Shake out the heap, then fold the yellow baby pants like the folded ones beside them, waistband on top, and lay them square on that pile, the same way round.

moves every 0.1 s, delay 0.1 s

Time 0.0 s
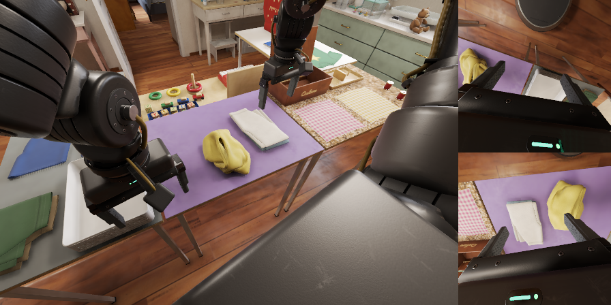C550 R535589378500600500418500443110e579492340 L465583287500600500418500443110e412488261 E466550

hold
R500498500 L500498500
R500492500e500492500 L500492500e500492500
R500484500e500484500 L500484500e500484500
R500477499e500477500 L500477499e500478500
R500472499e500475498 L500473499e500475498
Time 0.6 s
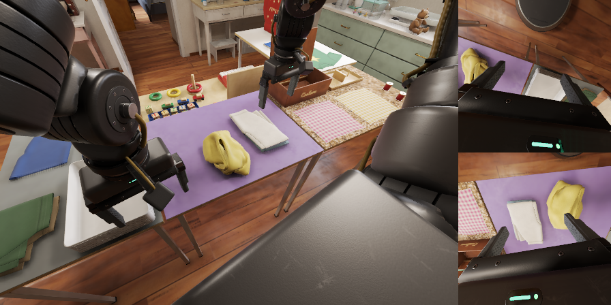C550 R535588378500600500418500443110e579492340 L465583287500600500418500443110e412488261 E466550

R500472500e500475498 L500473499e500475497
R500476500e500478499 L500476500e500477499
R500480500e500479501 L500479500e500479500
R500479500e500478500 L500478501e500478500
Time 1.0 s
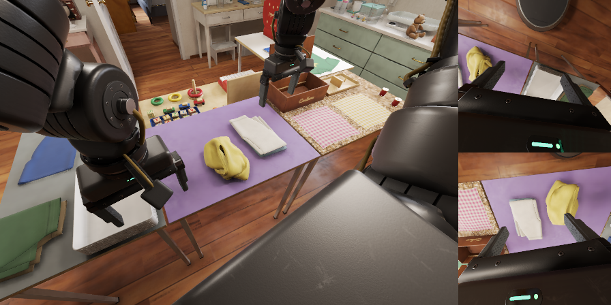C550 R535587378500600500418500443110e579491340 L465581287500600500418500443110e412487260 E466550

R500478500e500478500 L500478500e500478500
R500478499e500478500 L500479499e500479501
R500479499e500479501 L500479499e500479501
R500480500e500479501 L500481500e500479502
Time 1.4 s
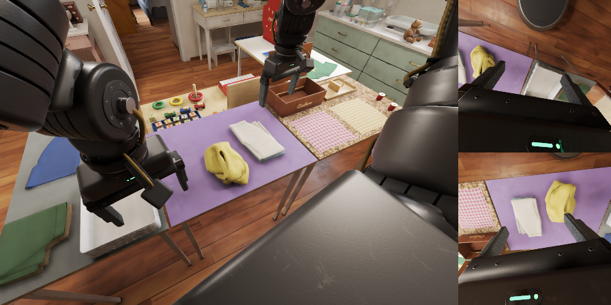C550 R535587378500600500418500443110e579491339 L465581287500600500418500443110e412487260 E466550

R500485500e500482503 L500485500e500482504
hold
hold
hold
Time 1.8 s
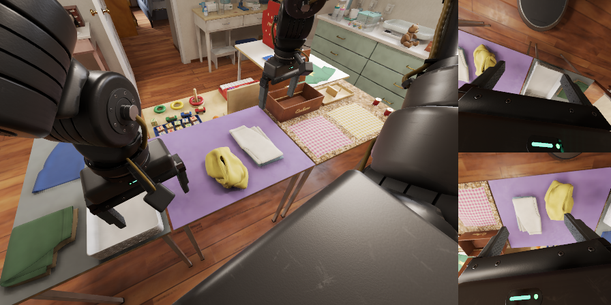C550 R535589378500600500418500443110e579492341 L465583287500600500418500443110e412488262 E466550

hold
hold
hold
hold
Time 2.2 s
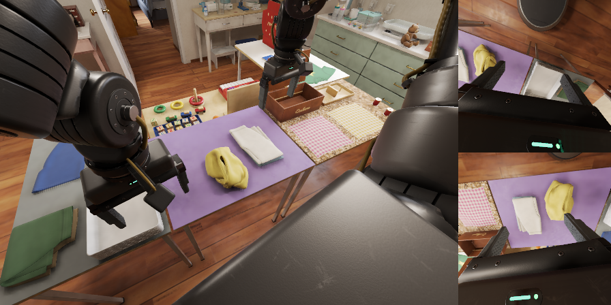C550 R535589378500600500418500443110e579492340 L465583287500600500418500443110e412488262 E466550

L500500501500498500500
L499500503500495499500
L499500505500491499500
R499499500 L498501506500487498500
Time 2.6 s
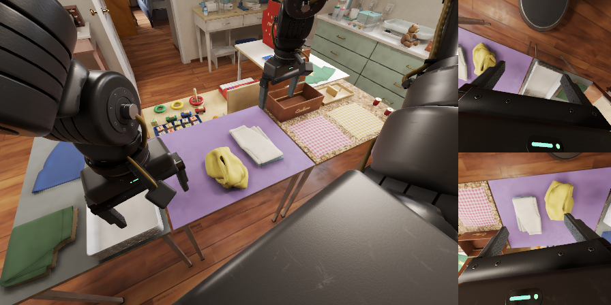C550 R535589378500600500418500443110e579492340 L465583288501600500421501439110e412489262 E466550

L498502508500484498500
L497502510500480497500
L496502513500475496500
L495503514500471496500e489507501
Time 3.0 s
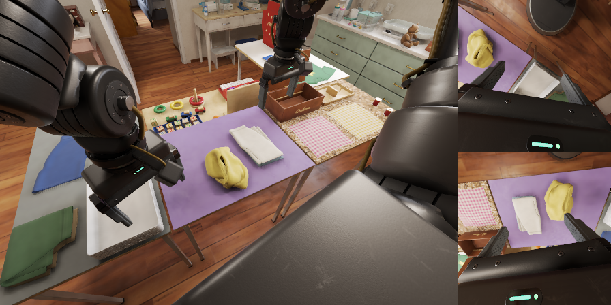C550 R535589378500600500418500443110e579492340 L464584292504600501438503422110e410491263 E466550

L493503516500468496500e489508501
L492504517499465495500e488510502
L491506518498463495500e486513503
L489507520497460495500e486514503
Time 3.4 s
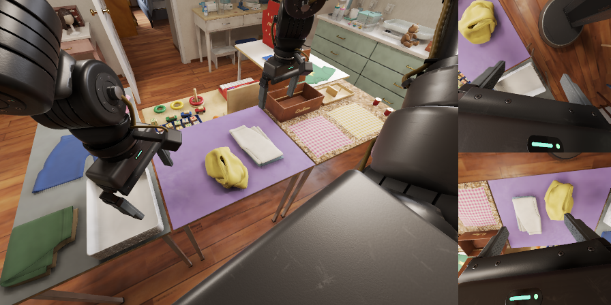C550 R535589378500600500418500443110e579492340 L461586298510599503480504402110e405495263 E466550

L487508521497457494500e485516503
L485509522496454494500e483516502
L482511522495452494500e483517502
L481512521494451494500e483519502
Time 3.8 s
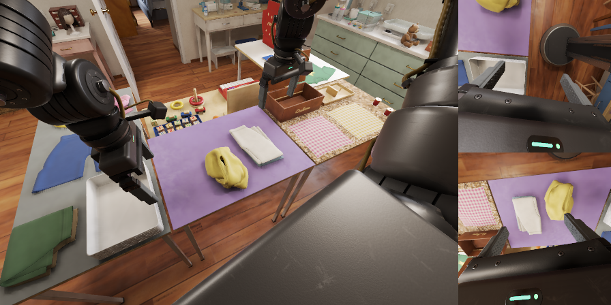C550 R535589378500600500418500443110e579492340 L455589307516599505541498409110e399501265 E466550

L478514521494449494500e483520502
L476516520493449494500e483520501
L474518519492448494500e483521500
L473519517492448494500e484521500
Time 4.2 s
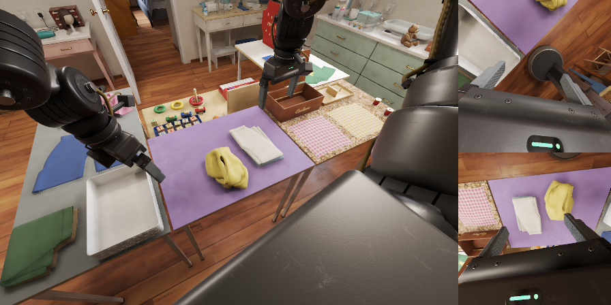C550 R535589378500600500418500443110e579492340 L446595315520598508590485459110e392509265 E466550

L472520516491447494500e484521499
L470522514491447494500e485522499
L469524512490448495500e486521498
L468524510491450495500e487521498
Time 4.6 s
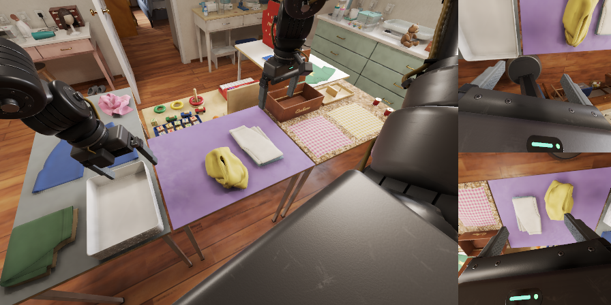C550 R535589378500600500418500443110e579492340 L433605322521597511588476541110e384520265 E466550

L468524508491451495500e487521497
L469525506491453496500e487522497
L469525504491454496500e489520497
L471524502492457497500e490516496
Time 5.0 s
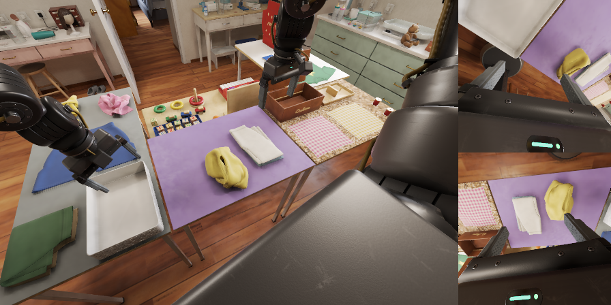C550 R535588378500600500418500443110e579492340 L422614325520597512548480585110e380527264 E466550

L471524500492459497500e491516496
L474522499493462497500e491517496
L475521497493466498500e492516496
L477520496494469499500e494513497
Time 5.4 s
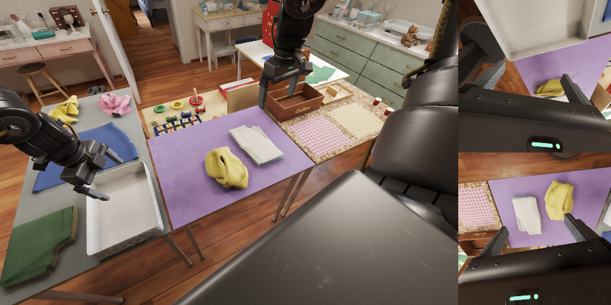C550 R535589378500600500418500443110e579492340 L410623324518598512494489599110e376534262 E466550

L480518496495472499500e495511497
L483515497496476499500
L485513496496480499500
L488510496497484499500
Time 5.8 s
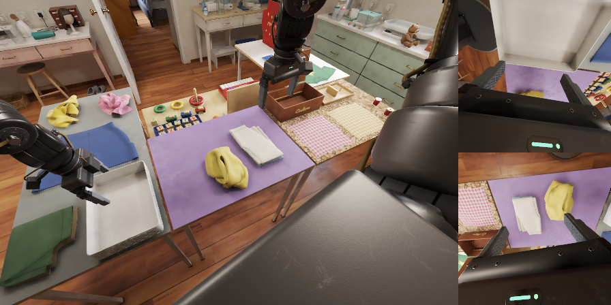C550 R535588378500600500418500443110e579492340 L402630323515598511457497590110e374539261 E466550

L490508497497487500500
L494505498498492500500e500500500
L497503499499496500500
hold
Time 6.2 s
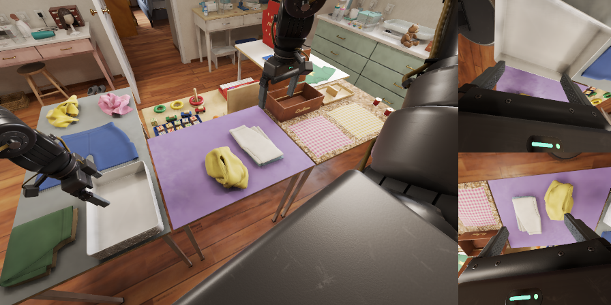C550 R535588378500600500418500443110e579492340 L399633322515598510443500582110e373541260 E466550

hold
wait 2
R501500500
R504499501
R509499502501501501500
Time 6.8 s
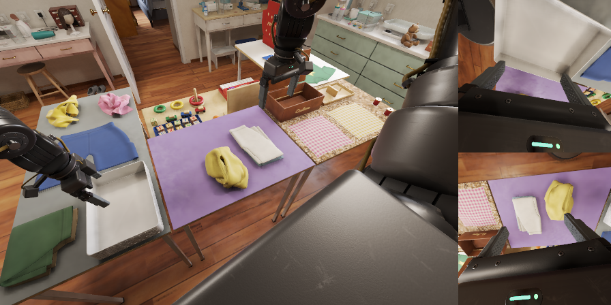C550 R536588378500600500418500443110e579492340 L399633322514598510443500582110e373541260 E466550

R514498503501501502500
R519498504501501503500
R523498505502501504500
R526501505502501505500
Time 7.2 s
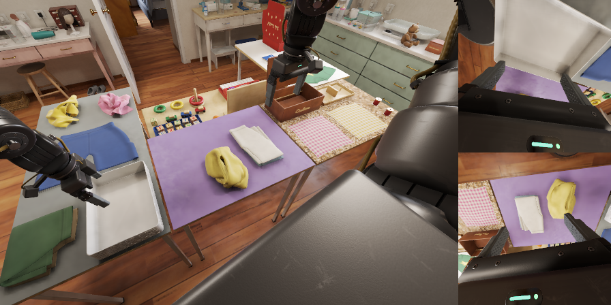C550 R542587380497600501417498444110e585493339 L399633322514598510443500582110e373541260 E466550

R529503504502501505500
R531506502502500506500
R531510500502499507500
R529515498501499508500
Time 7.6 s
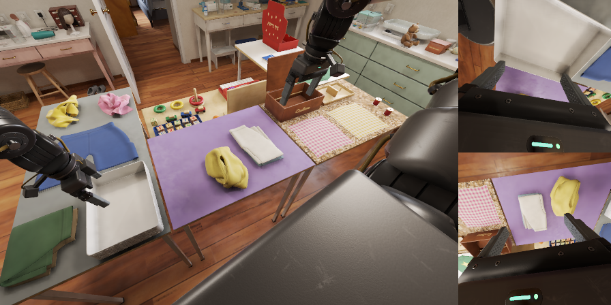C550 R553589381488599504417493444110e599498334 L399633322514598510443500582110e373541260 E466550

R525520496501498508500e541537489
R520526494500496509500e539544491
R512532492500494510500e535549492
R503537490499492511500e528554495
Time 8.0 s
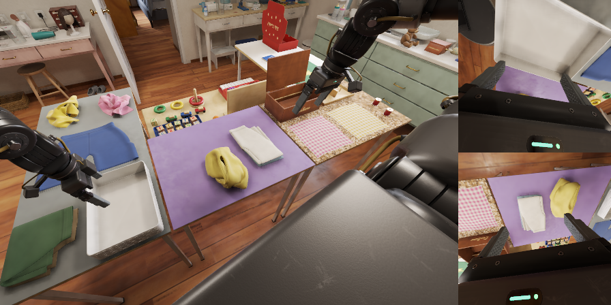C550 R563598380475597504421482441110e616513330 L399634322514598510443500582110e373541260 E466550

R491540489499490511500e521559500 L500500500
R480544489498490512500e513562505
R469547489497491513500e506565509
R458548488495492514500e496567513
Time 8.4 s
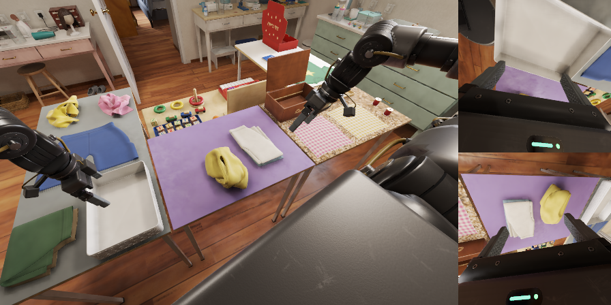C550 R558615376459591497434469432110e625537330 L399634322514598510443500582110e373541260 E466550

R446547488494491514500e484565520
R436544486494489513500e473559525
R425537485496486512500e462553530
R420532481497483511500e454548531
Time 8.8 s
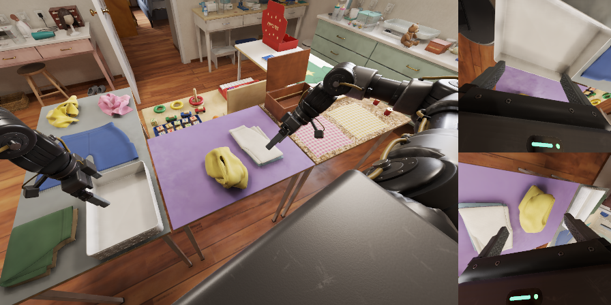C550 R535634370444581483452452427110e619563337 L399633322514599510443500582110e373541260 E466550

R418523480499481509500e447537532
R418517478501480507500e440525534
R421510477504478505500e436514533
R426506477506477503500e433505531
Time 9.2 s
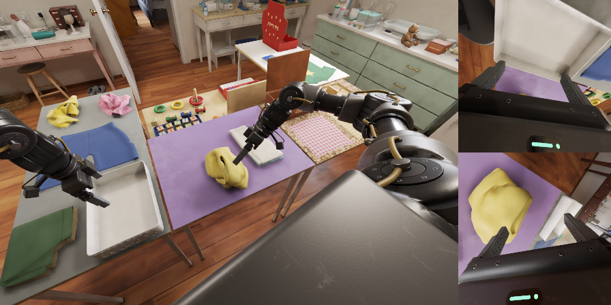C550 R503643361442574466480447418110e597579350 L399634322514598510443500582110e373541260 E466550

R432502477508477502500e431495529
R439499480509478500500e432486524
R447497483511478499500e433479520
R453495487513479497500e435474515
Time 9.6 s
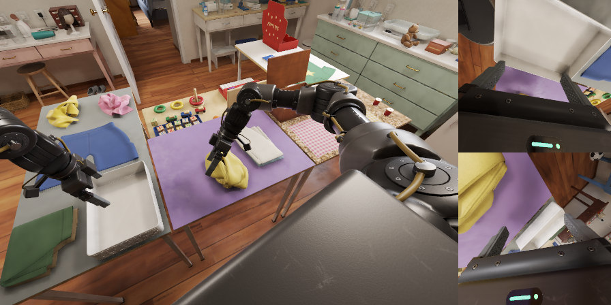C550 R476644352453577457509456411110e570578361 L399634322514598510443500582110e373541260 E466550

R461494492515480496500e440469510
R467492497516481496500e444465506
R473492502516483496500e450464502
R478491505515485495500e454465498
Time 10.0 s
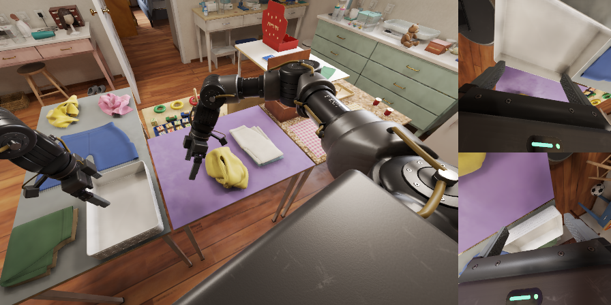C550 R460642349468587463533474409110e544566366 L399634322514598510443500582110e373541260 E466550

R482491508515487495500e458465496
R486490510514488495500e463467495
R488489512513490496500e470470493
R490489511512492496500e474475492
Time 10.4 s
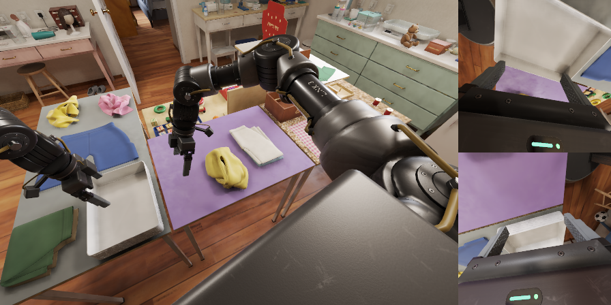C550 R453639353480595477549489413110e527553364 L399634322514598510443500582110e373542260 E466550

R493491510510493497500e479479492
R495492509508494498500e486482494
R497494507506496498500
R498496504
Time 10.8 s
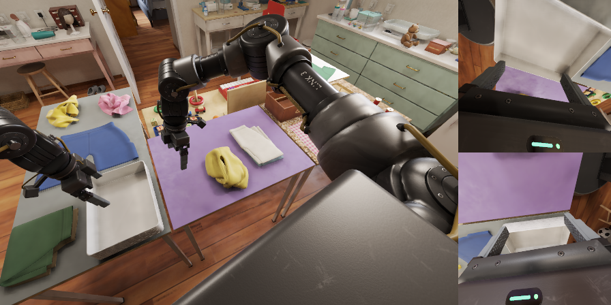C550 R450634357485598488556499417110e519543361 L399633322514598510443500582110e373541260 E466550

hold
hold
hold
B500500498
B500500493
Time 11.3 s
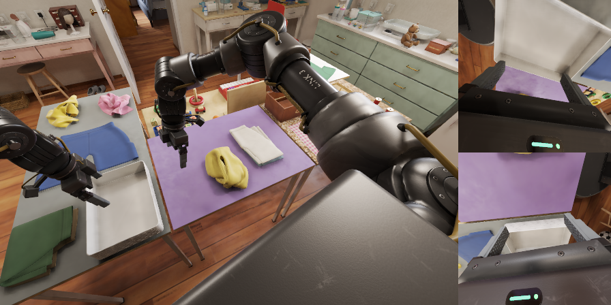C550 R450633357486598490557500418110e517541360 L399633322514598510443500582110e373541260 E466550

B500500484
B500500474
R502500501 L502500501 B500500465
B500500457
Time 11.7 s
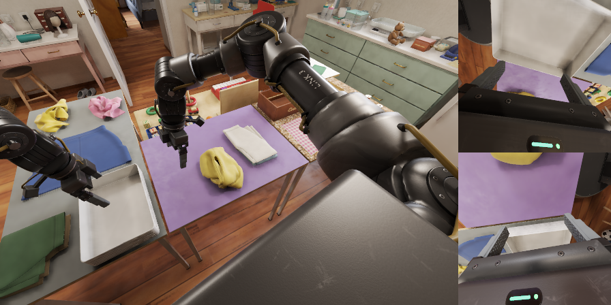C550 R450633357486598490557500418110e515541361 L399633322515598510443500582110e373541259 E466550

R502500501 L502500501 B500500450
L501499501 B500500442
R501499500 B500500436
B500500431
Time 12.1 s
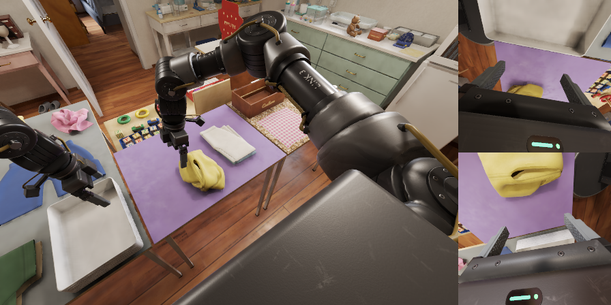C550 R450634358486598490557499418110e514541361 L399633322515598510443500582110e373541257 E466550

L501500500 B500500424
B500500421
R501500500 B500500418
L501499500 B500500417
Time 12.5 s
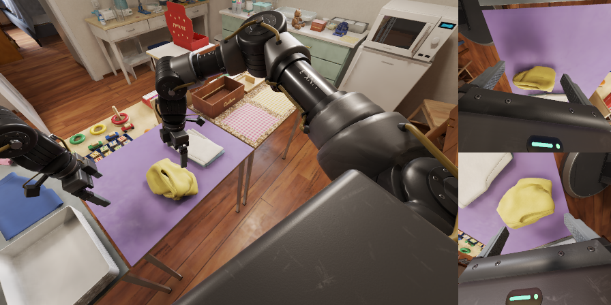C550 R450633358486598490557499418110e513541360 L399634322514598510443500582110e372541256 E466550

B500500414
B500500415
B500500416
B500500417
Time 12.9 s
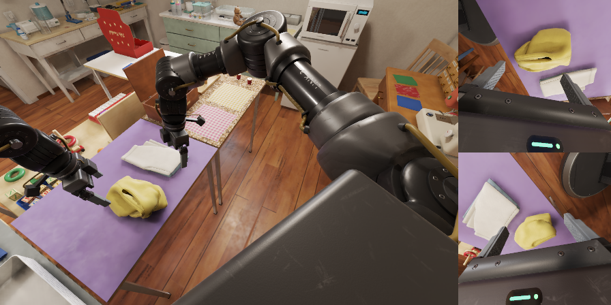C550 R450634358486598490557499418110e513541360 L399633322514598510443500582110e372541256 E466550

B500500421
B500500425
B500500430
B500500435
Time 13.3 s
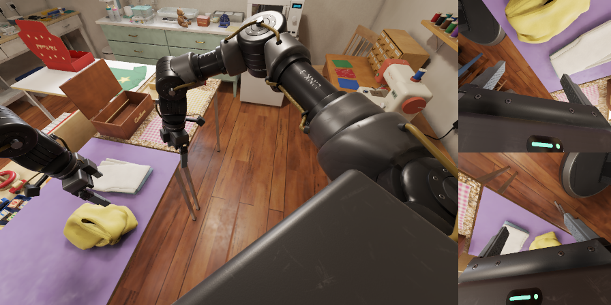C550 R450634358486598489557499418110e514541360 L399633322514599510443500582110e372541257 E466550

L499500499 B500500441
B500500449
B500500456
R499499499 B500500465
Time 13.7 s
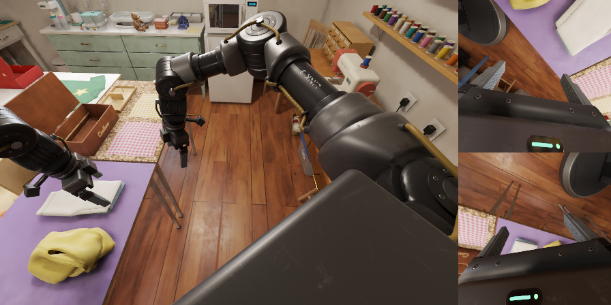C550 R450633358486598489557499418110e515541360 L399633322514599510443500582110e373541258 E466550

R499499499501500500500 L499500498 B500500474
R498500499 B500500483
R498500499 L498500498 B500500492
B505500498
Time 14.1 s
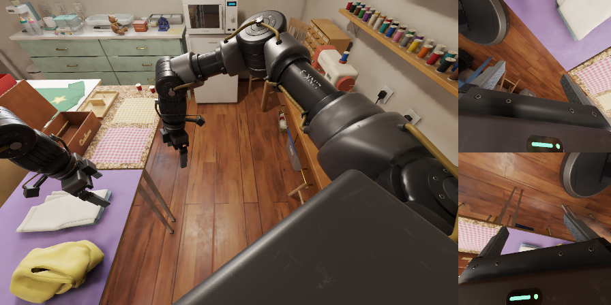C550 R450633358486598490557500418110e516541360 L399633322514599510443500582110e373541260 E466550

B514500500
B526500500
B538500500
B548500500
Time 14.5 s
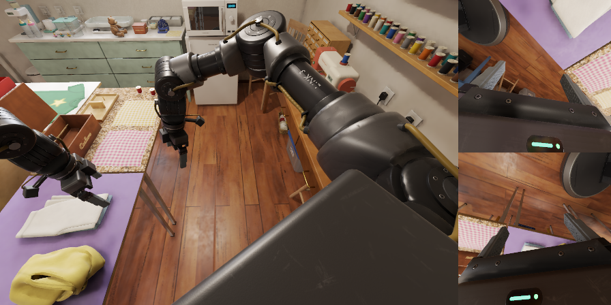C550 R450633358485599491557501418110e517541360 L398633322514598510443500582110e373541260 E466550

B555500500
B560500500
B562500500
B561500499
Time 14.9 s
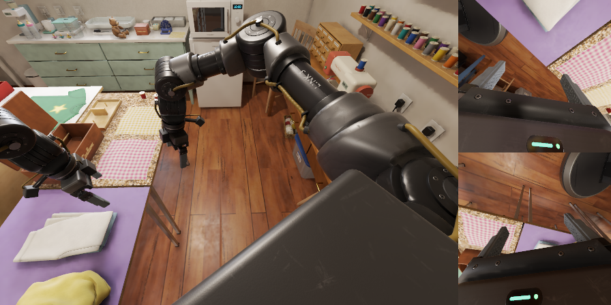C550 R450633358486599490557500418110e519541358 L399633322514598510443500582110e375541257 E466550

B558500499
B552500499
B544500500
B534500500
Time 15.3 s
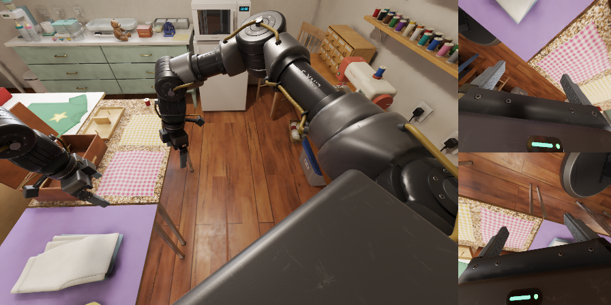C550 R450634357486599490557500418110e519541357 L399634321515598509443501582110e375541257 E466550

B522500500
hold
B502500504
B500500512
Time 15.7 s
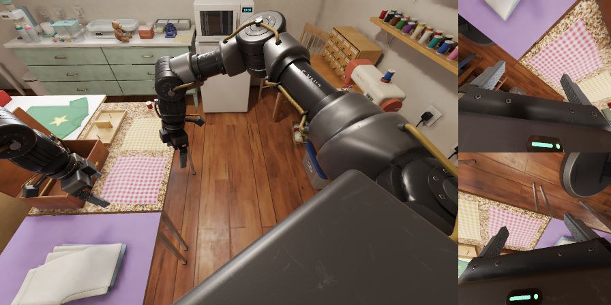C550 R450634357486599490557500418110e518541359 L399634321515598509443501582110e374541259 E466550

B500500523
R497501500 B499500533
L497501500 B500500542
B500500551
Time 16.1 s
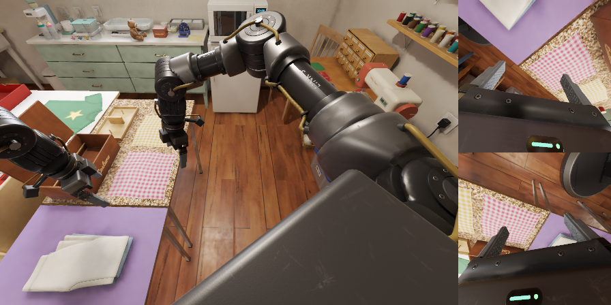C550 R450634357486598490557500418110e519541360 L399634322514599510443500582110e373541262 E466550

L499499498 B500500559
R500499498 B500500566
B500500571
L499500499500499500500 B500500576
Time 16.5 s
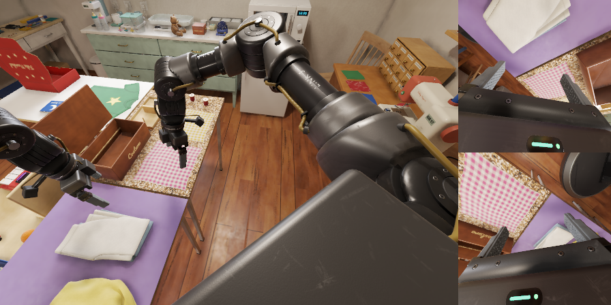C550 R449633357486598490557500418110e520541360 L398633322514598510443500582110e374541263 E466550

B500500581
R499499499500499500500 B500500582
B500500583
B500500583
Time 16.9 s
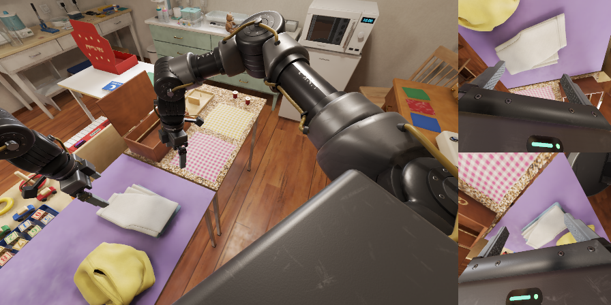C550 R449634357486598490558500418110e521541360 L398633321514598510442500582110e374541263 E466550

B500500584
B500500581
B500500578
B500500572
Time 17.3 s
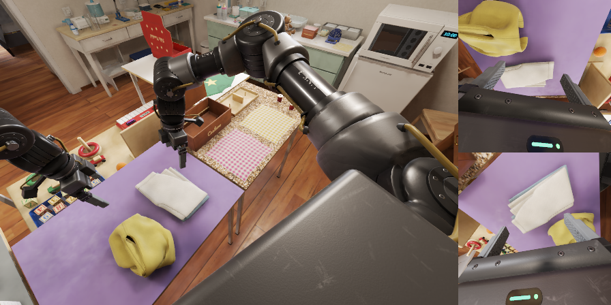C550 R449633357486598490558500418110e520541360 L398633321514598510442500582110e374541263 E466550

B500500567
B500500560
R502500500 L502500500 B500500551
L502500501 B500500543
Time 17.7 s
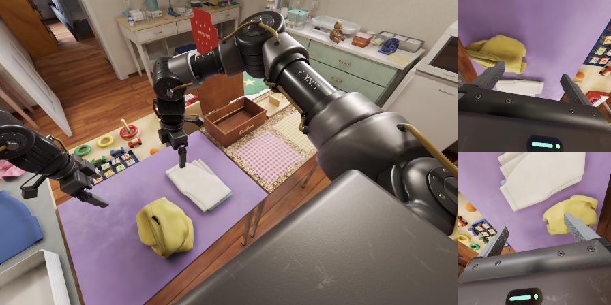C550 R449633357486599490558500418110e519541360 L398633321514598510442500582110e374541262 E466550

R502500501 B500500534
B500500525
R501500501500501500500 B500500515
R502500501 L502500501500501500500
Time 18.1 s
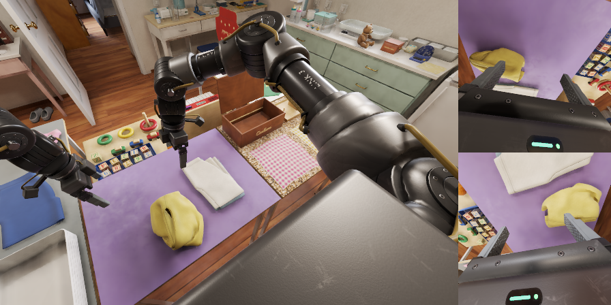C550 R450633357486599490558500418110e518541360 L399633322514598510442500582110e373541261 E466550

hold
hold
hold
hold
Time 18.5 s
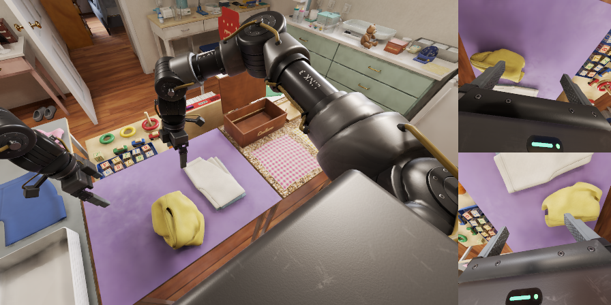C550 R450634357486599490557500418110e517541360 L399634322514598510443500582110e373541260 E466550

hold
E504501
E524504
E554510
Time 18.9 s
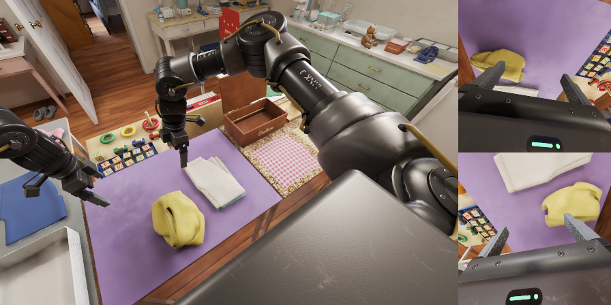C550 R451633358486599490556500417110e518541360 L400634323515598510444500583110e373541261 E466550

E586515
E606519
E606519
E585515
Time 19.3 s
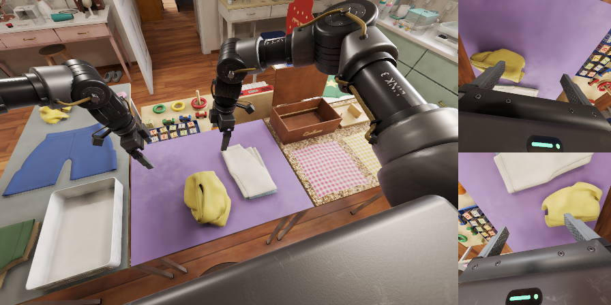C553 R497632368483599496525500403110e561540347 L437632352517598504475500597110e391540303 E486554

E552509
hold
hold
hold
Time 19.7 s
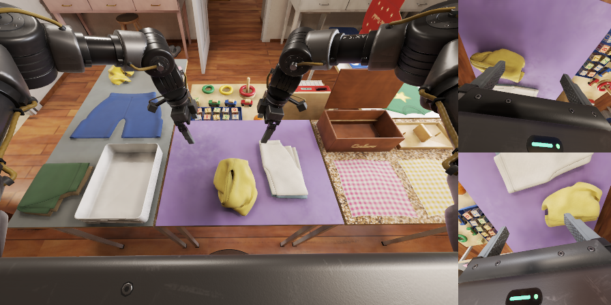C556 R528632366483599500502500400110e586539331 L466632364517598500498500600110e410539327 E500556

hold
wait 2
R499500497500497500460
R498500493501493500500
R498500491501490499500
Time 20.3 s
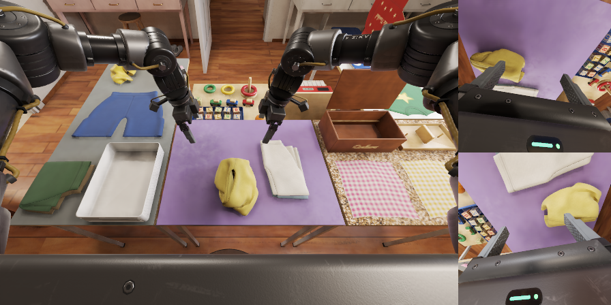C556 R529632364483599499506500400096e586539330 L467632364517598500499500600110e411539327 E500556

R498500490502489499500
R497501489502488499500
R497502489501487499500
R497502488501486499500
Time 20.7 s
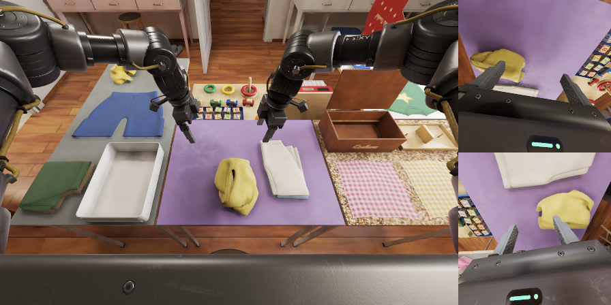C556 R528632361484599499520503402070e586538330 L467632364517598500499500600110e411539328 E500556

R497502487502485499500
R497503486502484499500
R497504486502484499500
R496505486502484499500
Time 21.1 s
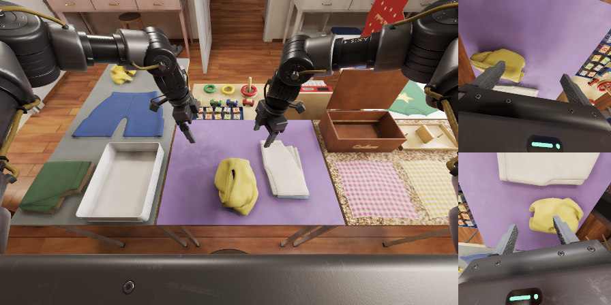C556 R527633355486599498541504409070e586537330 L467632364517598500499500600110e411539328 E500556

R496506486502483499500
R497507486502482499500e494498501
R497507486502482499500e494498501
R497508486502482499500e494499501
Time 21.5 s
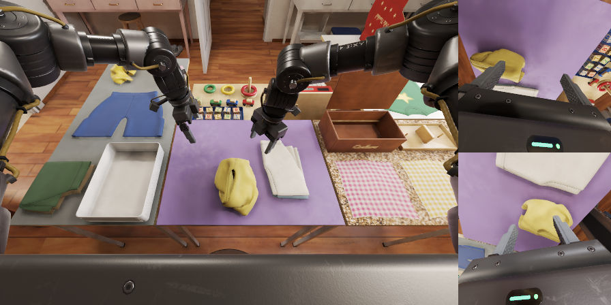C556 R526636350488599498562506421070e584537330 L467632364517598500499500600110e411539328 E500556

R497509486502482499500e495500501
R497510486502482499500
R497510487502482499500
R497512487502482499500
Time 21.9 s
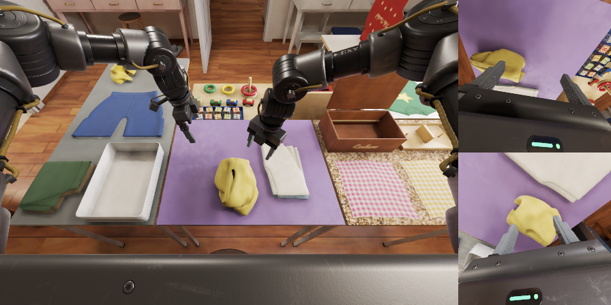C556 R524639344490599498580507440070e582537331 L467631364517598500499500600110e411539328 E500556

R497512488502482499500
R497513488502483499500
R498513488502484499500
R498513488502484499500
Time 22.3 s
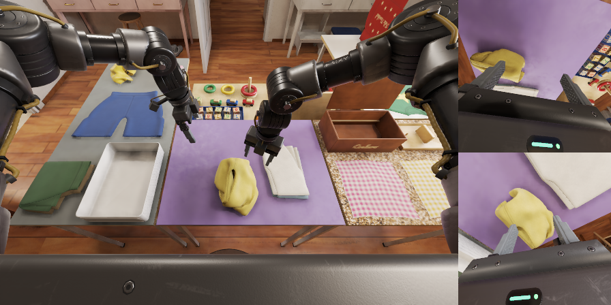C556 R523644339491600499592507462070e579539332 L467631364517598500499500600110e411539328 E500556

R498513490502485499500
R498513491502486499500
R498514491502487499500
R499518491501487499500
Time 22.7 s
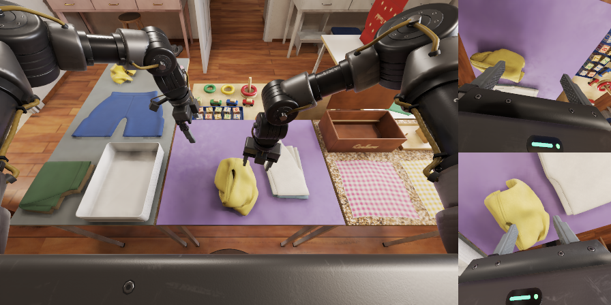C556 R522650335493600500598507482070e576542332 L467631364517598500499500600110e411539328 E500556

R499523492501488499500e497525502
R499527493500490499500
R500527495501492499500
R500518497501495500500
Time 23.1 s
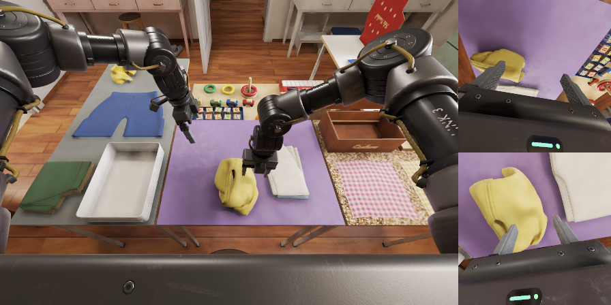C556 R522660332495600500600505498070e574551333 L467632364517598500499500600110e411539328 E500556

hold
R500500500500500500500
hold
R500500500
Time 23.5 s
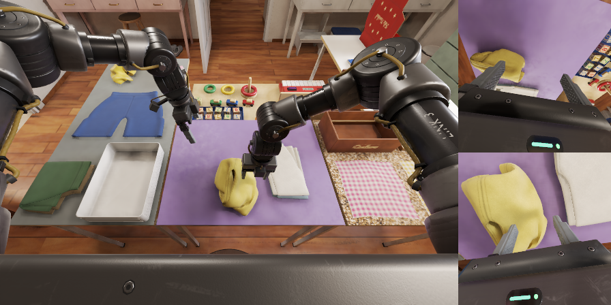C556 R522663332495600500600505501070e573554333 L467632364517598500499500600110e411539328 E500556

R500501500
R500504500
R500505499
R500506499e503510499
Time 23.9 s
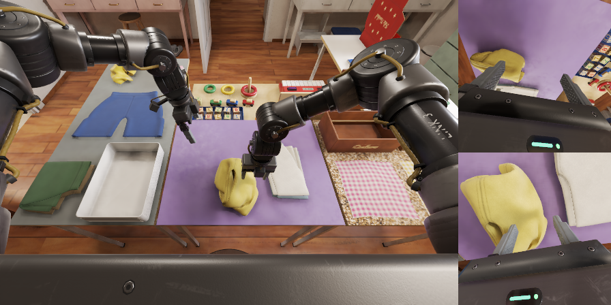C556 R522664332495600500600505501070e573555333 L467632364517598500499500600110e411539328 E500556

R500506500e503510499
R501507500e502510499
R500506500e501508499
R500506500e501508499
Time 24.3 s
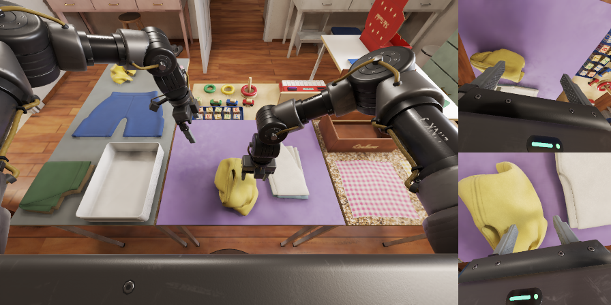C556 R522666332495600500600505501070e574558332 L467631364517598500499500600110e411539328 E500556

R500506500e500508499
R500506500
R500505500
R500506500
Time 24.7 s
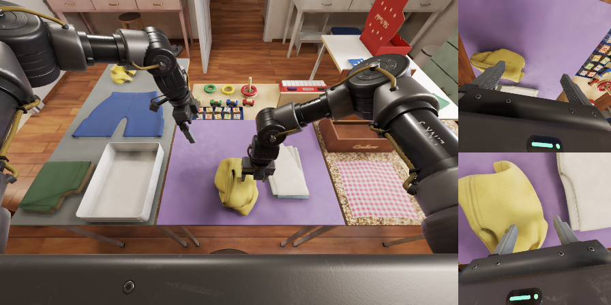C556 R522669332495600500600505501070e574561332 L467632364517598500499500600110e411539328 E500556

R500506499
R500506499
R500506500
R500506500
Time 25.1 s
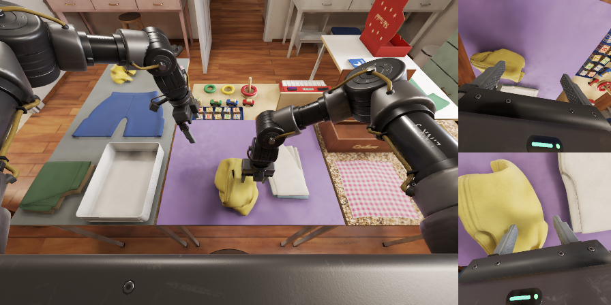C556 R522671332495600500600505501070e574563332 L467632364517598500499500600110e411539328 E500556

R500506500
R500506500
R500506500
R500506500
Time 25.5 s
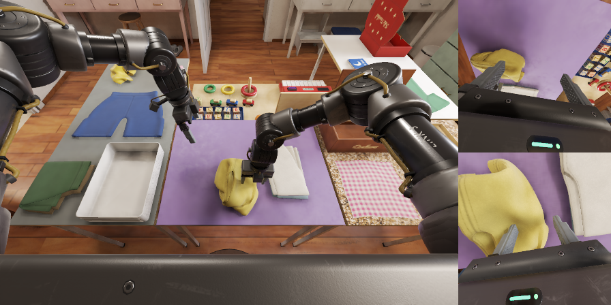C556 R522674332495600500600505501070e573565332 L467632364517598500499500600110e411539328 E500556

R500506500
R500506500
R500506500
R500506499
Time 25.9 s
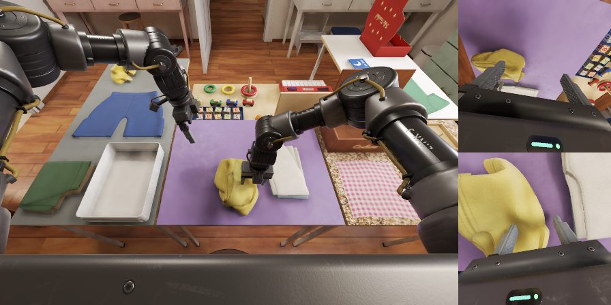C556 R522676332495600500600505501070e573567331 L467632364517598500499500600110e411539328 E500556

R500506499
R500506500
R500506500
R500506500
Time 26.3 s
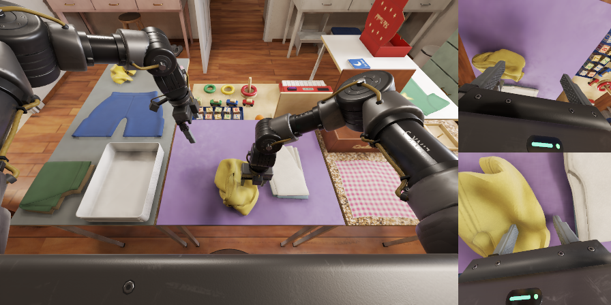C556 R522679332495600500600505501070e573569331 L467632364517598500499500600110e411539328 E500556

R500507500
hold
hold
hold
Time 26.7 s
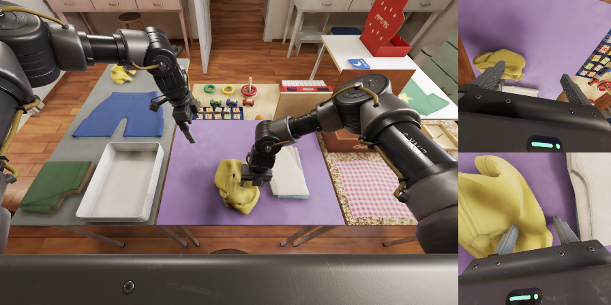C556 R522681332494600500600506501070e572571331 L467632364517598500499500600110e411539328 E500556

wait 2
R501501500500500499460
R501501500500500499460
R500501500500500500460
R500501500500500500460
R500500500500500500460
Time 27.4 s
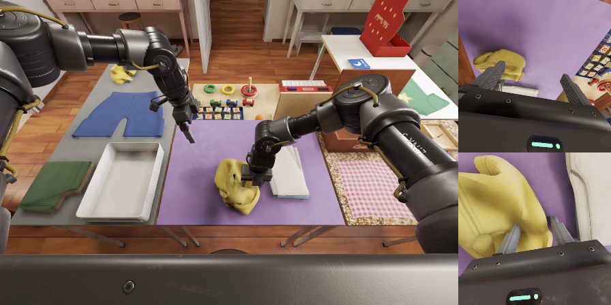C556 R522681332495600500600505501054e572571331 L467632364517598500499500600110e411539328 E500556

R500500500500500500490
R500500500500500500490
R500501499500500500493
R500501499500500500490
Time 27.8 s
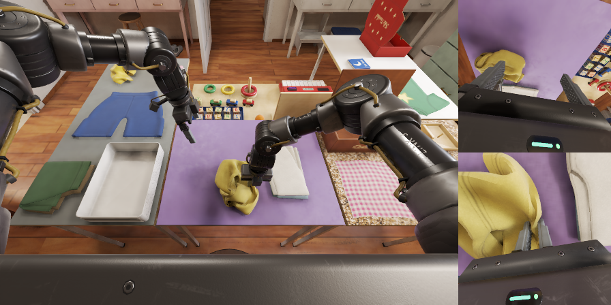C556 R522681332495600500600505501021e573571331 L467632364517598500499500600110e411539328 E500556

R500500500500500500492
R501501500500500499495
hold
hold
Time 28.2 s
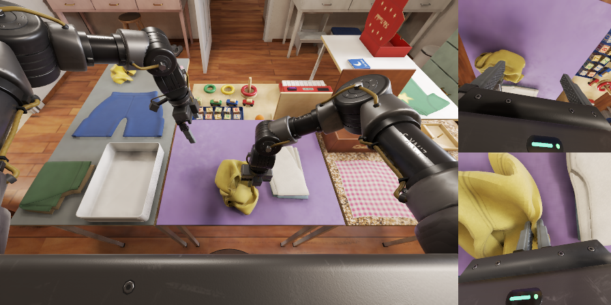C556 R522681332495600500600505501007e572571331 L467632364517598500499500600110e411539328 E500556

hold
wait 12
R500494500500499501500 L498498499500499498500
R499487500 L495497499500499496500
R497481500500500502500 L492496498501498494500
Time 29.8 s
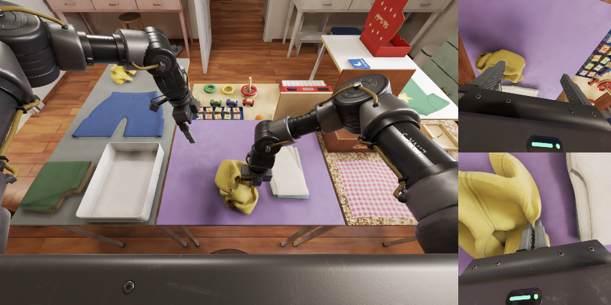C556 R522680332495600500600505501004e572571331 L467631364518598500498500600110e410539327 E500556

R496478500500500502500 L490496497501498494500
R496476500499500502500 L490495497501498493500
R496475500499500503500e504479503 L491494497500498493500
R495474500500500504500e506479502 L491494496500498492500
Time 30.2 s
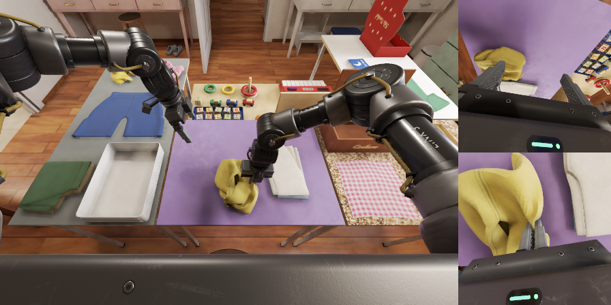C556 R521672332492600500600508502004e575565332 L463630363526596502496499600110e401540324 E500556

R494473501500501504500e509480501 L490494496500497492500
R492471502500502506500e514485499 L489494495501497491500
R490471501500502507500e515484499 L490493495501497491500
R488469502501503509500 L489492495501497491500
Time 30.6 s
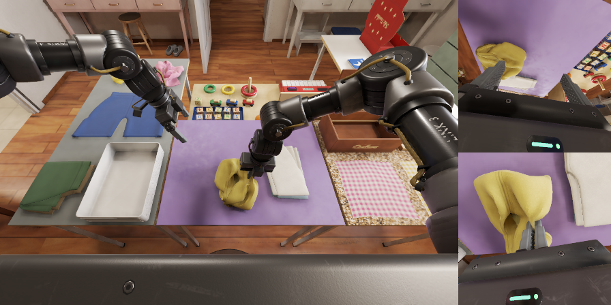C556 R518660332485599500599515500004e580556332 L459627361538592504491499600110e387543318 E500556

R486469503500503509500 L490492495501497490500
R484467505500503510500 L490491495501497490500
R483467505500503510500 L490492494501497490500
R483467505501504510500 L491492494501497489500
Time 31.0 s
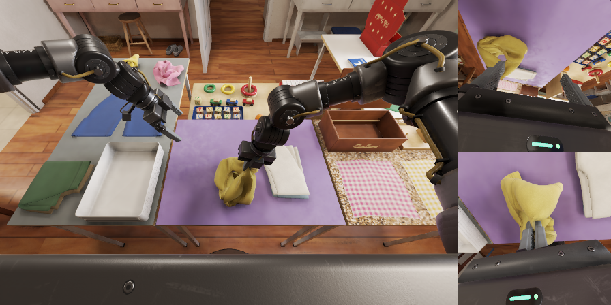C556 R513647333474597501597526496004e584550331 L455623360549587507487499599110e378544312 E500556

R483466506501504510500 L491492493501496489500
R484465507501504511500 L492491493501496489500
R486464506501503511500e515486495 L493490494501497489500e479507480
R488463507501504511500 L493490494502497489500e479507479
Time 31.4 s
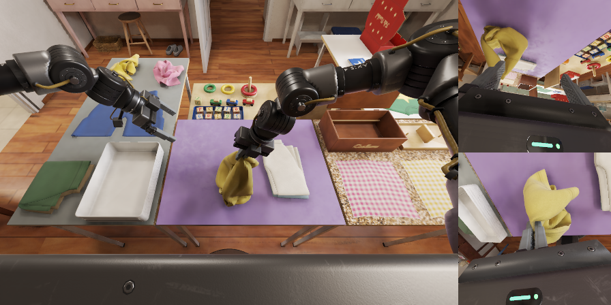C556 R506634335461592504592539492004e590545330 L451620357560579512482499598110e369548304 E500556

R490462508502504511500 L494490493503496489500e479508477
R491463507502504510500 L494491492503496489500e480510477
R492461507503504510500 L494490492503496489500e481510476
R492462507503505511500 L494490491504497489500e482510475
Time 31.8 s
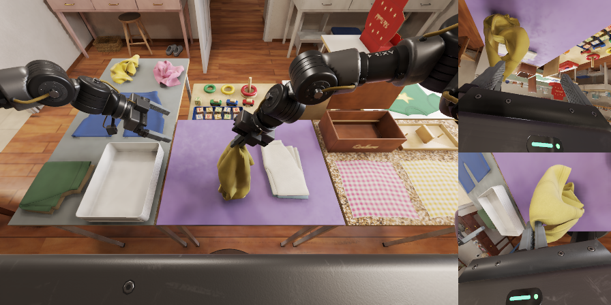C556 R502619338448585509584552488004e596540328 L449617354571568518477499597110e360552295 E500556

R493463508503505511500 L494490490504497489500e483509475
R493462508502505510500 L495489491503496489500
R493463507503504510500 L495490490503496490500
R494464508503504510500 L495491490503497490500
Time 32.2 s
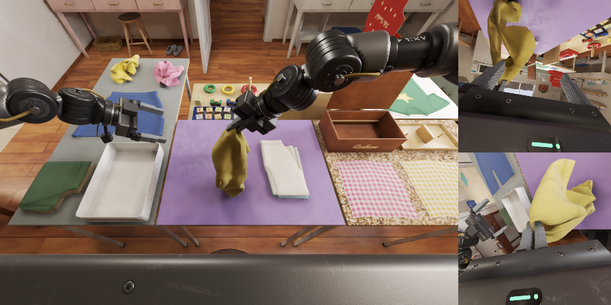C556 R498604342438577515575564484004e602536325 L446612351579556525472498596110e354555285 E500556

R494464508503504510500 L496490490503497490500
R495464508502505510500 L496491490503497490500
R495465507503504510500e508493494 L497491490503496490500
R496466507503504509500e508492494 L497491489503496490500
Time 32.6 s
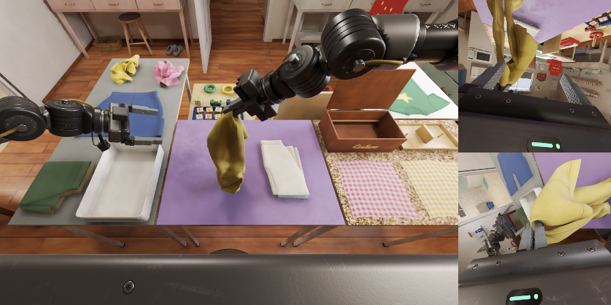C556 R496589345429567522565574483004e607533322 L445608347585544531467498594110e349558276 E500556

R496467507503504509500e506494495 L498491489503497491500
R496468507502504509500e507495495 L498492490503498492500
R497469507502504508500 L498492490502498492500
R498471507502503508500 L499492491502497492500
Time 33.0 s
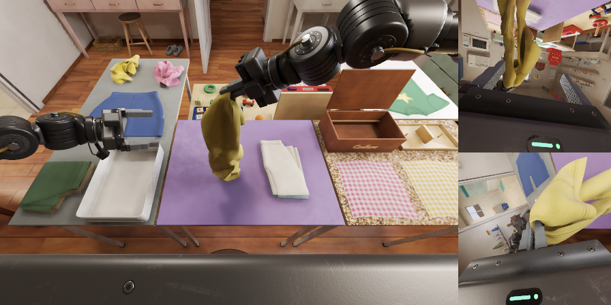C556 R494574348422556529553583482004e610530320 L444605342588530537462498593110e346560268 E500556

R498473506502503508500 L499492491502497492500
R498475506502503507500 L500493491502498493500
R498476505502503506500 L499494492502498494500
R499478505502503506500 L499494492502498494500
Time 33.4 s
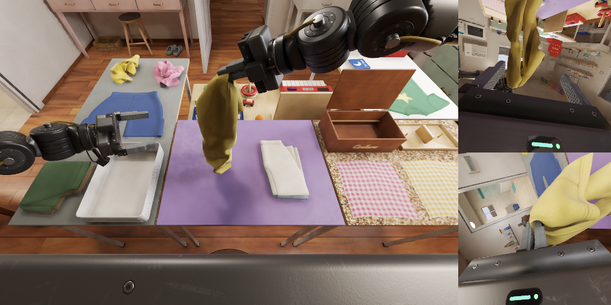C556 R493565350419548533545587482004e612529319 L443602339589521540459499591110e345561264 E500556

R499481504502502505500 L499495493502498495500
R500489503501501503500 L500497496
R500495501
hold
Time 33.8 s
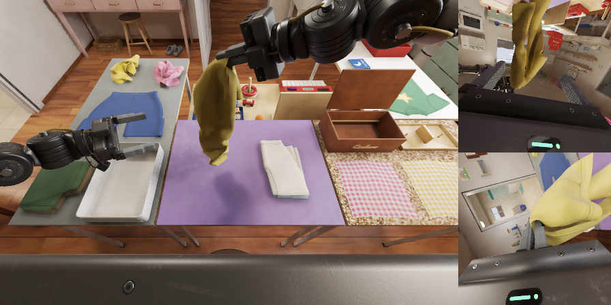C556 R493558352417543536539590483004e612528318 L443600336589514543457500590110e344562261 E500556

hold
hold
hold
hold
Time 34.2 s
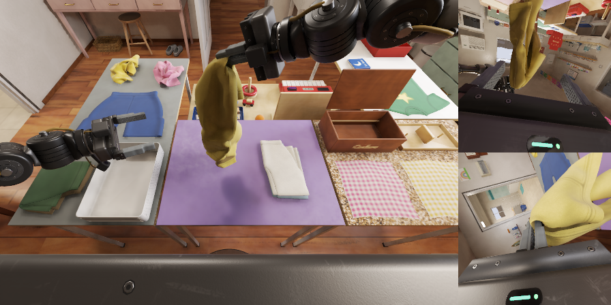C556 R493557352417543536539590482004e612528318 L443600336589514543457500590110e344562261 E500556

hold
hold
hold
hold
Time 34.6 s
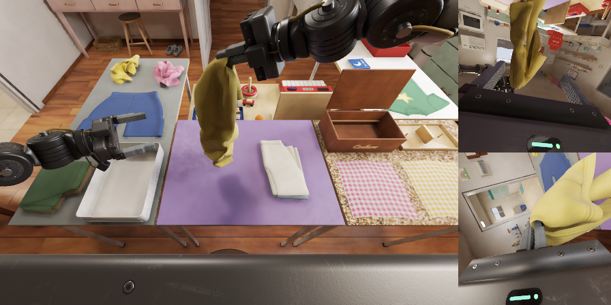C556 R493557352417543536539590483004e612528318 L443600336589514543457500590110e344562261 E500556

hold
hold
hold
hold
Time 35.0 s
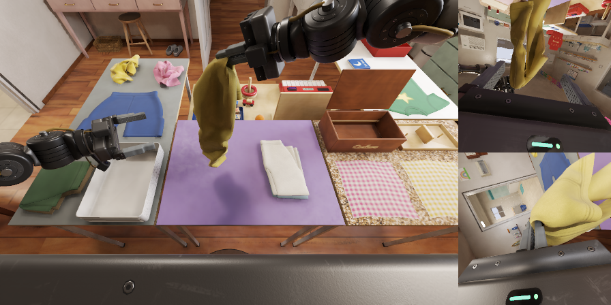C556 R493557352417543536539590483004e612528318 L443600336589514543457500590110e344562261 E500556

hold
hold
hold
hold
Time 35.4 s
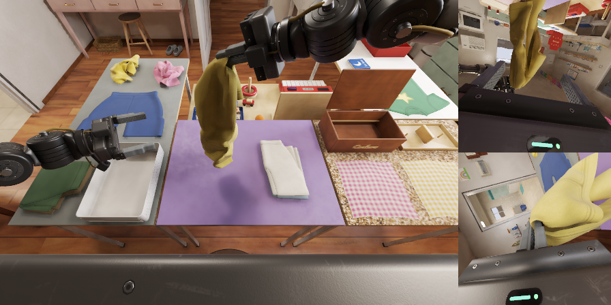C556 R493557352417543536539590482004e612528318 L443600336589514543457500590110e344562261 E500556

hold
hold
hold
hold
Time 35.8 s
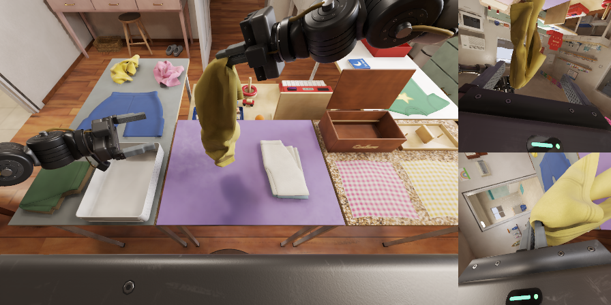C556 R493557352417543536539590482004e612528318 L443600336589514543457500590110e344562261 E500556

hold
hold
hold
hold
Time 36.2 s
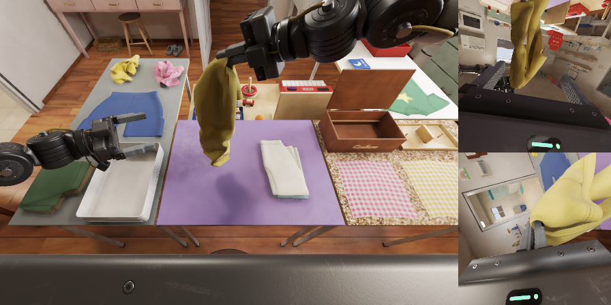C556 R493557352417543536539590483004e612528318 L443600336589514543457500590110e344562261 E500556

hold
hold
hold
hold
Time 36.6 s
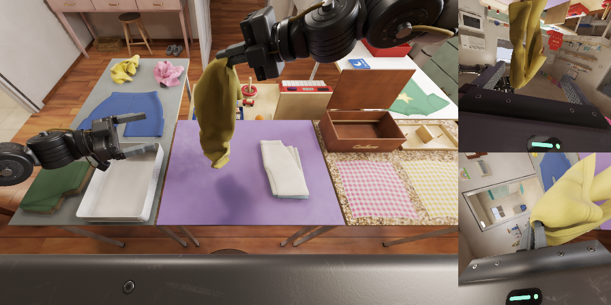C556 R493557352417543536539590483004e612528318 L443600336589514543457500590110e344562261 E500556

hold
hold
hold
hold
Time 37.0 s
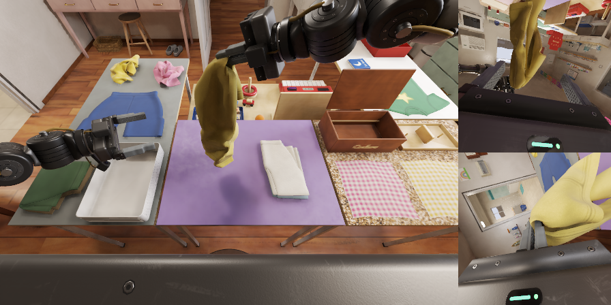C556 R493557352417543536539590482004e612528318 L443600336589514543457500590110e344562261 E500556

hold
hold
hold
hold
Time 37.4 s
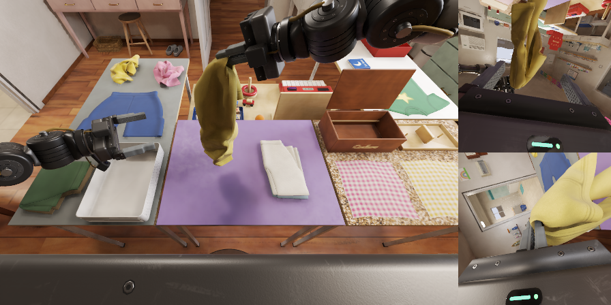C556 R493557352417543536539590482004e612528318 L443600336589514543457500590110e344562261 E500556

hold
hold
hold
hold
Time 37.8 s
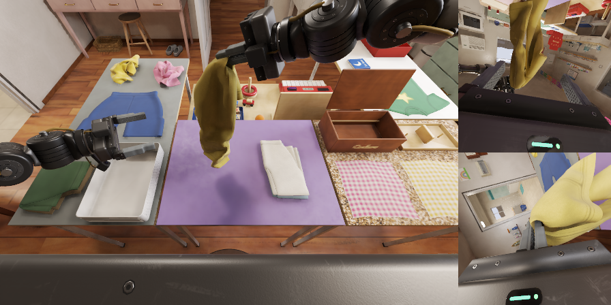C556 R493557352417543536539590483004e612528318 L443600336589514543457500590110e344562261 E500556

hold
hold
hold
hold
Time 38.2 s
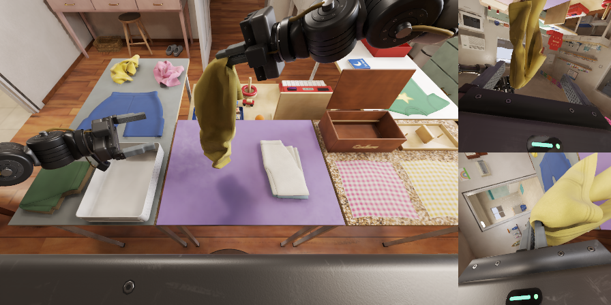C556 R493557352417543536539590482004e612528318 L443600336589514543457500590110e344562261 E500556

hold
hold
hold
hold
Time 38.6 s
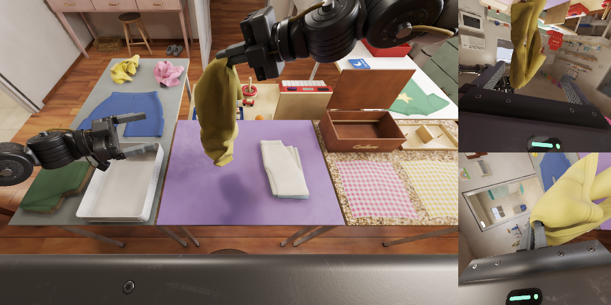C556 R493557352417543536539590482004e612528318 L443600336589514543457500590110e344562261 E500556

hold
hold
hold
hold
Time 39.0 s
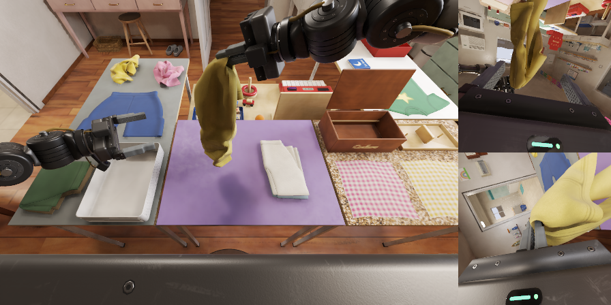C556 R493557352417543536539590483004e612528318 L443600336589514543457500590110e344562261 E500556

hold
hold
hold
R500500500501500500500
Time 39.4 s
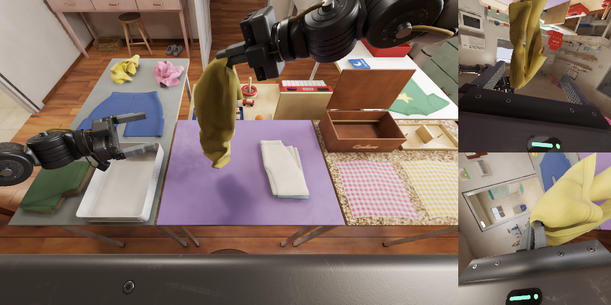C556 R493557352417543536539590483004e612528318 L443600336589514543457500590110e344562261 E500556

R501501500503497496500
R501501500506493491500
R501501501507490489500e493483499
R501502501508490488500
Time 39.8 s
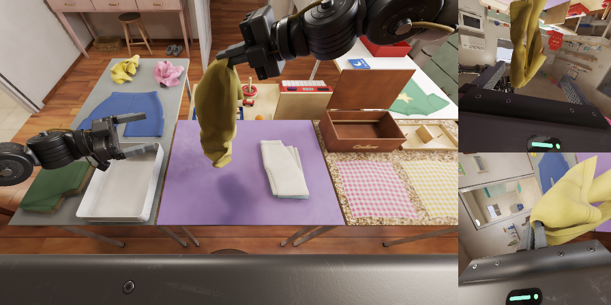C556 R493558352418546535545589488004e611527318 L443600336589514543457500590110e344562261 E500556

R501502501508490488500 L500500499
R502502501508490487500
R502502501508490487500
R502502501508490487500
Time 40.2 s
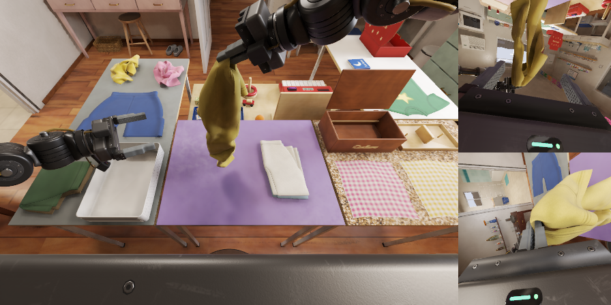C556 R493559353422556529560580505004e608520318 L443600336589514543457500590110e344562261 E500556

R502502501508490487500
R502502501508490487500
R502502501508489487500
R502502501509489487500
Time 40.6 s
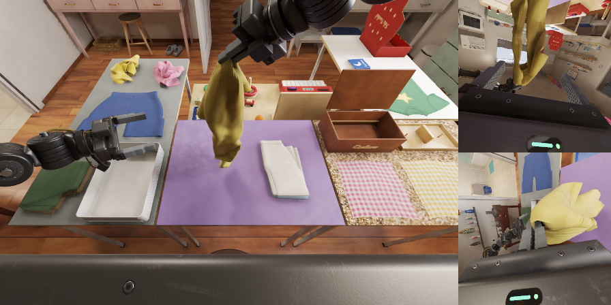C556 R494560353430566525571567523004e603514318 L443600336589514543457500590110e344562261 E500556

R503502502509490486500
R503502502509490486500
R503501502508489486500
R503502501508488487500
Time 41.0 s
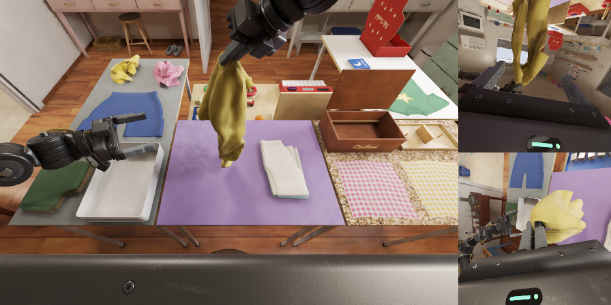C556 R495561354439575524577549541004e597507317 L443600336589514543457500590110e344562261 E500556

R502501501509487489500
R502502501509485492500
R502501501509484493500e494492496
R502501501509484494500
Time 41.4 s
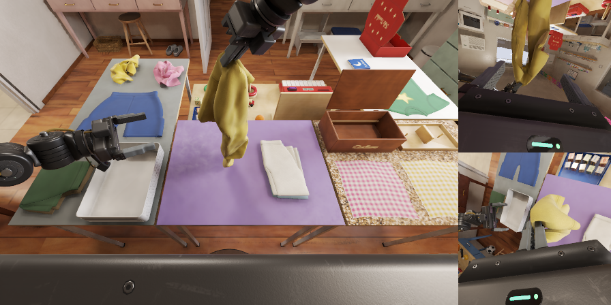C556 R496562355447582523572529563004e591501316 L443600336589514543457500590110e344562261 E500556

R501501501509484494500
R501500501508484494500
R502501502508483493500
R502501501509483493500
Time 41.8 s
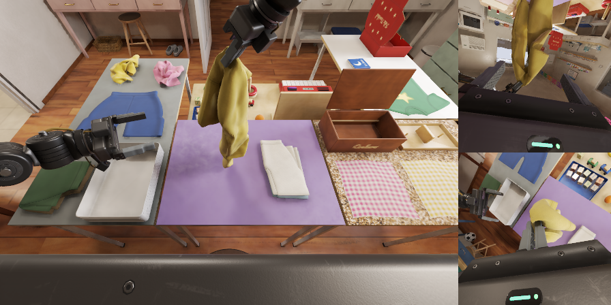C556 R496562355449583521560517578004e590499315 L443600336589514543457500590110e344562261 E500556

R502501501509483493500
R502500501508484494500
R502500501508484494500
R501501501509484494500
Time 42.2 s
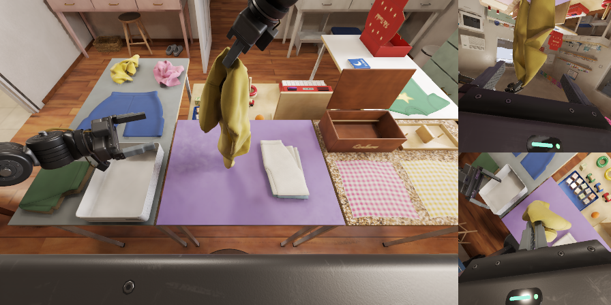C556 R497563356452586520540502591004e587497314 L443600336589514543457500590110e344562261 E500556

R501501501509484493500
R501500501508483493500
R501500501508483494500e493491496
R501500501509483494500
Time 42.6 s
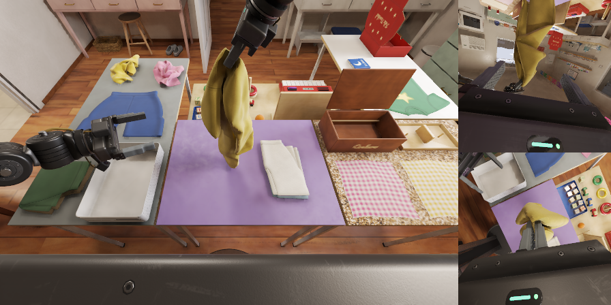C556 R498563356456587519518488598004e585495313 L443600336589514543457500590110e344562261 E500556

R501500500509484495500
R501499500508484496500
R501499501508483496500
R501499501508483496500
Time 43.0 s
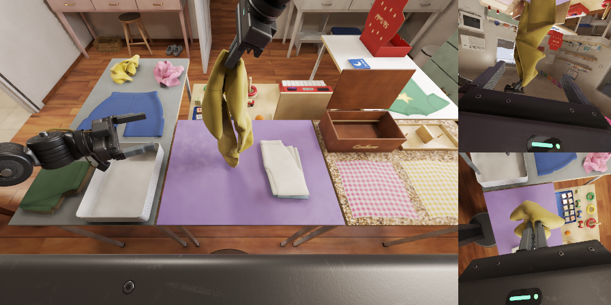C556 R498563357457588520494475597004e583492312 L443600336589514543457500590110e344562261 E500556

R500500501508483497500
R500500500508483497500
R500499501508484496500
R500499500508484496500
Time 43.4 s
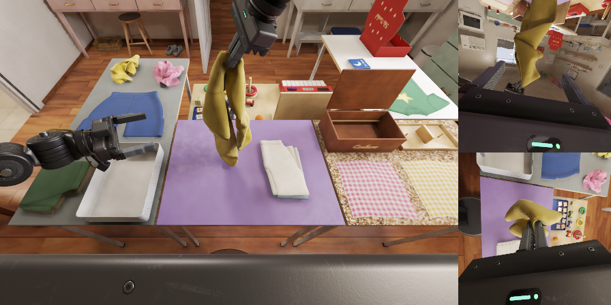C556 R498563357457588519467465587004e582491311 L443600336589514543457500590110e344562261 E500556

R500499500508484496500
R501500500508483496500
R501500501508484497500
R500500500508484497500
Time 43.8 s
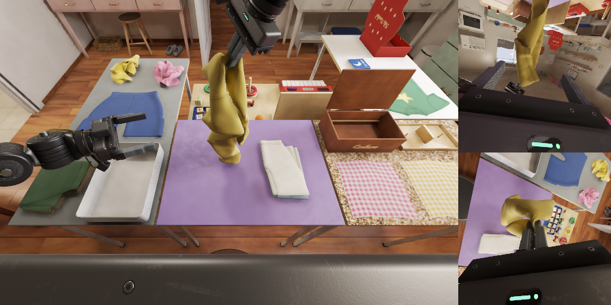C556 R498563357457588520449459575004e581490310 L443600336589514543457500590110e344562261 E500556

R500499500508484497500
R500499500507485496500
R500499500507485496500
R500499500507486497500
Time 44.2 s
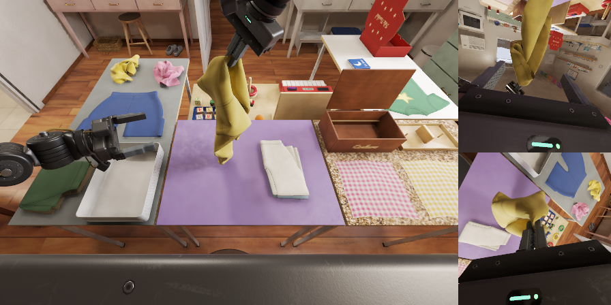C556 R498563358457588520432454557004e581489310 L443600336589514543457500590110e344562261 E500556

R500500500505491498500
hold
R500500500500499500500
hold
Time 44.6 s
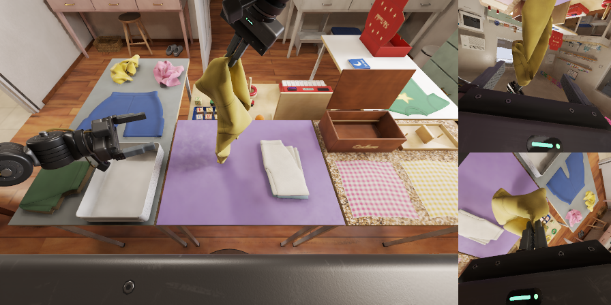C556 R498563358457588520424453544004e580488309 L443600336589514543457500590110e344562261 E500556

hold
hold
hold
hold
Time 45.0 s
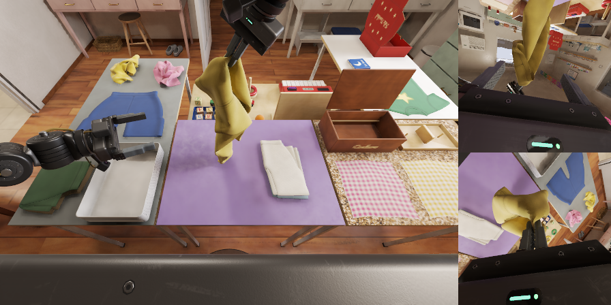C556 R498563358457588519424453544004e580488309 L443600336589514543457500590110e344562261 E500556

hold
hold
hold
hold
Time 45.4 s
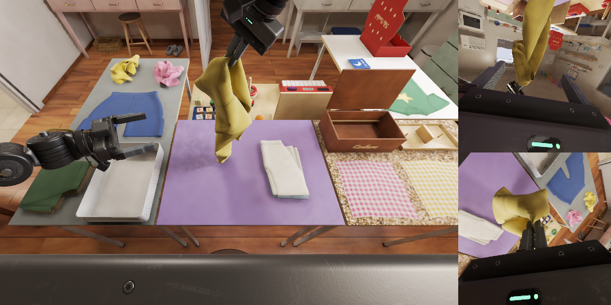C556 R498563358457588519424453544004e580488309 L443600336589514543457500590110e344562261 E500556

hold
hold
hold
hold
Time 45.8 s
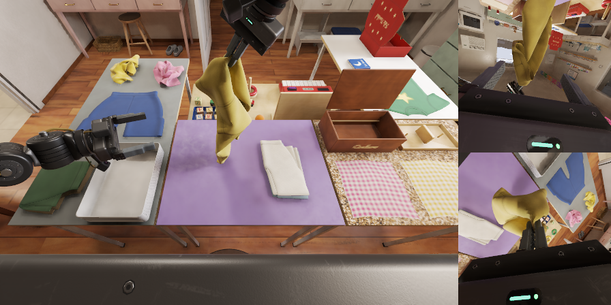C556 R498563358457588519424453544004e580488309 L443600336589514543457500590110e344562261 E500556

hold
hold
hold
hold
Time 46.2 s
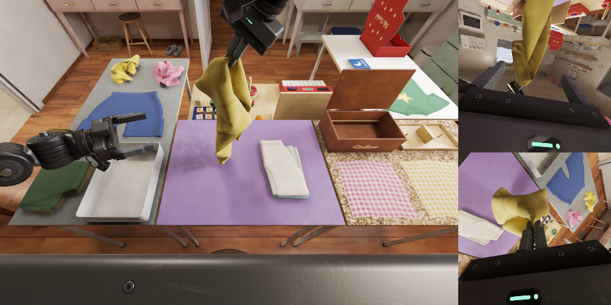C556 R498563358457588519424453544004e580488309 L443600336589514543457500590110e344562261 E500556

hold
hold
hold
hold
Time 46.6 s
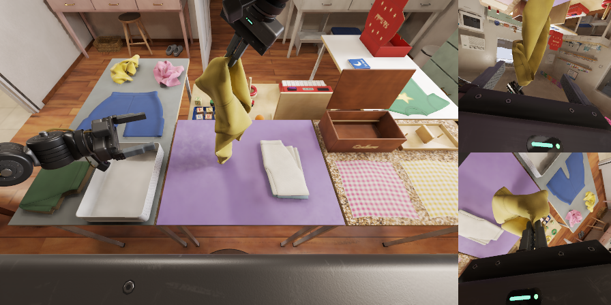C556 R498563358457588519424453544004e580488309 L443600336589514543457500590110e344562261 E500556

hold
hold
hold
hold
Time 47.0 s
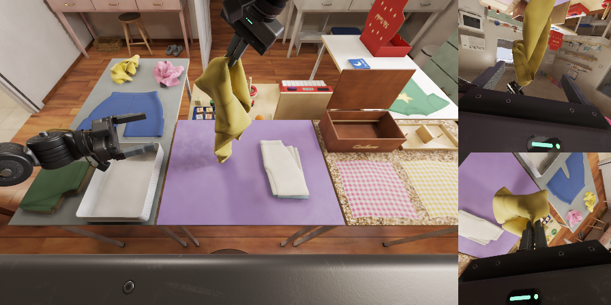C556 R498563358457588519424453544004e580488309 L443600336589514543457500590110e344562261 E500556

hold
hold
hold
hold
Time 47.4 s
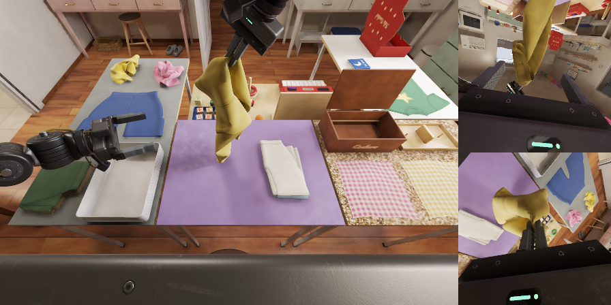C556 R498563358457588519424453544004e580488309 L443600336589514543457500590110e344562261 E500556

hold
hold
hold
hold
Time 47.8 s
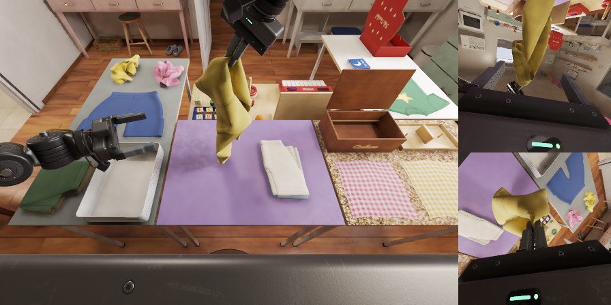C556 R498563358457588519424453544004e580488309 L443600336589514543457500590110e344562261 E500556

hold
hold
hold
hold
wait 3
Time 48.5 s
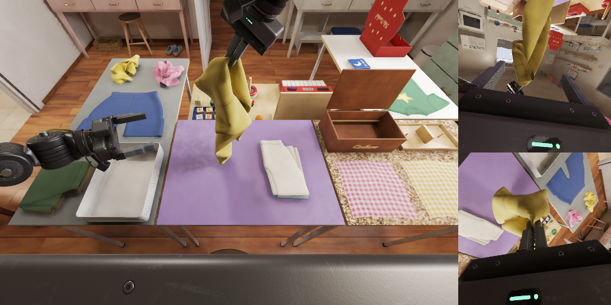C556 R498563358457588519424453544004e580488309 L443600336589514543457500590110e344562261 E500556

hold
hold
hold
hold
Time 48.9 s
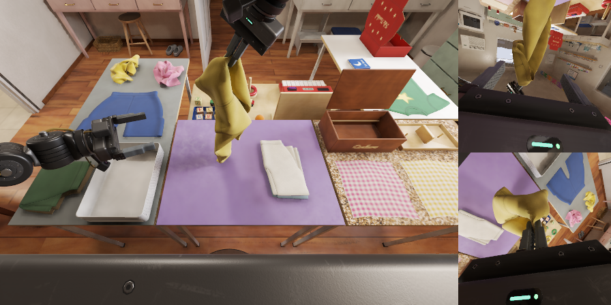C556 R498563358457588519424453544004e580488309 L443600336589514543457500590110e344562261 E500556

L507501501500502499460
L514502502500504499460
L521502503501506499460
L524502504501507499460
L527503504500508498463
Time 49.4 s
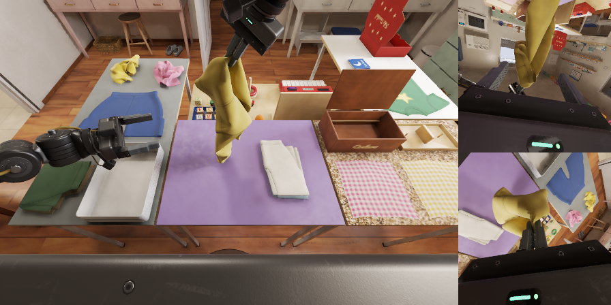C556 R498563358457588519424453544004e580488309 L449601337592513537462500593084e347565269 E500556

L528503504500508498500
L529504504501509498500e516508530
L530503504501509498500
L530503504500509499500
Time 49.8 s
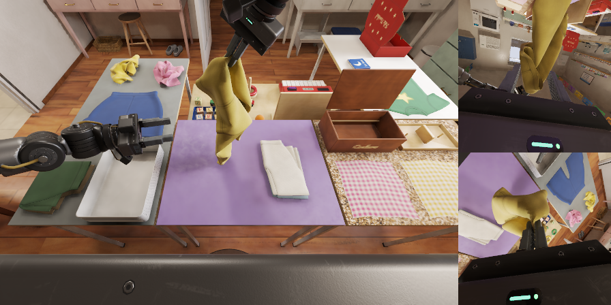C556 R498563358457588519424453544004e580488309 L459602339596510528472500596054e351568277 E500556

L529503504500509499500
L527503504501508499500
L524503503501507498500
L521503503500506499500
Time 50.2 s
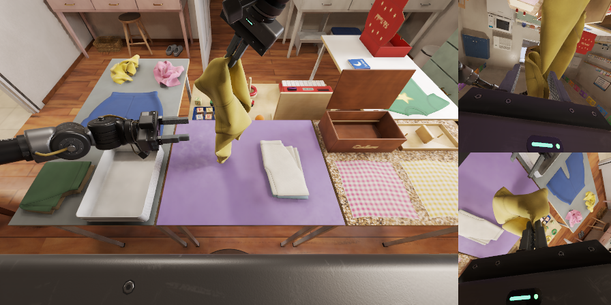C556 R498564358457588519424453544004e580488309 L471604341598508516484500599054e359572288 E500556

L517502502500505499500
L510500502
L504500500500501500500
hold
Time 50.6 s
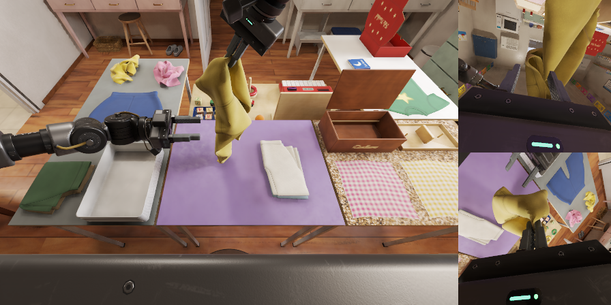C556 R498564358457588519424453544004e580488309 L477605342599507509491500600054e364574294 E500556

R500499499
hold
L500500500
hold
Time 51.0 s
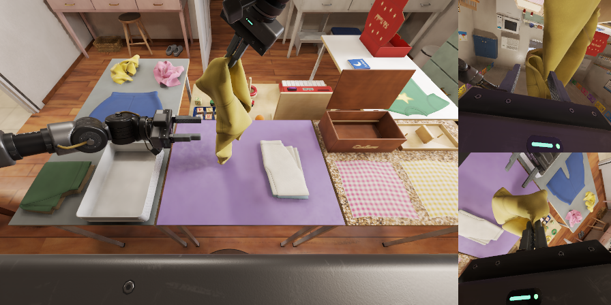C556 R498564358457588519424453544004e580488309 L478605342599507508492500600054e364574294 E500556

hold
hold
hold
hold
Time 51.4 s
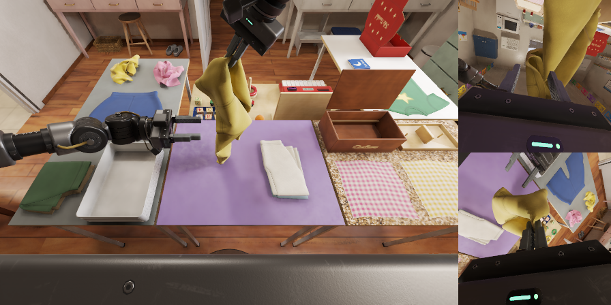C556 R498564358457588519424453544004e580488309 L478605342599507508492500600054e364574294 E500556

hold
hold
hold
hold
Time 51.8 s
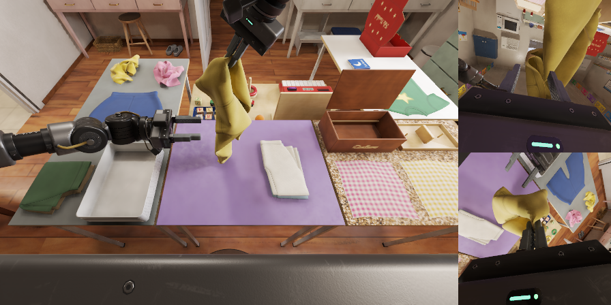C556 R498564358457588519424453544004e580488309 L478605342599507508492500600054e364574294 E500556

hold
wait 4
L501500502500503500505
L502500503500505500500
L504501504500507500500
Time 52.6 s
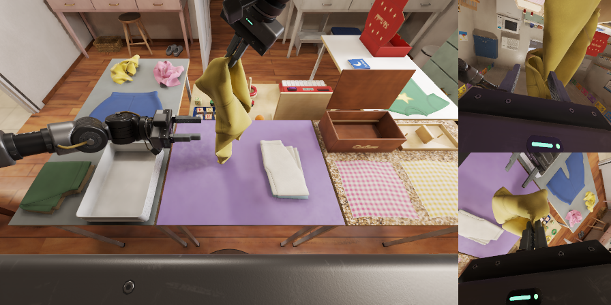C556 R498563358457588519424453544004e580488309 L478605342600507507493500600054e365574295 E500556

L506502504500508500500
L509502504500509500500
L511501503500510500500
L514501501500511500500
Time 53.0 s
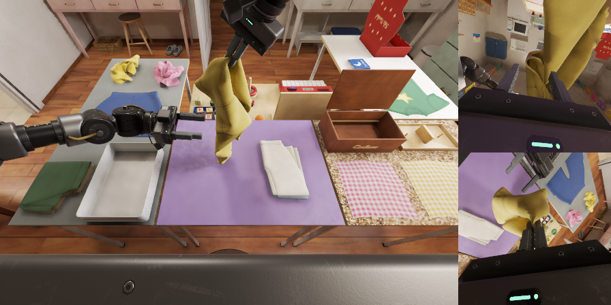C556 R498564358457588519424453544004e580488309 L480605344600506496504500600059e369574300 E500556

L517501500500511500500
L518501500500510500500
L518500500500510500500
L520501497501509501500e523497518
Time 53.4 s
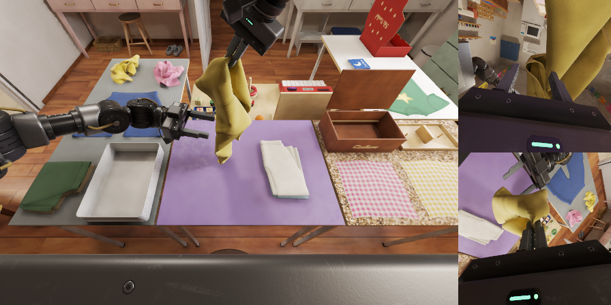C556 R498564358457588519424453544004e580488309 L486606345598506481519500598059e377574308 E500556

L522501494501507501500e521496516
L522500493500505500500e519499513
L518500493500504500500
L511500496500503500500
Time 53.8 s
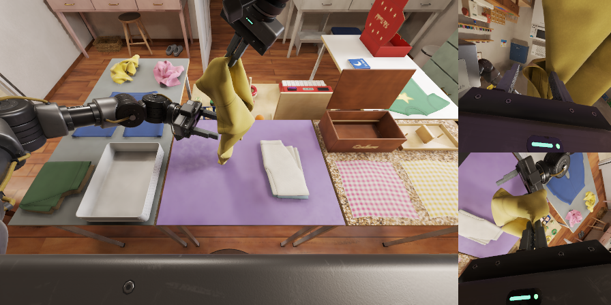C556 R498563358457588519424453544004e580488309 L495606343595507471529500596059e386573314 E500556

hold
hold
hold
hold
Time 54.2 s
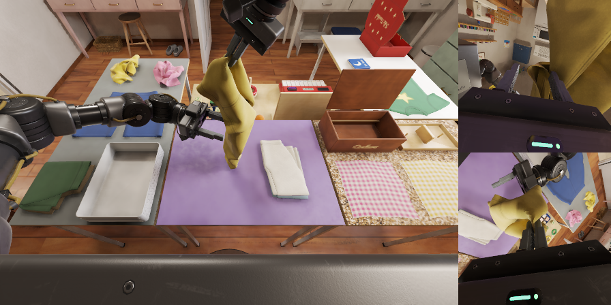C556 R498563358457588519424453544004e580488309 L497606342595507468532500595059e388573315 E500556

hold
hold
hold
hold
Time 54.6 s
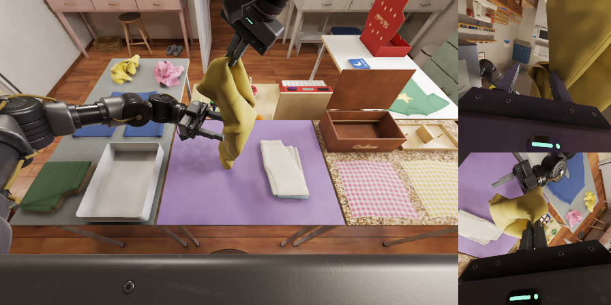C556 R498563358457588519424453544004e580488309 L497606342595507468532500595059e388573315 E500556

hold
hold
hold
hold
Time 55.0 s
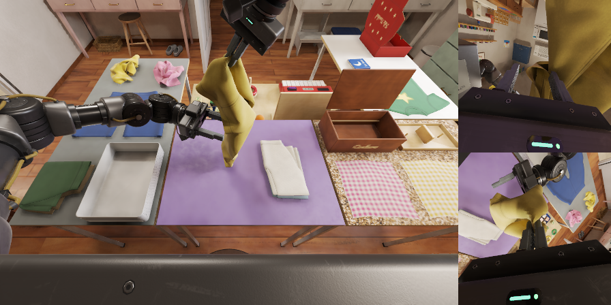C556 R498563358457588519424453544004e580488309 L497606342595507468532500595059e388573315 E500556

hold
hold
hold
hold
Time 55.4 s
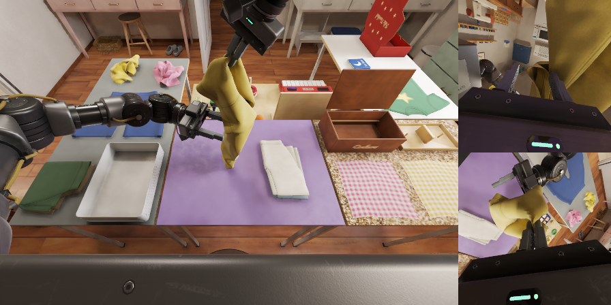C556 R498563358457588519424453544004e580488309 L497606342595507468532500595059e388573315 E500556

hold
hold
hold
hold
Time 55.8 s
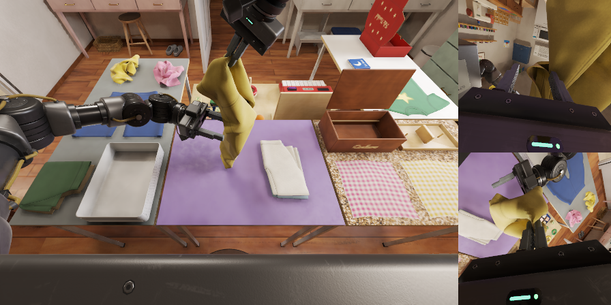C556 R498563358457588519424453544004e580488309 L497606342595507468532500595059e388573315 E500556

hold
hold
hold
hold
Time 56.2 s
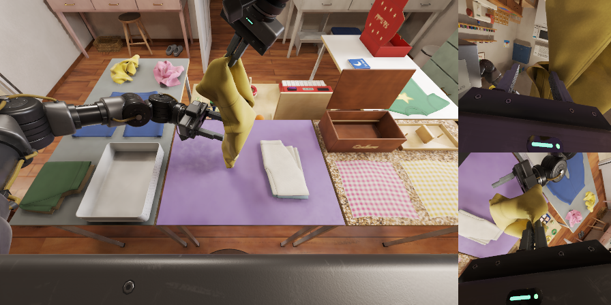C556 R498563358457588519424453544004e580488309 L497606342595507468532500595059e388573315 E500556

hold
hold
hold
hold
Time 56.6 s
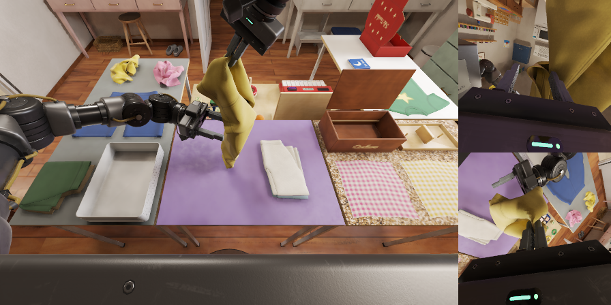C556 R498563358457588519424453544004e580488309 L497606342595507468532500595059e388573315 E500556

hold
hold
hold
hold
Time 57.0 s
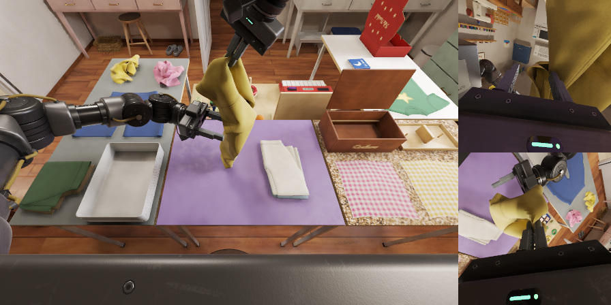C556 R498563358457588519424453544004e580488309 L497606342595507468532500595059e388573315 E500556

hold
hold
hold
hold
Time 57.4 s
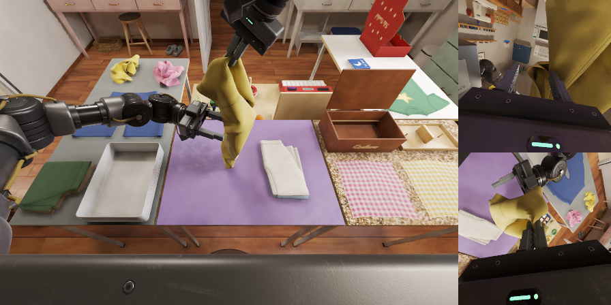C556 R498563358457588519424453544004e580488309 L497606342595507468532500595059e388573315 E500556

hold
hold
hold
hold
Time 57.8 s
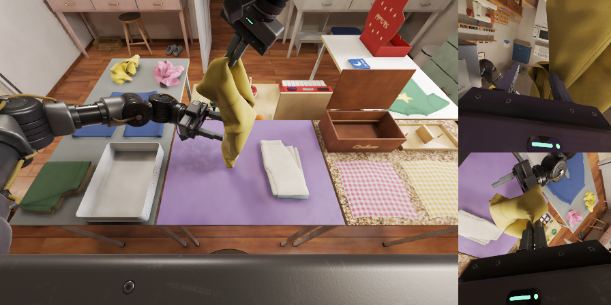C556 R498563358457588519424453544004e580488309 L497606342595507468532500595059e388573315 E500556

hold
hold
hold
hold
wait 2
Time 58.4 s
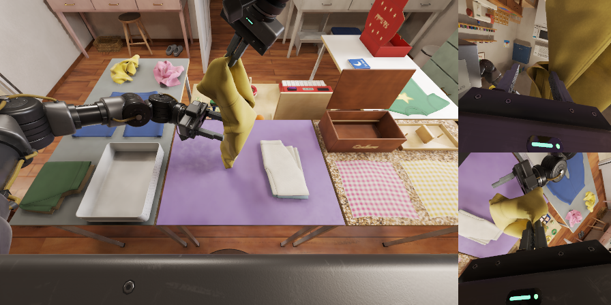C556 R498563358457588519424453544004e580488309 L497606342595507468532500595059e388573315 E500556

hold
hold
hold
hold
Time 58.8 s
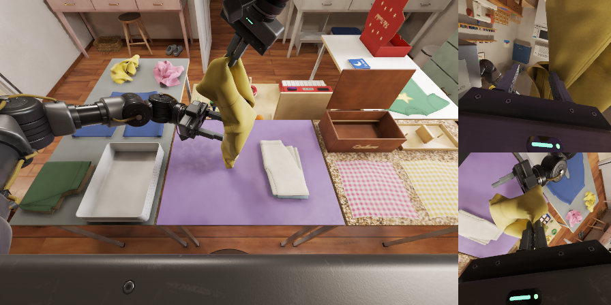C556 R498563358457588519424453544004e580488309 L497606342595507468532500595059e388573315 E500556

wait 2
L497501500495499502510
L493501501491499503500
L490502501488499504500
L490502501488499504500
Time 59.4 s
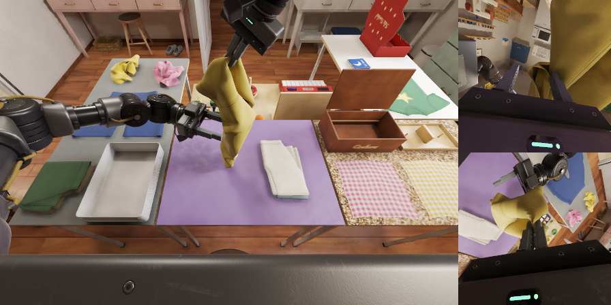C556 R498563358457588519424453544004e580488309 L496606343595507469531508595068e387573315 E500556

L493502500487499505500
L496501500486499505500
L498500500486499505500
L498500500486499505500
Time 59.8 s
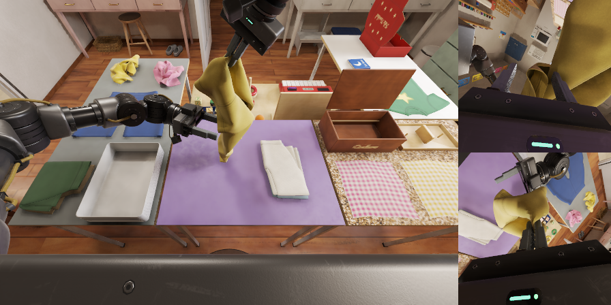C556 R498563358457588519424453544004e580488309 L493607343595507469528528592069e386574313 E500556

L499500500486499505500
L499501499486499505500
L499500498486499505500
L499500498486499505500
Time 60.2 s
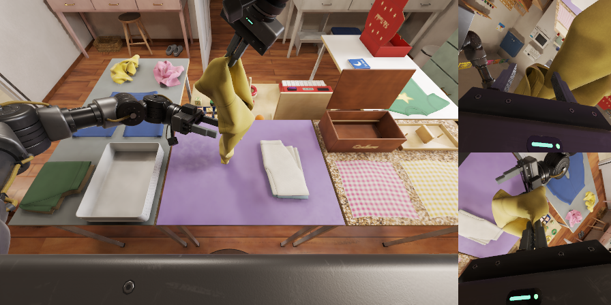C556 R498563358457588519424453544004e580488309 L492607342595507469524548585069e385576313 E500556

L500500498487499504500
L501500498487499504500
L501499498488499504500
L500500498489499504500
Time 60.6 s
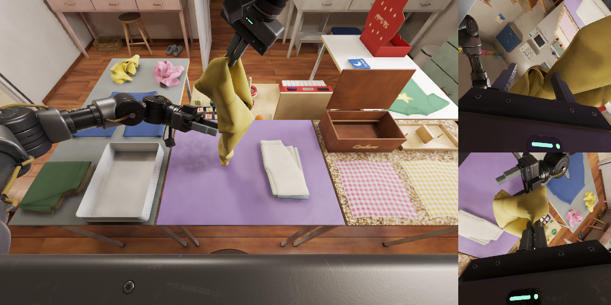C556 R498563358457588519424453544004e580488309 L492607342595507469519564574069e385577312 E500556

L500499498493500502500
L500500499497500501500
hold
hold
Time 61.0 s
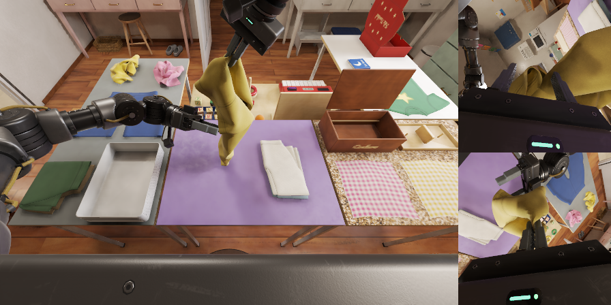C556 R498563358457588519424453544004e580488309 L492607341595507469517571569069e384578311 E500556

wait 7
L501500499500500500474
hold
L503500498
L504499498
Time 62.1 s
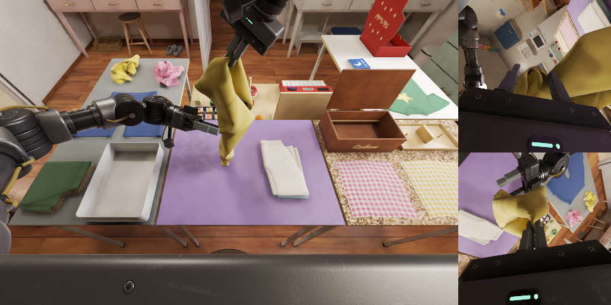C556 R498563358457588519424453544004e580488309 L493607341595507469517571569048e385578311 E500556

L505499498
L505500498
L506501498
L506500497e502498502
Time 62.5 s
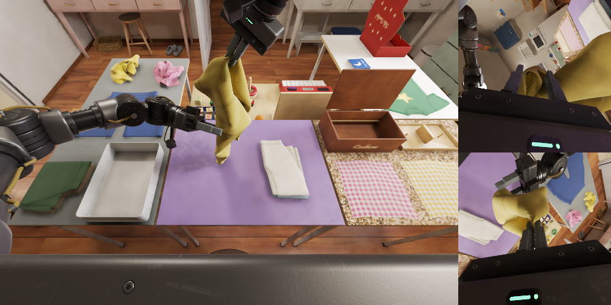C556 R498563358457588519424453544004e580488309 L495607340595507469517571569043e385578312 E500556

L506500497
L505499497
L506499498
L505500498
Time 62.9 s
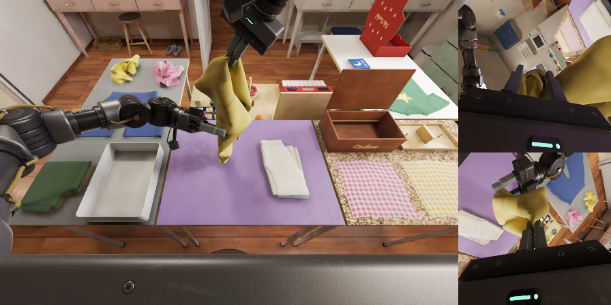C556 R498563358457588519424453544004e580488309 L497607340595507469517571569043e386578312 E500556

L504500498
hold
hold
hold
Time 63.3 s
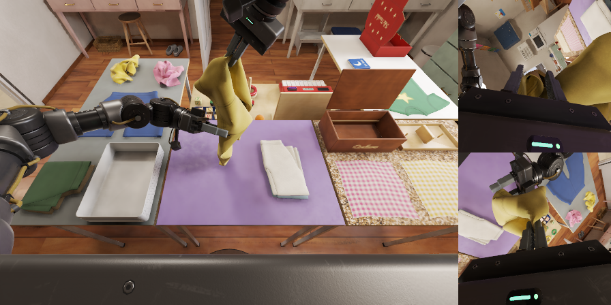C556 R498563358457588519424453544004e580488309 L498607339595507469517571569043e387579313 E500556

hold
hold
hold
hold
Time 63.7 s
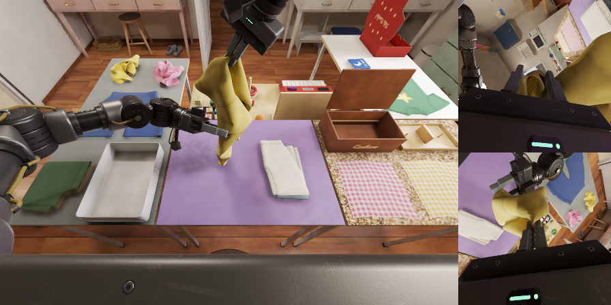C556 R498563358457588519424453544004e580488309 L498607339595507469517571569043e387579313 E500556

hold
hold
hold
hold
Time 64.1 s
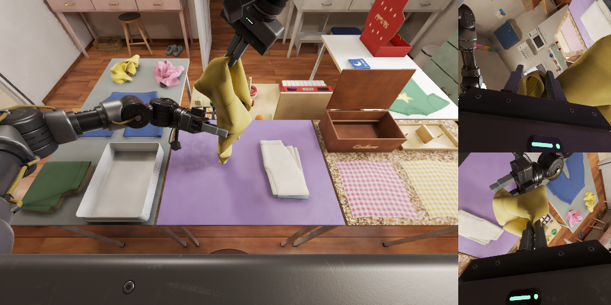C556 R498563358457588519424453544004e580488309 L498607339595507469517571569043e387579313 E500556

hold
hold
hold
hold
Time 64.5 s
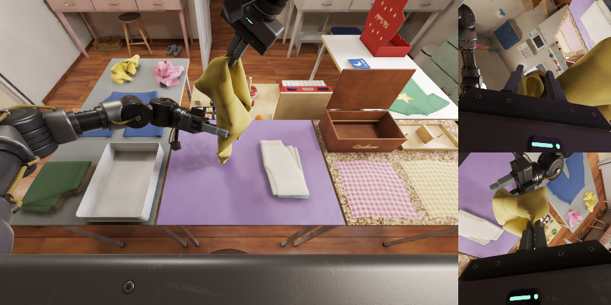C556 R498563358457588519424453544004e580488309 L498607339595507469517571569043e387579313 E500556

hold
hold
hold
hold
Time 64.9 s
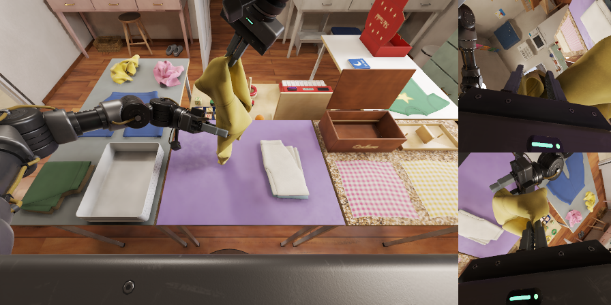C556 R498563358457588519424453544004e580488309 L498607339595507469517571569043e387579313 E500556

hold
hold
hold
hold
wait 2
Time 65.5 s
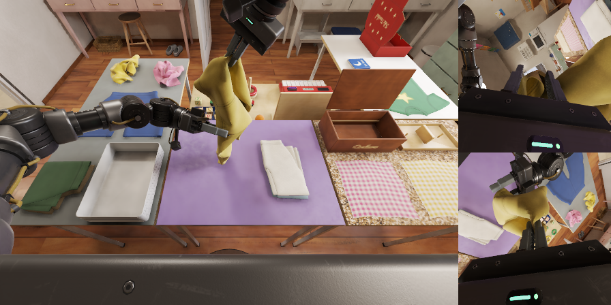C556 R498563358457588519424453544004e580488309 L498607339595507469517571569043e387579313 E500556

hold
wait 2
L501499501500500500460
L502498503500500500460
L502498502500500500460
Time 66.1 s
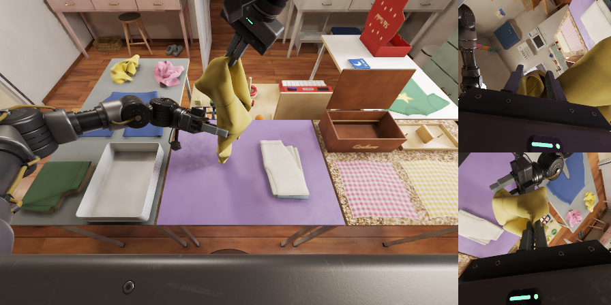C556 R498563358457588519424453544004e580488309 L498607339595507469517571569043e387579313 E500556

L501499501500500500490
L500500500500500500490
L499500499500500500495
L500500499500500500492
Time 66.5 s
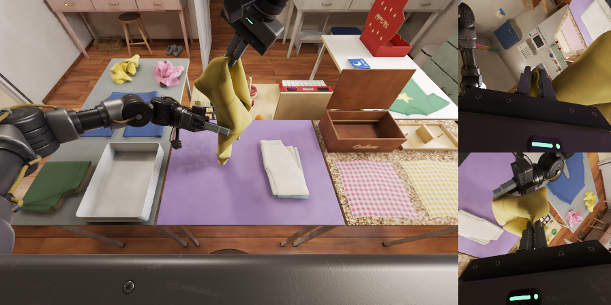C556 R498563358457588519424453544004e580488309 L499606340595507469517571569015e388578313 E500556

L500500500500500500495
hold
hold
hold
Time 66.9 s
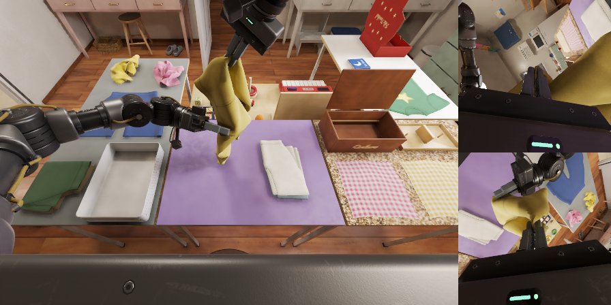C556 R498563358457588519424453544004e580488309 L499607340595507469517571569003e388579313 E500556

hold
hold
hold
hold
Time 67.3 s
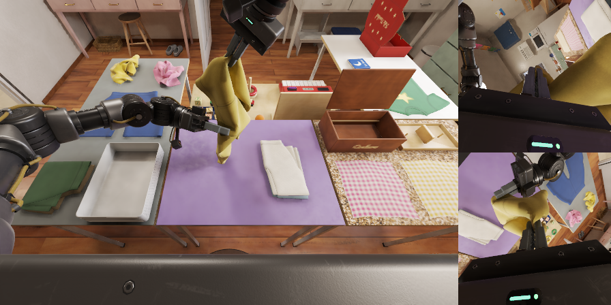C556 R498563358457588519424453544004e580488309 L499607340595507469517571569003e388578313 E500556

hold
L500500499
hold
hold
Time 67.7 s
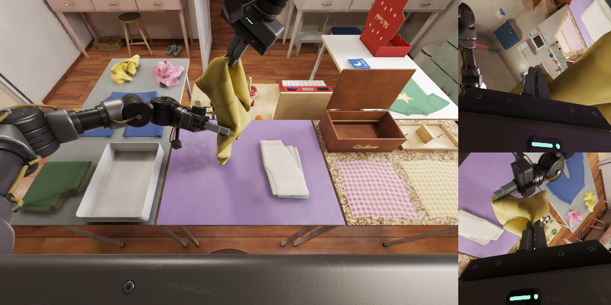C556 R498563358457588519424453544004e580488309 L499607340595507469517571569003e388578313 E500556

hold
hold
hold
hold
hold
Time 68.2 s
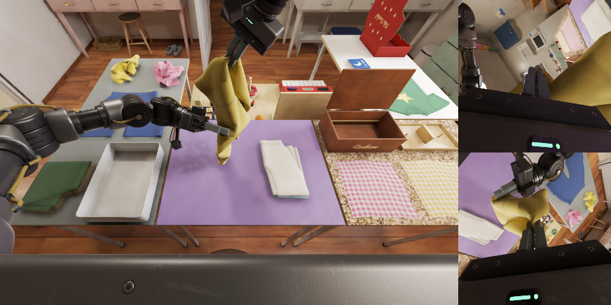C556 R498563358457588519424453544004e580488309 L499607340595507469517571569003e388579313 E500556

hold
hold
hold
hold
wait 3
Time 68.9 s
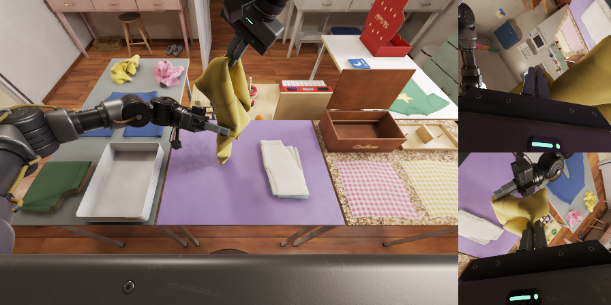C556 R498563358457588519424453544004e580488309 L499607340595507469517571569003e388579313 E500556

hold
hold
hold
hold
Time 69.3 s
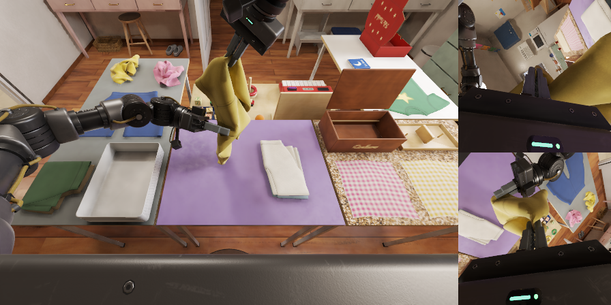C556 R498563358457588519424453544004e580488309 L499607340595507469517571569003e388579313 E500556

hold
R501500500500500501500e502498498 L495496500503499501500
R502500500501500503500 L489492499505497503500
R503500500501500504500 L485489499506496504500
R503501500500501504500 L484489498507496504500
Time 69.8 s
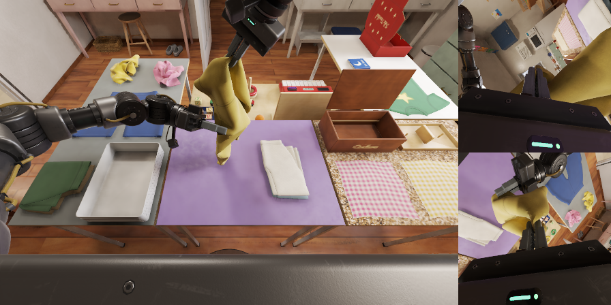C556 R498564358455587520425451544004e581488309 L496605340595511472514568572003e385576312 E500556

R504501500500501504500 L483487500508496504500
R504501500500501504500 L482487500508496504500
R504501501501500505500 L481486501509495504500
R503501501501500506500 L482485500510495505500
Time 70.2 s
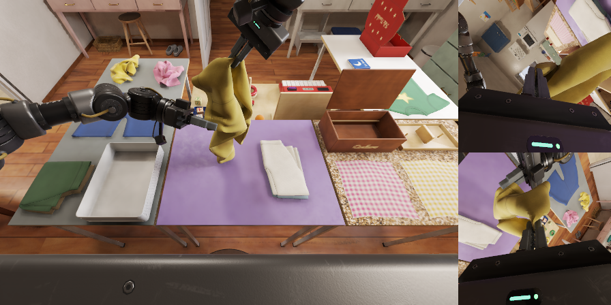C556 R500564358450584521429446545004e587491309 L488599339596520480504559580003e374568307 E500556

R504502500501501506500 L483483501510494506500
R504502500500501506500 L484483502511494506500
R504502501500501506500 L486482503511494506500
R504502501500501506500 L488481503511495507500e487475490
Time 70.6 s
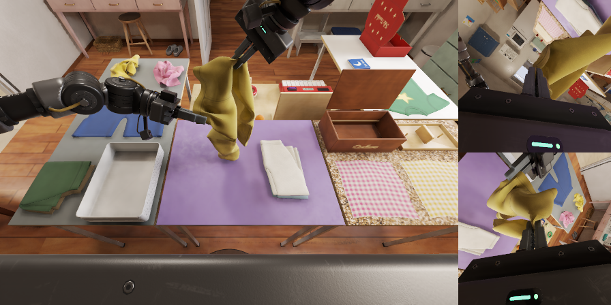C556 R501565359444580521434441546004e592494310 L482593340595529491494548588003e369562303 E500556

R504502501501501506500 L489481503511495509500e490474493
R505502501501501507500 L489481504511495510500e491472494
R505502501501501507500 L490480505511495510500
R504503501500501507500 L490479506511494509500
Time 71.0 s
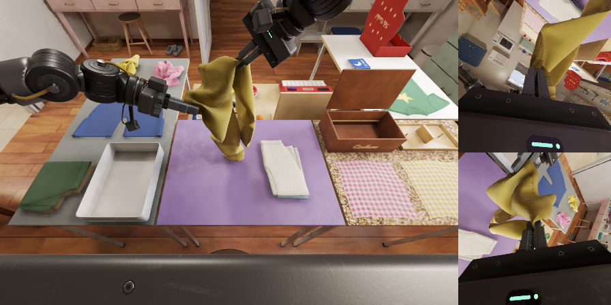C556 R503566359437575523440435546004e598498311 L477585342591541503482533593003e364552299 E500556

R504502501500501507500 L491480506510494509500
R503503500500500507500 L490480506511494510500
R504503500500500507500 L491479507511495510500
R504502501500500508500 L492478507511495510500
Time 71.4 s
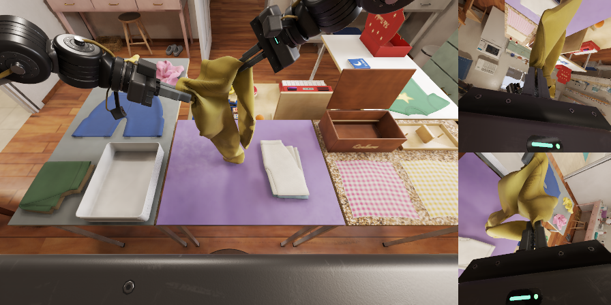C556 R504567359431568523446430547004e605503311 L473577344584551517471516595003e362542297 E500556

R504502501500500508500 L494478508511495510500
R503503500500500507500 L495478508511494510500
R503503500500500507500 L496478508511495511500
R503502501500501507500 L496479508510496511500
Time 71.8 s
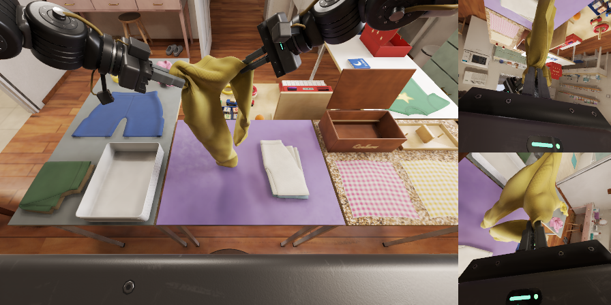C556 R506568360424560523455425547004e611511311 L470567348573560533463495593003e364530296 E500556

R503502501499501507500 L498479508509497511500
R503503501499500506500 L498480508509498511500e514469502
R503503500500500506500 L498480508509498512500
R503503500500500506500 L498480507508498512500
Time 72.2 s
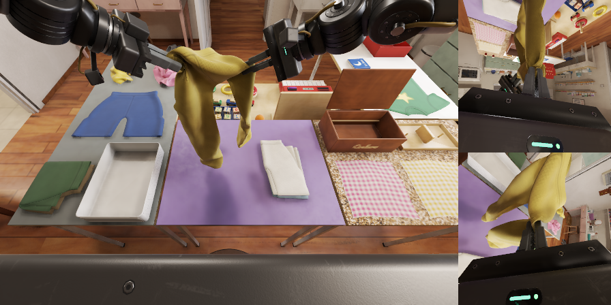C556 R506570360419555523461422549004e615515312 L469560351564565541462479590003e368522297 E500556

R502503500500500506500 L499481507507499511500
R502502500500500506500 L499482507507499510500
R502502500500500506500 L499483507507499509500
R502502500500500505500 L499483507507499509500
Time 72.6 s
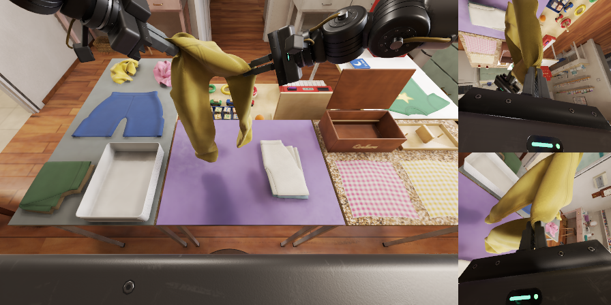C556 R507571360415548523467419549004e618520312 L469553354553570549465465587003e374511298 E500556

R501502500499500504500 L500484507507499509500
R501501500500501504500 L501486506506499508500
R501502500500501504500 L501487506505499507500
R502502500500500504500 L501488505504499506500
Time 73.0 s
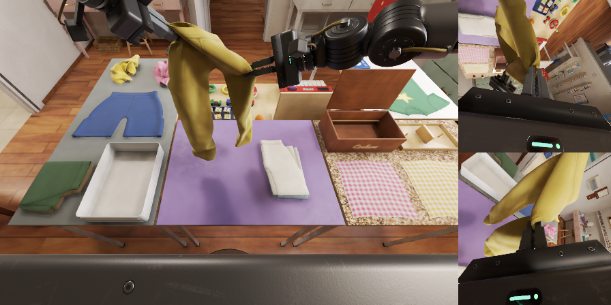C556 R508571361413543523473418549004e620524311 L469547356544571555469454583003e380503299 E500556

L500492503503499503500
hold
hold
hold
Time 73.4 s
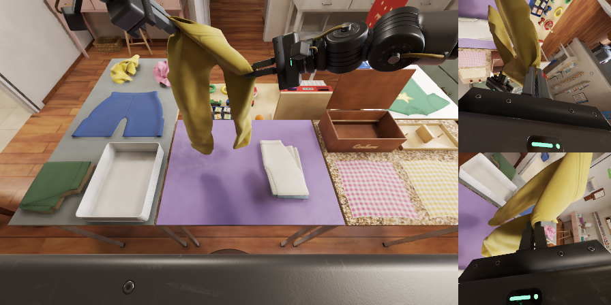C556 R508572361411540523475417550004e621527311 L469544358540571558470450581003e383500299 E500556

L499499499
hold
hold
hold
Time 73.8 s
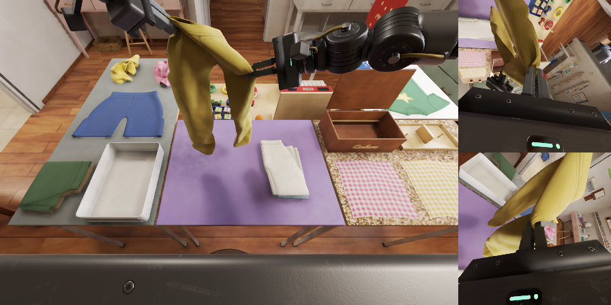C556 R508572361411540523475417550004e621527311 L469544357540571558470450582003e383500299 E500556

hold
hold
hold
hold
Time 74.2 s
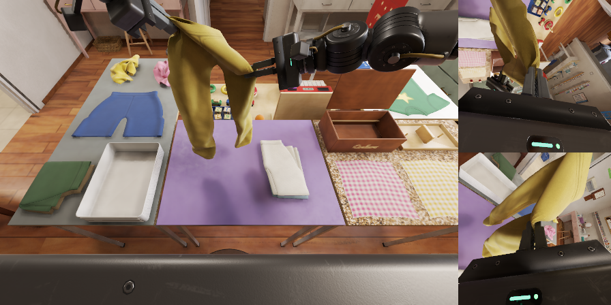C556 R508572361411540523475417550004e622527311 L469544357540571558470450582003e383500299 E500556

hold
hold
hold
hold
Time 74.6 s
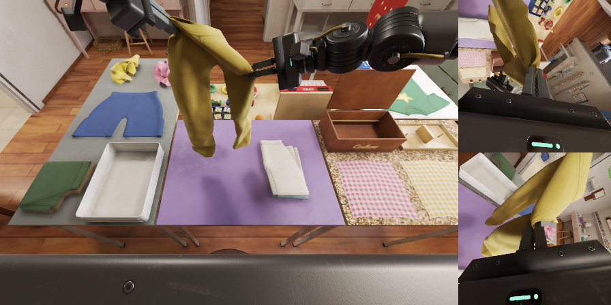C556 R508572361411540523475417550004e621527311 L469544357540571558470450582003e383500299 E500556

hold
hold
hold
hold
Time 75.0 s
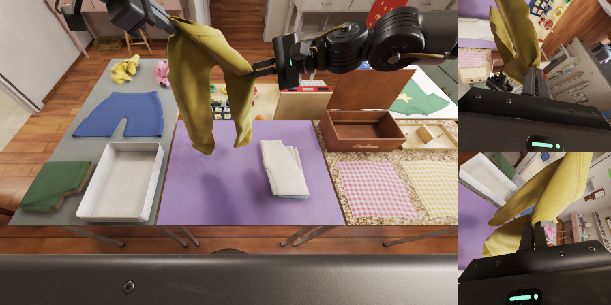C556 R508572361411540523475417550004e621527311 L469544357540571558470450582003e383500299 E500556

hold
hold
hold
hold
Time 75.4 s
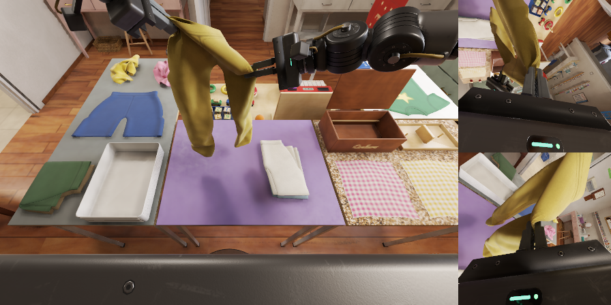C556 R508572361411540523475417550004e621527311 L469544357540571558470450582003e383500299 E500556

hold
hold
hold
hold
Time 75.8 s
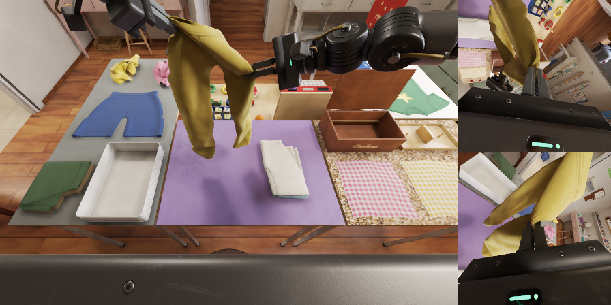C556 R508572361411540523475417550004e621527311 L469544357540571558470450582003e383500299 E500556

hold
hold
hold
hold
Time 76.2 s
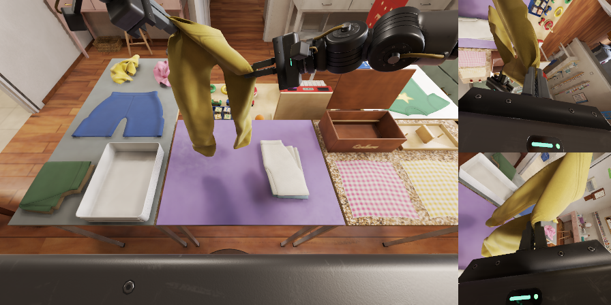C556 R508572361411540523475417550004e621527311 L469544357540571558470450582003e383500299 E500556

hold
hold
hold
hold
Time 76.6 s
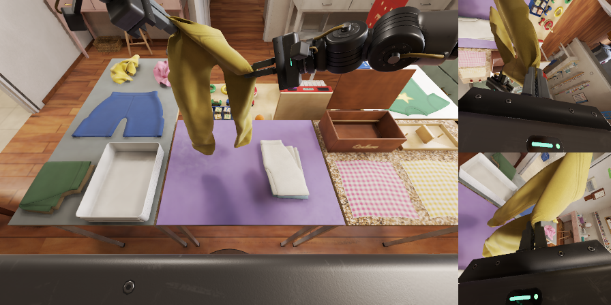C556 R508572361411540523475417550004e621527311 L469544357540571558470450582003e383500299 E500556

hold
hold
hold
hold
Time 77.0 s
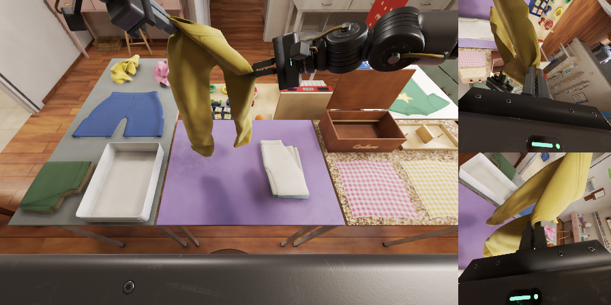C556 R508572361411540523475417550004e621527311 L469544357540571558470450582003e383500299 E500556

hold
hold
hold
hold
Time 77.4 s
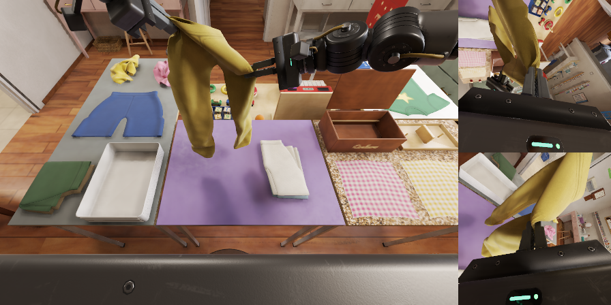C556 R508572361411540523475417550004e621527311 L469544357540571558470450582003e383500299 E500556

hold
hold
hold
hold
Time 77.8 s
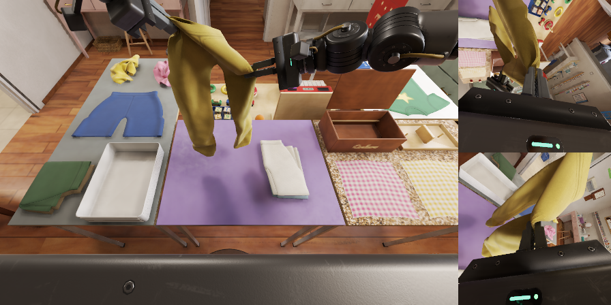C556 R508572361411540523475417550004e621527311 L469544357540571558470450582003e383500299 E500556

hold
hold
hold
hold
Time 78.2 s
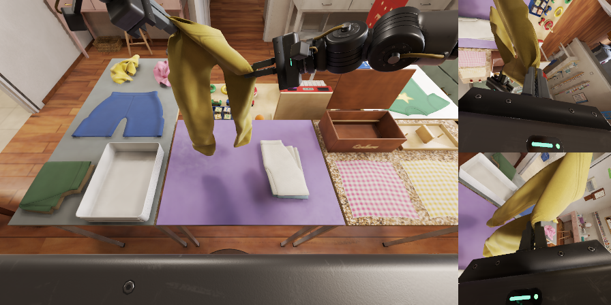C556 R508572361411540523475417550004e621527311 L469544357540571558470450582003e383500299 E500556

hold
hold
hold
hold
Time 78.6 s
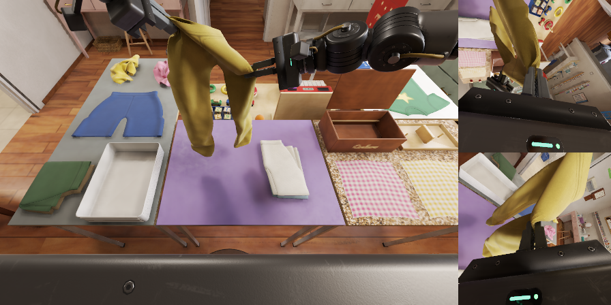C556 R508572361411540523475417550004e621527311 L469544357540571558470450582003e383500299 E500556

hold
hold
hold
R497501500500500500540
R494501500500500500540
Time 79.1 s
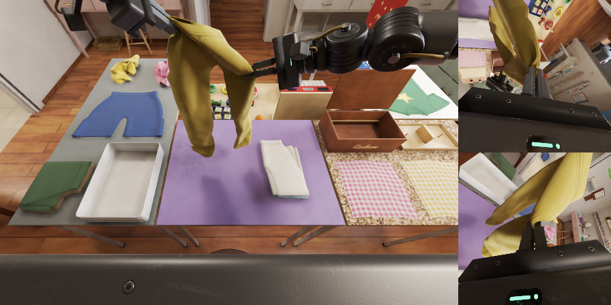C556 R508572361411540523475417550004e621527311 L469544357540571558470450582003e383500299 E500556

R494500500500500500540
R501498499500500500540
R527496495497502500528e519495483
R551493491492503501500e535497468
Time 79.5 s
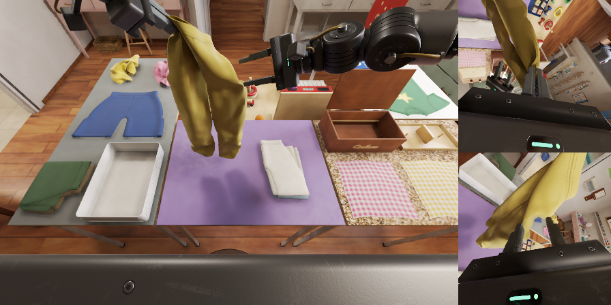C556 R508572360411541522475417550044e621527312 L469544357541571558470450582003e384500298 E500556

R548494491485506504500e533502470
R531498492479508506500e520505481
R514500495476509507500
R508501497474509507500
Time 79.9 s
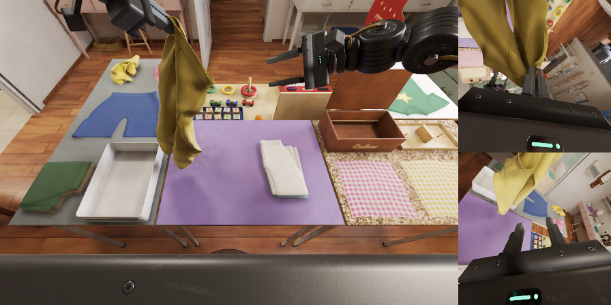C556 R523570358411541522485430569048e631527302 L469544357540571558470450581003e382500299 E500556

R506501498473510508500
R508501497473511508500
R508501496473511508500
R508501496473511509500
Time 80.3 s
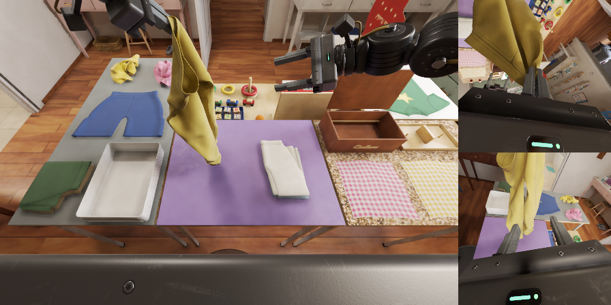C556 R527571357410539520502460592060e636530299 L469544357541571558470450582003e384500298 E500556

R505502497472511509500
R502502499472511508500e504505497
R500502500471510508500
R500501499470510509500
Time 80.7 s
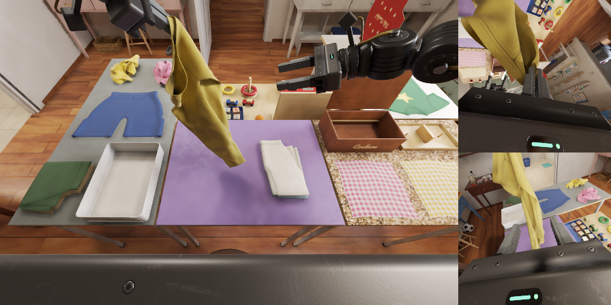C556 R529572356409536519520499598060e637534298 L469544357540571558470450582003e383500298 E500556

R500502499470510508500
R501503499469510508500
R500503499469509508500e499505502
R500504499468509508500
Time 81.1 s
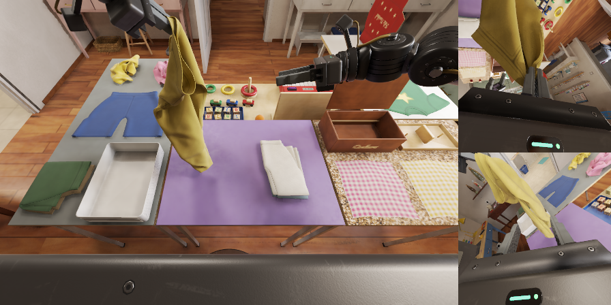C556 R529573356407534516530543585060e638537298 L469544357540571558470450582003e383500299 E500556

R499503500469509507500
R499504499468509507500
R500504499469508508500
R500504499469509508500
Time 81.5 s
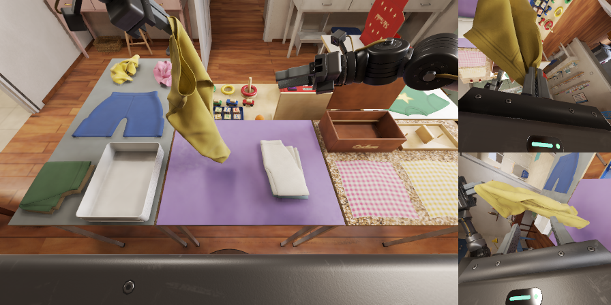C556 R529574355406531513533578553060e638540298 L469544357541571558470450582003e383500299 E500556

R500503500469509508500
R500503499469509507500e500506500
R500503500468508507500
R499502499469508507500
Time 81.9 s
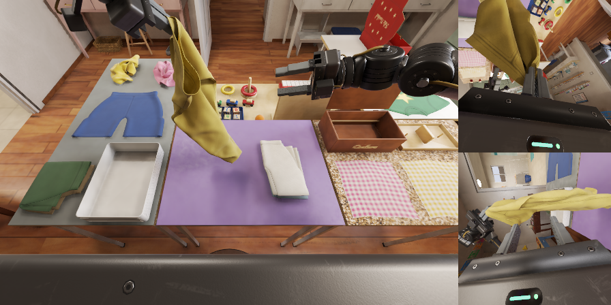C556 R529576355405527512528595510060e638545298 L469545357540571558470450582003e383500298 E500556

R499502499469508507500
R499502499469507506500
R499502500468506506500
R498501500469505506500
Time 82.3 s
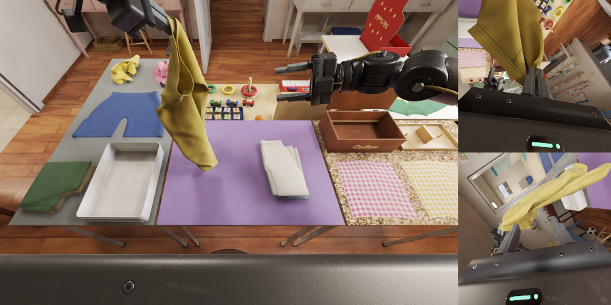C556 R528577355404524511519592465060e638548298 L469545357540571558470450582003e383500299 E500556

R497502499469505506500e498505503
R496501499470505505500
R496502499471505505500
R496501499471505505500
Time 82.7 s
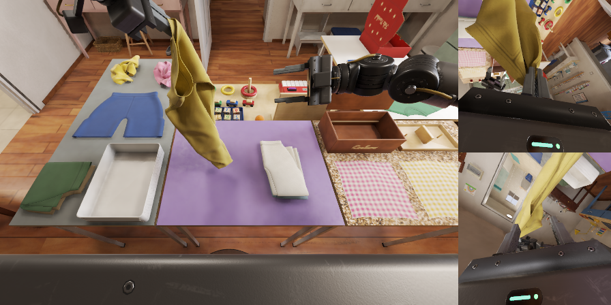C556 R527578355403521508509569428060e638551299 L469545357540571558470450582003e383500299 E500556

R496501499472505505500
R495500500472505505500
R495501500473505505500
R495500500473504505500
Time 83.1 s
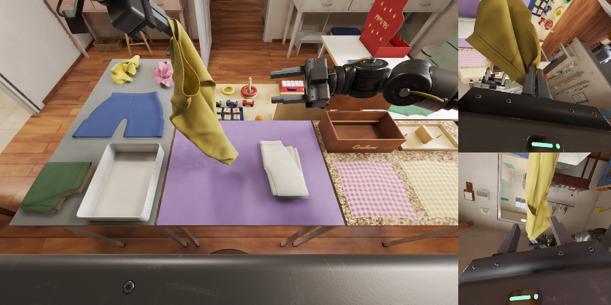C556 R525578355402518507500536407060e637555300 L469545357540571558470450582003e383500299 E500556

R496501500475504505500e499505501
R496500500477504504500
R497500499485503502500
R498499500494501501500
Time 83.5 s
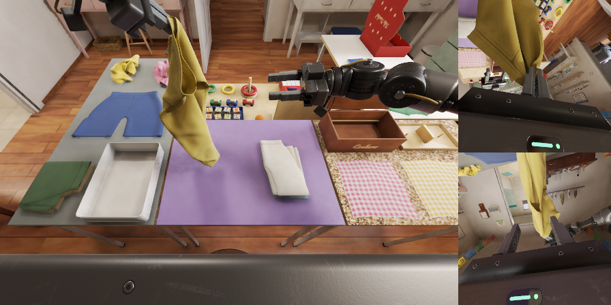C556 R524578355401515507493502400060e636556301 L469544357540571558470450582003e383500298 E500556

R500500500
hold
hold
hold
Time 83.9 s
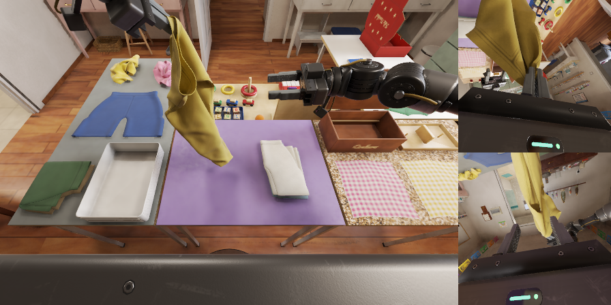C556 R523578355401515507493500400060e636557301 L469544357540571558470450582003e383500299 E500556

hold
hold
hold
hold
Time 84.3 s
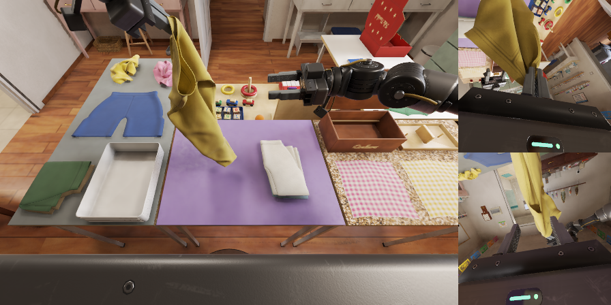C556 R523578355401515507493500400060e636557301 L469544357540571558470450582003e383500299 E500556

hold
hold
hold
hold
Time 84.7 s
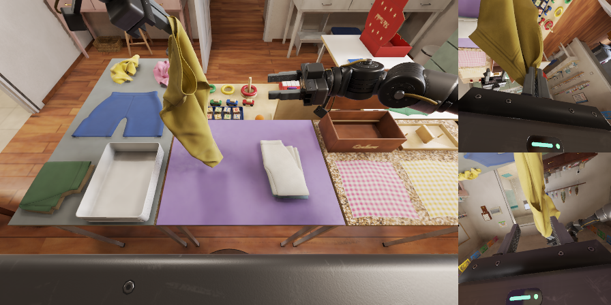C556 R523578355401515507493500400060e636557301 L469544357540571558470450582003e383500298 E500556

hold
hold
hold
hold
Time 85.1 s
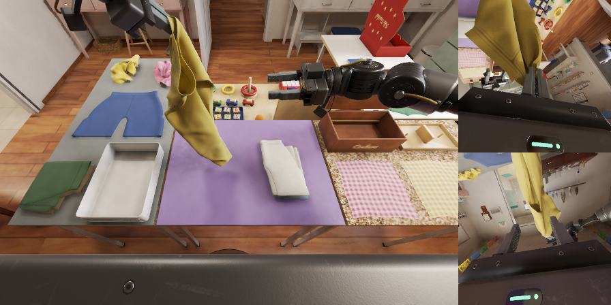C556 R523578355401515507493500400060e636557301 L469544357540571558470450582003e383500298 E500556

hold
hold
hold
hold
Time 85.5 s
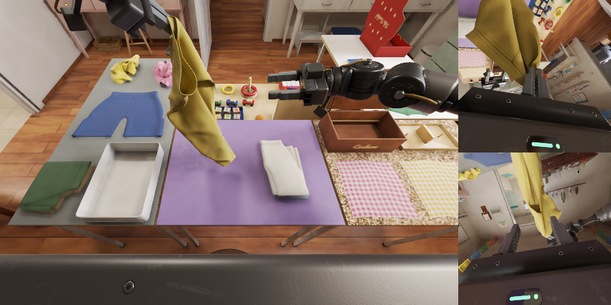C556 R523578355401515507493500400060e636557301 L469544357540571558470450582003e383500299 E500556

hold
hold
hold
hold
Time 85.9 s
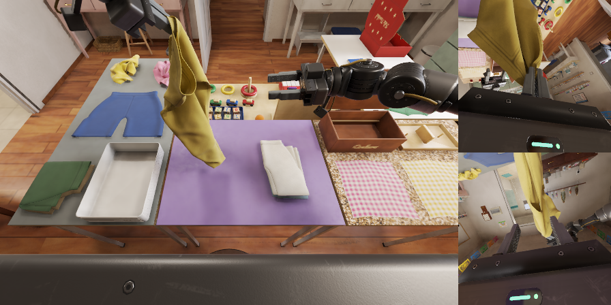C556 R523578355401515507493500400060e636557301 L469544357540571558470450582003e383500298 E500556

hold
hold
hold
hold
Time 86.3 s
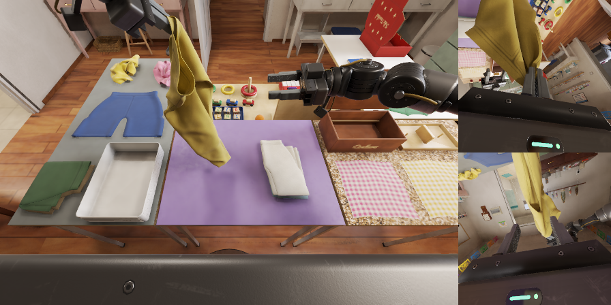C556 R523578355401515507493500400060e636557301 L469544357540571558470450582003e383500298 E500556

hold
hold
hold
hold
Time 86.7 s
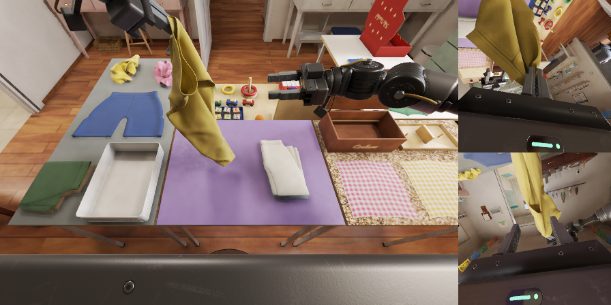C556 R523578355401515507493500400060e636557301 L469544357540571558470450582003e383500298 E500556

hold
hold
hold
hold
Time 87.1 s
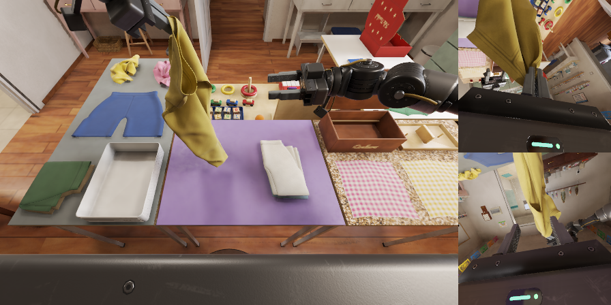C556 R523578355401515507493500400060e636557301 L469544357540571558470450582003e383500298 E500556

hold
hold
hold
hold
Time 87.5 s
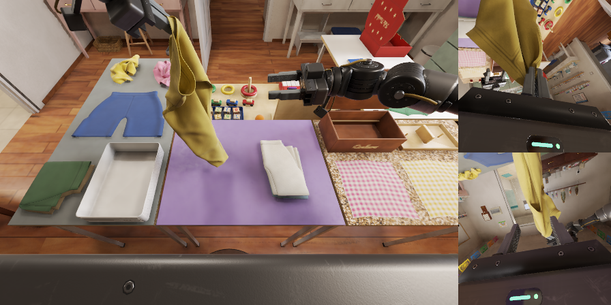C556 R523578355401515507493500400060e636557301 L469544357540571558470450582003e383500298 E500556

hold
hold
hold
hold
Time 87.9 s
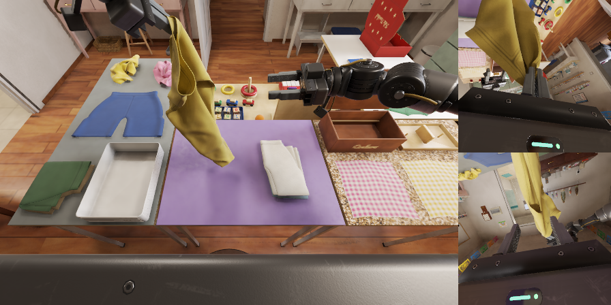C556 R523578355401515507493500400060e636557301 L469544357540571558470450582003e383500298 E500556

hold
hold
hold
hold
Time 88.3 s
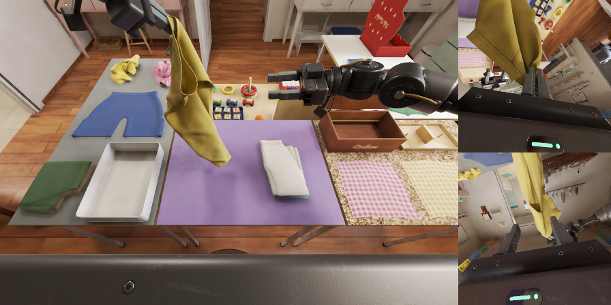C556 R523578355401515507493500400060e636557301 L469544357540571558470450582003e383500298 E500556

hold
hold
hold
hold
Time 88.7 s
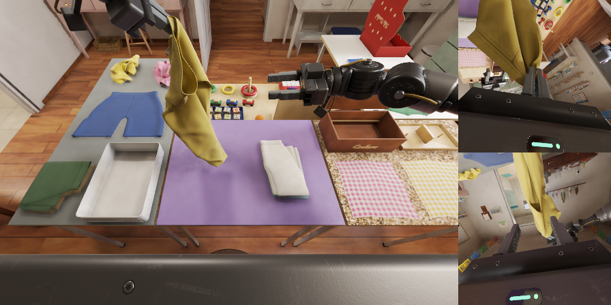C556 R523578355401515507493500400060e636557301 L469544357540571558470450582003e383500298 E500556

hold
hold
hold
hold
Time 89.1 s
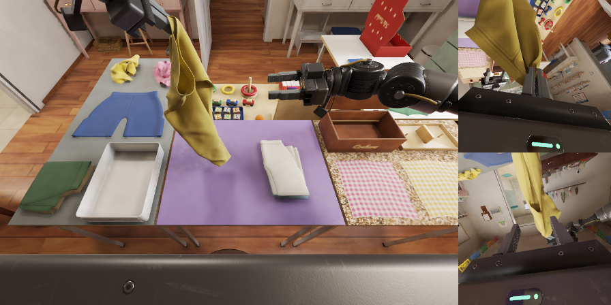C556 R523578355401515507493500400060e636557301 L469544357540571558470450582003e383500298 E500556

hold
hold
hold
hold
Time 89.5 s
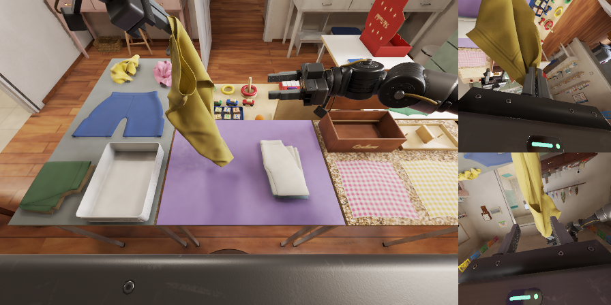C556 R523578355401515507493500400060e636557301 L469544357540571558470450582003e383500298 E500556

hold
hold
hold
hold
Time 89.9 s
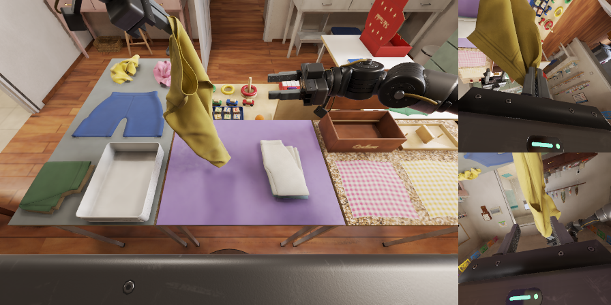C556 R523578355401515507493500400060e636557301 L469544357540571558470450582003e383500298 E500556

hold
hold
hold
hold
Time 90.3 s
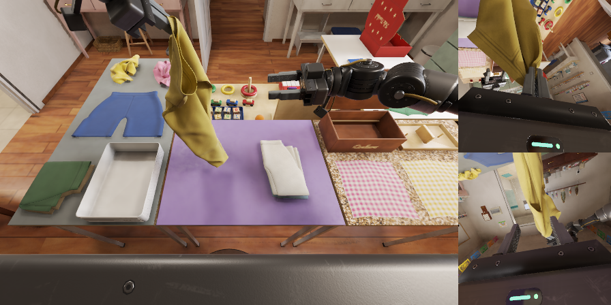C556 R523578355401515507493500400060e636557301 L469544357540571558470450582003e383500298 E500556

hold
hold
hold
hold
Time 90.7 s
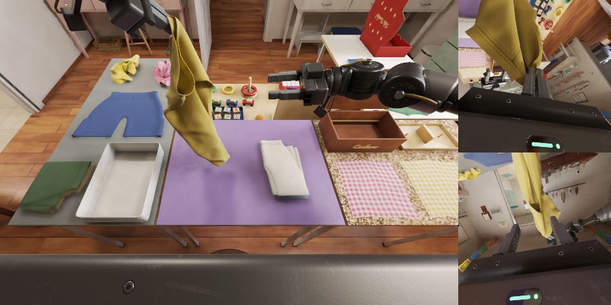C556 R523578355401515507493500400060e636557301 L469544357540571558470450582003e383500298 E500556

hold
hold
hold
hold
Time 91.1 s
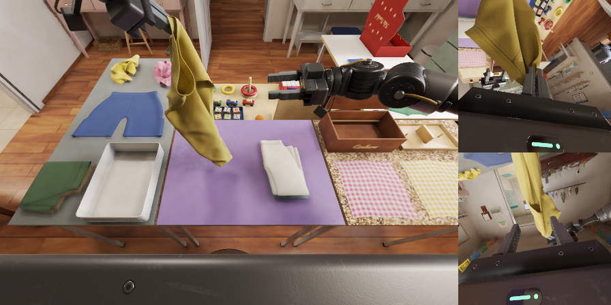C556 R523578355401515507493500400060e636557301 L469544357540571558470450582003e383500298 E500556

hold
hold
hold
hold
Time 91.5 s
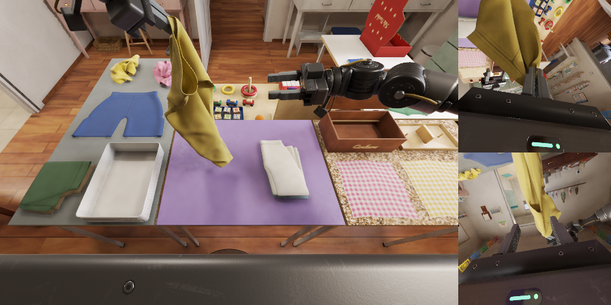C556 R523578355401515507493500400060e636557301 L469544357540571558470450582003e383500298 E500556

hold
hold
hold
hold
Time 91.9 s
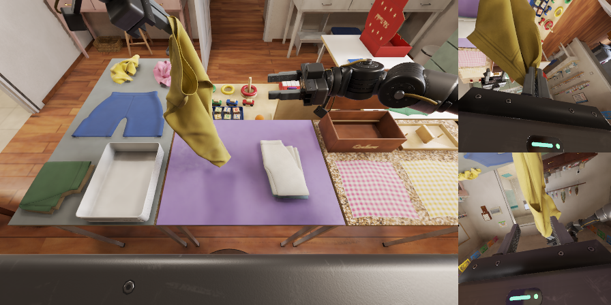C556 R523578355401515507493500400060e636557301 L469544357540571558470450582003e383500298 E500556

hold
hold
hold
hold
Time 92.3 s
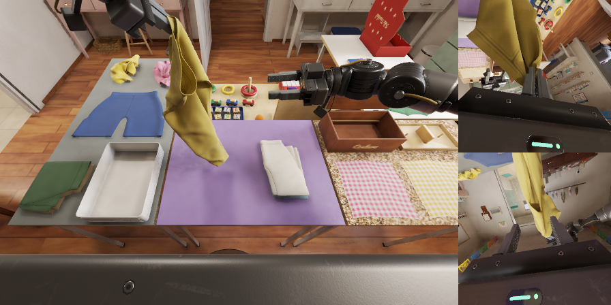C556 R523578355401515507493500400060e636557301 L469544357540571558470450582003e383500298 E500556

hold
hold
hold
hold
hold
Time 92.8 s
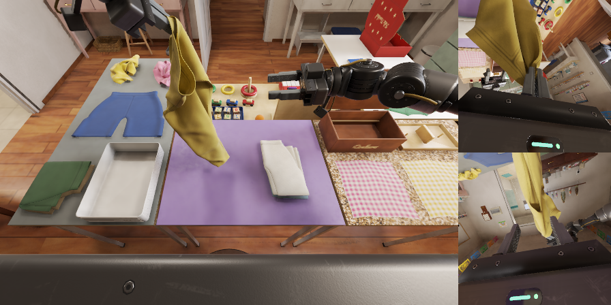C556 R523578355401515507493500400060e636557301 L469544357540571558470450582003e383500298 E500556

hold
hold
hold
hold
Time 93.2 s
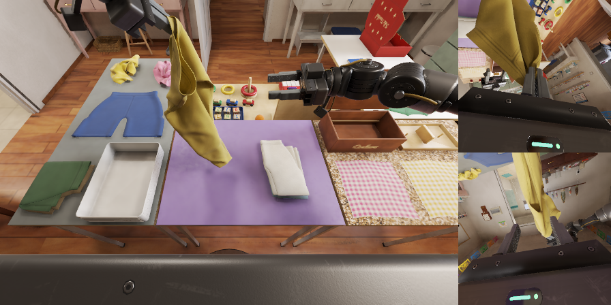C556 R523578355401515507493500400060e636557301 L469544357540571558470450582003e383500298 E500556

hold
hold
R500493500499502499505 L501500501
R500486500499504497500 L502500503500499500500
R499480501499505496500 L503500506500498500500
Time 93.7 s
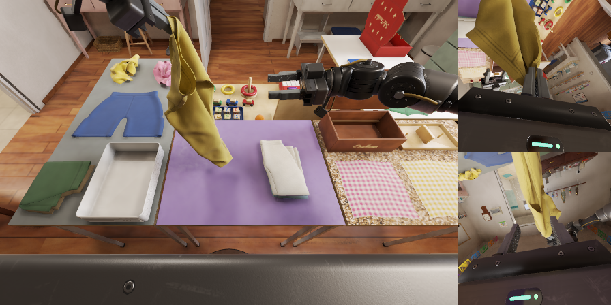C556 R523577355401515508492499400060e636556301 L469544358540571558470450582003e383500299 E500556

R499478501499505496500 L504499508501497500500
R498477501499506495500 L505499510501496500500
R497478502499507494500 L506499513501495500500
R496478503499507494500 L506500514500494500500
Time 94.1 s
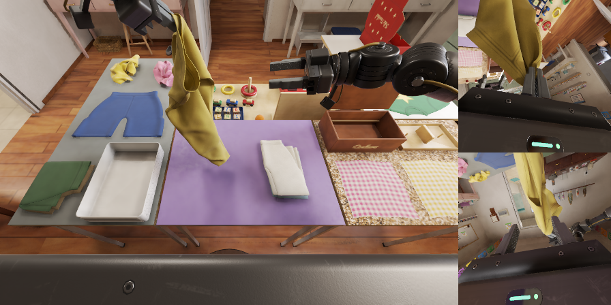C556 R523569356403521515484499401065e637550300 L471544361538571560467450580003e387499301 E500556

R495478503498507494500 L507500515500494500500
R494481503498508493500 L508499516500494500500e519493507
R493483503498508493500 L508499518501494500500e520493507
R492486503499508493500 L508499518501494500500
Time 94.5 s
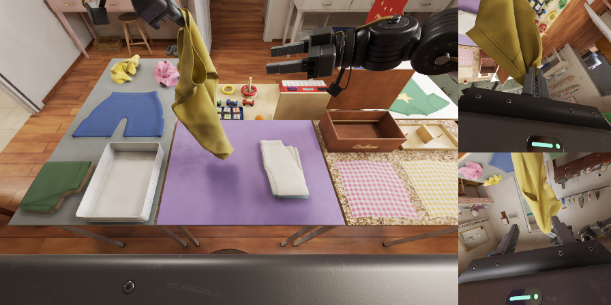C556 R521560357408530525474499404065e636542301 L474545367533571562461451578003e393498304 E500556

R491489504498509493500 L509500518501493500500
R490494505498509493500 L508499518500493500500
R489497505498508493500 L508499517500494500500
R488500506498507493500e483479511 L508500516501494500500
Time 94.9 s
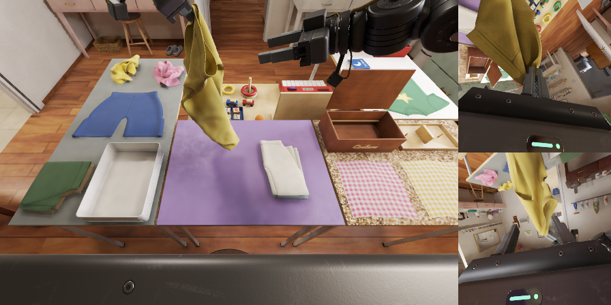C556 R517556359416540536461500408065e630533305 L477545376527571565453450573003e403496308 E500556

R486501507497507493500 L508500516501494500500
R483504508496507494500 L507499515501494500500
R481505509496506494500 L506499513500495500500
R480507510497506494500 L505500511500496500500
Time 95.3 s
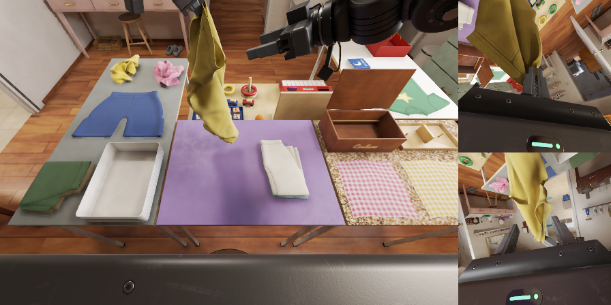C556 R512556361422548541453500412065e623526309 L480544381522571567448450569003e409496310 E500556

R481506510498505495500 L504500510500496500500
R483507509498505496500 L502499507
R486507507498504496500 L502499504501498500500
R491504503 L502499502
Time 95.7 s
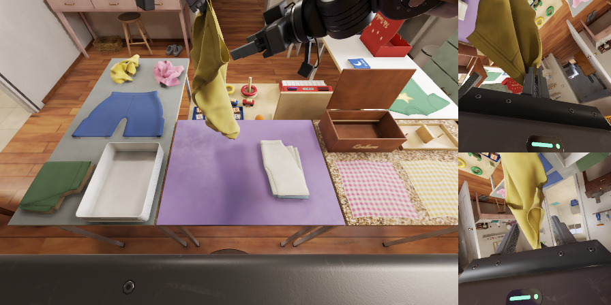C556 R504559365429555544447500415065e613522315 L482544386518571568445450567003e415496312 E500556

R496501501
hold
hold
hold
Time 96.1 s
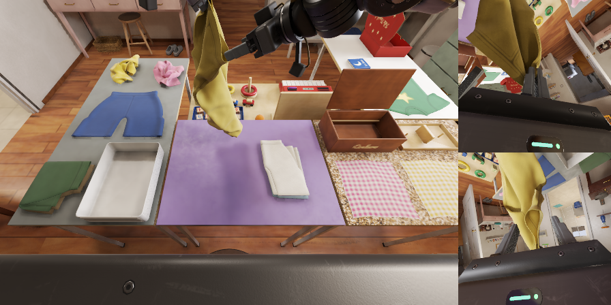C556 R502560366431557545445500416065e609521317 L482544386518571569445450566003e416496312 E500556

hold
hold
hold
hold
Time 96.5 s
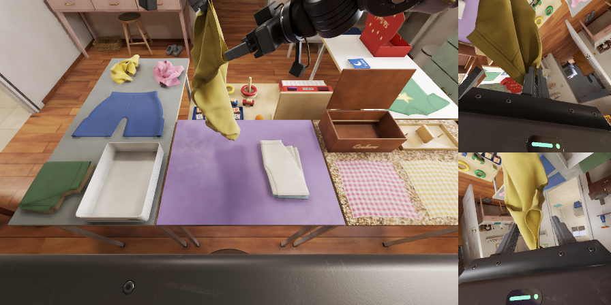C556 R502560366431557545445500416065e609521317 L482544386518571569445450566003e416496312 E500556

hold
hold
hold
hold
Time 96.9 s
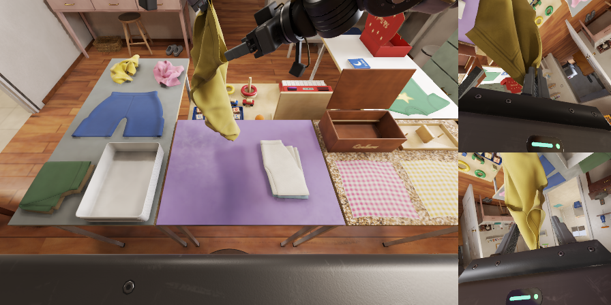C556 R502560366431557545445500416065e609521317 L482544386518571569445450566003e415496312 E500556

hold
hold
hold
hold
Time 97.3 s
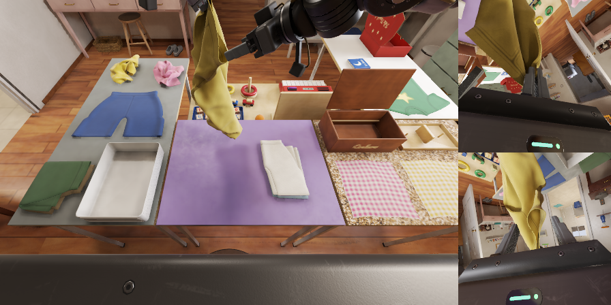C556 R502560366431557545445500416065e609521317 L482544386518571569445450566003e416496312 E500556

hold
hold
hold
hold
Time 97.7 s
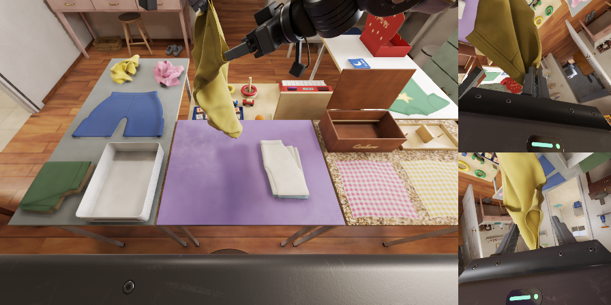C556 R502560366431557545445500416065e609521317 L482544386518571569445450566003e416496312 E500556

hold
hold
hold
hold
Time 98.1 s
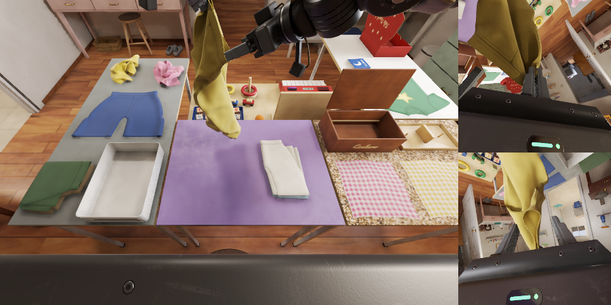C556 R502560366431557545445500416065e609521317 L482544386518571569445450566003e416496312 E500556

hold
hold
hold
hold
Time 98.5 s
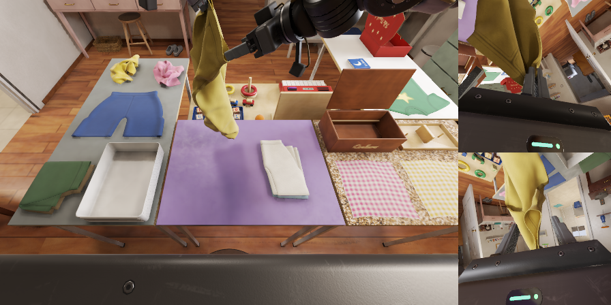C556 R502560366431557545445500416065e609521317 L482544386518571569445450566003e416496312 E500556

hold
hold
hold
hold
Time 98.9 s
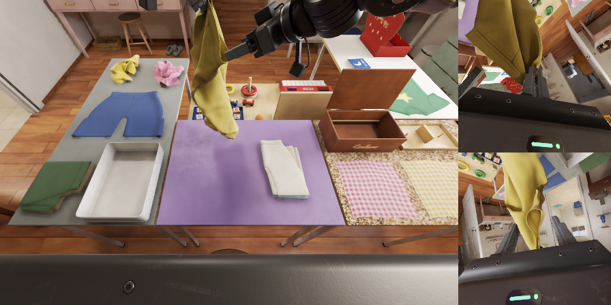C556 R502560366431557545445500416065e609521317 L482544386518571569445450566003e416496312 E500556

hold
hold
hold
hold
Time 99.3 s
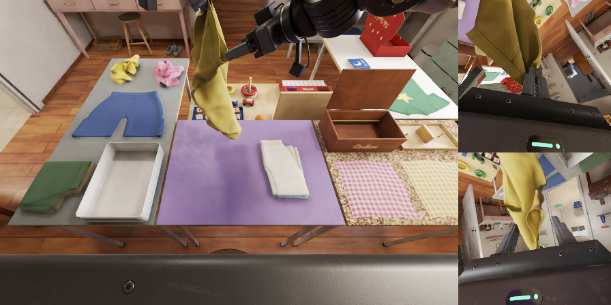C556 R502560366431557545445500416065e609521317 L482544386518571569445450566003e416496312 E500556

hold
hold
hold
hold
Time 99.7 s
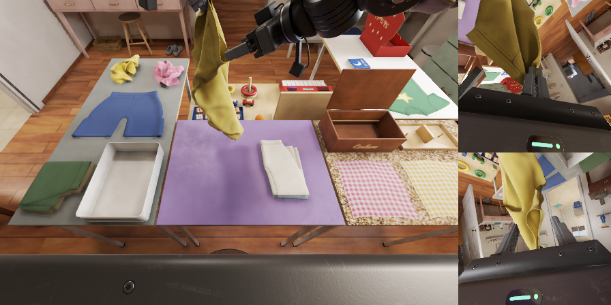C556 R502560366431557545445500416065e609521317 L482544386518571569445450566003e416496312 E500556

hold
hold
hold
hold
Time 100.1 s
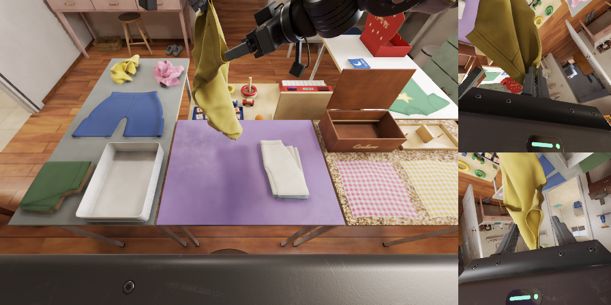C556 R502560366431557545445500416065e609521317 L482544386518571569445450566003e416496312 E500556

hold
hold
hold
hold
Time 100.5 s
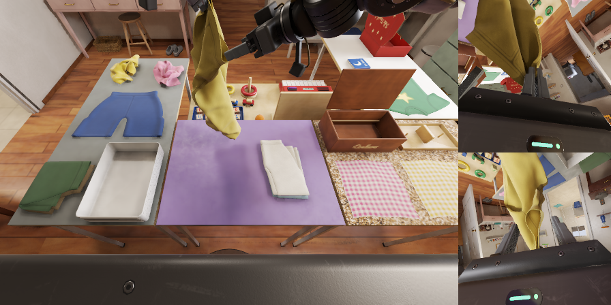C556 R502560366431557545445500416065e609521317 L482544386518571569445450566003e416496312 E500556

hold
hold
hold
hold
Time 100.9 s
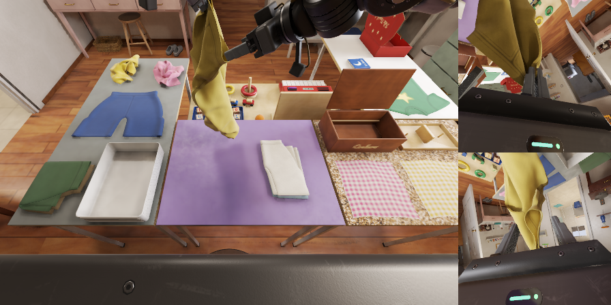C556 R502560366431557545445500416065e609521317 L482544386518571569445450566003e416496312 E500556

hold
R497502501500500500493
R494506503
R491509505
R489510506e489502507
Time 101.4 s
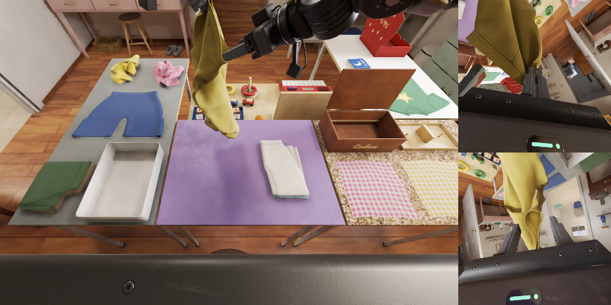C556 R500561367431557545445500416058e608521318 L482544386518571569445450566003e415496312 E500556

R488510507
R488511507
R488511506
R489510506
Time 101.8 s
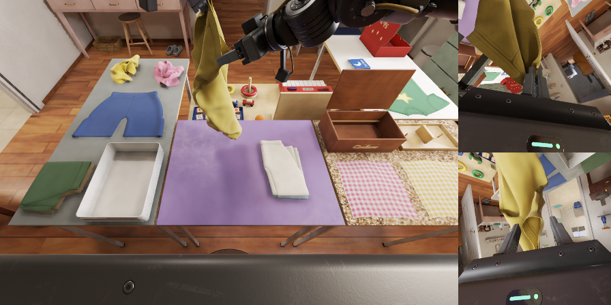C556 R495566370431557545446500416058e604523321 L482545386518571569445450566003e416496312 E500556

R490509505
R492508504
R495504503
R498501501
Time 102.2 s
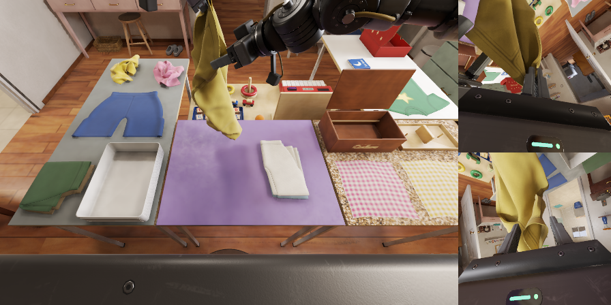C556 R492570372431557545445500416058e600526323 L482545386518571569445450566003e416496312 E500556

hold
hold
hold
hold
hold
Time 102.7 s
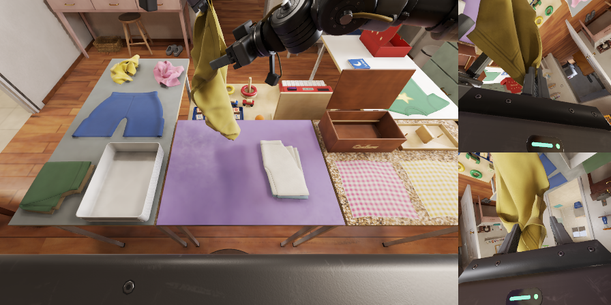C556 R492570372431557545445500416058e599526324 L482545386518571569445450566003e415496312 E500556

hold
hold
hold
hold
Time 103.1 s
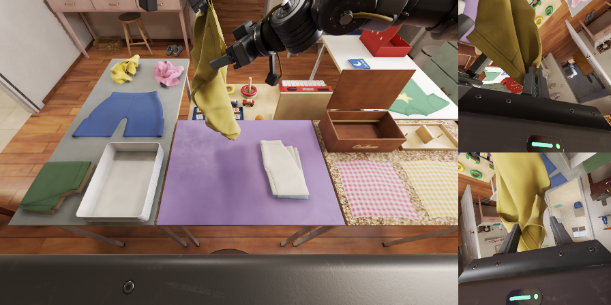C556 R492570372431557545445500416058e599526324 L482545386518571569445450566003e416496312 E500556

hold
hold
hold
hold
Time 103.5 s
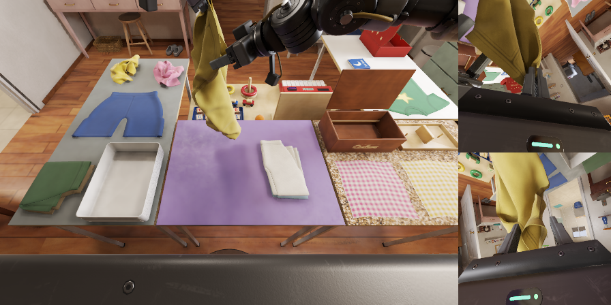C556 R492570372431557545445500416058e599526324 L482545386518571569445450566003e415496312 E500556

hold
hold
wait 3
R499500500500500500460
R498500500500500500460
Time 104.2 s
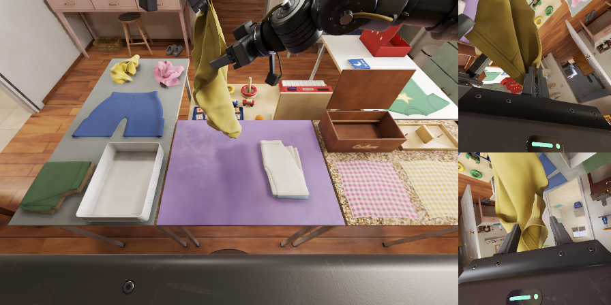C556 R492570372431557545445500416058e599526324 L482545386518571569445450566003e415496312 E500556

R498500500500500500460
R499500500500500500460
R500500500500500500490
R501500500500500500492
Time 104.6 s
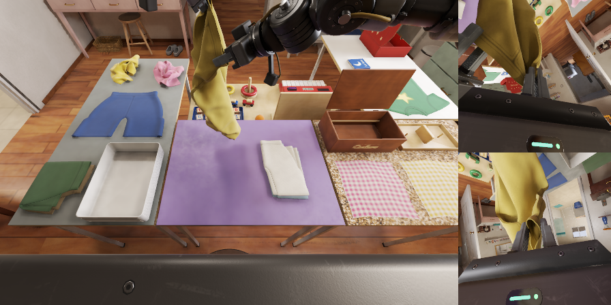C556 R491570372431557545445500416017e599526324 L482545386518571569445450566003e416496312 E500556

R501499500500500500495
hold
hold
hold
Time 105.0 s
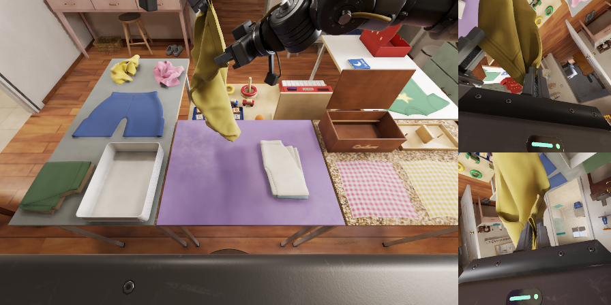C556 R491570373431557545445500416004e599526324 L482545386518571569445450566003e415496312 E500556

hold
hold
hold
hold
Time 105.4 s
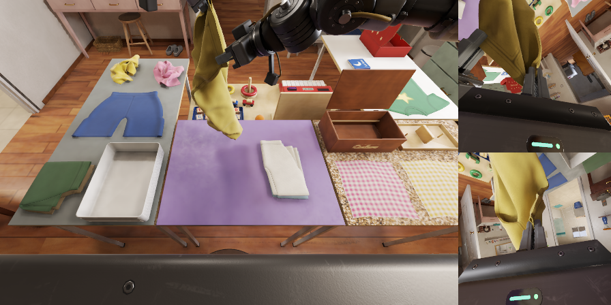C556 R491570373431557545445500416003e599526324 L482545386518571569445450566003e416496312 E500556

hold
hold
hold
hold
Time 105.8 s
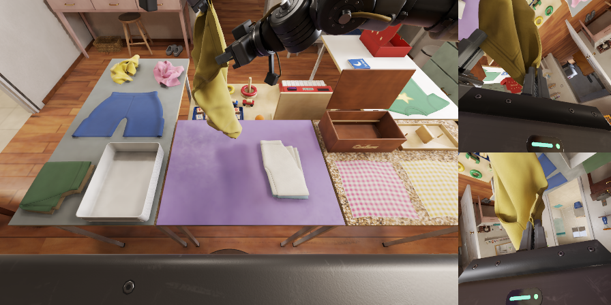C556 R491570373431557545445500416003e599526324 L482545386518571569445450566003e415496312 E500556

hold
hold
hold
hold
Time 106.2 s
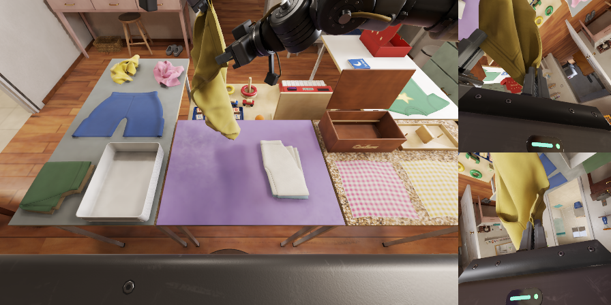C556 R491570373431557545445500416003e599526324 L482545386518571569445450566003e415496312 E500556

hold
hold
hold
hold
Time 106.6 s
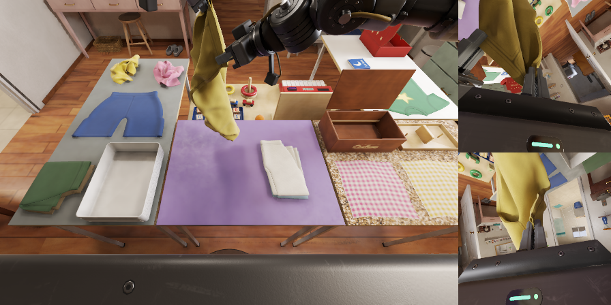C556 R491570373431557545445500416003e599526324 L482545386518571569445450566003e415496312 E500556

hold
hold
R501500500501500498500 L498498499500501500500
R503500501502500495500 L496497499500502501500
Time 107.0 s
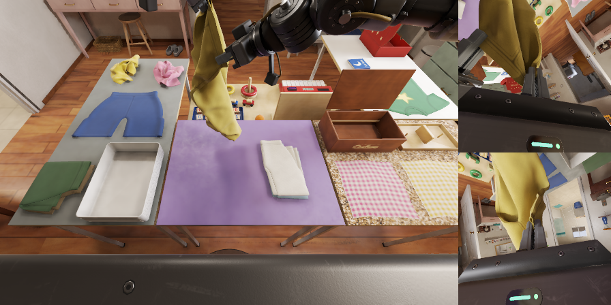C556 R491570373431557545445500416003e599526324 L482545386518571569445450566003e415496312 E500556

R504499501504500493500 L495496500501502501500
R505499501504500492500 L494496500501503502500
R505498501505500491500 L493495499501503502500
R506496503505499490500 L493495499501504503500
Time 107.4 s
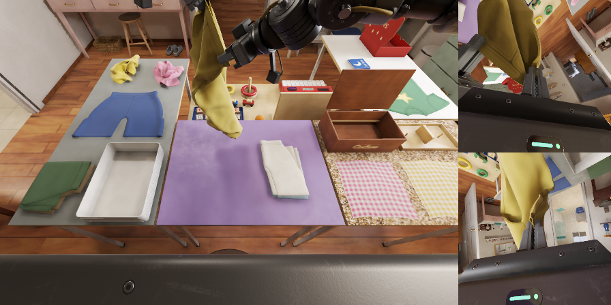C556 R493570373436560548446508416003e597523324 L481544386519571568448448568003e414496312 E500556

R506495503506499490500 L492495500502504503500
R506493504506500490500 L492495500502504503500
R506492504506500489500e487477495 L491495500501505503500
R506490505506500488500 L491496499501505503500
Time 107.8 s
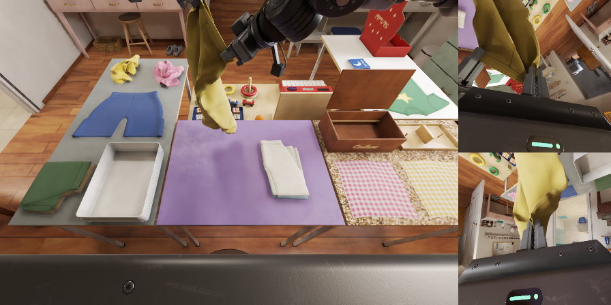C556 R495567375444564552449522417003e594517323 L477542386519570569454445570003e410495310 E500556

R505488505507499487500 L490497499501505503500
R504488505507499487500 L490497499502505503500e491497494
R504486506507500488500 L490498500501504504500
R504486506507500488500 L490499499501504505500
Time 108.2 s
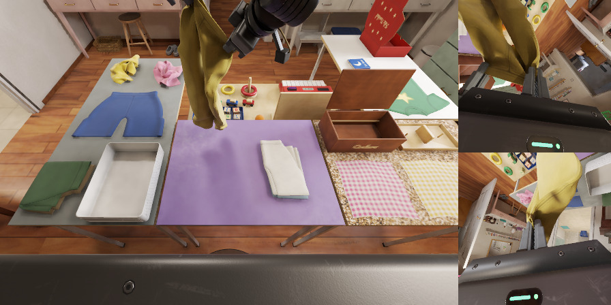C556 R497563377454568558455538419003e588507320 L474541386521570568462442572003e407495309 E500556

R503485507507499488500 L491500499501504505500
R502484507506499488500 L490500500501504505500
R501483507504498488500 L490500500501503505500
R500482507503498488500 L490499500500503504500
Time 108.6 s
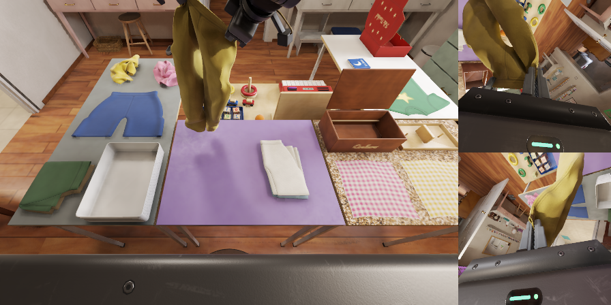C556 R498557380465569564463552423003e580500318 L470541386520571568470439573003e404494307 E500556

R500479508503498489500 L491499499500503504500
R500478508502498489500 L491500499501503504500
R501478508502498490500 L492500499501503504500
R500480507502498491500 L493500499500503504500
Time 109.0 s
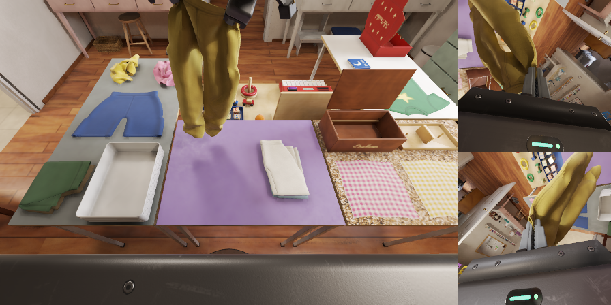C556 R498549383474571565474560424003e573494315 L466541386519572567476437574003e402494306 E500556

R500482507502498492500e483487491 L494500500500502504500
R500484506502499493500 L495500500501502503500
R500489503
hold
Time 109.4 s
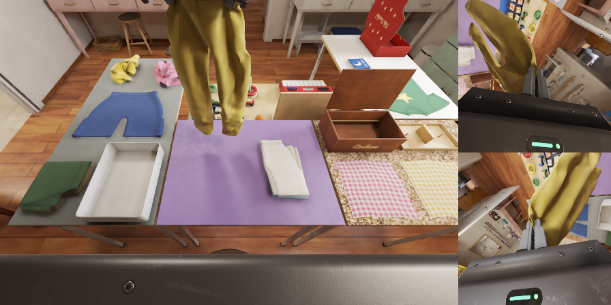C556 R498542386481572566484564425003e566489311 L463541386517572567482435574003e401494305 E500556

hold
hold
hold
hold
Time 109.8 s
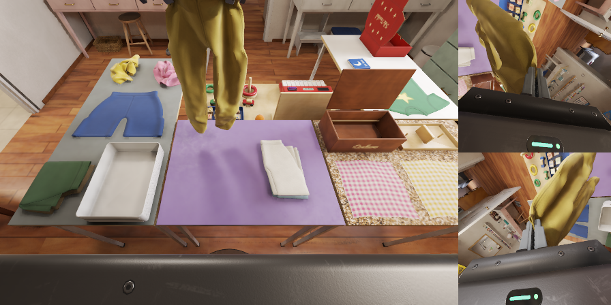C556 R498541386482572567484565426003e565488311 L463541386517572567482435574003e401494305 E500556

hold
hold
hold
hold
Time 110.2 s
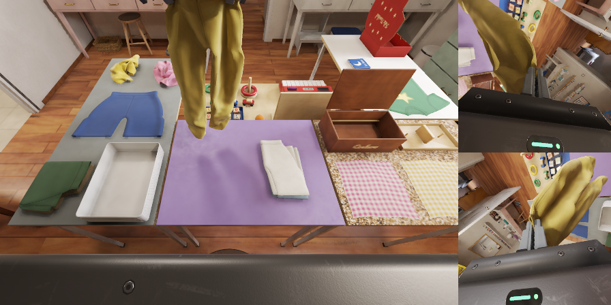C556 R498541386482572567484565426003e565488311 L463541386517572567482435574003e401494305 E500556

hold
hold
hold
hold
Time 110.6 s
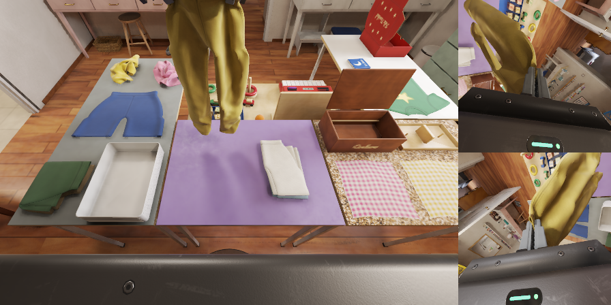C556 R498541386482572567484565426003e565488311 L463541386517572567482435574003e401494305 E500556

hold
hold
hold
hold
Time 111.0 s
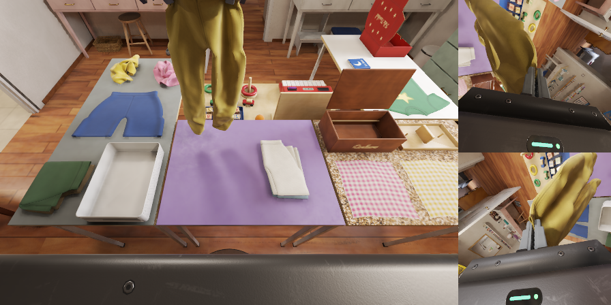C556 R498541386482572567484565426003e565488311 L463541386517572567482435574003e401494305 E500556

hold
hold
hold
hold
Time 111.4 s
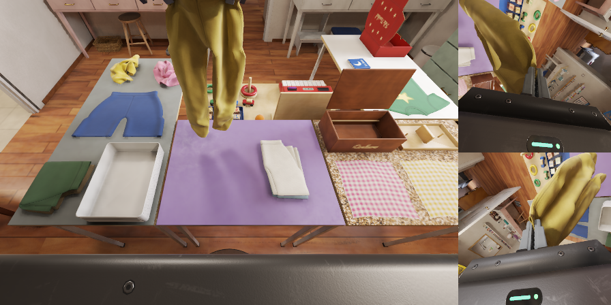C556 R498541386482572567484565426003e565488311 L463541386517572567482435574003e401494305 E500556

hold
hold
hold
hold
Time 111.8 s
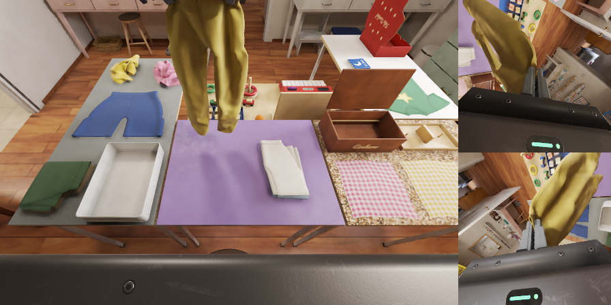C556 R498541386482572567484565426003e565488311 L463541386517572567482435574003e401494305 E500556

hold
hold
hold
hold
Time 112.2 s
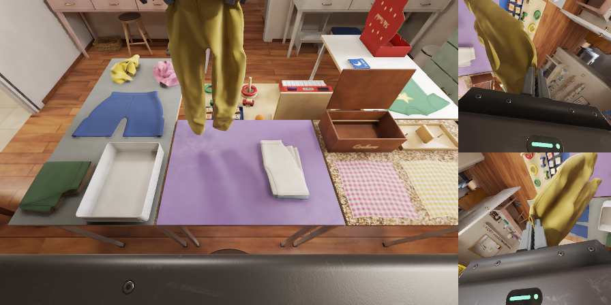C556 R498541386482572567484565426003e565488311 L463541386517572567482435574003e401494305 E500556

hold
hold
hold
hold
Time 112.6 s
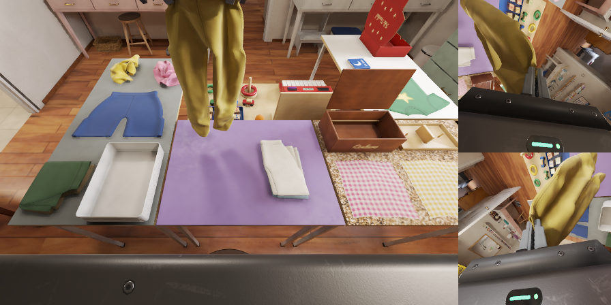C556 R498541386482572567484565426003e565488311 L463541386517572567482435574003e401494305 E500556

hold
hold
hold
hold
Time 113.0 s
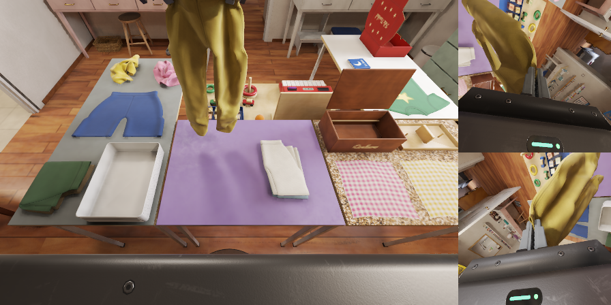C556 R498541386482572567484565426003e565488311 L463541386517572567482435574003e401494305 E500556

hold
hold
hold
hold
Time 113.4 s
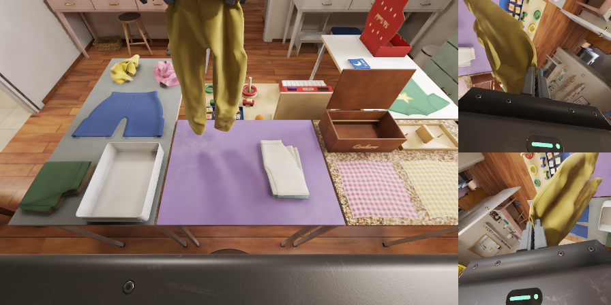C556 R498541386482572567484565426003e565488311 L463541386517572567482435574003e401494305 E500556

hold
hold
hold
hold
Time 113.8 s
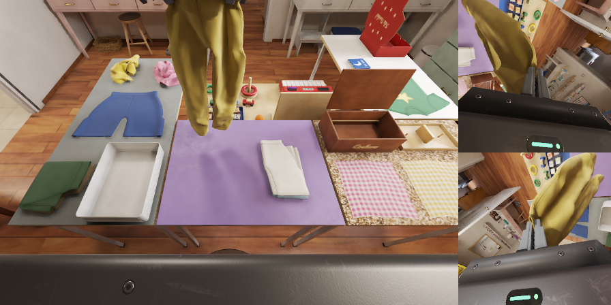C556 R498541386482572567484565426003e565488311 L463541386517572567482435574003e401494305 E500556

hold
hold
hold
hold
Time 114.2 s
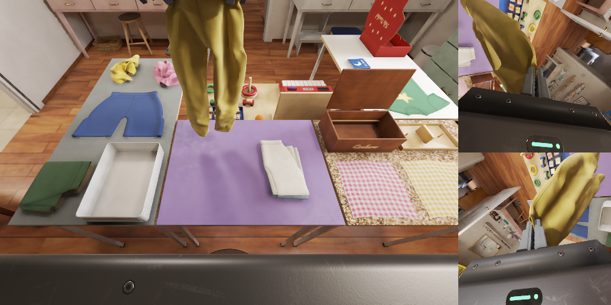C556 R498541386482572567484565426003e565488311 L463541386517572567482435574003e401494305 E500556

hold
hold
hold
hold
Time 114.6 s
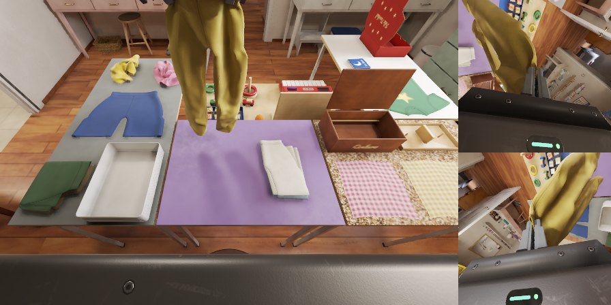C556 R498541386482572567484565426003e565488311 L463541386517572567482435574003e401494305 E500556

hold
hold
hold
hold
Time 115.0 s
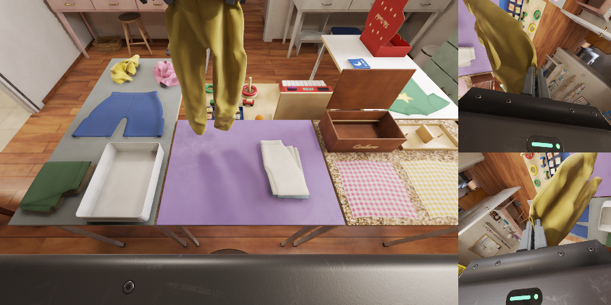C556 R498541386482572567484565426003e565488311 L463541386517572567482435574003e401494305 E500556

hold
hold
hold
hold
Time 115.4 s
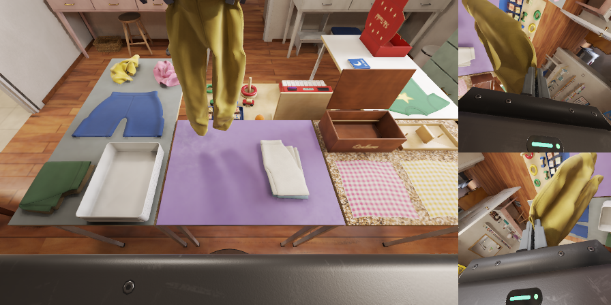C556 R498541386482572567484565426003e565488311 L463541386517572567482435574003e401494305 E500556

hold
hold
hold
hold
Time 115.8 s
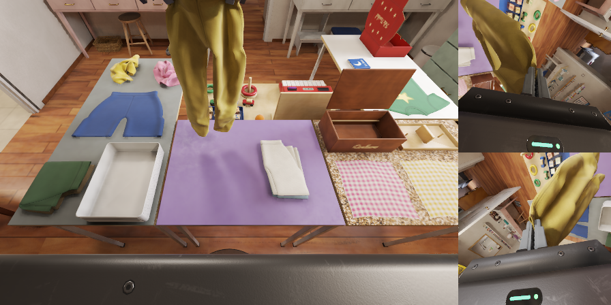C556 R498541386482572567484565426003e565488311 L463541386517572567482435574003e401494305 E500556

hold
hold
hold
hold
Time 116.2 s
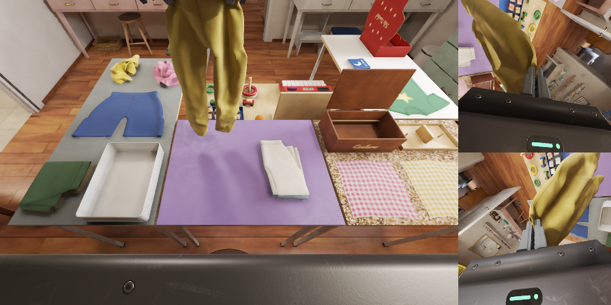C556 R498541386482572567484565426003e565488311 L463541386517572567482435574003e401494305 E500556

hold
hold
hold
hold
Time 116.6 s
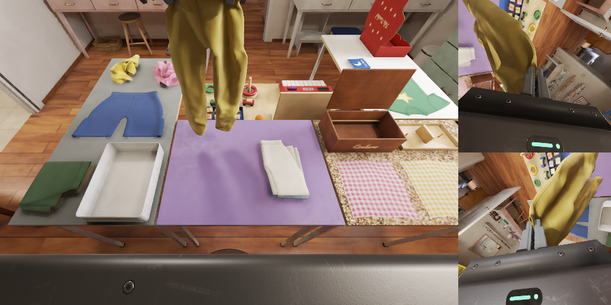C556 R498541386482572567484565426003e565488311 L463541386517572567482435574003e401494305 E500556

hold
hold
hold
hold
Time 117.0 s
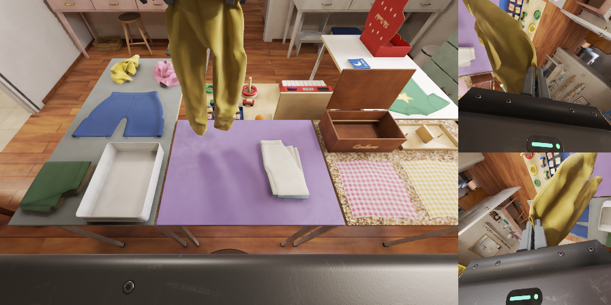C556 R498541386482572567484565426003e565488311 L463541386517572567482435574003e401494305 E500556

hold
hold
hold
hold
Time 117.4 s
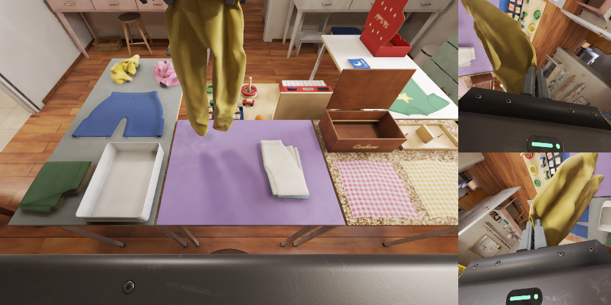C556 R498541386482572567484565426003e565488311 L463541386517572567482435574003e401494305 E500556

hold
hold
hold
hold
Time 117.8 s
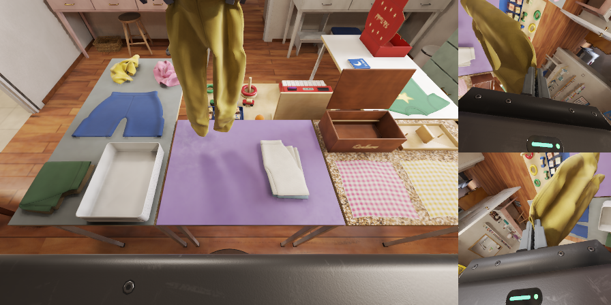C556 R498541386482572567484565426003e565488311 L463541386517572567482435574003e401494305 E500556

hold
hold
hold
hold
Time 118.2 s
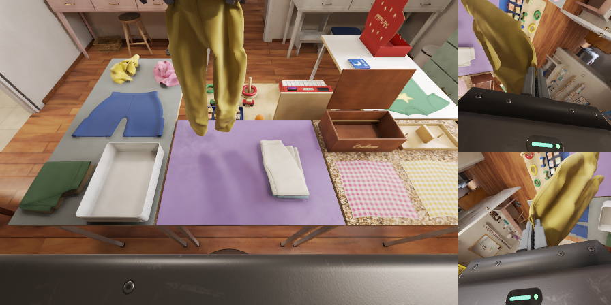C556 R498541386482572567484565426003e565488311 L463541386517572567482435574003e401494305 E500556

hold
hold
hold
hold
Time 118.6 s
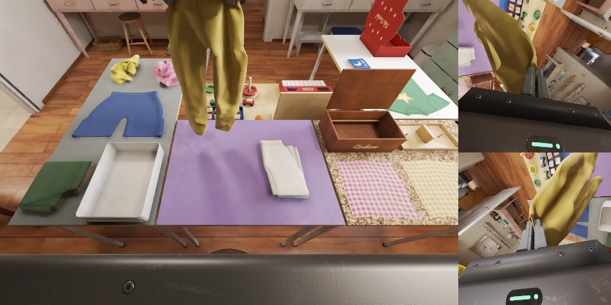C556 R498541386482572567484565426003e565488311 L463541386517572567482435574003e401494305 E500556

hold
hold
hold
hold
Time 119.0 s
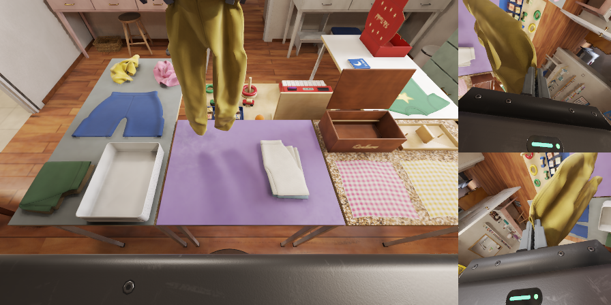C556 R498541386482572567484565426003e565488311 L463541386517572567482435574003e401494305 E500556

hold
hold
hold
hold
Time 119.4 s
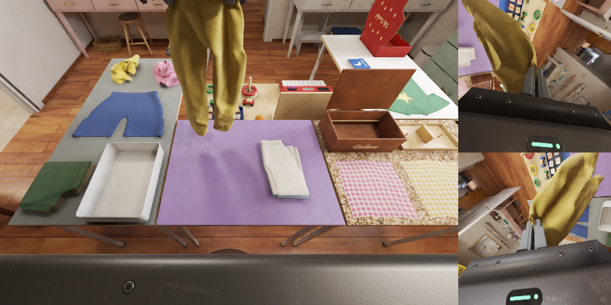C556 R498541386482572567484565426003e565488311 L463541386517572567482435574003e401494305 E500556

hold
hold
hold
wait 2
R500497500e500497500 L500497499e500496500
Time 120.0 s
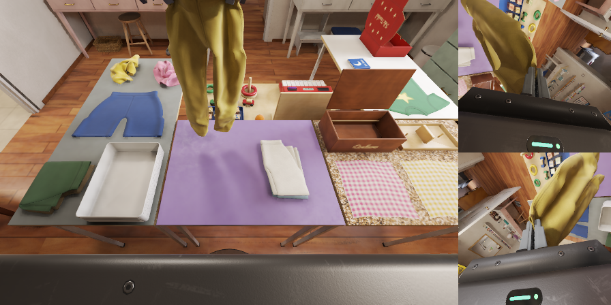C556 R498541386482572567484565426003e565488311 L463541386517572567482435574003e401494305 E500556

R500490500e500490500 L500490499e500489500
R500482500e500482500 L500481499e500481500
R500474499e500477499 L500474499e501476499
R500471499e500476498 L500472499e502475499
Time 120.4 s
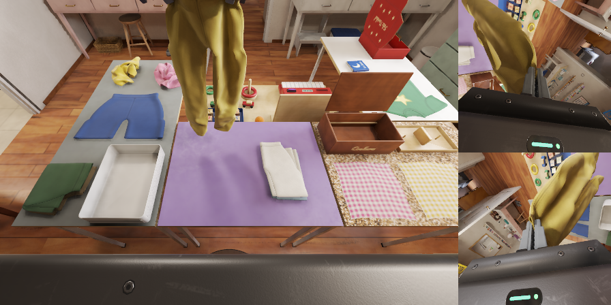C556 R498541386482572567484565426003e565489311 L463540386517572567482435574003e401495305 E500556

R500473499e500476498 L500473499e501476499
R501477499e500477499 L500476500e501478500
R501479500e501479500 L500478501e500479500
R500479500e501479501 L500480500e500479500
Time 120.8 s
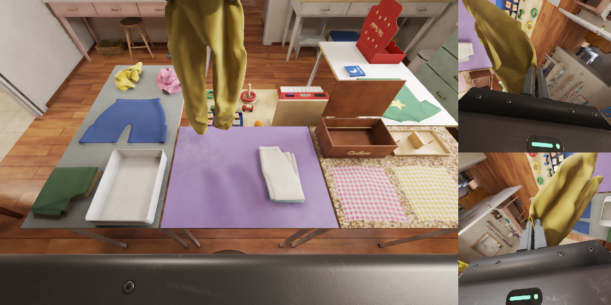C556 R498539386482572567484565426003e564489311 L463539386517572567482435574003e401494305 E500556

R500480500e501479501 L500481500e499479501
R500485499e501480502 L500485499e499481502
R500493499 L500492499
R500498500
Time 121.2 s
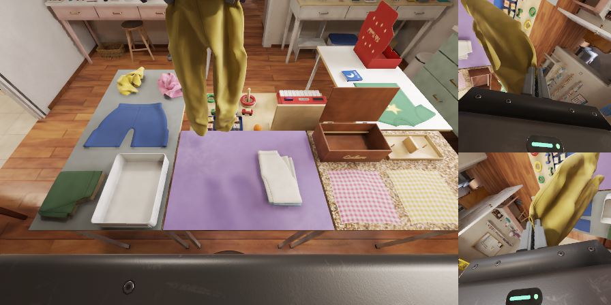C556 R498541386482572567484565426003e565489311 L463541386517572567482435574003e401494305 E500556

R500500501500499500500
hold
hold
hold
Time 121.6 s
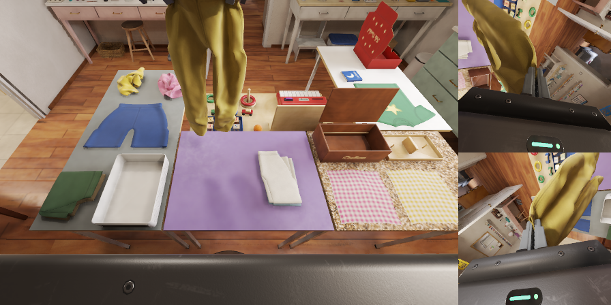C556 R498541386481572567485565425003e565488311 L463541386517572567482435574003e401494305 E500556

hold
hold
hold
hold
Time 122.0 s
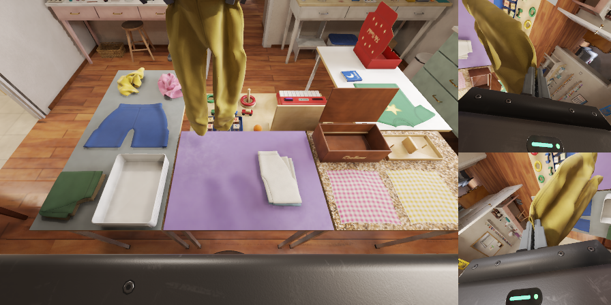C556 R498541386481572567484565426003e565488311 L463541386517572567482435574003e401494305 E500556

hold
R501502499497500498500 L499503499497501502500
R502505497494499496500 L498505498494501504500
R502508497492499495500 L498508498492501506500
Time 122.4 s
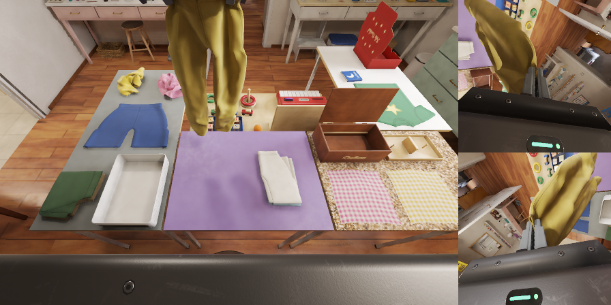C556 R498541386482574565486563424003e564488311 L463541386517574565484437576003e401493305 E500556

R503509497491498494500 L498509498491501506500
R504510497490498493500 L498510498490502507500
R504510498490498493500 L497510498490502507500
R503509498491499494500 L497509497491502506500
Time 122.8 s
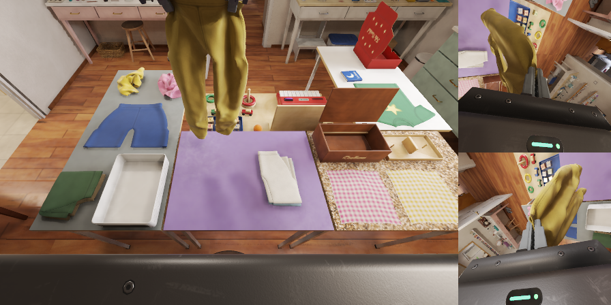C556 R500545385488583554493554416003e559489311 L462545385511583554491446584003e407492307 E500556

R503504498493499495500 L497504497493501505500e517491499
R502484498 L497484498495500503500e519482491
R502474498 L498474499e515482489
R503520498 L499519498e495508505
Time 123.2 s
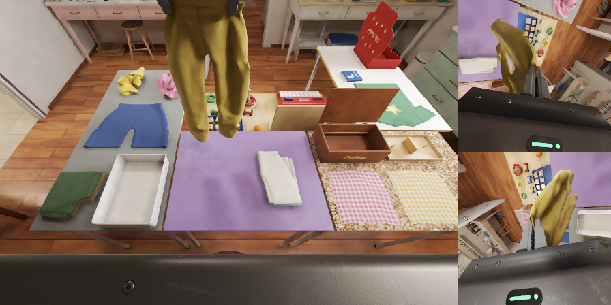C556 R500544384492588547497547412003e552489310 L461544384507588546495454589003e415489306 E500556

R503579498 L499578498501500501500e478536522
R501579502499500500500 L499579502e479537521
R500533507 L498534506e491514508
R501459504 L498459504e506480488
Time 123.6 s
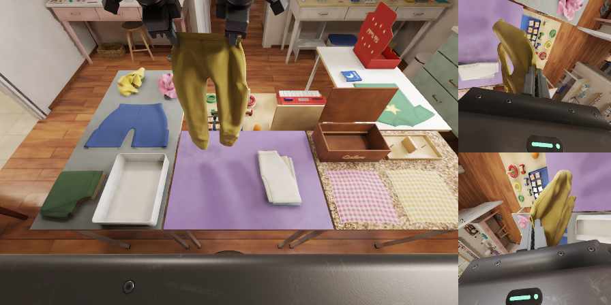C556 R500565384492588547497547412003e556497317 L461565384506588547495453588003e411497311 E500556

R502411495 L499410495e520460475
R503458488 L500457488e507483489
R503548488 L500547487e486525514
R502576499 L499576499e481537521
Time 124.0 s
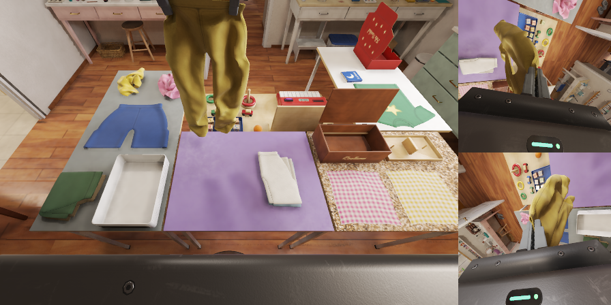C556 R500550385492588547497547412003e552490313 L461550384506588547495453588003e415489309 E500556

R500538513 L498538513499500499500e491515508
R500465513 L497465513e507480488
R501413500 L498413500e520460475
R503457486 L500457486e507483490
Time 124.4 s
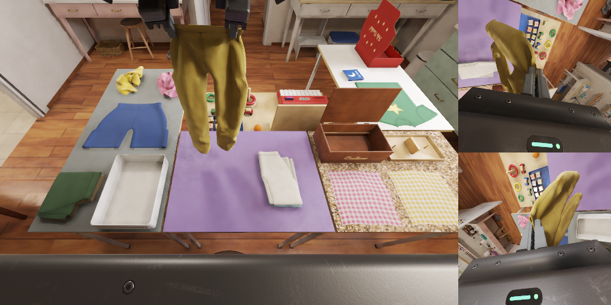C557 R500556384492589545497545411003e556495311 L461556384507589545495455589003e412495305 E500556

R504545480 L501544480e487525515
R503573487 L500572488e484539524
R501539503 L499539503e494522514
R500504513 L498504512e500500501
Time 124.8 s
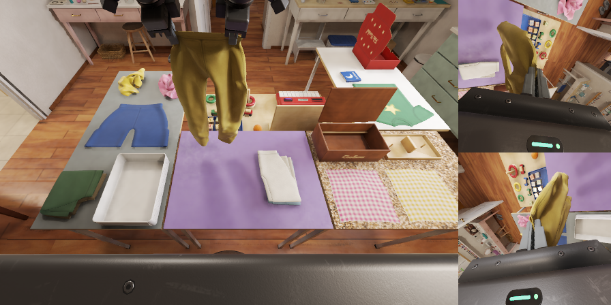C555 R500563384492587548497548412003e556497320 L461563384507588548495452588003e410497314 E500556

R501489510 L498489510e502493495
R502480501 L499480501
R502480493 L500480493
R502486492 L500485492
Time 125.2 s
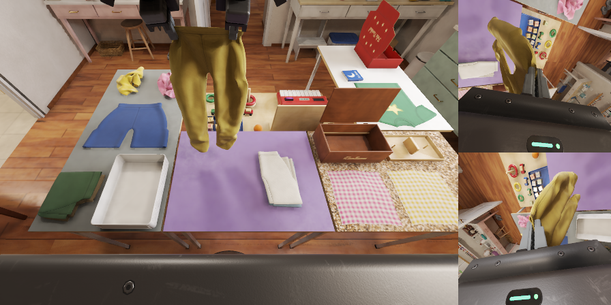C556 R500560384492588546497546411003e556496315 L462560384507588546495454589003e412495309 E500556

hold
L498500503
hold
hold
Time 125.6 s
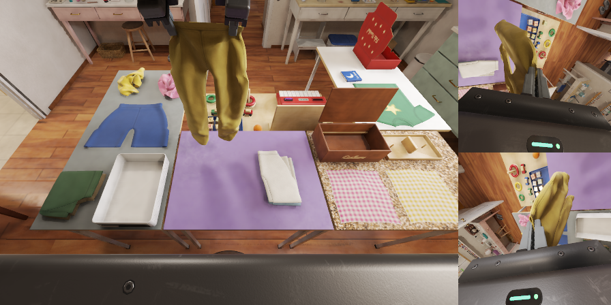C556 R500558385492588547497547412003e555495316 L461558384507588547495453588003e412494310 E500556

hold
R502497496
hold
hold
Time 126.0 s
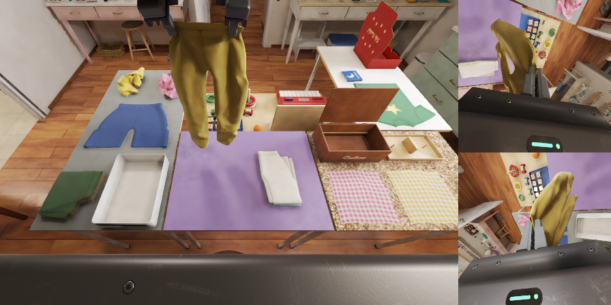C556 R500558385492588547497547412003e555495316 L461558384507588547495454588003e412494310 E500556

hold
hold
hold
hold
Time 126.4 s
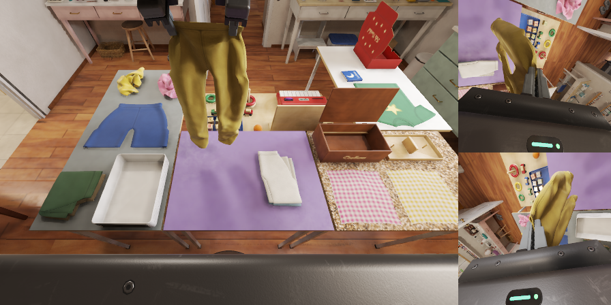C556 R500558384492588546497546411003e555495315 L461558384507588547495454588003e412494310 E500556

hold
hold
hold
hold
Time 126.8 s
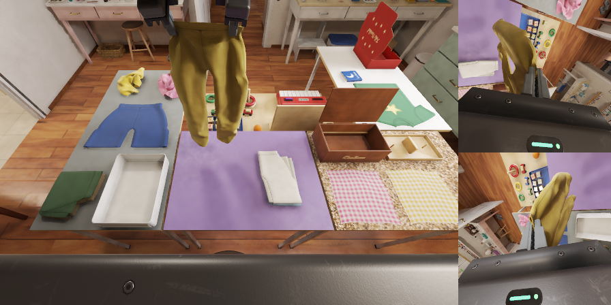C556 R500558385492588547497547412003e555495316 L461558384507588547495453588003e412494310 E500556

hold
hold
hold
hold
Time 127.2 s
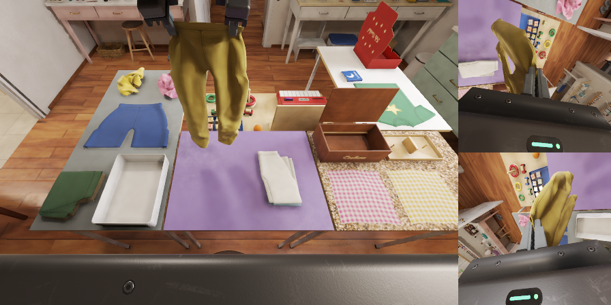C556 R500558384492588547497546411003e555495315 L461558384507588547495454588003e412494310 E500556

hold
hold
hold
hold
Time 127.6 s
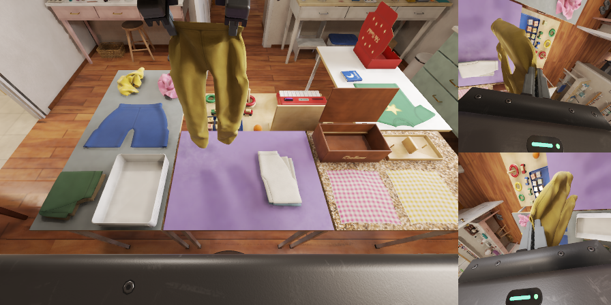C556 R500558384492588547497547412003e555495316 L461558384507588547495454588003e412494310 E500556

hold
hold
hold
hold
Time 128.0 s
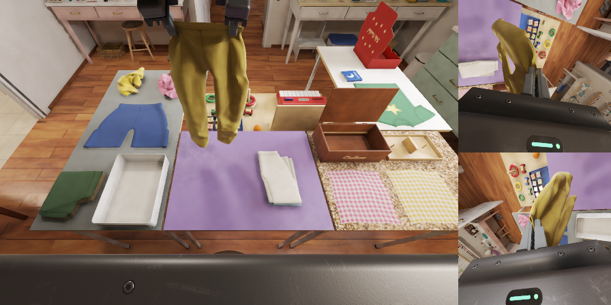C556 R500558385492588547497547412003e555495316 L461558384507588547495454588003e412494310 E500556

hold
hold
hold
hold
hold
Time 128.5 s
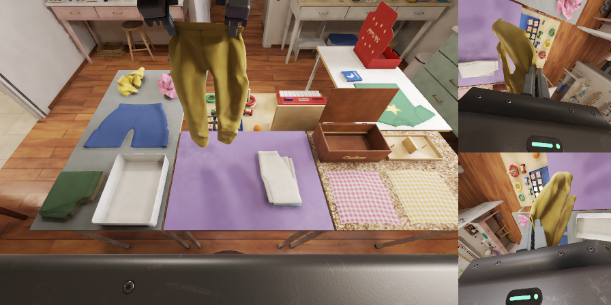C556 R500558384492588547497546412003e555495315 L461558384507588547495454588003e412494310 E500556

hold
hold
hold
hold
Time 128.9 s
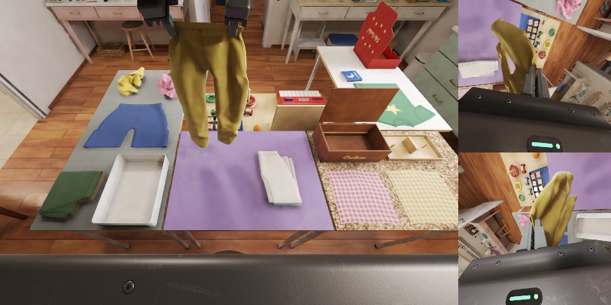C556 R500558384492588547497546412003e555495315 L461558384507588547495454588003e412494310 E500556

hold
R502502507502500500500 L499503507502500500500
R502506514503501500500 L499506513503499500500
R501508518504501501500 L499508518503499499500
R501508519504501501500 L499507519504500499500
R501508519504500500500 L499508519504500499500
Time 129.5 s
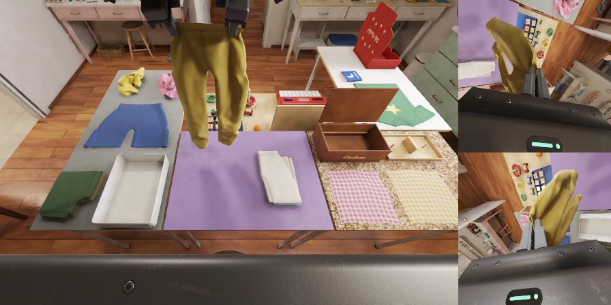C556 R500560389492587549496549413003e554497317 L461560388507587549494451587003e413497312 E500556

R501508518504500500500 L499508517504499500500
R501507517504501500500 L499507517504499500500
R501506517505501501500 L499507517505499500500
R502507517505501501500 L499507517505500499500
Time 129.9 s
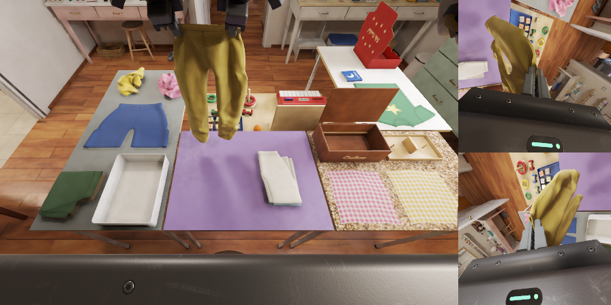C556 R500563396492584553496553415003e553501319 L461563395507585553494447585003e414500315 E500556

R502508518504500501500 L500507517504500499500
R501508518504500500500e496507503 L499507518504499499500
R501508518504501500500 L499507518504499499500
R501506517504501500500 L499507517505499500500
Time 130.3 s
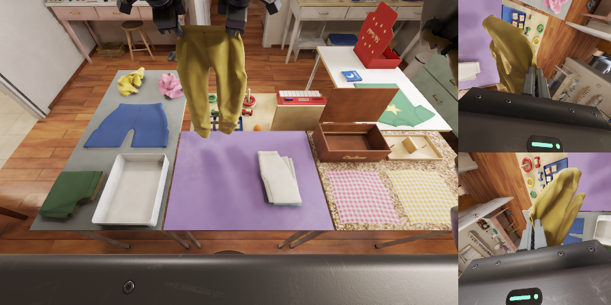C556 R500566403491581557495557418003e551505321 L461566403507582557493443582003e415504317 E500556

R501507517504501501500 L499507517505500500500
R501507518505500501500 L499507517505500499500e504507505
R501507518505500501500 L500507518504499499500
R502507518504501500500 L500506518504499499500
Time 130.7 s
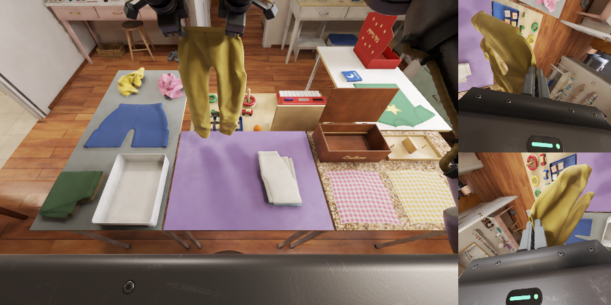C556 R500569410491578562494561421003e549509323 L461570410508578562492439579003e417508320 E500556

R502508518504501500500 L500507518504500499500
R501507518505501501500 L499507517505500500500
R500507518505501501500 L499507517505499500500
R501507518505501500500 L499507517505499499500
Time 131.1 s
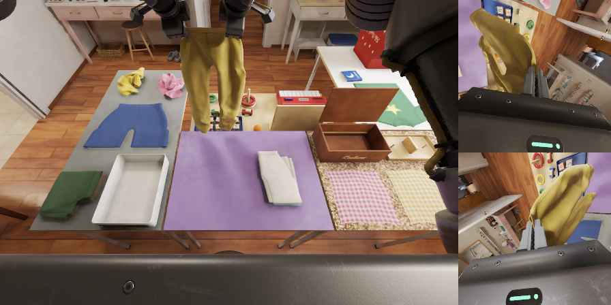C556 R500573417491575565493565424003e546515325 L461573417508575565492435576003e419512322 E500556

R501508517504500500500 L500507517504499499500
R501507517504500501500 L499506518504499499500
R501508516504501501500 L500507516504500500500
R501511508 L500511508503500500500
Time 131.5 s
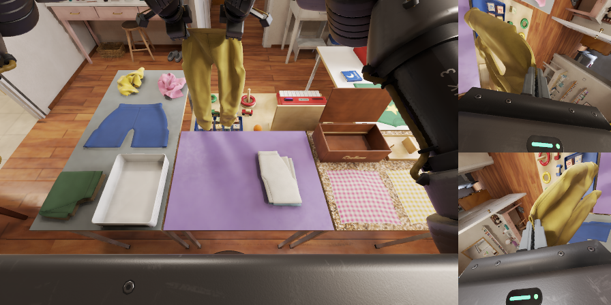C556 R500576424491572569493569428003e543521326 L461576424508572569490432572003e422517325 E500556

R500516499 L499516498
R500520491 L499520491
R500523486 L500522486
R501524481 L500524481500500499500e485504499
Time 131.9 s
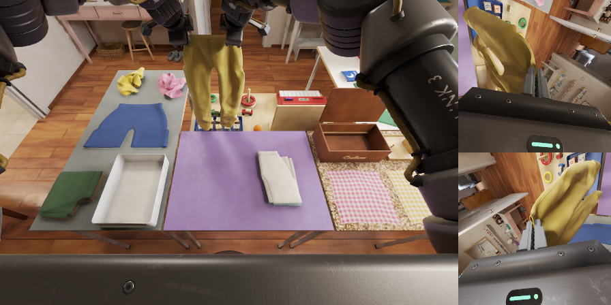C556 R499583424491570571492570429003e545525328 L461584424507570571491430571003e420522326 E500556

R501525477500500501500 L500525477
R501526472499499501500 L500526472
R500526468499499501500 L500526468499500499500
R500527465499500501500 L500528465
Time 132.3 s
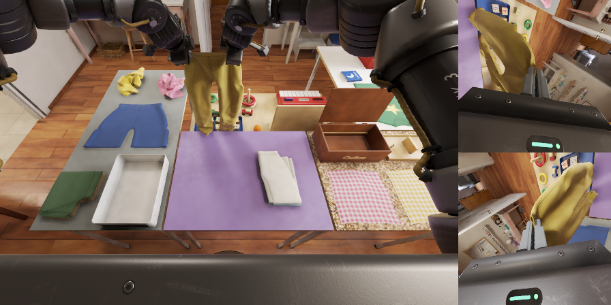C556 R500593416490570571492570429003e552525329 L461593416508570571490430571003e414523325 E500556

R500529464499500501500 L500530463499500499500
R500532464498500501500 L500531463498500499500e486508498
R500532465 L500531465e489510499
R500532465498500500500 L500532465498501500500e491512500
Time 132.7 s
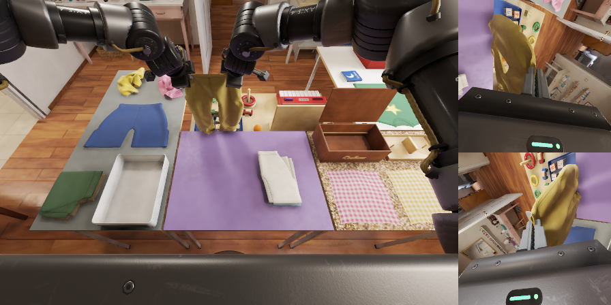C556 R500605402489571569491569428003e558528331 L462605401509571570489431572003e408527324 E500556

R500533465 L500533464498501500500e492515501
R500532464498500500500 L500532465e493516501
R500531465 L500531465498500499500e496516502
R500530467498500501500 L500530467e498516502
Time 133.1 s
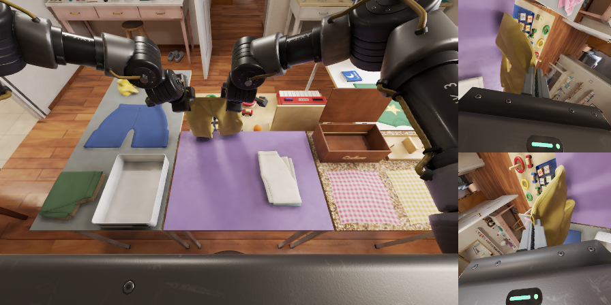C556 R500618388489573568491567427003e559533332 L462618387510573568489433573003e404533324 E500556

R500529469 L500529468
R500527471498499500500 L500527470499500500500
R500525472 L500525473498500500500
R500523475499500500500 L500523475
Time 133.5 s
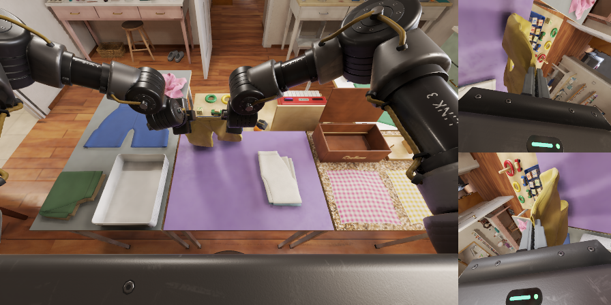C556 R500630375488574566491565425003e558540333 L462630374510574567489434575003e403539325 E500556

R500521477 L500521477
R500517481499500500500 L500517480499500499500e492524497
R500514484 L500514484e492521498
R500508490 L499508491
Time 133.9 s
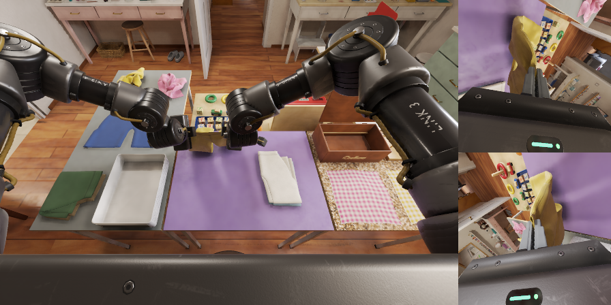C556 R500638366488575565491565424003e556547333 L462638365511575565489436576003e403547326 E500556

R500503496 L500503497500501500500
hold
hold
hold
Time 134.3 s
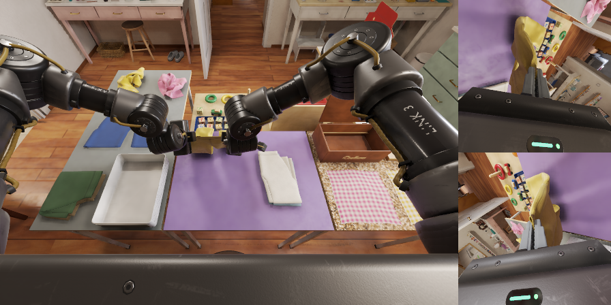C556 R500640363488575565491564424003e556548333 L462640363511575565489436576003e402550325 E500556

hold
hold
hold
hold
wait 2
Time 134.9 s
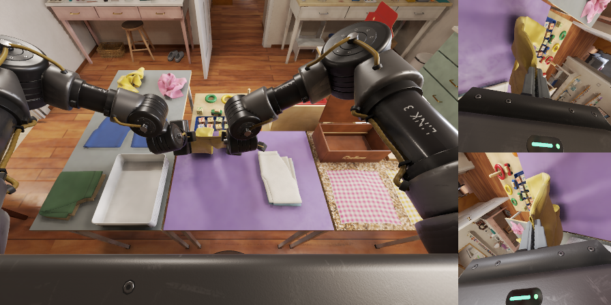C556 R500640363488575565491564424003e556548333 L462640363511575565489436576003e401550325 E500556

hold
R500503496 L500503496
R500507493499500501500 L500506492
R500510489 L500510489499500500500
R500512487 L500511488
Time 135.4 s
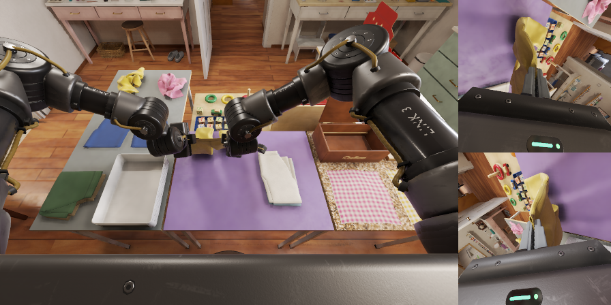C556 R500642362487575564491564423003e556550333 L462642361511576565489436576003e402551325 E500556

R500514484499500500500e493510499 L500514485499500500500
R500516483e492511499 L500515483499500500500
R499517481498500500500e493513499 L500516481499500500500
R499518480e493515499 L500518480498500500500
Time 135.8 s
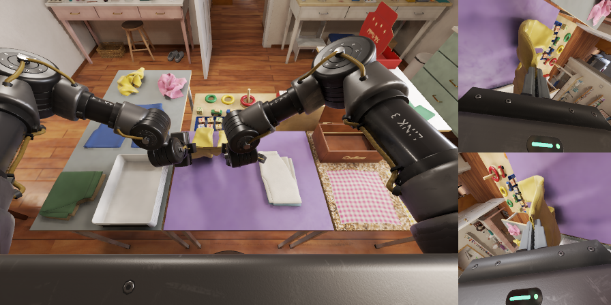C556 R500649355487576563491563423003e554554332 L463648355511577563489438577003e402556325 E500556

R500520478498499500500e493516498 L500521478
R500521476498499501500 L501521477498501499500e490529492
R499523475498500501500 L500522475e489532490
R499522474498500501500e498528495 L499522475498500499500
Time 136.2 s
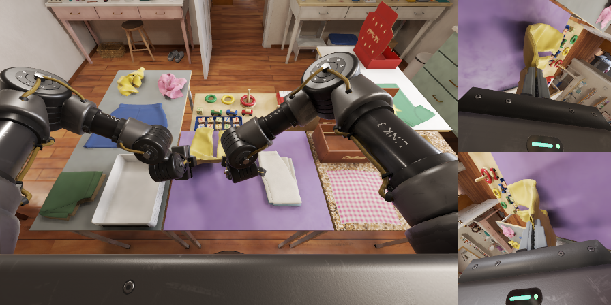C556 R500656346486578561491560421003e551560331 L463656346512578561489440579003e402564324 E500556

R499523473498500500500e502535494 L499523473498500500500
R500524473498500500500 L501524472498500500500
R501524473498500500500 L502524472498500500500e492531488
R500524472498499501500 L501524472498501500500e490530485
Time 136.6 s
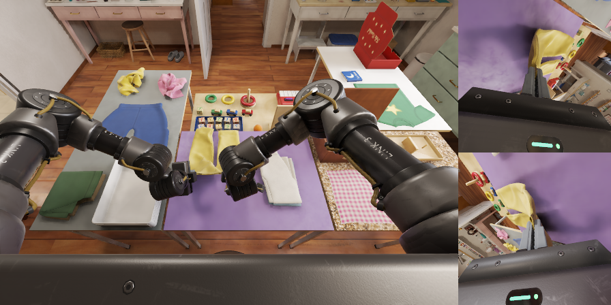C556 R500666336486580559491558419003e550573329 L463666335512580559489442580003e401575321 E500556

R499524471498499501500 L499524471498501499500e489526484
R498524470498500500500 L500523471498501499500e494521488
R499523471498500500500 L500523472e500517492
R500523472498500500500e503534486 L501523472e511513499
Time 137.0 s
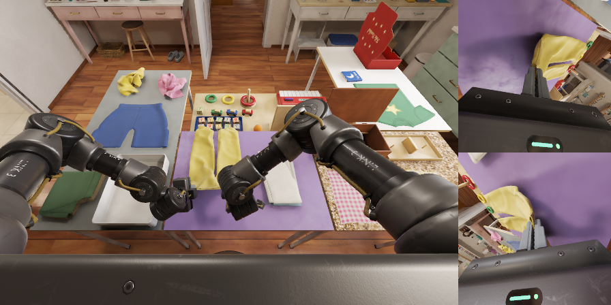C556 R500676324485581557491556418003e547583325 L463676324513581557489444582003e397586315 E500556

R501522474e507533485 L501521474499500500500e524508508
R501522475499500500500e503529486 L502520476e522513503
R500520476499499501500e503526486 L503519478499500499500e503529484
R500518477e507527485 L499520476498500499500e489543468
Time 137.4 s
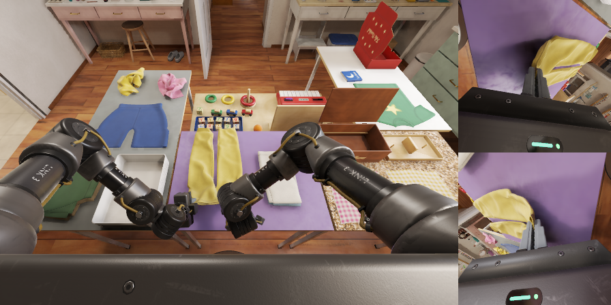C556 R499686312484582555491554416003e547599317 L463686312513582555490446583003e402596312 E500556

R499516477499500500500e507526484 L498517478e495542468
R499516477e506524483 L499516479e503538471
R501515477e505522484 L501515479e507534473
R501513479 L502513481e508529475
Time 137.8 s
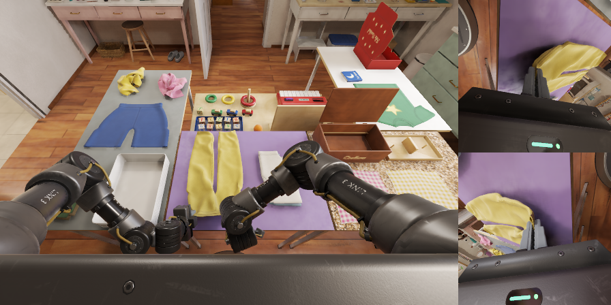C556 R500692305485583554491554416003e551606313 L464692304514583554490447584003e401608303 E500556

R500511481 L501511482e506525476
R499510482 L499510483e504522477
R499508484 L499508485e502519479
R500506487 L500507488e501515482
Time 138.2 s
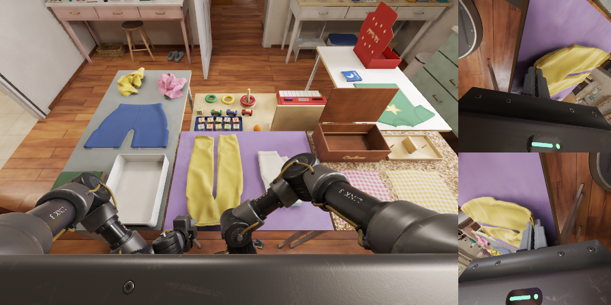C556 R500696297484583554491553416003e550613307 L463696296514583555490446584003e403618293 E500556

R501503492 L501504492e501509488
R501502496 Le500504494
hold
hold
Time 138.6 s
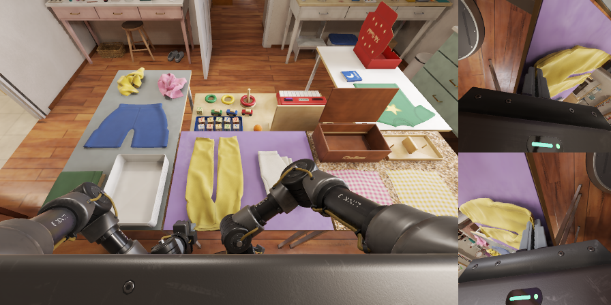C556 R500698294484582554491554416003e549616305 L463697294514582555489446584003e403622288 E500556

hold
hold
hold
Le489505485
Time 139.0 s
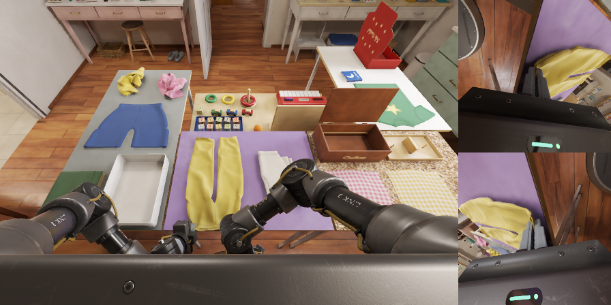C556 R500698294484583554491553416003e549616305 L464698294514582555489446584003e403622288 E500556

Le479509471
L499500499e476511463
Le479510462
Le482510462
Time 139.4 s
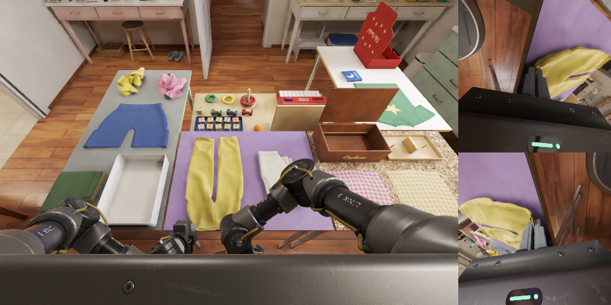C556 R500698294484583554491553416003e550615305 L464698294513583555489447584003e397625279 E500556

L501500500e485509461
Le489509460
L500500500500500500500e491508460
Le494508460
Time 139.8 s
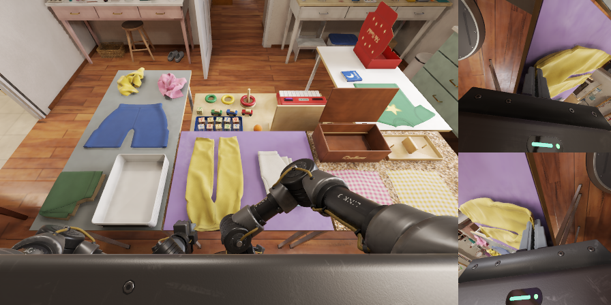C556 R500698294484583554491553416003e549615305 L464698294514583554489447584003e391629263 E500556

Le497508460
Le500508459
Le503507459
Le506506459
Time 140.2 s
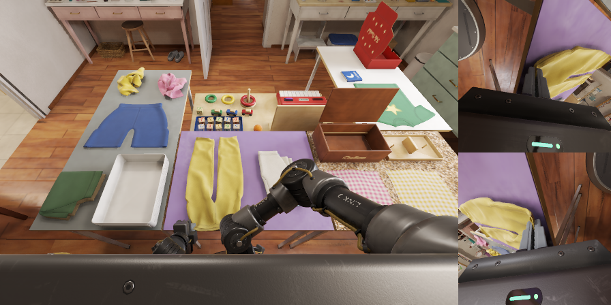C556 R500698294484583554491553416003e549615305 L464698294513583554490447584003e390632247 E500556

Le509505459
Le512505459
Le515504459
Le518504459
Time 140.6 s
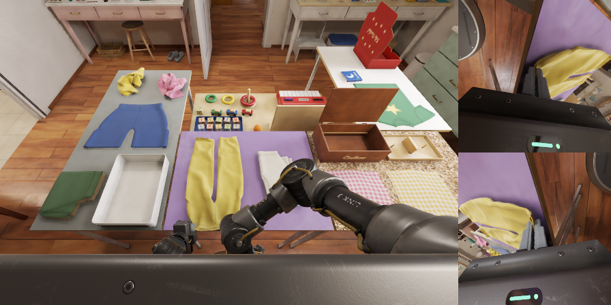C556 R500698294484583554491554416003e549615305 L464698294514583554490447584003e394635231 E500556

Le521503460
Le525502461
Le529501462
Le532500463
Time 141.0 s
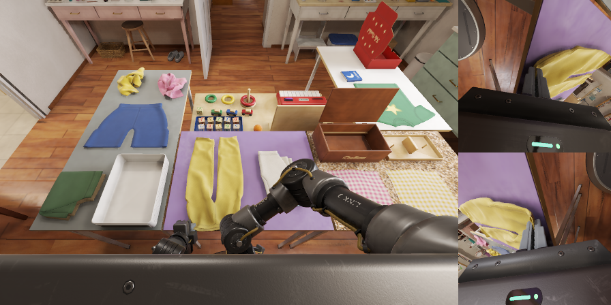C556 R500698294484583554491553416003e549616305 L464698294514583554490447584003e402636215 E500556

Le535499465
Le539497468
L501499500e542496470
Le545495474
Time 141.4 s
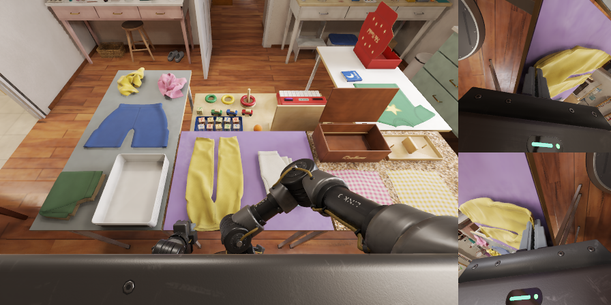C556 R500698294484583554491554416003e549616305 L464698294514583555490446584003e416636201 E500556

R500500500500500500537 L500500500500500500537e543495478
R500499499 L500500499e527496487
R501499498e508505497 L499500498e510498494
R501500498500500499500e510506496 L499500498
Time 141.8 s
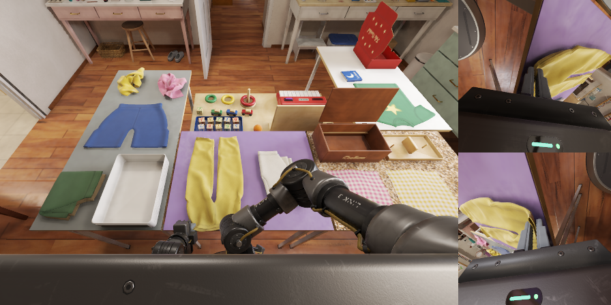C556 R500697294484582554491554416017e549616305 L463698294514583554490446584012e432634193 E500556

R501499497e512509494 L499499497
R501494492498499499500e521516486 L500494492499500500500
R501488487497499500500e532524476 L499489487497500500500
R502485485497499500500e538530466 L499484486497500500500
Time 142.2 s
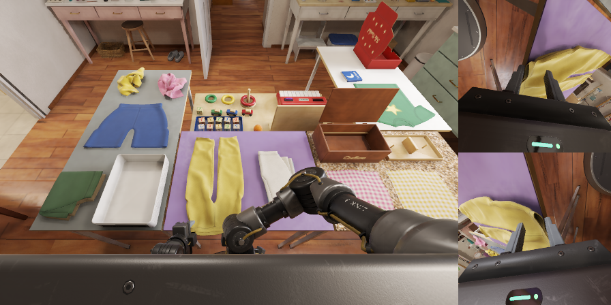C556 R500696292485584553492552415040e556620301 L463696291514583554490447584040e432633191 E500556

R502482487497499501500e537529460 L499482487497501500500
R502480492497499501500e535525460 L498480492496501499500
R501478497497500501500e531520461 L497479497495501499500
R501477500497500501500e528516461 L496478500496501499500
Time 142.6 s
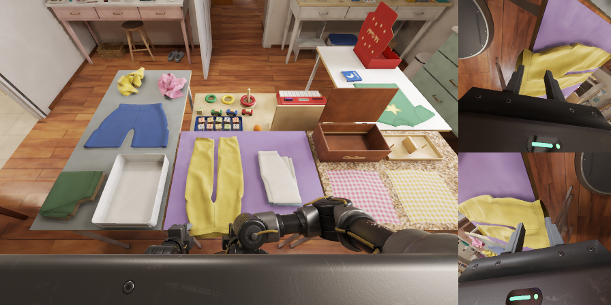C556 R501689288484586548493548412040e570631286 L462688287515586549490452587040e432630187 E500556

R502476502496499502500 L496477501496501499500
R504475502496499502500 L496477502496500499500
R504476503497499502500 L497478503496500499500
R505477504498499502500 L497479505497501499500e527504507
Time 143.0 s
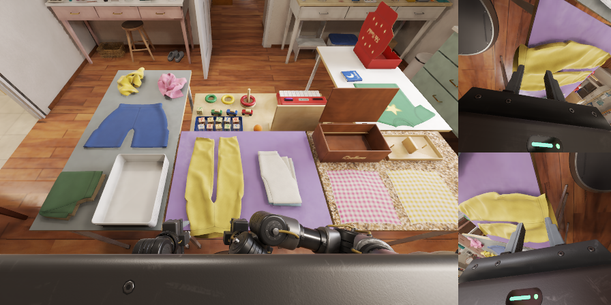C556 R502680288482589542493542409040e580639267 L461679287517588544490457590040e433631188 E500556

R504480505498499502500 L497482506497501499500e552499504
R502488503499500501500 L498489504e549496501
Le525496500
R500498501
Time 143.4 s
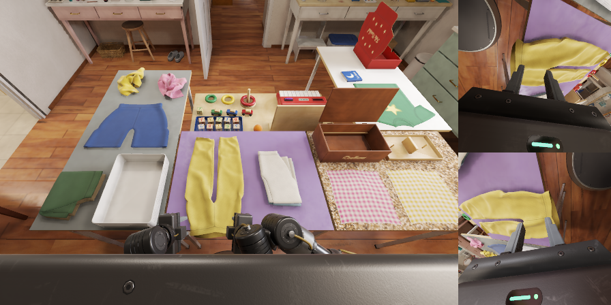C556 R503673290481590540493539408040e580642249 L460673289518589541491460591040e448631190 E500556

hold
hold
hold
B500500505
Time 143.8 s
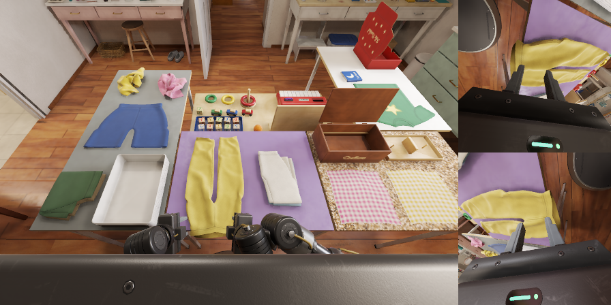C556 R504673290481589540493540408040e581642250 L460673289518589541491460591040e450631190 E500556

B500500518
B500500535
B500500551
R498500500 L498500500 B500500562
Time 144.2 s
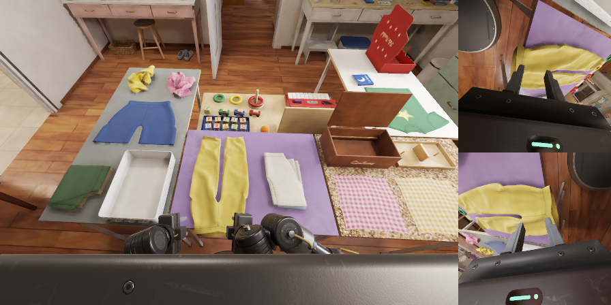C556 R503673290480589540493540409040e581642248 L460673289518589541491460591040e449631191 E500556

B500500569
B500500570
B500500567
B500500558
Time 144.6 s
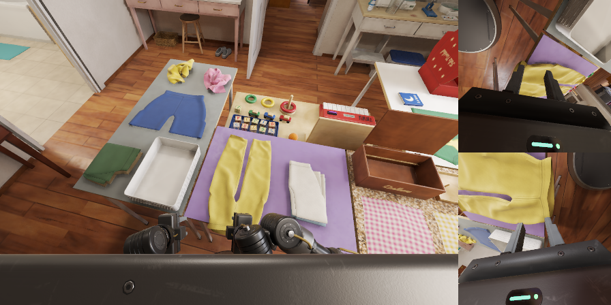C556 R503673290481589540493540409040e581642248 L460673289518589541491460591040e449631191 E500556

B500500545
B500500529
R501500500 L501500500 B500500512
hold
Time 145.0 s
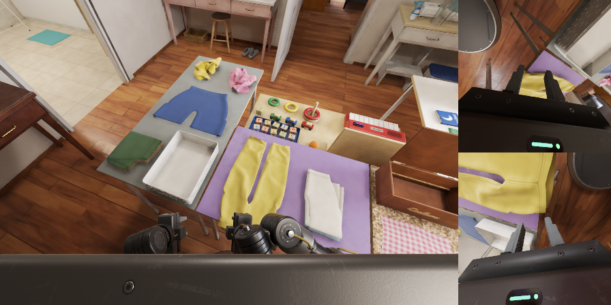C556 R503673290481589540493540409040e581642250 L460673289518589541490460591040e449631190 E500556

hold
hold
hold
R500499501500500500510
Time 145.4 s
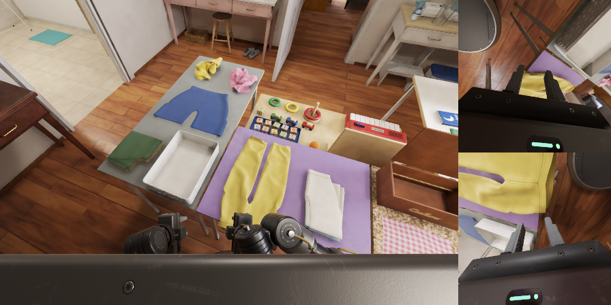C556 R503673290480589540493540408040e580642250 L460673289518589541491460591040e450631190 E500556

R504497507501499498500
R508494514501497496500
R511492520502497494500
R512491522502496494500
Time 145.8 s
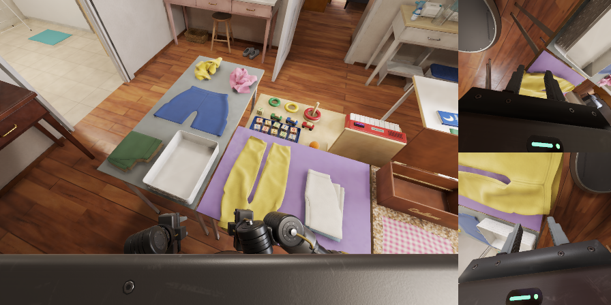C556 R506672293483590541497541409050e580643247 L460673289518589541490460591040e450631190 E500556

R513490525503496493500
R514490527503496493500
R514489529503495492500
R515489530503495492500
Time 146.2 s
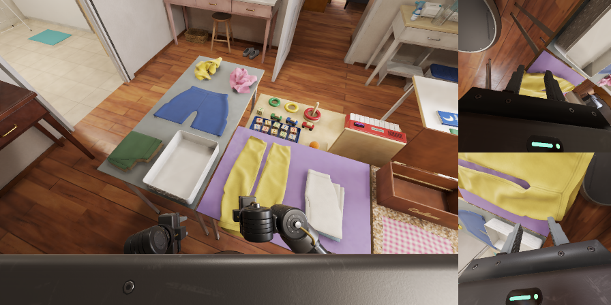C556 R511668304489590543506544410050e575644244 L460673289518589541490460591040e451631190 E500556

R514489531504495491500
R514489533504495490500e501498524
R514490534504494490500 Le496501500
R514491535504494490500
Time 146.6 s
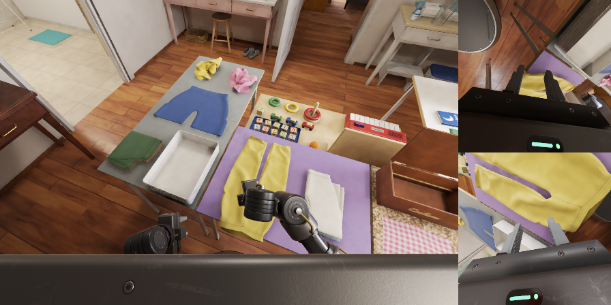C556 R516664317497588547519546413050e572643249 L460673289518589541491460591040e452630190 E500556

R513492536504494490500
R512493536504494490500
R512495535503494490500
R512497535503493490500
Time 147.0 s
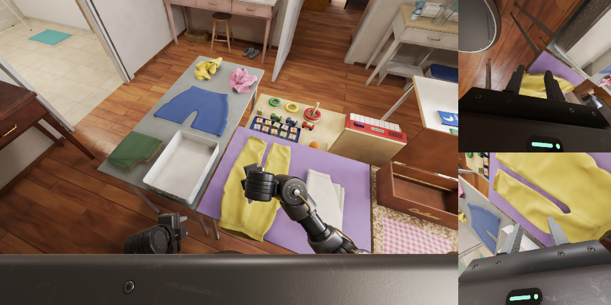C556 R521661331505586552533547418050e573641260 L460673289518589541490460591040e450631190 E500556

R510499536501491490500
R509500535499490490500
R506500534497489491500
R505500534497489491500 Le496501500
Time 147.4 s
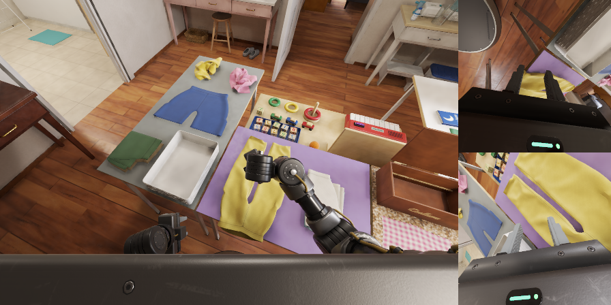C556 R525661346510584553549542424050e573638272 L460673289518589541490460591040e451631190 E500556

R504500534498489492500
R504500534498489491500
R503501534498489491500
R502502533498489492500
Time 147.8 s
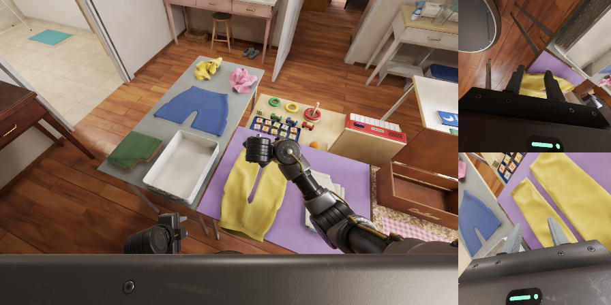C556 R527661360513585552566532431050e571633283 L460673289518589541490460591040e450631190 E500556

R501503532498490492500
R499503530498490492500 Le496501501
R498503529498490492500
R498504528497490493500
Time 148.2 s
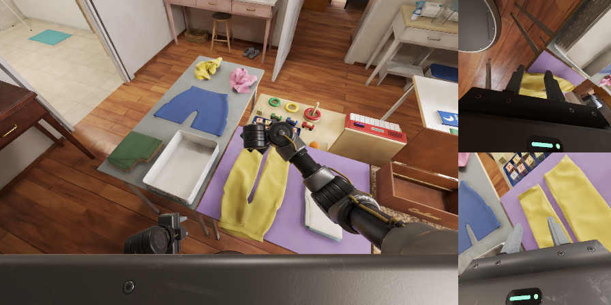C556 R526662373515584551578521441050e572624297 L460673289518589541490460591040e450631190 E500556

R498504527498491493500
R497505526498491493500
R497505524498491494500
R496505523498492494500
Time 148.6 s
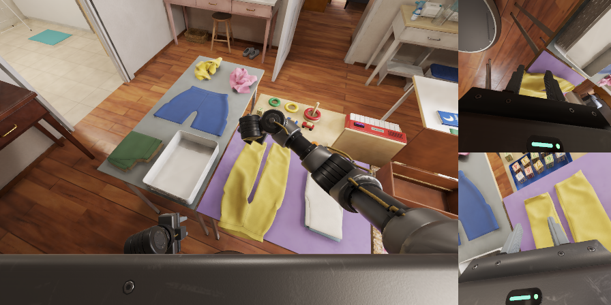C556 R525665384518584551587511451050e571614308 L460673289518589541490460591040e450631190 E500556

R495505521499493495500
R495505519499493495500
R496505516499494495500
R496505514499495496500
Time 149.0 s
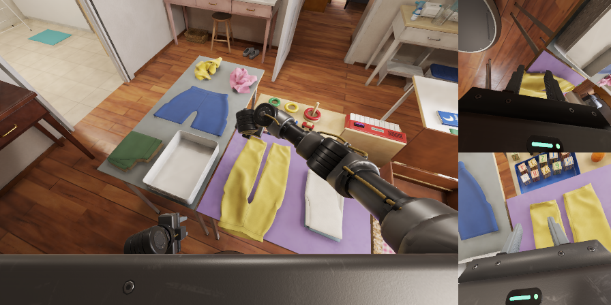C556 R524667392519584551592503460050e567605315 L460673289518589541490460591040e450631190 E500556

R497503509499497498500
hold
hold
hold
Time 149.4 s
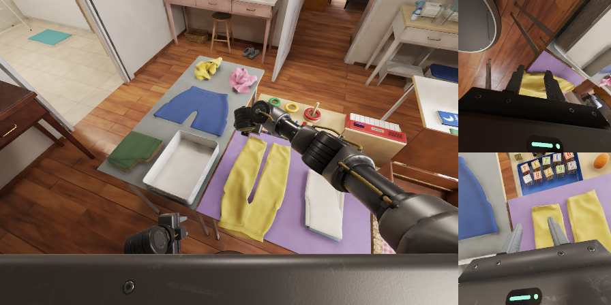C556 R523668395520584551593500464050e563601318 L460674289518589541490460591040e450631190 E500556

hold
hold
L502499502500499499500
L507498505500498497500e497503505
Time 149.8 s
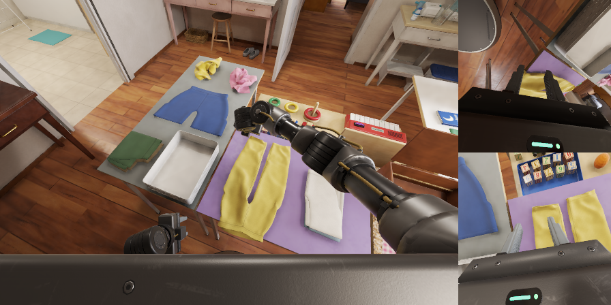C556 R523668395520584551593500463050e563601318 L460673289518589541490460591040e450631190 E500556

L512497508499496495500e494506508
L517497510498495493500e492508512
L521495513498493492500e493509516
L525494515497492491500e492510520
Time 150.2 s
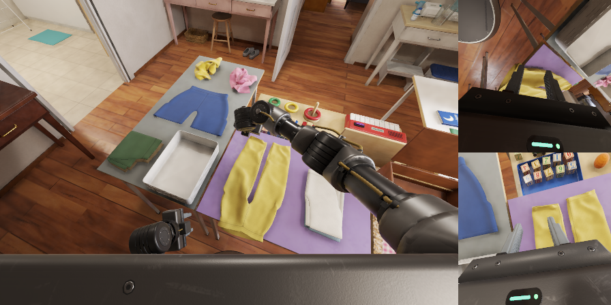C556 R523668395520584551593500464050e563601318 L465672292522589541482463591040e448633193 E500556

L528492515496491490500e491511524
L531492515495490489500e490513527
L532491514494489489500e490513530
L531491513492488490500e490512532
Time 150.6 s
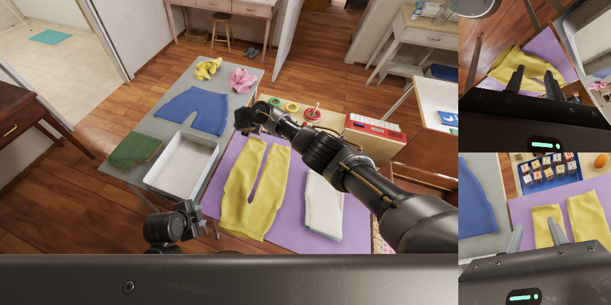C556 R523668395520584551593500463050e563601318 L476670299529587540465471589040e444637202 E500556

L530492512492487491500e490510534
L528493510491486492500e491509535
L526494508491486493500e492508535
L522495507491485494500
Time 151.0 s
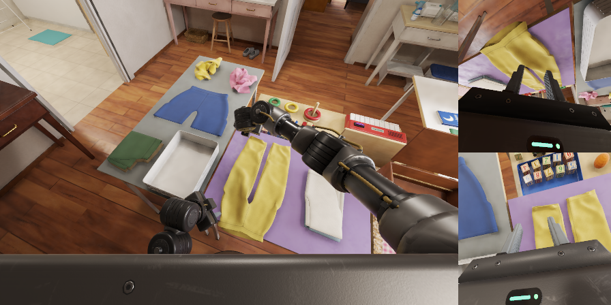C556 R523668395520584551593500463050e563602318 L488667304533588535446487583040e438642216 E500556

L518498506491484496500
L514499505491483498500
L509501505492483499500e491501533
L505502505493483500500e494499527
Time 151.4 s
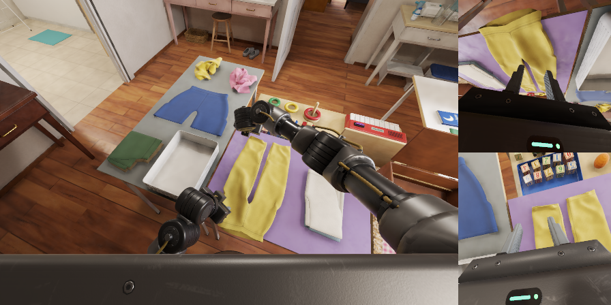C556 R523668395520584551593500463050e563601318 L495666307528591532426500567040e430644236 E500556

L502503504494484501500e494499526
L499502504496485502500e491498527
L497503504497486502500
L496503505498487502500
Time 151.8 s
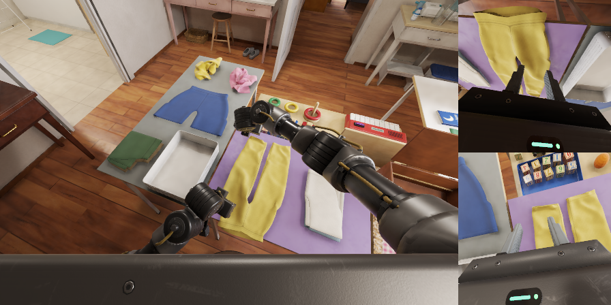C556 R523668395520584551593500463050e562602318 L495667308520593531414502551040e427644245 E500556

L496503505498489502500
L496502504499491501500
L497501502500494501500
L498501501500497501500
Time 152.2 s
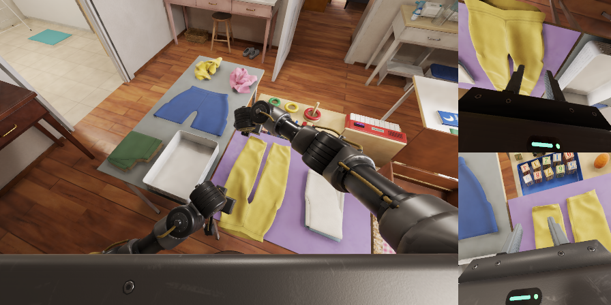C556 R523668395520584551593500463050e563601318 L493669310513594532407501538040e424642252 E500556

L499500500
hold
hold
hold
R500502500 L500502500e501503497
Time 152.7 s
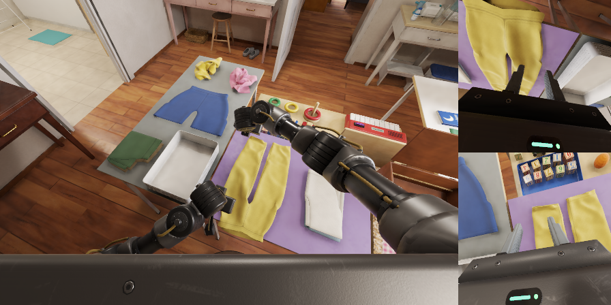C556 R523668395520584551593500463050e563602318 L493669310512594532407500536040e424642254 E500556

R500508500e501508500 L500508500e501509497
R500516500e501517500 L500517500e501517498
R500524500e500522500 L500524500e499522499
R500529500e499524500 L500528500e498523499
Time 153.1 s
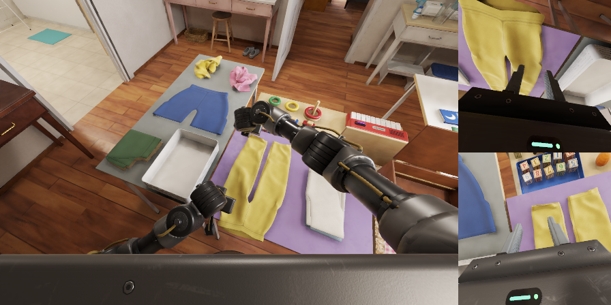C556 R523668395520584551593500463050e563600318 L493669310512594532407500536040e424641253 E500556

R500528500e499523500 L500528500e498523499
R500525499e500523500 L500525500e499523499
R500520500e501522500 L500521499e500522500
R500518500e501522500 L500518499e501522500
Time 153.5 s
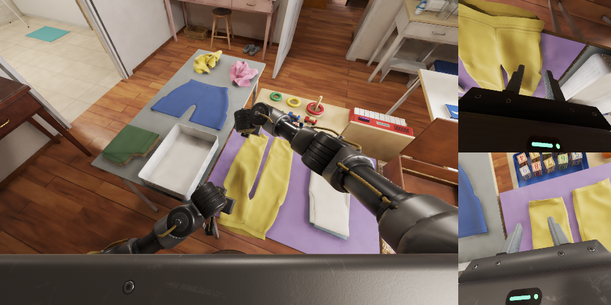C556 R523669395520584551593500463050e562602318 L493670310512594532407500536040e424642253 E500556

R500514500e502520500 L500513500e502520501
Le502512501
L500501500
hold
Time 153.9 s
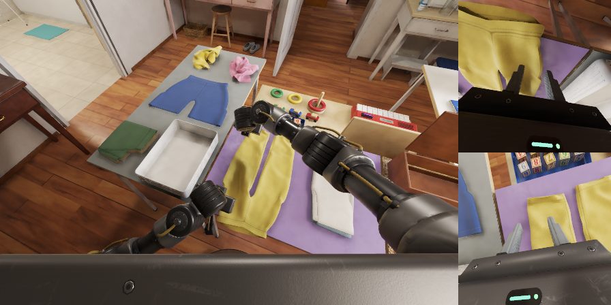C556 R523668395520584551593500463050e563602317 L493668310512594532407500536040e424642253 E500556

L500501499
hold
R500501500500499500505 L500501500500500500512
R500504502 L500503501
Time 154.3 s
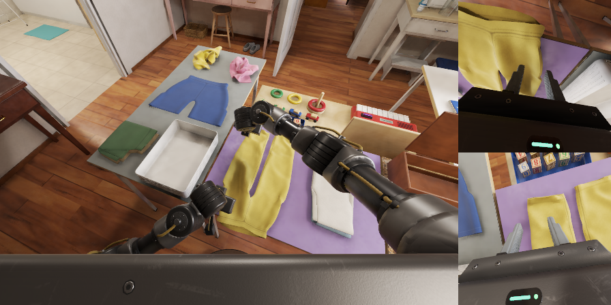C556 R523668395520584551593500464050e563602318 L493669310512594532407500536040e424642253 E500556

R501508504 L500508502
R500512506 L500512503
R501515507500500500497 L500516503
R501517508 L500517504500499500500
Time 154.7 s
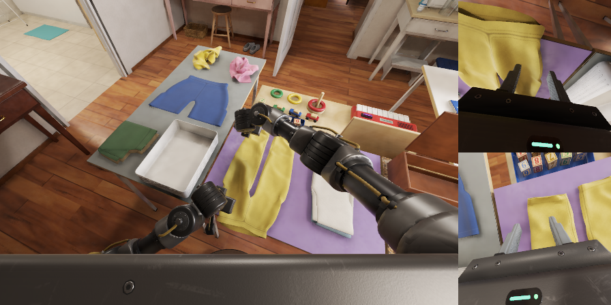C556 R523672397519584551593500464055e561601318 L493672311512594532407500536052e424642252 E500556

R501518509 L500517504
R500516508 L500515504
R501513506 L500513503
R501508504 L500508502
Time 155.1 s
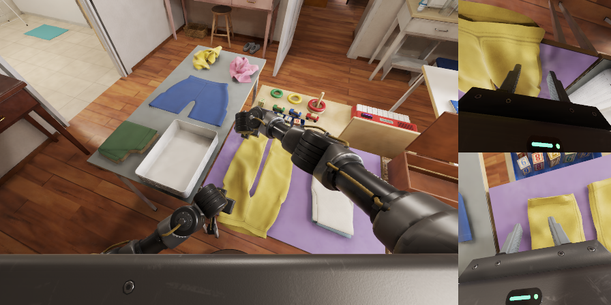C556 R523678400519584551593500464052e555600318 L493679313512594532407500536052e424642251 E500556

hold
R500501500
L500500499
hold
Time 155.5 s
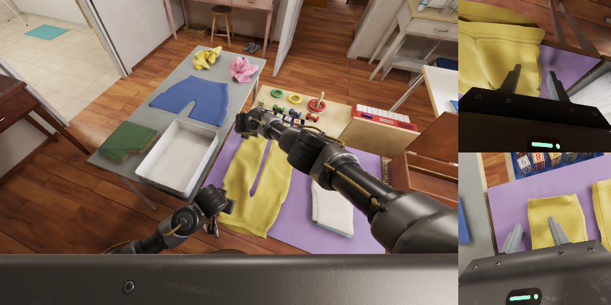C556 R523680401519584551593500464052e552599318 L493680313512594532407500536052e424642251 E500556

hold
hold
L500501500
R500502500 L500502500
R500503500 L500503500
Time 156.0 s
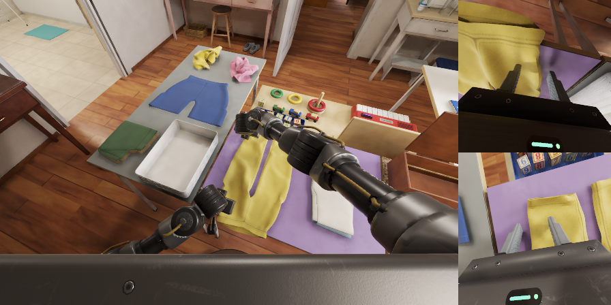C556 R523680401519584551593500464052e552600318 L493681313512594532407500536052e424642251 E500556

R500504500 L500504500
R500503500 L500504500
R499503500 L501504500
R500503500 L501503500500500499500
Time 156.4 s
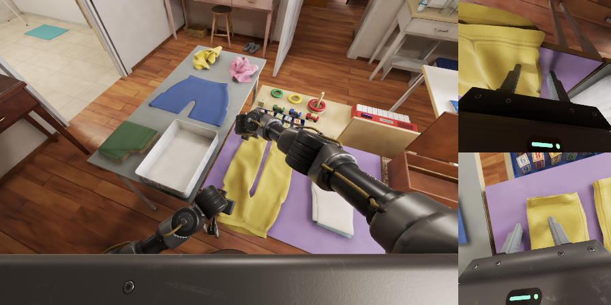C556 R524681401519584551593500464052e550600318 L493682313512594532407500536052e424642251 E500556

R500504500 L500503500
hold
L500502500
L500502500
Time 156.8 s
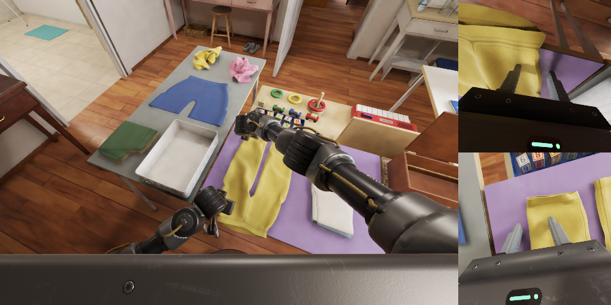C556 R523682402520584551593500464053e549600318 L493683313513594532407501536052e424643250 E500556

R500502500500500500500
hold
R501502499500500500460 L500502500500501501460
R503502499500500500460 L502502499500501501460
R505503498500500500460 L504503498500500501460
R506503498500500501490 L505503498500500500490
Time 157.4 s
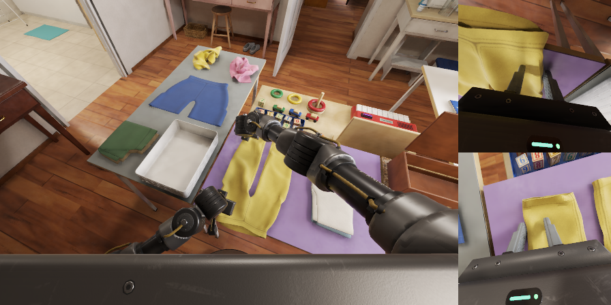C556 R524682401520584551593499464029e549600318 L494683313513594532407501536029e424643250 E500556

R506502498500500501490 L505503498500500500490
R505503498500500500495 L504503498500500501494
R506503498499500500493 L505503498500500501490
R507503498 L506503498499500501490
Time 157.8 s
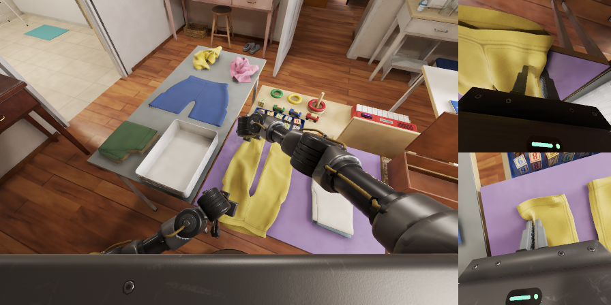C556 R526682401520583552593500464004e554601317 L496683312513594533407501536018e424642252 E500556

R508503497 L505503498499500500492
R507503498 L505503498500500500492
hold
L500503500500500501495
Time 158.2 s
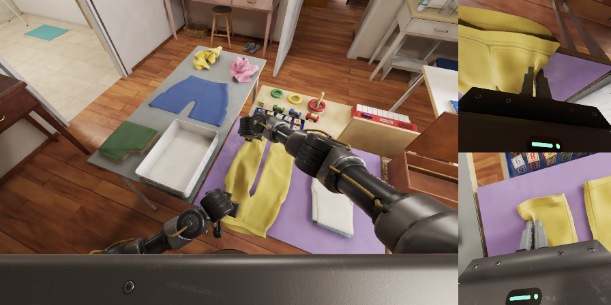C556 R528682400520584551593500464005e557602317 L498683311513594533407501536007e425642254 E500556

hold
hold
R502503500500500500500
hold
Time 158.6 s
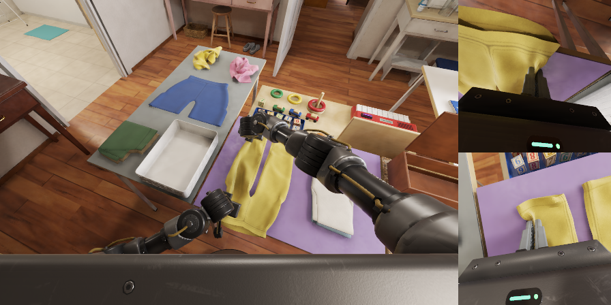C556 R528682400520584551593500464005e557602317 L498683311513594533407500536003e425642255 E500556

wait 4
R502502500 L500502500
R502497500 L501498500499501500500
R503491500499501501500 L501492500
R503485500500501502500 L502488499
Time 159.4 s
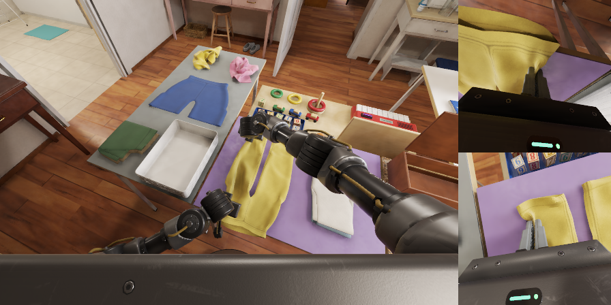C556 R528682399520584551593500464005e558602317 L498682311513594532407500536003e425642254 E500556

R503483499501500502500 L503486498
R504483498501499502500 L503486498
R505483498501500503500 L504485498
R508482498501500503500 L506485498
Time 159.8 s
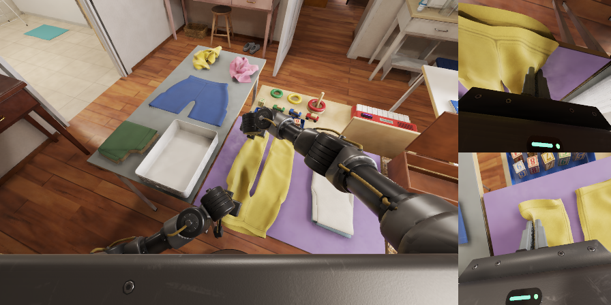C556 R529676399517584552593503464004e565602318 L499677311513594532407501537003e426642255 E500556

R509482496501500503500 L509484497500500499500
R512482495501500503500 L511484496
R514483494501500503500 L512485495501500499500
R517483494501500503500 L514486494
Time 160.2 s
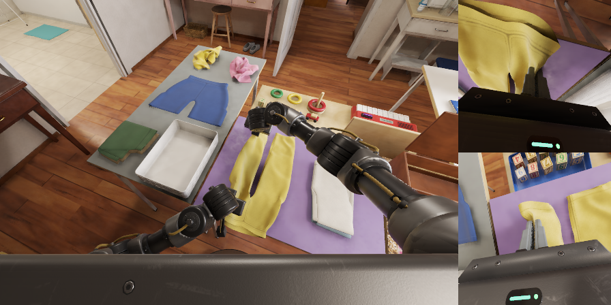C556 R533668397514584553593507464004e574603316 L502671309514594532407502537003e428642257 E500556

R518485494501500503500 L516488494
R519488493501500503500 L518489493500500499500
R521490491501500504500 L519491492501500499500
R522492491501500504500 L519493492
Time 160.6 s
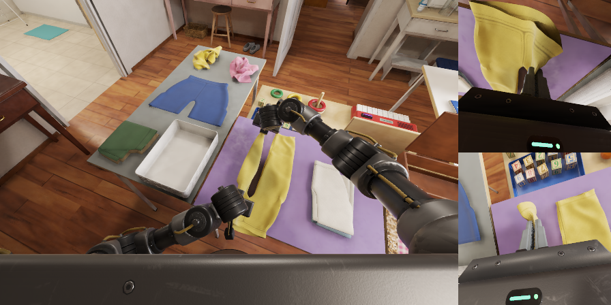C556 R540662395510583554593512464004e584604314 L508666307515593533407502537003e432641262 E500556

R523494491502501504500 L520495491501500499500
R523498491502500503500 L520498491
R524501491501500503500 L520500491500500498500
R523504490501500503500 L520503492
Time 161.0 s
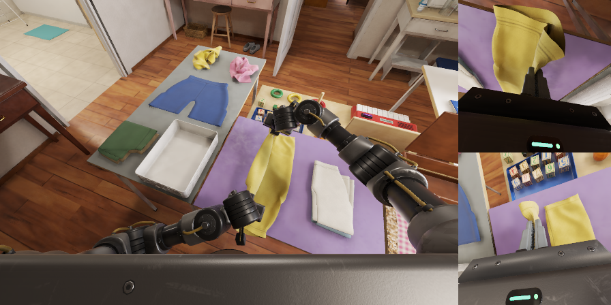C556 R549659391506582556592518464004e595605309 L516664304516593534407502536003e437639267 E500556

R522506491501500504500 L519505492
R520510491501500504500 L518507492501500499500
R518511493502500504500 L516509493
R516513493502500503500 L515511494501500499500
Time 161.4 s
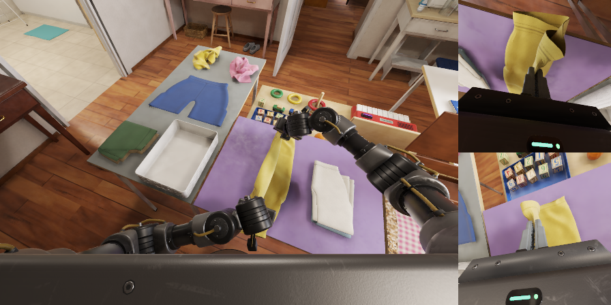C556 R558662388502582557591523465004e605606303 L524666301517592535407503536003e442638269 E500556

R515514494501500503500 L513511494
R513516495501500503500 L511513495500500499500
R511516496502500503500 L509513496500500499500
R508516496502500503500 L507513496
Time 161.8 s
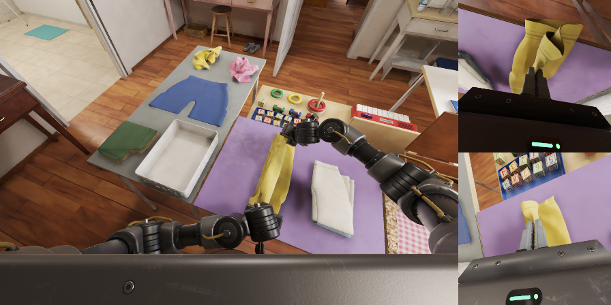C556 R564668386498581559590527465004e612607297 L529670299518592536407504536003e445638270 E500556

R506515496501500503500 L505512497501500499500
R505515498501500502500 L504513498
R504514498501500502500 L502512499
R502513499501500502500 L501510499500500499500
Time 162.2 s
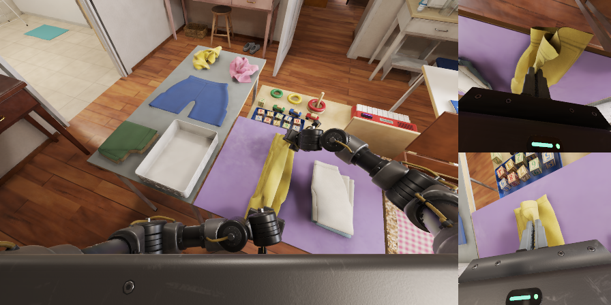C556 R567674384495580560588531465004e614609294 L532676298519591537407505536003e445637271 E500556

R501510500501500502500 L501509499
R500507500
hold
L500500500
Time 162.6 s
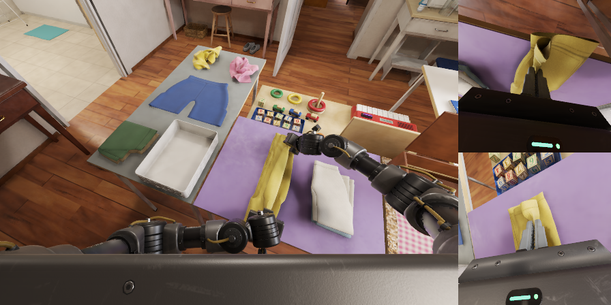C556 R568678384493579561588534466004e614610292 L533679297519591537407505536003e445637271 E500556

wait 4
R499500500
hold
hold
R499500500
hold
hold
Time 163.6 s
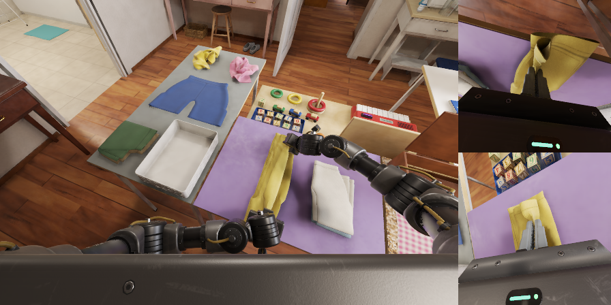C556 R568679384493579561588534466004e614610292 L533679297519591537407505536003e445637270 E500556

hold
R503499499499500496540 L503499499501500500540
R506499497497500493540 L506499498501500500540
R507499497496500491540 L507499497501500500540
R507499497496500491529 L507499497500500500538
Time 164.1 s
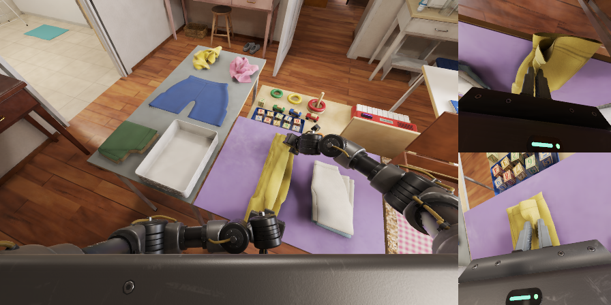C556 R569679384497580559589529465021e613610293 L534679297519591537407505536012e446637272 E500556

R507498498496500491500 L507498497
R507498497496500491500 L507499497500500499500
R507498497497500491500 L507499497
R506499497497500491500 L506499497
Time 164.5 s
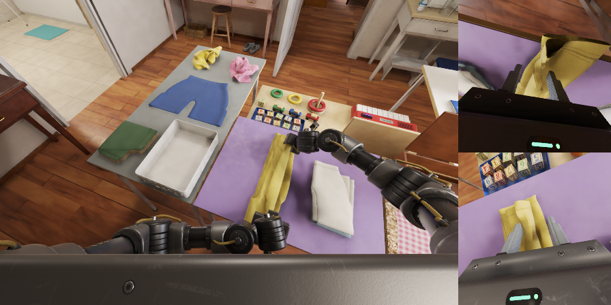C556 R572678383507583555592516464050e612609296 L537679296520591538407505536050e449636272 E500556

R504499499498500494500 L504499498
hold
hold
hold
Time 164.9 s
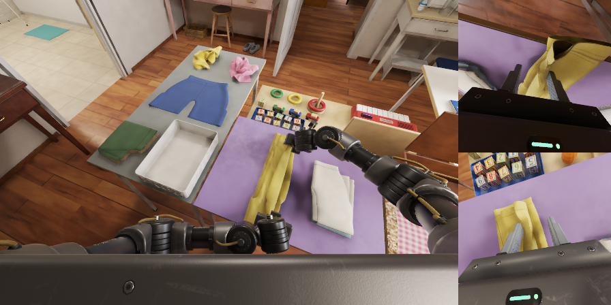C556 R573678382514584553593507464050e610608298 L538678295520590538407506536050e450636272 E500556

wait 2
R502501498499500499500 L502499500500500498500
R504501496499500498500 L503499500500499496500
R506501495499500497500 L505499499499499494500
R507501494499500497500 L505499499499500494500
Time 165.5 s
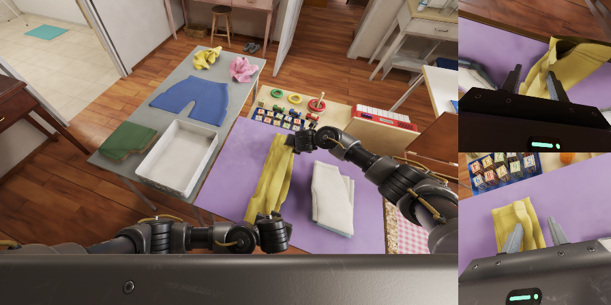C556 R574678381516584552593505464050e610608298 L539678295523590538407509536050e450636272 E500556

R507501493498500496500 L506499500499500493500
R507501493 L507499501499500493500
R507500494499500497500 L508499501498500493500
R508500493 L508499501498500493500
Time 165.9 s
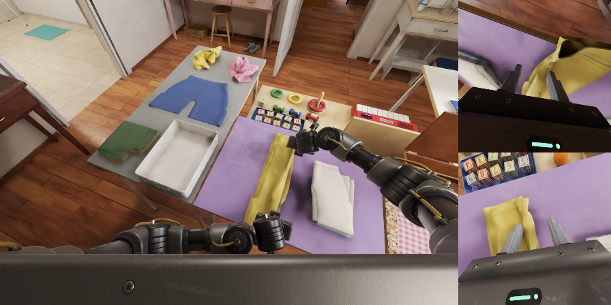C556 R578678379519584551593501464050e611608297 L542678295531588536408518535050e448637269 E500556

R507500492499500498500 L509498502499499493500
R507500492 L510498502499499493500
R507499493499500499500 L512498503499500493500
R507499492 L512498504499500493500
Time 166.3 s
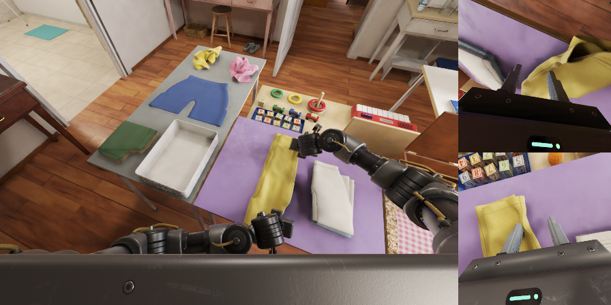C556 R581678376521584550593498464050e613608295 L546677296539585535410528534050e448639266 E500556

R507499492500500498500 L513498506500499493500
R507499492500500498500 L513498506500499493500
R507499492499500498500 L513498506500499493500
R506499493 L512498505499500494500
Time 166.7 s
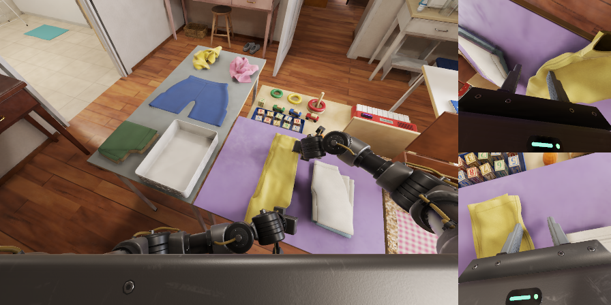C556 R584678372523584550593496464050e616608293 L551676299547581535413537533050e449639263 E500556

L507498504
R501500498
hold
R500500500 L500500500
hold
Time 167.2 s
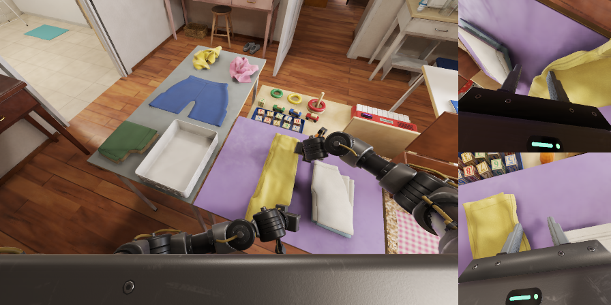C556 R585678371524584549593495464050e617608292 L554676300550579534415540533050e451639262 E500556

R500497500 L500498500
R500491500e499493499 L500491500e499491501
R500482500e499485498 L500482500e499482501
R500476500e499478499 L500476499e499476500
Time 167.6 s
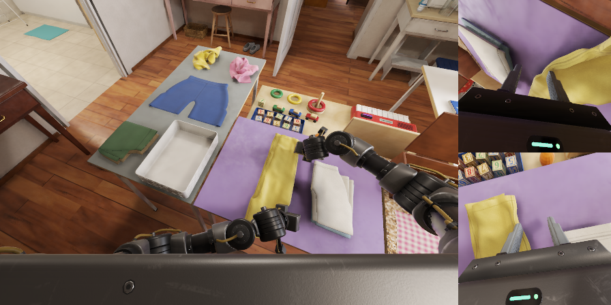C556 R585677371524584549593495464050e617609292 L554675300550579534415540533050e451640262 E500556

R499475499e500477500 L499476499e499477499
R499478500e500477501 L500478499e499478500
R500485500e499482500 L500485500e499482500
Le499491500
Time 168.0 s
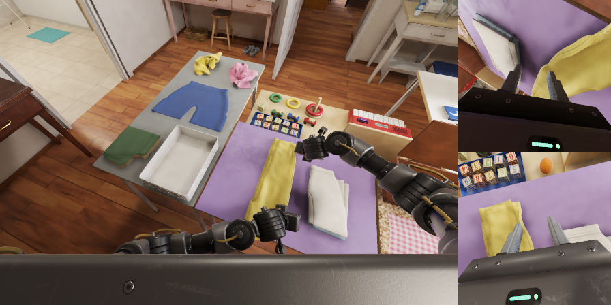C556 R585677371524584549593495464050e617609292 L554675300551579534415540533050e451640262 E500556

hold
hold
hold
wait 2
Le497497512
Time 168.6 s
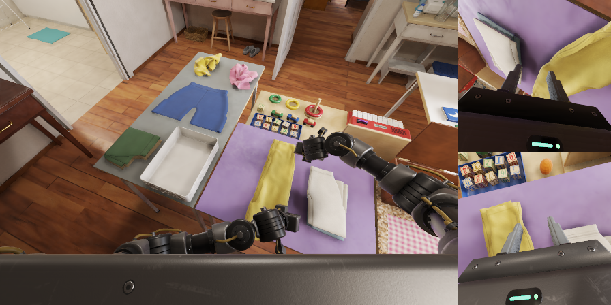C556 R585678371524584549593495464050e617608291 L554676300550579534415540533050e451639262 E500556

Le495494522
Le495492526
Le496493521
hold
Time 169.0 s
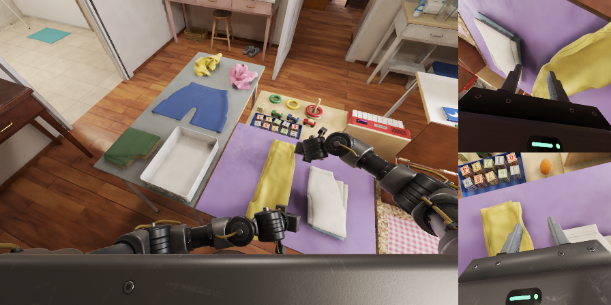C556 R585678371524584549593495464050e617608291 L554676300550579534415540533050e449637269 E500556

L500500500500500500500
hold
hold
hold
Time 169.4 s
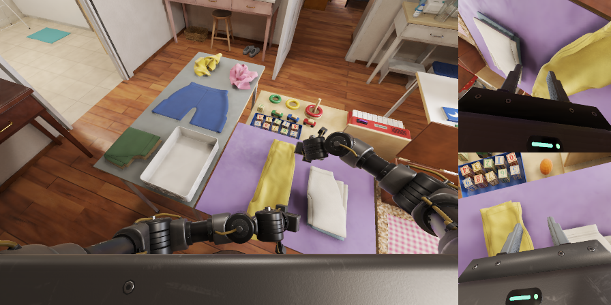C556 R585678371524584549593495464050e617608291 L554676300550579534415540533050e449636272 E500556

B498500498
B488500489
B473501473
R502498496 L501499495 B458502456
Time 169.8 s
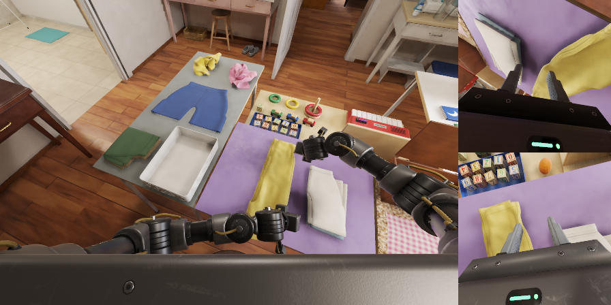C556 R585678370524584549593495464050e618608290 L554676299551579534415540533050e449636270 E500556

B449502448
R502496494 B446503446
B451502451
B463501463
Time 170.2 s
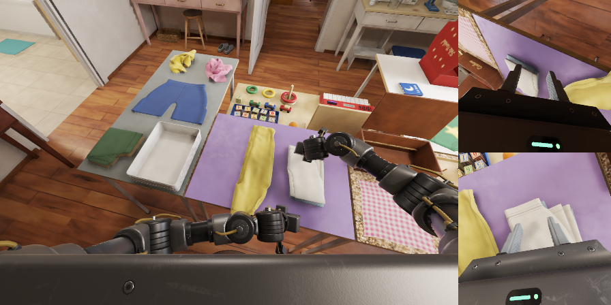C556 R585677371523584549593495464050e618608289 L554676300550579535414540533050e449636272 E500556

R496502505 B479500481
L498501505
R498503505 L499501505
hold
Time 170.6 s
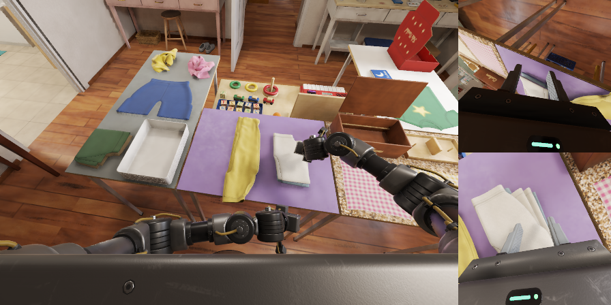C556 R585677371523584549593495464050e617608292 L554676300550579535414540533050e449636273 E500556

R500500500
hold
hold
hold
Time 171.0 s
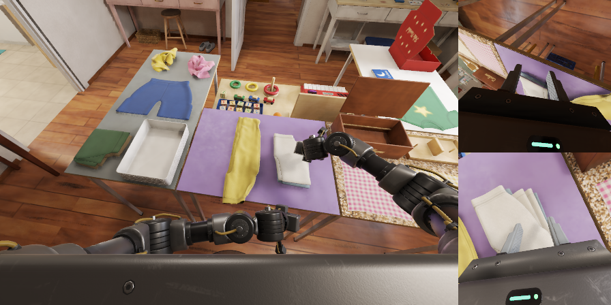C556 R585678371524584549593495464050e617608292 L554676300550579534415540533050e449636272 E500556

hold
R494498497500501502520 L493499503500499500500
R489495493501503504500 L486497504500497499500
R484493490502504505500 L481496506501496499500
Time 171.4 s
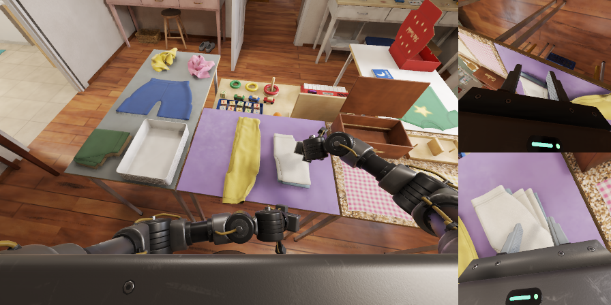C556 R584677370523584549593496464050e617608291 L553676300550579535414540532050e448636271 E500556

R482493490502505505500 L479495507501495498500
R480493490502505505500 L477495509501495498500
R480494489502505506500 L476496509500495499500
R479493488502505507500 L475495510501495499500
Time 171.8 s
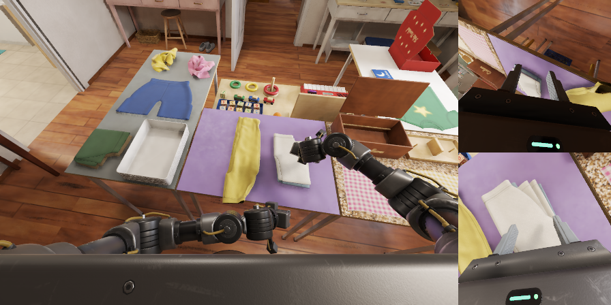C556 R577675367520584550591503458070e615612289 L545674303550578539413542527050e440637273 E500556

R478494486502506507500 L473495509501494498500
R477493486502507507500 L471494510501494498500e473496509
R475494486503507508500 L470494511501493498500
R475495486503507508500 L468494513501493498500
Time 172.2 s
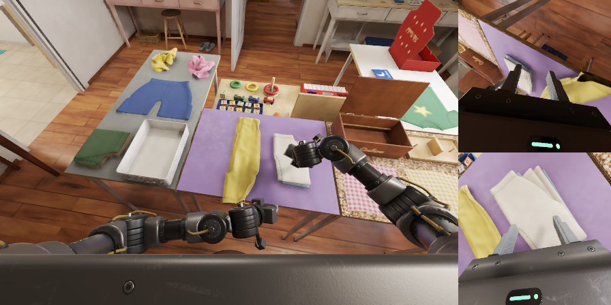C556 R568672361516585551586513451070e611618286 L534672307548576543412544521050e430636275 E500556

R475495485503507508500 L468495511501493498500
R474495483502507509500 L466493512501493498500
R474495483503507509500 L466493512501493498500
R473496483503507509500 L464493512501492498500e470490505
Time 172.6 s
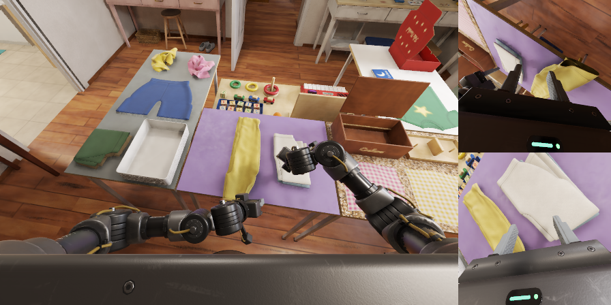C556 R558670355510584553578526443070e604625281 L521669311546574549412546513050e419634277 E500556

R473497483503508509500 L464493512501492498500e471488507
R473497483503508509500 L463493513501492498500e470488504
R473498483503508509500 L463493513501493498500e471490500
R473498482503508510500 L463493512502494499500e471489499
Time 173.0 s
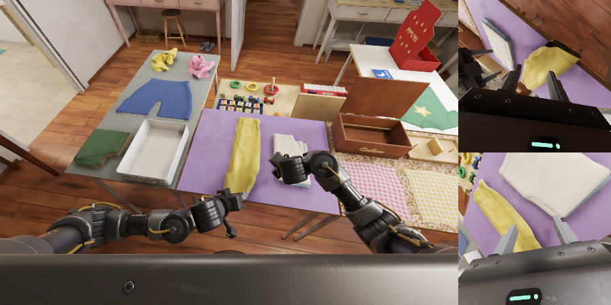C556 R548668348506583555568538437070e598631275 L506666316543572554413549504050e406630278 E500556

R474499482503508509500 L462493512503495501500
R475500482503509508500 L462493512504497503500
R475501482502510508500 L463493513505499504500
R475502482502510508500 L462492513505500505500
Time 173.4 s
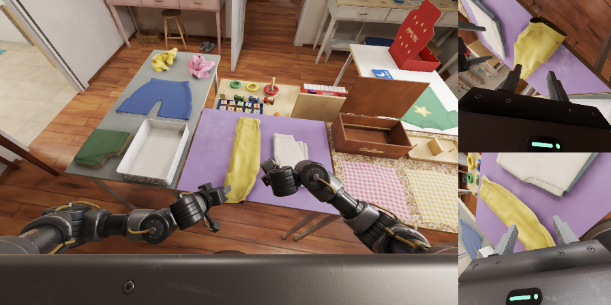C556 R537668340502581558554548431070e599630275 L491663320538571560412548500050e394625277 E500556

R475503482502510507500 L462492512505500505500e471482499
R477504482502510506500 L462493511505500505500
R477505482501510507500 L464493511505500505500
R478506483501510507500 L464493511505500505500
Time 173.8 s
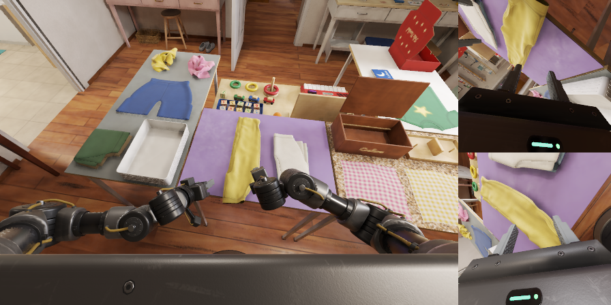C556 R527669333503580560538555426070e596629280 L475660325534569564409542503050e383618276 E500556

R478507483502510507500 L465493510504500504500
R479508483502510506500 L465493510504500504500
R479508484501509506500 L465493510504500504500
R480508484501509506500 L467494509504500505500e478479495
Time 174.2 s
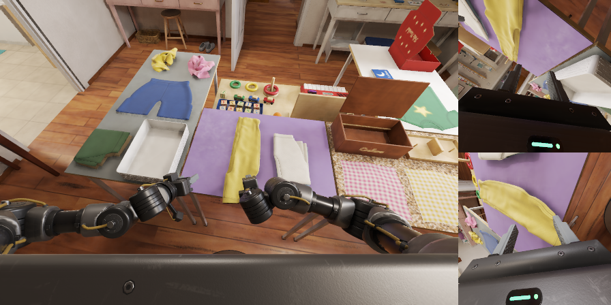C556 R517672325504578562520560423070e587629285 L459657329529566569406535506050e369608272 E500556

R481508484501509506500 L468493509504500504500
R482509484501508506500 L470493508504500504500
R484509486501508506500 L471494508504500504500
R485508487502508505500 L473495507503500504500
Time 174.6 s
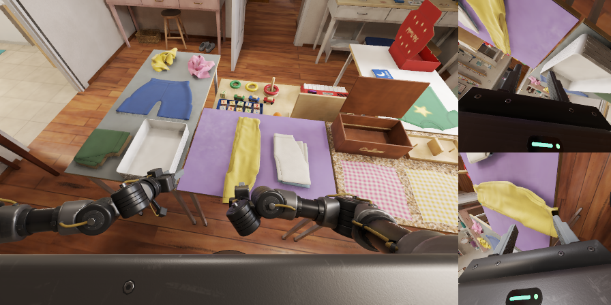C556 R511675319505578563507562422070e582629287 L447655332525564572405530507050e363602270 E500556

R486508487501507504500 L475495507503500503500
R486509488501506504500 L476495506503500503500
R487508489501506504500 L478495506503500503500
R489507490501506504500 L480495505503500503500
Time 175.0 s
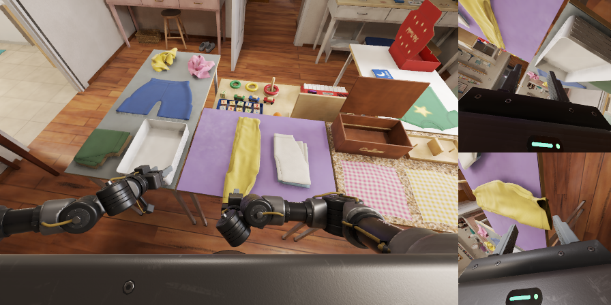C556 R505679314506577564495564423070e575630288 L437653335522562575403524508050e357595266 E500556

R491506491500505504500 L483496505502500502500
R495504494 L489498503
hold
R500501500500500500500
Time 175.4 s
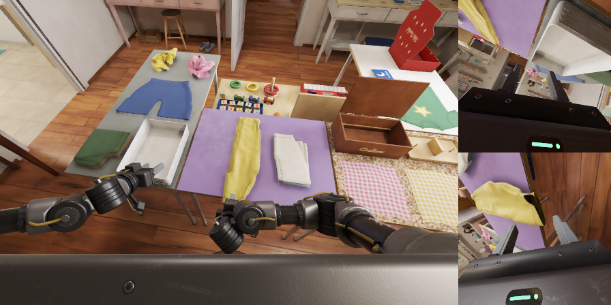C556 R501681310507577564486564424070e570630288 L430651337521561577403521509050e354591264 E500556

hold
hold
R501505501500500499520 L500500499501500500500
R501510503
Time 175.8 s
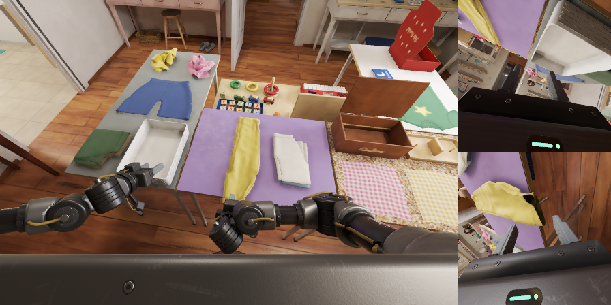C556 R501681310507577564486564424070e570630289 L430651337521561577403521509050e354591264 E500556

R501513505
R502513507500500499500
R502513508
R502512508500500499500
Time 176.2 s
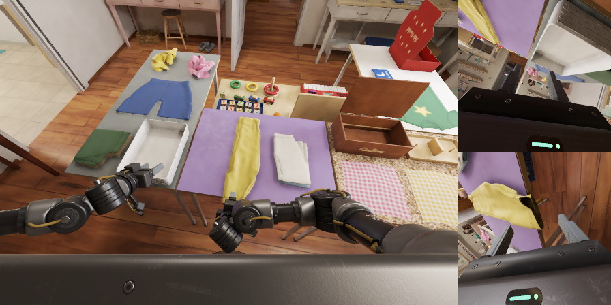C556 R502686312508576564487565425090e569628291 L430651337521560577403521509050e354591263 E500556

R502512508499500499500
R502511509499499499500
R502511510500499499500
R502510512
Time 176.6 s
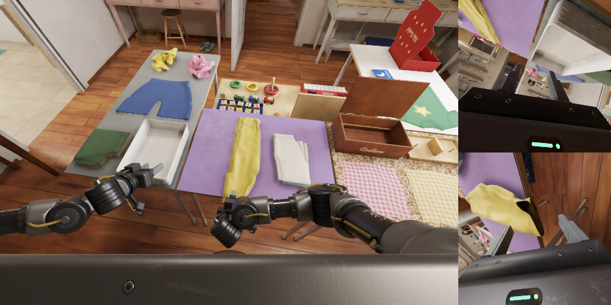C556 R502691316509577564488564424090e567626294 L430651337521560577403521509050e354591263 E500556

R503510514
R503508514
R502503515 L500500500
R502500515
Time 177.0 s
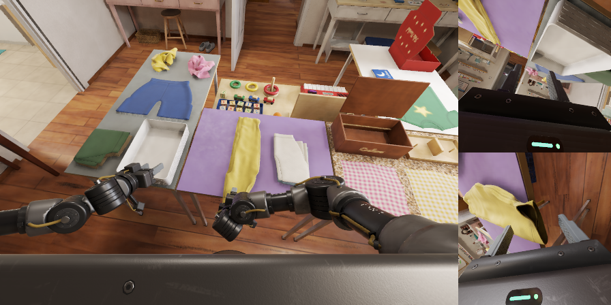C556 R503695321509576564489565425090e566623298 L430651337521560577403521509050e354591263 E500556

R502497514
R503495512
R502492510
R502490508
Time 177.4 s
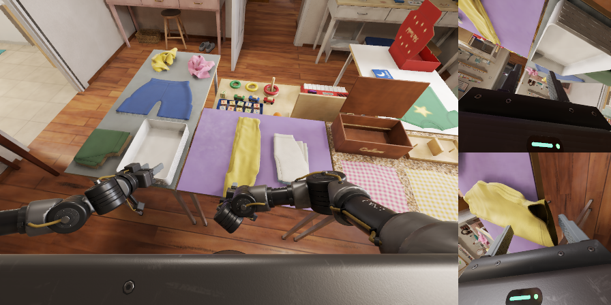C556 R504694327509576564489565424090e566621301 L430651337521560577403521509050e354591263 E500556

R501488506
R501487504
R501491502
R500496501
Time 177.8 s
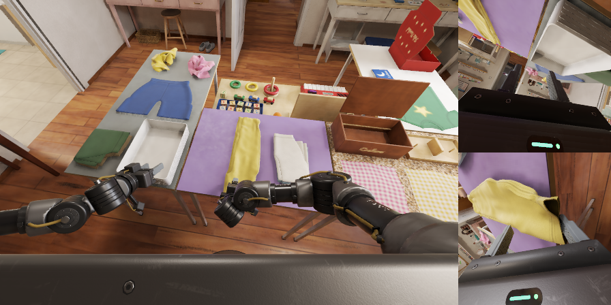C556 R504689329509576564489564424090e569621300 L430651337521560577403521509050e354591263 E500556

hold
hold
hold
hold
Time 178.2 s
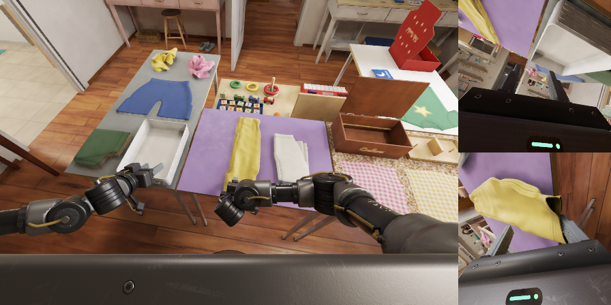C556 R504688330509576564489565424090e569621300 L430651337521560577403521509050e354591263 E500556

hold
R501500499
hold
R501500499
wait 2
R500502497500501500460
R499504495500501500460
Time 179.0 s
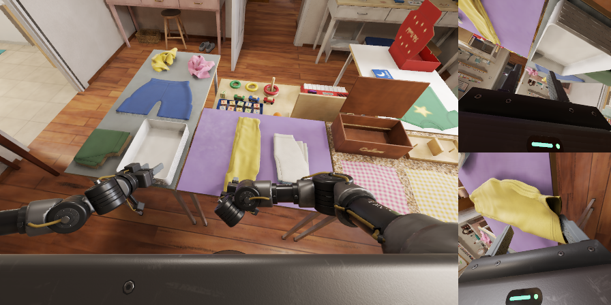C556 R505688329509576564489565424090e569622300 L430651337521560577403521509050e354591263 E500556

R499505493500500500460
R499504494500500500460
R499505494499500500460
R499505493499500500460
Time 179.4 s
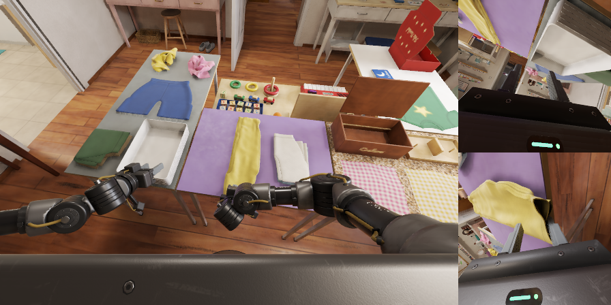C556 R504690327510576564489565424040e569622299 L430651337521560577403521509050e354591263 E500556

R499505493500500500467
R498505493
R499505494
R499505493
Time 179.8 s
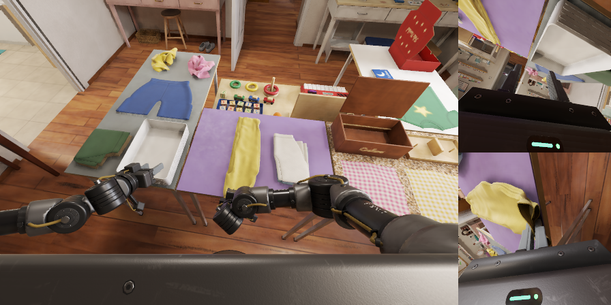C556 R504693324510577564489564424005e567623299 L430651337521560577403521509050e354591263 E500556

hold
hold
hold
hold
Re495499500
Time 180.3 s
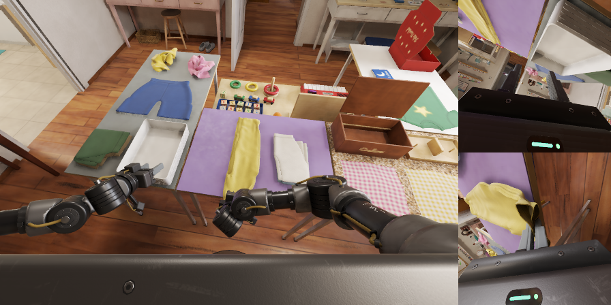C556 R503694323510577564489564424005e566623298 L430651337521560577403521509050e354591263 E500556

Re490499501
Re487499501
Re486499501
Re485498502
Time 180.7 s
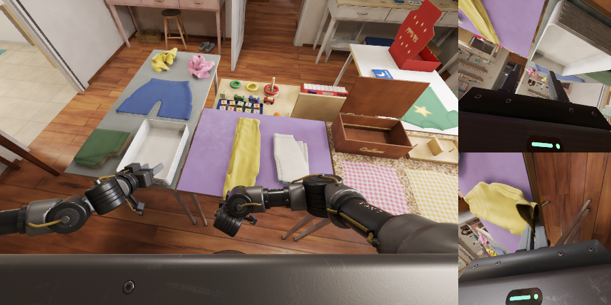C556 R504693323509576564489564424005e563622299 L430651337521560577403521509050e354591263 E500556

Re484496503
Re483495504
R500500499498500500500e486495504
R500501499495500500500e494496503
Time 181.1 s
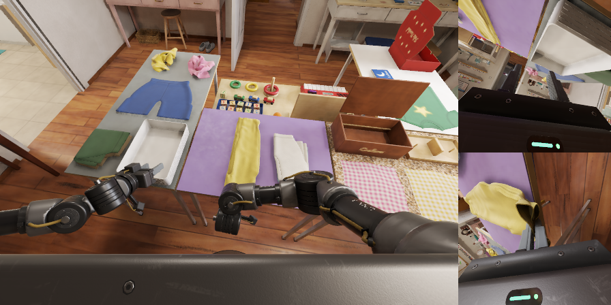C556 R504694323509577563489564424005e556620301 L430651337521560577403521509050e354591263 E500556

R499500499493500501500e501498502
R500499498492501502500
R500498497491500502500
R500498497491500501500
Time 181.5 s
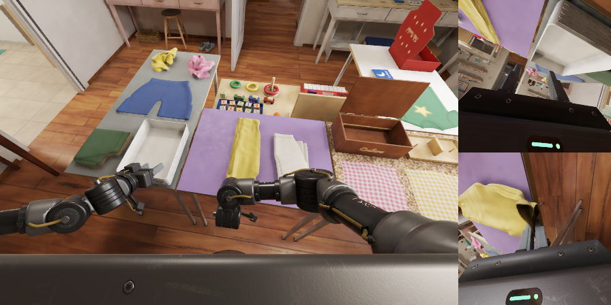C556 R503693322508583556487556418005e557620302 L430651337521560577403521509050e354591263 E500556

R500497498491500501500
R499496497490500502500e501491509
R499494497490500502500e496478522
R499492497489500502500e494470528
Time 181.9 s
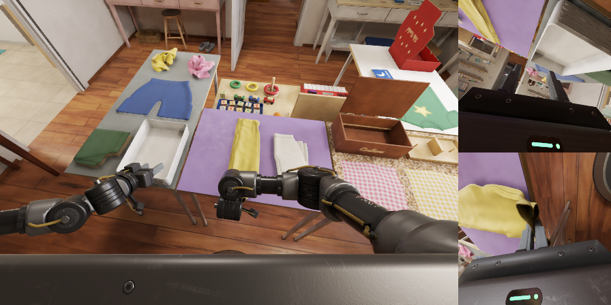C556 R503692321506589545487545412005e558619303 L430651337521560577403521509050e354591263 E500556

R500491497489500501500e496473524
R499490496488500502500e500476520
R499488496488500502500e502478518
R500485496488500502500e504477517
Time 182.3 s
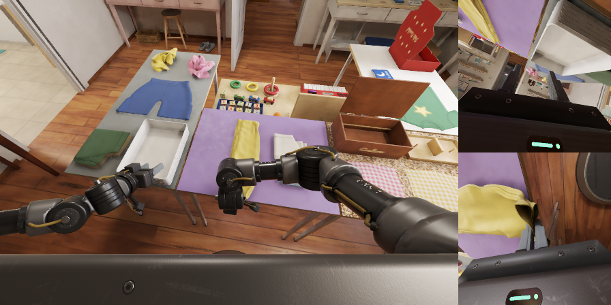C556 R503688320504595531486531406005e557608312 L430651337521560577403521509050e354591263 E500556

R499480495488500503500e504473518
R499474495488500503500e504468520
R499470495488500503500e503462522
R500467495488500502500e503458522
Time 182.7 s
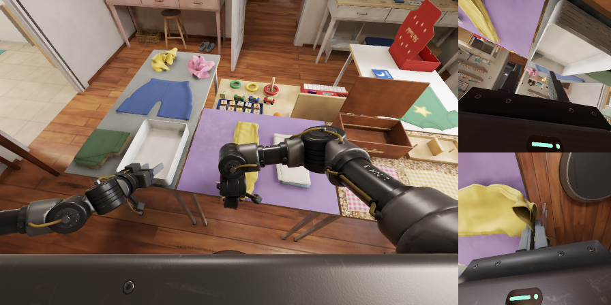C556 R503680318501599515485515402005e558598320 L430651337521560577403521509050e354591263 E500556

R499466496490500502500e502456520
R500466498494500502500e500456517
R500467499497500501500e497454515
R500467500498500501500e495451513
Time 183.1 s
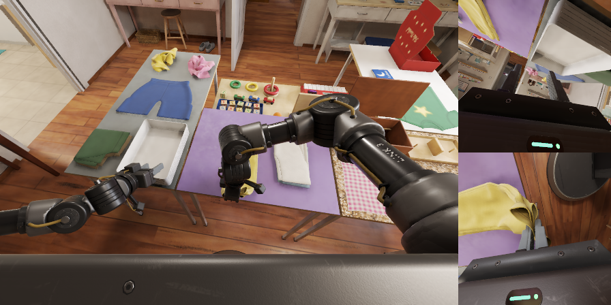C556 R502666316498600505485504401005e558580328 L430651337521560577403521509050e354591263 E500556

R499466500498500501500e494451510
R499465500497500501500e497450508
R500466499e498455505
R501466499498499501500e500462503
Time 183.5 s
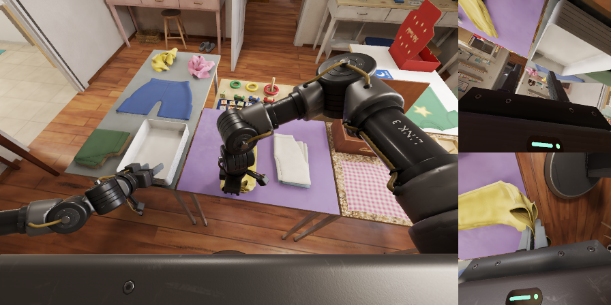C556 R502652317497600502485502401005e556560332 L430651337521560577403521509050e354591263 E500556

R500467499
R500468500
R500469501
R500471501e503474499
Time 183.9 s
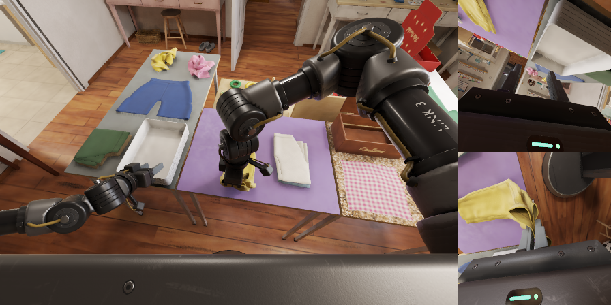C556 R502639316496600501486501401005e557547333 L430651337521560577403521509050e354591263 E500556

R500472500500501500500e502468498
R500472500501500501500e501466496
R500473500e501470495
R500474500501500500500
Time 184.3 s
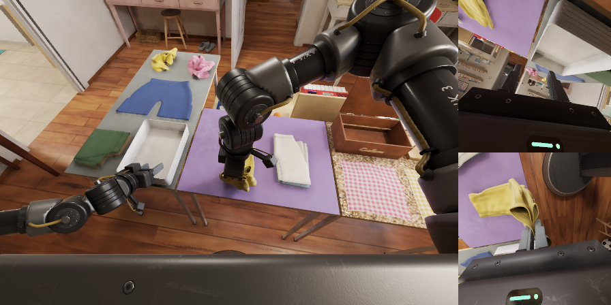C556 R502628317496600502486502401005e558535332 L430651337521560577403521509050e354591263 E500556

R500475500
R500477500501500500500
R500481500
hold
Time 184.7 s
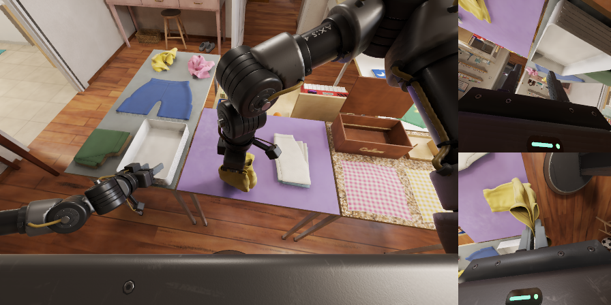C556 R502618317496600504485503401005e559526330 L430651337521560577403521509050e354591263 E500556

hold
R500500500
hold
R500500499
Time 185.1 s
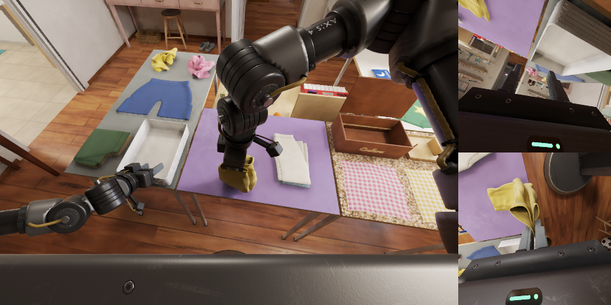C556 R502616317496600504485503401005e559524330 L430651337521560577403521509050e354591263 E500556

R498500492499500501500
R495501483498500501500
R494502480497500501500
R495504482
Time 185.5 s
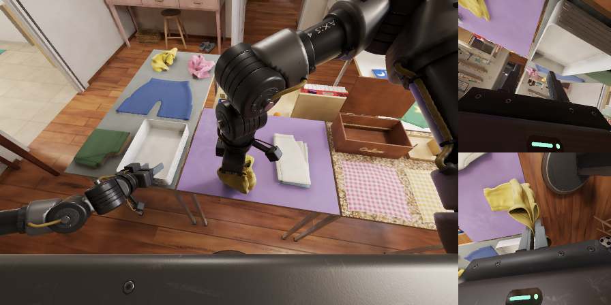C556 R501617312495600503485502401005e558524330 L430651337521560577403521509050e354591263 E500556

R496508489498500500500
R497513494
R498520497
R499526498
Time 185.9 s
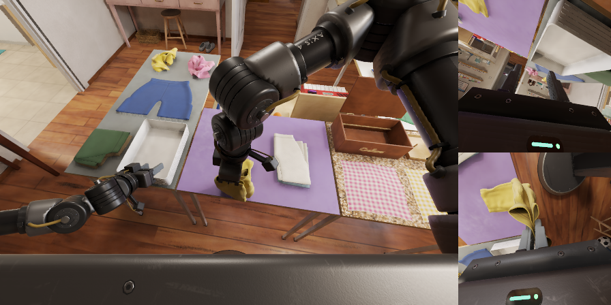C556 R500621308495600500485500401005e555528330 L430651337521560577403521509050e354591263 E500556

R499530498
R500530499e495523503
R500526501e497520502
R501522504e500517502
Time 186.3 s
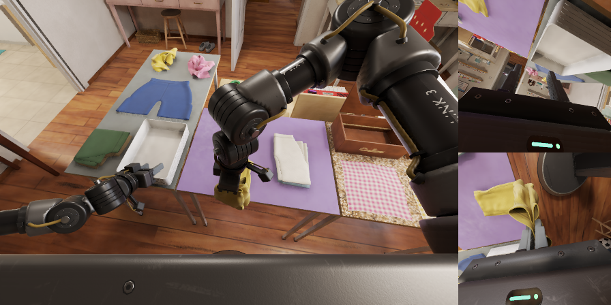C556 R499633308495600500485500401005e552537332 L430651337521560577403521509050e354591263 E500556

R502518511
R503516518
R503515524
R503513527
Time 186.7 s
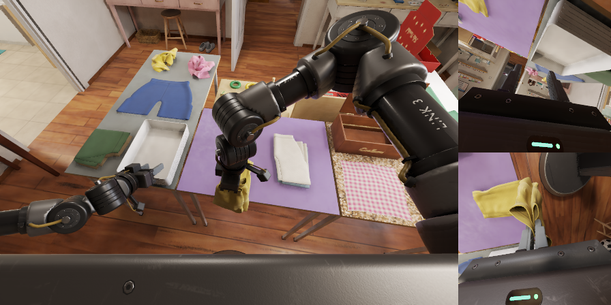C556 R500641313495600500485499401005e554544333 L430652337521560577403521509050e354591263 E500556

R504513527
R504513524500500501500
R503512522
R503512521
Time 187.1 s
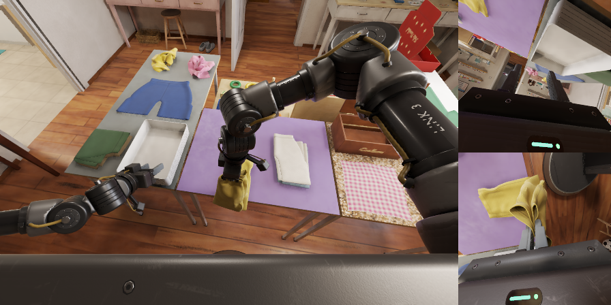C556 R501646324494600500485499401005e558548333 L430652337521560577403521509050e354591263 E500556

R502512520
R502511519501500501500
R502509517e503505500
R502509515500500501500e501502500
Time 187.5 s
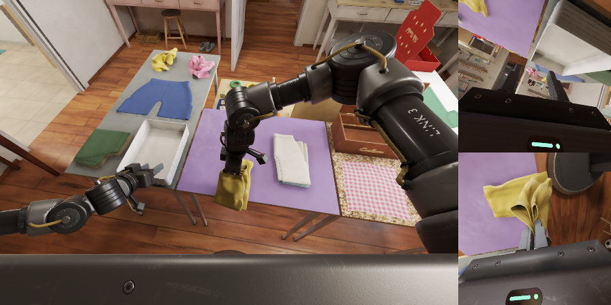C556 R502651332494600501486500401005e559552333 L430652337521560577403521509050e354591263 E500556

R501506510e500503500
Re501502500
hold
hold
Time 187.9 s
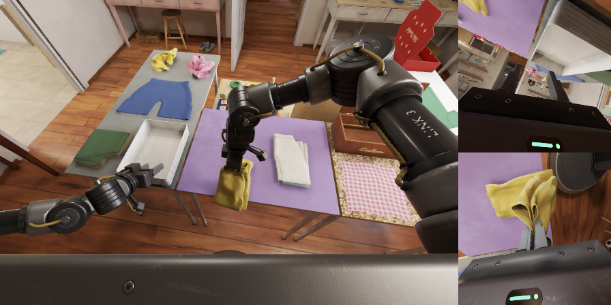C556 R502653335493600500486499401005e560553333 L430651337521560577403521509050e354591263 E500556

hold
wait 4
R501503506
R501507513501501500500
R502511518
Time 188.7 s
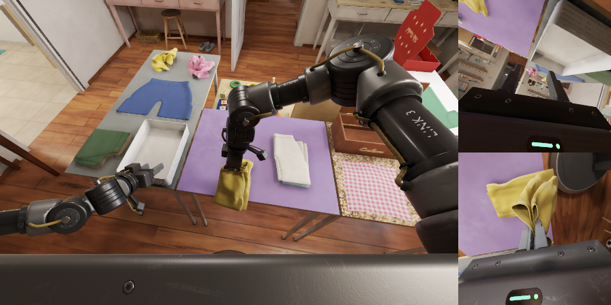C556 R502654337493600501485500401005e560553333 L430651337521560577403521509050e354591263 E500556

R502513520501500500500
R503514522
R503515522501500500500
R503516524
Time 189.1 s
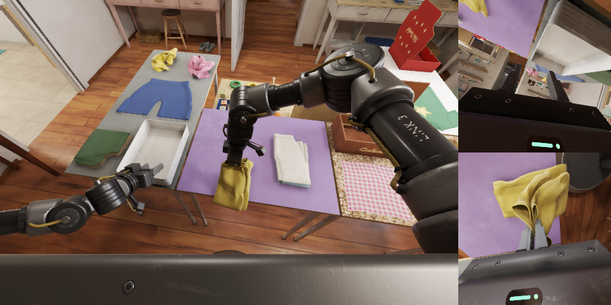C556 R503659345493600502485501401005e558557333 L430651337521560577403521509050e354591263 E500556

R503517524502500500500
R503519525
R503519526502500501500e490512498
R503520525502501501500
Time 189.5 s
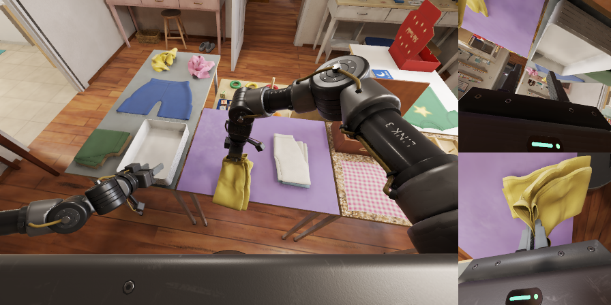C556 R504667355493600503485502401005e556562332 L430651337521560577403521509050e354591263 E500556

R503520525
R502520523502500500500
R503520522502500500500
R502521520
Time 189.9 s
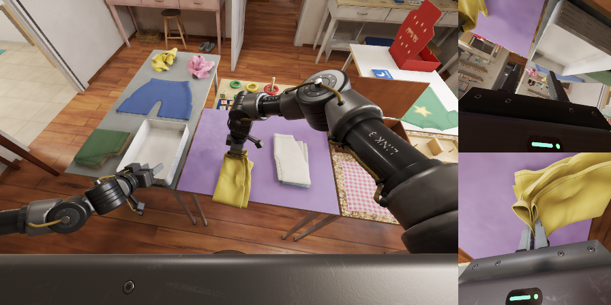C556 R505675365492600506485504401005e550568330 L430651337521560577403521509050e354591263 E500556

R502521520
R502520518
R502519515
R503518512
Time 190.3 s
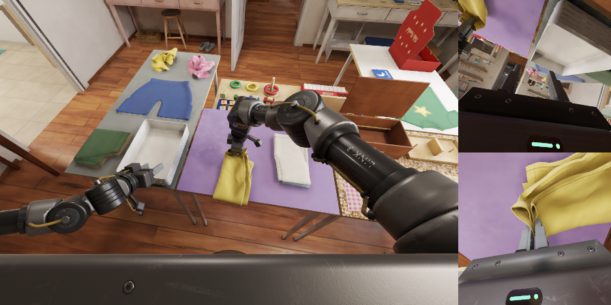C556 R505683373492600506485505401005e542578326 L430651337521560577403521509050e354591263 E500556

R502516511
R500509507
R498502504
hold
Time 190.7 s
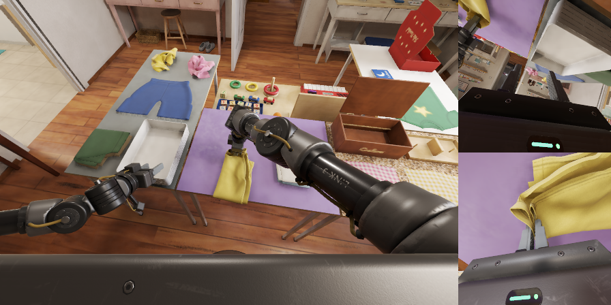C556 R506688376492600506485505401005e531589317 L430651337521560577403521509050e354591263 E500556

R501500500
hold
hold
hold
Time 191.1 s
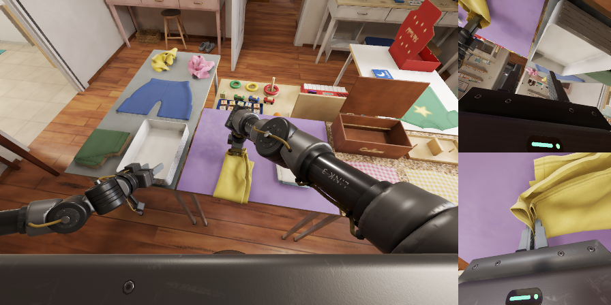C556 R506688376492599506485505401005e530589317 L430651337521560577403521509050e354591263 E500556

R501500503503500500537
R502500505505500500500
R502499507505501499500
R502498507506501499500
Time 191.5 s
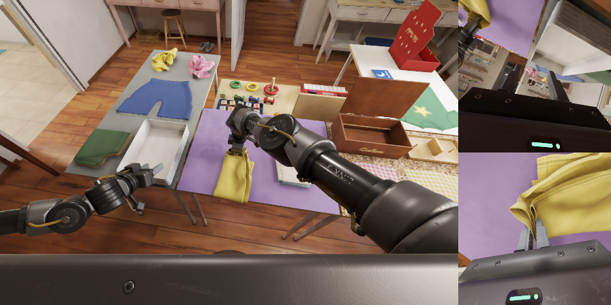C556 R506688378492599511484510402016e533588319 L430651337521560577403521509050e354591263 E500556

R501499507506500499500
R501497508507500499500
R501498508507500499500
R502497509507501499500
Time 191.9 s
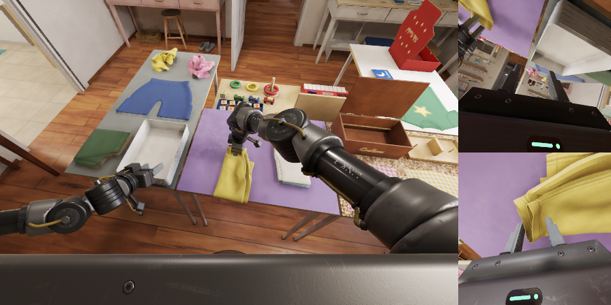C556 R507688381494598520484519403042e536587321 L430651337521560577403521509050e354591263 E500556

R501498509507501499500
R501497509507501499500
R502497509507501499500
R502496508507500499500
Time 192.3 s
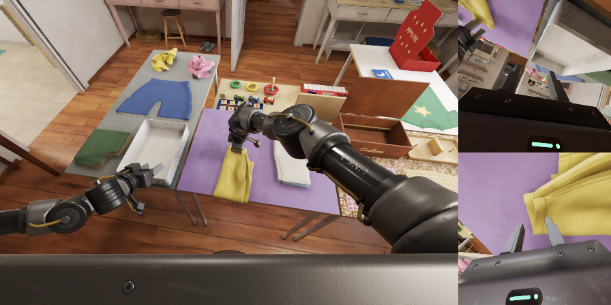C556 R507687385496596529483528406042e540585323 L430651337521560577403521509050e354591263 E500556

R502494506506500499500
R502491505505501499500e513497504
R501487504504501500500e514494505
R502484503504500499500
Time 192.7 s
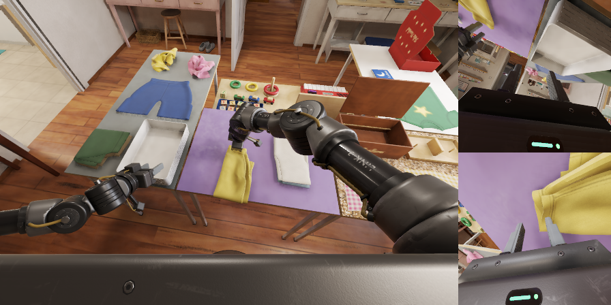C556 R508684387497593537483536408042e544583324 L430651337521560577403521509050e354591263 E500556

R501480503504500499500
R502481500503500499500
R501484491502500500500
R500488481501500500500
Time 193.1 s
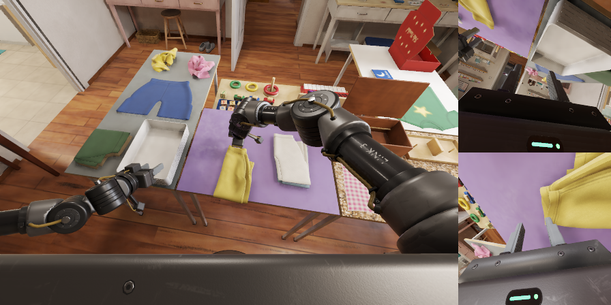C556 R508676388498591542483541410042e549579327 L430652337521560577403521509050e354591263 E500556

R499490472501500500500
R499489468501500499500e514489505
R498490463501500499500e511490504
R497491460501500499500
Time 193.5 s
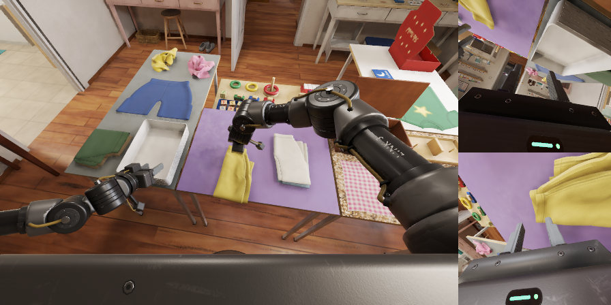C556 R508672376499590543483543411042e557574330 L430651337521560577403521509050e354591263 E500556

R497494457501501499500
R497497456501501498500
R496500454e493505498
R494501452501500498500e488506498
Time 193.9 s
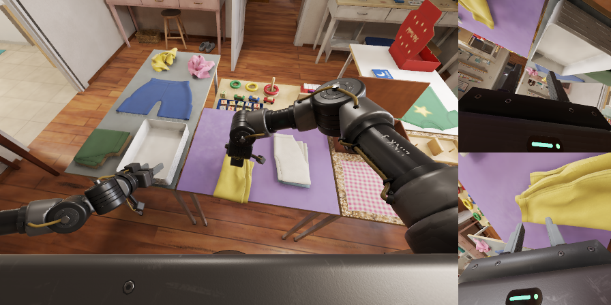C556 R507669359500589545483545412042e559573330 L430651337521560577403521509050e354591263 E500556

R494502453e480504497
R493503454e476506496
R492502455500500498500e470504495
R492503457e463500494
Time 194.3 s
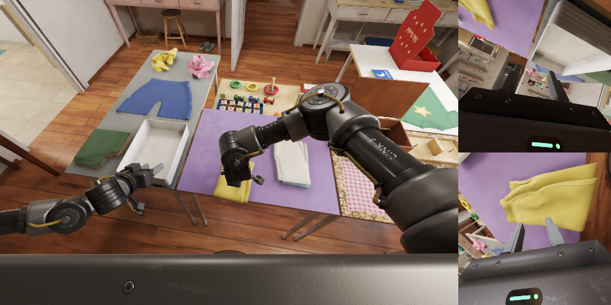C556 R505670340501589546484546412042e553575329 L430651337521560577403521509050e354591263 E500556

R493503460501500498500e459496493
R493504464e462501490
R493504468e466502489
R495504474e470500489
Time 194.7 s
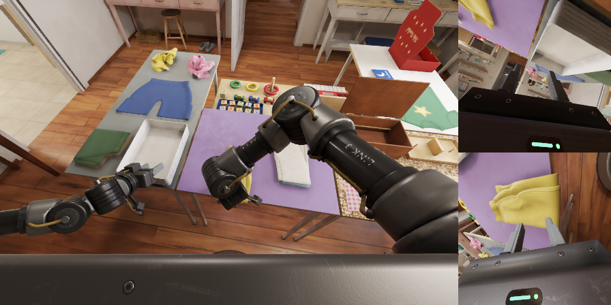C556 R502671324503588547485547413042e538575326 L430651337521560577403521509050e354591263 E500556

R498502485500500499500e480498493
R499501495
hold
hold
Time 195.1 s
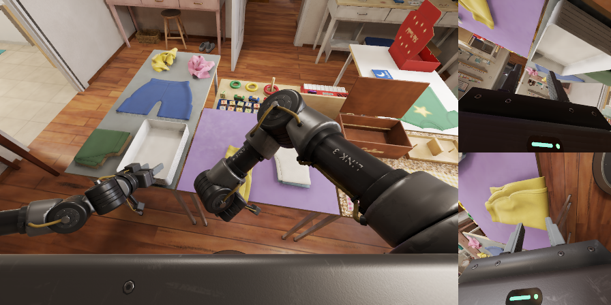C556 R501672319503588547485547413042e530575323 L430651337521560577403521509050e354591263 E500556

hold
R500504500499501500518
R499509500
R499514501498502499500
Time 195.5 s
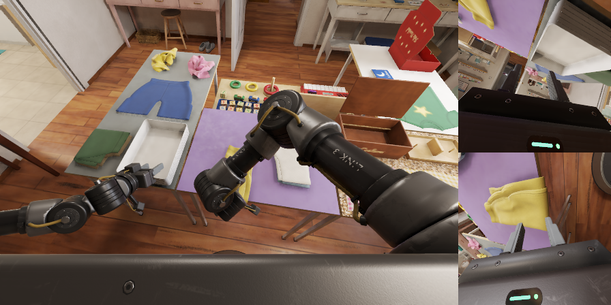C556 R501673319504588547485547413042e530575323 L430651337521560577403521509050e354591263 E500556

R499517502498502499500
R499519502498503499500
R499520501498503499500e505517496
R499520501497502499500e509521495
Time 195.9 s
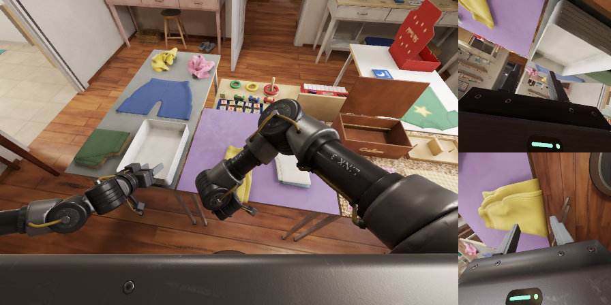C556 R500680319507589544482545412060e531580321 L430651337521560577403521509050e354591263 E500556

R500521501497502499500e510521495
R500521502e510521494
R500520502499501500500e512522493
R501518501e514522493
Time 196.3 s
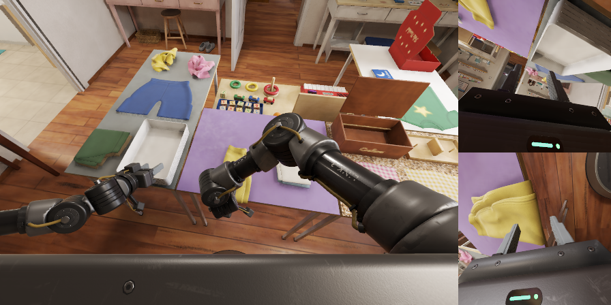C556 R500689320509591541481542411060e534589319 L430651337521560577403521509050e354591263 E500556

R501517501499500501500e514521493
R500515501e511517494
R501512501e508513495
R500507500
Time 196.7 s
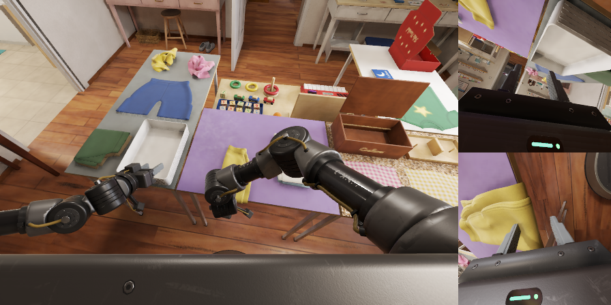C556 R500696321509591540480541411060e539597316 L430651337521560577403521509050e354591263 E500556

hold
hold
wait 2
R501499502499500500460
R501498504499500500460
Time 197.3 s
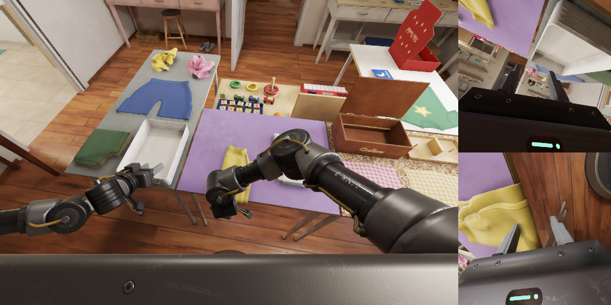C556 R500697321509591540480541411060e540598316 L430651337521560577403521509050e354591263 E500556

R501498506500500500460
R501498505500500500460
R502499504
R502500505
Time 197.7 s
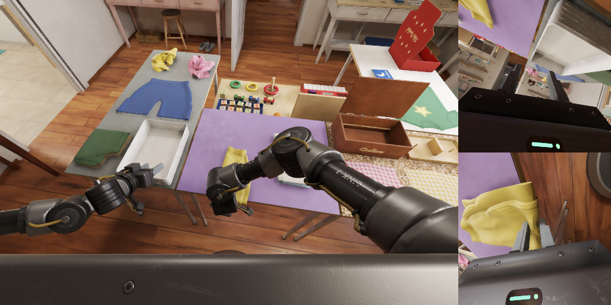C556 R500695323509591540480541411015e541597317 L430651337521560577403521509050e354591263 E500556

R503501507
R503501508
R503500507
R503500506
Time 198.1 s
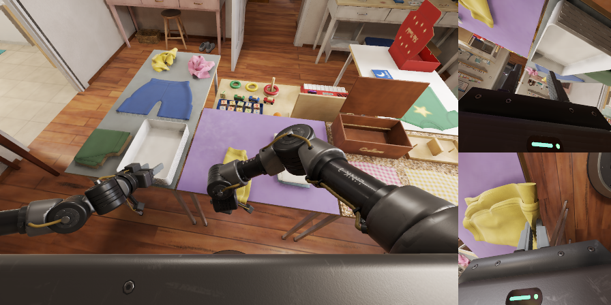C556 R501694325509591540481541411009e542596318 L430651337521560577403521509050e354591264 E500556

hold
R502501503
hold
hold
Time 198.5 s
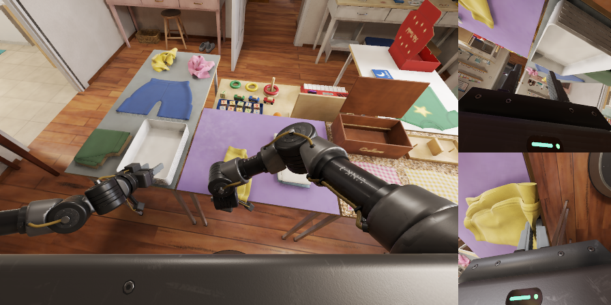C556 R501694326509591540480541411009e543595319 L430651337521560577403521509050e354591264 E500556

hold
R501502500
R501499501
R501495502
R501490503
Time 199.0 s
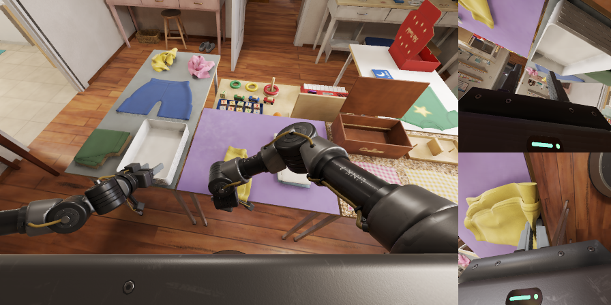C556 R501693326509591540480541411009e543595319 L430651337521560577403521509050e354591264 E500556

R501486503
R502482503
R502480504
R501478505
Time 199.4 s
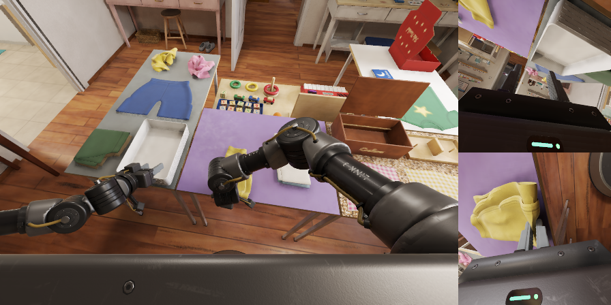C556 R502687328508591540480540411008e544591321 L430651337521560577403521509050e354591263 E500556

R501477507e498480509
R501476509e496472511
R502474509499500500500e495466512
R502472511e496463512
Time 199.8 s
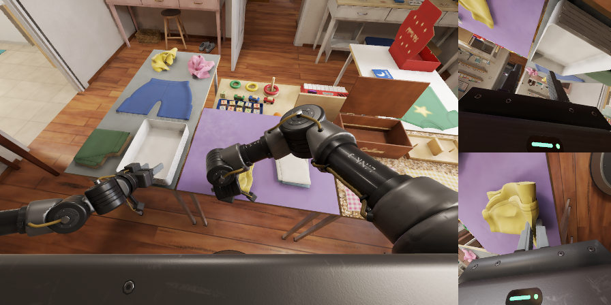C556 R502679330508591540480541411008e544584324 L430651337521560577403521509050e354591263 E500556

R502471512498500500500e500464511
R502470514e501465509
R503469516499499500500e502463508
R503468518499499500500e506463508
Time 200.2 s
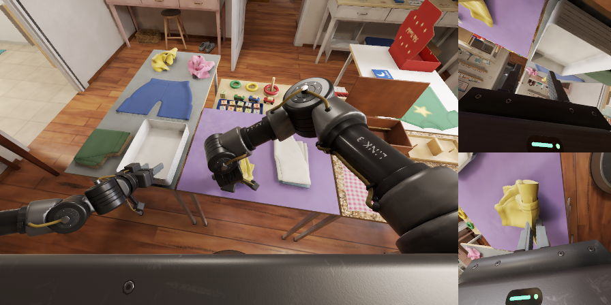C556 R503667335508592538480539410008e543570328 L430651337521560577403521509050e354591263 E500556

R504468519e511468507
R504467519499500500500e514472506
R504466520499499500500
R505465522499499500500
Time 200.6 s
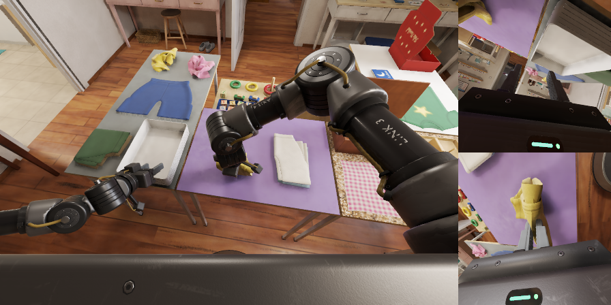C556 R504654342508593537481538409008e547556331 L430651337521560577403521509050e354591263 E500556

R506464523499499500500
R507463525499499500500
R508464526498499501500
R509466526
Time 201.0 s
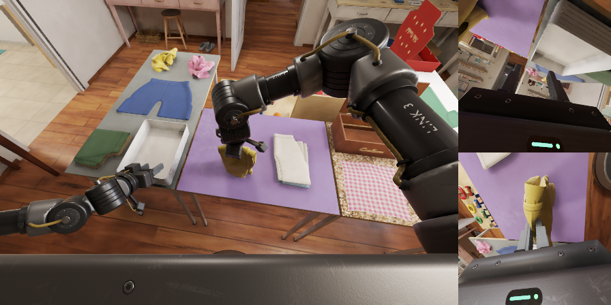C556 R506640352507593535483536408008e553546332 L430651337521560577403521509050e354591263 E500556

R510470526499499500500
R512475525499498500500
R515481525
R519485525500498500500
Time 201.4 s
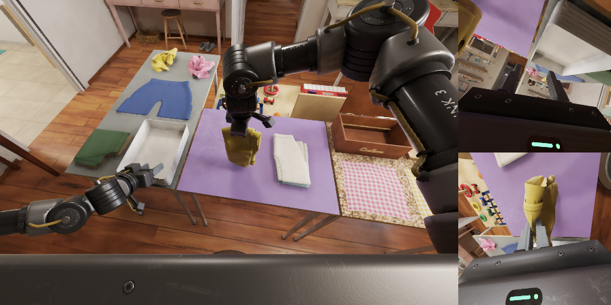C556 R510628362506594533484534407008e560537332 L430651337521560577403521509050e354591263 E500556

R525488524
R530489523
R535490522500499500500
R538491522501498500500
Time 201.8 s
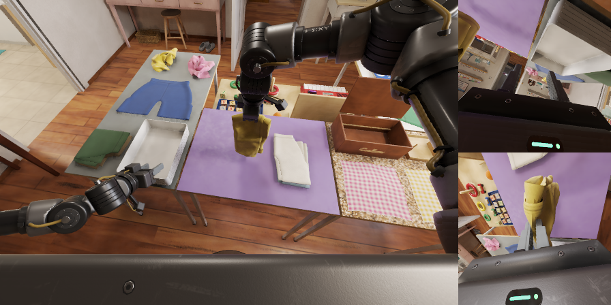C556 R519622372505594533486534407008e568534332 L430652337521560577403521509050e354591263 E500556

R539493521501498500500
R538494520
R538495519500499500500
R535497519500498500500e521497495
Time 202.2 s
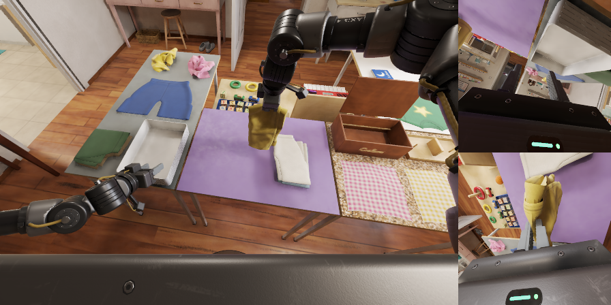C556 R534619381505594534488534407008e581533331 L430651337521560577403521509050e354591263 E500556

R533499519
R531499517501499500500
R529500516501499500500
R528501515501499500500
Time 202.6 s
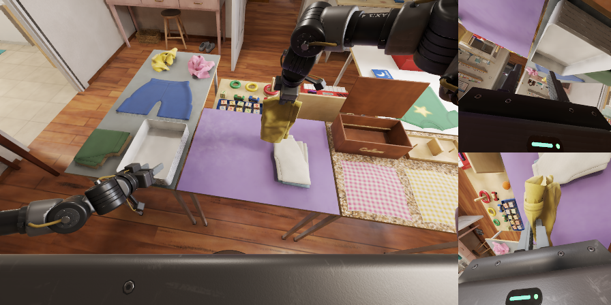C556 R548619389504594534489534407008e589533329 L430651337521560577403521509050e354591263 E500556

R527502514501499500500
R526502514
R524503513502499499500
R522503511
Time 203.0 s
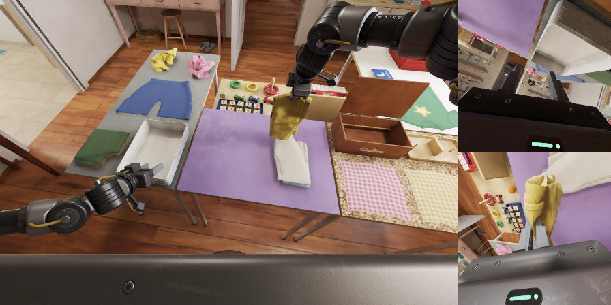C556 R559619396503594535491535407008e594535327 L430651337521560577403521509050e354591263 E500556

R520503510501499500500
R519503509
R518504508501499500500
R515503507
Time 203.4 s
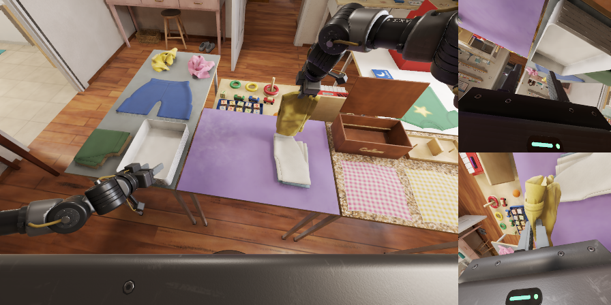C556 R568621400503593536492536407008e597536327 L430651337521560577403521509050e354591263 E500556

R513502506
R509501505
hold
hold
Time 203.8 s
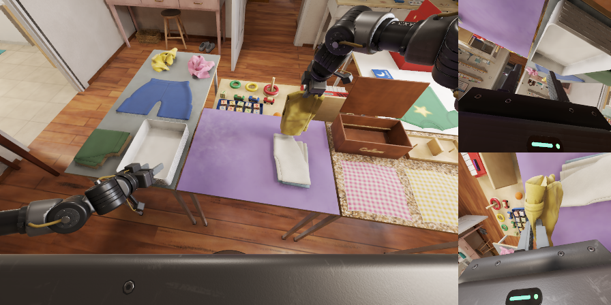C556 R573622403503593537492537407008e599538326 L430651337521560577403521509050e354591263 E500556

hold
hold
hold
hold
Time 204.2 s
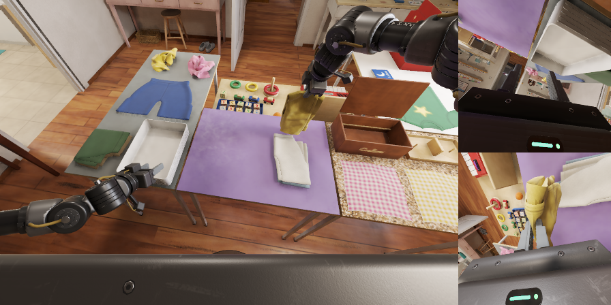C556 R573622403503593537492537407008e599538326 L430651337521560577403521509050e354591263 E500556

hold
hold
hold
hold
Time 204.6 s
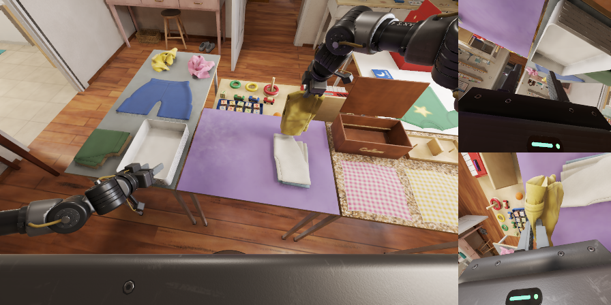C556 R573622403503593537492537407008e599538326 L430651337521560577403521509050e354591263 E500556

hold
hold
hold
hold
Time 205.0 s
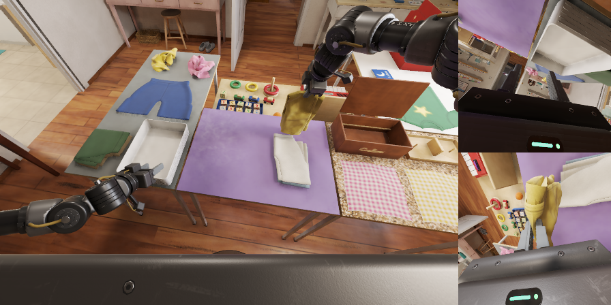C556 R573622403503593537492537407008e599538326 L430651337521560577403521509050e354591263 E500556

hold
hold
hold
hold
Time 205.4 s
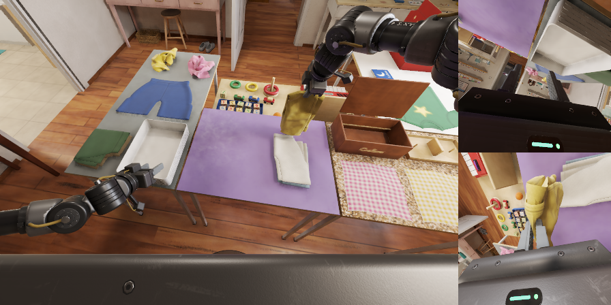C556 R573622403503593537492537407008e599538326 L430651337521560577403521509050e354591263 E500556

hold
hold
hold
hold
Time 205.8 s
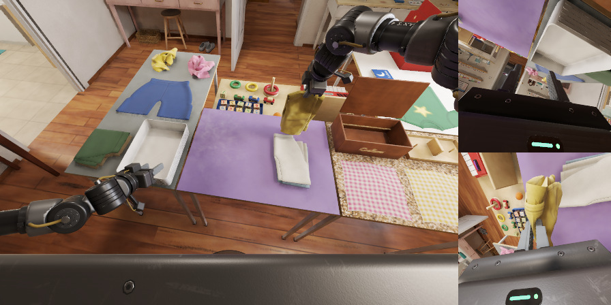C556 R573622403503593537492537407008e599538326 L430651337521560577403521509050e354591263 E500556

hold
hold
hold
hold
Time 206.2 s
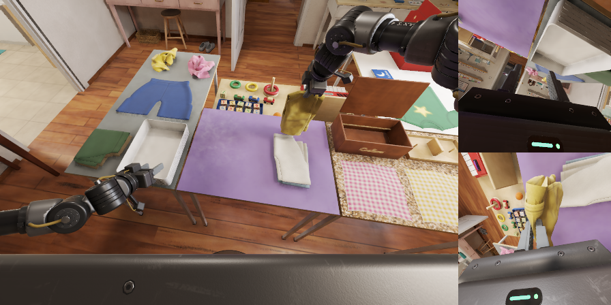C556 R573622403503593537492537407008e599538326 L430651337521560577403521509050e354591263 E500556

hold
hold
R496503497501500500500e501498499
R492508495503499500500
R490511492504499499500
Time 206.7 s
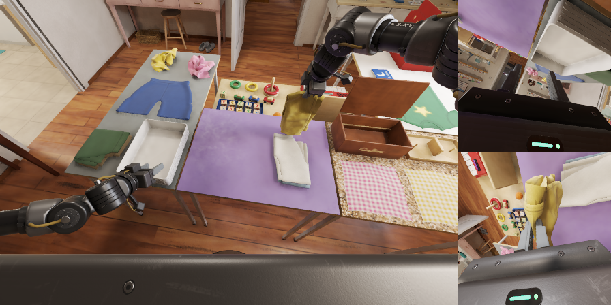C556 R572623402503593538492538408008e599538326 L430651337521560577403521509050e354591263 E500556

R491513490504500500500
R494514486504500500500
R497516484503499500500
R498516481503499500500
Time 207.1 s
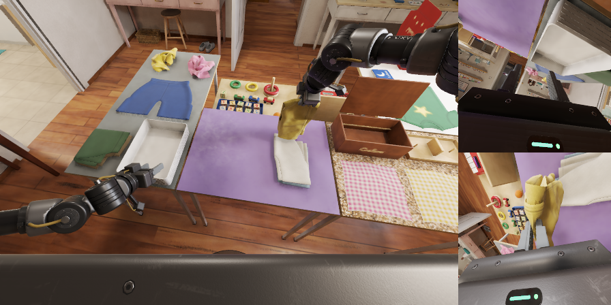C556 R569629398503590543493543410008e602540325 L430651337521560577403521509050e354591263 E500556

R499517479503500500500
R499518479503500500500
R499519480503500500500
R500520480504500499500e509511497
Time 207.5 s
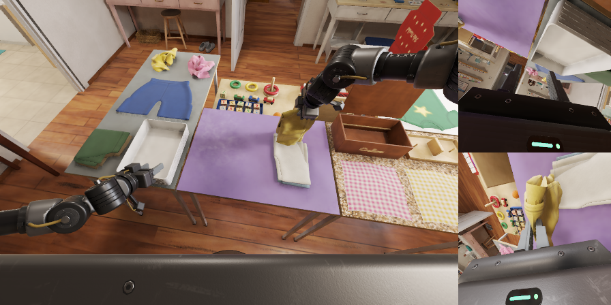C556 R569636390503588547493547412008e607544323 L430651337521560577403521509050e354591263 E500556

R500521479504500499500e508510496
R500519480504500500500
R500519481504500500500
R501519482504500500500
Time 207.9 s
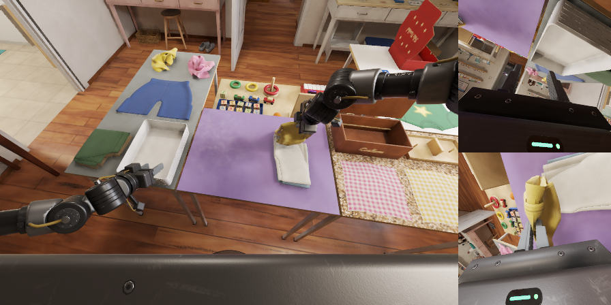C556 R569645381504585552493552415008e612550321 L430651337521560577403521509050e354591263 E500556

R501518483503500499500
R500516484503500500500
R500515486503500500500
R500513488503500500500
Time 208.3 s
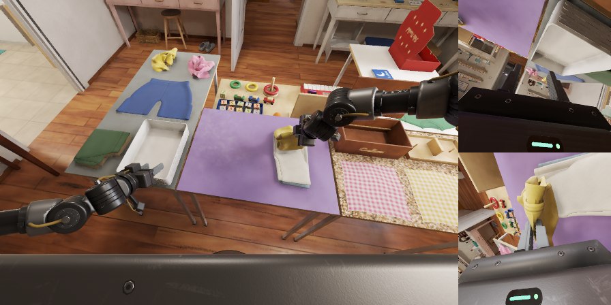C556 R569652375504583555493555417008e614555320 L430651337521560577403521509050e354591263 E500556

R501511489
R501507494
R501503498501500499500
hold
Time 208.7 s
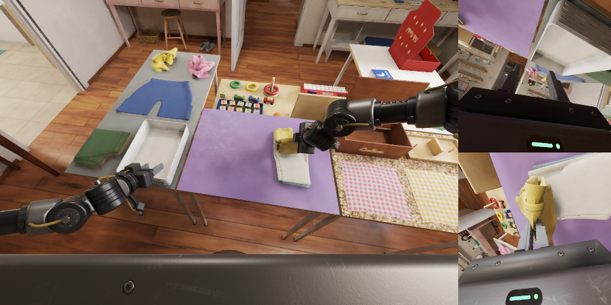C556 R569655372504582557493557418008e615559318 L430651337521560577403521509050e354591263 E500556

hold
hold
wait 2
R500504495501499500500e500500500
R500508490502499500500e502506497
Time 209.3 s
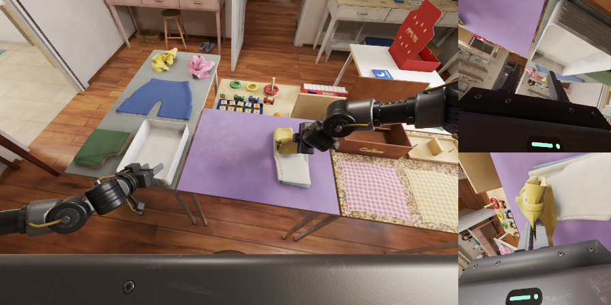C556 R569655372505582557494558418008e615559318 L430651337521560577403521509050e354591263 E500556

R500513486503500500500e507516493
R501515485503500500500e511522489
R501518483504500500500e510523489
R500518482505500500500e508520490
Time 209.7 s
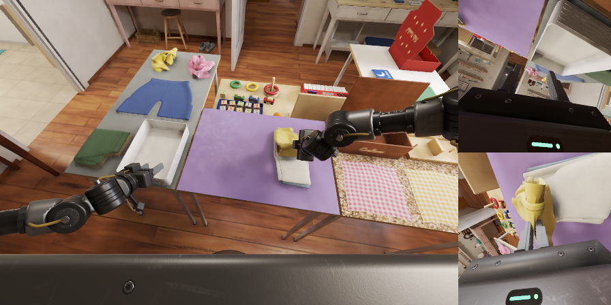C556 R570660367505580560494560420008e618564316 L430651337521560577403521509050e354591263 E500556

R500521481505500500500e508523488
R499521481504499500500e510525485
R500522481504499500500e509528483
R501522481504500500500e507527484
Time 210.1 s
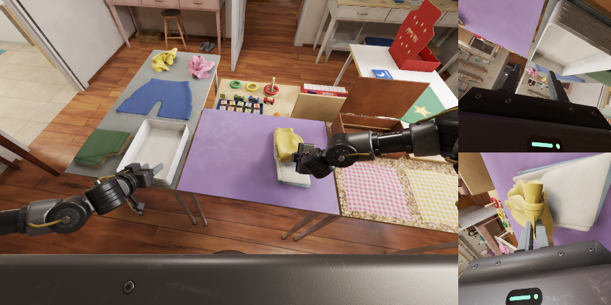C556 R569668360505576564494564424008e621573311 L430651337521560577403521509050e354591263 E500556

R501522481504500500500e504525486
R500521483504500500500e501523488
R500520485e498522490
R500519486503500500500e497521491
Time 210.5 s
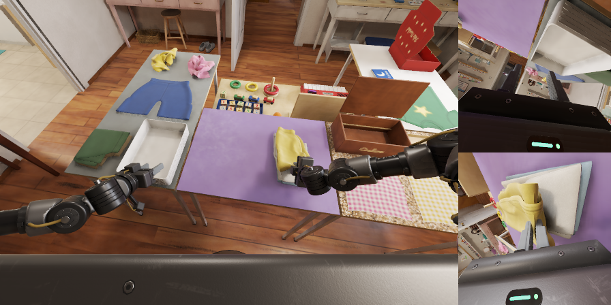C556 R570677352505573568494568427008e623583306 L430651337521560577403521509050e354591263 E500556

R500516488503500500500e497520491
R501513490e497518491
R500508495502500500500e498511494
hold
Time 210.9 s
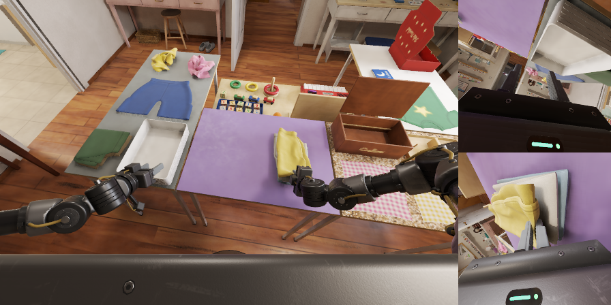C556 R570684347505571570494570429008e622591302 L430651337521560577403521509050e354591263 E500556

hold
hold
hold
R500495504499500499528e505500496
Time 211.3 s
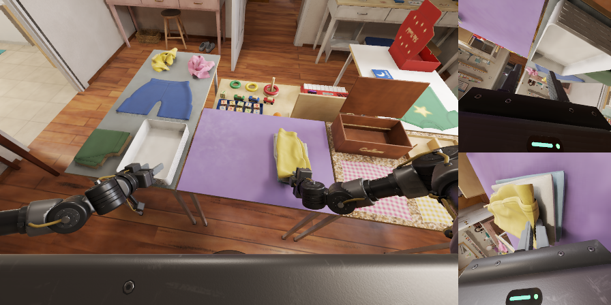C556 R570685347505570571494571430008e622593301 L430651337521560577403521509050e354591263 E500556

R501491507e508501492
R501492506e507501493
hold
hold
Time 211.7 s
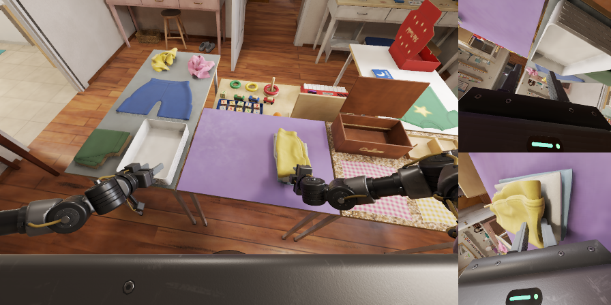C556 R570682349506571570495570429032e624593299 L430651337521560577403521509050e354591263 E500556

R500500499
R499500494
R498500487
R498499482e500505495
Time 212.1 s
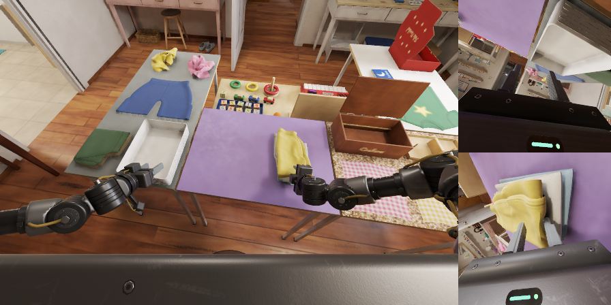C556 R570682348506571570495570429036e624593298 L430651337521560577403521509050e354591263 E500556

R498498480e502508491
R499497479e503510489
R500495479e504510488
R502489479499500500500e506507487
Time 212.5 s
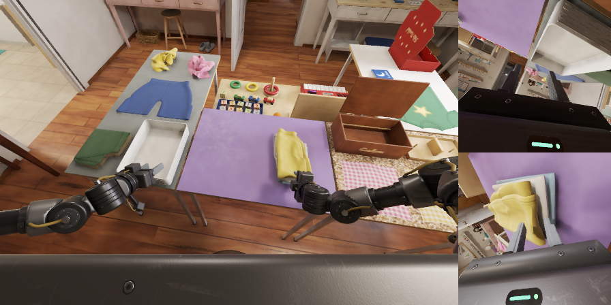C556 R569682341505571570495570429036e625596296 L430651337521560577403521509050e354591263 E500556

R505483480e509503487
R507480484498501500500e513499485
R509478489497502500500e517494483
R512476492497502500500
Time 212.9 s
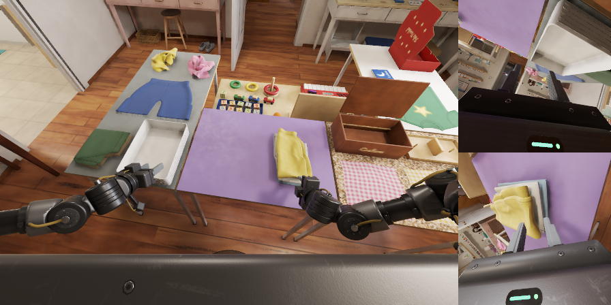C556 R571676332506573568495569427036e629597290 L430651337521560577403521509050e354591263 E500556

R515475494497502501500
R516476496497502501500
R515479497497502501500
R515481497497501500500
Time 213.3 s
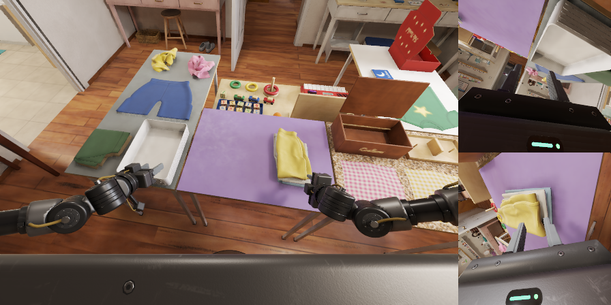C556 R576666330507576565492565425036e638589284 L430651337521560577403521509050e354591263 E500556

R517482496497501500500
R519482496496501500500e512469501
R520484496496502501500e508472503
R522486497496502500500
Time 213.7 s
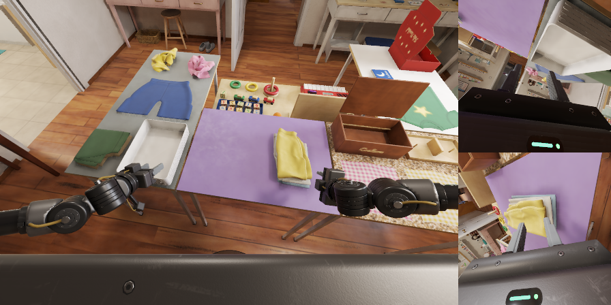C556 R582658329508578562491563423036e645577282 L430651337521560577403521509050e354591263 E500556

R521489497497502500500
R518490498497501500500
R516492498
R511495499498501500500
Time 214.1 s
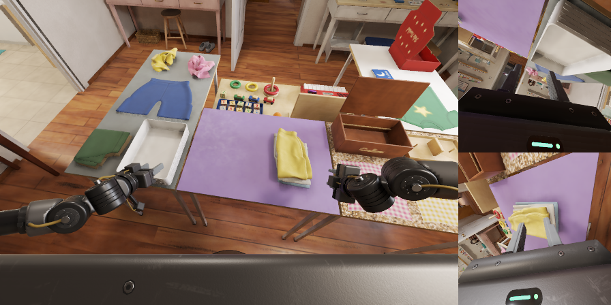C556 R590652328508580559489560420036e648569280 L430651337521560577403521509050e354591263 E500556

R505498499499501500500
hold
hold
hold
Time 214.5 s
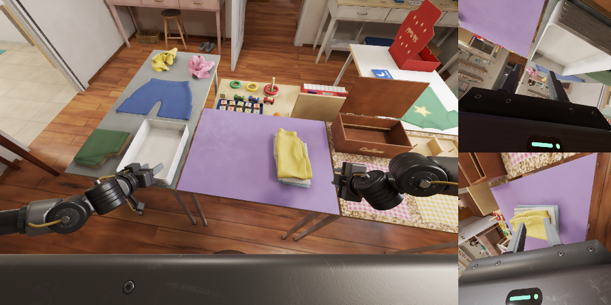C556 R593651328509581558488558420036e649566279 L430651337521560577403521509050e354591263 E500556

hold
hold
hold
hold
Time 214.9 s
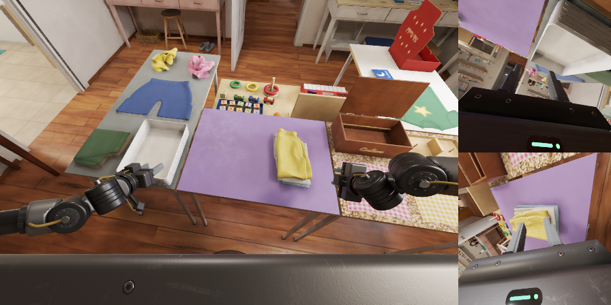C556 R593651328509581558488558420036e649566279 L430651337521560577403521509050e354591263 E500556

hold
hold
hold
hold
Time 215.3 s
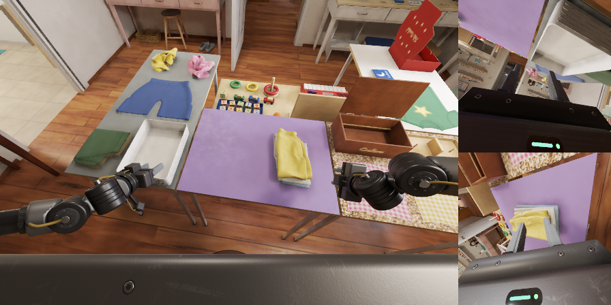C556 R593651328509581558488558420036e649566279 L430651337521560577403521509050e354591263 E500556

done
